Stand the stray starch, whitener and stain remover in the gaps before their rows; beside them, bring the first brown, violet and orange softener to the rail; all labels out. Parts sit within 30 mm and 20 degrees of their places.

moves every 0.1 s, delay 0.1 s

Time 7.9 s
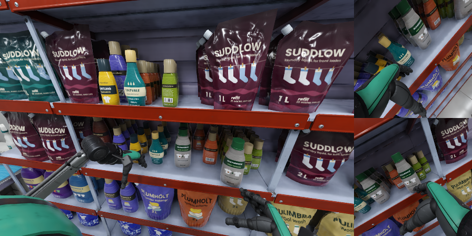C521 R550600312437543565570496571096t515488623i521606624m504606625r487607622l472604602e547618188 L461602345500600500455500411096t515512623i521394624m504394625r487393622l472396602e396589268 E526521

hold
B495501500
B484504500
B469507500
B458509500
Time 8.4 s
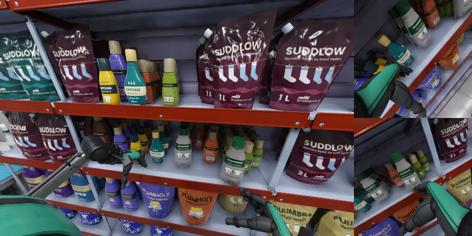C522 R550600311437543564570497571096t515488623i521606624m504606625r487607622l472604602e547618187 L461602344500600500455500411096t515512623i521394624m504394625r487393622l472396602e395589267 E526521

B453510500
B455510500
B464508500
B480504500
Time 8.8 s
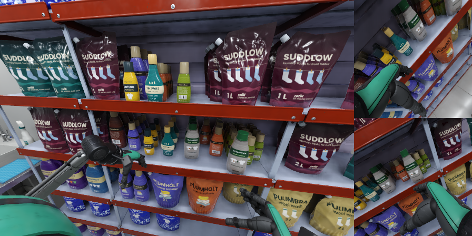C521 R551599313437543565570496571096t515488623i521606624m504606625r487607622l472604602e550618192 L461602346501600501455501411096t515512623i521394624m504394625r487393622l472396602e399589272 E526521

B494502501
B499504502
B498509504
B496514506
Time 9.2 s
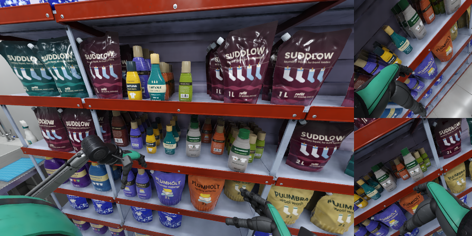C521 R550600312437543565571497571096t515488623i521606624m504606625r487607622l472604602e546618187 L461602345500600500455500411096t515512623i521394624m504394625r487393622l472396602e395589267 E526521

B495519508
B494524510
B494528512
B493531514
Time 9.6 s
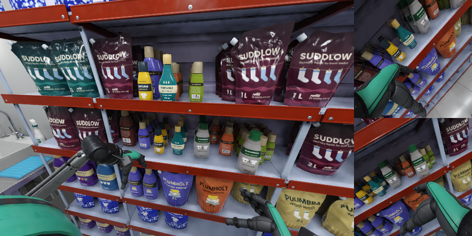C521 R550599312437543565570496571096t515488623i521606624m504606625r487607622l472604602e549618189 L461602345500600501455501411096t515512623i521394624m504394625r487393622l472396602e398589269 E526521

B492534516
B491538517
B490541519
B489543520
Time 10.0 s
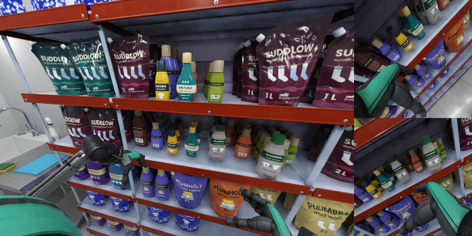C521 R550600312437543565570496571096t515488623i521606624m504606625r487607622l472604602e548618187 L461602345500600500455500411096t515512623i521394624m504394625r487393622l472396602e398589268 E526521

B488545521
B488547521
B488548521
B488549521
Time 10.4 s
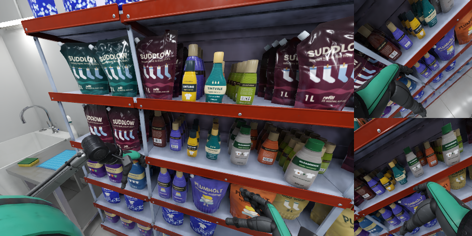C521 R550600312437543565570496571096t515488623i521606624m504606625r487607622l472604602e549618187 L461602345500600500455500411096t515512623i521394624m504394625r487393622l472396602e399589268 E526521

B488549522
B488548522
B488547521
B488546521
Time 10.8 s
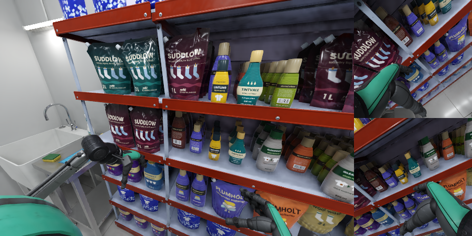C521 R550600312437543565570496571096t515488623i521606624m504606625r487607622l472604602e550618187 L461602345500600500455500411096t515512623i521394624m504394625r487393622l472396602e399589268 E526521

B489544520
B489542519
B490539517
B491536516
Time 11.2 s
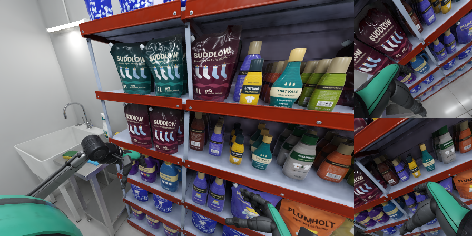C521 R550600312437543565570496571096t515488623i521606624m504606625r487607622l472604602e548618188 L461602345500600500455501411096t515512623i521394624m504394625r487393622l472396602e396589268 E526521

B492533515
B493529513
B494525511
B495520509
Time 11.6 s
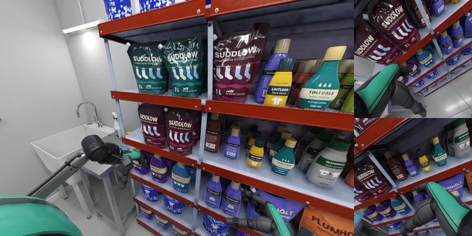C521 R550600312437543565570496571096t515488623i521606624m504606625r487607622l472604602e549618187 L461602345501600500455501411096t515512623i521394624m504394625r487393622l472396602e398589268 E526521

B496516507
B497511505
B499507503
hold
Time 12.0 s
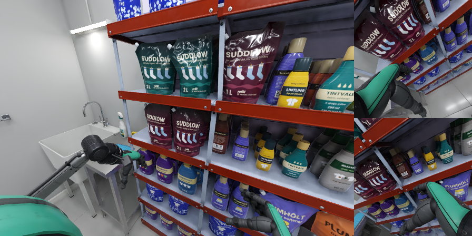C521 R550600312437543565571496571096t515488623i521606624m504606625r487607622l472604602e548618188 L461602345501600500455501411096t515512623i521394624m504394625r487393622l472396602e397589268 E526521

hold
hold
hold
hold
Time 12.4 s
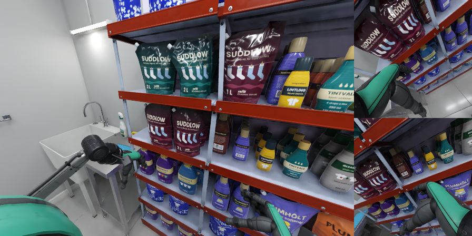C521 R550600312437543565571496571096t515488623i521606624m504606625r487607622l472604602e547618188 L461602345500600500455500411096t515512623i521394624m504394625r487393622l472396602e396589268 E526521

hold
hold
hold
hold
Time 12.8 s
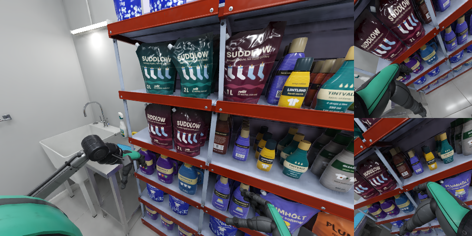C521 R550600312437543565570496571096t515488623i521606624m504606625r487607622l472604602e548618188 L461602345500600500455500411096t515512623i521394624m504394625r487393622l472396602e396589268 E526521

E493500
E471501
E438503
E404504
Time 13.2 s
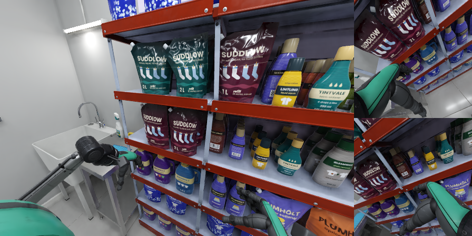C521 R546600314434543561567496575096t515488623i521606624m504606625r487607622l472604602e550618191 L455602343500600500459500409096t515512623i521394624m504394625r487393622l472396602e394589262 E523521

E381505
E374505
E386505
E415503
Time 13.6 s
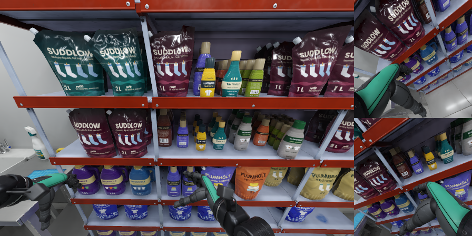C523 R502599324413543525526496597096t515488623i521606624m504606625r487607622l472604602e562617216 L409601309500600500505500400096t515512623i521394624m504394625r487393622l472396602e391589209 E496522

hold
hold
hold
hold
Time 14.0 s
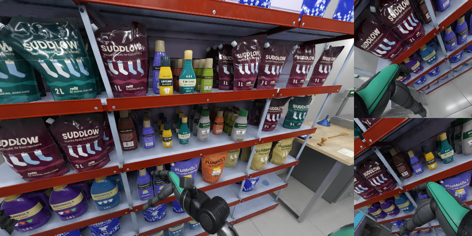C523 R481599322410543505503496600096t515488623i521606624m504606625r487607622l472604602e563617229 L393601285500600501527500404096t515512623i521394624m504394625r487393622l472396602e398589185 E483523

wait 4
Ri501500500r500494501l500499500
Ri502500500m501500500r500467498l502482507
Rm502500500r502438474l505451500
Ri502500500m502500500r502445453l507438474
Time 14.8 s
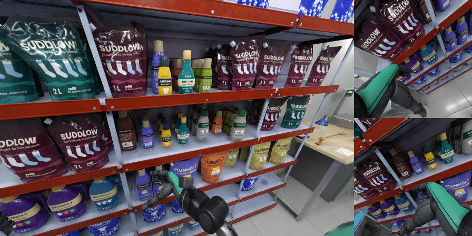C523 R480599322410543504503496600096t515488623i522605624m504606625r487603622l472603603e563617230 L393601285500600501528500404096t515512623i521394624m504394625r487393622l472396602e398589184 E483523

Rr503469452l505456455
Rl503484459
Rl500499479
hold
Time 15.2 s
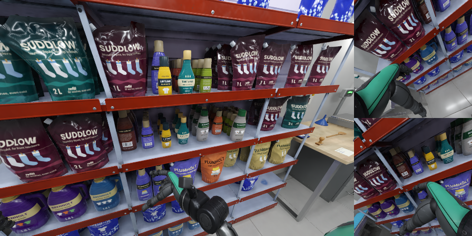C523 R480599322410543504503496600096t515488623i524605624m506606625r490540575l478538572e563617230 L393601285500600501528500404096t515512623i521394624m504394625r487393622l472396602e398589184 E483523

R501497502500501500500t500505501i500492501m500495500r500501496l501500498e501501503
R501490506501502501500t500510501i500487501m500489500e504502509
R503480511501505503500t500508501i500493500m500488500e505503518
R505468518502509504500t500506500i500496500m500495500e505504529
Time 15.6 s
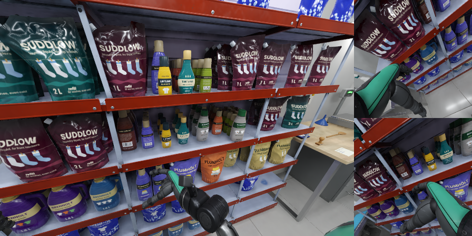C523 R481597323410543506504496600091t515493624i524597626m506601625r490540567l479539560e564617231 L393601285500600501528501404096t515512623i521394624m504394625r487393622l472396602e398589184 E483523

R506459524502511505500t500505500i500498500m500496500e503504539
R506454528502512506500t500508501i500495501m500497500r500500499l500500499e500502548
R507452529503513506500t500502500i500498500m500499500e498499552
R507452529503514506500t500506500i500498500m500498500e498496556
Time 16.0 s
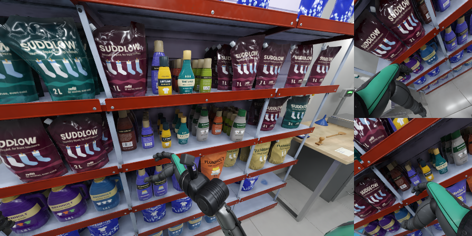C523 R483582332409536519518494598077t515501624i524592626m506593625r490540567l479539560e565619246 L393601285500600501528501404096t515512623i521394624m504394625r487393622l472396602e398589184 E483523

R506451528503513506500t500499500i500501500m500499500e493492555
R506451528503513506500i500501500e490487554 L500499500
R507451527503513506500t500497500l500500501e488483553
R508450526503514506500e486480550
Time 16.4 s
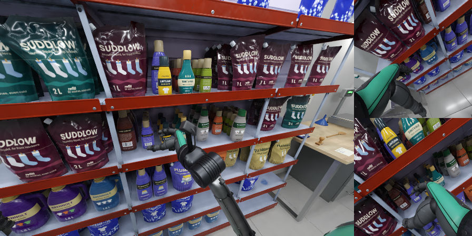C523 R486562344411528537537492593074t515503625i524592626m506592625r490540566l479539559e563616269 L393601285500600501528501404096t515512623i521394624m504394625r487393622l472396602e398589184 E483523

R509449522502514507500e484477547
R510447517503514507500e484473545
R511447513503514507500e485469543
R512447511503514506500e486465542
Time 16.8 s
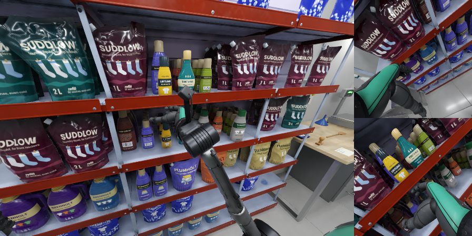C523 R490541354418518555555493583075t515501625i524592626m506592625r490540566l478539560e557606288 L393601285500600501528501404096t515512623i521394624m504394625r487393622l472396602e398589184 E483523

R512446511503515506500e487460540
R513446511503515507500e488456537
R512446511503514507500e486456531
R512449511503514506500e491454528
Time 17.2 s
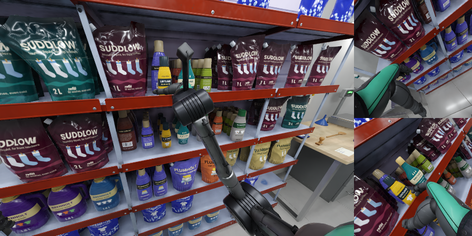C523 R495519360431508571571496570075t515501625i524592626m506592625r490540566l478539560e552590305 L393601285500600501528500404096t515512623i521394624m504394625r487393622l472396602e398589184 E483523

R510456509502512505500e493458522
R508468507502509504500e494470514
R504481504501505503500
R502492501
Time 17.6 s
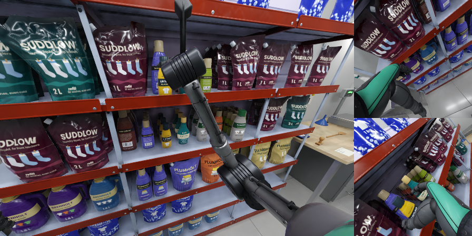C523 R500500364443501582582499557075t515501625i524592626m506592625r490540566l478539560e549574314 L393601285500600500528500404096t515512623i521394624m504394625r487393622l472396602e398589184 E483523

hold
hold
R500500500
R497500506t500504500i500496500m500495500
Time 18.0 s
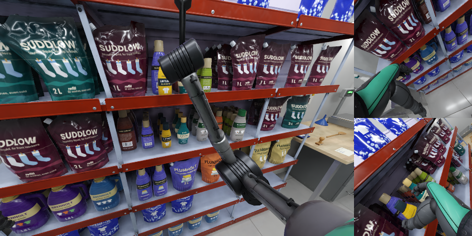C523 R500498365445500583583500555075t515501625i524592626m506592625r490540566l478539560e547572315 L393601285500600501528500404096t515512623i521394624m504394625r487393622l472396602e398588184 E483523

R492500518
R486499530t500504500i500496500m500495500e501491503
R482499538i500499500m500499500e505485506
R484499538t500512500i499495500m500494499r500500498l501501498e502485505
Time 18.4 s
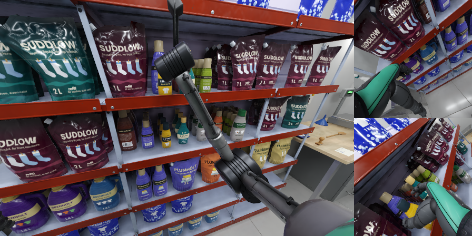C523 R496498373445500583583500555067t515505625i524588626m506587625r490540566l478539560e547571315 L393601285500600501528501404096t515512623i521394624m504394625r487393622l472396602e398589184 E483523

R488501530t499500500i500501500m500499500r501500500l501500500e496492502
R492499518t500509500i500495500m500495500r500500499l500500499e496495501
R496500508t500496500i500501500m500502501r500500501l500500501
hold
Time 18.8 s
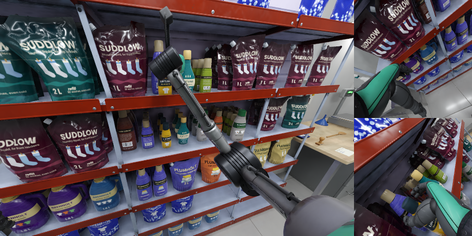C523 R492498384445500583583500555057t515512625i524585626m506583625r490540565l479539559e546566316 L393601285500600500528500404096t515512623i521394624m504394625r487393622l472396602e398588184 E483523

hold
hold
Rt500505500i500496500m500494500
Rt500511500i500490500m500489500
Ri500489500m500487500
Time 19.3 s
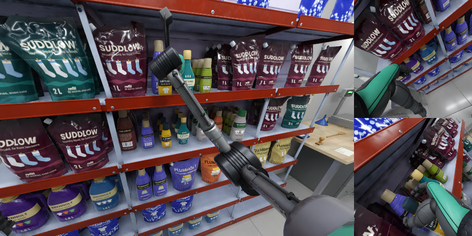C523 R492498384445500583583500555061t515508625i523586626m506584626r490540566l479539560e546566317 L393601285500600501528500404096t515512623i521394624m504394625r487393622l472396602e398589184 E483523

Rt500510500i500489500m500487500
Rt500510500i500487500m500487500
Rt500510500i500487500m500498500
Rt500505499i500498499m500496498
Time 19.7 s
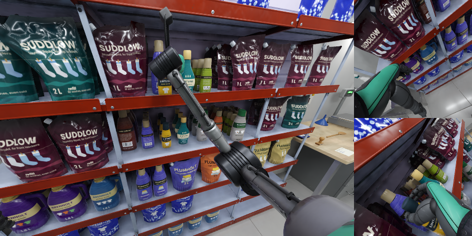C523 R492498384445500583583500555035t515520625i523571626m506570627r490540566l479539560e546566317 L393601285500600500528500404096t515512623i521394624m504394625r487393622l472396602e398588184 E483523

Rt502523493i499493497m500488494r500500498l500500498
Rt504537485i498485494m499480491r500500497l501500497
Rt505541482i498481493m499478490
R500496499t505542482i498478493m499475489r500500497l501501497
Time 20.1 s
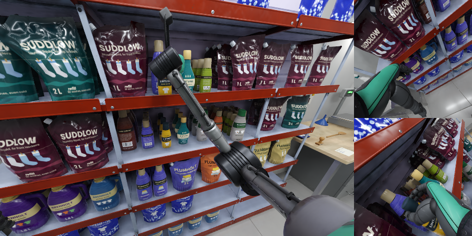C523 R492498384445500583583500555032t515522624i524569625m506569626r490540564l479539558e546566317 L393601285500600500528500404096t515512623i521394624m504394625r487393622l472396602e398588184 E483523

R500490499r500500497e500491502
R500483499l500500498e501484504
R500478499r500500497l500500498e499481504
R503481492
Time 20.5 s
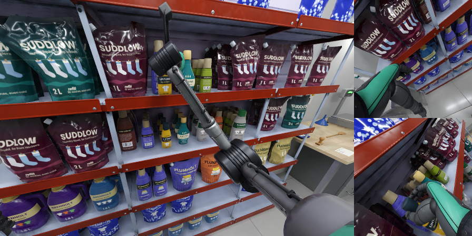C523 R492495384445500583583500555031t515522624i525568625m506569626r490540561l479540555e546563317 L393601285500600500528500404096t515512623i521394624m504394625r487393622l472396602e398589184 E483523

R508489477i497480493r500501497l500501498
R512500466
R513511464
R511523471t505543481r500501498l500501498e514522496
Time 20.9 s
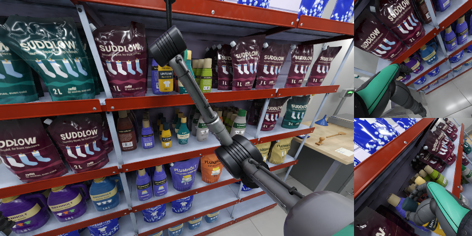C523 R494491377445500583583500555031t515522624i525568625m506568626r490541558l478541553e547562318 L393602285500600500528500404096t515512623i521394624m504394625r487393622l472396602e398589184 E483523

R508537481e519530493
R505548490e522536489
R503555496r499502499e524539485
R502558499e525539482
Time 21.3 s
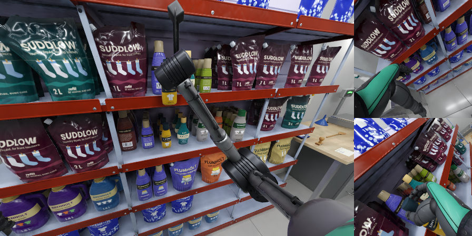C523 R498504368445500583583500555031t515522624i525568625m506569626r490542556l478542551e553573315 L393601285500600500528500404096t515512623i521394624m504394625r487393622l472396602e398589184 E483523

R502558501e526536479
R502557501e525532478
R502556502e525528477
R500557505e523525477
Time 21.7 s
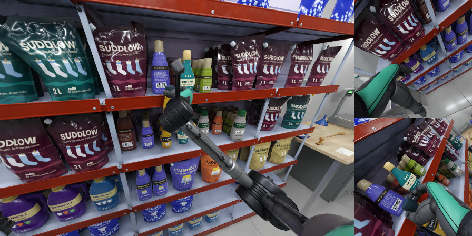C523 R499528368445500583583500555031t515522624i525568625m506569626r490543556l478542551e564588306 L393601285500600500528500404096t515512623i521394624m504394625r487393622l472396602e398589184 E483523

R499556511e520519479
R497553518500501500500e515514483
R495550525e508510488
R493546532e501507493
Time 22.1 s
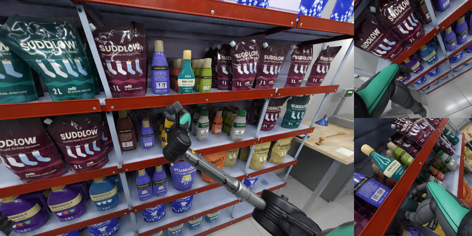C523 R498551372445500583583500555031t515522624i524568625m506569626r490543556l478542551e572596298 L393601285500600501528501404096t515512623i521394624m504394625r487393622l472396602e398589184 E483523

R491543536e495504497
R491538536e489505498
R493532533t507543481e482510494
R495528524e482513491
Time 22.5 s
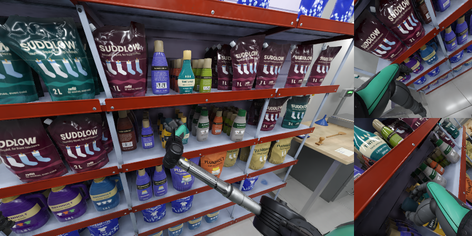C523 R495569386445500583583500555031t515522624i525568625m506569626r490543556l478542551e570598296 L393601285500600501528500404096t515512623i521394624m504394625r487393622l472396602e398589184 E483523

R498525512e488512489
R499522502e492512487
R500518499500500500500e494511487
R500512499e496507491
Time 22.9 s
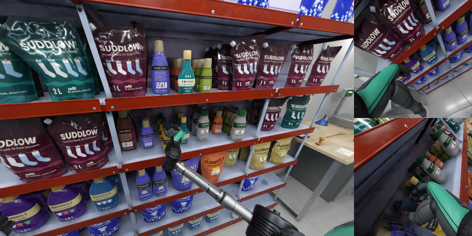C523 R494581393445500583583500555031t516522624i525568625m506568625r490543556l478542551e565603292 L393601285500600500528500404096t515512623i521394624m504394625r487393622l472396602e398589184 E483523

R501506500
hold
hold
R500498500t503536487i497483495m499481492
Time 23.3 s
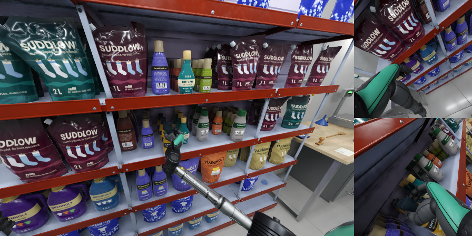C523 R494584392445500583583500555031t517522624i525568625m506568625r490543556l478542551e564605290 L393601285500600500528500404096t515512623i521394624m504394625r487393622l472396602e398589184 E483523

R500498499t501514497i499494499m500493498
R502498497t500499500i500501500m500501500
R504498494t500499500m500501500
R507499490t501499500i500502500m500502500
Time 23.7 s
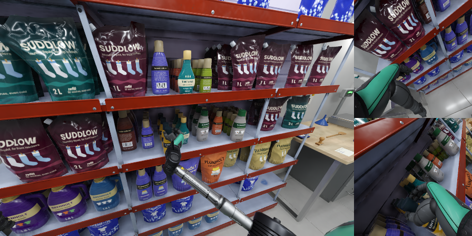C523 R494584392445500583583500555033t516520625i524569625m507569626r490543556l478542551e564605289 L393601285500600500528500404096t515512623i521394624m504394625r487393622l472396602e398589184 E483523

R509498486t501499500i500502500m500502500
R512490484500501500500t501496500i500505500m500504500r500499501l500500501
R514478483500502500500t500492499i500510500m500509499r500498504l500499504
R516465481500503500500t499489499i500515500m500513499r500499503l500499503e511498501
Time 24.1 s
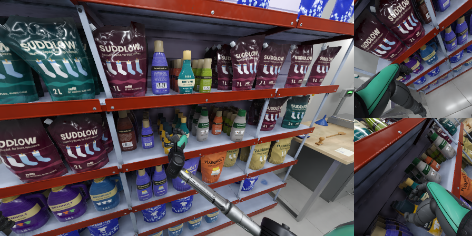C523 R498581386445500584584501555041t516517625i524573625m506573626r490543556l478542551e568607287 L393601285500600500528500404096t515512623i521394624m504394625r487393622l472396602e398589184 E483523

R518456479500504500500t499492500i500511500r500498506l501498505e509496504
R519450478501505500500i500505500m500506500r500499504l500500503e505495506
R519448477501505500500r500500504l500500503e499494508
R518447480500505500500r500500502l500500502e494492512
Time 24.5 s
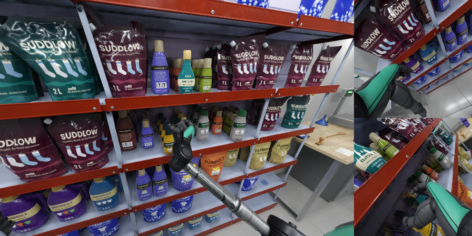C523 R505566378449500586586500551062t515508624i524586625m507585625r490540562l478540556e571605287 L393601285500600500528500404096t515512623i521394624m504394625r487393622l472396602e398589184 E483523

R516446485500505500500t500501500r500500502e489489518
R514443493500505500500r500500502l501500501e484484524
R513442498500504500500r500500502l501500501e482479527
R512441502500504500500e480474529
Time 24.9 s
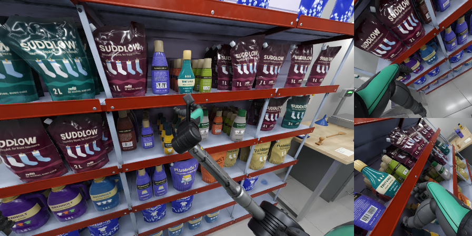C523 R512540372456500590590500544062t515508624i524585625m507585625r490541565l478540558e568601294 L393601285500600501528500404096t515512623i521394624m504394625r487393622l472396602e398589184 E483523

R511442504500504500500e480470530
R510443507500504500500l500499501e479466529
R510442508500504500500e479462528
R508442509500504500500e480459525
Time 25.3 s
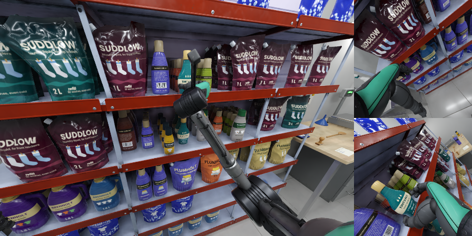C523 R517517375461500592592500539062t515508624i524585625m507585625r490541566l478539559e559589306 L393601285500600500528500404096t515512623i521394624m504394625r487393622l472396602e398589184 E483523

R507445510500505500500e481459521
R506452510501504500500e485461516
R505462508501503500500e490469511
R504478504
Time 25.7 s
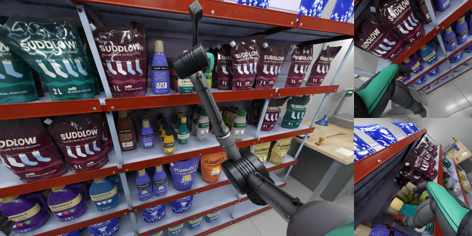C523 R520496379467500594594500533062t515508624i524585625m507585625r490541566l478539560e552572315 L393601285500600501528500404096t515512623i521394624m504394625r487393622l472396602e398589184 E483523

hold
hold
R500500500
R499500502
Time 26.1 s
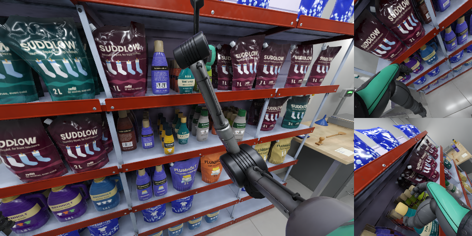C523 R521492379468500595595500532062t515508624i524585625m507585625r490541566l478539560e551568317 L393601285500600500528500404096t515512623i521394624m504394625r487393622l472396602e398589184 E483523

R496500510
R493499519
R490500526
R490500528
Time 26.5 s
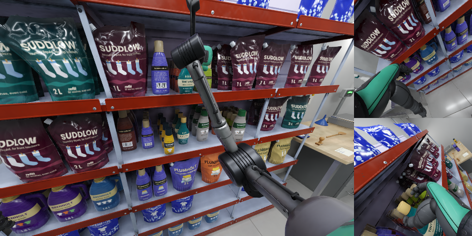C523 R519492385468500595595500532062t515508624i524585625m507585625r490541566l478539560e549567317 L393601285500600501528501404096t515512623i521394624m504394625r487393622l472396602e398589184 E483523

R491500524
R494499516e498493502
R497499508
hold
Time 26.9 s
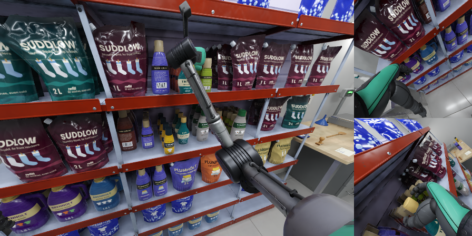C523 R516492393468500595595500532062t515508624i524585625m507585625r490541566l478539560e547564317 L393601285500600500528500404096t515512623i521394624m504394625r487393622l472396602e398588184 E483523

hold
hold
Rt500503500i499497500m500497500
Rt500508500i499492500m500492500
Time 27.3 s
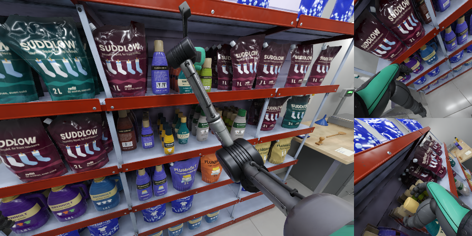C523 R515492394468500595595500532062t515508624i524585625m507585625r490541566l478539560e547564317 L393601285500600501528501404096t515512623i521394624m504394625r487393622l472396602e398588184 E483523

Rt500512500i500488500m500488500
Rt500511500i500488500m500488500
Rt500510500i500488500m500488500
Rt500510500i500487500m500488500
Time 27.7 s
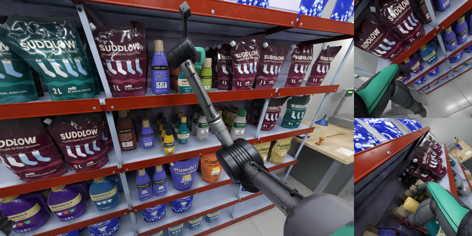C523 R515492394468500595595500532037t515520625i524572626m506572625r490541566l478539560e547564317 L393601285500600500528500404096t515512623i521394624m504394625r487393622l472396602e398588184 E483523

Rt499510500i500488500m500489500
Rt500498500i500494500m500498500
Rt501516495i499493497m499493496r500500499l501500499
Rt503533488i497487494m499487493r500500497l501500497
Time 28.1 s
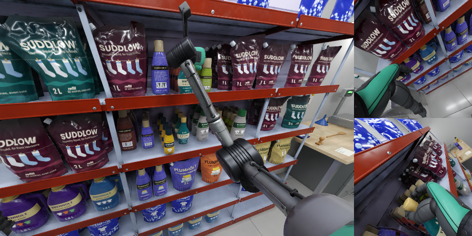C523 R516492394468500595595500532027t515522625i524563626m507564626r490541566l478539560e547564317 L393601285500600500528500404096t515512623i521394624m504394625r487393622l472396602e398588184 E483523

R500499500t505544479i497481491m499481490
R500493500t505541481i497480492r500500497
R500486499t505541481i497479492m499480491r500500497l501501497e501486503
R500479498e501480504
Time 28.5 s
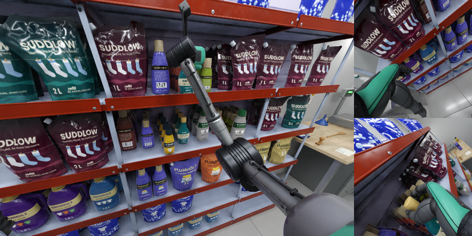C523 R515490394468500595595500532021t515527624i524563625m507564625r490540563l479539557e547563317 L393601285500600500528500404096t515512623i521394624m504394625r487393622l472396602e398588184 E483523

R502478496m497479490r500500497
R507485482r500501497l500500498
R512494467500500500500
R515507460r500501497l500500498
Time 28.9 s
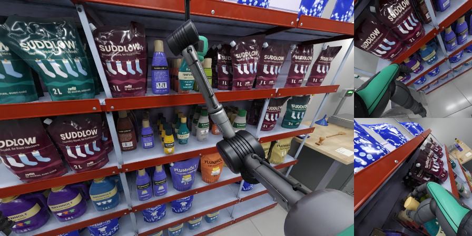C523 R517484389468500595595500532021t515527624i523563625m503564625r490541559l479540554e547557318 L393601285500600500528500404096t515512623i521394624m504394625r487393622l472396602e398589184 E483523

R515517461e515522497
R513532471e518532493
R510544482i497478491r500501499l500501499e521538489
R506553492500501499500e523543484
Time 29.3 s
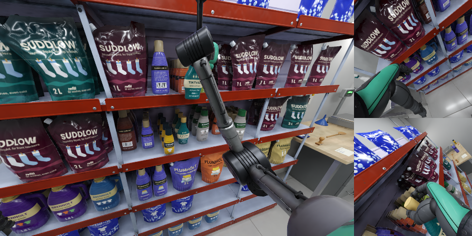C523 R522493375468500595595500532021t515527624i523564625m503563625r490541557l479540552e553566317 L393601285500600501528500404096t515512623i521394624m504394625r487393622l472396602e398589184 E483523

R504558498e525544480
R503560502500500499500e526542476
R503559502500500499500e526538473
R503558503e525534472
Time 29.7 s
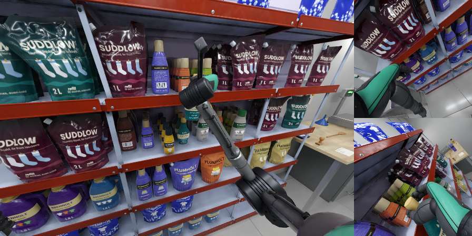C523 R524517375468500595595498532021t515527624i520564625m502563625r490542556l478541551e563584309 L393601285500600500528500404096t515512623i521394624m504394625r487393622l472396602e398589184 E483523

R503558504500500499500t504540481r499501499l500501500e524530471
R502558506e523525471
R500557510500501499500e520520474
R498553519500501499500e513513481
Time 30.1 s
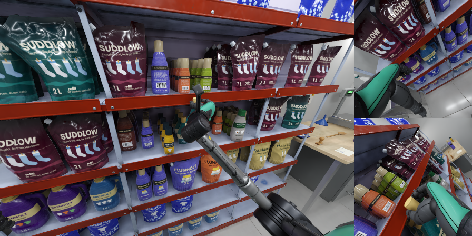C523 R525541377468500595595497532021t515527624i520564625m502563625r490543556l478542551e573597297 L393601285500600500528500404096t515512623i521394624m504394625r487393622l472396602e398589184 E483523

R495549528e505509488
R493542536500500499500e496504497
R492537541t503540481e490501503
R492531540e487499507
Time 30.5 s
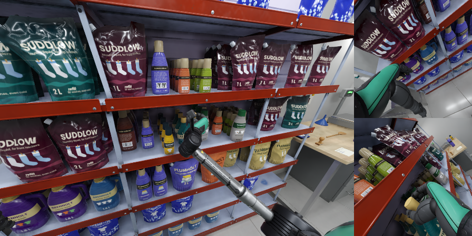C523 R523561389469500595595495531021t515527624i520564625m502563625r489543556l478542551e575600292 L393601285500600501528501404096t515512623i521394624m504394625r487393622l472396602e398589184 E483523

R493526533e487497508
R496523519
R499522507
R500519500
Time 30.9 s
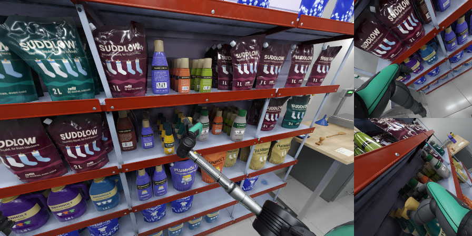C523 R521572400468500595595495532021t513527624i520564625m502563625r489543556l478542551e571600294 L393601285500600500528500404096t515512623i521394624m504394625r487393622l472396602e398589184 E483523

R500515499
R500508499
hold
Rt503540482
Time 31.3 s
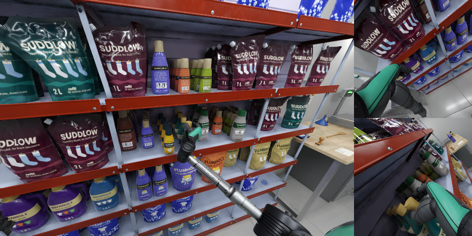C523 R521577401468500595595495532021t514527624i520564625m502563625r489543556l478542551e570602292 L393601285500600501528501404096t515512623i521394624m504394625r487393622l472396602e398589184 E483523

hold
Rt501531488i500482494m503483492
Rt500511497i501494498m501495498
R501501500t500499500i500501500m499500500
R501500497500500500500i499502500m498501500
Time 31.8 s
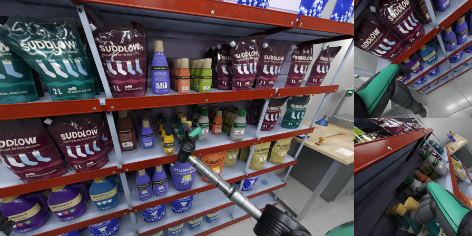C523 R521577401468500595595496532023t514525624i522564625m504563625r489543556l478542551e570602292 L393601285500600500528500404096t515512623i521394624m504394625r487393622l472396602e398589184 E483523

R503500494t499499500i499502500m499502500
R505501490t499499500i499502500m499502500
R507501487t500496500i500505500m500506500r500499501l500499501
R515500486499500500500t500490500i501511500m502511500r500499502l500500503e518501491
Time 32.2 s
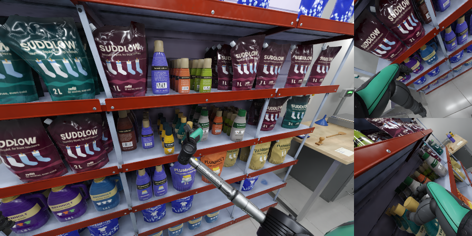C523 R522578398468500595595496532028t514523624i520567625m502566625r489543556l478542551e572602291 L393601285500600500528500404096t515512623i521394624m504394625r487393622l472396602e398589184 E483523

R525498488499501500500t501487500i502516500m503515500r500498506l500499504e524498491
R537496493498502500500t501485500i502518500m503517500r500499504l501497504e530495490
R545495498497502500500t501485500i502516500m502516500r500499507l501498505e532493489
R551493502497503500500t500488500i502509500e534490490
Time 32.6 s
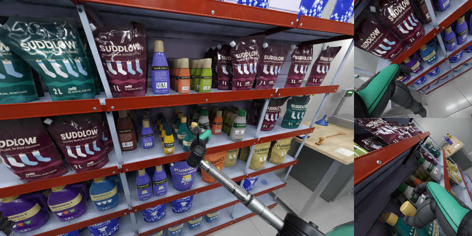C523 R534577394470502595595496530062t515508624i522586626m505584625r490541561l478539556e581602287 L393601285500600501528500404096t515512623i521394624m504394625r487393622l472396602e398589184 E483523

R553494505496503499500t500495500i501504500m501505500r500499503l501500502e531489489
R554494506496504499500t501500500r500500502l501500501e522495486
R554493507496504500500t500502500
R553494509496504500500t500502500l500500501
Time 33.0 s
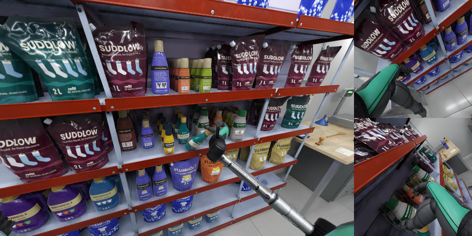C523 R555575395474508596596497526077t515500624i524592626m506592625r490540566l479539559e593598282 L393601285500600501528501404096t515512623i521394624m504394625r487393622l472396602e398589184 E483523

R553494512497504500500
R552495513497504500500e521483497
R552494514496503500500
R553493515496503500500
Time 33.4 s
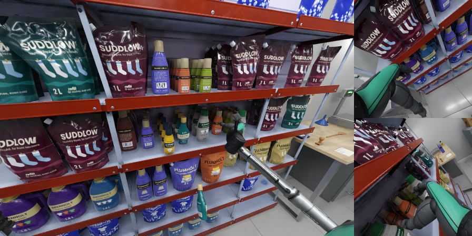C523 R577573400479512597598498522075t515501624i524592626m506592625r490540566l478539560e601594278 L393601285500600501528500404096t515512623i521394624m504394625r487393622l472396602e398589184 E483523

R552494515496503500500e514483501
R550494517496504500500e512482504
R547494519496504500500e508483508
R540495518496503500500e504487509
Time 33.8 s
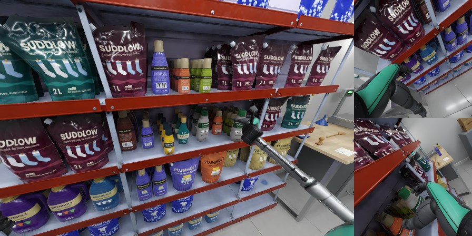C523 R598570407483518597598500518075t515501624i524592626m506592625r490540566l478539560e608586279 L393601285500600501528501404096t515512623i521394624m504394625r487393622l472396602e398589184 E483523

R531496514e502490507
R517498508e501494504
R506499502
hold
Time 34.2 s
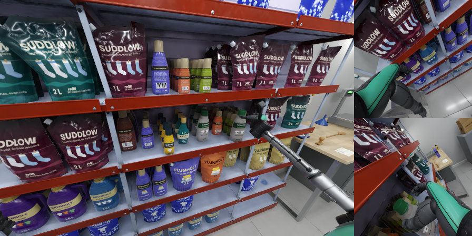C523 R609569412485520597599500516075t515501624i524592626m506592625r490540566l478539560e609582281 L393601285500600501528501404096t515512623i521394624m504394625r487393622l472396602e398589184 E483523

hold
hold
hold
hold
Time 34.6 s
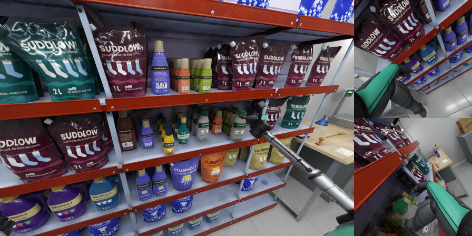C523 R609569411485520597599500516075t515501624i524592626m506592625r490540566l478539560e609582281 L393601285500600500528500404096t515512623i521394624m504394625r487393622l472396602e398589184 E483523

hold
R499500512
R499501524
R498502533
R497504535
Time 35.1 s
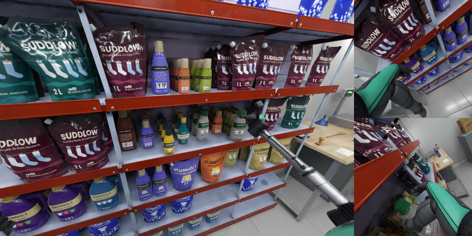C523 R609570416485520597599500516075t515501624i524592626m506592625r490540566l478539560e606582286 L393601285500600501528501404096t515512623i521394624m504394625r487393622l472396602e398589185 E483523

R497503529
R497501520
R499499510
R500499503
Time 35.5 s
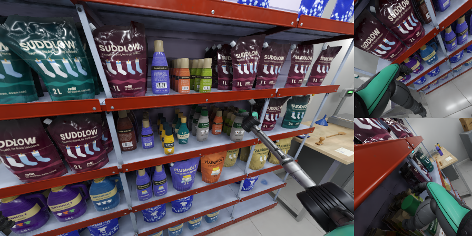C523 R608571428485520597599500516075t515501624i524592626m506592625r490540566l478539560e597582295 L393601285500600500528500404096t515512623i521394624m504394625r487393622l472396602e398589184 E483523

hold
hold
hold
R500500500499500500500t500503500i500498500m500497500
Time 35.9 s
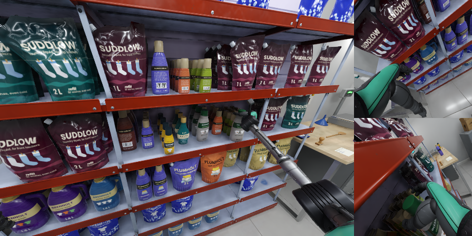C523 R608571429485520597599500516075t515501624i524592626m506592625r490540566l478539560e596581297 L393601285500600501528501404096t515512623i521394624m504394625r487393622l472396602e398589184 E483523

Rt500508500i500492500m500492500
Rt500512500i500489500m500488500
Rt500512500i500489500m500488500
Rt500511500i500489500m500488500
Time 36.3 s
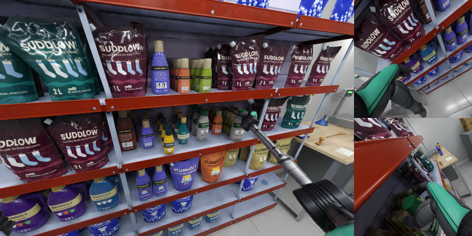C523 R608571429485521597599500516057t515510624i524583626m506582626r490540566l478539560e596581297 L393601285500600501528500404096t515512623i521394624m504394625r487393622l472396602e398589184 E483523

Rt500510500i500488500m500488500
Rt500509500i500488500m500489500
Rt500502499i500500499m500500499r500500499
Rt501516496i499497498m500495497r500500498l501500498
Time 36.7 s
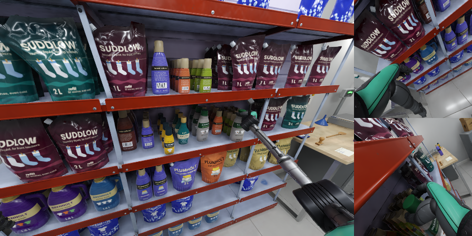C523 R608570429485521597599500516036t515518625i524569626m506570626r490540566l478539560e596581297 L393601285500600501528500404096t515512623i521394624m504394625r487393622l472396602e398589184 E483523

Rt503531490i499490496m500488494r500500497
Rt504539486i498484496m499483493r500500497l501501497
R501496500t503536487m499483493r500500497
R499492499t504540484i498482495m499478492r500500497l501500498
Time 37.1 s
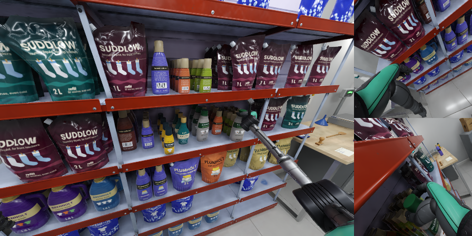C523 R608571429485521597599500516032t516523624i523568624m506570624r490541563l479540557e596581297 L393601285500600500528500404096t515512623i521394624m504394625r487393622l472396602e398589184 E483523

R488492496501499501500i499481495l500500498e503499498
R475493491501497500500r500501497l500500498
R461496486500496500500m498477491l500500498
R453495483500495500500t507537485i497483494r500501497l500501498
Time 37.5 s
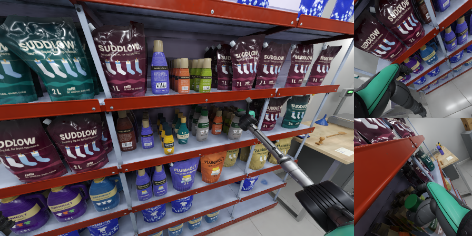C523 R602569426483521596598500518030t513524623i524567625m507571625r490541560l479540554e597581295 L393601285500600500528500404096t515512623i521394624m504394625r487393622l472396602e398589184 E483523

R448496482501494500500t507535487i497485495m499477491l500501498e499510494
R448497482501494500500t507534488i498485495m500479492r500501497l500501498e498509495
R448498482500494500500t505534488m500480492e496509496
R448498482500494500500t504533488i499486495l500501499e492510498
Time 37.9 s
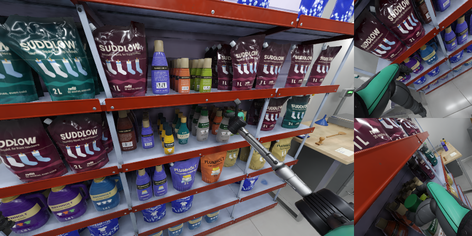C523 R581569420476521595597500525030t515523624i523567625m506570625r490542557l478541552e596586293 L393601285500600500528500404096t515512623i521394624m504394625r487393622l472396602e398589184 E483523

R449499482500493500500t504532489i499486496m500481493e491510499
R451499483500494500500e490509500
R459499485500495500500e490507501
R468500489501496500500e492506500
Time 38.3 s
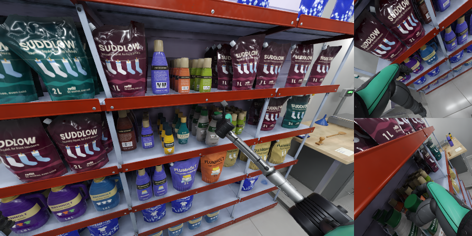C523 R560569413468521592594500533030t514523623i524567625m506570625r490543556l478542551e592590292 L393601285500600500528500404096t515512623i521394624m504394625r487393622l472396602e398589184 E483523

R482504494t505531490i498487496
R494506497500499500500
Rm499482493
Rt504530490
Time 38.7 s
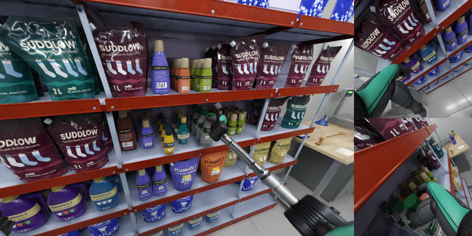C523 R554570411465520592594500535030t516523624i523567625m507570625r490543556l478542551e590592292 L393601285500600500528500404096t515512623i521394624m504394625r487393622l472396602e398589184 E483523

hold
R500504501t503532490m499481493
Rt504533488i498486495
R499503503497500500500
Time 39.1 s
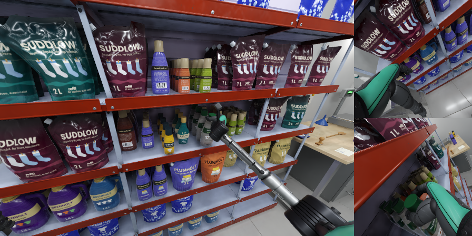C523 R554570411465520592593499536030t516523624i523567625m507570625r490543556l478542551e590592292 L393601285500600501528500404096t515512623i521394624m504394625r487393622l472396602e398589184 E483523

R498503506495500499500
R497502509494500498500t504534488i498485495m498480492
R496502509494500498500t504535487
R498501506
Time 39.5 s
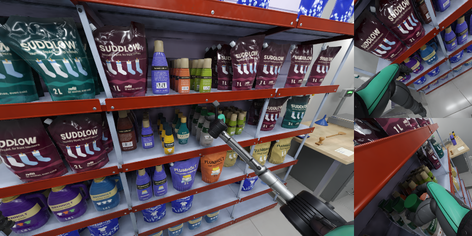C523 R553570413466526590593499536030t516523624i523567624m507570625r490543556l478542551e589591295 L393601285500600501528501404096t515512623i521394624m504394625r487393622l472396602e398589184 E483523

hold
hold
hold
Rt502518496i499492498m500489497
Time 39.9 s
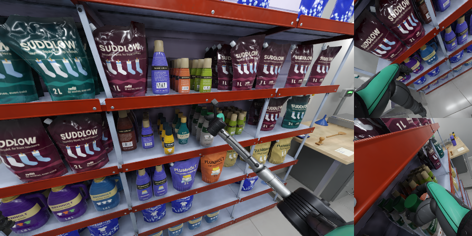C523 R552570414466528590593499536030t515523624i523567624m506570625r490543556l478542551e587590296 L393601285500600500528500404096t515512623i521394624m504394625r487393622l472396602e398589184 E483523

R500501500t501500500i500499500m500499500
Rt500499500i500501500m500501500
R500500500t500499500i500502500m500502500
Ri500502500m500502500
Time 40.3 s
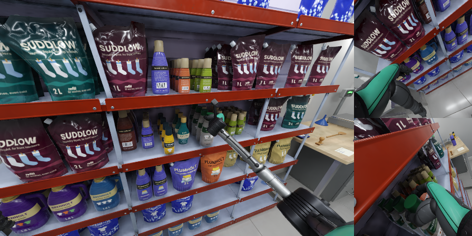C523 R552570414466528590593499536035t515520624i523569625m507572625r490543556l478542551e587590296 L393601285500600500528500404096t515512623i521394624m504394625r487393622l472396602e398589184 E483523

Rt500499500i500502500m499502500
Rt500492500i500510501m499508500r500500503l501498502
Rt500485500i500515500m499516499r500499504l500499503
R502500497t500479499i500519500m500519499r500498507l501498506
R504499493t500486500m501512500l500500504
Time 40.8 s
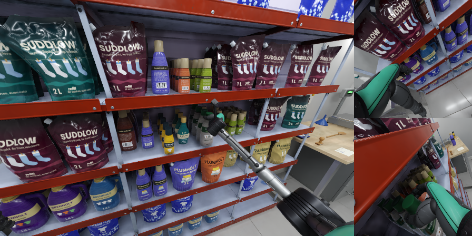C523 R552570414466528590593500536051t515513624i523578625m506580625r490542558l478540553e587590296 L393601285500600500528500404096t515512623i521394624m504394625r487393622l472396602e398589184 E483523

R507500488t500495500r500500504
R510500482i500503500r500500502l500500502e517500487
R516501470r500500502e528499478
R521498458e536497469
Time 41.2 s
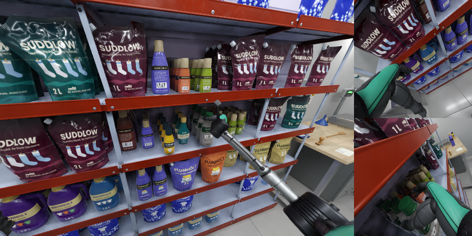C523 R555571409466528590593500536076t515501624i523591625m507593625r490541564l478540557e591590293 L393601285500600500528500404096t515512623i521394624m504394625r487393622l472396602e398589184 E483523

R523497451r500500502l501500501e540494463
R522496450r500499501e538490461
R519497455e532489463
R515497464l500499501e524491468
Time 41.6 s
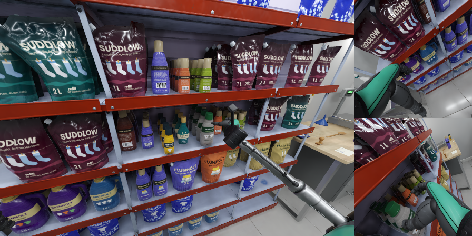C523 R562570393466528590593500536076t515501624i523592625m507593625r490541566l479540559e606588278 L393601285500600500528500404096t515512623i521394624m504394625r487393622l472396602e398589184 E483523

R509498479
hold
hold
hold
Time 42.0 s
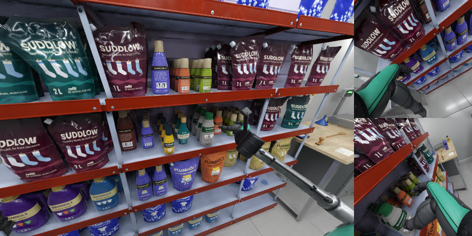C523 R567569381466528590593500536076t515501624i523592625m507593625r490540566l479539560e613586270 L393601285500600501528500404096t515512623i521394624m504394625r487393622l472396602e398589185 E483523

R500500500
hold
hold
R501500499
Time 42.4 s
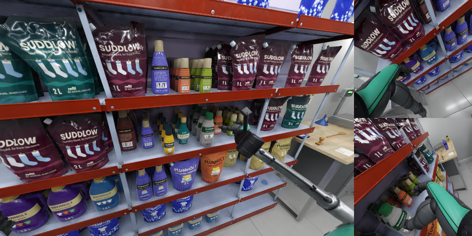C523 R567569381466528590593500536076t515501624i523592625m507593625r490540566l479539560e613586269 L393601285500600500528500404096t515512623i521394624m504394625r487393622l472396602e398589184 E483523

hold
R500500500
hold
hold
E498509
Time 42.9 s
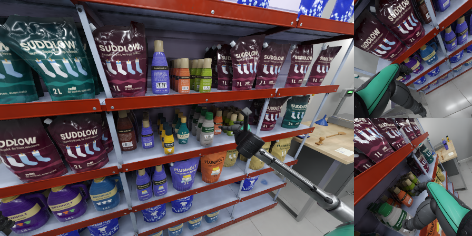C523 R568569381466528590593500536076t515501624i523592625m507593625r490540566l479539560e613586269 L393601285500600500528500404096t515512623i521394624m504394625r487393622l472396602e398589184 E483523

E493532
E486565
E479597
E475618
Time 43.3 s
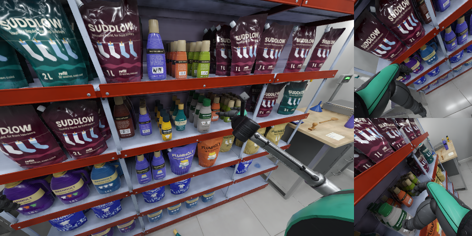C531 R563566383463528588592500539076t515501624i523592625m507593625r490540566l479539560e611583273 L391598282500600501531500405096t515512623i521394624m504394625r487393622l472396602e399585181 E481531

E475620
E478602
E485569
hold
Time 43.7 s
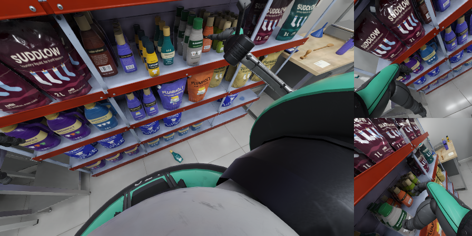C558 R547557391454528584588500547076t515501624i523592625m507593625r490540566l479539560e606574287 L386589274500600500540500408096t515512623i521394624m504394625r487393622l472396602e405576175 E475558

hold
hold
hold
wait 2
L501505500500498498500
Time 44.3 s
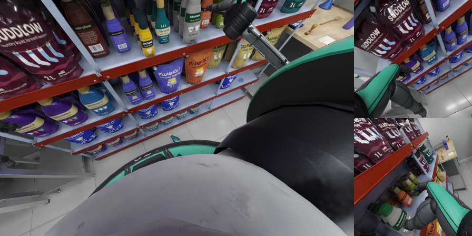C563 R544555393453528583587500549076t515501624i523592625m507593625r490540566l479539560e605572290 L386587273500600500542500409096t515512623i521394624m504394625r487393622l472396602e406575174 E474563

L503511500499495497500
L505520500498491494500
L507528501498488491500
L508534501498485489500
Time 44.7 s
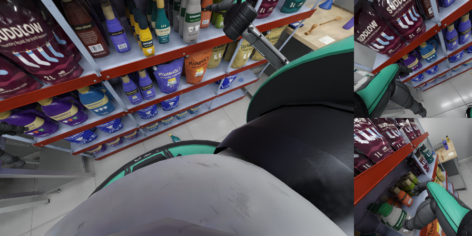C563 R544555393453528583587500549076t515501624i523592625m507593625r490540566l479539560e605572290 L387593273506600499550496413096t515512623i521394624m504394625r487393622l472396602e407576174 E474563

L508536501498484489500
L508536500498484489500
L508536500498484489500
L509536500498484488500
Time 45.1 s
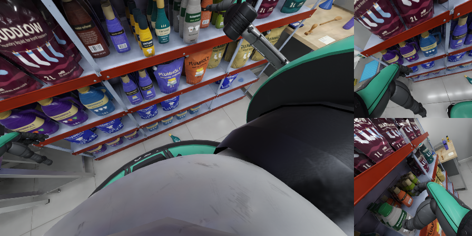C563 R544555393453528583587500549076t515501624i523592625m507593625r490540566l479539560e605572290 L391608273523597499566484427096t515512623i521394624m504394625r487393622l472396602e411580174 E474563

L509537500498484488500
L509537500497484489500
L509537500497484489500
L509536500498484489500
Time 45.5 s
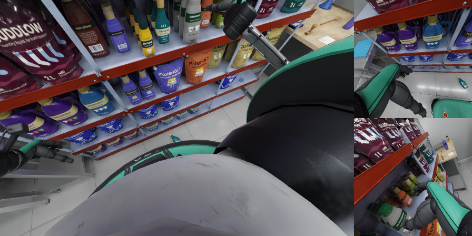C563 R544555393453528583587500549076t515501624i523592625m507593625r490540566l479539560e605572290 L396623273538592503577469444096t515512623i521394624m504394625r487393622l472396602e416585176 E474563

L509537500498484489500
L509537500498484489500e514511506
L510537500498484489500
L509537499498484489500
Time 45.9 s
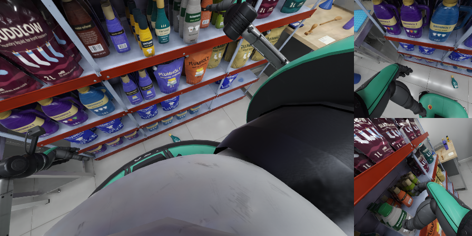C563 R544555393453528583587500549076t515501624i523592625m507593625r490540566l479539560e605572290 L400638274552585510581455464096t515512623i521394624m504394625r487393622l472396602e423591178 E474563

L509537499498484489500
L510537499497484488500
L510537499497484488500
L510537499498484489500
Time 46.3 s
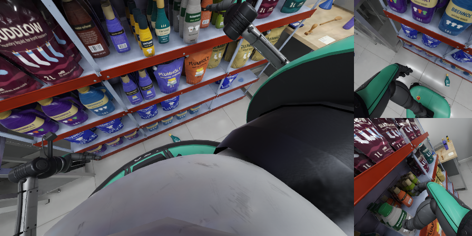C563 R544555393453528583587500549076t515501624i523592625m507593625r490540566l479539560e605572290 L404653274562576520578440484096t515512623i521394624m504394625r487393622l472396602e430595182 E474563

L510537499498484489500
L510537499497484489500
L510537499497484489500
L510537499498484489500
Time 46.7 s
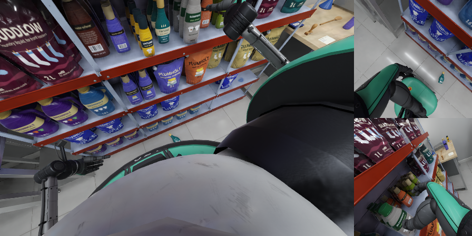C563 R544555393453528583587500549076t515501624i523592625m507593625r490540566l479539560e605572290 L408668274568566533569427503096t515512623i521394624m504394625r487393622l472396602e436599186 E474563

L510537499498484489500
L510536499497484489500
L511536498497484489500
L510535499498485490500e498502512
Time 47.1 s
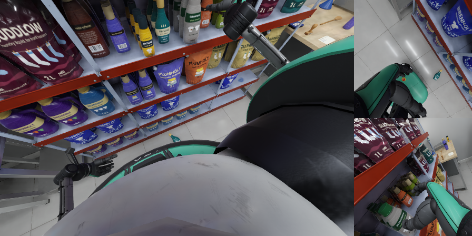C563 R544555393453528583587500549076t515501624i523592625m507593625r490540566l479539560e605572290 L412683274569555546553417520096t515512623i521394624m504394625r487393622l472396602e441602193 E474563

L510533499498486491500e493501511
L506525498498489493500
L505516499498492495500
L502507500
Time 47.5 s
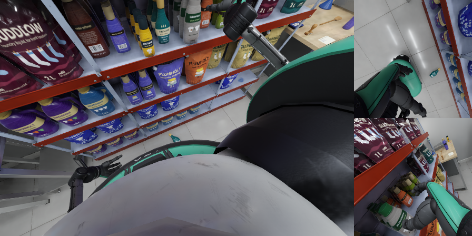C563 R544556393453528583587500549076t515501624i523592625m507593625r490540566l479539560e605572290 L416695274567548557537412530096t515512623i521394624m504394625r487393622l472396602e440603198 E474563

L500502500
hold
hold
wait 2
Lt519512494i501490496m500485496r498483493l497493495
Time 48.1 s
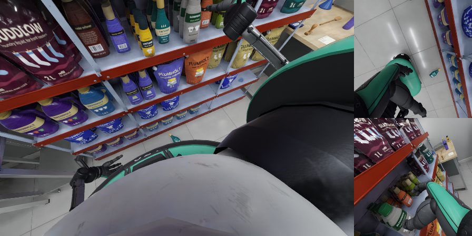C563 R544556393453528583587500549076t515501624i523592625m507593625r490540566l479539560e605572290 L416696274566548558536412532096t515512623i521394624m504394625r487393622l472396602e440604200 E474563

Lt518517492i502493497m500482495r497483493l496495497
Lt516515492i502493497m500482494r497483492l496495497
Lt513508494i502493496m500485493r498484490l497495496
Lt516503495m500488495r499488491l498495496
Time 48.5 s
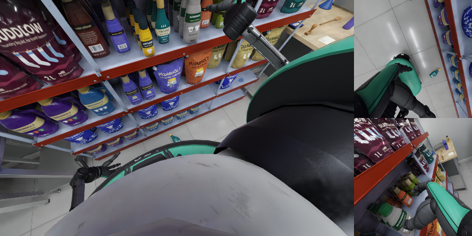C563 R544556393453528583587500549076t515501624i523592625m507593625r490540566l479539560e605572290 L416696274566548558536412532096t534528616i523388622m504375620r485374614l468391599e440604199 E474563

Lt517501495i501493496m500491496l498495496
Lt518500494i500493496m500494497l498495496
Lt518499493i500493496m500494497l498495496
Lt518499492i500493496m500495497l498496495
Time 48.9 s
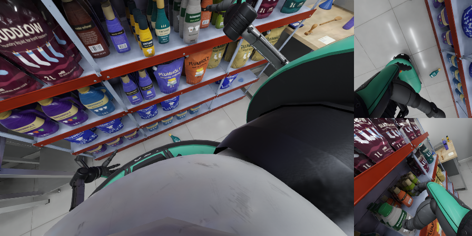C563 R544556393453528583587500549076t515501624i523592625m507593625r490540566l479539560e605572290 L416696274566548558536412532096t556528610i523383619m504363614r484364606l466385595e440604199 E474563

Lt517498491i501493496m500496498l499496496
Lt516499490i501493496l499496496
Lt515500488i501493495l499496496
Lt513499489i501494495l499498498
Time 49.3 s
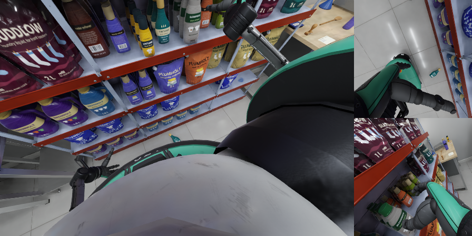C563 R544556393453528583587500549076t515501624i523592625m507593625r490540566l479539560e605572290 L416696274566548558536412532096t578523600i524376615m504358612r484364606l465381591e440604199 E474563

Lt513498488i500494495 B500501497
Lt512497489i500494495 B499502491
Lt510496490i500494495 B498504483
L500500500t510496489i501494495 B498505476
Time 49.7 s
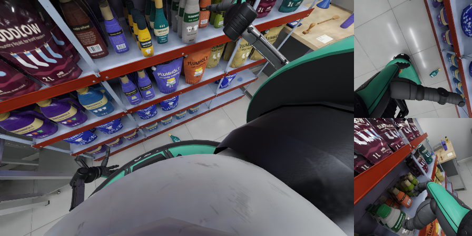C563 R544556393453528583587500549076t515501624i523592625m507593625r490540566l479539560e605572290 L416696274566548558536412532096t595520586i524372612m504358612r484364606l464380590e440604199 E474563

Lt510495488i501494495 B498507469
Lt509495490i501494495 B497508462
Lt508495489i501494495 B496509455
Lt508495488i500497497 B496510449
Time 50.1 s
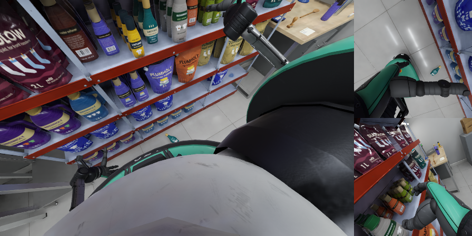C563 R544556393453528583587500549076t515501624i523592625m507593625r490540566l479539560e605572292 L416696274566548558536412532096t607512573i525366608m504358612r484364606l464380590e441604199 E474563

Lt508496484 B496512443
Lt507496485 B496514437
Lt506496482 B495514432
Lt505495481 B495515428
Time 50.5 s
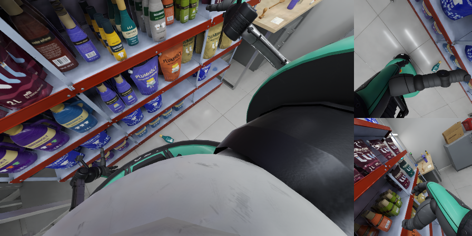C563 R544556393453528583587500549076t515501624i523592625m507593625r490540566l479539560e604572293 L416696274566548558536412532096t617503557i525365606m504358612r484364606l464380590e441604199 E474563

Lt504496482 B494516424
Lt503495487 B494518420
Lt502496492 B494518417
Lt501498496 B494518414
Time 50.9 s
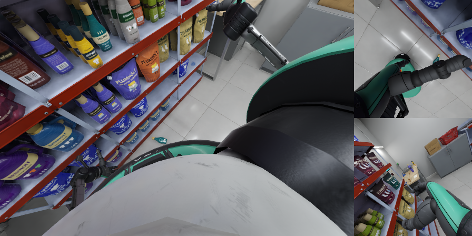C563 R544556393453528583587500549076t515501624i523592625m507593625r490540566l479539560e605572289 L416696274566548558536412532096t622498537i525365606m504358612r484364606l464380590e440604199 E474563

B494518412
B494519411
B494520411
B494519410
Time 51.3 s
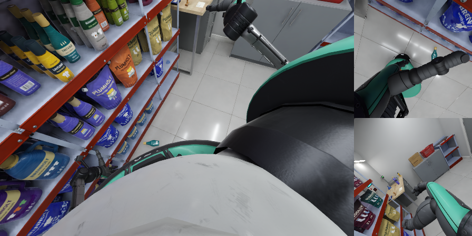C563 R544556393453528583587500549076t515501624i523592625m507593625r490540566l479539560e604572294 L416696274566548558536412532096t623494534i525365606m504358612r484364606l464380590e442604198 E474563

B494519410
B494519411
B494519414
B494518416
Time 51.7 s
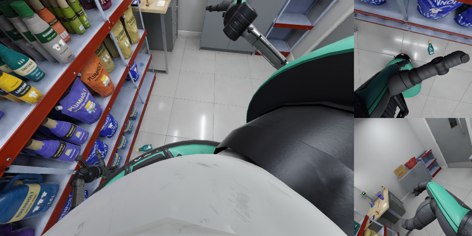C563 R544556393453528583587500549076t515501624i523592625m507593625r490540566l479539560e604572294 L416696274566548558536412532096t623494534i525365606m504358612r484364606l464380590e442604198 E474563

B494517418
B495516422
B495516426
B495515430
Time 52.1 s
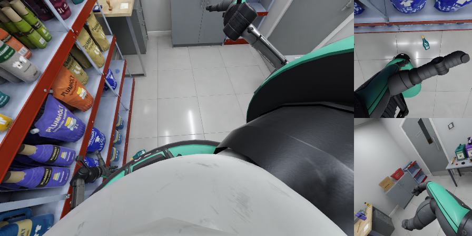C563 R544555393453528583587500549076t515501624i523592625m507593625r490540566l479539560e604572293 L416696274566548558536412532096t623494534i525365606m504358612r484364606l464380590e441604199 E474563

B495514435
B496512441
B496511446
B496510452
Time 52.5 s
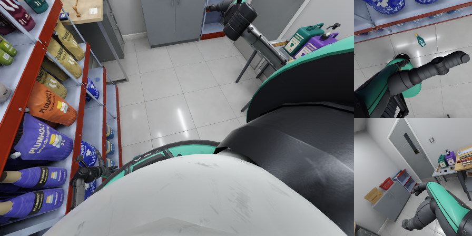C563 R544555393453528583587500549076t515501624i523592625m507593625r490540566l479539560e605572292 L416696274566548558536412532096t623495534i525365606m504358612r484364606l464380590e441604199 E474563

B496509459
B497507465
B498506472
B499505479
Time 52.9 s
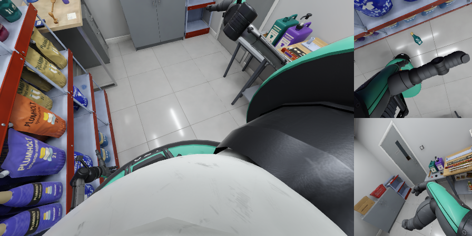C563 R544555393453528583587500549076t515501624i523592625m507593625r490540566l479539560e605572291 L416696274566548558536412532096t623495534i525365606m504358612r484364606l464380590e441604199 E474563

B499503487
hold
hold
hold
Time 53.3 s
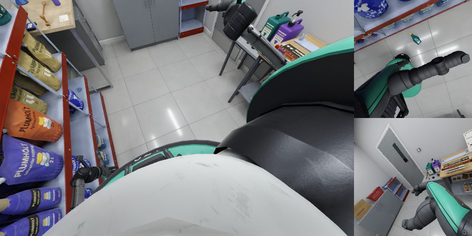C563 R544556393453528583587500549076t515501624i523592625m507593625r490540566l479539560e606572290 L416696274566548558536412532096t623495534i525365606m504358612r484364606l464380590e440604200 E474563

L500500500
R500502500e495511498 L500503500
R499506500e489523496 L500506500e501507501
R500511500e485532495 L500510500e502511501
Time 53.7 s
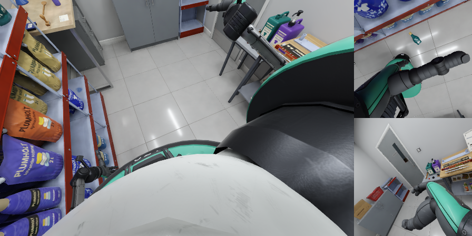C563 R544556393453528583587500549076t515501624i523592625m507593625r490540566l479539560e605573289 L416697274566548558536412532096t623495534i525365606m504358612r484364606l464380590e440603200 E474563

R500513500e485533496 L500512500e502514500
R500517500e486535496 L500516500e502518500
R500520500e485537497 L500519500e502521500
R500523500e485539496 L500522500e501523501
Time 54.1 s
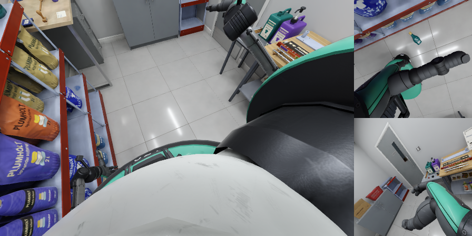C563 R544556393453528583587500549076t515501624i523592625m507593625r490540566l479539560e599580287 L416697273566548558536412532096t623495534i525365606m504358612r484364606l464380590e441603200 E474563

R500525500500500500500e484539495 L500525500e501523502
R500526500e485537495 L500527500e500523503
R500525500e487535496 L500525500e501523502
R500524500e488533498 L500523499e501523501
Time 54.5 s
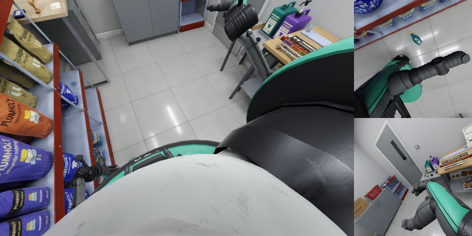C564 R545557391453529583587500549076t515501624i523592625m507593625r490540566l479539560e594586283 L417698272566548558536412532096t623495534i525365606m504358612r484364606l464380590e442602199 E474563

R500522500e489531499 L500521499e501523500
R500521500e490530500 L501521499e501522500
R500521500500500500500e490529500 L500521500e501522500
R500523500e490529499 L500522500499500500500e500522501
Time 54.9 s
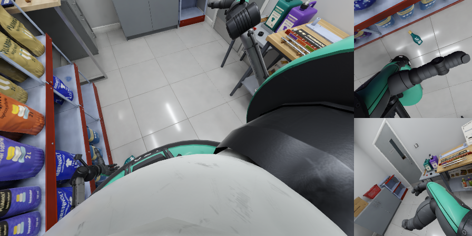C565 R546557389453528583587500549076t515501624i523592625m507593625r490540566l479539560e590589281 L418697270566548558536412532096t623495534i525365606m504358612r484364606l464380590e443602197 E474563

R500522500e491528500 L500521500e500522501
R500522501e491528500 L500522500e501522501
R500521501500500500500e491528501 L500522499e501522500
R499521500e491528501 L500521500e501522500
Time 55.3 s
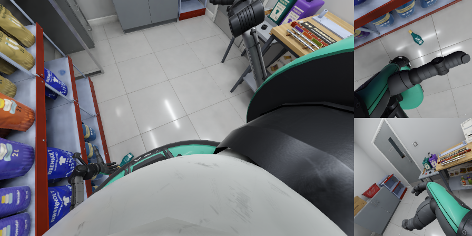C567 R547556387453529583587500549076t515501624i523592625m507593625r490540566l479539560e588591277 L419697267566549557536413532096t623495534i525365606m504358612r484364606l464380590e445601195 E474563

R499522500e491528500 L500521500e501522500
R500523500e491528500 L500522500e501522501
R500522500e492528500 L500522500e501522500
R500523500499500500500e491528500 L501523500e501523501
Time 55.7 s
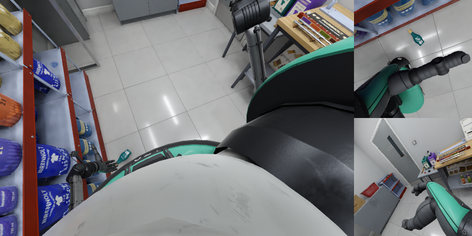C568 R549555384453529583587500549076t515501624i523592625m507593625r490540566l479539560e586593274 L421696264566549557536413532096t623495534i525365606m504358612r484364606l464380590e446601192 E474563

R500523500e491528500 L501523499e501522501
R500522500e491527500 L500522499e501522501
R500522500e492527500 L500520500e500522500
R500521500e492527501 L500520500e500522500
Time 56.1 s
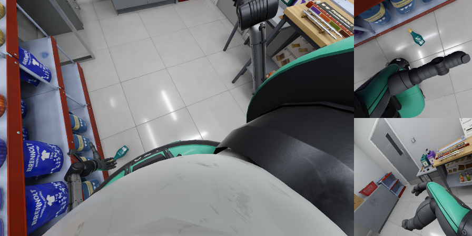C570 R551554380453530583587501549076t515501624i523592625m507593625r490540566l479539560e584594270 L423695260566549557536413532096t623495534i525365606m504358612r484364606l464380590e448599189 E474563

R500521500e492527501 L500521499e501522500
R500521500e492527502 L500521499e501522500
R500523500e492528501 L501522500e500523501
R500523501e492528502 L501522500e500523500
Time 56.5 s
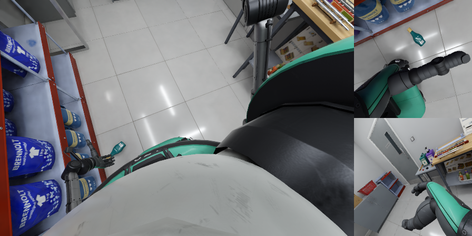C573 R553552376453530583587501549076t515501624i523592625m507593625r490540566l479539560e583594266 L425693256567549557536413532096t623495534i525365606m504358612r484364606l464380590e451598185 E474563

R500522501e491529502 L500522500e501523501
R500521500e491528503 L500521499e501523500
R499524500e492528502 L500521500e501523501
R499527501499500499500e494528502 L500522500500500499500e500523501
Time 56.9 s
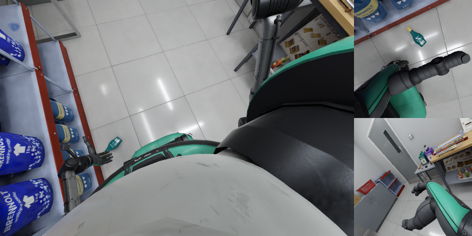C575 R556550371454530584588501548076t515501624i523592625m507593625r490540566l479539560e581594262 L427690252567549556537413532096t623495534i525365606m504358612r484364606l464380590e453595180 E474563

R498532503498500499500e495528502 L500522500e500523501
R498536505497500498500e497527502 L500521500e501523500
R497541506496500498500e499527500 L500522500e501523500
R498544506496500498500e500526499 L500522500e501523500
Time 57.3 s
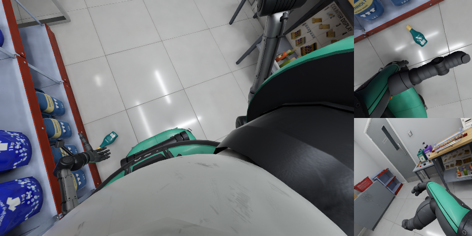C577 R558552367455533583588500548076t515501624i523592625m507593625r490540566l479539560e582594257 L429687247568548556536412532096t623495534i525365606m504358612r484364606l464380590e455593175 E474563

R497544506496500498500e500527499 L500521500e501523500
R498544506496500498500e500527500 L500521500e502523499
R497546506496500498500e500527500 L500521500e501523500
R498546505495500498500e501527500 L500521501e501523500
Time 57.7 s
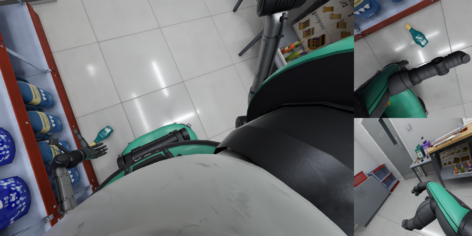C579 R561557363456539581588501547076t515501624i523592625m507593625r490540566l479539560e584591251 L432683242568548555536412532096t623495534i525365606m504358612r484364606l464380590e457589170 E474563

R498543504495500498500e501526501 L500519501e502522499
R498538503496500498500e501526503 L500517501e502521499
R498533503497500499500e502525505 L500514501e503520497
R499526502497500499500e502519504 L499511501501500500500e502515498
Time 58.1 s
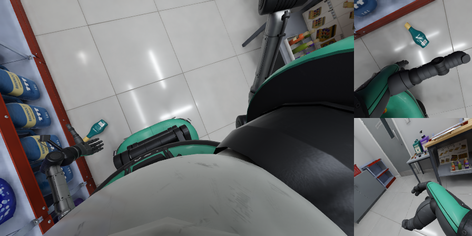C579 R563561358459545579589501546076t515501624i523592625m507593625r490540566l479539560e587589244 L434677237569548554537412531096t623495534i525365606m504358612r484364606l464380590e459585165 E474563

R500518502e501512501 L499507501e501510499
R500509501e500505499 L499503501501500501500
hold
R500503500 L500501500
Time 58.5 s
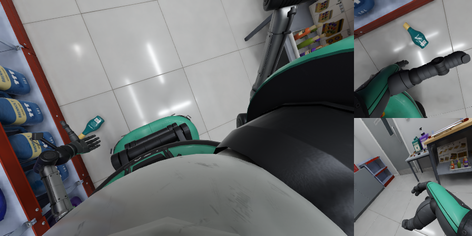C579 R565561356459547578589502545076t515501624i523592625m507593625r490540566l479539560e589589243 L435673236569548554538412530096t623495534i525365606m504358612r484364606l464380590e460583162 E474563

hold
hold
hold
R500504500 L500503499
R500511500499500499500e500508501 L501510497e502508502
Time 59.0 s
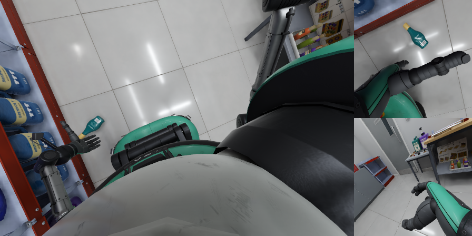C579 R565562356459547578589502545076t515501624i523592625m507593625r490540566l479539560e589589242 L435673236569548555538412530096t623495534i525365606m504358612r484364606l464380590e461583162 E474563

R500518502e501516504 L501515497499500499500e504514503
R499523504498500499500e501518505 L501514499e504516502
R499513503e500510503 L499504504501500500500e503509502
R500503500
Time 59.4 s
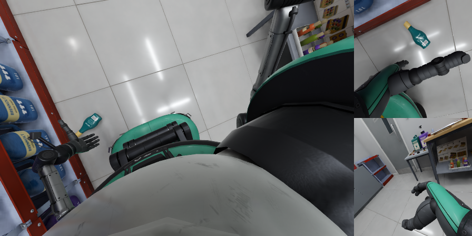C602 R567562353460549578589502545076t515501624i523592625m507593625r490540566l479539560e590587239 L436671233569548554537412531096t623495534i525365606m504358612r484364606l464380590e462581160 E474563

hold
L500501499
hold
hold
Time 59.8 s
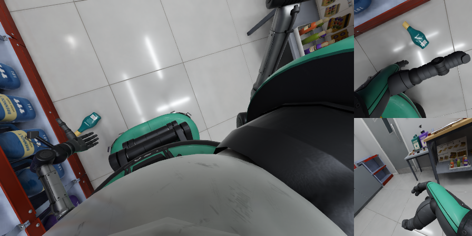C602 R567562353460549578589502545076t515501624i523592625m507593625r490540566l479539560e590587239 L436670233569548554538412529096t623495534i525365606m504358612r484364606l464380590e463581160 E474563

Lt497506512i498504503m500506504r500501501
Lt483516543i495512510m500540514r500518511l501504504
Lt458520566i492521514m501584496r503563512l506538516
Lt430515568i493521512m502586466r506590480l513571501
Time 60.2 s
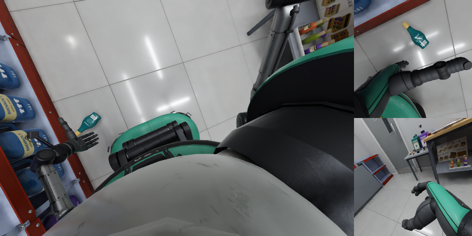C602 R567562353460549578590502545076t515501624i523592625m507593625r490540566l479539560e590587239 L436670233569548554538412530096t619502549i523369609m504369619r484368609l464381591e462581160 E474563

Lt414504547i495519509m502555451r506572449l513572469
Lr504533454l504543456
Ll505511468
Lm500500495r500501494
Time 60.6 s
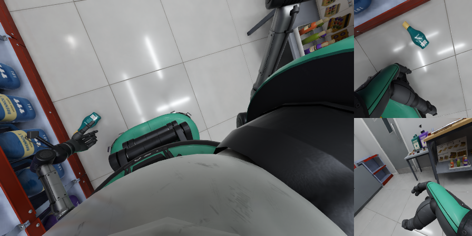C602 R567562353460549578590502545076t515501624i523592625m507593625r490540566l479539560e590587239 L436670233569548554538412530074t530515622i515396624m506456579r490460574l475462572e462581160 E474563

Lt492499500r500499495l502499496
Lr500499496
Lt495495501i500501500
L500501500500501501500t499487502i500507501
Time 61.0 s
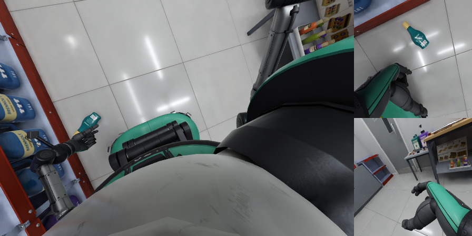C602 R567562353461549578590502545076t515501624i523592625m507593625r490540566l479539560e590587239 L436670233569548554538412530071t516512623i515397625m506456574r490460567l478461560e462581160 E474563

L500504499500504502500t500484501i500511500e492498497
L500509497500508504500t500492500e483497495
L499514496500512506500t500495500i500504498e477497494
L499518495500515508500t500491500i500502500r500500499e479499497
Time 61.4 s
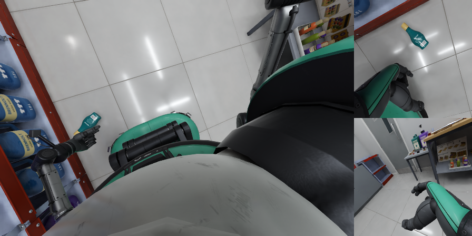C602 R567562353460549578589502545076t515501624i523592625m507593625r490540566l479539560e590587239 L436673233571550550542413527050t515498624i515410626m506456574r490460566l478461560e459581159 E474563

L499520495500517509500t500498500i500501500r499500500
L500520495500517509500r499500500
L500520494500517509500t500503500r500500501
L500520494499517509500
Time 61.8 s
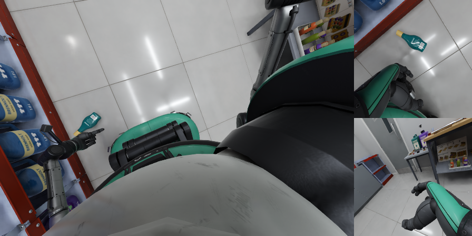C602 R567562353460549577589502545076t515501624i523592625m507593625r490540566l479539560e590587239 L436681230574558534556419516046t515494624i515411625m506456574r490460566l478461560e452581160 E474563

L500520495499517509500
L500520495500517509500
L500520495500517509500r500500499
L501520494500517509500
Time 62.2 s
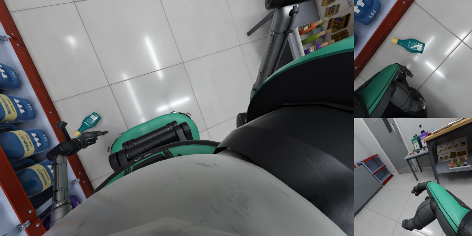C602 R567562353460549577589502545076t515501624i523592625m507593625r490540566l479539560e590587239 L435689227572567516568427501047t515496624i515411625m506456574r490460567l478461560e449583162 E474563

L501520495500517510500
L501520494500517510500
L501520495500517509500
L501520494500517509500
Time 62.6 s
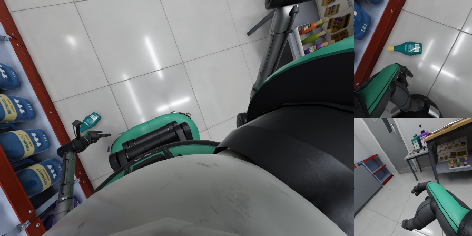C602 R567562353460549577589502545076t515501624i523592625m507593625r490540566l479539560e590587239 L435698224564577499575437483047t515496624i515411625m506456574r490460566l478461560e447585165 E474563

L501520494500517509500
L502520494500517509500
L502520495499517509500
L502519495499516509500
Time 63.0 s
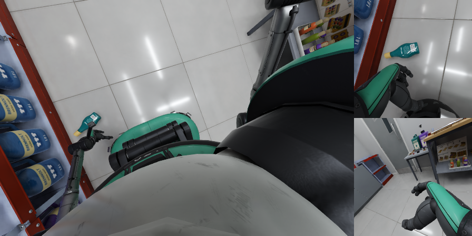C602 R567562353460549577589502545076t515501624i523592625m507593625r490540566l479539560e590587239 L435707222552584485576446464047t515496624i515411625m506456574r490460566l478461560e447587170 E474563

L501518495500515509500
L501515495500512507500
L501510497500509505500
L501505498500505502500
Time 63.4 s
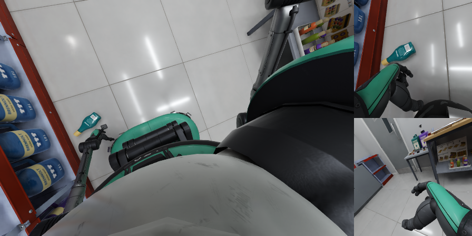C602 R567562353460549577589502545076t515501624i523592625m507593625r490540566l479539560e590587239 L435715219538589475573454449047t515496624i515411625m506456574r490460566l478461560e448589175 E474563

L501502499500502501500
L500500500
hold
hold
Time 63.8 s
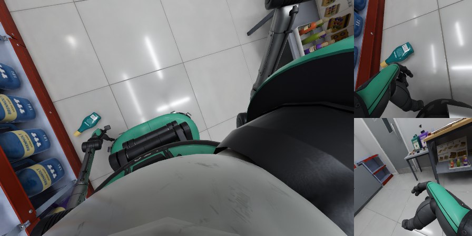C602 R567562353460549577589502545076t515501624i523592625m507593625r490540566l479539560e590587239 L436716219535590473571456445047t515496624i515411625m506456574r490460566l478461560e449590176 E474563

B502505499
B507515499
B514529498
B520541498
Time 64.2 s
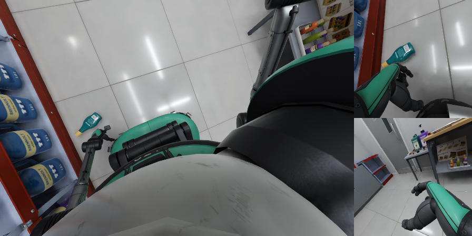C602 R567563353460549577589502545076t515501624i523592625m507593625r490540566l479539560e589587239 L435716219534590473572457445047t515496624i515411625m506456574r490460566l478461560e448590176 E474563

B524550497
B526554496
B527556496
B526553497
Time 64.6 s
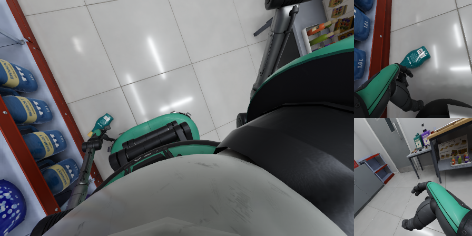C602 R567562353460549577589502545076t515501624i523592625m507593625r490540566l479539560e590587239 L435716219535590473571456445047t515496624i515411625m506456574r490460566l478461560e449590176 E474563

B523547497
B518537497
B512524498
B505511500
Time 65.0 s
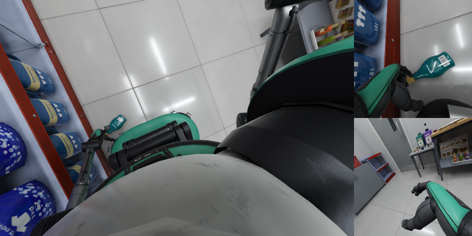C602 R567562353461550577590501545076t515501624i523592625m507593625r490540566l479539560e590587239 L436716219535590473571456445047t515496624i515411625m506456574r490460566l478461560e450589175 E474563

hold
hold
hold
hold
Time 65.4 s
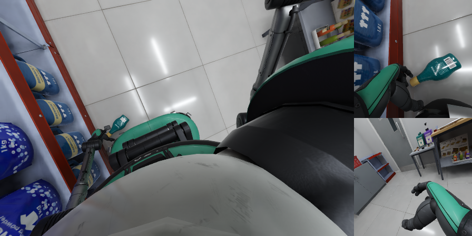C602 R567562353461549578590502544076t515501624i523592625m507593625r490540566l479539560e590587239 L435716219535590473571456445047t515496624i515411625m506456574r490460566l478461560e449590176 E474563

hold
hold
L499502500499502501500
L498504499499505502500
L497508499498509505500
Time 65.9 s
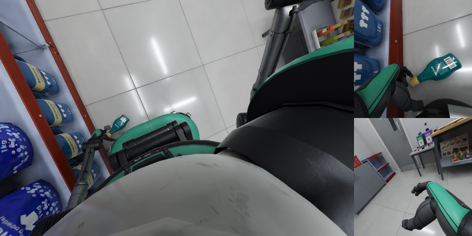C602 R567562353460549577589502545076t515501624i523592625m507593625r490540566l479539560e590587239 L435717219534590472571456445047t515496624i515411625m506456574r490460566l478461560e449590176 E474563

L496511497497512507500
L497514498496513507500
L496514497496512507500
L497514498498509505500
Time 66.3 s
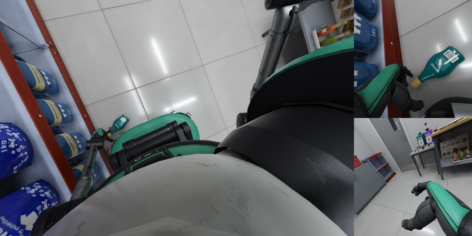C602 R567562353460549577590502545076t515501624i523592625m507593625r490540566l479539560e590587239 L433721217522591465565459436047t515496624i515411625m506456574r490460566l478461560e450592182 E474563

L497513497499505503500
L498513498
L500511498
L499509499500500501500
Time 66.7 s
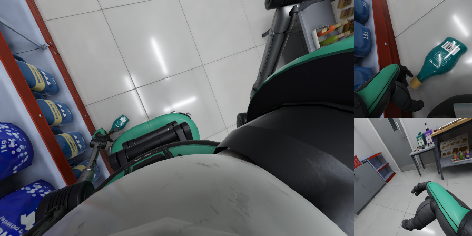C602 R567562353461549577590502545076t515501624i523592625m507593625r490540566l479539560e590587239 L432727216514591461562461432047t515496624i515411625m506456574r490460566l478461560e451594192 E474563

L501507499500500500500
L504505500e493500528
L503503499e492499524
L501501500e494499516
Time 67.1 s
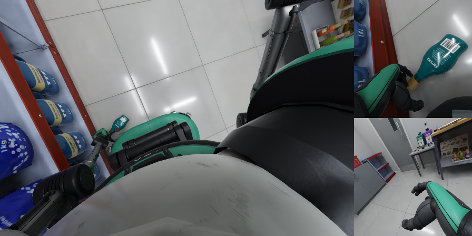C602 R567562353461549577590502545076t515501624i523592625m507593625r490540566l479539560e590587239 L432730216514591461562461432047t515496624i515411625m506456574r490460566l478461560e449594203 E474563

Le497500506
hold
hold
hold
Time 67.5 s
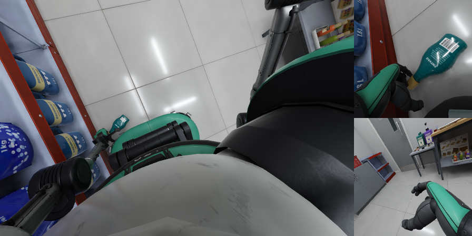C602 R567562353461549577590502545076t515501624i523592625m507593625r490540566l479539560e590587239 L433730216514591461562461432047t515496624i515411625m506456574r490460566l478461560e448594207 E474563

hold
hold
L499500500
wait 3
Lt502485500i506514500
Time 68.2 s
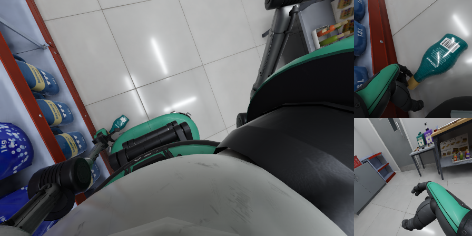C602 R567562353460549577589502545076t515501624i523592625m507593625r490540566l479539560e590587239 L432730216514591461562461432047t515496624i515411625m506456574r490460566l478461560e448594207 E474563

Lt503472501i507512502
Lt504467497i507508502
Lt505464491i503508501
Lt505465487i500508501
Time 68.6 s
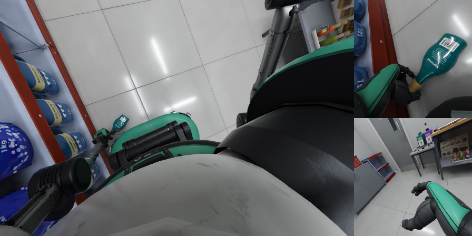C602 R567562353460549577589502545076t515501624i523592625m507593625r490540566l479539560e590587239 L432730216514591461562461432013t519467624i523422627m506456574r490460566l478461560e448594207 E474563

Lt504466483
Lt502467481i499508501
Lt503468478i499514500
Lt504470475
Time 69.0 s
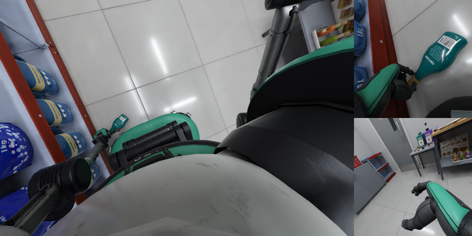C602 R567562353460549577589502545076t515501624i523592625m507593625r490540566l479539560e590587239 L432730216514591461562461432000t518445617i524408628m506456574r490460566l478461560e448594207 E474563

Lt506471472
Lt508473471
hold
hold
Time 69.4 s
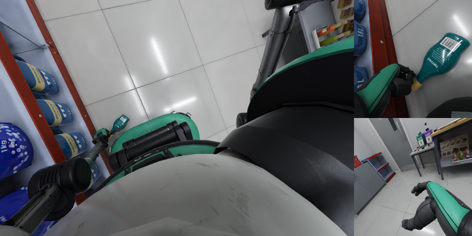C602 R567562353460549577589502545076t515501624i523592625m507593625r490540566l479539560e590587239 L432730216514591461562461432000t522424600i524416628m506456574r490460566l479461559e448594207 E474563

hold
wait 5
L499500500
hold
hold
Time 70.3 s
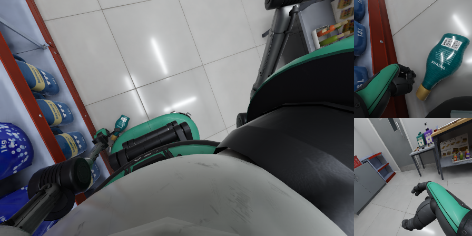C602 R567562353460549577589502545076t515501624i523592625m507593625r490540566l479539560e590587239 L432730216514591461562461432000t523424600i525416628m506456574r490460566l479461559e448594207 E474563

hold
L505499501t500513510i491490498e502501481
L502494501t493556524i490487497e503501460
L504487498t492561524i492494497e503498445
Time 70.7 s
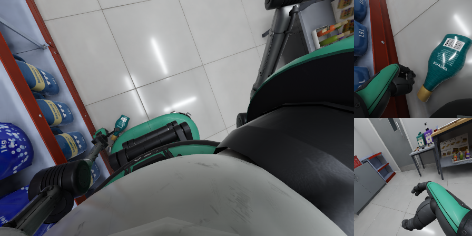C602 R567562353460549577590502545076t515501624i523592625m507593625r490540566l479539560e590587239 L431730216513591461562462431000t523429604i520412628m506456574r490460566l479461559e448594205 E474563

L503481498500498498500i497505499e502494446
L502481499501493498500t497521502i500510499e500494461
L503486500502489497500t500510500i500511500e499495474
L503490500502486496500t500505500i500499500
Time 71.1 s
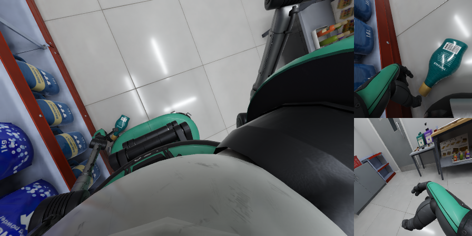C602 R567563353460549577589502545076t515501624i523592625m507593625r490540566l479539560e590587239 L433723216518591462565460435035t515485625i515415625m506456574r490460566l478461559e448592186 E474563

L502494499502484496500t500495500i500510500m500501499r500500499l501500499
L502496499502486496500t501476496i502525496m500500497r500500497l501500498
L502498499501491497500t503462490i504540489l501500497
L500498500501496499500t500505500i500495500m500500501r500500501l500500501
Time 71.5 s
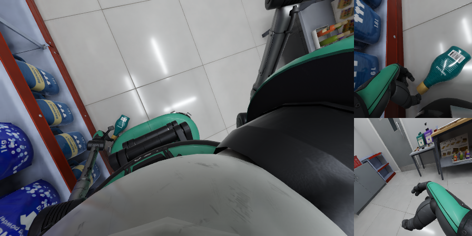C602 R567562353460549577590502545076t515501624i523592625m507593625r490540566l479539560e590587239 L435721215530590469574458448014t516474623i516433624m506456572r490460564l479461558e448591180 E474563

Li498480504m500500502
Ll500500502
Lm500500501r500500501
hold
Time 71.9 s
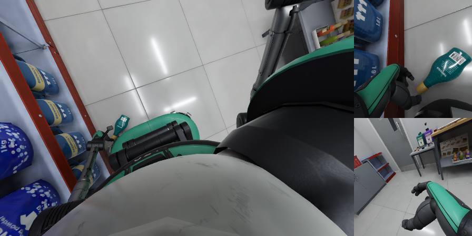C602 R567562353460549577590502545076t515501624i523592625m507593625r490540566l479539560e590587239 L435721216531591471575458449030t515484624i515422626m506456573r490460566l479461559e449591180 E474563

hold
Lt501490500i505494499
Lt502480501i506483500
Lt502480501i505485500
Lt501485500i502490500
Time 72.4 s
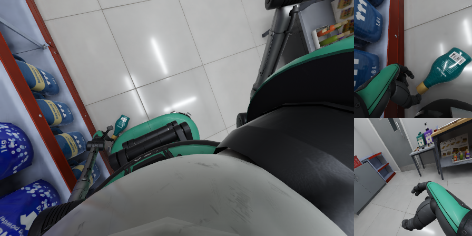C602 R567562353461549577590502545076t515501624i523592625m507593625r490540566l479539560e590587239 L435721216531591470575458449029t516481624i518418625m506456574r490460566l479461559e449591180 E474563

hold
hold
hold
hold
hold
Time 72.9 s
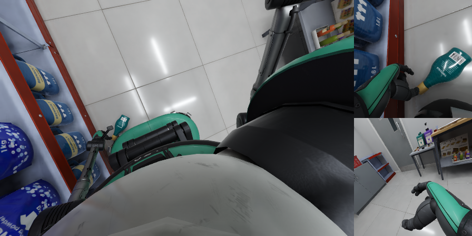C602 R567562353461549577590502545076t515501624i523592625m507593625r490540566l479539560e590587239 L435721216531591470575458449017t517462625i521404626m506456574r490460566l479461559e449591180 E474563

L502501499500498499500
L504502497499497499500
L506504494499495498500
L508506491499493497500
L509507490498492497500
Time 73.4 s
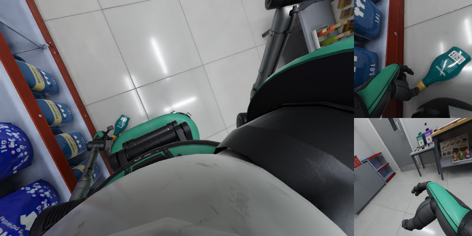C602 R567562353460549577590502545076t515501624i523592625m507593625r490540566l479539560e590587239 L436722214533590471576456452017t517462625i521404626m506456574r490460566l479461559e449591180 E474563

L509508490498492497500
L507509492499494498500
L505509495499496499500
L502509499
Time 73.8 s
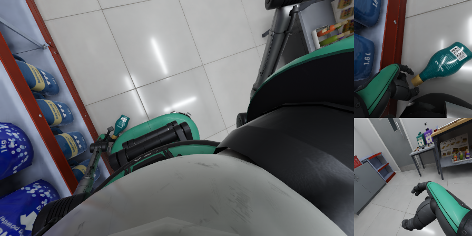C602 R567562353461549577590502545076t515501624i523592625m507593625r490540566l479539560e590587239 L440725210540588473579452461017t517462625i521404626m506456574r490460566l479461559e450592184 E474563

L501510499
L500510500
L500508500
L500506500
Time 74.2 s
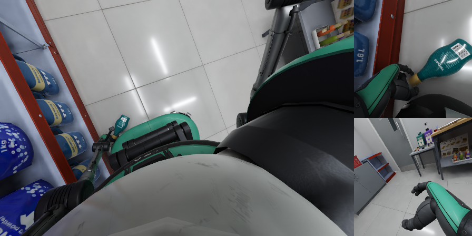C602 R567562353461549577590502545076t515501624i523592625m507593625r490540566l479539560e590587239 L441729210541587473579452463017t517462625i521404626m506456574r490460566l479461559e450594193 E474563

hold
L500501500
hold
hold
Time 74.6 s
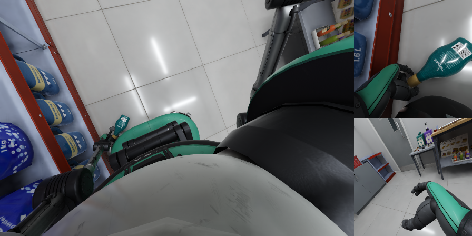C602 R567562353461549577590502545076t515501624i523592625m507593625r490540566l479539560e590587239 L441731210540587473579452463017t517462625i521404626m506456574r490460566l479461559e449594200 E474563

hold
Li500505500
Li500518501
L500500500i500518501
Li500518500
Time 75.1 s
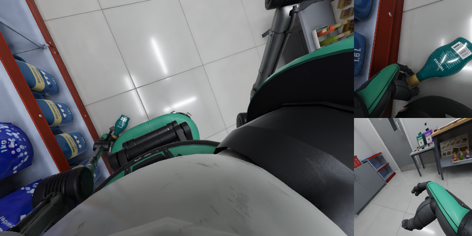C602 R567562353461549577590502545076t515501624i523592625m507593625r490540566l479539560e590587239 L441731210540587473579452463014t517462625i521411626m506456574r490460566l479461559e449594200 E474563

Li500516498
L501500500500500499500t499498498i500518497
Lt499494497i500518497
Lt498490496i500517496
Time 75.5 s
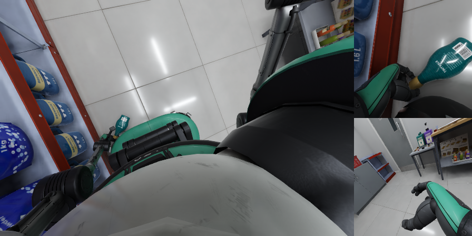C602 R567562353460549577590502545076t515501624i523592625m507593625r490540566l479539560e590587239 L441731210541587473579452463012t517468626i521425626m506456574r490460566l479461559e449594201 E474563

Lt499482494i500516496
Lt499475491
Lt500469489
hold
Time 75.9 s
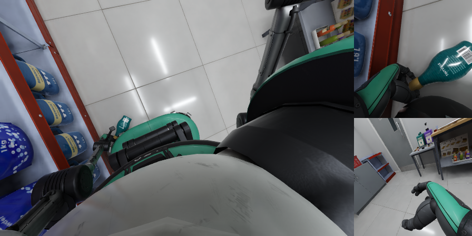C602 R567562353461549577590502545076t515501624i523592625m507593625r490540566l479539560e590587239 L441731210541587473579451463011t515468625i522427626m506456574r490460566l479461559e449594202 E474563

hold
Lt499500501
Lt500502501
L499499500500500501500t501501501i498520496
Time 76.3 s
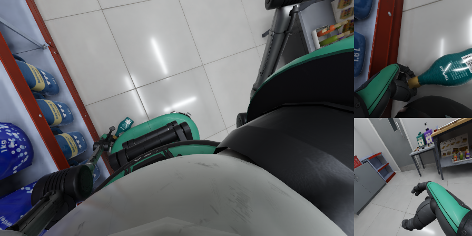C602 R567562353461549577590502545076t515501624i523592625m507593625r490540566l479539560e590587239 L441731210541587473579451463007t512462624i523422626m506456574r490460566l479461559e449594202 E474563

L499496501500499501500t503492498i499511498
L500491502499498501500t504484496i499508498
L502485504499497502500t505481495
L502481507499496503500
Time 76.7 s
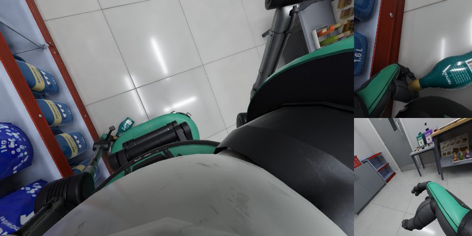C602 R567562353460549577589502545076t515501624i523592625m507593625r490540566l479539560e590587239 L441729210541587473580452465012t511470626i522429626m506456574r490460566l479461559e451594194 E474563

L502478508500495503500
L503478508500494503500e505493472
L504479508500494503500e500493477
L504482508500496503500e498494484
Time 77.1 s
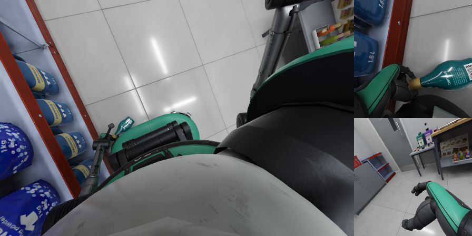C602 R567562353460549578589502545076t515501624i523592625m507593625r490540566l479539560e590587239 L442721213539589475584455471010t512466625i522425626m506456574r490460566l479461559e455591180 E474563

L503487506500497502500e498496490
L502493504500498501500e498498494
L501497501
hold
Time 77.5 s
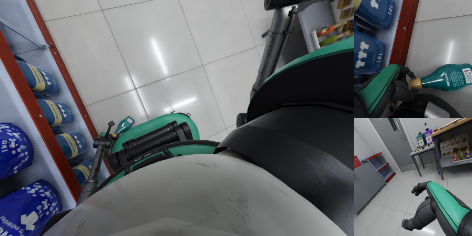C602 R567563353460549577589502545076t515501624i523592625m507593625r490540566l479539560e590587239 L443716216537590476587458475010t512466625i522425626m506456574r490460566l479461559e454590176 E474563

hold
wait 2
L499500500
L497500500 B499498500
L495500501 B498496500
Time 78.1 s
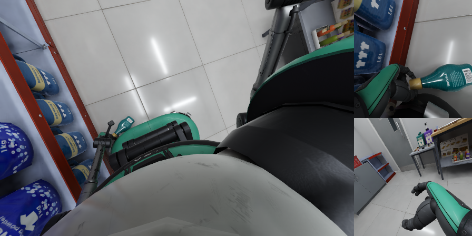C602 R567562353461549577590502545076t515501624i523592625m507593625r490540566l479539560e590587239 L443715216537590476587458475010t512466625i522425626m506456574r490460566l479461559e454590175 E474563

L493499501 B497494500
L492499501 B496493500
L491499501 B495492500
L490499501 B495491500
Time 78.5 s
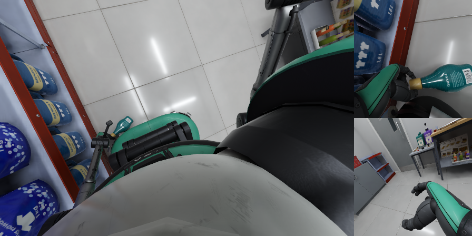C602 R567562353461549577590502545076t515501624i523592625m507593625r490540566l479539560e590587239 L441716216537590476587457475010t512466625i522425626m506456574r490460566l479461559e453590176 E474563

L488499501 B494490500
L486500501 B494489500
L485499502 B493488500
L485499502 B493487501
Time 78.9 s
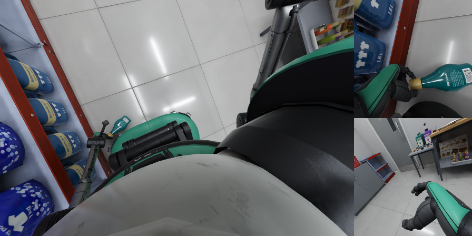C602 R567562353461549577590502545076t515501624i523592625m507593625r490540566l479539560e590587239 L436716216537590476587458475010t512466625i522425626m506456574r490460566l479461559e450590176 E474563

L485499502 B492486501
L483499502 B492485500
L483499502 B491485500
L483499502 B491485500
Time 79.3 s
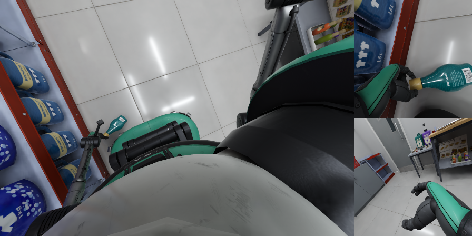C602 R567562353461549577590502545076t515501624i523592625m507593625r490540566l479539560e590587239 L430715217537590476587457475010t512466625i522425626m506456574r490460566l479461559e447590178 E474563

L483500501 B491485500
L482500502 B492484500
L482499502 B492484500
L483499502 B491485500
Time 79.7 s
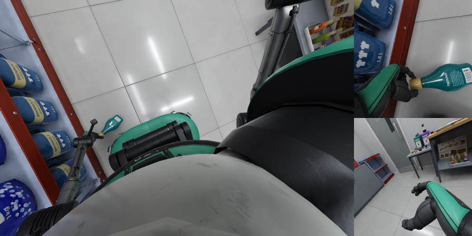C602 R567562353461549577589502545076t515501624i523592625m507593625r490540566l479539560e590587239 L422716218537590476587458475010t512466625i522425626m506456574r490460566l479461559e443590180 E474563

L483499502 B491486500
L484500501 B492486500
L485499502 B493486500
L486499502 B493487500
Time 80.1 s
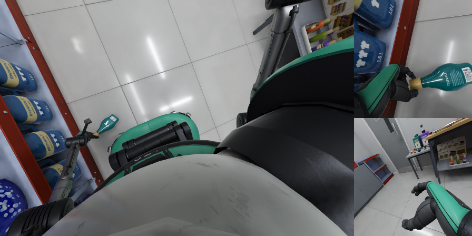C602 R567562353460549578589502545076t515501624i523592625m507593625r490540566l479539560e590587239 L416716219537590476587458475010t512466625i522425626m506456574r490460566l479461559e440590182 E474563

L487499501 B493488501
L487500501 B493489500
L489500501 B494490500
L490499502 B495491500
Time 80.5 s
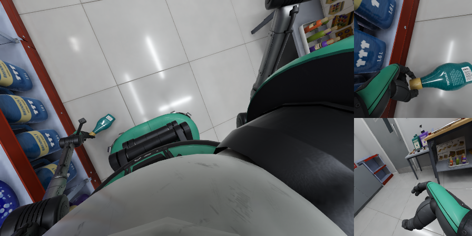C602 R567562353460549577589502545076t515501624i523592625m507593625r490540566l479539560e590587239 L410716220537590476587457475010t512466625i522425626m506456574r490460566l479461559e437590185 E474563

L492499501 B496493501
L493499501 B497494500
L495500500 B498495500
L496500500 B498496500
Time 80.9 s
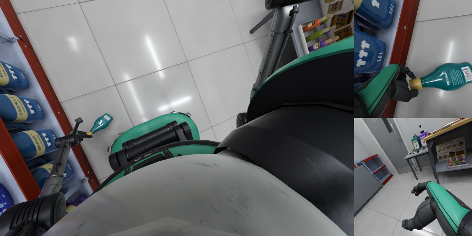C602 R567562353460549577589502545076t515501624i523592625m507593625r490540566l479539560e590587239 L407715220537590476587458475010t513466625i522425626m506456574r490460566l479461559e435590186 E474563

hold
hold
hold
hold
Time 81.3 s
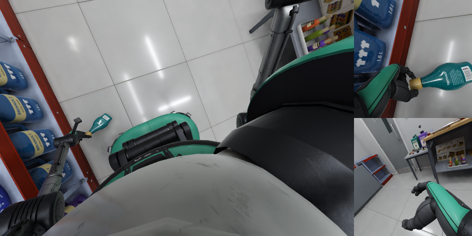C602 R567562353460549577589502545076t515501624i523592625m507593625r490540566l479539560e590587239 L405716220537590476587458475010t513466625i522425626m506456574r490460566l479461559e434590187 E474563

hold
hold
L502496502500499501500
L504493504500498502500
L508487508499496503500
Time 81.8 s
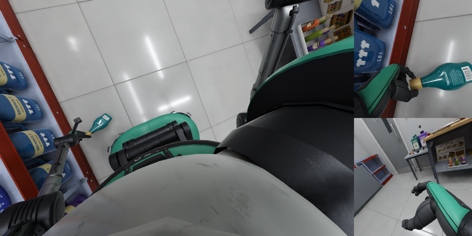C602 R567562353461549577590502545076t515501624i523592625m507593625r490540566l479539560e590587239 L406715220537590476587458476010t513466625i522425626m506456574r490460566l479461559e435590186 E474563

L510483511499495505500
L513480514499494506500
L515480515499494507500
L516481518500493507500
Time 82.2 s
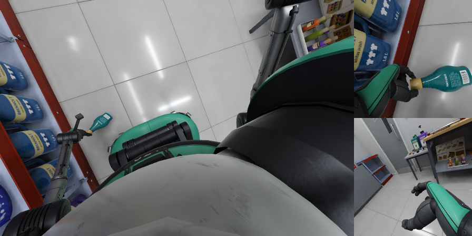C602 R567562353461549578590502545076t515501624i523592625m507593625r490540566l479539560e590587239 L410709224532592477591464482010t513466625i521425626m506456574r490460566l479461559e439590181 E474563

L517483518501494507500
L518485519502494507500
L518486519503494508500
L518488519504495507500e511501501
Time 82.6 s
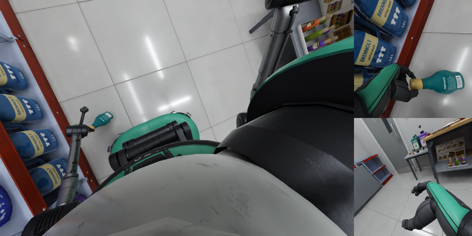C602 R567562353461549577590502545076t515501624i523592625m507593625r490540566l479539560e590587239 L416702232524595481596473490010t512466625i521425626m506456574r490460566l479461559e447590178 E474563

L518490518505495507500e503501501
L517492518506496507500e499501502
L518494518507496506500e500502503
L516496516507497505500e503502504
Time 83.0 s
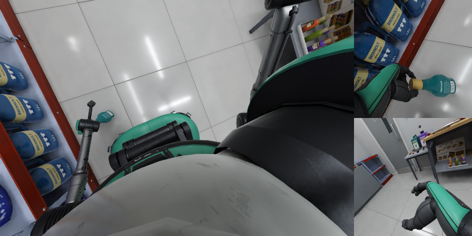C602 R567562353461549577590502545076t515501624i523592625m507593625r490540566l479539560e590587239 L423697239515598489599484496010t512466625i521425626m506456574r490460566l479461559e450591179 E474563

L515498514506497505500e502502505
L513500512506498505500e499502505
L512501511506499504500e500502505
L511502510506499503500e502502506
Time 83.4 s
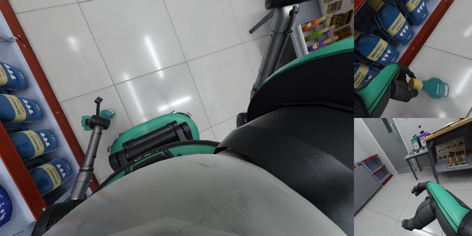C602 R567562353460549577590502545076t515501624i523592625m507593625r490540566l479539560e590587239 L429696246508600498600492499009t512465625i521425626m506456574r490460566l479461559e450591180 E474563

L511503510505499503500e502502507
L508503507504500502500e499502506
L506503503503500501500e497501504
Le497500503
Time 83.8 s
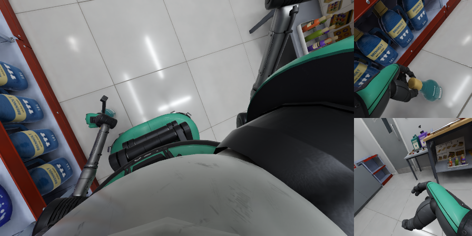C602 R567562353460549577590502545076t515501624i523592625m507593625r490540566l479539560e590587239 L432695250503600506600497500009t512465625i522425626m506456574r490460566l479461559e450592182 E474563

L501503499500500500500
hold
hold
L502502503498500501500
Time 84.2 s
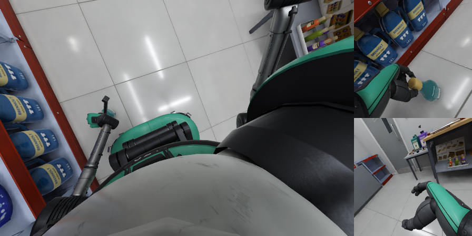C602 R567563354460549577589502545076t515501624i523592625m507593625r490540566l479539560e590587239 L433696251502600507600498500009t512465625i522425626m506456574r490460566l479461559e450592183 E474563

L503501507496500502500e499504512
L505501510494500502500e498505518
L504501510493500503500e499504521
L505501510494500503500
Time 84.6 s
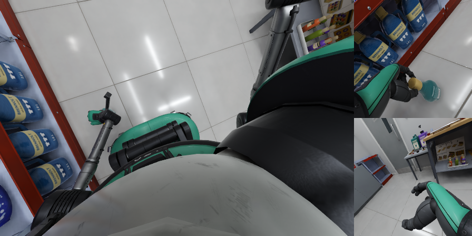C602 R567562353461549577590502545076t515501624i523592625m507593625r490540566l479539560e590587239 L435695254499600502600501500009t512465625i522425626m506456574r490460566l479461559e450593186 E474563

L505502509494500503500
L504502507495500502500
L503501505
hold
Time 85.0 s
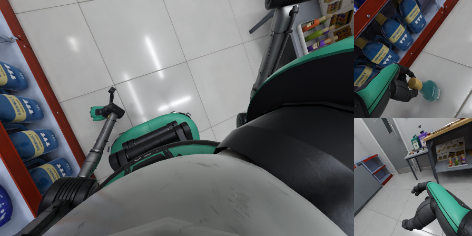C602 R567562353460549577590502545076t515501624i523592625m507593625r490540566l479539560e590587239 L436696257495600495600505500009t512465625i522425626m506456574r490460566l479461559e452594194 E474563

L501501500499500500500
hold
hold
Lt500508500i500492500
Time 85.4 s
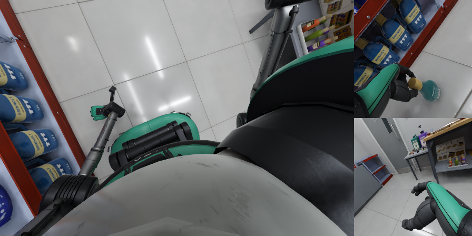C602 R567562353460549577590502545076t515501624i523592625m507593625r490540566l479539560e590587239 L436696257495600494600505500009t512465625i522425626m506456574r490460566l479461559e452594196 E474563

Lt498523499i500484500
Lt497531499i499482499
Lt496531498i499483499
Lt498517498i500491499
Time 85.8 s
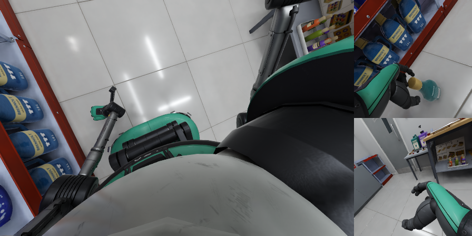C602 R567562353460549577590502545076t515501624i523592625m507593625r490540566l479539560e590587239 L437696257495600493600505500041t510489625i521409626m506456574r490460566l479461559e452594196 E474563

Lt500505499
Lt501498500i500499500
Lt501497501
hold
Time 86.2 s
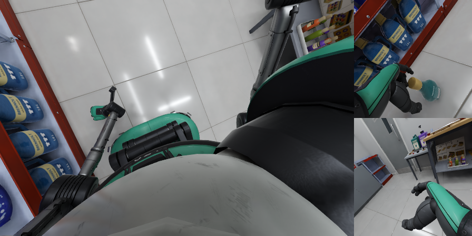C602 R567562353460549577590502545076t515501624i523592625m507593625r490540566l479539560e590587239 L437696257495600494600505500054t509499623i521402625m506456574r490460566l479461559e452594196 E474563

hold
Lt500499500
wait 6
L501495500
L501488500
L501481501500501500500e491498487
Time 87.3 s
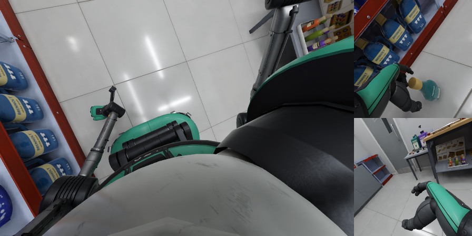C602 R567562353461549577590502545076t515501624i523592625m507593625r490540566l479539560e590587239 L437695257495600493600505500052t510496624i521402625m506456574r490460566l479461559e452594195 E474563

L500477502501503499500e487497484
L498481500503506497500
L496487499505510495500
L495494498507513494500
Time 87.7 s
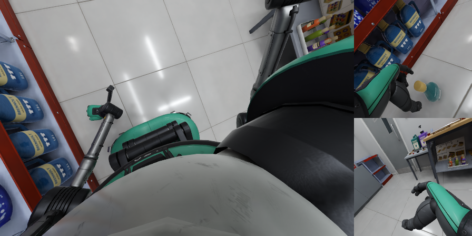C602 R567562353460549578589502545076t515501624i523592625m507593625r490540566l479539560e590587239 L437687258497600496600503496052t510496624i521402625m506456574r490460566l479461559e448593189 E474563

L494498498508516493500
L493500497508517492500
L493500497509517492500
L493501498509516492500
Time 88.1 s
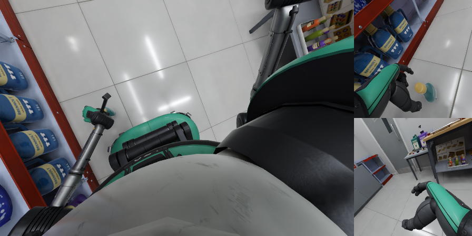C602 R567562353460549577589502545076t515501624i523592625m507593625r490540566l479539560e590587239 L435686257506600505597495475052t510496624i521402625m506456574r490460566l479461559e439589179 E474563

L493501498509517492500
L492501498508517492500e471485490
L492501497508517492500e472485493
L492501498509516492500e476486496
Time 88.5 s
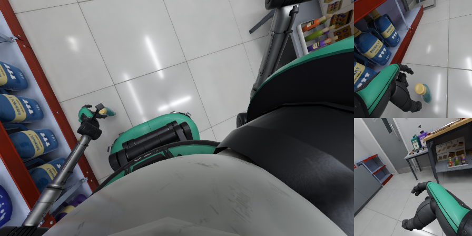C602 R567562353460549577590502545076t515501624i523592625m507593625r490540566l479539560e590587239 L432686257521597514585489449052t510496624i521402625m506456574r490460566l479461559e428583173 E474563

L493501498509516492500
L492501499509517492500
L492501498508517492500
L492501498508517492500
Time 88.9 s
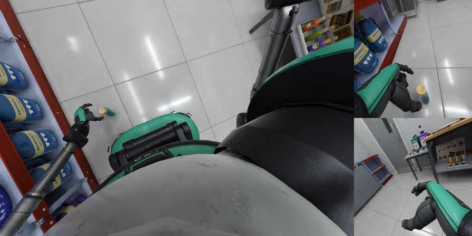C602 R567562353460549577589502545076t515501624i523592625m507593625r490540566l479539560e590587239 L430687256536591519569488429052t510496624i521402625m506456574r490460566l479461559e420579172 E474563

L492501499508517492500
L492501499509517492500
L492501499509516492500
L494501498508516492500
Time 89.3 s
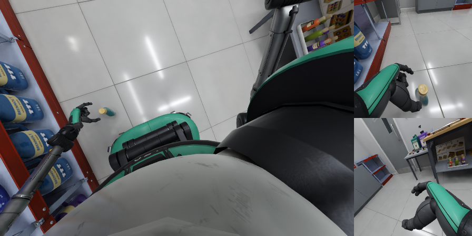C602 R567562353460549577589502545076t515501624i523592625m507593625r490540566l479539560e590587239 L427687256550584519549490413052t510496624i521402625m506456574r490460566l479461559e417578174 E474563

L494501500508516492500
L494502499508516492500
L494502499508515493500
L495500500506512494500
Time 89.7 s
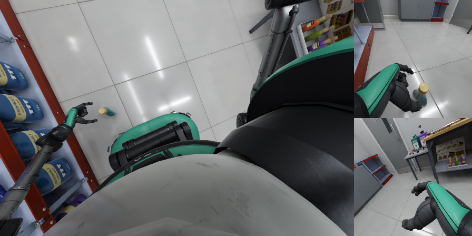C602 R567562353460549577589502545076t515501624i523592625m507593625r490540566l479539560e590587239 L425687255561577516530496405052t510496624i521402625m506456574r490460566l479461559e418581182 E474563

L498499500503508496500
L499499500501504498500
L500500500
hold
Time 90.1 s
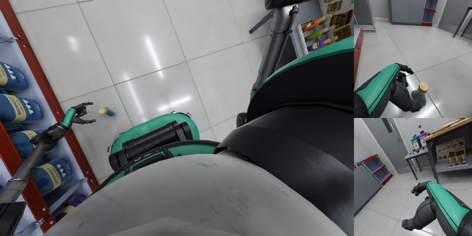C602 R567562353461549577590502545076t515501624i523592625m507593625r490540566l479539560e590587239 L424687255568573512518500402052t510496624i521402625m506456574r490460566l479461559e418583189 E474563

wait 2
Lt500502500i501499500m500500504
Lt502507501i501496500m499495523
Lt504512500i502494500m499472544
Lt505513499i502494499m500448544
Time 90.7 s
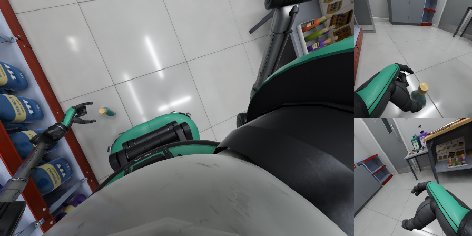C602 R567562353460549577589502545076t515501624i523592625m507593625r490540566l479539560e590587239 L424687255568573512518500402055t510499624i522400625m505457581r490460566l479461559e418583190 E474563

Lm501448526
Lt502505499m501463508
Lm501482501
hold
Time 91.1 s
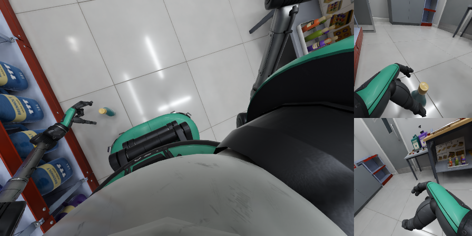C602 R567562353460549577589502545076t515501624i523592625m507593625r490540566l479539560e590587239 L424687255568573512518500402096t515512623i523395625m506401625r490460566l479461559e418583190 E474563

L500500500t500497501i500503501m500503500
L503502500t500492502i500509501m500511500
L506505501t500489501i500512500m500511499
L510510502t500488500i500510499m500510499
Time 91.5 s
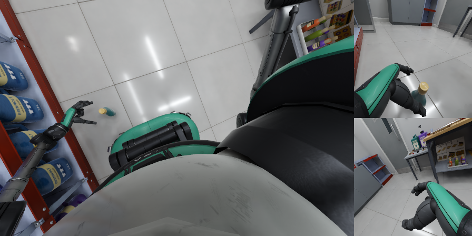C602 R567562353460549577589502545076t515501624i523592625m507593625r490540566l479539560e590587239 L425688255568573512518500402095t515509624i523399626m506399626r490460566l479461559e419584190 E474563

L513513503t500490500i500509500m500511500
L514514503t500489500i500511500m500512500
L513513503t500494500i500506500m500505500
L510511503t500496500i500504500m500505500
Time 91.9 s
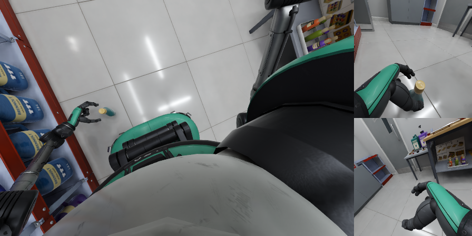C602 R567562353461549577590502545076t515501624i523592625m507593625r490540566l479539560e590587239 L429692256568573512518500402071t515497624i523411625m506411625r490460566l479461559e423587195 E474563

L508509502t500497500i500502500
L506506501t500496500
L504504500t500496500i500502500
L502502501t501488499i500507500m500506499r500499498l500499498
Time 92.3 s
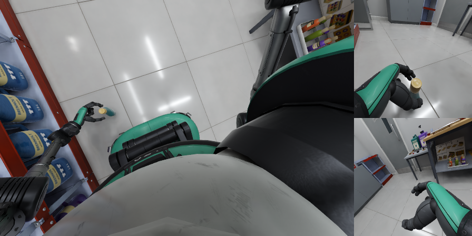C602 R567562353461549577590502545076t515501624i523592625m507593625r490540566l479539560e590587239 L433696257568573512518500402057t515490625i523418625m506418625r490460566l479461559e427589201 E474563

Lt500498500i500501500m500501500r500500501l500499500
Lt500502500i501499500m500499500r500500501l500500501
hold
Lt500497500i500503500m500503500
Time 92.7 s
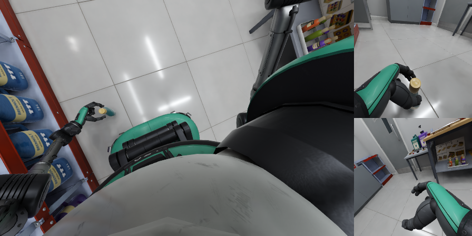C602 R567562353460549577589502545076t515501624i523592625m507593625r490540566l479539560e590587239 L433697257568573512518500402049t515485624i523421625m506420625r490460566l479460559e428589202 E474563

Lt500490500i500510500m500510500
Lt500488500i500512500m500512500
Lt500489500i500512500m500512500
Lt500490500i500513500m500512500
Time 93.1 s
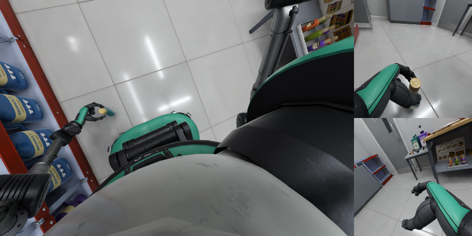C602 R567562353460549577589502545076t515501624i523592625m507593625r490540566l479539560e590587239 L433697257568573512518500402036t515479624i524428626m506428625r490460566l479461560e428589202 E474563

Lt500490500i500506500m500499500
Lt500495499i499502499m500502499r500500499l500500499
L500500499t501483494i498506497m500506496r500500497l500500497
Lt502477491i498513495m499513495l501500497
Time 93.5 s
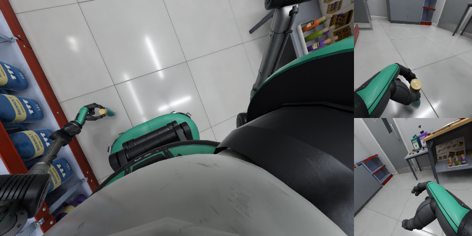C602 R567562353460549577589502545076t515501624i523592625m507593625r490540566l479539560e590587239 L433697257568573512518500402027t515474626i524433626m506431626r490460566l478461560e427589202 E474563

Lt502482494i499510497m499510496r500500497
Lt502481495i499512497m499512497r500500497l501499497
Li498511497r500500497
Lt502480494m500511497r500500497
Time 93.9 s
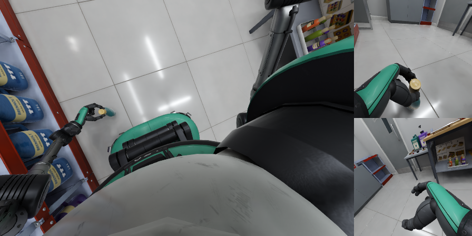C602 R567562353460549577590502545076t515501624i523592625m507593625r490540566l479539560e590587239 L433697257568573512518500402025t515474624i524434625m506432625r490460562l479461556e427589202 E474563

Lr500500497l500500498
L500498500
L499489500r500499497l500500498
L499479501500498500500t503478493m500511496l500499498
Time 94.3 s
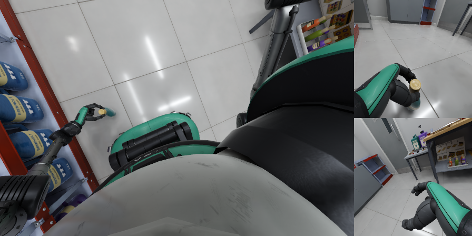C602 R567562353461549577590502545076t515501624i523592625m507593625r490540566l479539560e590587239 L433697257567573512518500402025t515474624i524435625m506433625r491460559l479460553e427589201 E474563

L501472502501493500500t503475492i499512496m500512495
L503470503501488500500t504472491i498514496m500514495r499499499
L504469505501484500500t503471490m499514494l500499499
L504468508501481500500r499499499
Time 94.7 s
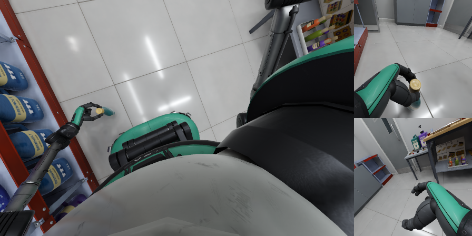C602 R567562353460549578589502545076t515501624i523592625m507593625r490540566l479539560e590587239 L434687258566573518526500403025t515474624i524435625m506433625r490459557l479459552e422584184 E474563

L506462512501480499500r500498499
L509455516501481499500
L511450521501482500500
L512448523501482500500
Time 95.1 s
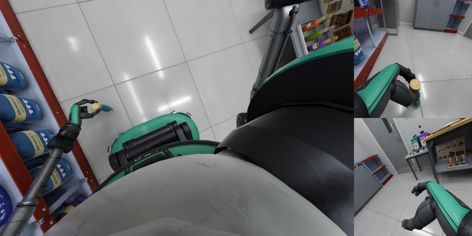C602 R567562353460549578589502545076t515501624i523592625m507593625r490540566l479539560e590587239 L436670264558573537554500416025t515474624i523435626m505434625r490457556l478458551e422577168 E474563

L512447524501482500500
L512447523501482500500e516498485
L511452521501484500500e516501491
L509461518501487500500
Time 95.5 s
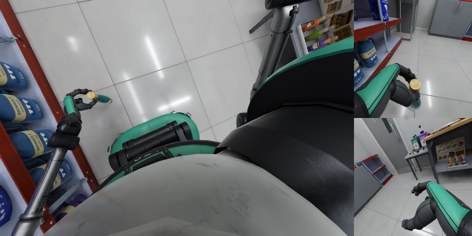C602 R567562353461549578590502545076t515501624i523592625m507593625r490540566l479539560e590587239 L441649273546573550573500432025t515474624i523435626m505433625r490457556l478458551e428574159 E474563

L506476511500492500500
hold
hold
hold
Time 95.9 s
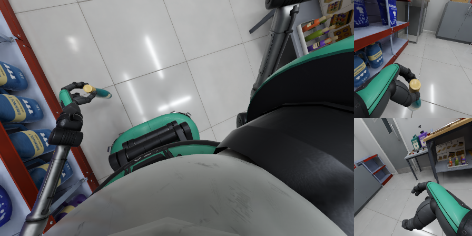C602 R567562353461549577590502545076t515501624i523592625m507593625r490540566l479539560e590587239 L442641277541573554580500439025t515474624i523435626m505434625r490457556l478458551e432575157 E474563

hold
hold
hold
L501499501
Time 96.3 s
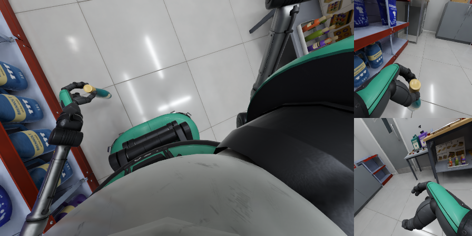C602 R567562353461549577590502545076t515501624i523592625m507593625r490540566l479539560e590587239 L442641277541573554579500439025t515474624i523435626m505434625r490457556l478458551e432575157 E474563

hold
hold
hold
hold
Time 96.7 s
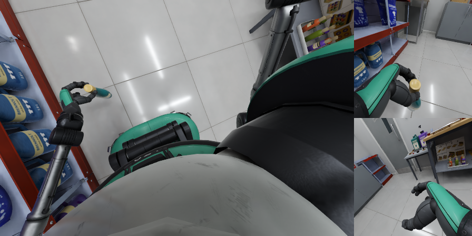C602 R567562353461549577590502545076t515501624i523592625m507593625r490540566l479539560e590587239 L443641277542573554579500439025t515474624i523435626m505434625r490457556l478458551e432575158 E474563

hold
hold
hold
hold
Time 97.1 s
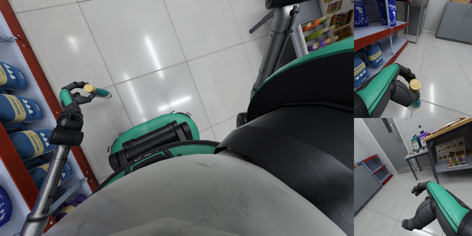C602 R567562353461549577590502545076t515501624i523592625m507593625r490540566l479539560e590587239 L443641277542573554579500439025t515474624i523435626m505434625r490457556l478458551e432575158 E474563

hold
hold
R500498500 L500497500501500500500
R500495499e492499499 L500494500e505497498
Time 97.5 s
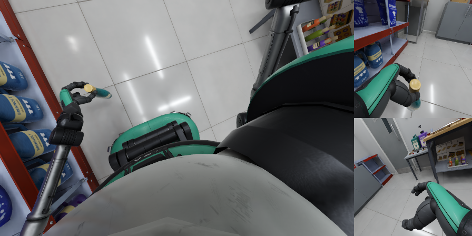C602 R567562353461549577590502545076t515501624i523592625m507593625r490540566l479539560e590587239 L443641277542573554579500439025t515474624i523435626m505434625r490457556l478458551e432575158 E474563

R500490499e485497497 L500490501e508494498
R501486499501500500500e482492496 L499486501e510490498
R501484499e484488496 L499483500e510487498
R500481500e484483495 L499481500e509483498
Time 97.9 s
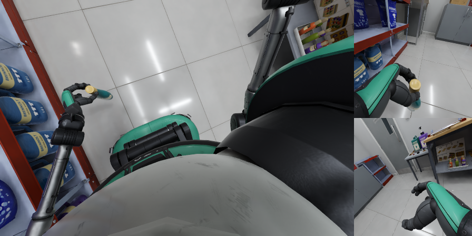C579 R566563356460549578589501545076t515501624i523592625m507593625r490540566l479539560e584591242 L441642280541572555580501440025t515474624i523435626m505434625r490457556l478458551e435579159 E474563

R500478500e484478495 L500477500e508480499
R500475499500500501500e485476495 L500475500501500500500e508477499
R501473499e485475497 L500473499e507477498
R501472500500500500500e486475498 L500471499e505476498
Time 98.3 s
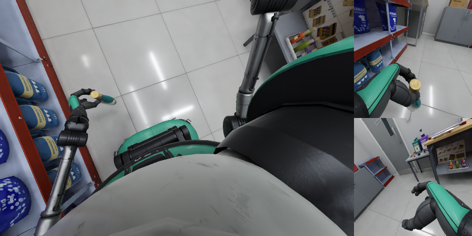C579 R562566362459548577589502546076t515501624i523592625m507593625r490540566l479539560e576596247 L438646285540572557581501441025t515474624i523435626m505434625r490457556l478458551e437584163 E474563

R500474500e488474497 L500472500e505477498
R500477499e490474495 L500476500e505478500
R500479499e491474494 L500479500e505478500
R500477500e491474496 L500476500e504477500
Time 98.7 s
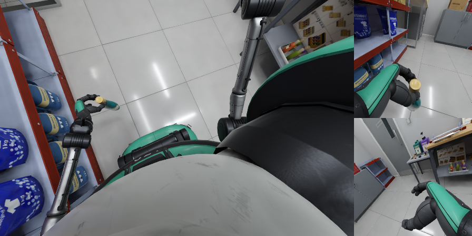C578 R558570369458548577588501547076t515501624i523592625m507593625r490540566l479539560e568599252 L435649290540572557581501442025t515474624i523435626m505434625r490457556l478458551e438588168 E474563

R500478500e492474495 L500477499e504477500
R500478500e492474495 L500477499e503477500
R500479499e492474495 L501478499e503478500
R500479499e493474496 L500477500e503478500
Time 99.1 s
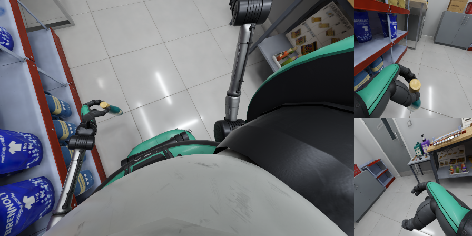C576 R555573375457548577588501548076t515501624i523592625m507593625r490540566l479539560e562601257 L433652295539572557582501442025t515474624i523435626m505434625r490457556l478458551e438592173 E474563

R500480499e494474495 L500479499e504478500
R500478500e494474496 L500477500e503478500
R500478500e494474497 L500477500e503478500
R501479500e494475497 L500478500e503478500
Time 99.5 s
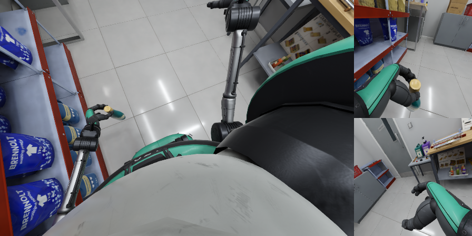C574 R552576380457548576587501548076t515501624i523592625m507593625r490540566l479539560e557603260 L430655300539572557582501443025t515474624i523435626m505434625r490457556l478458551e437595178 E474563

R501480500e494475496 L500479499e503478500
R500478500e493474498 L500477499e503478500
R500477499e494474498 L500477499e502478500
R500478499e494475498 L500478500e502478500
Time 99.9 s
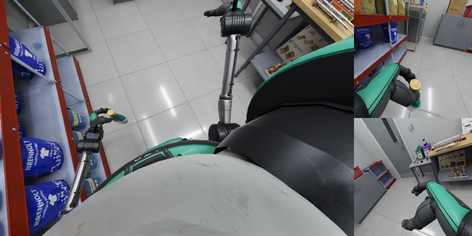C572 R549579385457548576587501549076t515501624i523592625m507593625r490540566l479539560e553603264 L428658304539572558582501443025t515474624i523435626m505434625r490457556l478458551e437597182 E474563

R500480500e495475497 L500479500e502479500
R500480500e495475498 L500478500t502472490i498515495m501513495e503479500
R500478500e495475499 L500477499e503478499
R500478499e494475498 L500478499e503478500
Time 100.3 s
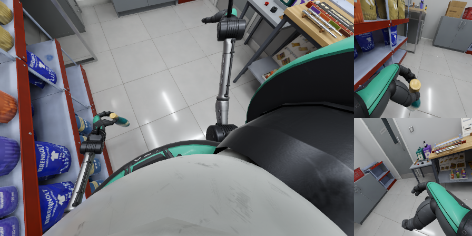C570 R547581389457548576587501549076t515501624i523592625m507593625r490540566l479539560e549604267 L426660308539572558582501443025t514474624i523435626m506433625r490457556l478458551e436599186 E474563

R500478500e494475499 L500477499499500500500e502478500
R500480500499500500500e495475498 L500478500e502479500
R500480500e495475498 L500479499e502479500
R501479500e495475498 L500479499e503478500
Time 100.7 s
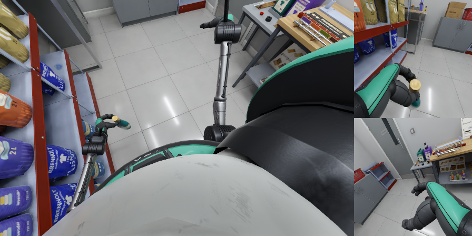C568 R545582392456549576587502549076t515501624i523592625m507593625r490540566l479539560e545604270 L424661311539572557582501443025t514474624i523435626m507433625r490457556l478458551e436601190 E474563

R501478500e495475498 L500477499e503478500
R500478499e495475498 L500477500e502478500
R500478499e494475498 L500477499e502478500
R500479500e495475498 L501478499t504472490e503478500
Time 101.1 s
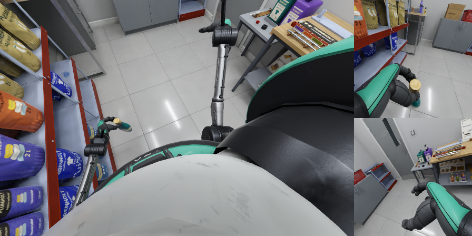C566 R544584395456549576587502549076t515501624i523592625m507593625r490540566l479539560e541604272 L423662314539573557582501443025t514474624i523435626m507433625r490457556l478458551e436602193 E474563

R500478500e495475499 L500478499e503478500
R500479500e495475498 L500478500e503479500
R500479500e494475499 L500478500e503479500
R500480500e493475499 L500478499e503478500
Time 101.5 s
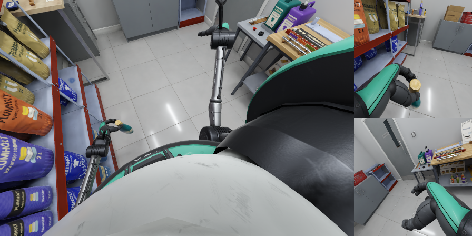C565 R542585398456549576587502549076t515501624i523592625m507593625r490540566l479539560e538603274 L422663316539572557582501443025t514474624i523435626m507433625r490457556l478458551e436603195 E474563

R500479500e493475498 L500478499e503478500
R500479500e493475499 L500478499e504478501
R500481499e493475498 L501480499e504479501
R500484499499500500500e493476497 L501484499e504479502
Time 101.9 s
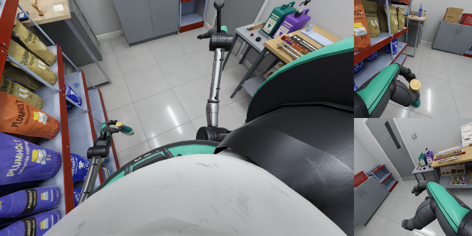C564 R542586400456549576587502549076t515501624i523592625m507593625r490540566l479539560e535603275 L421664318539572557582501443025t514474624i523435626m507433625r490457556l478458551e436603197 E474563

R500487500e494479497 L500487500e504482503
R500490500e493485499 L500489500t505472490m499514494e504488502
R500495500e493491499 L500493500e503494501
Re494497500 Le503499500
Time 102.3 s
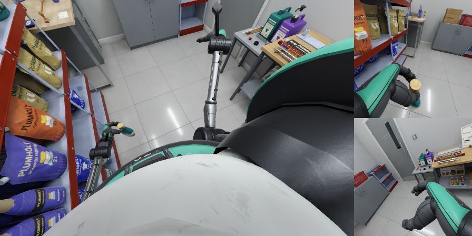C563 R541588400456549575587502549076t515501624i523592625m507593625r490540566l479539560e532601275 L421667318539573557582501443025t515474624i523435626m507433625r490457556l478458551e437603199 E474563

R500498500
hold
hold
hold
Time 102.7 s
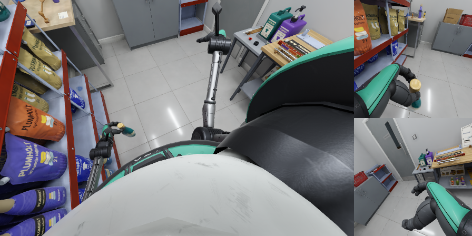C563 R541588400456549575587502549076t515501624i523592625m507593625r490540566l479539560e530600275 L421667318539573557582501443025t516474624i523435626m506434625r490457556l478458551e438603199 E474563

hold
hold
Re514504501
R501498500e530508502 L500498499500500499500
Re539508503
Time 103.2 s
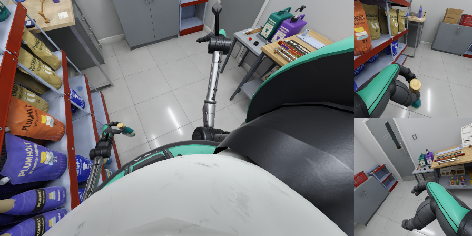C563 R541588400456549575587502549076t515501624i523592625m507593625r490540566l479539560e532601275 L421667318539573557582501443025t516474624i523435626m506434625r490457556l478458551e438603199 E474563

Re541506503
Re542503504
R500499500e542501506
R500498500e542498507
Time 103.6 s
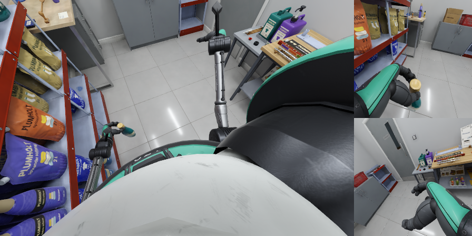C563 R541588400457549575587502549076t515501624i523592625m507593625r490540566l479539560e548603276 L421667318539572557582500443025t516474624i523435626m506434625r490457556l478458551e438603199 E474563

R502497498501501500500e535497504 L500491503500501500500
R505495494502502500500e524498498 L500477509500504500500t502472490m499513495
R507494490503503501500e515500493 L500463514500507500500
R508493489503503501500e511501491 L500454518500508500500
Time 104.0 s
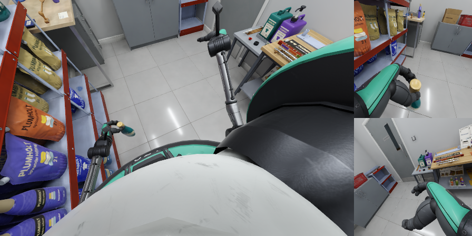C563 R542588399458548577588502548076t515501624i523592625m507593625r490540566l479539560e562603277 L421663320540572556581500442025t516474624i523435626m506434625r490457556l478458551e435602198 E474563

R508492489503503501500e510500491 L501449520500509500500
R509492489504503501500e510500491 L501447521500510500500
R509493489504504501500e509500490 L501447521500510500500
R508494489503504501500 L501447521500510499500
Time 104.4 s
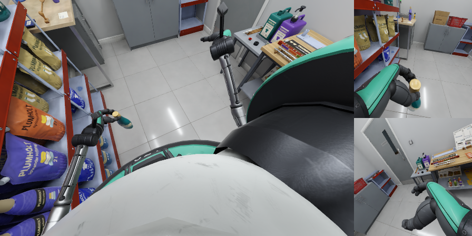C563 R545585395461544581590501544076t515501624i523592625m507593625r490540566l479539560e566603273 L422644327547573551573500432024t515474624i523435626m506433625r490457556l478458551e423599201 E474563

R508493489503503501500 L501446521500510499500
R508493489503503501500 L500447521500510500500
R509493489504504501500 L500447521500510500500
R509493490504504501500e505500491 L500447521500510500500
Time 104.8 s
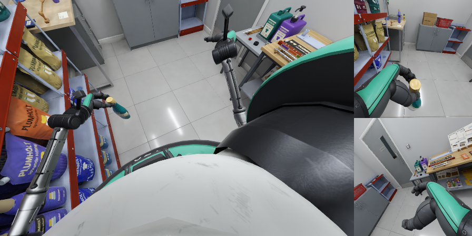C563 R549582391464540584592500539076t515501624i523592625m507593625r490540566l479539560e567603269 L423623335553573543563500422024t515474624i523435626m506433625r490457556l478458551e411593210 E474563

R508494490503503501500e511499492 L501447520500509499500
R507494491503503501500e512498494 L502450519500508499500
R505495493e508499495 L506452514500503500500
R503497496501501500500e505499497 L512453507501496500500
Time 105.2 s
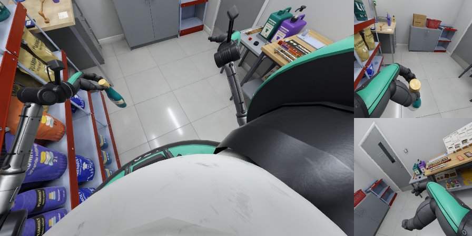C563 R552579387468535588594500535076t515501624i523592625m507593625r490540566l479539560e570603265 L424602343559573536553499415024t515474624i523435626m506433625r490457556l478458551e404587222 E474563

L518453502501490500500
L523451499500487500500
L525448498500486500500
L525448498500485500500
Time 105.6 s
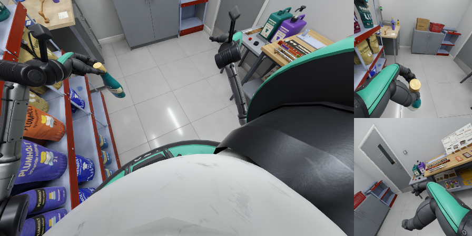C563 R553579386469534588594499534076t515501624i523592625m507593625r490540566l479539560e571603264 L430583345554573542561500421024t515474624i523435626m506433625r490457556l478458551e405585229 E474563

L525449499500485500500
L525449499500485500500
L524452499500486500500
L521458499500487500500
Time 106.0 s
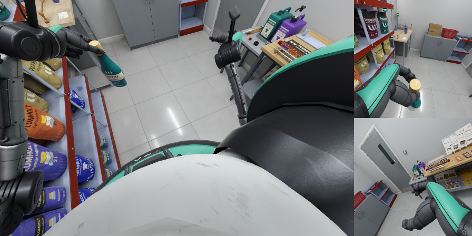C563 R553579386469535588594499534076t515501624i523592625m507593625r490540566l479539560e571603264 L440562345545572553577500436024t515474624i523435626m506433625r490457556l478458551e409583243 E474563

L515470499500491500500
L507485499
hold
hold
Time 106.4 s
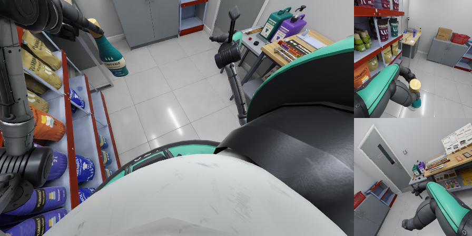C563 R553579386469534588594500534076t515501624i523592625m507593625r490540566l479539560e571603264 L445550344537572558585500447024t515474624i523435626m506433625r490457556l478458551e413577255 E474563

hold
hold
L501499500
hold
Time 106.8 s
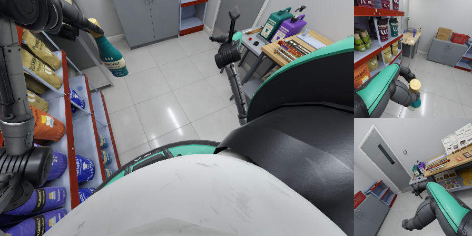C563 R553579386469535588594499534076t515501624i523592625m507593625r490540566l479539560e571603264 L446550344537572558584500446024t515474624i523435626m506433625r490457556l478458551e414577255 E474563

R500499500
hold
hold
R500500500
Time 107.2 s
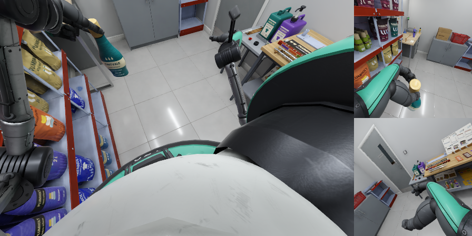C563 R553578386469534588594499534076t515501624i523592625m507593625r490540566l479539560e571603265 L446550344537572558584500446024t515474624i523435626m506433625r490457556l478458551e414577255 E474563

hold
hold
E501498
E511481
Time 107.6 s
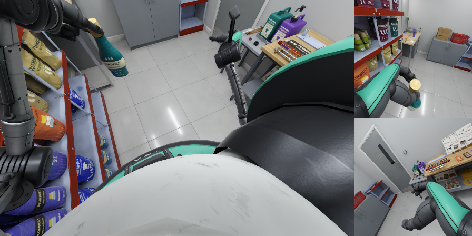C563 R553579386469534588594499534076t515501624i523592625m507593625r490540566l479539560e571603265 L446550344537572558584500446024t515474624i523435626m506433625r490457556l478458551e414577255 E474563

E527452
E547418
E563391
E569379
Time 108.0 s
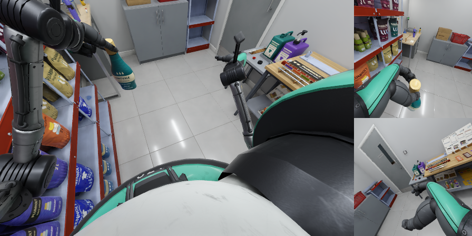C555 R565581379476535591597499526076t515501624i523592625m507593625r490540566l479539560e573605257 L455553347542572555580500439024t515474624i523435626m506433625r490457556l478458551e416580261 E479555

E565387
E550413
hold
hold
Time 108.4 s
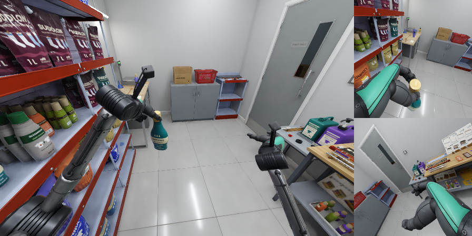C528 R602591355501534594600499499076t515501624i523592625m507593625r490540566l479539560e578615235 L487562353555572542561500421024t515474624i523435626m506433625r490457556l478458551e427590280 E494528

hold
hold
hold
hold
hold
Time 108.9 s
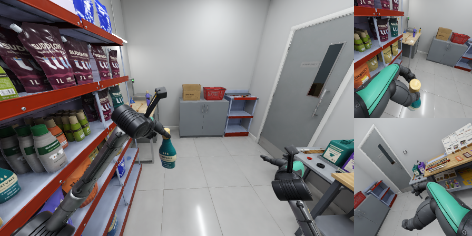C523 R608592350505535594600499494076t515501624i523592625m507593625r490540566l479539560e578617231 L493564353557572539557500418024t515474624i523435626m506433625r490457556l478458551e429591283 E497523

hold
B500499502
B501498505
B502497507
B503496509
B503495512
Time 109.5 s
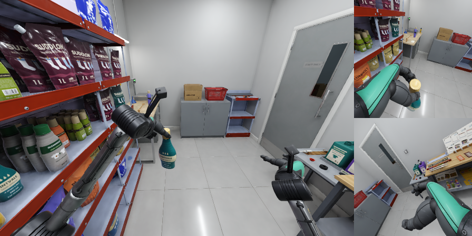C523 R608592350505534594600499494076t515501624i523592625m507593625r490540566l479539560e578617231 L493564353557572539557500418024t515474624i523435626m506433625r490457556l478458551e429591284 E497523

Lt502472490i499515495 B504494514
B504493516
B505493517
B505493518
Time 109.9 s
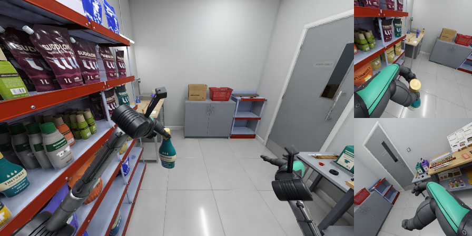C523 R608592350505535594600499494076t515501624i523592625m507593625r490540566l479539560e578617230 L493564353557572539557500418024t514474624i525435625m506433625r490457556l478458551e429591284 E497523

B505493518
B504492518
B504493517
B504493516
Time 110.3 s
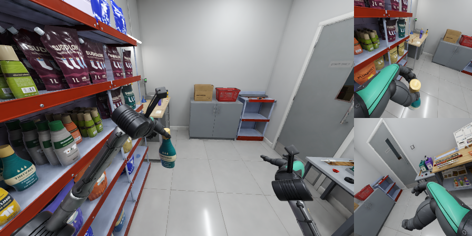C523 R608592350505535594600499494076t515501624i523592625m507593625r490540566l479539560e578617230 L493564353557572539557499418024t514474624i525435625m506433625r490457556l478458551e429591283 E497523

B504494514
B504495512
B503496510
B502497508
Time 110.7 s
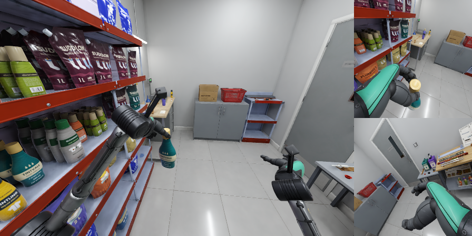C523 R608592350505534594600500494076t515501624i523592625m507593625r490540566l479539560e578617231 L493564353557572539557500418024t514474624i525435625m506433625r490457556l478458551e429591283 E497523

B501498506
hold
B501499502
Lt504472490 B501498503
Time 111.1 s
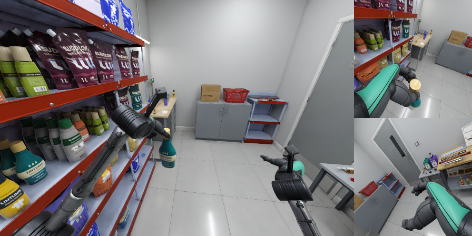C523 R608592350505534594600499494076t515501624i523592625m507593625r490540566l479539560e578617231 L493564353557572539557500418024t514474624i525435625m506433625r490457556l478458551e429591283 E497523

B502497506
B502496508
B503496511
B503495513
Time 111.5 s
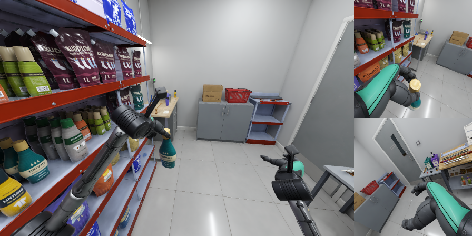C523 R608592350505535594600499494076t515501624i523592625m507593625r490540566l479539560e578617230 L493564353557572539557500418024t515474624i525435625m506433625r490457556l478458551e429591283 E497523

B504494515
B504493516
B505493517
B505493517
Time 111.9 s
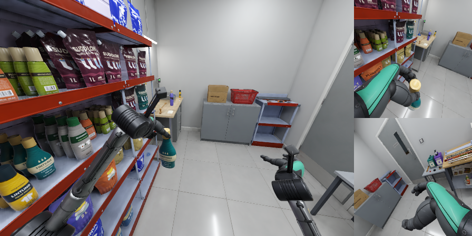C523 R608592350505534594600499494076t515501624i523592625m507593625r490540566l479539560e578617230 L493564353557572539557500418024t515474624i525435625m506433625r490457556l478458551e429591284 E497523

B505492518
B504492518
B504493517
B504494515
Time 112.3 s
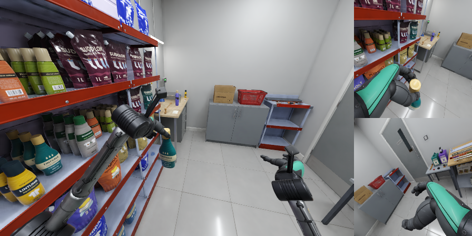C523 R608592350505535594600499494076t515501624i523592625m507593625r490540566l479539560e578617230 L493564353557572539557500418024t515474624i525435625m506433625r490457556l478458551e429591283 E497523

B504494513
B503495511
B503496509
B502497507
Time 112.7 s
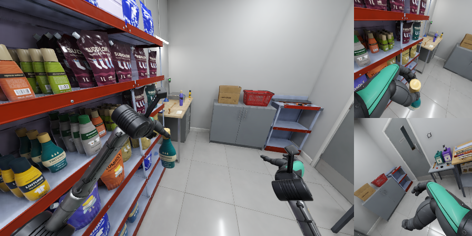C523 R608593350505535594600499494076t515501624i523592625m507593625r490540566l479539560e578617230 L493564353557572539557500418024t515474624i525435625m506433625r490457556l478458551e429591283 E497523

Lt505472490i497515495 B501498504
B500500502
B501500502
B501498505
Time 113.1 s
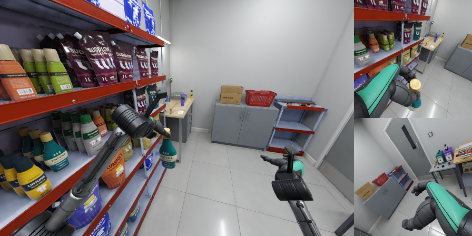C523 R608592350505535594600500494076t515501624i523592625m507593625r490540566l479539560e578617231 L493564353557572539557500418024t516474624i524435625m506434625r490457556l478458551e429591283 E497523

B502497507
B502496510
B503495512
B504494514
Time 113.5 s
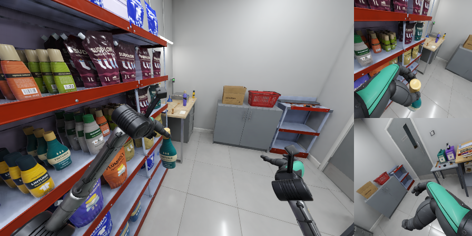C523 R608592350505535594600499494076t515501624i523592625m507593625r490540566l479539560e578617230 L493564353557572539557500418024t516474624i524435625m506434625r490457556l478458551e429591284 E497523

B505494515
B504493516
B504492517
B505492518
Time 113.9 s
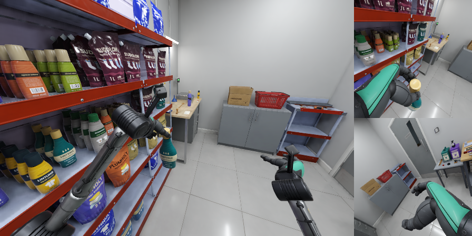C523 R608592350505535594600499494076t515501624i523592625m507593625r490540566l479539560e578617230 L493564353557572539557499418024t516474624i524435625m506434625r490457556l478458551e429591283 E497523

B505493518
B505493517
Lt502472490 B504493516
B504494515
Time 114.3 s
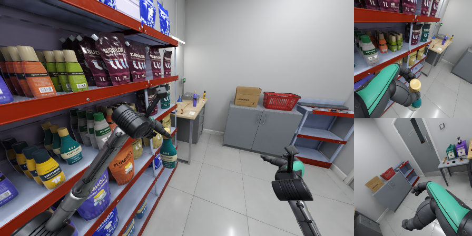C523 R608592350505534594600499494076t515501624i523592625m507593625r490540566l479539560e577617230 L493564353557572539557500418024t516474624i524435625m506434625r490457556l478458551e429591284 E497523

B503495513
B503496510
B502497508
B502498505
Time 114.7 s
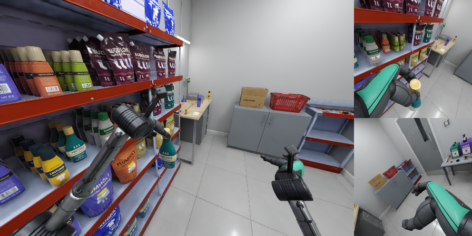C523 R608592350505535594600500494076t515501624i523592625m507593625r490540566l479539560e578617231 L493564353557572539557500418024t515474624i524435625m506433625r490457556l478458551e429591283 E497523

B501499503
B500499502
B500498503
B501497505
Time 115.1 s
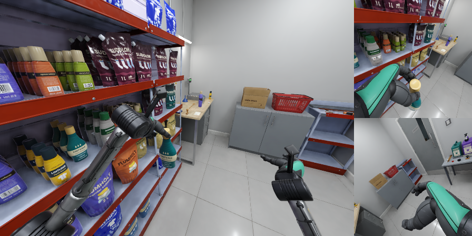C523 R608592350505535594600499494076t515501624i523592625m507593625r490540566l479539560e578617231 L493564353557572539557499418024t515474624i524435625m506433625r490457556l478458551e429591283 E497523

B503497508
B503496511
B504495513
B504494515
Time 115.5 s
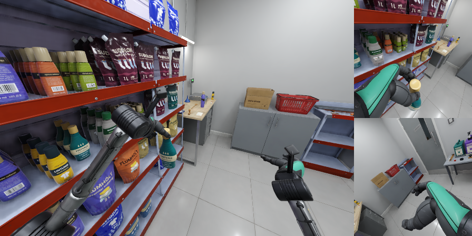C523 R608592350505535594600499494076t515501624i523592625m507593625r490540566l479539560e578617230 L493564353557572539557500418024t515474624i524435625m506433625r490457556l478458551e429591283 E497523

B505493517
B504492518
B504492518
B505493517
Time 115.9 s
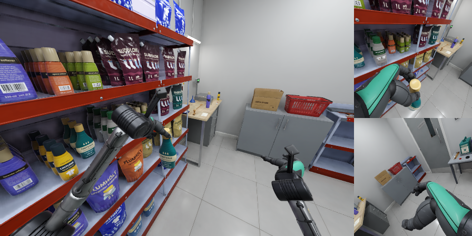C523 R608592350505535594600499494076t515501624i523592625m507593625r490540566l479539560e578617230 L493564353557572539557500418024t515474624i524435625m506433625r490457556l478458551e429591284 E497523

B505493517
B505493516
B504494515
B504495514
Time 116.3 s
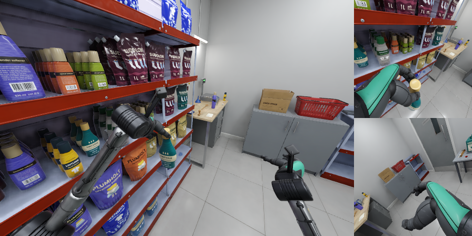C523 R608592350505535594600499494076t515501624i523592625m507593625r490540566l479539560e578617230 L493564353557572539557500418024t515474624i524435625m506433625r490457556l478458551e429591283 E497523

B503495512
B502496509
B501497506
B501498504
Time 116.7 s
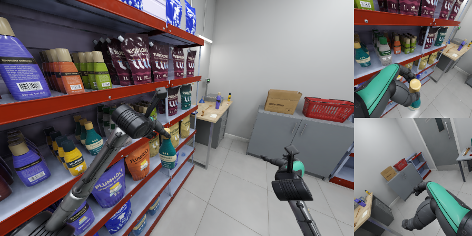C523 R608593350505535594600500494076t515501624i523592625m507593625r490540566l479539560e578617231 L493564353557572539557500418024t515474624i524435625m506433625r490457556l478458551e429591283 E497523

hold
B501499502
B501498505
B502497508
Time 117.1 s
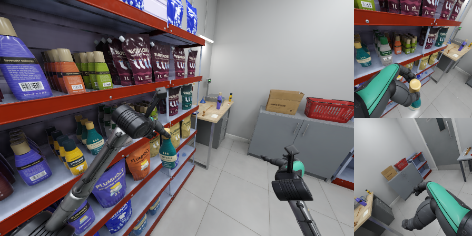C523 R608592350505534594600499494076t515501624i523592625m507593625r490540566l479539560e578617231 L493564353557572539557500418024t515474624i524435625m506433625r490457556l478458551e429591283 E497523

B502496510
B503495512
B504494514
B505494515
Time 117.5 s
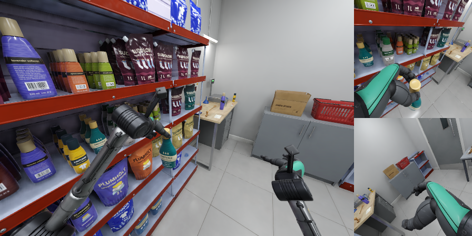C523 R608592350505534594600499494076t515501624i523592625m507593625r490540566l479539560e578617230 L493564353557572539557500418024t515474624i524435625m506433625r490457556l478458551e429591284 E497523

B504493517
B504493518
B505492518
B505493517
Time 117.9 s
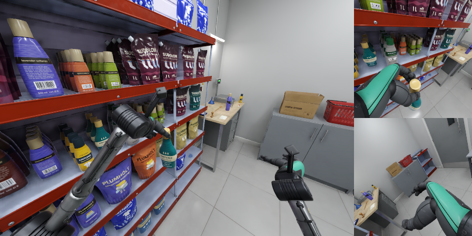C523 R608592350505535594600499494076t515501624i523592625m507593625r490540566l479539560e578617230 L493564353557572539557500418024t515474624i524435625m506433625r490457556l478458551e429591283 E497523

B505493517
B504493516
B504494514
B503495512
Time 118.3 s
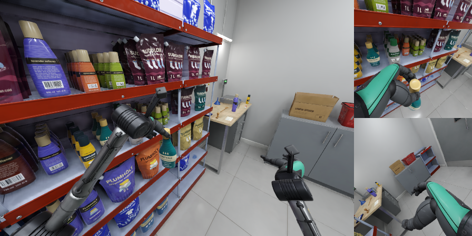C523 R608592350505535594600499494076t515501624i523592625m507593625r490540566l479539560e578617230 L493564353557572539557499418024t515474624i524435625m506433625r490457556l478458551e429591283 E497523

B503496510
B502496508
B501498505
B501499503
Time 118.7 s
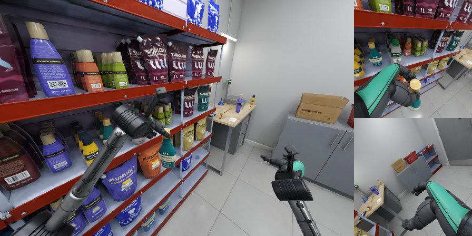C523 R608592350505535594600499494076t515501624i523592625m507593625r490540566l479539560e578617231 L493564353557572539557500418024t515474624i524435625m506433625r490457556l478458551e429591283 E497523

B501499502
B501499503
B501498506
B502496509
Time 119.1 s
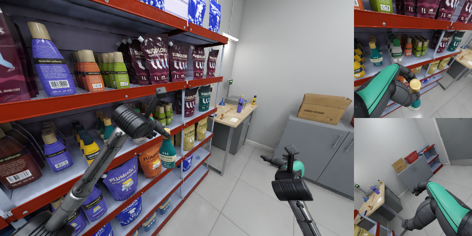C523 R608592350505534594600499494076t515501624i523592625m507593625r490540566l479539560e578617231 L493564353557572539557500418024t515474624i524435625m506433625r490457556l478458551e429591283 E497523

B503495511
B504495513
Li497516494m500513495 B504494515
B504493516
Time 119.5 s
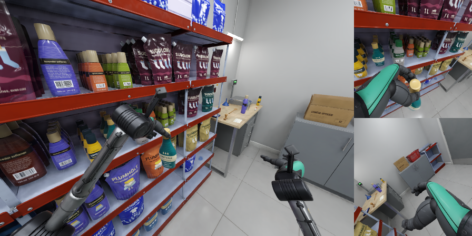C523 R608592350505534594600500494076t515501624i523592625m507593625r490540566l479539560e577617230 L493564353557572539557500418024t515474624i524435625m506433625r490457556l478458551e429591284 E497523

B504493517
B505493518
B505492518
B505492517
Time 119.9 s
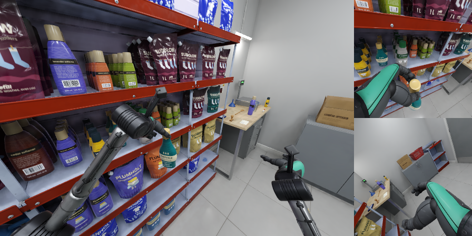C523 R608592350505534594600499494076t515501624i523592625m507593625r490540566l479539560e578617231 L493564353557572539557500418024t515474624i523435625m506434625r490457556l478458551e429591283 E497523

L500499500 B504493516
B504494515
B504495514
B503495512
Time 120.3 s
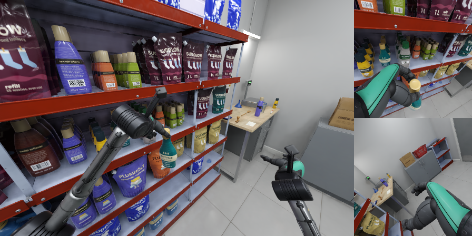C523 R608592350505535594600500494076t515501624i523592625m507593625r490540566l479539560e577617230 L493564353557572539557500418024t515474624i523435625m506434625r490457556l478458551e429591283 E497523

B502496509
B502497506
B501499504
hold
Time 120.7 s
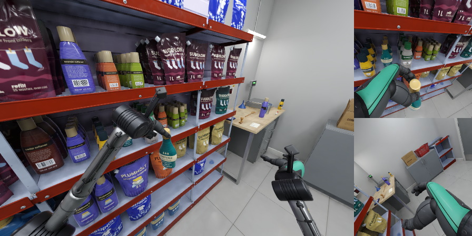C523 R608592350505535594600500494076t515501624i523592625m507593625r490540566l479539560e578617231 L493564353557572539557500418024t515474624i523435625m506434625r490457556l478458551e429591283 E497523

B500499502
B502498504
B502497508
B503496510
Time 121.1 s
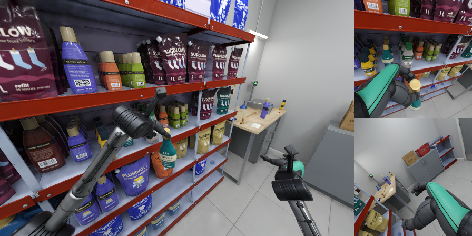C523 R608592350505534594600499494076t515501624i523592625m507593625r490540566l479539560e578617231 L493564353557572539557500418024t515474624i523435625m506434625r490457556l478458551e429591284 E497523

B503494512
B504494514
B504494516
B505493517
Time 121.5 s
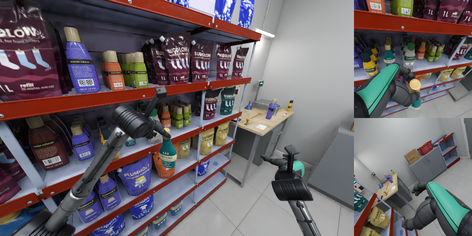C523 R608592350505535594600500494076t515501624i523592625m507593625r490540566l479539560e577617230 L493564353557572539557500418024t515474624i523435625m506434625r490457556l478458551e429591284 E497523

B505492518
B505492518
B504493517
B504493517
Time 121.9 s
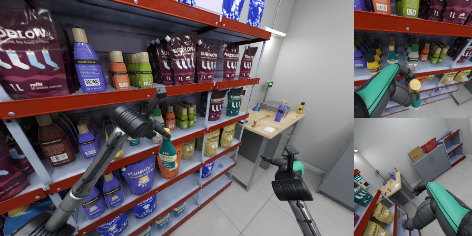C523 R608592350505535594600499494076t515501624i523592625m507593625r490540566l479539560e577617230 L493564353557572539557500418024t515474624i523435625m506434625r490457556l478458551e429591283 E497523

B504494516
B504494514
B503495512
B503495510
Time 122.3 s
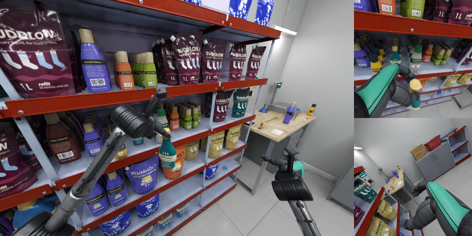C523 R608592350505534594600499494076t515501624i523592625m507593625r490540566l479539560e578617230 L493564353557572539557500418024t515474624i523435625m506434625r490457556l478458551e429591284 E497523

B502497508
B502498505
hold
B501499502
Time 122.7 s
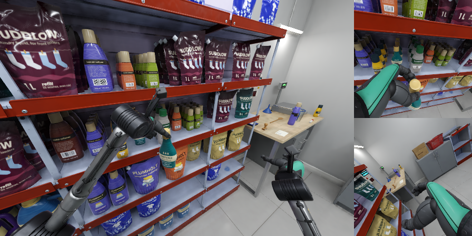C523 R608592350505534594600500494076t515501624i523592625m507593625r490540566l479539560e578617231 L493564353557572539557500418024t515474624i523435625m506434625r490457556l478458551e429591283 E497523

B500499504
B501497506
B502496508
B504495511
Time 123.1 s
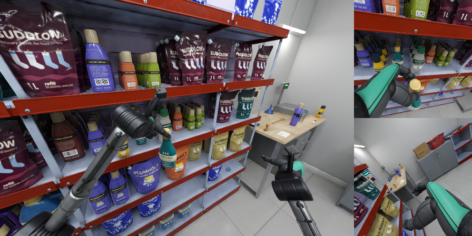C523 R608592350505534594600499494076t515501624i523592625m507593625r490540566l479539560e578617231 L493564353557572539557500418024t515474624i523435625m506434625r490457556l478458551e429591284 E497523

B504495514
B504494516
B504493517
B505492517
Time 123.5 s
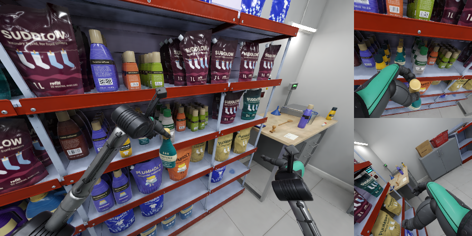C523 R608592350505535594600499494076t515501624i523592625m507593625r490540566l479539560e578617230 L493564353557572539557499418024t515474624i523435625m506434625r490457556l478458551e429591283 E497523

B505492517
B505493518
B504493517
B504493516
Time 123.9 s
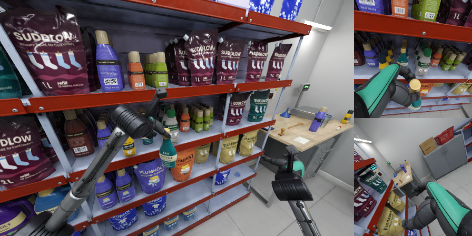C523 R608593350505535594600500494076t515501624i523592625m507593625r490540566l479539560e577617230 L493564353557572539557500418024t515474624i523435625m506434625r490457556l478458551e429591284 E497523

B504494515
B504495513
B503495511
B502496508
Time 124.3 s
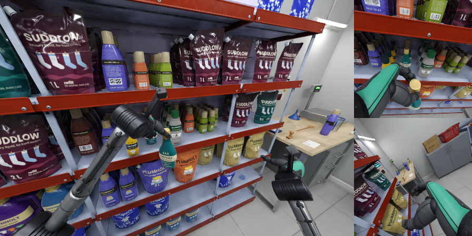C523 R608592350505535594600499494076t515501624i523592625m507593625r490540566l479539560e578617230 L493564353557572539557500418024t515474624i523435625m506434625r490457556l478458551e429591283 E497523

B501498506
hold
B501499502
B501498504
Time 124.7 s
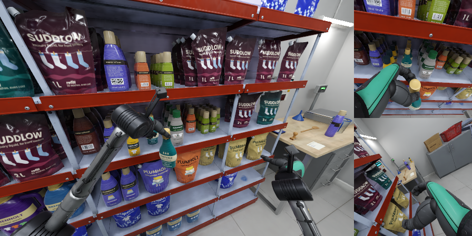C523 R608592350505535594600499494076t515501624i523592625m507593625r490540566l479539560e578617231 L493564353557572539557500418024t515474624i523435625m506434625r490457556l478458551e429591283 E497523

B502497508
B503495512
B505493515
B505492519
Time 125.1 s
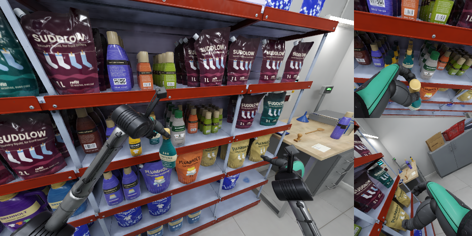C523 R608592350505534594600499494076t515501624i523592625m507593625r490540566l479539560e578617230 L493564353557572539557500418024t515474624i523435625m506434625r490457556l478458551e429591284 E497523

B506491522
B506490525
B507489526
B508489527
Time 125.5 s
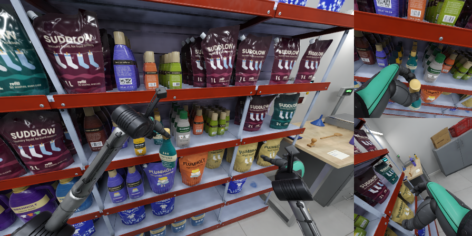C523 R608592350505535594600499494076t515501624i523592625m507593625r490540566l479539560e577617230 L493564353557572539557500418024t515474624i523435625m506434625r490457556l478458551e429591284 E497523

B508488528
B508488529
B508488529
B508489528
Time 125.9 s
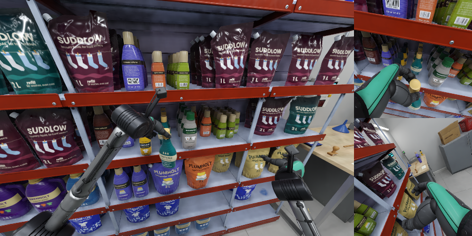C523 R608592350505535594600499494076t515501624i523592625m507593625r490540566l479539560e577617230 L493564353557572539557500418024t515474624i523435625m506434625r490457556l478458551e429591284 E497523

B507489527
B506490524
B506491522
B505492519
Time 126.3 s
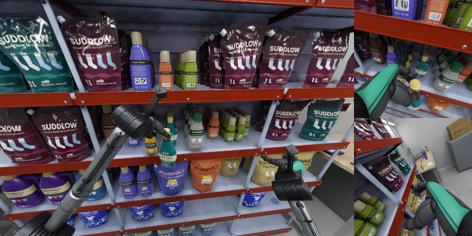C523 R608592350505535594600499494076t515501624i523592625m507593625r490540566l479539560e577617230 L493564353557572539557500418024t515474624i523435625m506434625r490457556l478458551e429591283 E497523

B504493516
B503495512
B502497508
hold
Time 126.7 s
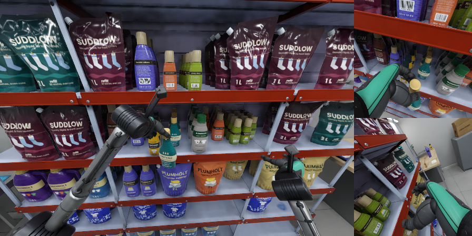C523 R608593350505535594600500494076t515501624i523592625m507593625r490540566l479539560e577617230 L493564353557572539557500418024t515474624i523435625m506434625r490457556l478458551e429591283 E497523

hold
hold
hold
hold
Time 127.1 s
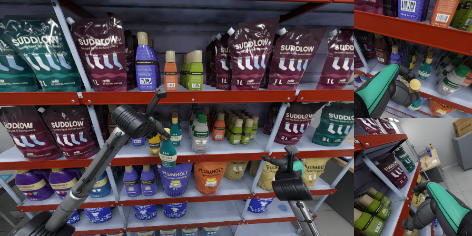C523 R608592350505534594600499494076t515501624i523592625m507593625r490540566l479539560e578617231 L493564353557572539557500418024t515474624i523435625m506434625r490457556l478458551e429591284 E497523

hold
hold
hold
hold
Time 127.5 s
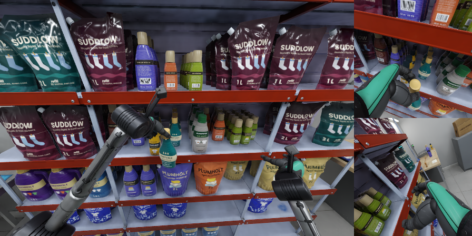C523 R608592350505535594600499494076t515501624i523592625m507593625r490540566l479539560e578617231 L493564353557572539557500418024t515474624i523435625m506434625r490457556l478458551e429591283 E497523

hold
L504499512500495500500
L508499524500490500500
L511499534500487500500e514479519
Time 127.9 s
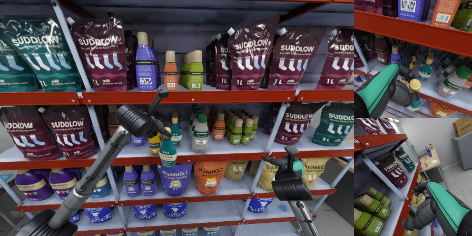C523 R608592350505534594600499494076t515501624i523592625m507593625r490540566l479539560e578617231 L494564357555572541560499420024t515474624i523435625m506434625r490457556l478458551e430591284 E497523

L513499539500485500500i498515495e510470522
L512499542501484500500e510464524
L511499542501485500500e515465521
L509499539501487500500e520470517
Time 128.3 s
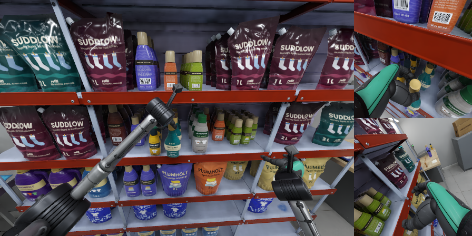C523 R608592350505535594600499494076t515501624i523592625m507593625r490540566l479539560e578617231 L499564373545573552575500434024t515474624i523435625m506434625r490457556l478458551e436580292 E497523

L509498535500489500500
L506504524500493500500
L503510514501496500500
L501515505501498500500
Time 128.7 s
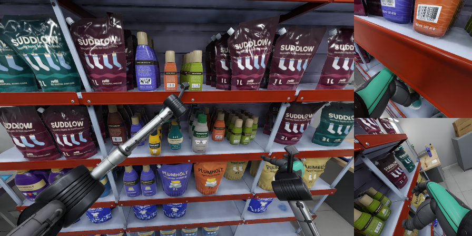C523 R608593350505535594600500494076t515501624i523592625m507593625r490540566l479539560e578617231 L502565386538573557583500445024t515474624i523435625m506433625r490457556l478458551e444570298 E497523

L499515501
L500512499
L500509499
L500506499
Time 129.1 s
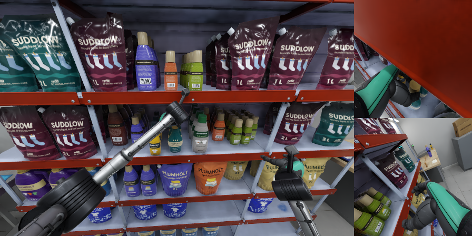C523 R608592350505535594600499494076t515501624i523592625m507593625r490540566l479539560e578617231 L503571387538572558584500446024t515474624i523435625m506433625r490457556l478458551e445573297 E497523

L499506499
hold
hold
hold
L500504501t501485496i499508498m500507498
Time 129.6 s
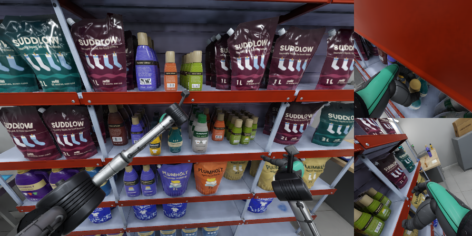C523 R608592350505534594600499494076t515501624i523592625m507593625r490540566l479539560e578617231 L502571387538572559584500445024t516474624i524435625m506434625r490457556l478458551e445574297 E497523

L500502501t499500500i500501500m500501500
L500501501t500501500i500499500m500499500
Lt500501500i500498500m500498500
Lt500501500i500498500m500497500
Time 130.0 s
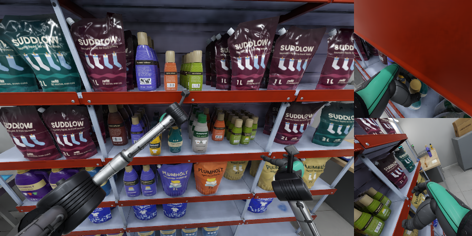C523 R608592350505534594600499494076t515501624i523592625m507593625r490540566l479539560e578617231 L502571387538572558584500446028t516476625i524434626m506432625r490457556l478458551e445574297 E497523

Lt500502500i500497500m500497500
Lt499507500i499491500m500492500r500502504l500501503
L499499498t499511500i499487500m500488500r500501503
L494497489t500515500i500484500m500484500r500502507l501502506
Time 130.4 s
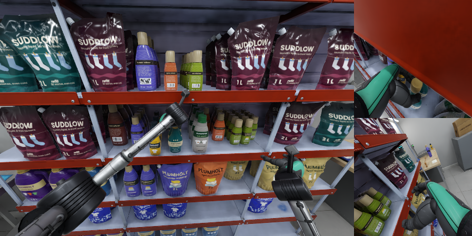C523 R608592350505534594600499494076t515501624i523592625m507593625r490540566l479539560e578617231 L502572387538572558584500446039t515481625i524427626m507426625r490458558l478459552e445574297 E497523

L488494479t500513500i500486500m500487500r500500504l500501503
L481491467500501500500r500500504l500500503e473509493
L476490457500502500500r500500502l500500502e467511490
L473493451500505500500r500500502e461515484
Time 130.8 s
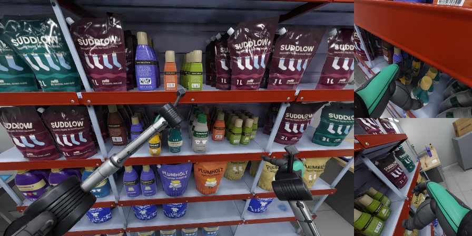C523 R608592350505534594600500495076t515501624i523592625m507593625r490540566l479539560e578617231 L497569377538572558584500445069t515495625i524411626m507411625r490459563l478460557e439576295 E497523

L472496450499508500500e460516480
L473497454499509500500r500501501l501500501
L475499460499508500500r500501501
L472504470499506500500r500501501
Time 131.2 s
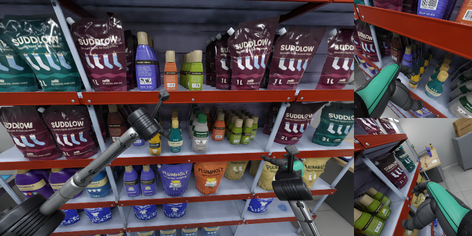C523 R608592350505534594600499495076t515501624i523592625m507593625r490540566l479539560e578617231 L486567357544572554578500437070t515496625i523411626m507411625r490459565l479460558e423582288 E497523

L466509478499504500500l500501501
L456513482500503500500r500500501e456506461
L450515481500503500500e450502452
L447516480500503500500e449496444
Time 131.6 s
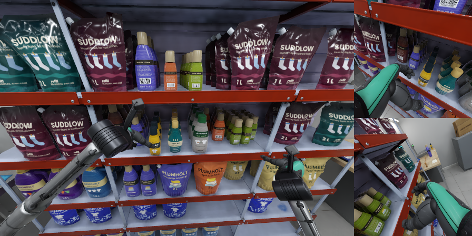C523 R608592350505534594600500495076t515501624i523592625m507593625r490540566l479539560e578617231 L470571348547572551574500433070t515496625i523411626m507411625r490460566l479461559e408587275 E497523

L448517480500504500500
L453519483
L459522486500502500500
L465525489500502500500e472470447
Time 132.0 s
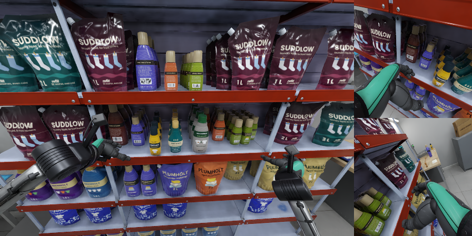C523 R608592350505534594600499495076t515501624i523592625m507593625r490540566l479539560e578617231 L450579341549572549571500430070t515496625i523411626m507411625r490460566l479461560e389583251 E497523

L469526491500502500500e477465453
L470528492500502500500e490483458
L467531491500502500500e506513457
L464534489499502501500e513525455
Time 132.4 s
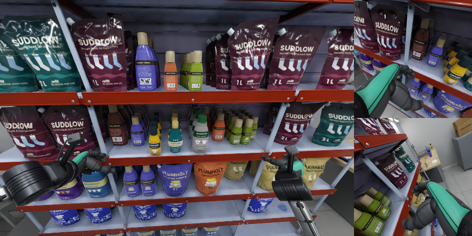C523 R608592350505534594600499495076t515501624i523592625m507593625r490540566l479539560e578617231 L437590338551571548568500427070t515496625i523411626m507411625r490460566l479461560e379572231 E497523

L464533489e513519460
L469528490500501501500e511510468
L481518494
hold
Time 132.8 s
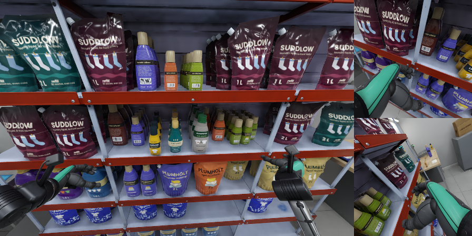C523 R608592350505534594600499495076t515501624i523592625m507593625r490540566l479539560e578617231 L424602334552572546567500425070t515496625i523411626m507411625r490460566l479461560e384580215 E497523

L499500501
hold
L500500500
B500504500
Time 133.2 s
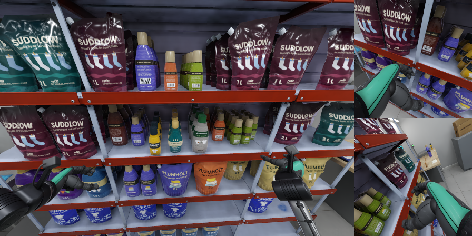C523 R608592350505534594600499494076t515501624i523592625m507593625r490540566l479539560e578617231 L423603334552572547567500426070t515496625i523411626m507411625r490460566l479461560e385580213 E497523

B500512500
B499521500
B499529501
B499536501
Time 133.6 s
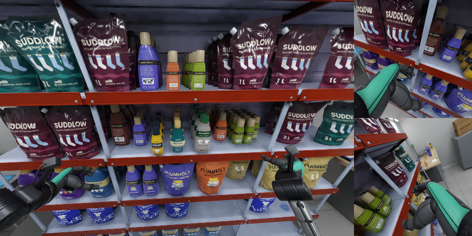C523 R608593350505535594600500494076t515501624i523592625m507593625r490540566l479539560e578617231 L423602334551572547567501426070t515496625i523411626m507411625r490460566l479461560e385580213 E497523

B500543501
B499548500
B499551500
B499553500
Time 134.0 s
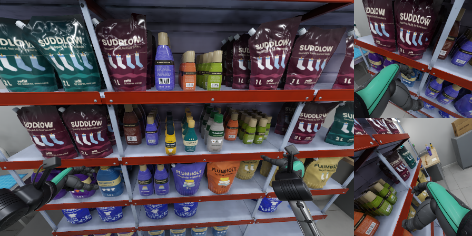C523 R608593350505535594600500494076t515501624i523592625m507593625r490540566l479539560e580617231 L423603334551572547567500426070t515496625i523411626m507411625r490460566l479461560e387580213 E497523

B499554501
B498553501
B499550501
B499546501
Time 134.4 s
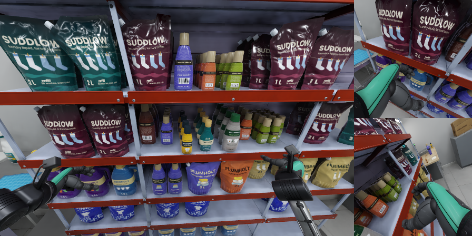C523 R608592350505534594600499494076t515501624i523592625m507593625r490540566l479539560e581617231 L423603334552572547567500426070t515496625i523411626m507411625r490460566l479461560e388580213 E497523

B499540501
B499533500
B500525500
B500517500
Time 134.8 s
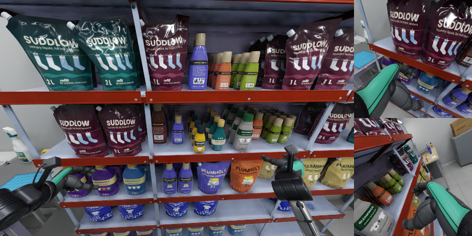C523 R608592350506534594600499494076t515501624i523592625m507593625r490540566l479539560e580617231 L423603334552572547567500426070t515496625i523411626m507411625r490460566l479461560e387580213 E497523

hold
hold
hold
hold
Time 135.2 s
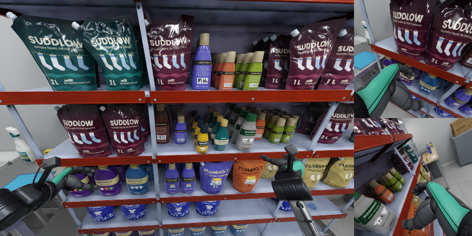C523 R608592350505534594600499494076t515501624i523592625m507593625r490540566l479539560e578617231 L423603334552572547567500426070t515496625i523411626m507411625r490460566l479461560e385580213 E497523

hold
hold
hold
hold
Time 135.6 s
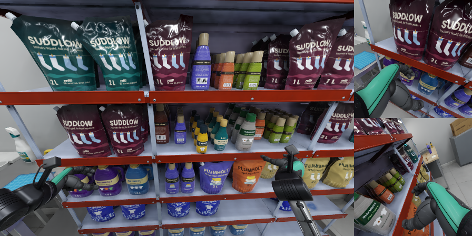C523 R608592350505534594600499494076t515501624i523592625m507593625r490540566l479539560e578617231 L423603334552572547567500426070t515496625i523411626m507411625r490460566l479461560e385580213 E497523

hold
hold
hold
R489496499501498500500t500502500i500498500
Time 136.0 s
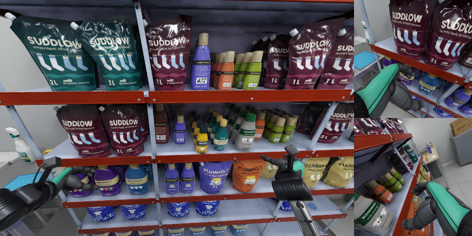C523 R608592350505534594600500494076t515501624i523592625m507593625r490540566l479539560e578617231 L423603334551572547567500426070t515496625i523411626m507411625r490460566l479461560e384580213 E497523

R477493498502496500500t500508501i500496501m500497500l500500499
R464490498504495500500t500503500i500498500m500498500l500501500e491502496
R456487499505493500500t500505500i500497500m500498500e493502496
R451485500505492500500t500498500i501500500e500500499
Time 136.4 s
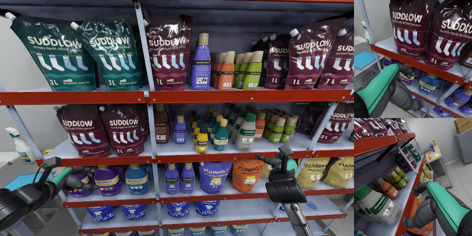C523 R600590349501532595600500499069t515506625i523589626m507591625r490540566l478539559e576617230 L423603334551572547567500426070t515496625i523411626m507411625r490460566l479461560e385580213 E497523

R449485501505491500500i500501500l501500500e503499503
R448485504505492501500i500501500e498500508
R448486507505492501500e490502512
R449485511505491501500e492501518
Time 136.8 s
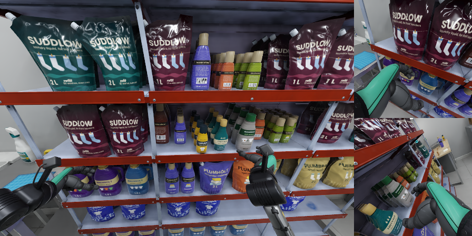C523 R576583350489524596599500511071t515504625i524589625m507590625r490540566l479539560e575618231 L423603334551572547567500426070t515496625i523411626m507411625r490460566l479461560e385581213 E497523

R449485513505490501500e500500522
R451484515506490501500e500499526
R452485518506490501500e495498527
R454485523505490502500e495496533
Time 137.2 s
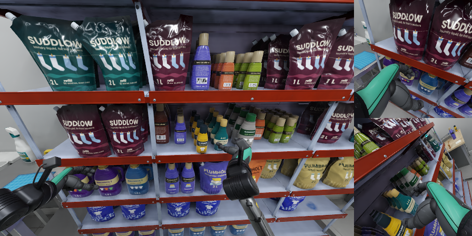C523 R555576356477516596597500524071t515504625i524589625m507590625r490540566l479539560e573618240 L423603334551572547567500426070t515496625i523411626m507411625r490460566l479461560e385580213 E497523

R455485527505490502500e496493537
R457487531504491502500e498489540
R458487533504492502500e496487541
R458488533504493502500e495483542
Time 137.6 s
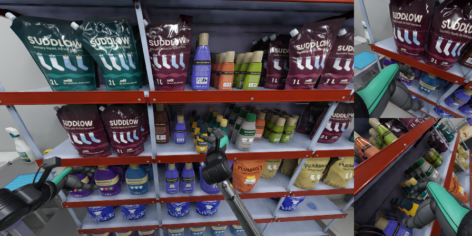C523 R536570367465510593593500535071t515504625i524589625m507590625r490540566l479539560e570615255 L423603334551572547567500426070t515496625i523411626m507411625r490460566l479461560e385581213 E497523

R457489532503493502500e494482541
R457488532503494502500e494478541
R458489532503494501500e487478537
R457489532503493501500e478481530
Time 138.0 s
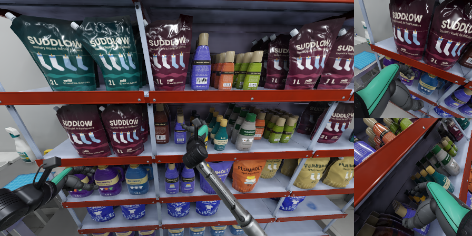C523 R518565381457504590590500543071t515504625i524589625m507590625r490540566l479539560e568607272 L423603334551572547567500426070t515496625i523411626m507411625r490460566l479461560e385580213 E497523

R456489530503493502500e472482525
R456488529503493503500e471481523
R458487528503492503500e473479520
R464490525503493502500e476480517
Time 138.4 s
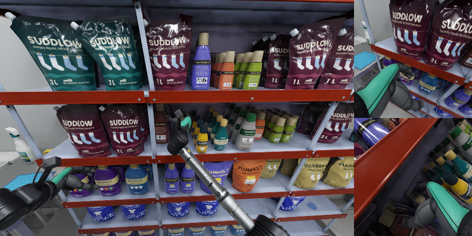C523 R500560393448498586586500552071t515504625i524589625m507590625r490540566l479539560e557599283 L423602334551572547567500426070t515496625i523411626m507411625r490460566l479461560e385580213 E497523

R472492520502495502500
R485496511501497501500
R495498504
hold
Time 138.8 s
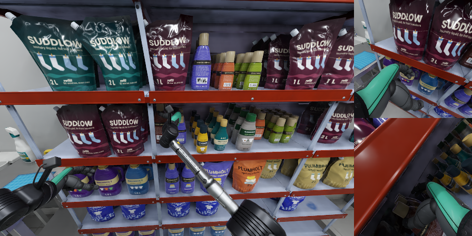C523 R490557400443495582582500557071t515504625i524589625m507590625r490540566l479539560e549593289 L423603334551572547567500426070t515496625i523411626m507411625r490460566l479461560e385580213 E497523

hold
R494499508e498490508
R487498517e495479515
R481496523e491469520
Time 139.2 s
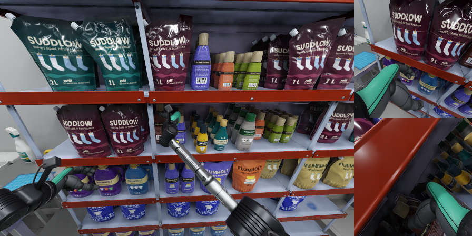C523 R488557402443495582582500557071t515504625i524589625m507590625r490540566l479539560e549591290 L423602334551572547567500426070t515496625i523411626m507411625r490460566l479461560e384580213 E497523

R480496524e488465519
R484496520e489468515
R489497514e491475510
R495498506e496487505
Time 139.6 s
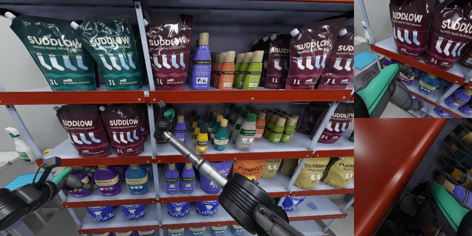C523 R482556411443494582582500557071t515504625i524589625m507590625r490540566l479539560e545578297 L423603334551572547567500426070t515496625i523411626m507411625r490460566l479461560e385580213 E497523

R499499502
hold
hold
hold
hold
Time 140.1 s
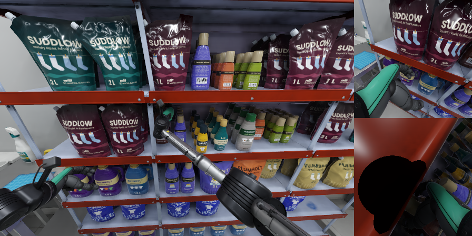C523 R481556412443495582582500557071t515504625i524589625m507590625r490540566l479539560e543575299 L423602334552572547567500426070t515496625i523411626m507411625r490460566l479461560e385580213 E497523

hold
R499500500
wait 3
Rt500505500i500494500m500494500
Rt500510500i500489500m500489500
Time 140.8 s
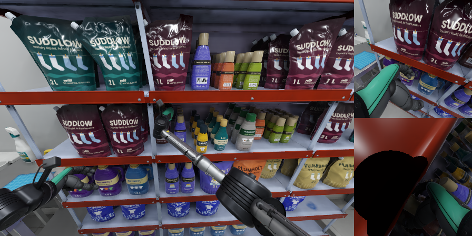C523 R480556412443495582582500557070t515504625i524589625m507590625r490540566l479539560e543574299 L423603334552572547567500426070t515496625i523411626m507411625r490460566l479461560e385580213 E497523

Rt500511500i500488500m500488500
Rt500510500i500488500m500488500
Rt500510500i500488500m500488500
Rt500509500i500488500m500487500
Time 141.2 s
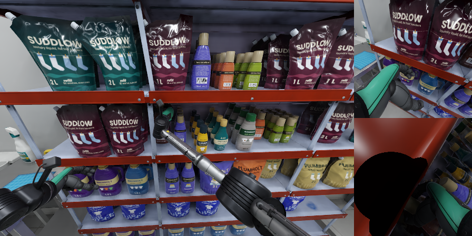C523 R480556412443495582582500557044t515516625i524574625m507575626r490540566l479539560e543574299 L423602334552572547567500426070t515496625i523411626m507411625r490460566l479461560e385580213 E497523

Rt500510500i500494500m500494500
Rt500506499i500496499m500496499
Rt502523493i498489496m499490495r500501498l500500498
Rt504537485i497481493m499481491r500500497
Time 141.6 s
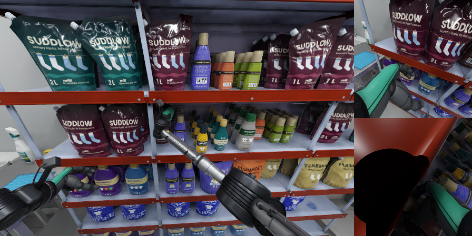C523 R481556412443495582582500557034t515520625i524570626m507570626r490540566l479539559e543574299 L423602334551572547567500426070t515496625i523411626m507411625r490460566l479461560e384580213 E497523

R500497499t504541483i497478493m499479491r500500497l500500497
R500493499t504542483i498477493m499478491r500500497
R502491498500498500500t505541483r500500497l501500498e511495504
R504491494501494500500r500500497l501501498e520501503
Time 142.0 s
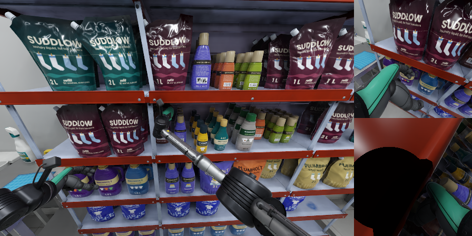C523 R480555412443495582582500557031t514522624i524568625m507569625r490540562l479539556e543574299 L423603334552572546567500426070t515496625i523411626m507411625r490460566l479461560e385580213 E497523

R509493490501489500500t507542482r500500497l501501498
R511496486500485500500
R513495484501483500500t508541483i497480493m498479491r500501497l500500498
R513496484501481500500t508540484i497481493l500500498
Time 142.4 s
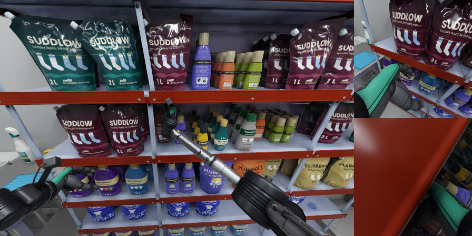C523 R483554408430496572572500570031t513522624i525567625m507569625r490540559l479540554e554577299 L423603334552572546567500426070t515496625i523411626m507411625r490460566l479461560e385580213 E497523

R512497484501481500500t508539485m499480492l500500498e538508494
R512497484500481500500t508538486i497482494m500481492r499501499l500501498e535505493
R511497484501481500500t507537486
R511495484501480500500t507536487m499482493r499501499
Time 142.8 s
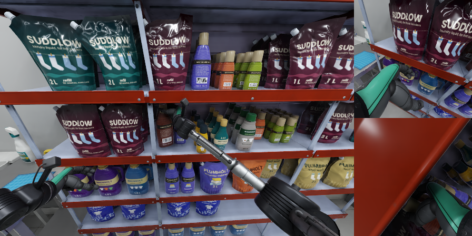C523 R487554401414496551551501586031t514521624i524567625m507569625r490541557l479541551e569581296 L423603333552572546567500426070t515496625i523411626m507411625r490460566l479461560e385580213 E497523

R511497485501481500500i498482494r500501499l500501500
R511496485500481500500t508538485m499481492r500502499
R509498487500484500500
R509498490500487500500
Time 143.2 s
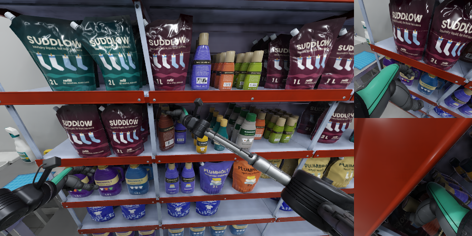C523 R491554394404495527527500596031t514521624i523567625m506568625r490543556l478542551e584574295 L423603334552572546567500426070t515496625i523411626m507411625r490460566l479461560e385580213 E497523

R506501494500491500500t507539485i498481494
R504503498
R501505499
hold
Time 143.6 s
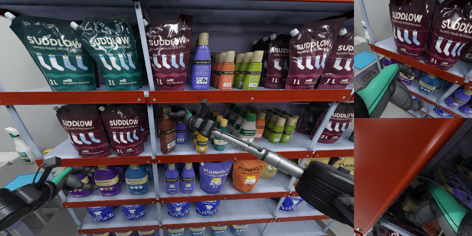C523 R493556391402495517517500598031t515521624i524567625m507568625r490543556l478542551e590567295 L423603334552572547567500426070t515496625i523411626m507411625r490460566l479461560e385580213 E497523

hold
Rt504531490i498485495m499486494
R500499499t501511498i499495499m500495499
Rt500499500i500501500m500501500
Rt500499500i500501500m500501500
Rt500499500i500502500m500502500
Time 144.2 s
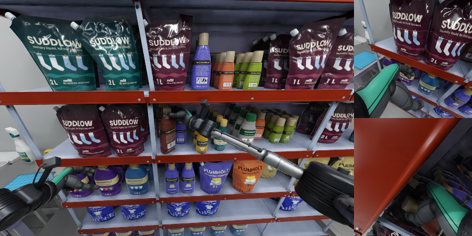C523 R493556391402495517517500598034t515520625i524569626m507569626r490543556l478542551e590567295 L423603334551572547567500426070t515496625i523411626m507411625r490460566l479461560e385580213 E497523

R500499499t501498500i500502500m500502500
Rt501495500i500505500m500505500r500499501l500499501
Rt500492499i500511499m500511499r500500503l500500503
R500500499500503500500t500489500i499517499m499517499r500498506l500499504
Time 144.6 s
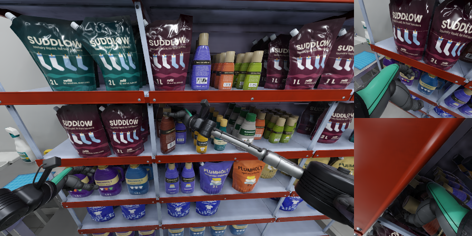C523 R493556391402495517517500598043t516516625i524574626m507575626r490543557l478542552e590567296 L423603334552572547567500426070t515496625i523411626m507411625r490460566l479461560e385580213 E497523

R500500499500507500500t499493500i499513499m499511499r500499503l501498506
R499501497500511500500i500505500m500504500r500497504
R499500497500515500500i500499500r500498504l500499502
R500500497500519500500l500500502
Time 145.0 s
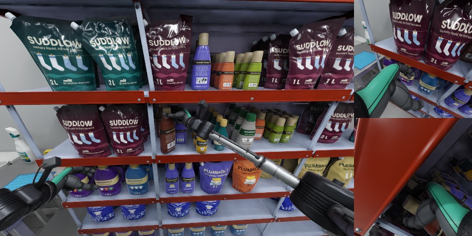C523 R492556391404495528528500596064t515508624i524587625m506587625r490540562l479540558e588574294 L423603334551572547567500426070t515496625i523411626m507411625r490460566l479461560e385580213 E497523

R500500497500521500500m500499500e471537489
R499500497500521501500r500501502
R498500497500521501500l501499501
R497500497500521501500e465518494
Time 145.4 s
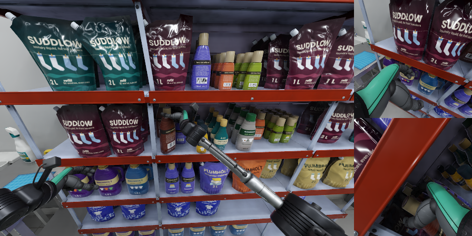C523 R493556391416495553554500584063t515508624i523586625m507586625r490540565l478540559e578588290 L423603334551572547567500426070t515496625i523411626m507411625r490460566l479461560e385580213 E497523

R497500497500521501500
R496500497500521500500
R496501497500521500500
R495500497500521500500e466500501
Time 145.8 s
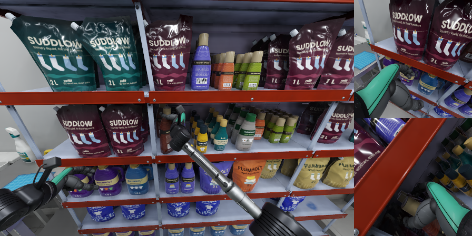C523 R493556391435495576576500565063t515508624i523586625m507586625r490540566l479539560e564594288 L423603334551572547567500426070t515496625i523411626m507411625r490460566l479461560e385580213 E497523

R495499497500521500500e466495503
R495499497500521500500e469489506
R495499498500520500500e475483510
R496499498501517500500e482480512
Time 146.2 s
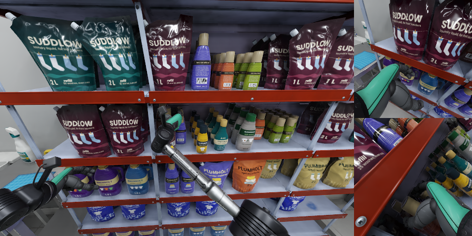C523 R492556390459495591591500541063t515508624i523586625m507586625r490540566l479539560e551593289 L423603334551572547567500426070t515496625i523411626m507411625r490460566l479461560e385580213 E497523

R497499499501513500500e487482511
R499499499500507500500
hold
hold
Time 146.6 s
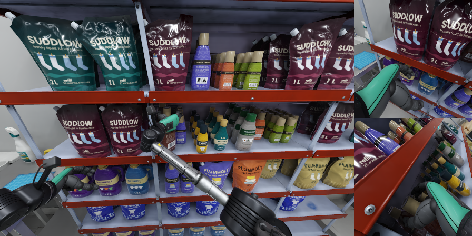C523 R492555390474495596597500526063t515508624i523586625m507586625r490540566l479539560e545586293 L423603334552572547567500426070t515496625i523411626m507411625r490460566l479461560e385580213 E497523

hold
Rt500503500i500496500m500497500
Rt500508500i500490500m500492500
Rt500512500i500487500m500488500
Rt500511500i500488500m500488500
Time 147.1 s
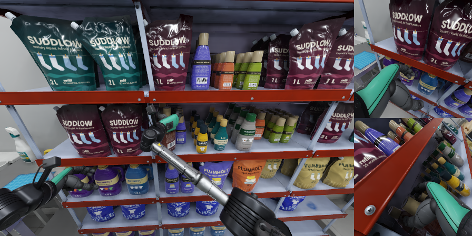C523 R492555390474495596596500526057t515510624i523582625m507583625r490540566l479539560e545586293 L423602334551572547567500426070t515496625i523411626m507411625r490460566l479461560e385580213 E497523

Rt500510500i500489500m500488500
Rt500510500i500490500m500489500
Rt500501500i500501500m500499500
Rt501516496i499495498m499494497r500500499l500500499
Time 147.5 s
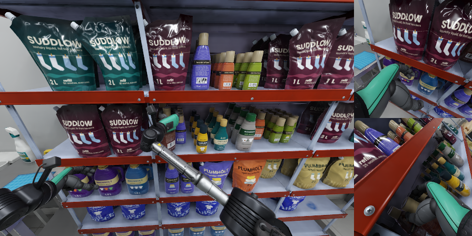C523 R492555390474495596596500526035t515520625i524570626m507571626r490540566l479539560e545586293 L423602334551572547567500426070t515496625i523411626m507411625r490460566l479461560e384580213 E497523

Rt503532489i498487496m499487494r500500497l500500497
Rt505541483i498479494m499479491l501500497
R499499500i498479494m499479491r500500497
R500496500t505540483i497476493m499476490r500500497l501501497e501495503
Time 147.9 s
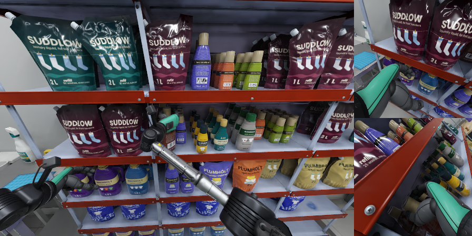C523 R492555390474495596596500526033t515523624i524571625m507572625r490540564l479539557e545586293 L423602334552572547567500426070t515496625i523411626m507411625r490460566l479461560e385580213 E497523

R500492500e504493505
R501492500500496500500r500500497e510497504
R502493500501491500500i499478493r500500497l500500498e517503501
R504495500501486500500e525507499
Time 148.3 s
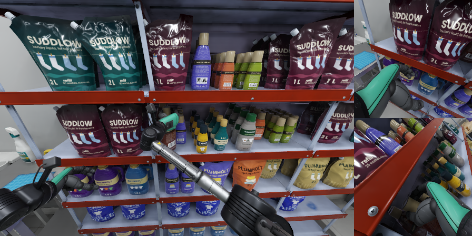C523 R492554390472495596596500528032t513523624i522569625m507570625r490540561l479540555e547585294 L423603334552572546567500426070t515496625i523411626m507411625r490460566l479461560e385580213 E497523

R504496500501483500500t508542482i498479493r500501497l500500498e530507498
R504497501500481500500
R504496501501480500500
R503497501501479500500t508541483m498478491r499501499l500501499
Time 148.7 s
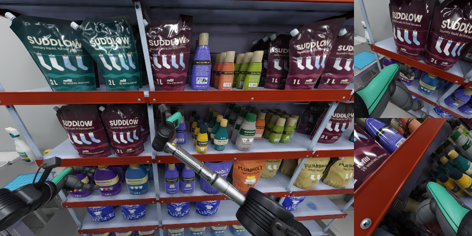C523 R492554391452495587587500549032t513523624i523569625m507571625r490541557l479540552e558588293 L423603334552572547567500426070t515496625i523411626m507411625r490460566l479461560e385580213 E497523

R503498501500479500500
R503496502500480500500
R503497502501480500500r500502499l500501499
R503497502501480500500
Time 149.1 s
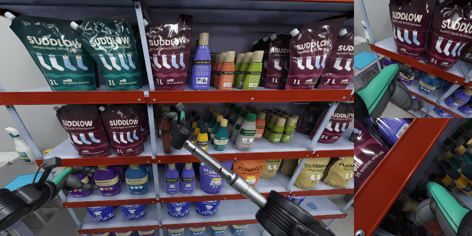C523 R492554391429495570570500571032t513523624i523569625m505570625r490541557l478541551e570588291 L423603334552572546567500426070t515496625i523411626m507411625r490460566l479461560e385580213 E497523

R503498502500479500500
R503497502500479500500
R502497502500480500500
R501497502500480500500
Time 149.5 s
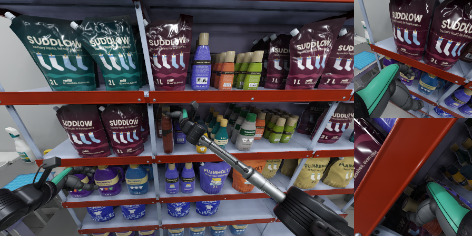C523 R492554391412495547547500588032t513523624i523569625m505570625r490543556l478542551e581583291 L423603334552572546567500426070t515496625i523411626m507411625r490460566l479461560e385580213 E497523

R502497502500481500500
R503497502501485500500
R503499502500489500500
R502502501500494500500
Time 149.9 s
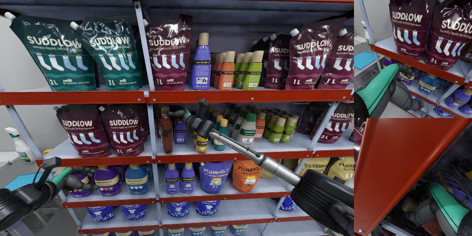C523 R492554391403495523523500597032t513522624i523569625m505570625r490543556l478542551e589571294 L423603334551572547567500426070t515496625i523411626m507411625r490460566l479461560e385580213 E497523

R502503500
R500503499
R500501499
hold
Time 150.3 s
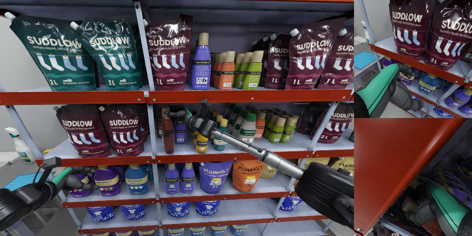C523 R493556391402494518518500598032t514523624i523569625m505570625r490543556l478542551e590567295 L423603334551572547567500426070t515496625i523411626m507411625r490460566l479461560e385580213 E497523

hold
Rt506532489i499484495m500483494
Rt502511498i500494499m500494499
Rt500499500i500501500m500501500
R500499499t499499500i499501500
Rt500499500i499502500m499502500
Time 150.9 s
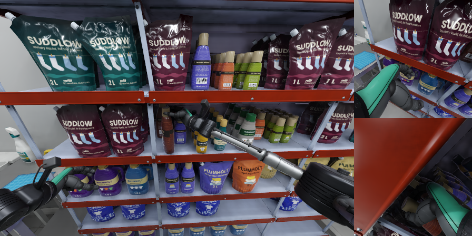C523 R493556391402495518518500598036t514520625i523571626m506572626r490543556l478542551e590567295 L423603334551572547567500426070t515496625i523411626m507411625r490460566l479461560e385580213 E497523

Rt500498500i500502500m499502500
Rt500494500i500505500m500505500r500499501l500499501
R499500500t501491499i500512499m501511499r500499502
R499500499500502500500t501488500i500517499m501517499r500498506l500499504
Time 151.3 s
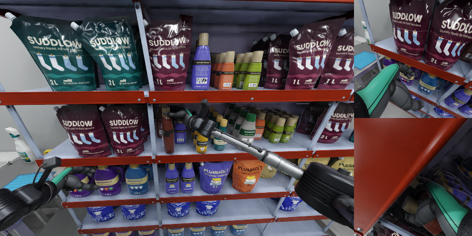C523 R493556391402495518518500598044t514517625i523575626m505576626r490542556l478541551e590567295 L423603334551572547567500426070t515496625i523411626m507411625r490460566l479461560e385580213 E497523

R499500498500506500500t501492500i501515499m501514499r500499504
R499500497500511500500i501504500m500504500r500499507l501499506e490529493
R499500497500516500500t500499500i500497500m500496500
R500500497500519500500i500495501r500499504l501499504
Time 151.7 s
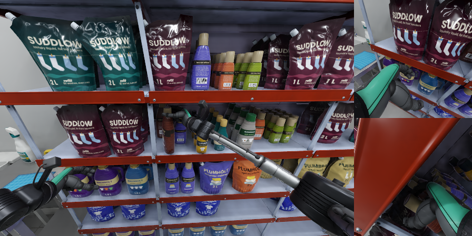C523 R492556391404495528528500596067t515507624i524590625m506590625r490541563l478540556e588574294 L423603334552572547567500426070t515496625i523411626m507411625r490460566l479461560e385580213 E497523

R499500497500521500500t500501500
R498500497500521501500e468530491
R498500497500521501500
R498500497500521501500
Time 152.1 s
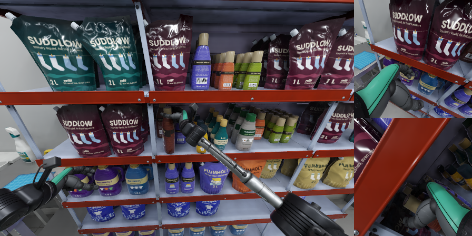C523 R492556391416495554554500584063t515508624i524586626m506586625r490540566l479539559e577588290 L423603334551572547567500426070t515496625i523411626m507411625r490460566l479461560e385580213 E497523

R497500497500521501500
R496500497500521500500e465508498
R496500498500521500500e466502501
R495500498500521500500e465499502
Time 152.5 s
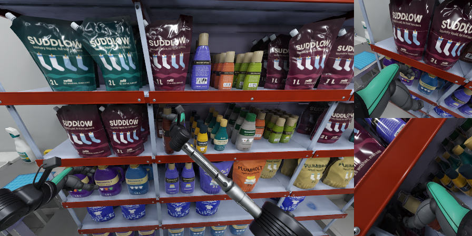C523 R492556391435495576576500565063t515508624i524586626m506586625r490540566l479539559e564594288 L423603334551572547567500426070t515496625i523411626m507411625r490460566l479461560e385580213 E497523

R495500498500521500500e464496502
R495500497500521500500e467490505
R495499497500520500500e474482510
R495499498500517500500e481479512
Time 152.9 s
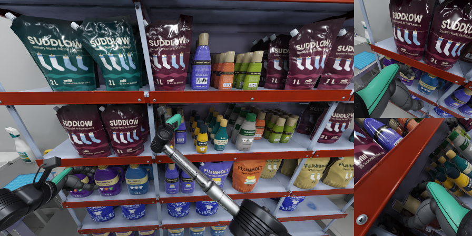C523 R492556390459495591591500541063t515508624i524586626m506586625r490540566l479539559e551592289 L423603334551572547567500426070t515496625i523411626m507411625r490460566l479461560e385580213 E497523

R497499499500513500500e487481511
R499499500500507500500
R500499500
hold
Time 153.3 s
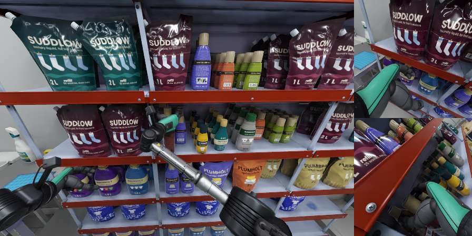C523 R491556390474495596597500526063t515508624i524586626m506586625r490540566l479539559e545585293 L423603334552572547567500426070t515496625i523411626m507411625r490460566l479461560e385580213 E497523

hold
R503500504t500502500i500499500m500497500e503497503
R505500508t500508500i500493500m500492500e505494505
R505500507t500511500i500489500m500488500e504495504
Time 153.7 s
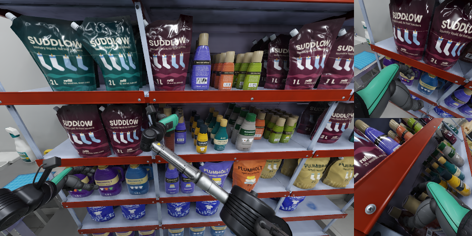C523 R492555391474495596597500526061t515509624i524585626m506584625r490540566l479539559e545585294 L423603334552572547567500426070t515496625i523411626m507411625r490460566l479461560e385580213 E497523

Rt500511500i500489500m500488500
R501500500500500500500t500510500i500488500m500488500
R500500499t500510500i500487500m500489500
Rt501503499i500498499m500500499
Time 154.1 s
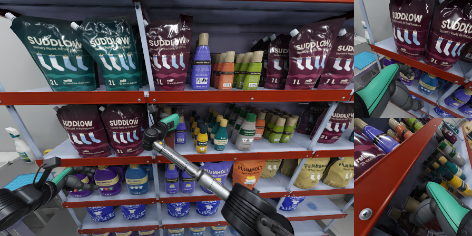C523 R493556392474495596596500526038t515519625i524573626m506571625r490540566l479539559e546584295 L423603334551572547567500426070t515496625i523411626m507411625r490460566l479461560e385580213 E497523

Rt502519495i499494497m500494496r500501498l500500498
Rt504535488i498487495m499486493r500500497
R500499500t504540484i498481494m499482492l501500497
R500496499t504538485r500500497
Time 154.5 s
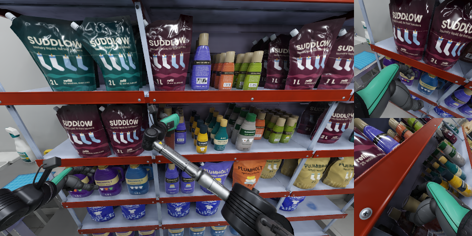C523 R493556392474495596597500526033t515522624i524570625m506571624r490540564l479539558e546584295 L423603334552572547567500426070t515496625i523411626m507411625r490460566l479461560e385580213 E497523

R501492499t504540484i497478493m499478492r500500497l501501498e504495504
R501492499500496500500l500500498e508500502
R501493499501491500500r500500497l500500498
R501495498501487500500
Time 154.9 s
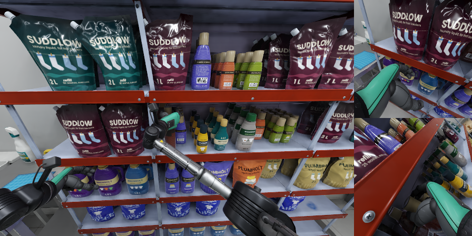C523 R493554392471496596596500529032t512523624i523569625m505571625r490540561l479539555e548583295 L423603333552572546567500426070t515496625i523411626m507411625r490460566l479461560e385580213 E497523

R502496498501484500500t508540483r500501497l500501498
R502496498501482500500
R502497498500481500500
R501496499500480500500r499501499l500501499
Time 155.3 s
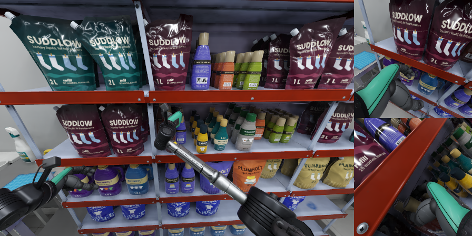C523 R492554392450495586586500550032t513523624i522569625m505570625r490541558l479540552e557587294 L423602334552572547567500426070t515496625i523411626m507411625r490460566l479461560e385580213 E497523

R501497499500480500500
R501497499501480500500e523505493
R501498499501480500500m500478491r500501499l500501499e519506492
R500497499501481500500
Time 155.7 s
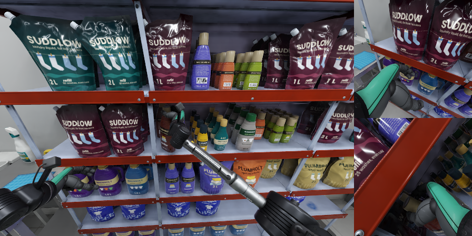C523 R491554391428495569569500572032t513523624i522569625m505570625r490542557l478541552e568589291 L423603334552572546567500426070t515496625i523411626m507411625r490460566l479461560e385580213 E497523

R500497499500481500500
R500497500500480500500
R500498500500480500500
R500498500500480500500
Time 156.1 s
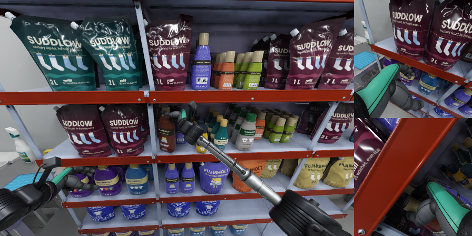C523 R491554390413495550550500587032t513523624i522569625m504570625r490542556l478542551e577586291 L423603334552572547567500426070t515496625i523411626m507411625r490460566l479461560e385580213 E497523

R499497500500481500500
R499497500500481500500
R499497501500482500500
R501498501500486500500
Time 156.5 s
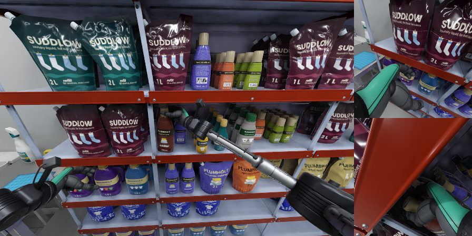C523 R489554389402495521521500598032t513523624i522569625m504570625r490542556l478542551e586575294 L423603334552572547567500426070t515496625i523411626m507411625r490460566l479461560e385580213 E497523

R502499501500490500500
R502502501500494500500
R502503500
R501503499
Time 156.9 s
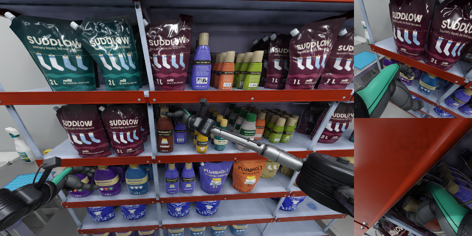C523 R490555390401494509509500600032t513523624i522569625m504570625r490542556l478542551e590561297 L423603334551572547567500426070t515496625i523411626m507411625r490460566l479461560e385580213 E497523

hold
hold
hold
R501498500
R501495499
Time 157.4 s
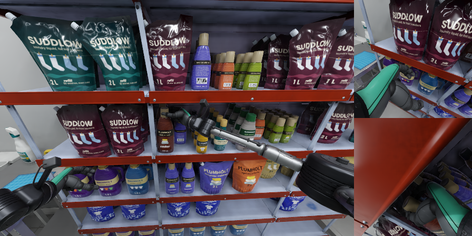C523 R490556390401494509509500600032t514523624i523570625m505570625r490542556l478542551e590562297 L423603334552572547567500426070t515496625i523411626m507411625r490460566l479461560e385580213 E497523

R501494496
R500494493
R499496492
R499498493
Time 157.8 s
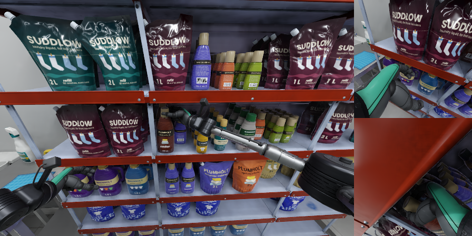C523 R490555388401495509509500600032t513523624i522569625m504570625r490542556l478542551e591561296 L423603334552572546567500426070t515496625i523411626m507411625r490460566l479461560e385580213 E497523

R499501495
R499502497
R500502499
hold
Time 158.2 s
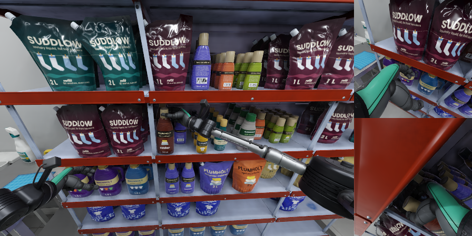C523 R489556387401495509509500600032t513523624i522569625m505570625r490542556l478542551e591563296 L423603334552572547567500426070t515496625i523411626m507411625r490460566l479461560e385580213 E497523

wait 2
Rt503522494i499489497m501488496
R500500499t499500500i500499500m500499500
Rt500499500i500501500m500501500
Rt500499500i500502500m499502500
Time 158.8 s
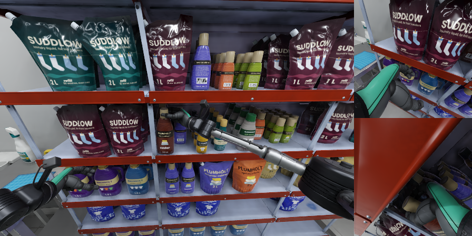C523 R489556387401495509509500600035t514521624i523570625m505571625r490542556l478542551e591563296 L423603334552572547567500426070t515496625i523411626m507411625r490460566l479461560e385580213 E497523

Rt500499500i500502500m499502500
Rt500498500i500502500m499502500
Rt500492500i500509500m500508500r500500503l501498502
R501499500t501488500i500516500m501515500r500499504l500499502
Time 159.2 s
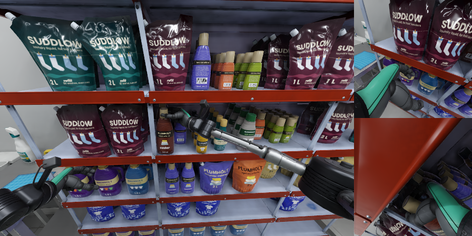C523 R489556387401495509509500600040t514519624i523574625m504575626r490542556l478542551e591563296 L423603334552572547567500426070t515496625i523411626m507411625r490460566l479461560e385580213 E497523

R504499499t501487500i500520499m502519499r500497505l501498506
R507500499i501509500m502509500r500499505l500500504
R512501499500501500500i501500500m501501500r500499504l500499502
R516502499t500499500m500496500r500501503l500500502
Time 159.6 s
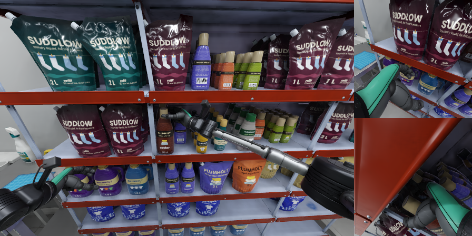C523 R491556387401495509509500600071t515506624i523592625m506592625r490540562l478540556e592563296 L423603334552572547567500426070t515496625i523411626m507411625r490460566l479461560e385580213 E497523

R516504499500505498500r500500502
R513506499500509497500r500500502
R511509499500513496500l500500502e500532488
R511510500499516495500
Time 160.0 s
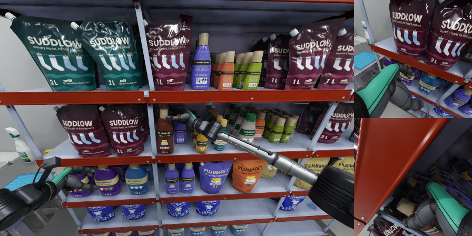C523 R497558387402498518518500598068t515505624i524589625m506588625r490540565l478540558e595567292 L423603334552572547567500426070t515496625i523411626m507411625r490460566l479461560e385580213 E497523

R513510501499519495500
R515511501498520495500l501499501
R518512503497520495500
R518512505497519495500
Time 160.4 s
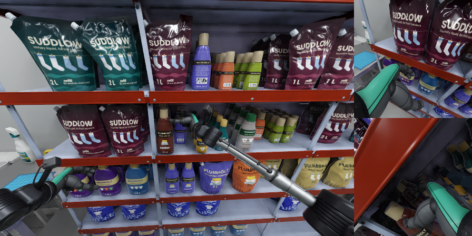C523 R503563388410506543543500590068t515505624i524588625m506588625r490540566l479539560e593581287 L423603334552572547567500426070t515496625i523411626m507411625r490460566l479461560e385580213 E497523

R516511505497519495500e490512498
R513510504496519495500
R509511505495519495500
R506513506495519496500
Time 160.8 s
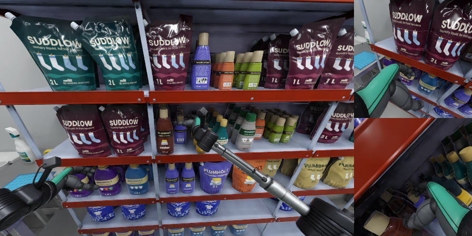C523 R510567390423513562563500578068t515505624i524588625m506588625r490540566l479539560e590586285 L423603334551572547567500426070t515496625i523411626m507411625r490460566l479461560e385580213 E497523

R504514507497516497500
R502513507498513498500
R501509505
R499504501499503500500
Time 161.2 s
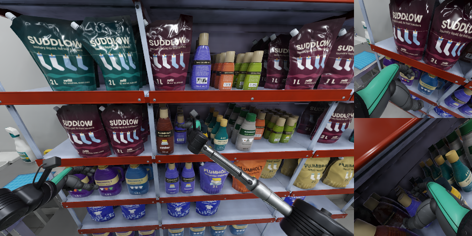C523 R513573394441520578580500561068t515505624i524588625m506588625r490540566l479539560e582589287 L423603334551572547567500426070t515496625i523411626m507411625r490460566l479461560e385580213 E497523

R500501500
hold
R500499502
R497500511e496494506
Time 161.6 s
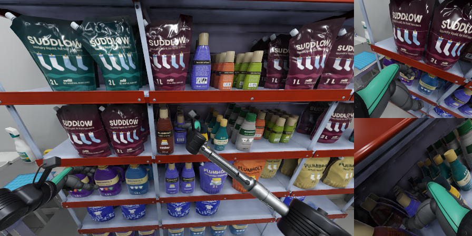C523 R513573394442521578580500560068t515505624i524588625m506588625r490540566l479539560e580590287 L423602334551572547567500426070t515496625i523411626m507411625r490460566l479461560e385580213 E497523

R495501521
R494501530
R494502532
R495501527
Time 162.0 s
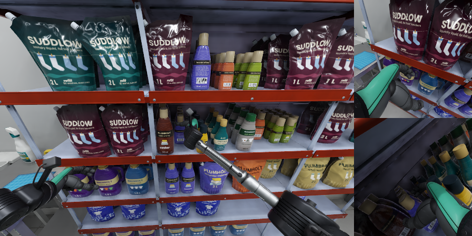C523 R511574403441521578580500560068t515505624i524588625m506588625r490540566l479539560e576587291 L423603334551572547567500426070t515496625i523411626m507411625r490460566l479461560e385580213 E497523

R497500519
R499500510
hold
hold
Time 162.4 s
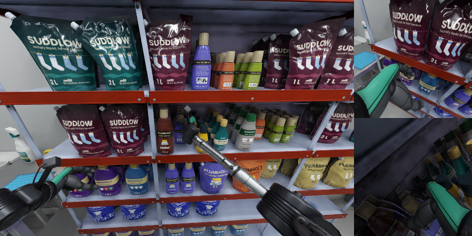C523 R510574410441521578580500560068t515505624i524588625m506588625r490540566l479539560e570584294 L423603334551572547567500426070t515496625i523411626m507411625r490460566l479461560e385580213 E497523

hold
Rt500506500i500494500m500494500
Rt500511500i500489500m500489500
Rt500512500i500488500m500488500
Rt500511500i500488500m500488500
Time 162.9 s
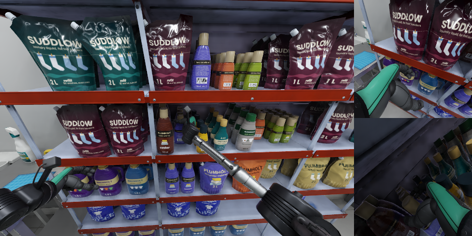C523 R510574410442521578580500560053t515513624i524581625m506581625r490540566l479539560e570584294 L423603334552572547567500426070t515496625i523411626m507411625r490460566l479461560e385580213 E497523

Rt500510500i500488500m500488500
Rt500509500i500488500m500488500
Rt500503500m500493500
Rt501513496i499496498m500495497r500500499l500500498
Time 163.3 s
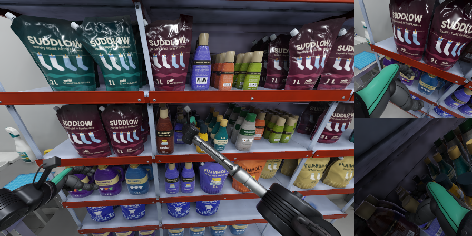C523 R510574410442521578580500560032t515521625i524567626m506568626r490540566l479539560e570584294 L423603334552572547567500426070t515496625i523411626m507411625r490460566l479461560e385580213 E497523

Rt503530490i498490496m500489494r500500497
Rt505542482i497484493m499483491l501500497
R500497500t504538484r500500497
R501493500t504539484i497479493m499478491r500500497l501501497
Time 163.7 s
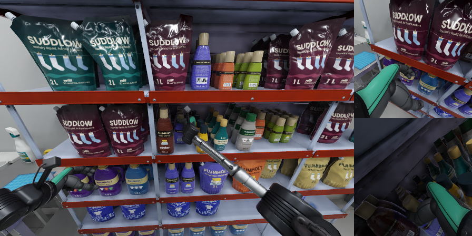C523 R510574410442521578580500560027t515525623i523567625m506569625r490540563l479539557e570584294 L423603334552572547567500426070t515496625i523411626m507411625r490460566l479461560e385580213 E497523

R501491497500502500500r500500497
R501492492500506500500i498479493r500500497l500500498e498499501
R500496487500511500500r500500497l500500498e493502500
R500498483500516500500e486504499
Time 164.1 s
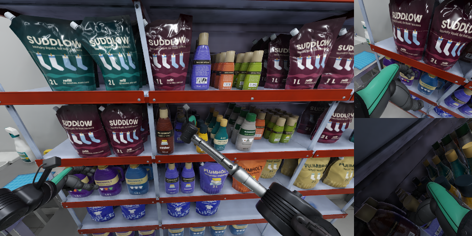C523 R510572408446521581583500555027t514525623i523566625m507568625r490540560l479539555e570584294 L423603334551572546567500426070t515496625i523411626m507411625r490460566l479461560e385580213 E497523

R500499482500518500500r500501498l500501498e480505499
R499499482500519500500e477503500
R500499483500520500500e475500501
R500499483500520500500t506539483r499501499l500501499e473498502
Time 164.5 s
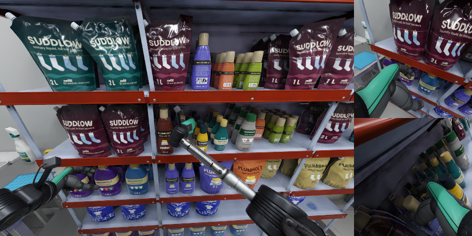C523 R511572402468521592594500533027t514525623i523566625m507568625r490541558l479540552e563586294 L423603334551572547567500426070t515496625i523411626m507411625r490460566l479461560e385580213 E497523

R500499484500520500500e472496502
R499499484500520500500e471494502
R499499484500520500500r500501499l500501499e472490503
R499499485500520500500e473484505
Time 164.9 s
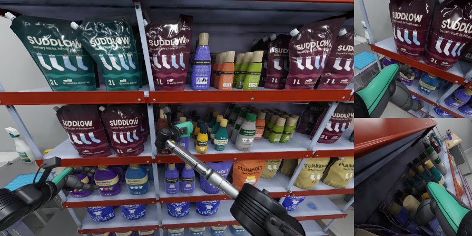C523 R513572396494521598600500506027t514525623i523566625m507568625r490541557l478541552e553585295 L423603334551572547567500426070t515496625i523411626m507411625r490460566l479461560e385580213 E497523

R499499486500520500500e474480506
R499498486500519500500e474478506
R499499488500517500500e476480504
R499500490500514500500e479483501
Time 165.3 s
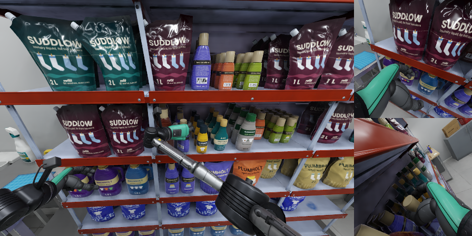C523 R513572390521521596598500479027t514525623i523566625m507568625r490542556l478542551e542578297 L423603334551572547567500426070t515496625i523411626m507411625r490460566l479461560e385580213 E497523

R500503493500509500500e486489500
R500505497e495494500
R501506499e499498501
Re500500501
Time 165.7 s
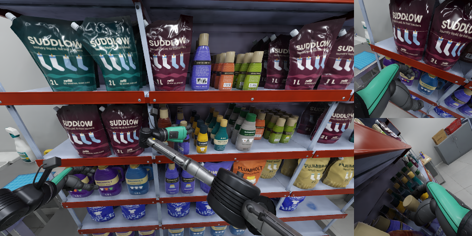C523 R513574388531520593595500468027t514525623i523566625m507568625r490542556l478542551e536573297 L423603334551572547567500426070t515496625i523411626m507411625r490460566l479461560e385580213 E497523

R501502500499500500500
R500502500
hold
Rt503521494i499490497m499488496
R500501500t500499500i500499500m500499500
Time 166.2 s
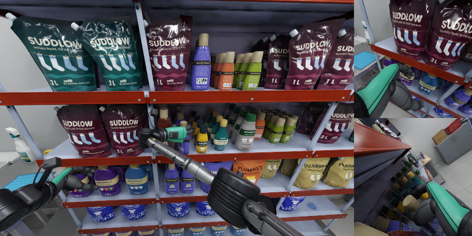C523 R514574388531520593595500468027t515525624i523566625m507568625r490542556l478542551e537573298 L423603334552572547567500426070t515496625i523411626m507411625r490460566l479461560e385580213 E497523

Ri500501500m500501500
R500500500t500499500i500502500m500501500
Rt500500499i500502500m500502500
Rt500499500i500502500m500502500
Rt500492500i500508500m500509499r500500503l501498502
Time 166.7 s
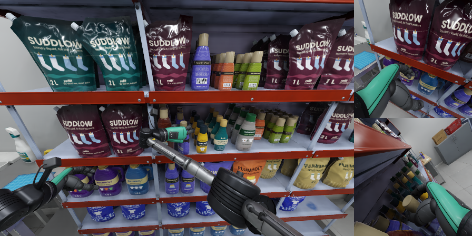C523 R513574388531521593595500468033t515522624i524569625m507571625r490542556l478542551e536573298 L423603334552572547567500426070t515496625i523411626m507411625r490460566l479461560e385580213 E497523

Rt500487500i500514500m499513499r500499504l500499503
R501499500500498500500t500489501i500513500m499512500r500498508l501498506e506499504
R501499500500496500500m499506500l500499504e515500504
R502499500499491500500e525504506
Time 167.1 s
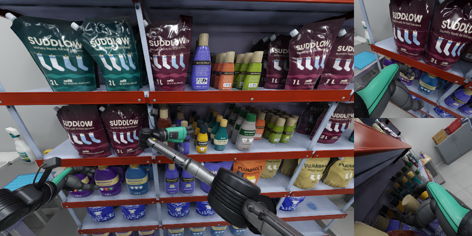C523 R513574388530521593595500469056t515511624i524581625m506583625r490541561l478540554e537573298 L423603334552572547567500426070t515496625i523411626m507411625r490460566l479461560e385580213 E497523

R503499499498486501500r500500502l500500502
R504500499498483501500r500500502e538518499
R504499499498481500500e538519496
R504499499498480500500l501500501
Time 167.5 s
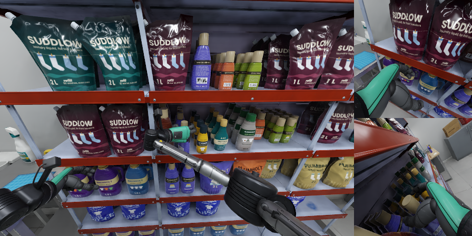C523 R514574388513523596599500486060t515509625i524584625m506584625r490540565l478540558e550576299 L423603334552572547567500426070t515496625i523411626m507411625r490460566l479461560e385580213 E497523

R504498499498479500500
R504499500498479500500
R504499500498479499500l500499501
R504499500498480499500
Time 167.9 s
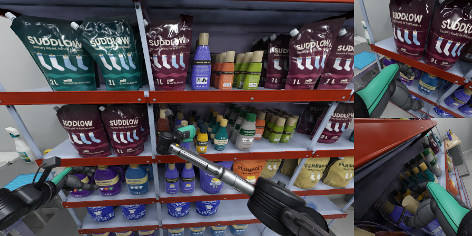C523 R514574388485526595599500515060t515509625i524584625m506584625r490540566l479540559e566582297 L423602334552572547567500426070t515496625i523411626m507411625r490460566l479461560e385580213 E497523

R504499500498480499500
R503499501498479499500
R503499501498479499500
R503499501498479499500
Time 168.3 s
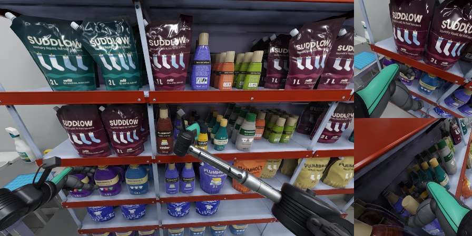C523 R514574387459530586590500543060t515509625i524584625m506584625r490540566l479539560e580583293 L423602334552572547567500426070t515496625i523411626m507411625r490460566l479461560e385580213 E497523

R503499501498480499500
R503499501498482498500
R502499501499485498500
R502499501499490499500
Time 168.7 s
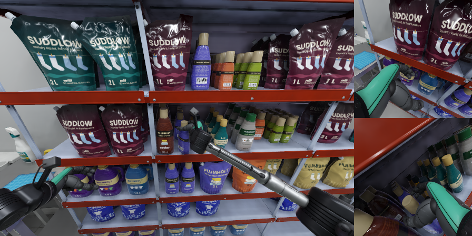C523 R514574387438533571575500566060t515509625i524584625m506584625r490540566l479539560e591581288 L423602334552572547567500426070t515496625i523411626m507411625r490460566l479461560e385580213 E497523

R501500501500495500500
hold
R500500500
hold
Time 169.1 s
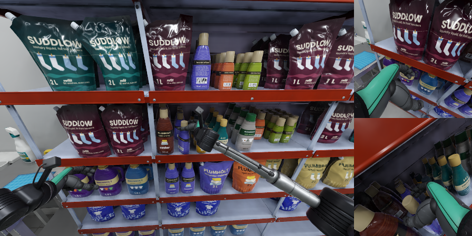C523 R514574387432534565568499573060t515509625i524584625m506584625r490540566l479539560e595579287 L423602334552572547567500426070t515496625i523411626m507411625r490460566l479461560e385580213 E497523

Rt500505499i500494500m500495500
Rt500510499i500489500m500489500
Rt500512500i500488500m500488500
Rt500511500i500488500m500489500
Rt500510500i500488500m500489500
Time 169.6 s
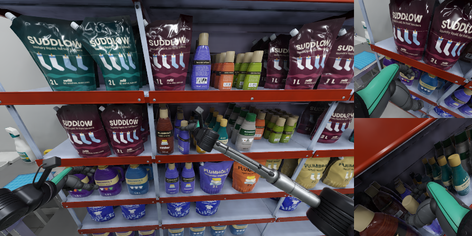C523 R514574387432534565569499573042t515517624i524575625m506575625r490540566l479539560e595579287 L423602334551572547567500426070t515496625i523411626m507411625r490460566l479461560e385580213 E497523

Rt500509500i500493500m500489500
Rt501506499i499498499m500498499
Rt502524493i498491497m500492496r500500498l500501498
Rt504539484i497483494m499485492r500500497l501500497
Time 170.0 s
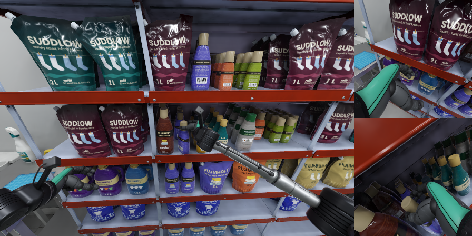C523 R514574387432534565569499573032t515521625i524568626m506569626r490540566l479539560e595579287 L423602334551572547567500426070t515496625i523411626m507411625r490460566l479461560e385580213 E497523

Rt505540483i497480493m499481492l501501497
R500498500t505541482i497476491m499477490r500500497l501501497
R500494500i498476492r500500497
R500492500499502500500r500500497l500500498e498495504
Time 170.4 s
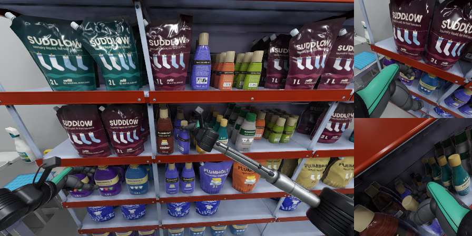C523 R514574387432534565569499573029t515525624i523569625m506570625r490540563l479540556e595579287 L423603334552572547567500426070t515496625i523411626m507411625r490460566l479461560e385580213 E497523

R499493501500506500500m499478491r500500497l500500498e493497506
R498496501500511500500e485501508
R498498501500516500500r500501497l500501498e477505510
R497498501500519500500
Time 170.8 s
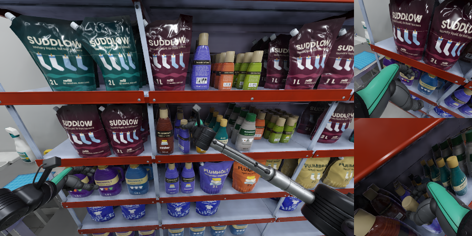C523 R514572388437535570574500567029t514524624i525568625m506569625r490540560l479540553e592579289 L423603334551572547567500426070t515496625i523411626m507411625r490460566l479461560e384580213 E497523

R497499500500520500500
R497499499500520500500r500501499l500501499
R497499499500520500500
R496499499501521500500e465496511
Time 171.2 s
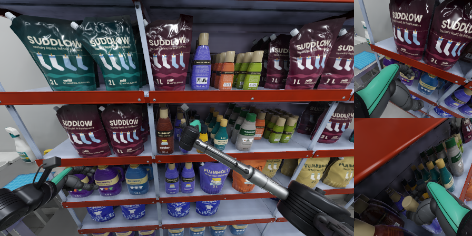C523 R514572389458535584589500545029t514524624i525568625m506569625r490541557l478541552e580581294 L423603334551572547567500426070t515496625i523411626m507411625r490460566l479461560e385580213 E497523

R496499499501521500500r499501499l500500499
R496499498500520500500
R497500498499520500500
R497499499500520500500
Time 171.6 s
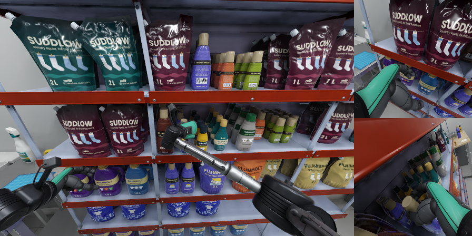C523 R514572389483534593598500518029t514524624i525568625m506569625r490542556l478542551e566579298 L423603334551572547567500426070t515496625i523411626m507411625r490460566l479461560e385580213 E497523

R497499499500520500500
R496500498500520500500e463483504
R496500498500519500500e464479504
R497499498500517500500e468477503
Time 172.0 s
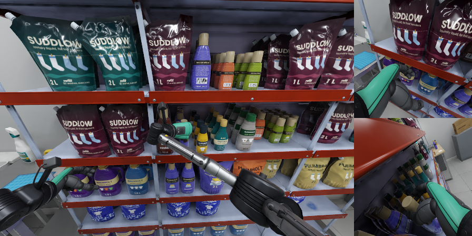C523 R514573389510534593599500490029t514524624i525568625m506569625r490542556l478542551e550575300 L423603334551572547567500426070t515496625i523411626m507411625r490460566l479461560e385580213 E497523

R498500498500513500500
R499502499500509500500
R500506499t507541482r500501499e492494500
R500505499e500496501
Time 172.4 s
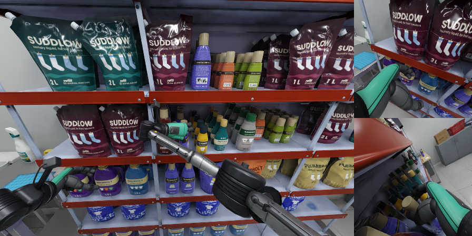C523 R514573388528534590595500470029t514524624i525568625m506569625r490542556l478542551e539568300 L423603334551572547567500426070t515496625i523411626m507411625r490460566l479461560e385580213 E497523

hold
hold
hold
hold
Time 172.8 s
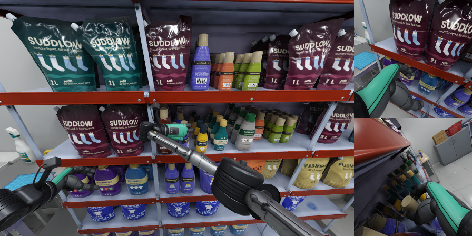C523 R514574388529533590595500469029t515524624i525568626m506569625r490543556l478542551e539567301 L423603334551572547567500426070t515496625i523411626m507411625r490460566l479461560e384580214 E497523

Rt503522494i498488497m500488496
R500501501t499500500i500499500m500499500
Rt500499500i500501500m500501500
Rt500499500i500502500m499502500
Rt500499500i500502500m499502500
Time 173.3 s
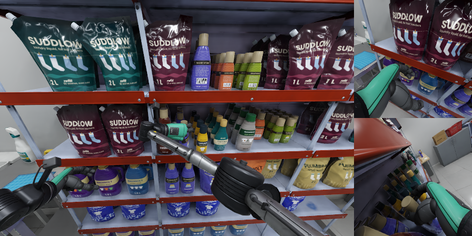C523 R514574388529534590595500469033t515521625i525569626m507570626r490543556l478542551e539567301 L423603334551572547567500426070t515496625i523411626m507411625r490460566l479461560e385580213 E497523

Rt500498500i500502500m500502500
Rt500492499i499508499m500508499r500499504l500499503
Rt500489499i499512499m500513499r500499503e503497501
R501499500500497500500t500490500i499511500m500512500r500498507l501498506
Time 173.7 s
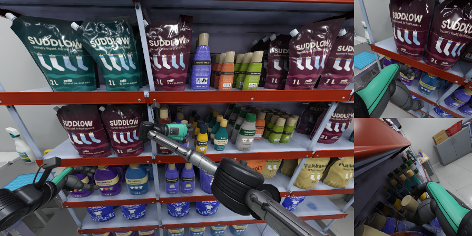C523 R514574388529534590595500469040t515519624i525573626m506575625r490542556l478541551e539567301 L423603334552572547567500426070t515496625i523411626m507411625r490460566l479461560e385580213 E497523

R501499500500493500500m500507500r500499504l501499503
R502500499500489500500m500501500
R504500499500485500500m500498500r500500502l500500502
R505500499500482500500r500500502
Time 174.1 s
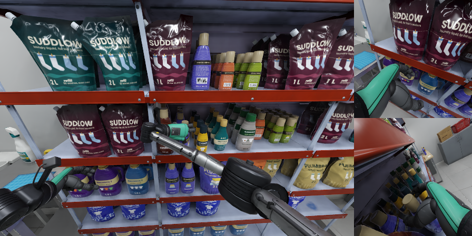C523 R513574388523534591597500476061t515509624i524584626m506586625r490541562l478540556e545568302 L423603334552572547567500426070t515496625i523411626m507411625r490460566l479461560e385580213 E497523

R504499500500480500500t500501500r500500502
R504499500500479500500r500500502l501500502
R504500500500479500500e538515492
R504501500500480500500e534518488
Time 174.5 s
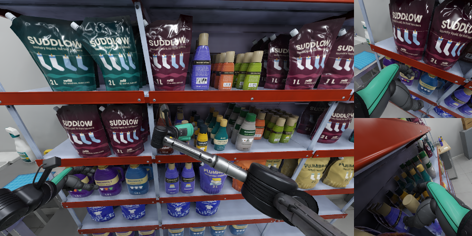C523 R514574388495534594600500505060t515509624i524584626m506584625r490541565l478539558e562573301 L423603334552572547567500426070t515496625i523411626m507411625r490460566l479461560e385580213 E497523

R504499500501480500500
R504498501501480500500
R504500501500480500500
R503500501500479500500
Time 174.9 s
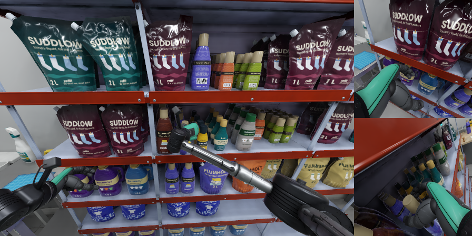C523 R514574388469534589594500533059t515510624i524584626m506584625r490541566l479539559e576578296 L423603334552572547567500426070t515496625i523411626m507411625r490460566l479461560e385580213 E497523

R503500501500479500500
R503499502500480500500e532493489
R503499502500481500500
R503499502501483500500
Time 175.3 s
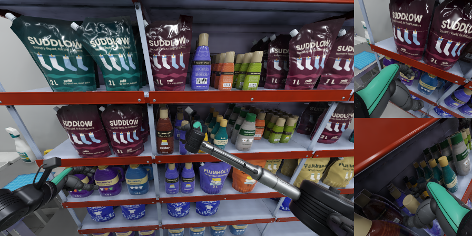C523 R514574388445535576581500559059t515510624i524584626m506584625r490541566l479539559e589578291 L423603334552572547567500426070t515496625i523411626m507411625r490460566l479461560e385580213 E497523

R503500501500487501500
R501500501500493501500
hold
hold
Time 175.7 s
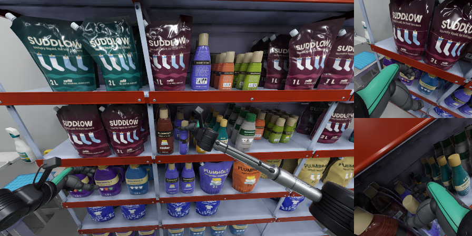C523 R515574388432534565569500572059t515510624i524584626m506584625r490541566l479539559e596576288 L423603334552572547567500426070t515496625i523411626m507411625r490460566l479461560e385580213 E497523

hold
R502500502t500505500i499495500m500495500
R503500503t500511500i499490500m500489500
R503499503t500512500i500488500m500488500
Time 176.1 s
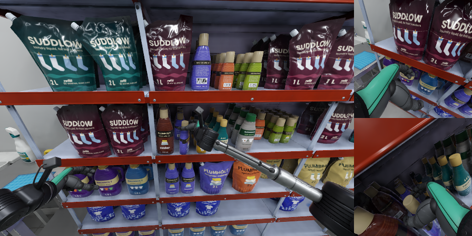C523 R515574388432534565569500573058t515510624i524583626m506583625r490541566l479539559e596576288 L423603334552572547567500426070t515496625i523411626m507411625r490460566l479461560e385580213 E497523

Rt500511500i500488500m500488500
Rt500510500i500487500m500488500
R500500500t500502499i500498499m500500499
Rt501517495i499494498m500494497r500500498l500500499
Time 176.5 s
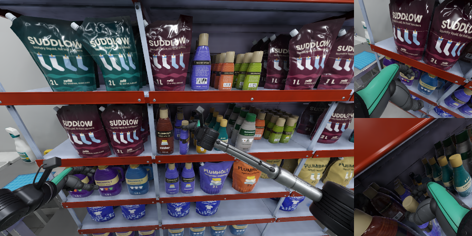C523 R515574389432534565569500573032t515522625i524568626m506569626r490541566l479539559e596576288 L423603334551572547567500426070t515496625i523411626m507411625r490460566l479461560e385580213 E497523

Rt503534487i498488495m499488493r500500497l500500497
Rt504539484i498483494m499482493
R500499500t504536485i498482494m499482492r500500497l501500497
R500496500t504538484i498479493m500478492r500500497l501501498
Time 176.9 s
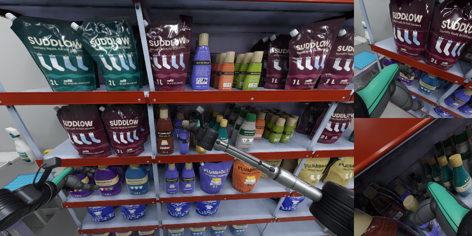C523 R515574389432534565569500573028t516525623i523567625m506570624r490541563l479539557e596576288 L423603334551572547567500426070t515496625i523411626m507411625r490460566l479461560e385580213 E497523

R500493500l501501498
R499492499500503500500r500500497l500500498
R498495497500508500500
R496497496500513500500t505540483i496482494r500501497l500500498e485502508
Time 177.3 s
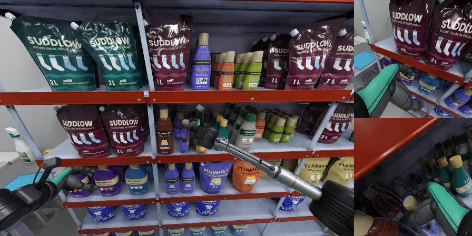C523 R515573389433534566570500572028t515525624i525566625m508569625r490541560l479540554e595575289 L423603334551572547567500426070t515496625i523411626m507411625r490460566l479461560e385580213 E497523

R496498496500516500500
R496498496500518500500
R495500496500519500500i498481493m498478491r500501498l500501499
R495500496500519500500
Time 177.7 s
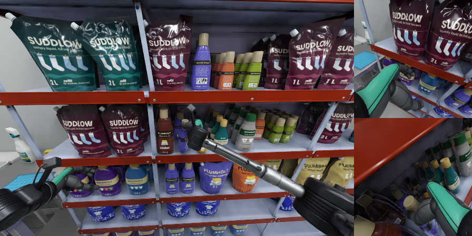C523 R515572388448534578583500556028t515525624i523566625m508569625r490541557l479540552e588577293 L423603334551572547567500426070t515496625i523411626m507411625r490460566l479461560e385580213 E497523

R495499496500519500500
R496499496500519500500e468498511
R496499496500519500500
R496499497500519499500e463501506
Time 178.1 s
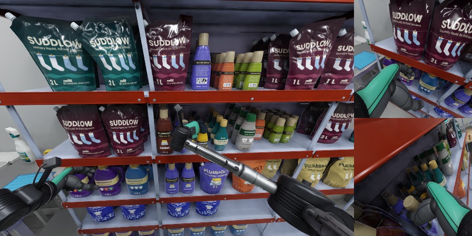C523 R514572387470534589595501532028t515525624i524566625m508569625r490542556l478541551e575578297 L423603334551572547567500426070t515496625i523411626m507411625r490460566l479461560e385580213 E497523

R495499497500519500500t507540482r499501500l500501499e460503503
R495500497500519500500e461500502
R495501496500519500500e463495502
R496500496500518500500e465490503
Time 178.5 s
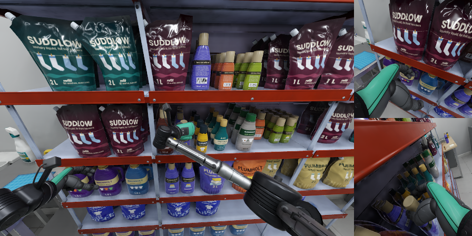C523 R513572387495534594600500506028t516525624i524566625m508569625r490543556l478542551e560578299 L423603334551572547567500426070t515496625i523411626m507411625r490460566l479461560e385580213 E497523

R496499497500517500500e469485503
R497501497500514500500e475485503
R498501498500510500500
R499503498500505500500e491493501
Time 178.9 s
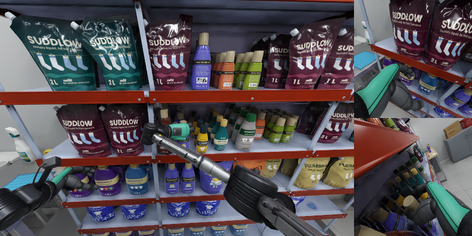C523 R512572385517534593598500482028t516525624i524566625m508569625r489543556l478542551e547573300 L423602334551572547567500426070t515496625i523411626m507411625r490460566l479461560e385580213 E497523

R500505499e498496501
R500504499
R501503499499500500500
hold
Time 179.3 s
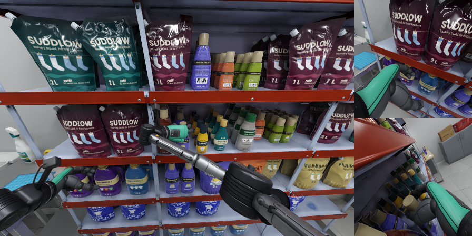C523 R512574385521533592597500477027t517525624i525566625m508569625r489543556l478542551e545571301 L423603334551572547567500426070t515496625i523411626m507411625r490460566l479461560e385580213 E497523

hold
R500502501t502531489i497486496m498484494
R500501501t501511498i499495499m499494498e501496502
Rt500499500i500501500m500501500
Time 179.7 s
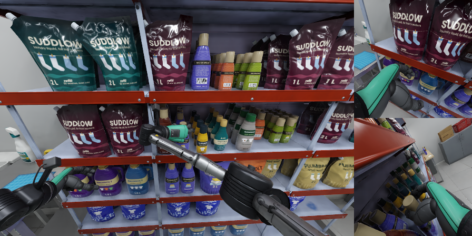C523 R512574385521534592597500477028t518525624i525566625m508569625r489543556l478542551e545571301 L423603334552572547567500426070t515496625i523411626m507411625r490460566l479461560e385580213 E497523

Rt500499500
Rt500499500i500502500m500502500
R500500500t500499500i500502500m500502500
Rt499495499i500506500m500505500r500499501l500499501
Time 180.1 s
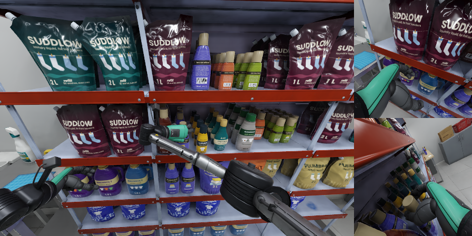C523 R512574385521534591597500477033t518521624i525569625m508571625r489543556l478542551e545570301 L423603334552572547567500426070t515496625i523411626m507411625r490460566l479461560e385580213 E497523

Rt498489499i500511500m500510500r500498504l501497503
R501500498500499500500t498486500i499515500m499515500r500499504l501498505
R501500496500497500500t498488500i499514500m499513500r500499507l501499503
R502501494500495500500m499507500l500501504
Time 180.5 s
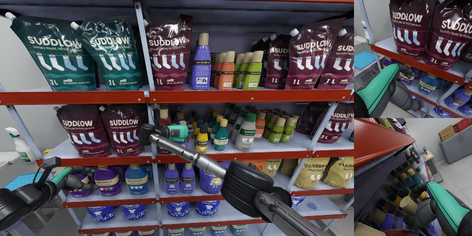C523 R512574385520534592598500478058t516510624i524582625m507584625r490541560l478540554e545570301 L423603334552572547567500426070t515496625i523411626m507411625r490460566l479461560e385580213 E497523

R503502491500494500500r500499505l501499504e517515496
R507501486500490500500r500500502l501499504e528523493
R512500482501485500500r500500502e539528490
R519498482501482500500l500500501e548530485
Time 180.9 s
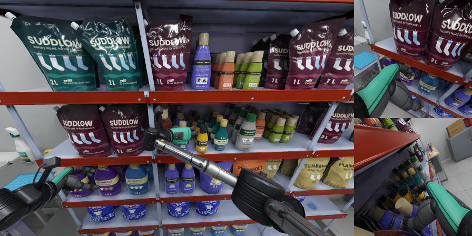C523 R514575380509535593600500491068t515505624i524588625m507588625r490540565l479539559e553576300 L423603334552572547567500426070t515496625i523411626m507411625r490460566l479461560e385580213 E497523

R526498485500481500500t500501501e550530479
R535497490500480500500e554528472
R542497493501481500500e558520469
R547497497503487500500e557508471
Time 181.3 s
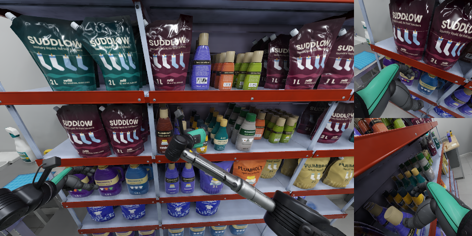C523 R524574375483535592598500518067t515505625i524588625m507588625r490540566l478539559e573588291 L423603334552572547567500426070t515496625i523411626m507411625r490460566l479461560e385580213 E497523

R549498500505494501500e550500474
R552499503507504501500e537497479
R554500504508511502500e526497484
R554499505507513502500e521497486
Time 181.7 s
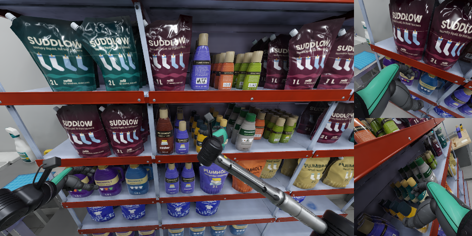C523 R544573375479528594597500522067t515506625i524588625m507588625r490540566l478539559e593589280 L423603334552572547567500426070t515496625i523411626m507411625r490460566l479461560e384580213 E497523

R553499506506512501500e520496487
R547499506504508500500e520493487
R538499505
R522498503
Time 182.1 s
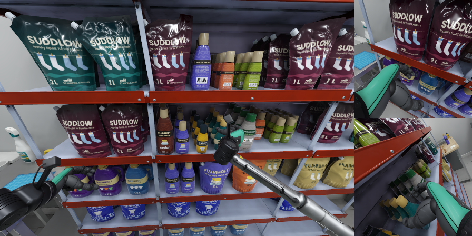C523 R563573377491521597600500509067t515506625i524588625m507588625r490540566l478539559e603587274 L423602334552572547567500426070t515496625i523411626m507411625r490460566l479461560e385580213 E497523

R508500500
hold
R499500500
hold
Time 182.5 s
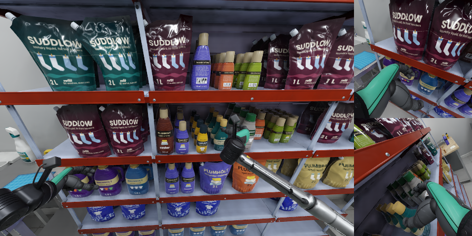C523 R569572377491521597600500509067t515506625i524588625m507588625r490540566l478539560e606586272 L423603334552572547567500426070t515496625i523411626m507411625r490460566l479461560e385580213 E497523

hold
R499500511
R498501522
R496501530
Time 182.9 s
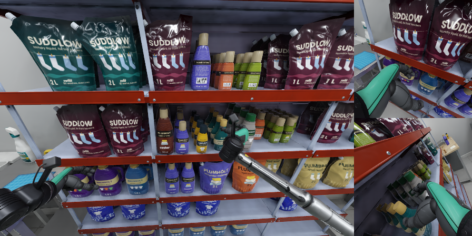C523 R569572380492521597600500509067t515506625i524588625m507588625r490540566l478539559e604586273 L423602334551572547567500426070t515496625i523411626m507411625r490460566l479461560e384580214 E497523

R495502532e484497518
R496501527
R498500519
R499500509
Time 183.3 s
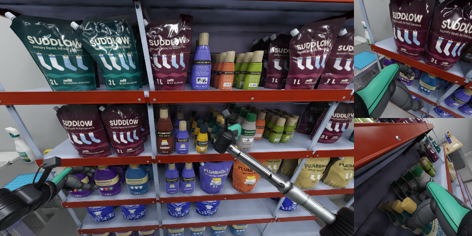C523 R568573392492521597600500508067t515506625i524588625m507588625r490540566l478539559e598586280 L423603334551572547567500426070t515496625i523411626m507411625r490460566l479461560e385580213 E497523

hold
hold
hold
Rt500501500i500497500m500497500
Rt500507500i500491500m500492500
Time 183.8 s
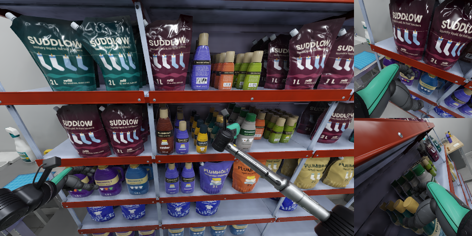C523 R567573393492521597600500509067t515506625i524588625m507588625r490540566l478539559e597586281 L423603334551572547567500426070t515496625i523411626m507411625r490460566l479461560e385580213 E497523

Rt500510500i500488500m500488500
Rt500510500i500488500m500488500
Rt500510500i500488500m500488500
Rt500510500i500488500m500488500
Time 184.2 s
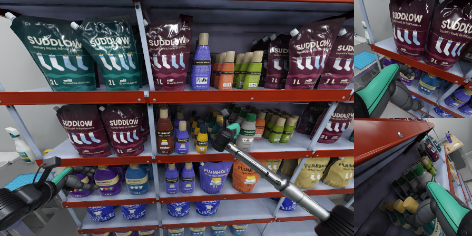C523 R567573393492521597600500509044t515516625i524575625m507575625r490540566l478539559e597586281 L423603334551572547567500426070t515496625i523411626m507411625r490460566l479461560e385580213 E497523

Rt500510500i500488500m500488500
Rt500511500i500490500m500492500
Rt500503500i500495500m500500499
Rt501517495i499494497m499493496r500500498l500500499
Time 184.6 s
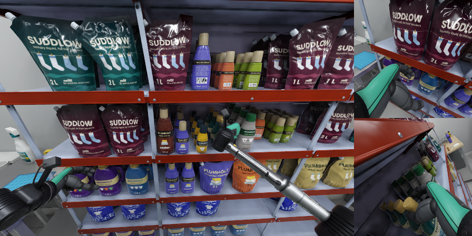C523 R567573393492521597600500509026t515523626i524563626m507565626r490540566l478539559e597586281 L423603334551572547567500426070t515496625i523411626m507411625r490460566l479461560e385580213 E497523

Rt503532488i497486494m499485493r500500497l501500497
Rt505543480i496480491m499478490
R500499500r500500497l501501497
R500495500i497478492m498477490r500500497l501501497
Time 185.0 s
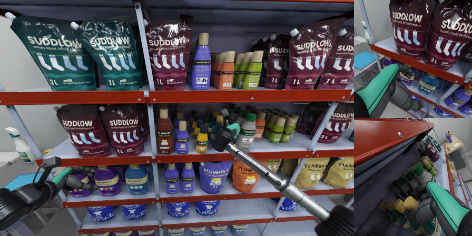C523 R567573393492521597600500509021t516527624i523563625m508565625r490540564l479539557e597586281 L423603334552572547567500426070t515496625i523411626m507411625r490460566l479461560e385580213 E497523

R501492499
R501493494500501500500m495477489r500500497l500500498
R501497488500502500500
R500500485500502500500t507539482i497482492r500501497l500500498
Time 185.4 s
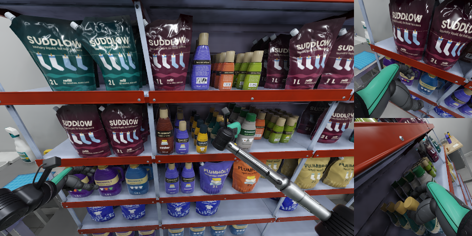C523 R567572392493521597600500508021t513527624i524561625m512564625r490540560l479540554e597585281 L423603334551572547567500426070t515496625i523411626m507411625r490460566l479461560e385580213 E497523

R501502486500502500500t508538483r500501497l500501498
R501504491
R501506496t508537484i496483493m494478489r500501498l500501499
R500504500
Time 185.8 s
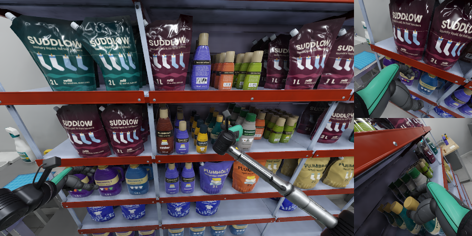C523 R568573387495521598600500506021t515527624i525562625m511564625r490541557l478541552e598587279 L423603334552572547567500426070t515496625i523411626m507411625r490460566l479461560e385580213 E497523

hold
Ri497482493m493477488r500502499l500501499
hold
Rt507538483
R499499500
R499496500
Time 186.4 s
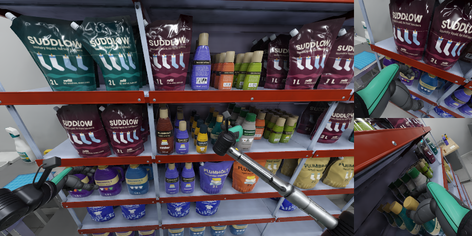C523 R568573387495521598600500506021t516527624i525562625m512564625r490543556l478542550e598587279 L423603334551572547567500426070t515496625i523411626m507411625r490460566l479461560e385580213 E497523

R499495501499500503500
R499495502499500504500
R500498501499500505500
R500500501499500504500e500498502
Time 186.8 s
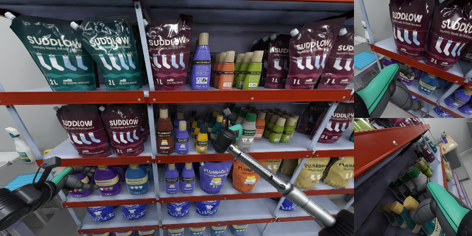C523 R568572388494522597600503506021t517527624i525562625m511564625r490543556l478542550e598587279 L423603334551572547567500426070t515496625i523411626m507411625r490460566l479461560e385580213 E497523

R500503500e500498501
R500505500
R500505499t507539482m494477488
hold
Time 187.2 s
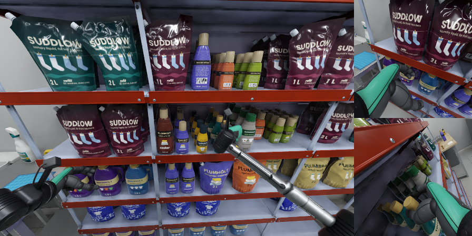C523 R568574388493522597600506506021t517527624i525562625m511564625r490543556l478542550e598587279 L423603334551572547567500426070t515496625i523411626m507411625r490460566l479461560e385580213 E497523

hold
Rt507540482m498478489
R500504501t506531488i497486495m499483492
R497502501t502511498i499495499m501494498
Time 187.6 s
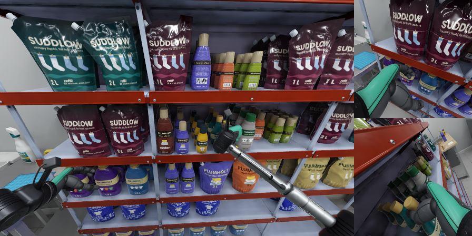C523 R568573388493521597600506506021t516527624i524562625m502564625r490543556l478542550e598587279 L423603334552572547567500426070t515496625i523411626m507411625r490460566l479461560e385580214 E497523

R494498501t498497500i500501500m504502500
Rt497495501i500502500m502503501
Rt498496500i500502500m501503500
Rt499496500i500503500m501502500
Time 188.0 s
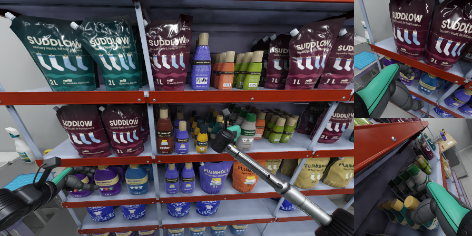C523 R566574388493522597600506506023t517526624i524563625m505566626r490543556l478542550e596587280 L423603334551572547567500426070t515496625i523411626m507411625r490460566l479461560e385580213 E497523

R500499499t499494500i500506500m501506500r500499501l500499501
Rt499491500i500512500m501512499r500499502l501497503
R500500498t499487500i500516500m500514499r500498506l500499504
R500500490t499485500i500518500m500515499r500499504l501498504
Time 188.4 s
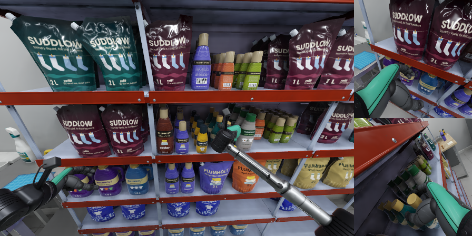C523 R566573388493522597600506506040t516519624i524572625m506575625r490542557l478540552e596587280 L423603334551572547567500426070t515496625i523411626m507411625r490460566l479461560e385580213 E497523

R501499479t500490500m500510500r500498506l501499505
R503498466i499506500r500499505e517501484
R504497457500500499500l500500503
R505497453501499498500e520506471
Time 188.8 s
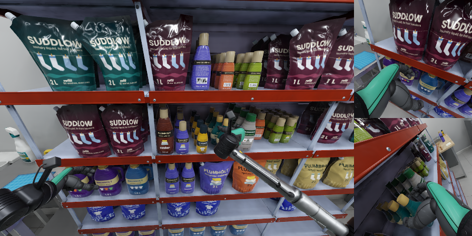C523 R567573378493522597600506506065t515507624i524587625m506587625r490540564l479539558e600588276 L423603334552572547567500426070t515496625i523411626m507411625r490460566l479461560e385580213 E497523

R506497452501498496500r500500501l500500501e517510466
R506497457502498496500e515509467
R505498466501498496500e514503474
R503499481
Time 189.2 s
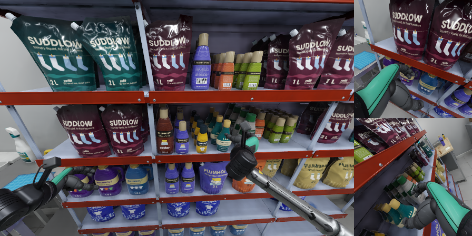C523 R568572360491521597600502508066t515506624i523587625m506587625r490540566l479539559e608590263 L423603334552572547567500426070t515496625i523411626m507411625r490460566l479461560e385580213 E497523

R501499493501500499500l500500501
hold
hold
hold
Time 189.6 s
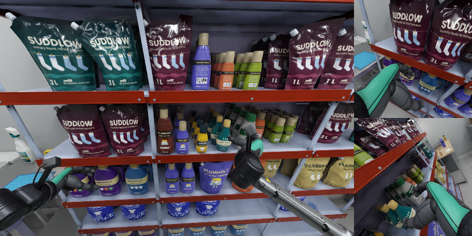C523 R569571356491520597600500509066t515506624i523587625m506587625r490540566l478539560e610590259 L423603334552572547567500426070t515496625i523411626m507411625r490460566l479461560e385580213 E497523

hold
R501501515500502500500t500505500i500495500m500495500
R503503531501504500500t500511500r500500499l501501499
R503504546502505500500t500503500i500498500m500498500r500500501l501500500e478505526
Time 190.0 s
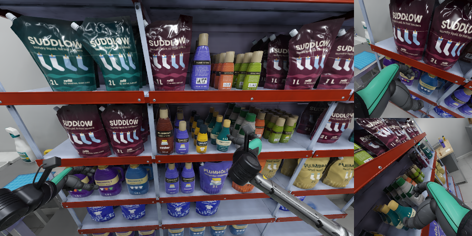C523 R569571360493520598600500507061t515509624i523585625m506585625r490540566l478539560e609591261 L423602334551572547567500426070t515496625i523411626m507411625r490460566l479461560e384580214 E497523

R503504553502505500500t500505500i500497500m500498500r499500500e475502530
R502503554502504500500t500498500i500499500m500499500r500500501e473500531
R501502549501503500500e474498528
R499500538e480496522
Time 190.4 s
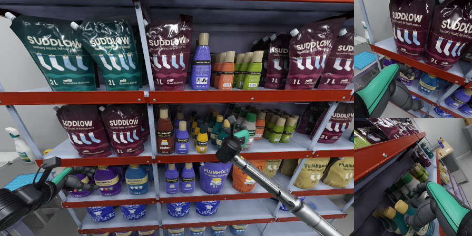C523 R571573381499518598600500501054t515513624i523582625m506583625r490540566l479539560e599592272 L423603334551572547567500426070t515496625i523411626m507411625r490460566l479461560e385580213 E497523

R499499526e487495515
R499500513
hold
hold
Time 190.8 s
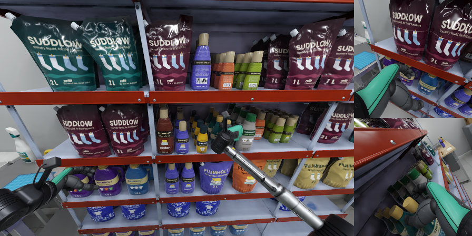C523 R571573390500517598600500500055t515512624i523582625m506582625r490540566l479539560e593591279 L423603334551572547567500426070t515496625i523411626m507411625r490460566l479461560e385580213 E497523

hold
R502499500t500506500i500494500m500495500
R503499500t500511500i500489500m500489500
R503500500t500512500i500488500m500488500
Rt500511500i500488500m500488500
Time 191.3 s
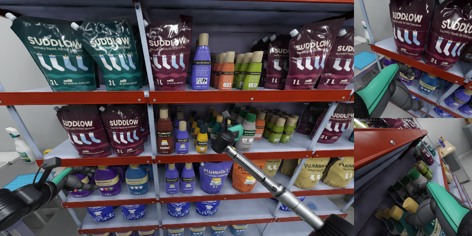C523 R571573390500517598600500500045t515517624i523576625m506578625r490540566l479539560e593591279 L423603334552572547567500426070t515496625i523411626m507411625r490460566l479461560e385580213 E497523

Rt500497500i500488500m500488500
Rt499498500i500494500m500494500
Rt500506498i500501499m500501499r500500499l500500499
Rt501517497i500501499m500501499r500500497l500500497
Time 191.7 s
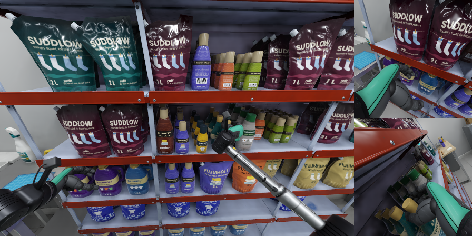C523 R572573390500517598600500500029t515519625i524563626m506564626r490540566l479539560e593591279 L423603334552572547567500426070t515496625i523411626m507411625r490460566l479461560e385580213 E497523

Rt502521495i499499498m500499498l501500497
R500499500t501515497i499495499m500495498r500500497
R500496500t500514497i499490498m499491497r500500497l501501497
R500493500500499500500
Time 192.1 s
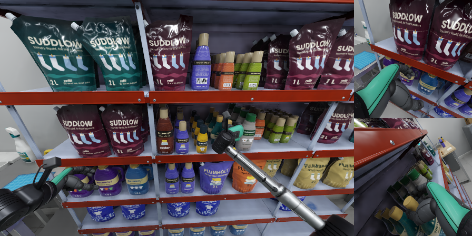C523 R571573390500518598600500500026t516527623i523568625m506568625r490540563l480539557e593591279 L423603334552572547567500426070t515496625i523411626m507411625r490460566l479461560e385580213 E497523

R499493497501496500500r500500497
R497495493501492500500t503516496i499492498r500500497l500500498
R496498491500490500500
R497498491500489500500r499501497l500500498
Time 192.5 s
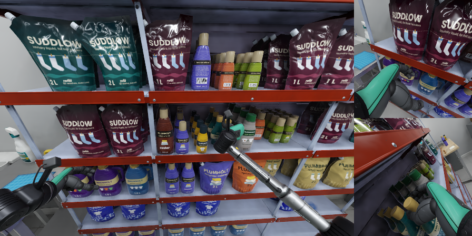C523 R571572389495517598600500505026t514525624i524565625m506567625r491540560l479540554e596591277 L423603334552572546567500426070t515496625i523411626m507411625r490460566l479461560e385580213 E497523

R497500493500491500500
R498501496500494500500
R499503498t503516496r500501499l500501499
R500503500
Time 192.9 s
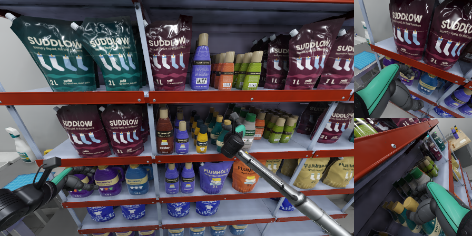C523 R569572387483518597598500518026t515525624i523566625m506567625r490541557l479540552e601590273 L423603334551572547567500426070t515496625i523411626m507411625r490460566l479461560e384580213 E497523

R500502500
R500501500r500501499l500501499
R500500499
R500500499
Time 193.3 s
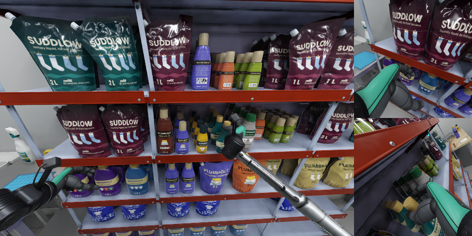C523 R569573387482517597598500518026t515525624i523566625m506567625r490542556l478541551e601591272 L423603334551572547567500426070t515496625i523411626m507411625r490460566l479461560e385580213 E497523

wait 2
Rt501508498i499496499m500496499
Rt499500500i500499500m500499500
Rt500499500i500501500m500501500
Rt500499500i500502500m500502500
Rt500499500i500503500m500503500
Rt500498500i500503500m500503500
Rt500491500i500510500m500508500r500500503l500499503
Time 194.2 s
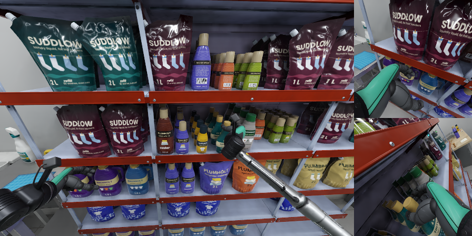C523 R569573387482518597598500518031t515523624i523568625m506569625r490542556l478542551e601591272 L423603334551572547567500426070t515496625i523411626m507411625r490460566l479461560e385580213 E497523

Rt500487500i500514500m500513500r500499504
R500500500t500486500i500516500m500515500r500497505l501498506
Rr500499506
Rl500500503
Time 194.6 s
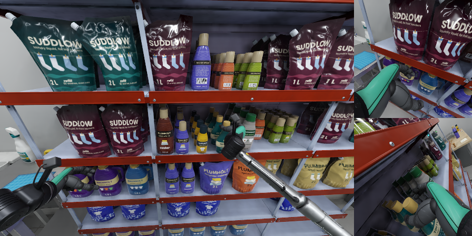C523 R569573387482518597598500518056t515511624i523582626m506582625r490541560l478540554e601591272 L423603334551572547567500426070t515496625i523411626m507411625r490460566l479461560e385580213 E497523

Rm501502500r500501503l500500502
Rr500500502l500500502
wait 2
Rr500500501
hold
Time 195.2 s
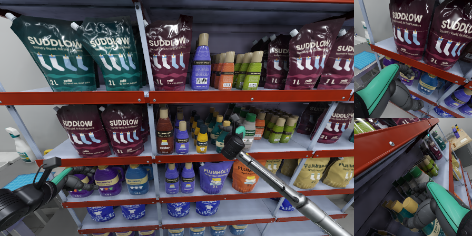C523 R569573387482518597598500518066t515506624i523587625m507587625r490540566l479539559e601591272 L423603334551572547567500426070t515496625i523411626m507411625r490460566l479461560e385580213 E497523

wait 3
R500500495
R501499486e510498492
R502498474e516497485
R503497463e519497479
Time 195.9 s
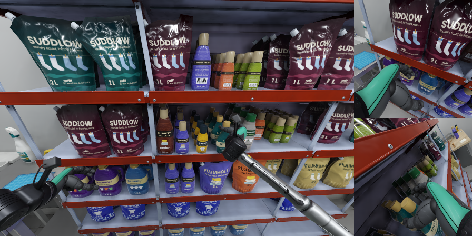C523 R569573384482518597598500518066t515506624i523587625m507587625r490540566l479539559e603591270 L423603334552572547567500426070t515496625i523411626m507411625r490460566l479461560e385580213 E497523

R504496456500502500500e520497476
R505496453499504500500e518496478
R505496457498505500500e514495482
R503497463498505500500e511496485
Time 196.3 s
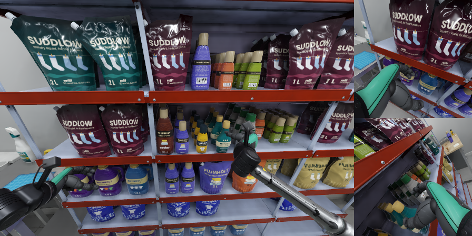C523 R571572365486519597599500515066t515506624i523587625m507587625r490540566l479539559e610589262 L423602334552572547567500426070t515496625i523411626m507411625r490460566l479461560e385580213 E497523

R502497475498504500500
R501499488
hold
hold
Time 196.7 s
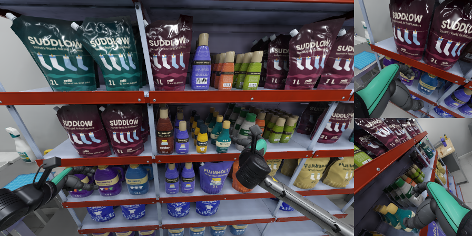C523 R572571356490521597599500510066t515506624i523587625m507587625r490540566l479539559e613588257 L423603334552572547567500426070t515496625i523411626m507411625r490460566l479461560e385580213 E497523

hold
B500498500
B500491500
B501481500
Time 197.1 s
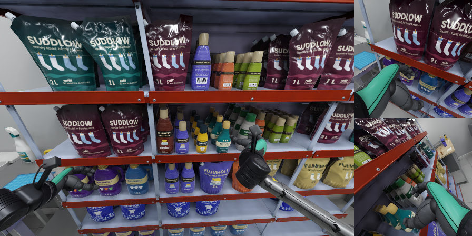C523 R572571356490521597599500510066t515506624i523587625m507587625r490540566l479539559e614588257 L423603334552572547567500426070t515496625i523411626m507411625r490460566l479461560e385580213 E497523

B502471500
B502462499
B502454499
B502448499
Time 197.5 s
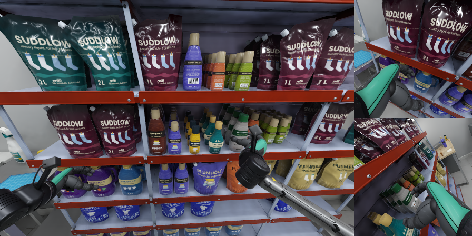C523 R572571356490521597599500510066t515506624i523587625m507587625r490540566l479539559e611588257 L423603334552572547567500426070t515496625i523411626m507411625r490460566l479461560e383580213 E497523

B502444499
B502443499
B503443500
B503445500
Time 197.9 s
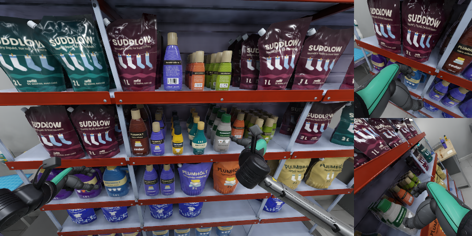C523 R572571356490521597599500510066t515506624i523587625m507587625r490540566l479539559e610588257 L423603334551572547567500426070t515496625i523411626m507411625r490460566l479461560e382580213 E497523

B502449499
B502455499
B502463499
B501472500
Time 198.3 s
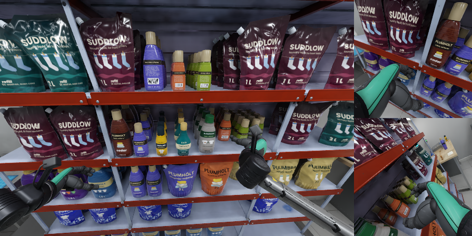C523 R571571356490521597599501510066t515506624i523587625m507587625r490540566l479539559e610588257 L423602334551572547567500426070t515496625i523411626m507411625r490460566l479461560e382580213 E497523

B500483500
hold
hold
hold
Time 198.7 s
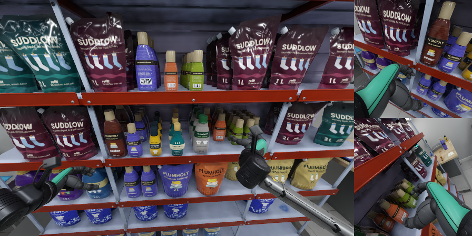C523 R571571356490521597599501510066t515506624i523587625m507587625r490540566l479539559e612588257 L423602334551572547567501426070t515496625i523411626m507411625r490460566l479461560e384580213 E497523

hold
hold
hold
hold
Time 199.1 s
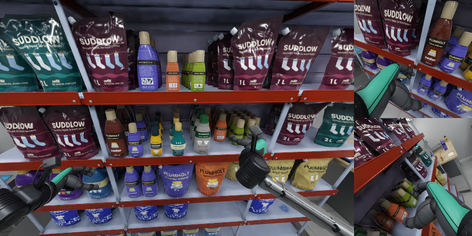C523 R572571356490521597599500510066t515506624i523587625m507587625r490540566l479539559e613588257 L423603334552572547567500426070t515496625i523411626m507411625r490460566l479461560e385580213 E497523

hold
hold
hold
R500500502m500501500
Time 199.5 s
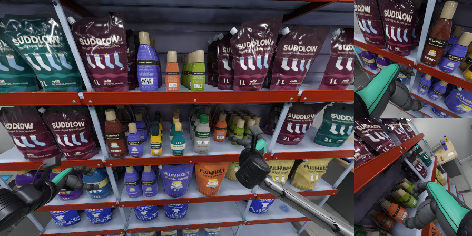C523 R572571356490521597599500510066t515506624i523587625m507587625r490540566l479539559e614588257 L423603334552572547567500426070t515496625i523411626m507411625r490460566l479461560e385580213 E497523

R501501511500501500500i500501500
R500501522500502500500
R499502535500503500500
R499503545500504500500e476506529
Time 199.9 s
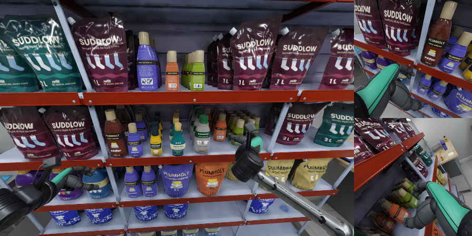C523 R571572363492521597600500509067t515506624i523588625m507588625r490540566l479539559e610589260 L423603334551572547567500426070t515496625i523411626m507411625r490460566l479461560e384580213 E497523

R499504551500504500500e473503532
R500504553500504500500e471500533
R500504552500504500500e469498533
R500504550500504500500e469494532
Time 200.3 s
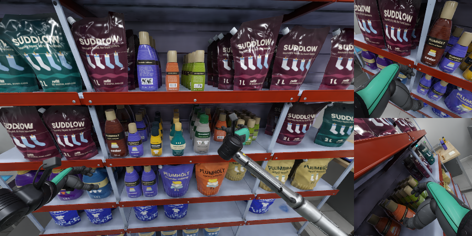C523 R572573383497521598600500503067t515506624i523588625m507588625r490540566l479539559e600591273 L423603334551572547567500426070t515496625i523411626m507411625r490460566l479461560e385580213 E497523

R499502543500504500500e472492527
R499502534500503500500e477492521
R500501519e487495512
hold
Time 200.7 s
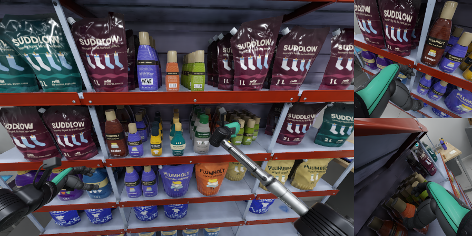C523 R572574400502521598600500498067t515506624i523588625m507588625r490540566l479539559e589588284 L423603334551572547567500426070t515496625i523411626m507411625r490460566l479461560e385580213 E497523

hold
hold
R500500500
hold
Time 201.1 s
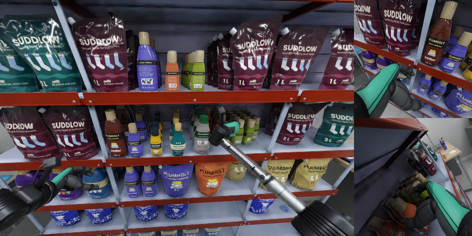C523 R572574401502521598600500498067t515506624i523588625m507588625r490540566l479539559e587588285 L423603334551572547567500426070t515496625i523411626m507411625r490460566l479461560e385580213 E497523

R500500506
R502500516
R504499525
R505500531
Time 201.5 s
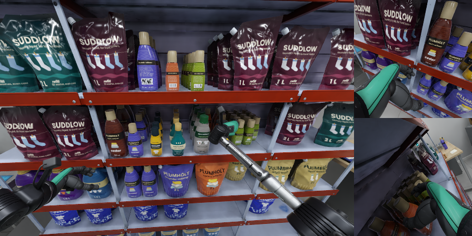C523 R573574405502520598600500498067t515506624i523588625m507588625r490540566l479539559e586587287 L423603334551572547567500426070t515496625i523411626m507411625r490460566l479461560e385580213 E497523

R505500530
R504500523
R502499514
R501499505
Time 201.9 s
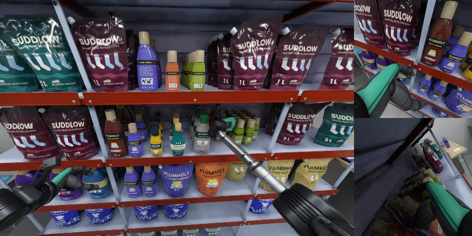C523 R575574416502520598600500498067t515506624i523588625m507588625r490540566l479539559e580582293 L423603334551572547567500426070t515496625i523411626m507411625r490460566l479461560e385580213 E497523

hold
hold
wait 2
Rt500503500i500498500m500497500
Rt500509500i500492500m500492500
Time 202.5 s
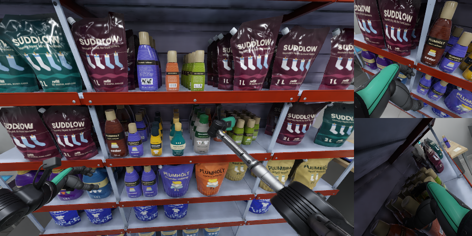C523 R575574416502521598600500498067t515506624i523588625m507588625r490540566l479539559e579582294 L423603334551572547567500426070t515496625i523411626m507411625r490460566l479461560e385580213 E497523

Rt500512500i500488500m500488500
Rt500512500i500488500m500488500
Rt500510500i500488500m500488500
Rt500509500i500488500m500488500
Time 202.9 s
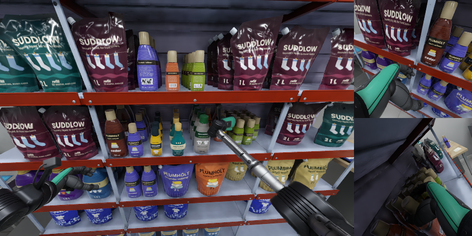C523 R575574416502520598600500498041t515519624i523575626m507575625r490540566l479539559e579582294 L423603334551572547567500426070t515496625i523411626m507411625r490460566l479461560e385580213 E497523

Rt500499500i500491500
Rt501509498i500498499m499498498r500500499
Rt503526492i499492497m499492495r500500497l500500498
Rt505541483i498486494m499485492l501500497
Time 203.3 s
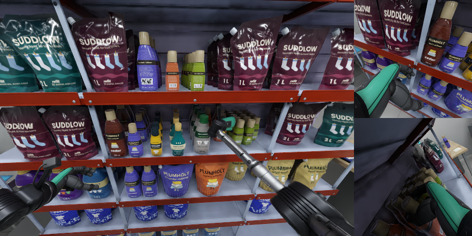C523 R575574416502520598600500498032t515521624i524567625m506569625r490540566l479539559e579582294 L423603334551572547567500426070t515496625i523411626m507411625r490460566l479461560e385580213 E497523

R500499500t504538485i498483494m499483493r500500497
R500496500t504539484i497479493m499479492r500500497l501501498
R501492499m499478492l500500498
R502491495500496500500r500500497l500500498e514499496
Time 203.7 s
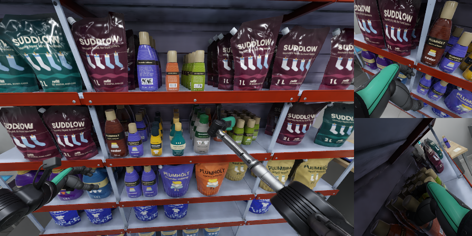C523 R575574416502521598600500498028t515525623i523568625m506569624r490540562l479540556e579582294 L423603334552572547567500426070t515496625i523411626m507411625r490460566l479461560e385580213 E497523

R503494489500491500500t505539483r500500497l500500498
R504497483500486500500
R505498479500482500500r500501497l500501498
R505497479501480500500
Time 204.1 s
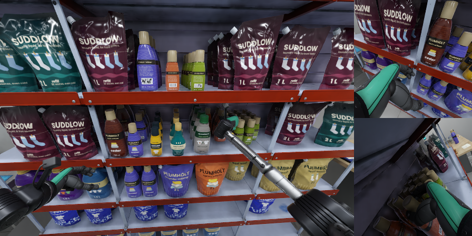C523 R575572412489521597599500512028t514524624i523567625m506568625r491540559l479540553e587583289 L423603334552572546567500426070t515496625i523411626m507411625r490460566l479461560e385580213 E497523

R505498481501480500500
R504498484500479500500r499501499l500501499
R504499486500479500500e535488475
R503498487500479500500e533483477
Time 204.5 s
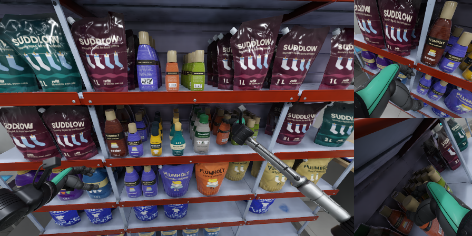C523 R576572404462521590592500539028t514524624i523567625m506568625r490542557l478541552e602584277 L423603334552572547567500426070t515496625i523411626m507411625r490460566l479461560e385580213 E497523

R503498488500480500500r500501499e529480480
R504499489500480500500e526478483
R504499490501479500500e523474487
R503499491500479500500e521468490
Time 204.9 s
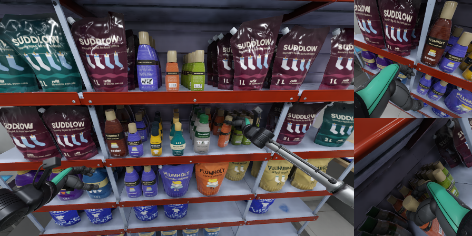C523 R576573399438521576578500563028t514524624i523567625m506568625r490542556l478542551e614576269 L423603334552572547567500426070t515496625i523411626m507411625r490460566l479461560e385580213 E497523

R503497492500480500500e518461495
R503497494500485500500
R504497496501491500500
R499498497500494500500
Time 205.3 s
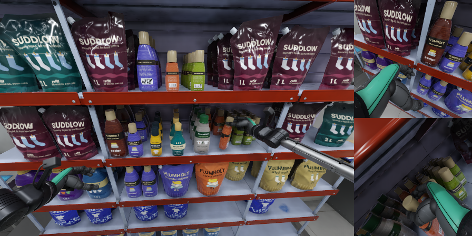C523 R576573396422521559560500580028t514524624i523567625m506568625r490542556l478542551e621564266 L423603334551572547567500426070t515496625i523411626m507411625r490460566l479461560e384580213 E497523

R493499497500493500500
R498498498500495500500
R504498499501497500500e501467506
R502500499500496500500e498465508
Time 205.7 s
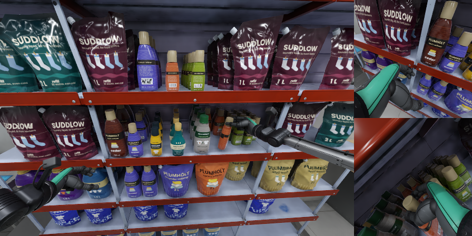C523 R575572395418521553554500584028t514524624i523567625m506569625r490542556l478542551e622554268 L423603334551572547567500426070t515496625i523411626m507411625r490460566l479461560e385580213 E497523

R503498498500495500500e495464508 Le500500500
R503498496500491500500e492465509
R505497494500486499500e490471512
R503498493500481499500e489483512
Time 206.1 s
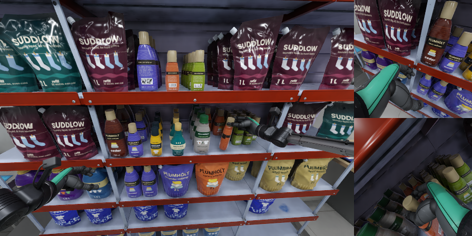C523 R577572393413520545546500589028t514524624i523567625m506568625r490542556l478542551e620540271 L423603334551572547567500426070t515496625i523411626m507411625r490460566l479461560e385580213 E497523

R501500493499481499500e489494515
R500502494499484500500t504539483r500501500e491502513
R500501495499487500500e493505510
R500504497500492500500
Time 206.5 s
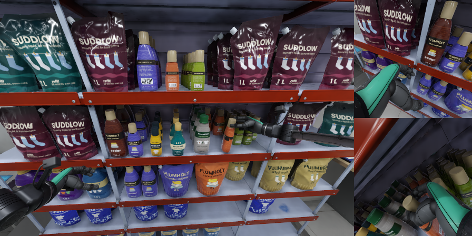C523 R577573390405521522522500597028t514524624i523567625m506569625r490543556l478542551e616536276 L423603334551572547567500426070t515496625i523411626m507411625r490460566l479461560e384580213 E497523

R500506499
R500505500
R500502499
hold
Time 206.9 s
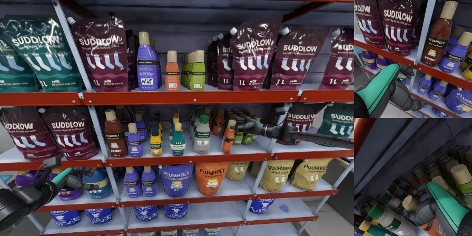C523 R577575390404521517518500598028t514524624i523567625m506569625r490543556l478542551e615539279 L423603334551572547567500426070t515496625i523411626m507411625r490460566l479461560e385580213 E497523

hold
R500500500t503534487i499483494m500482492
Rt501515496i500493498m500492497e502504499
Rt500499500i499500500m499500500
Ri499501500m499501500
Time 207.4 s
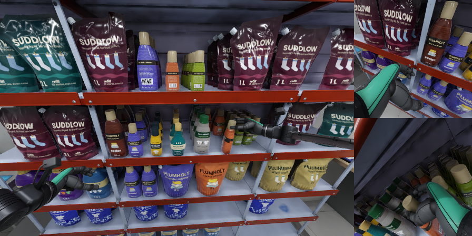C523 R577575389404521517518500598029t514524624i524567625m506569625r490543556l478542551e615539278 L423603334552572547567500426070t515496625i523411626m507411625r490460566l479461560e385580213 E497523

Rt500499500i499502500m500501500
Rt500499500i500502500m500502500
Rt500496500i500504500m500504500
Rt500490500i500510500m500511500r500500503l500498504
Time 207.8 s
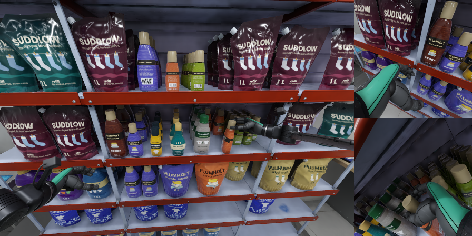C523 R577574389404521517518500598035t514521624i523570625m506572625r490543556l478542551e616539278 L423603334552572547567500426070t515496625i523411626m507411625r490460566l479461560e385580213 E497523

R501499499500503500500t501488500i501514500m500513500r500498506l500499503
R501499499500506499500i501510500m501509500r500499504l501497504
R500498498500510499500t501496500r500498505l501499504
R499499497499514498500r500499504l501499504
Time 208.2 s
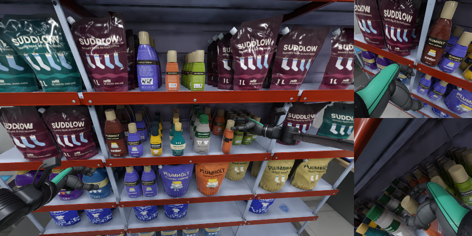C523 R577575389405522523523500597059t515510624i524584625m506584625r490542561l479539555e617539276 L423603334552572547567500426070t515496625i523411626m507411625r490460566l479461560e385580213 E497523

R499498497499517498500r500498503
R499499497499518498500r500500502
R498500497499514498500l500500501
R499500498499510498500r500500501
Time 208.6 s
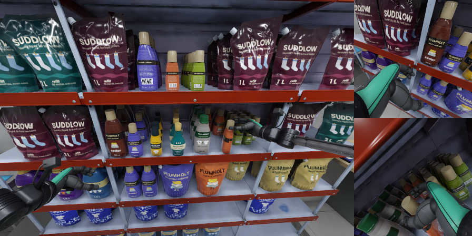C523 R577574389414525544545500589060t515509624i524584625m507584625r490540565l479539559e622541268 L423603334552572547567500426070t515496625i523411626m507411625r490460566l479461560e385580213 E497523

R497500499499508499500
R498501499499508499500
R500501498499509499500
R502498498499513498500
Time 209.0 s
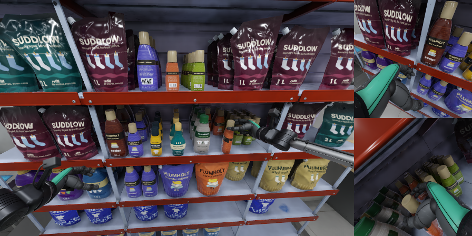C523 R576575389420527553555500583060t515509624i524584625m507584625r490540566l479539559e625550263 L423603334552572547567500426070t515496625i523411626m507411625r490460566l479461560e385580213 E497523

R502497498499516498500
R500496498499517499500
R498497499499518499500
R497498499499519498500
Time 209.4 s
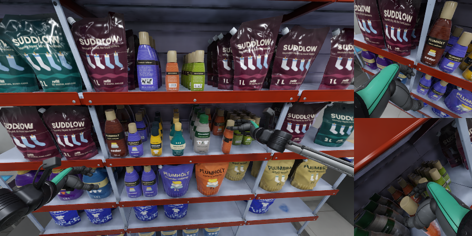C523 R577575389432531567570500571060t515509624i524584625m507584625r490540566l479539559e625558261 L423603334551572547567500426070t515496625i523411626m507411625r490460566l479461560e384580213 E497523

R496499499498519498500
R497500499497519499500
R496499499497519499500
R496499499498519499500
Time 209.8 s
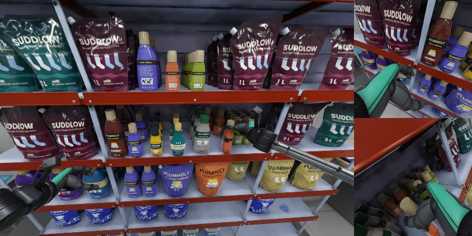C523 R577574388456535583588500547060t515509624i524584625m507584625r490540566l479539559e622562265 L423603334551572547567500426070t515496625i523411626m507411625r490460566l479461560e385580213 E497523

R496499499498518499500
R496500500497518499500
R496500500496519499500
R495501500496519500500
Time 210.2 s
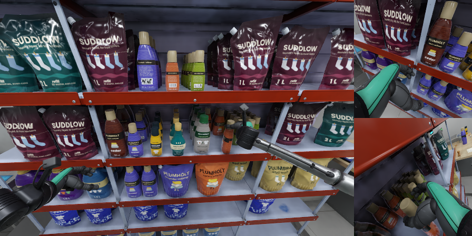C523 R577574388479538590597500523060t515509624i524584625m507584625r490540566l479539559e616567273 L423603334551572547567500426070t515496625i523411626m507411625r490460566l479461560e385580213 E497523

R496500501497519500500
R496500501497518500500
R496499501497517500500
R496500500497515500500
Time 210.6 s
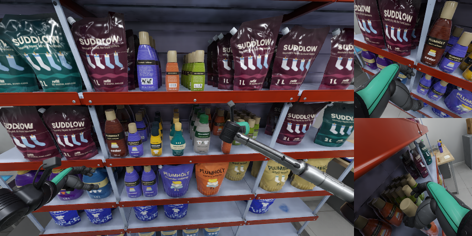C523 R577574388503542591600501497060t515509624i524584625m507584625r490540566l479539559e606570283 L423603334551572547567500426070t515496625i523411626m507411625r490460566l479461560e385580213 E497523

R497500500498512500500
hold
hold
hold
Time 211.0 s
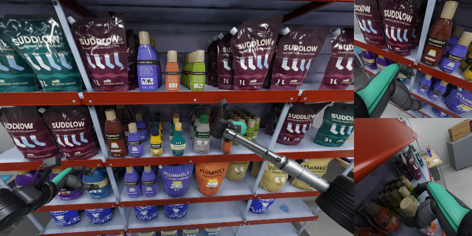C523 R576574388515544589599500483060t515509624i524584625m507584625r490540566l479539559e599571289 L423603334551572547567500426070t515496625i523411626m507411625r490460566l479461560e385580213 E497523

R500499500
hold
hold
R498500503t500507500i500494500m500494500
R496500505t500512500i500489500m500489500
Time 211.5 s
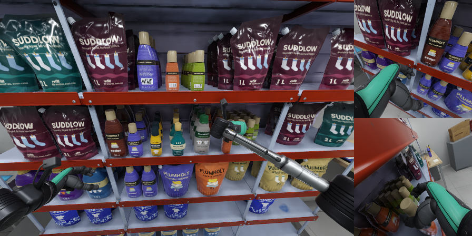C523 R576574388515544589599500483060t515509624i524584625m507584625r490540566l479539559e599571289 L423603334551572547567500426070t515496625i523411626m507411625r490460566l479461560e385580213 E497523

R496500504t500513500i500488500m500488500
Rt500511500i500488500m500488500
Rt500509500i500488500m500488500
Rt500500499i500499500m500499500
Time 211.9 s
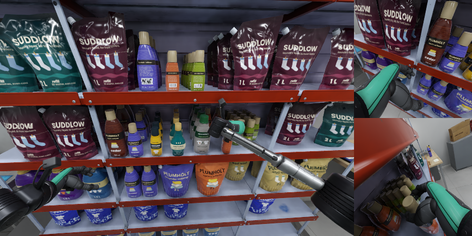C523 R575574390515544589599500483034t515522624i524571625m507572625r490540566l479539559e597571290 L423603334551572547567500426070t515496625i523411626m507411625r490460566l479461560e385580213 E497523

Rt501517496i499495498m499493497r500500498l500501499
Rt503533488i498488495m499487493r500500497l501500497
Rt504540484i498482494m499481491
R500499500t504538484r500500497l501500497
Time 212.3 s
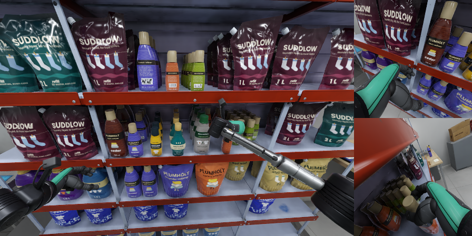C523 R575574390515544589599500483030t515524624i524568625m506570625r490540564l479539558e597571290 L423603334551572547567500426070t515496625i523411626m507411625r490460566l479461560e385580213 E497523

R500496500t504539483i497479493m499478491r500500497
R500492499l500500498
R501492499500496500500r500500497l500500498
R502494499500491500500t505540483l500500498
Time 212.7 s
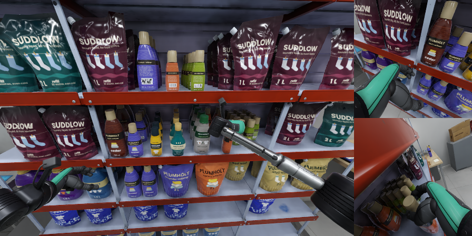C523 R575573390515544589599500483029t515525624i523567625m506570625r491540561l479539555e597570290 L423603334551572547567500426070t515496625i523411626m507411625r490460566l479461560e385580213 E497523

R504497499500486500500
R505497498501483500500r499501498l500501498e527494480
R505498498501481500500e529492477
R505498498500480500500e528492476
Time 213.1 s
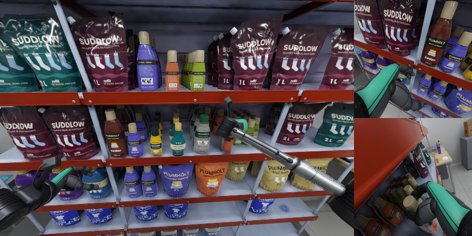C523 R576572390502544590600500497029t515524624i523567625m506569625r491540559l479539553e605569284 L423603334552572547567500426070t515496625i523411626m507411625r490460566l479461560e385580213 E497523

R504499499500480500500r500501499l500501499e526492475
R504498499500480500500
R504498500500480500500
R505499500500479500500r500501499l500501499
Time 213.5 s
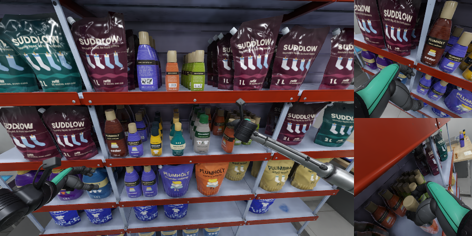C523 R576572389475544586596500528029t515524624i523567625m506569625r490541557l478541551e615566275 L423603334552572547567500426070t515496625i523411626m507411625r490460566l479461560e385580213 E497523

R505499500500479500500
R505498500501480500500
R505499500500480500500
R504499500500480500500
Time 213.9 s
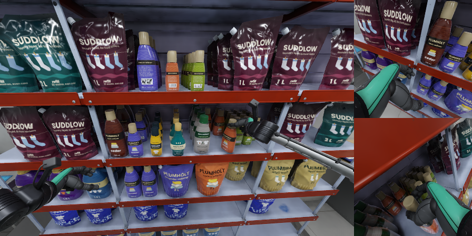C523 R577572389454544577586500551029t515524624i523567625m506569625r490542556l478542551e621562266 L423603334552572547567500426070t515496625i523411626m507411625r490460566l479461560e385580213 E497523

R504499501500480500500
R504499501500480500500
R504498501500480500500
R504498500500482500500
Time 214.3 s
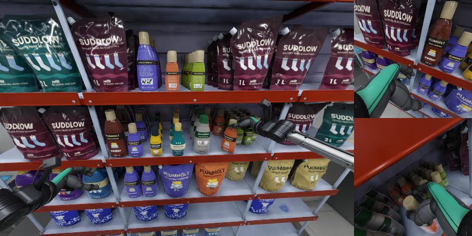C523 R578573389432544558565501576029t515524624i523567625m506569625r490542556l478542551e624558263 L423603334551572547567500426070t515496625i523411626m507411625r490460566l479461560e385580213 E497523

R504498501501482500500
R503498501501482500500
R503499501500481500500
R502499500500480500500
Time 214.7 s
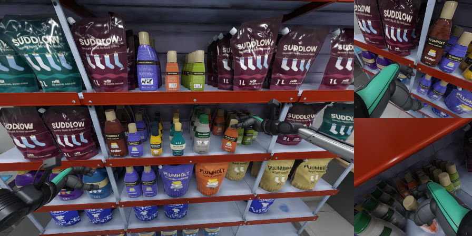C523 R579573389420544540544500590029t515524624i523567625m506569625r490542556l478542551e623557264 L423603334551572547567500426070t515496625i523411626m507411625r490460566l479461560e385580213 E497523

R501499500501479500500
R501499500501479500500
R501499500500480500500
R501499500500481500500
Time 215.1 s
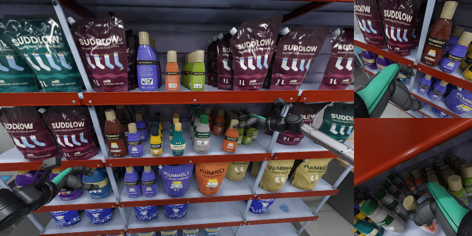C523 R579573388412544515517500599029t515524624i523567625m506569625r490542556l478542551e617562272 L423603334551572547567500426070t515496625i523411626m507411625r490460566l479461560e384580213 E497523

R501500500500483500500
R500500499500487500500
R499502498500492500500
R500505499
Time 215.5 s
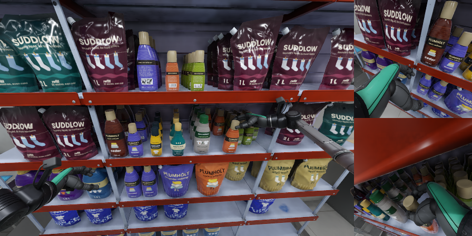C523 R580573387410544494493500600029t515524624i523567625m506569625r490542556l478542551e608561284 L423603334551572547567500426070t515496625i523411626m507411625r490460566l479461560e385580213 E497523

R500505499500499500500
hold
hold
hold
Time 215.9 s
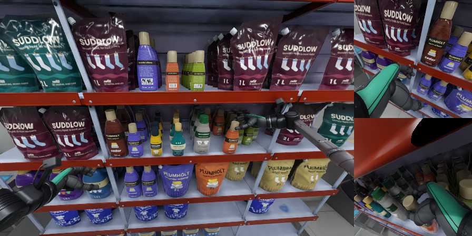C523 R580574387410544491490500600029t515524624i523567625m506569625r490542556l478542551e606561286 L423603334552572547567500426070t515496625i523411626m507411625r490460566l479461560e385580213 E497523

Rt503530490i499486496m499485495r500501500
R501501500t501509498i500496499m500495499r500501500
Rt500499500i500501500m500501500r500499500
Rt500499500i499501500m500501500r500499500
Rt500499500i499502500m500502500
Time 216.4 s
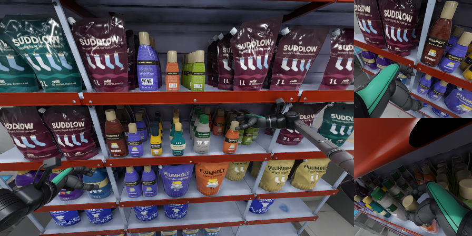C523 R580574387411544491490500600033t516522624i524569625m506571625r490542556l478542551e606561286 L423603334552572547567500426070t515496625i523411626m507411625r490460566l479461560e385580213 E497523

Rt500498500i499502500m500502500
Rt499493500i500506500m500506500r500500502l500499501
R501499500t499489500i500513500m500511500l500499503
R503499499t500486500i501520499m500515500r500499506l501498506
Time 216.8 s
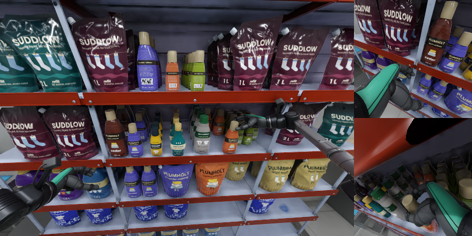C523 R580575387411544491490500600042t515518624i523574625m506576625r490542557l478541551e606561286 L423603334552572547567500426070t515496625i523411626m507411625r490460566l479461560e385580213 E497523

R506499498t500489500i501514500r500499504l500499504
R510500497i501505500m500505500
R514501495r500500502l500500502
R523500488i500498500
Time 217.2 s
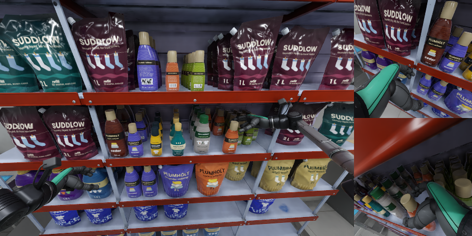C523 R583575386411544491490500600068t515506624i524589625m506588625r490541561l478540556e607561286 L423603334552572547567500426070t515496625i523411626m507411625r490460566l479461560e385580213 E497523

R531499479r500500502
R532497470r500500502l500500502
R529497463t500501500
R523497458r500500502
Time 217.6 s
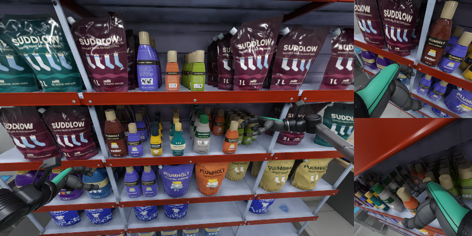C523 R594574377411544492491500600068t515505624i524588625m506588626r490541564l478540558e613561279 L423603334552572547567500426070t515496625i523411626m507411625r490460566l479461560e385580213 E497523

R518497457l501499501
R513498462e524490459
R509498469
R505499482
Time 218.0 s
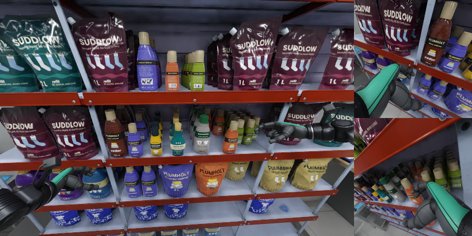C523 R601573361411544492491500600067t515506624i524588625m506588626r490541565l479539560e624560262 L423603334552572547567500426070t515496625i523411626m507411625r490460566l479461560e384580213 E497523

hold
hold
hold
hold
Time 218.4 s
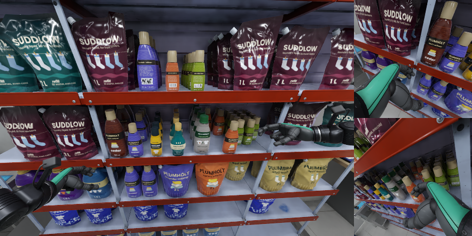C523 R602573357410544491490500600067t515506624i524588625m506588626r490541566l479539560e626558257 L423603334552572547567500426070t515496625i523411626m507411625r490460566l479461560e385580213 E497523

hold
hold
hold
R500500500
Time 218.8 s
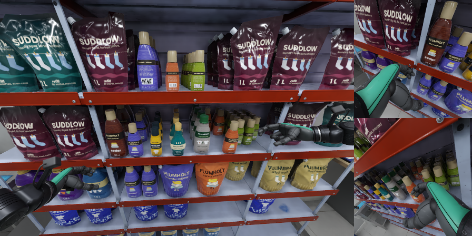C523 R602573357410544491490500600067t515506624i524588625m506588626r490541566l479539560e626558257 L423603334551572547567500426070t515496625i523411626m507411625r490460566l479461560e385580213 E497523

hold
hold
hold
hold
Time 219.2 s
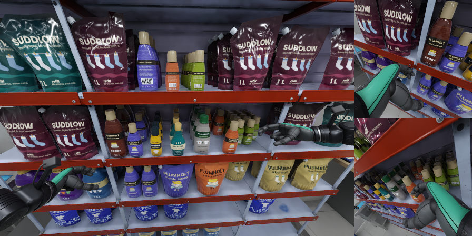C523 R602573357410544491490500600067t515506624i524588625m506588626r490541566l479539560e626558257 L423603334551572547567500426070t515496625i523411626m507411625r490460566l479461560e385580213 E497523

hold
hold
hold
hold
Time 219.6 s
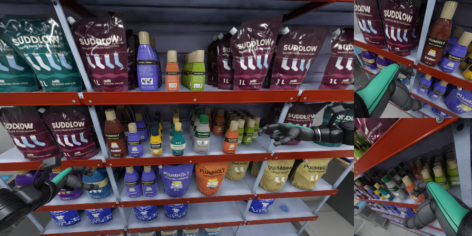C523 R602573357410544491490500600067t515506624i524588625m506588626r490541566l479539560e626558257 L423603334551572547567500426070t515496625i523411626m507411625r490460566l479461560e385580213 E497523

done
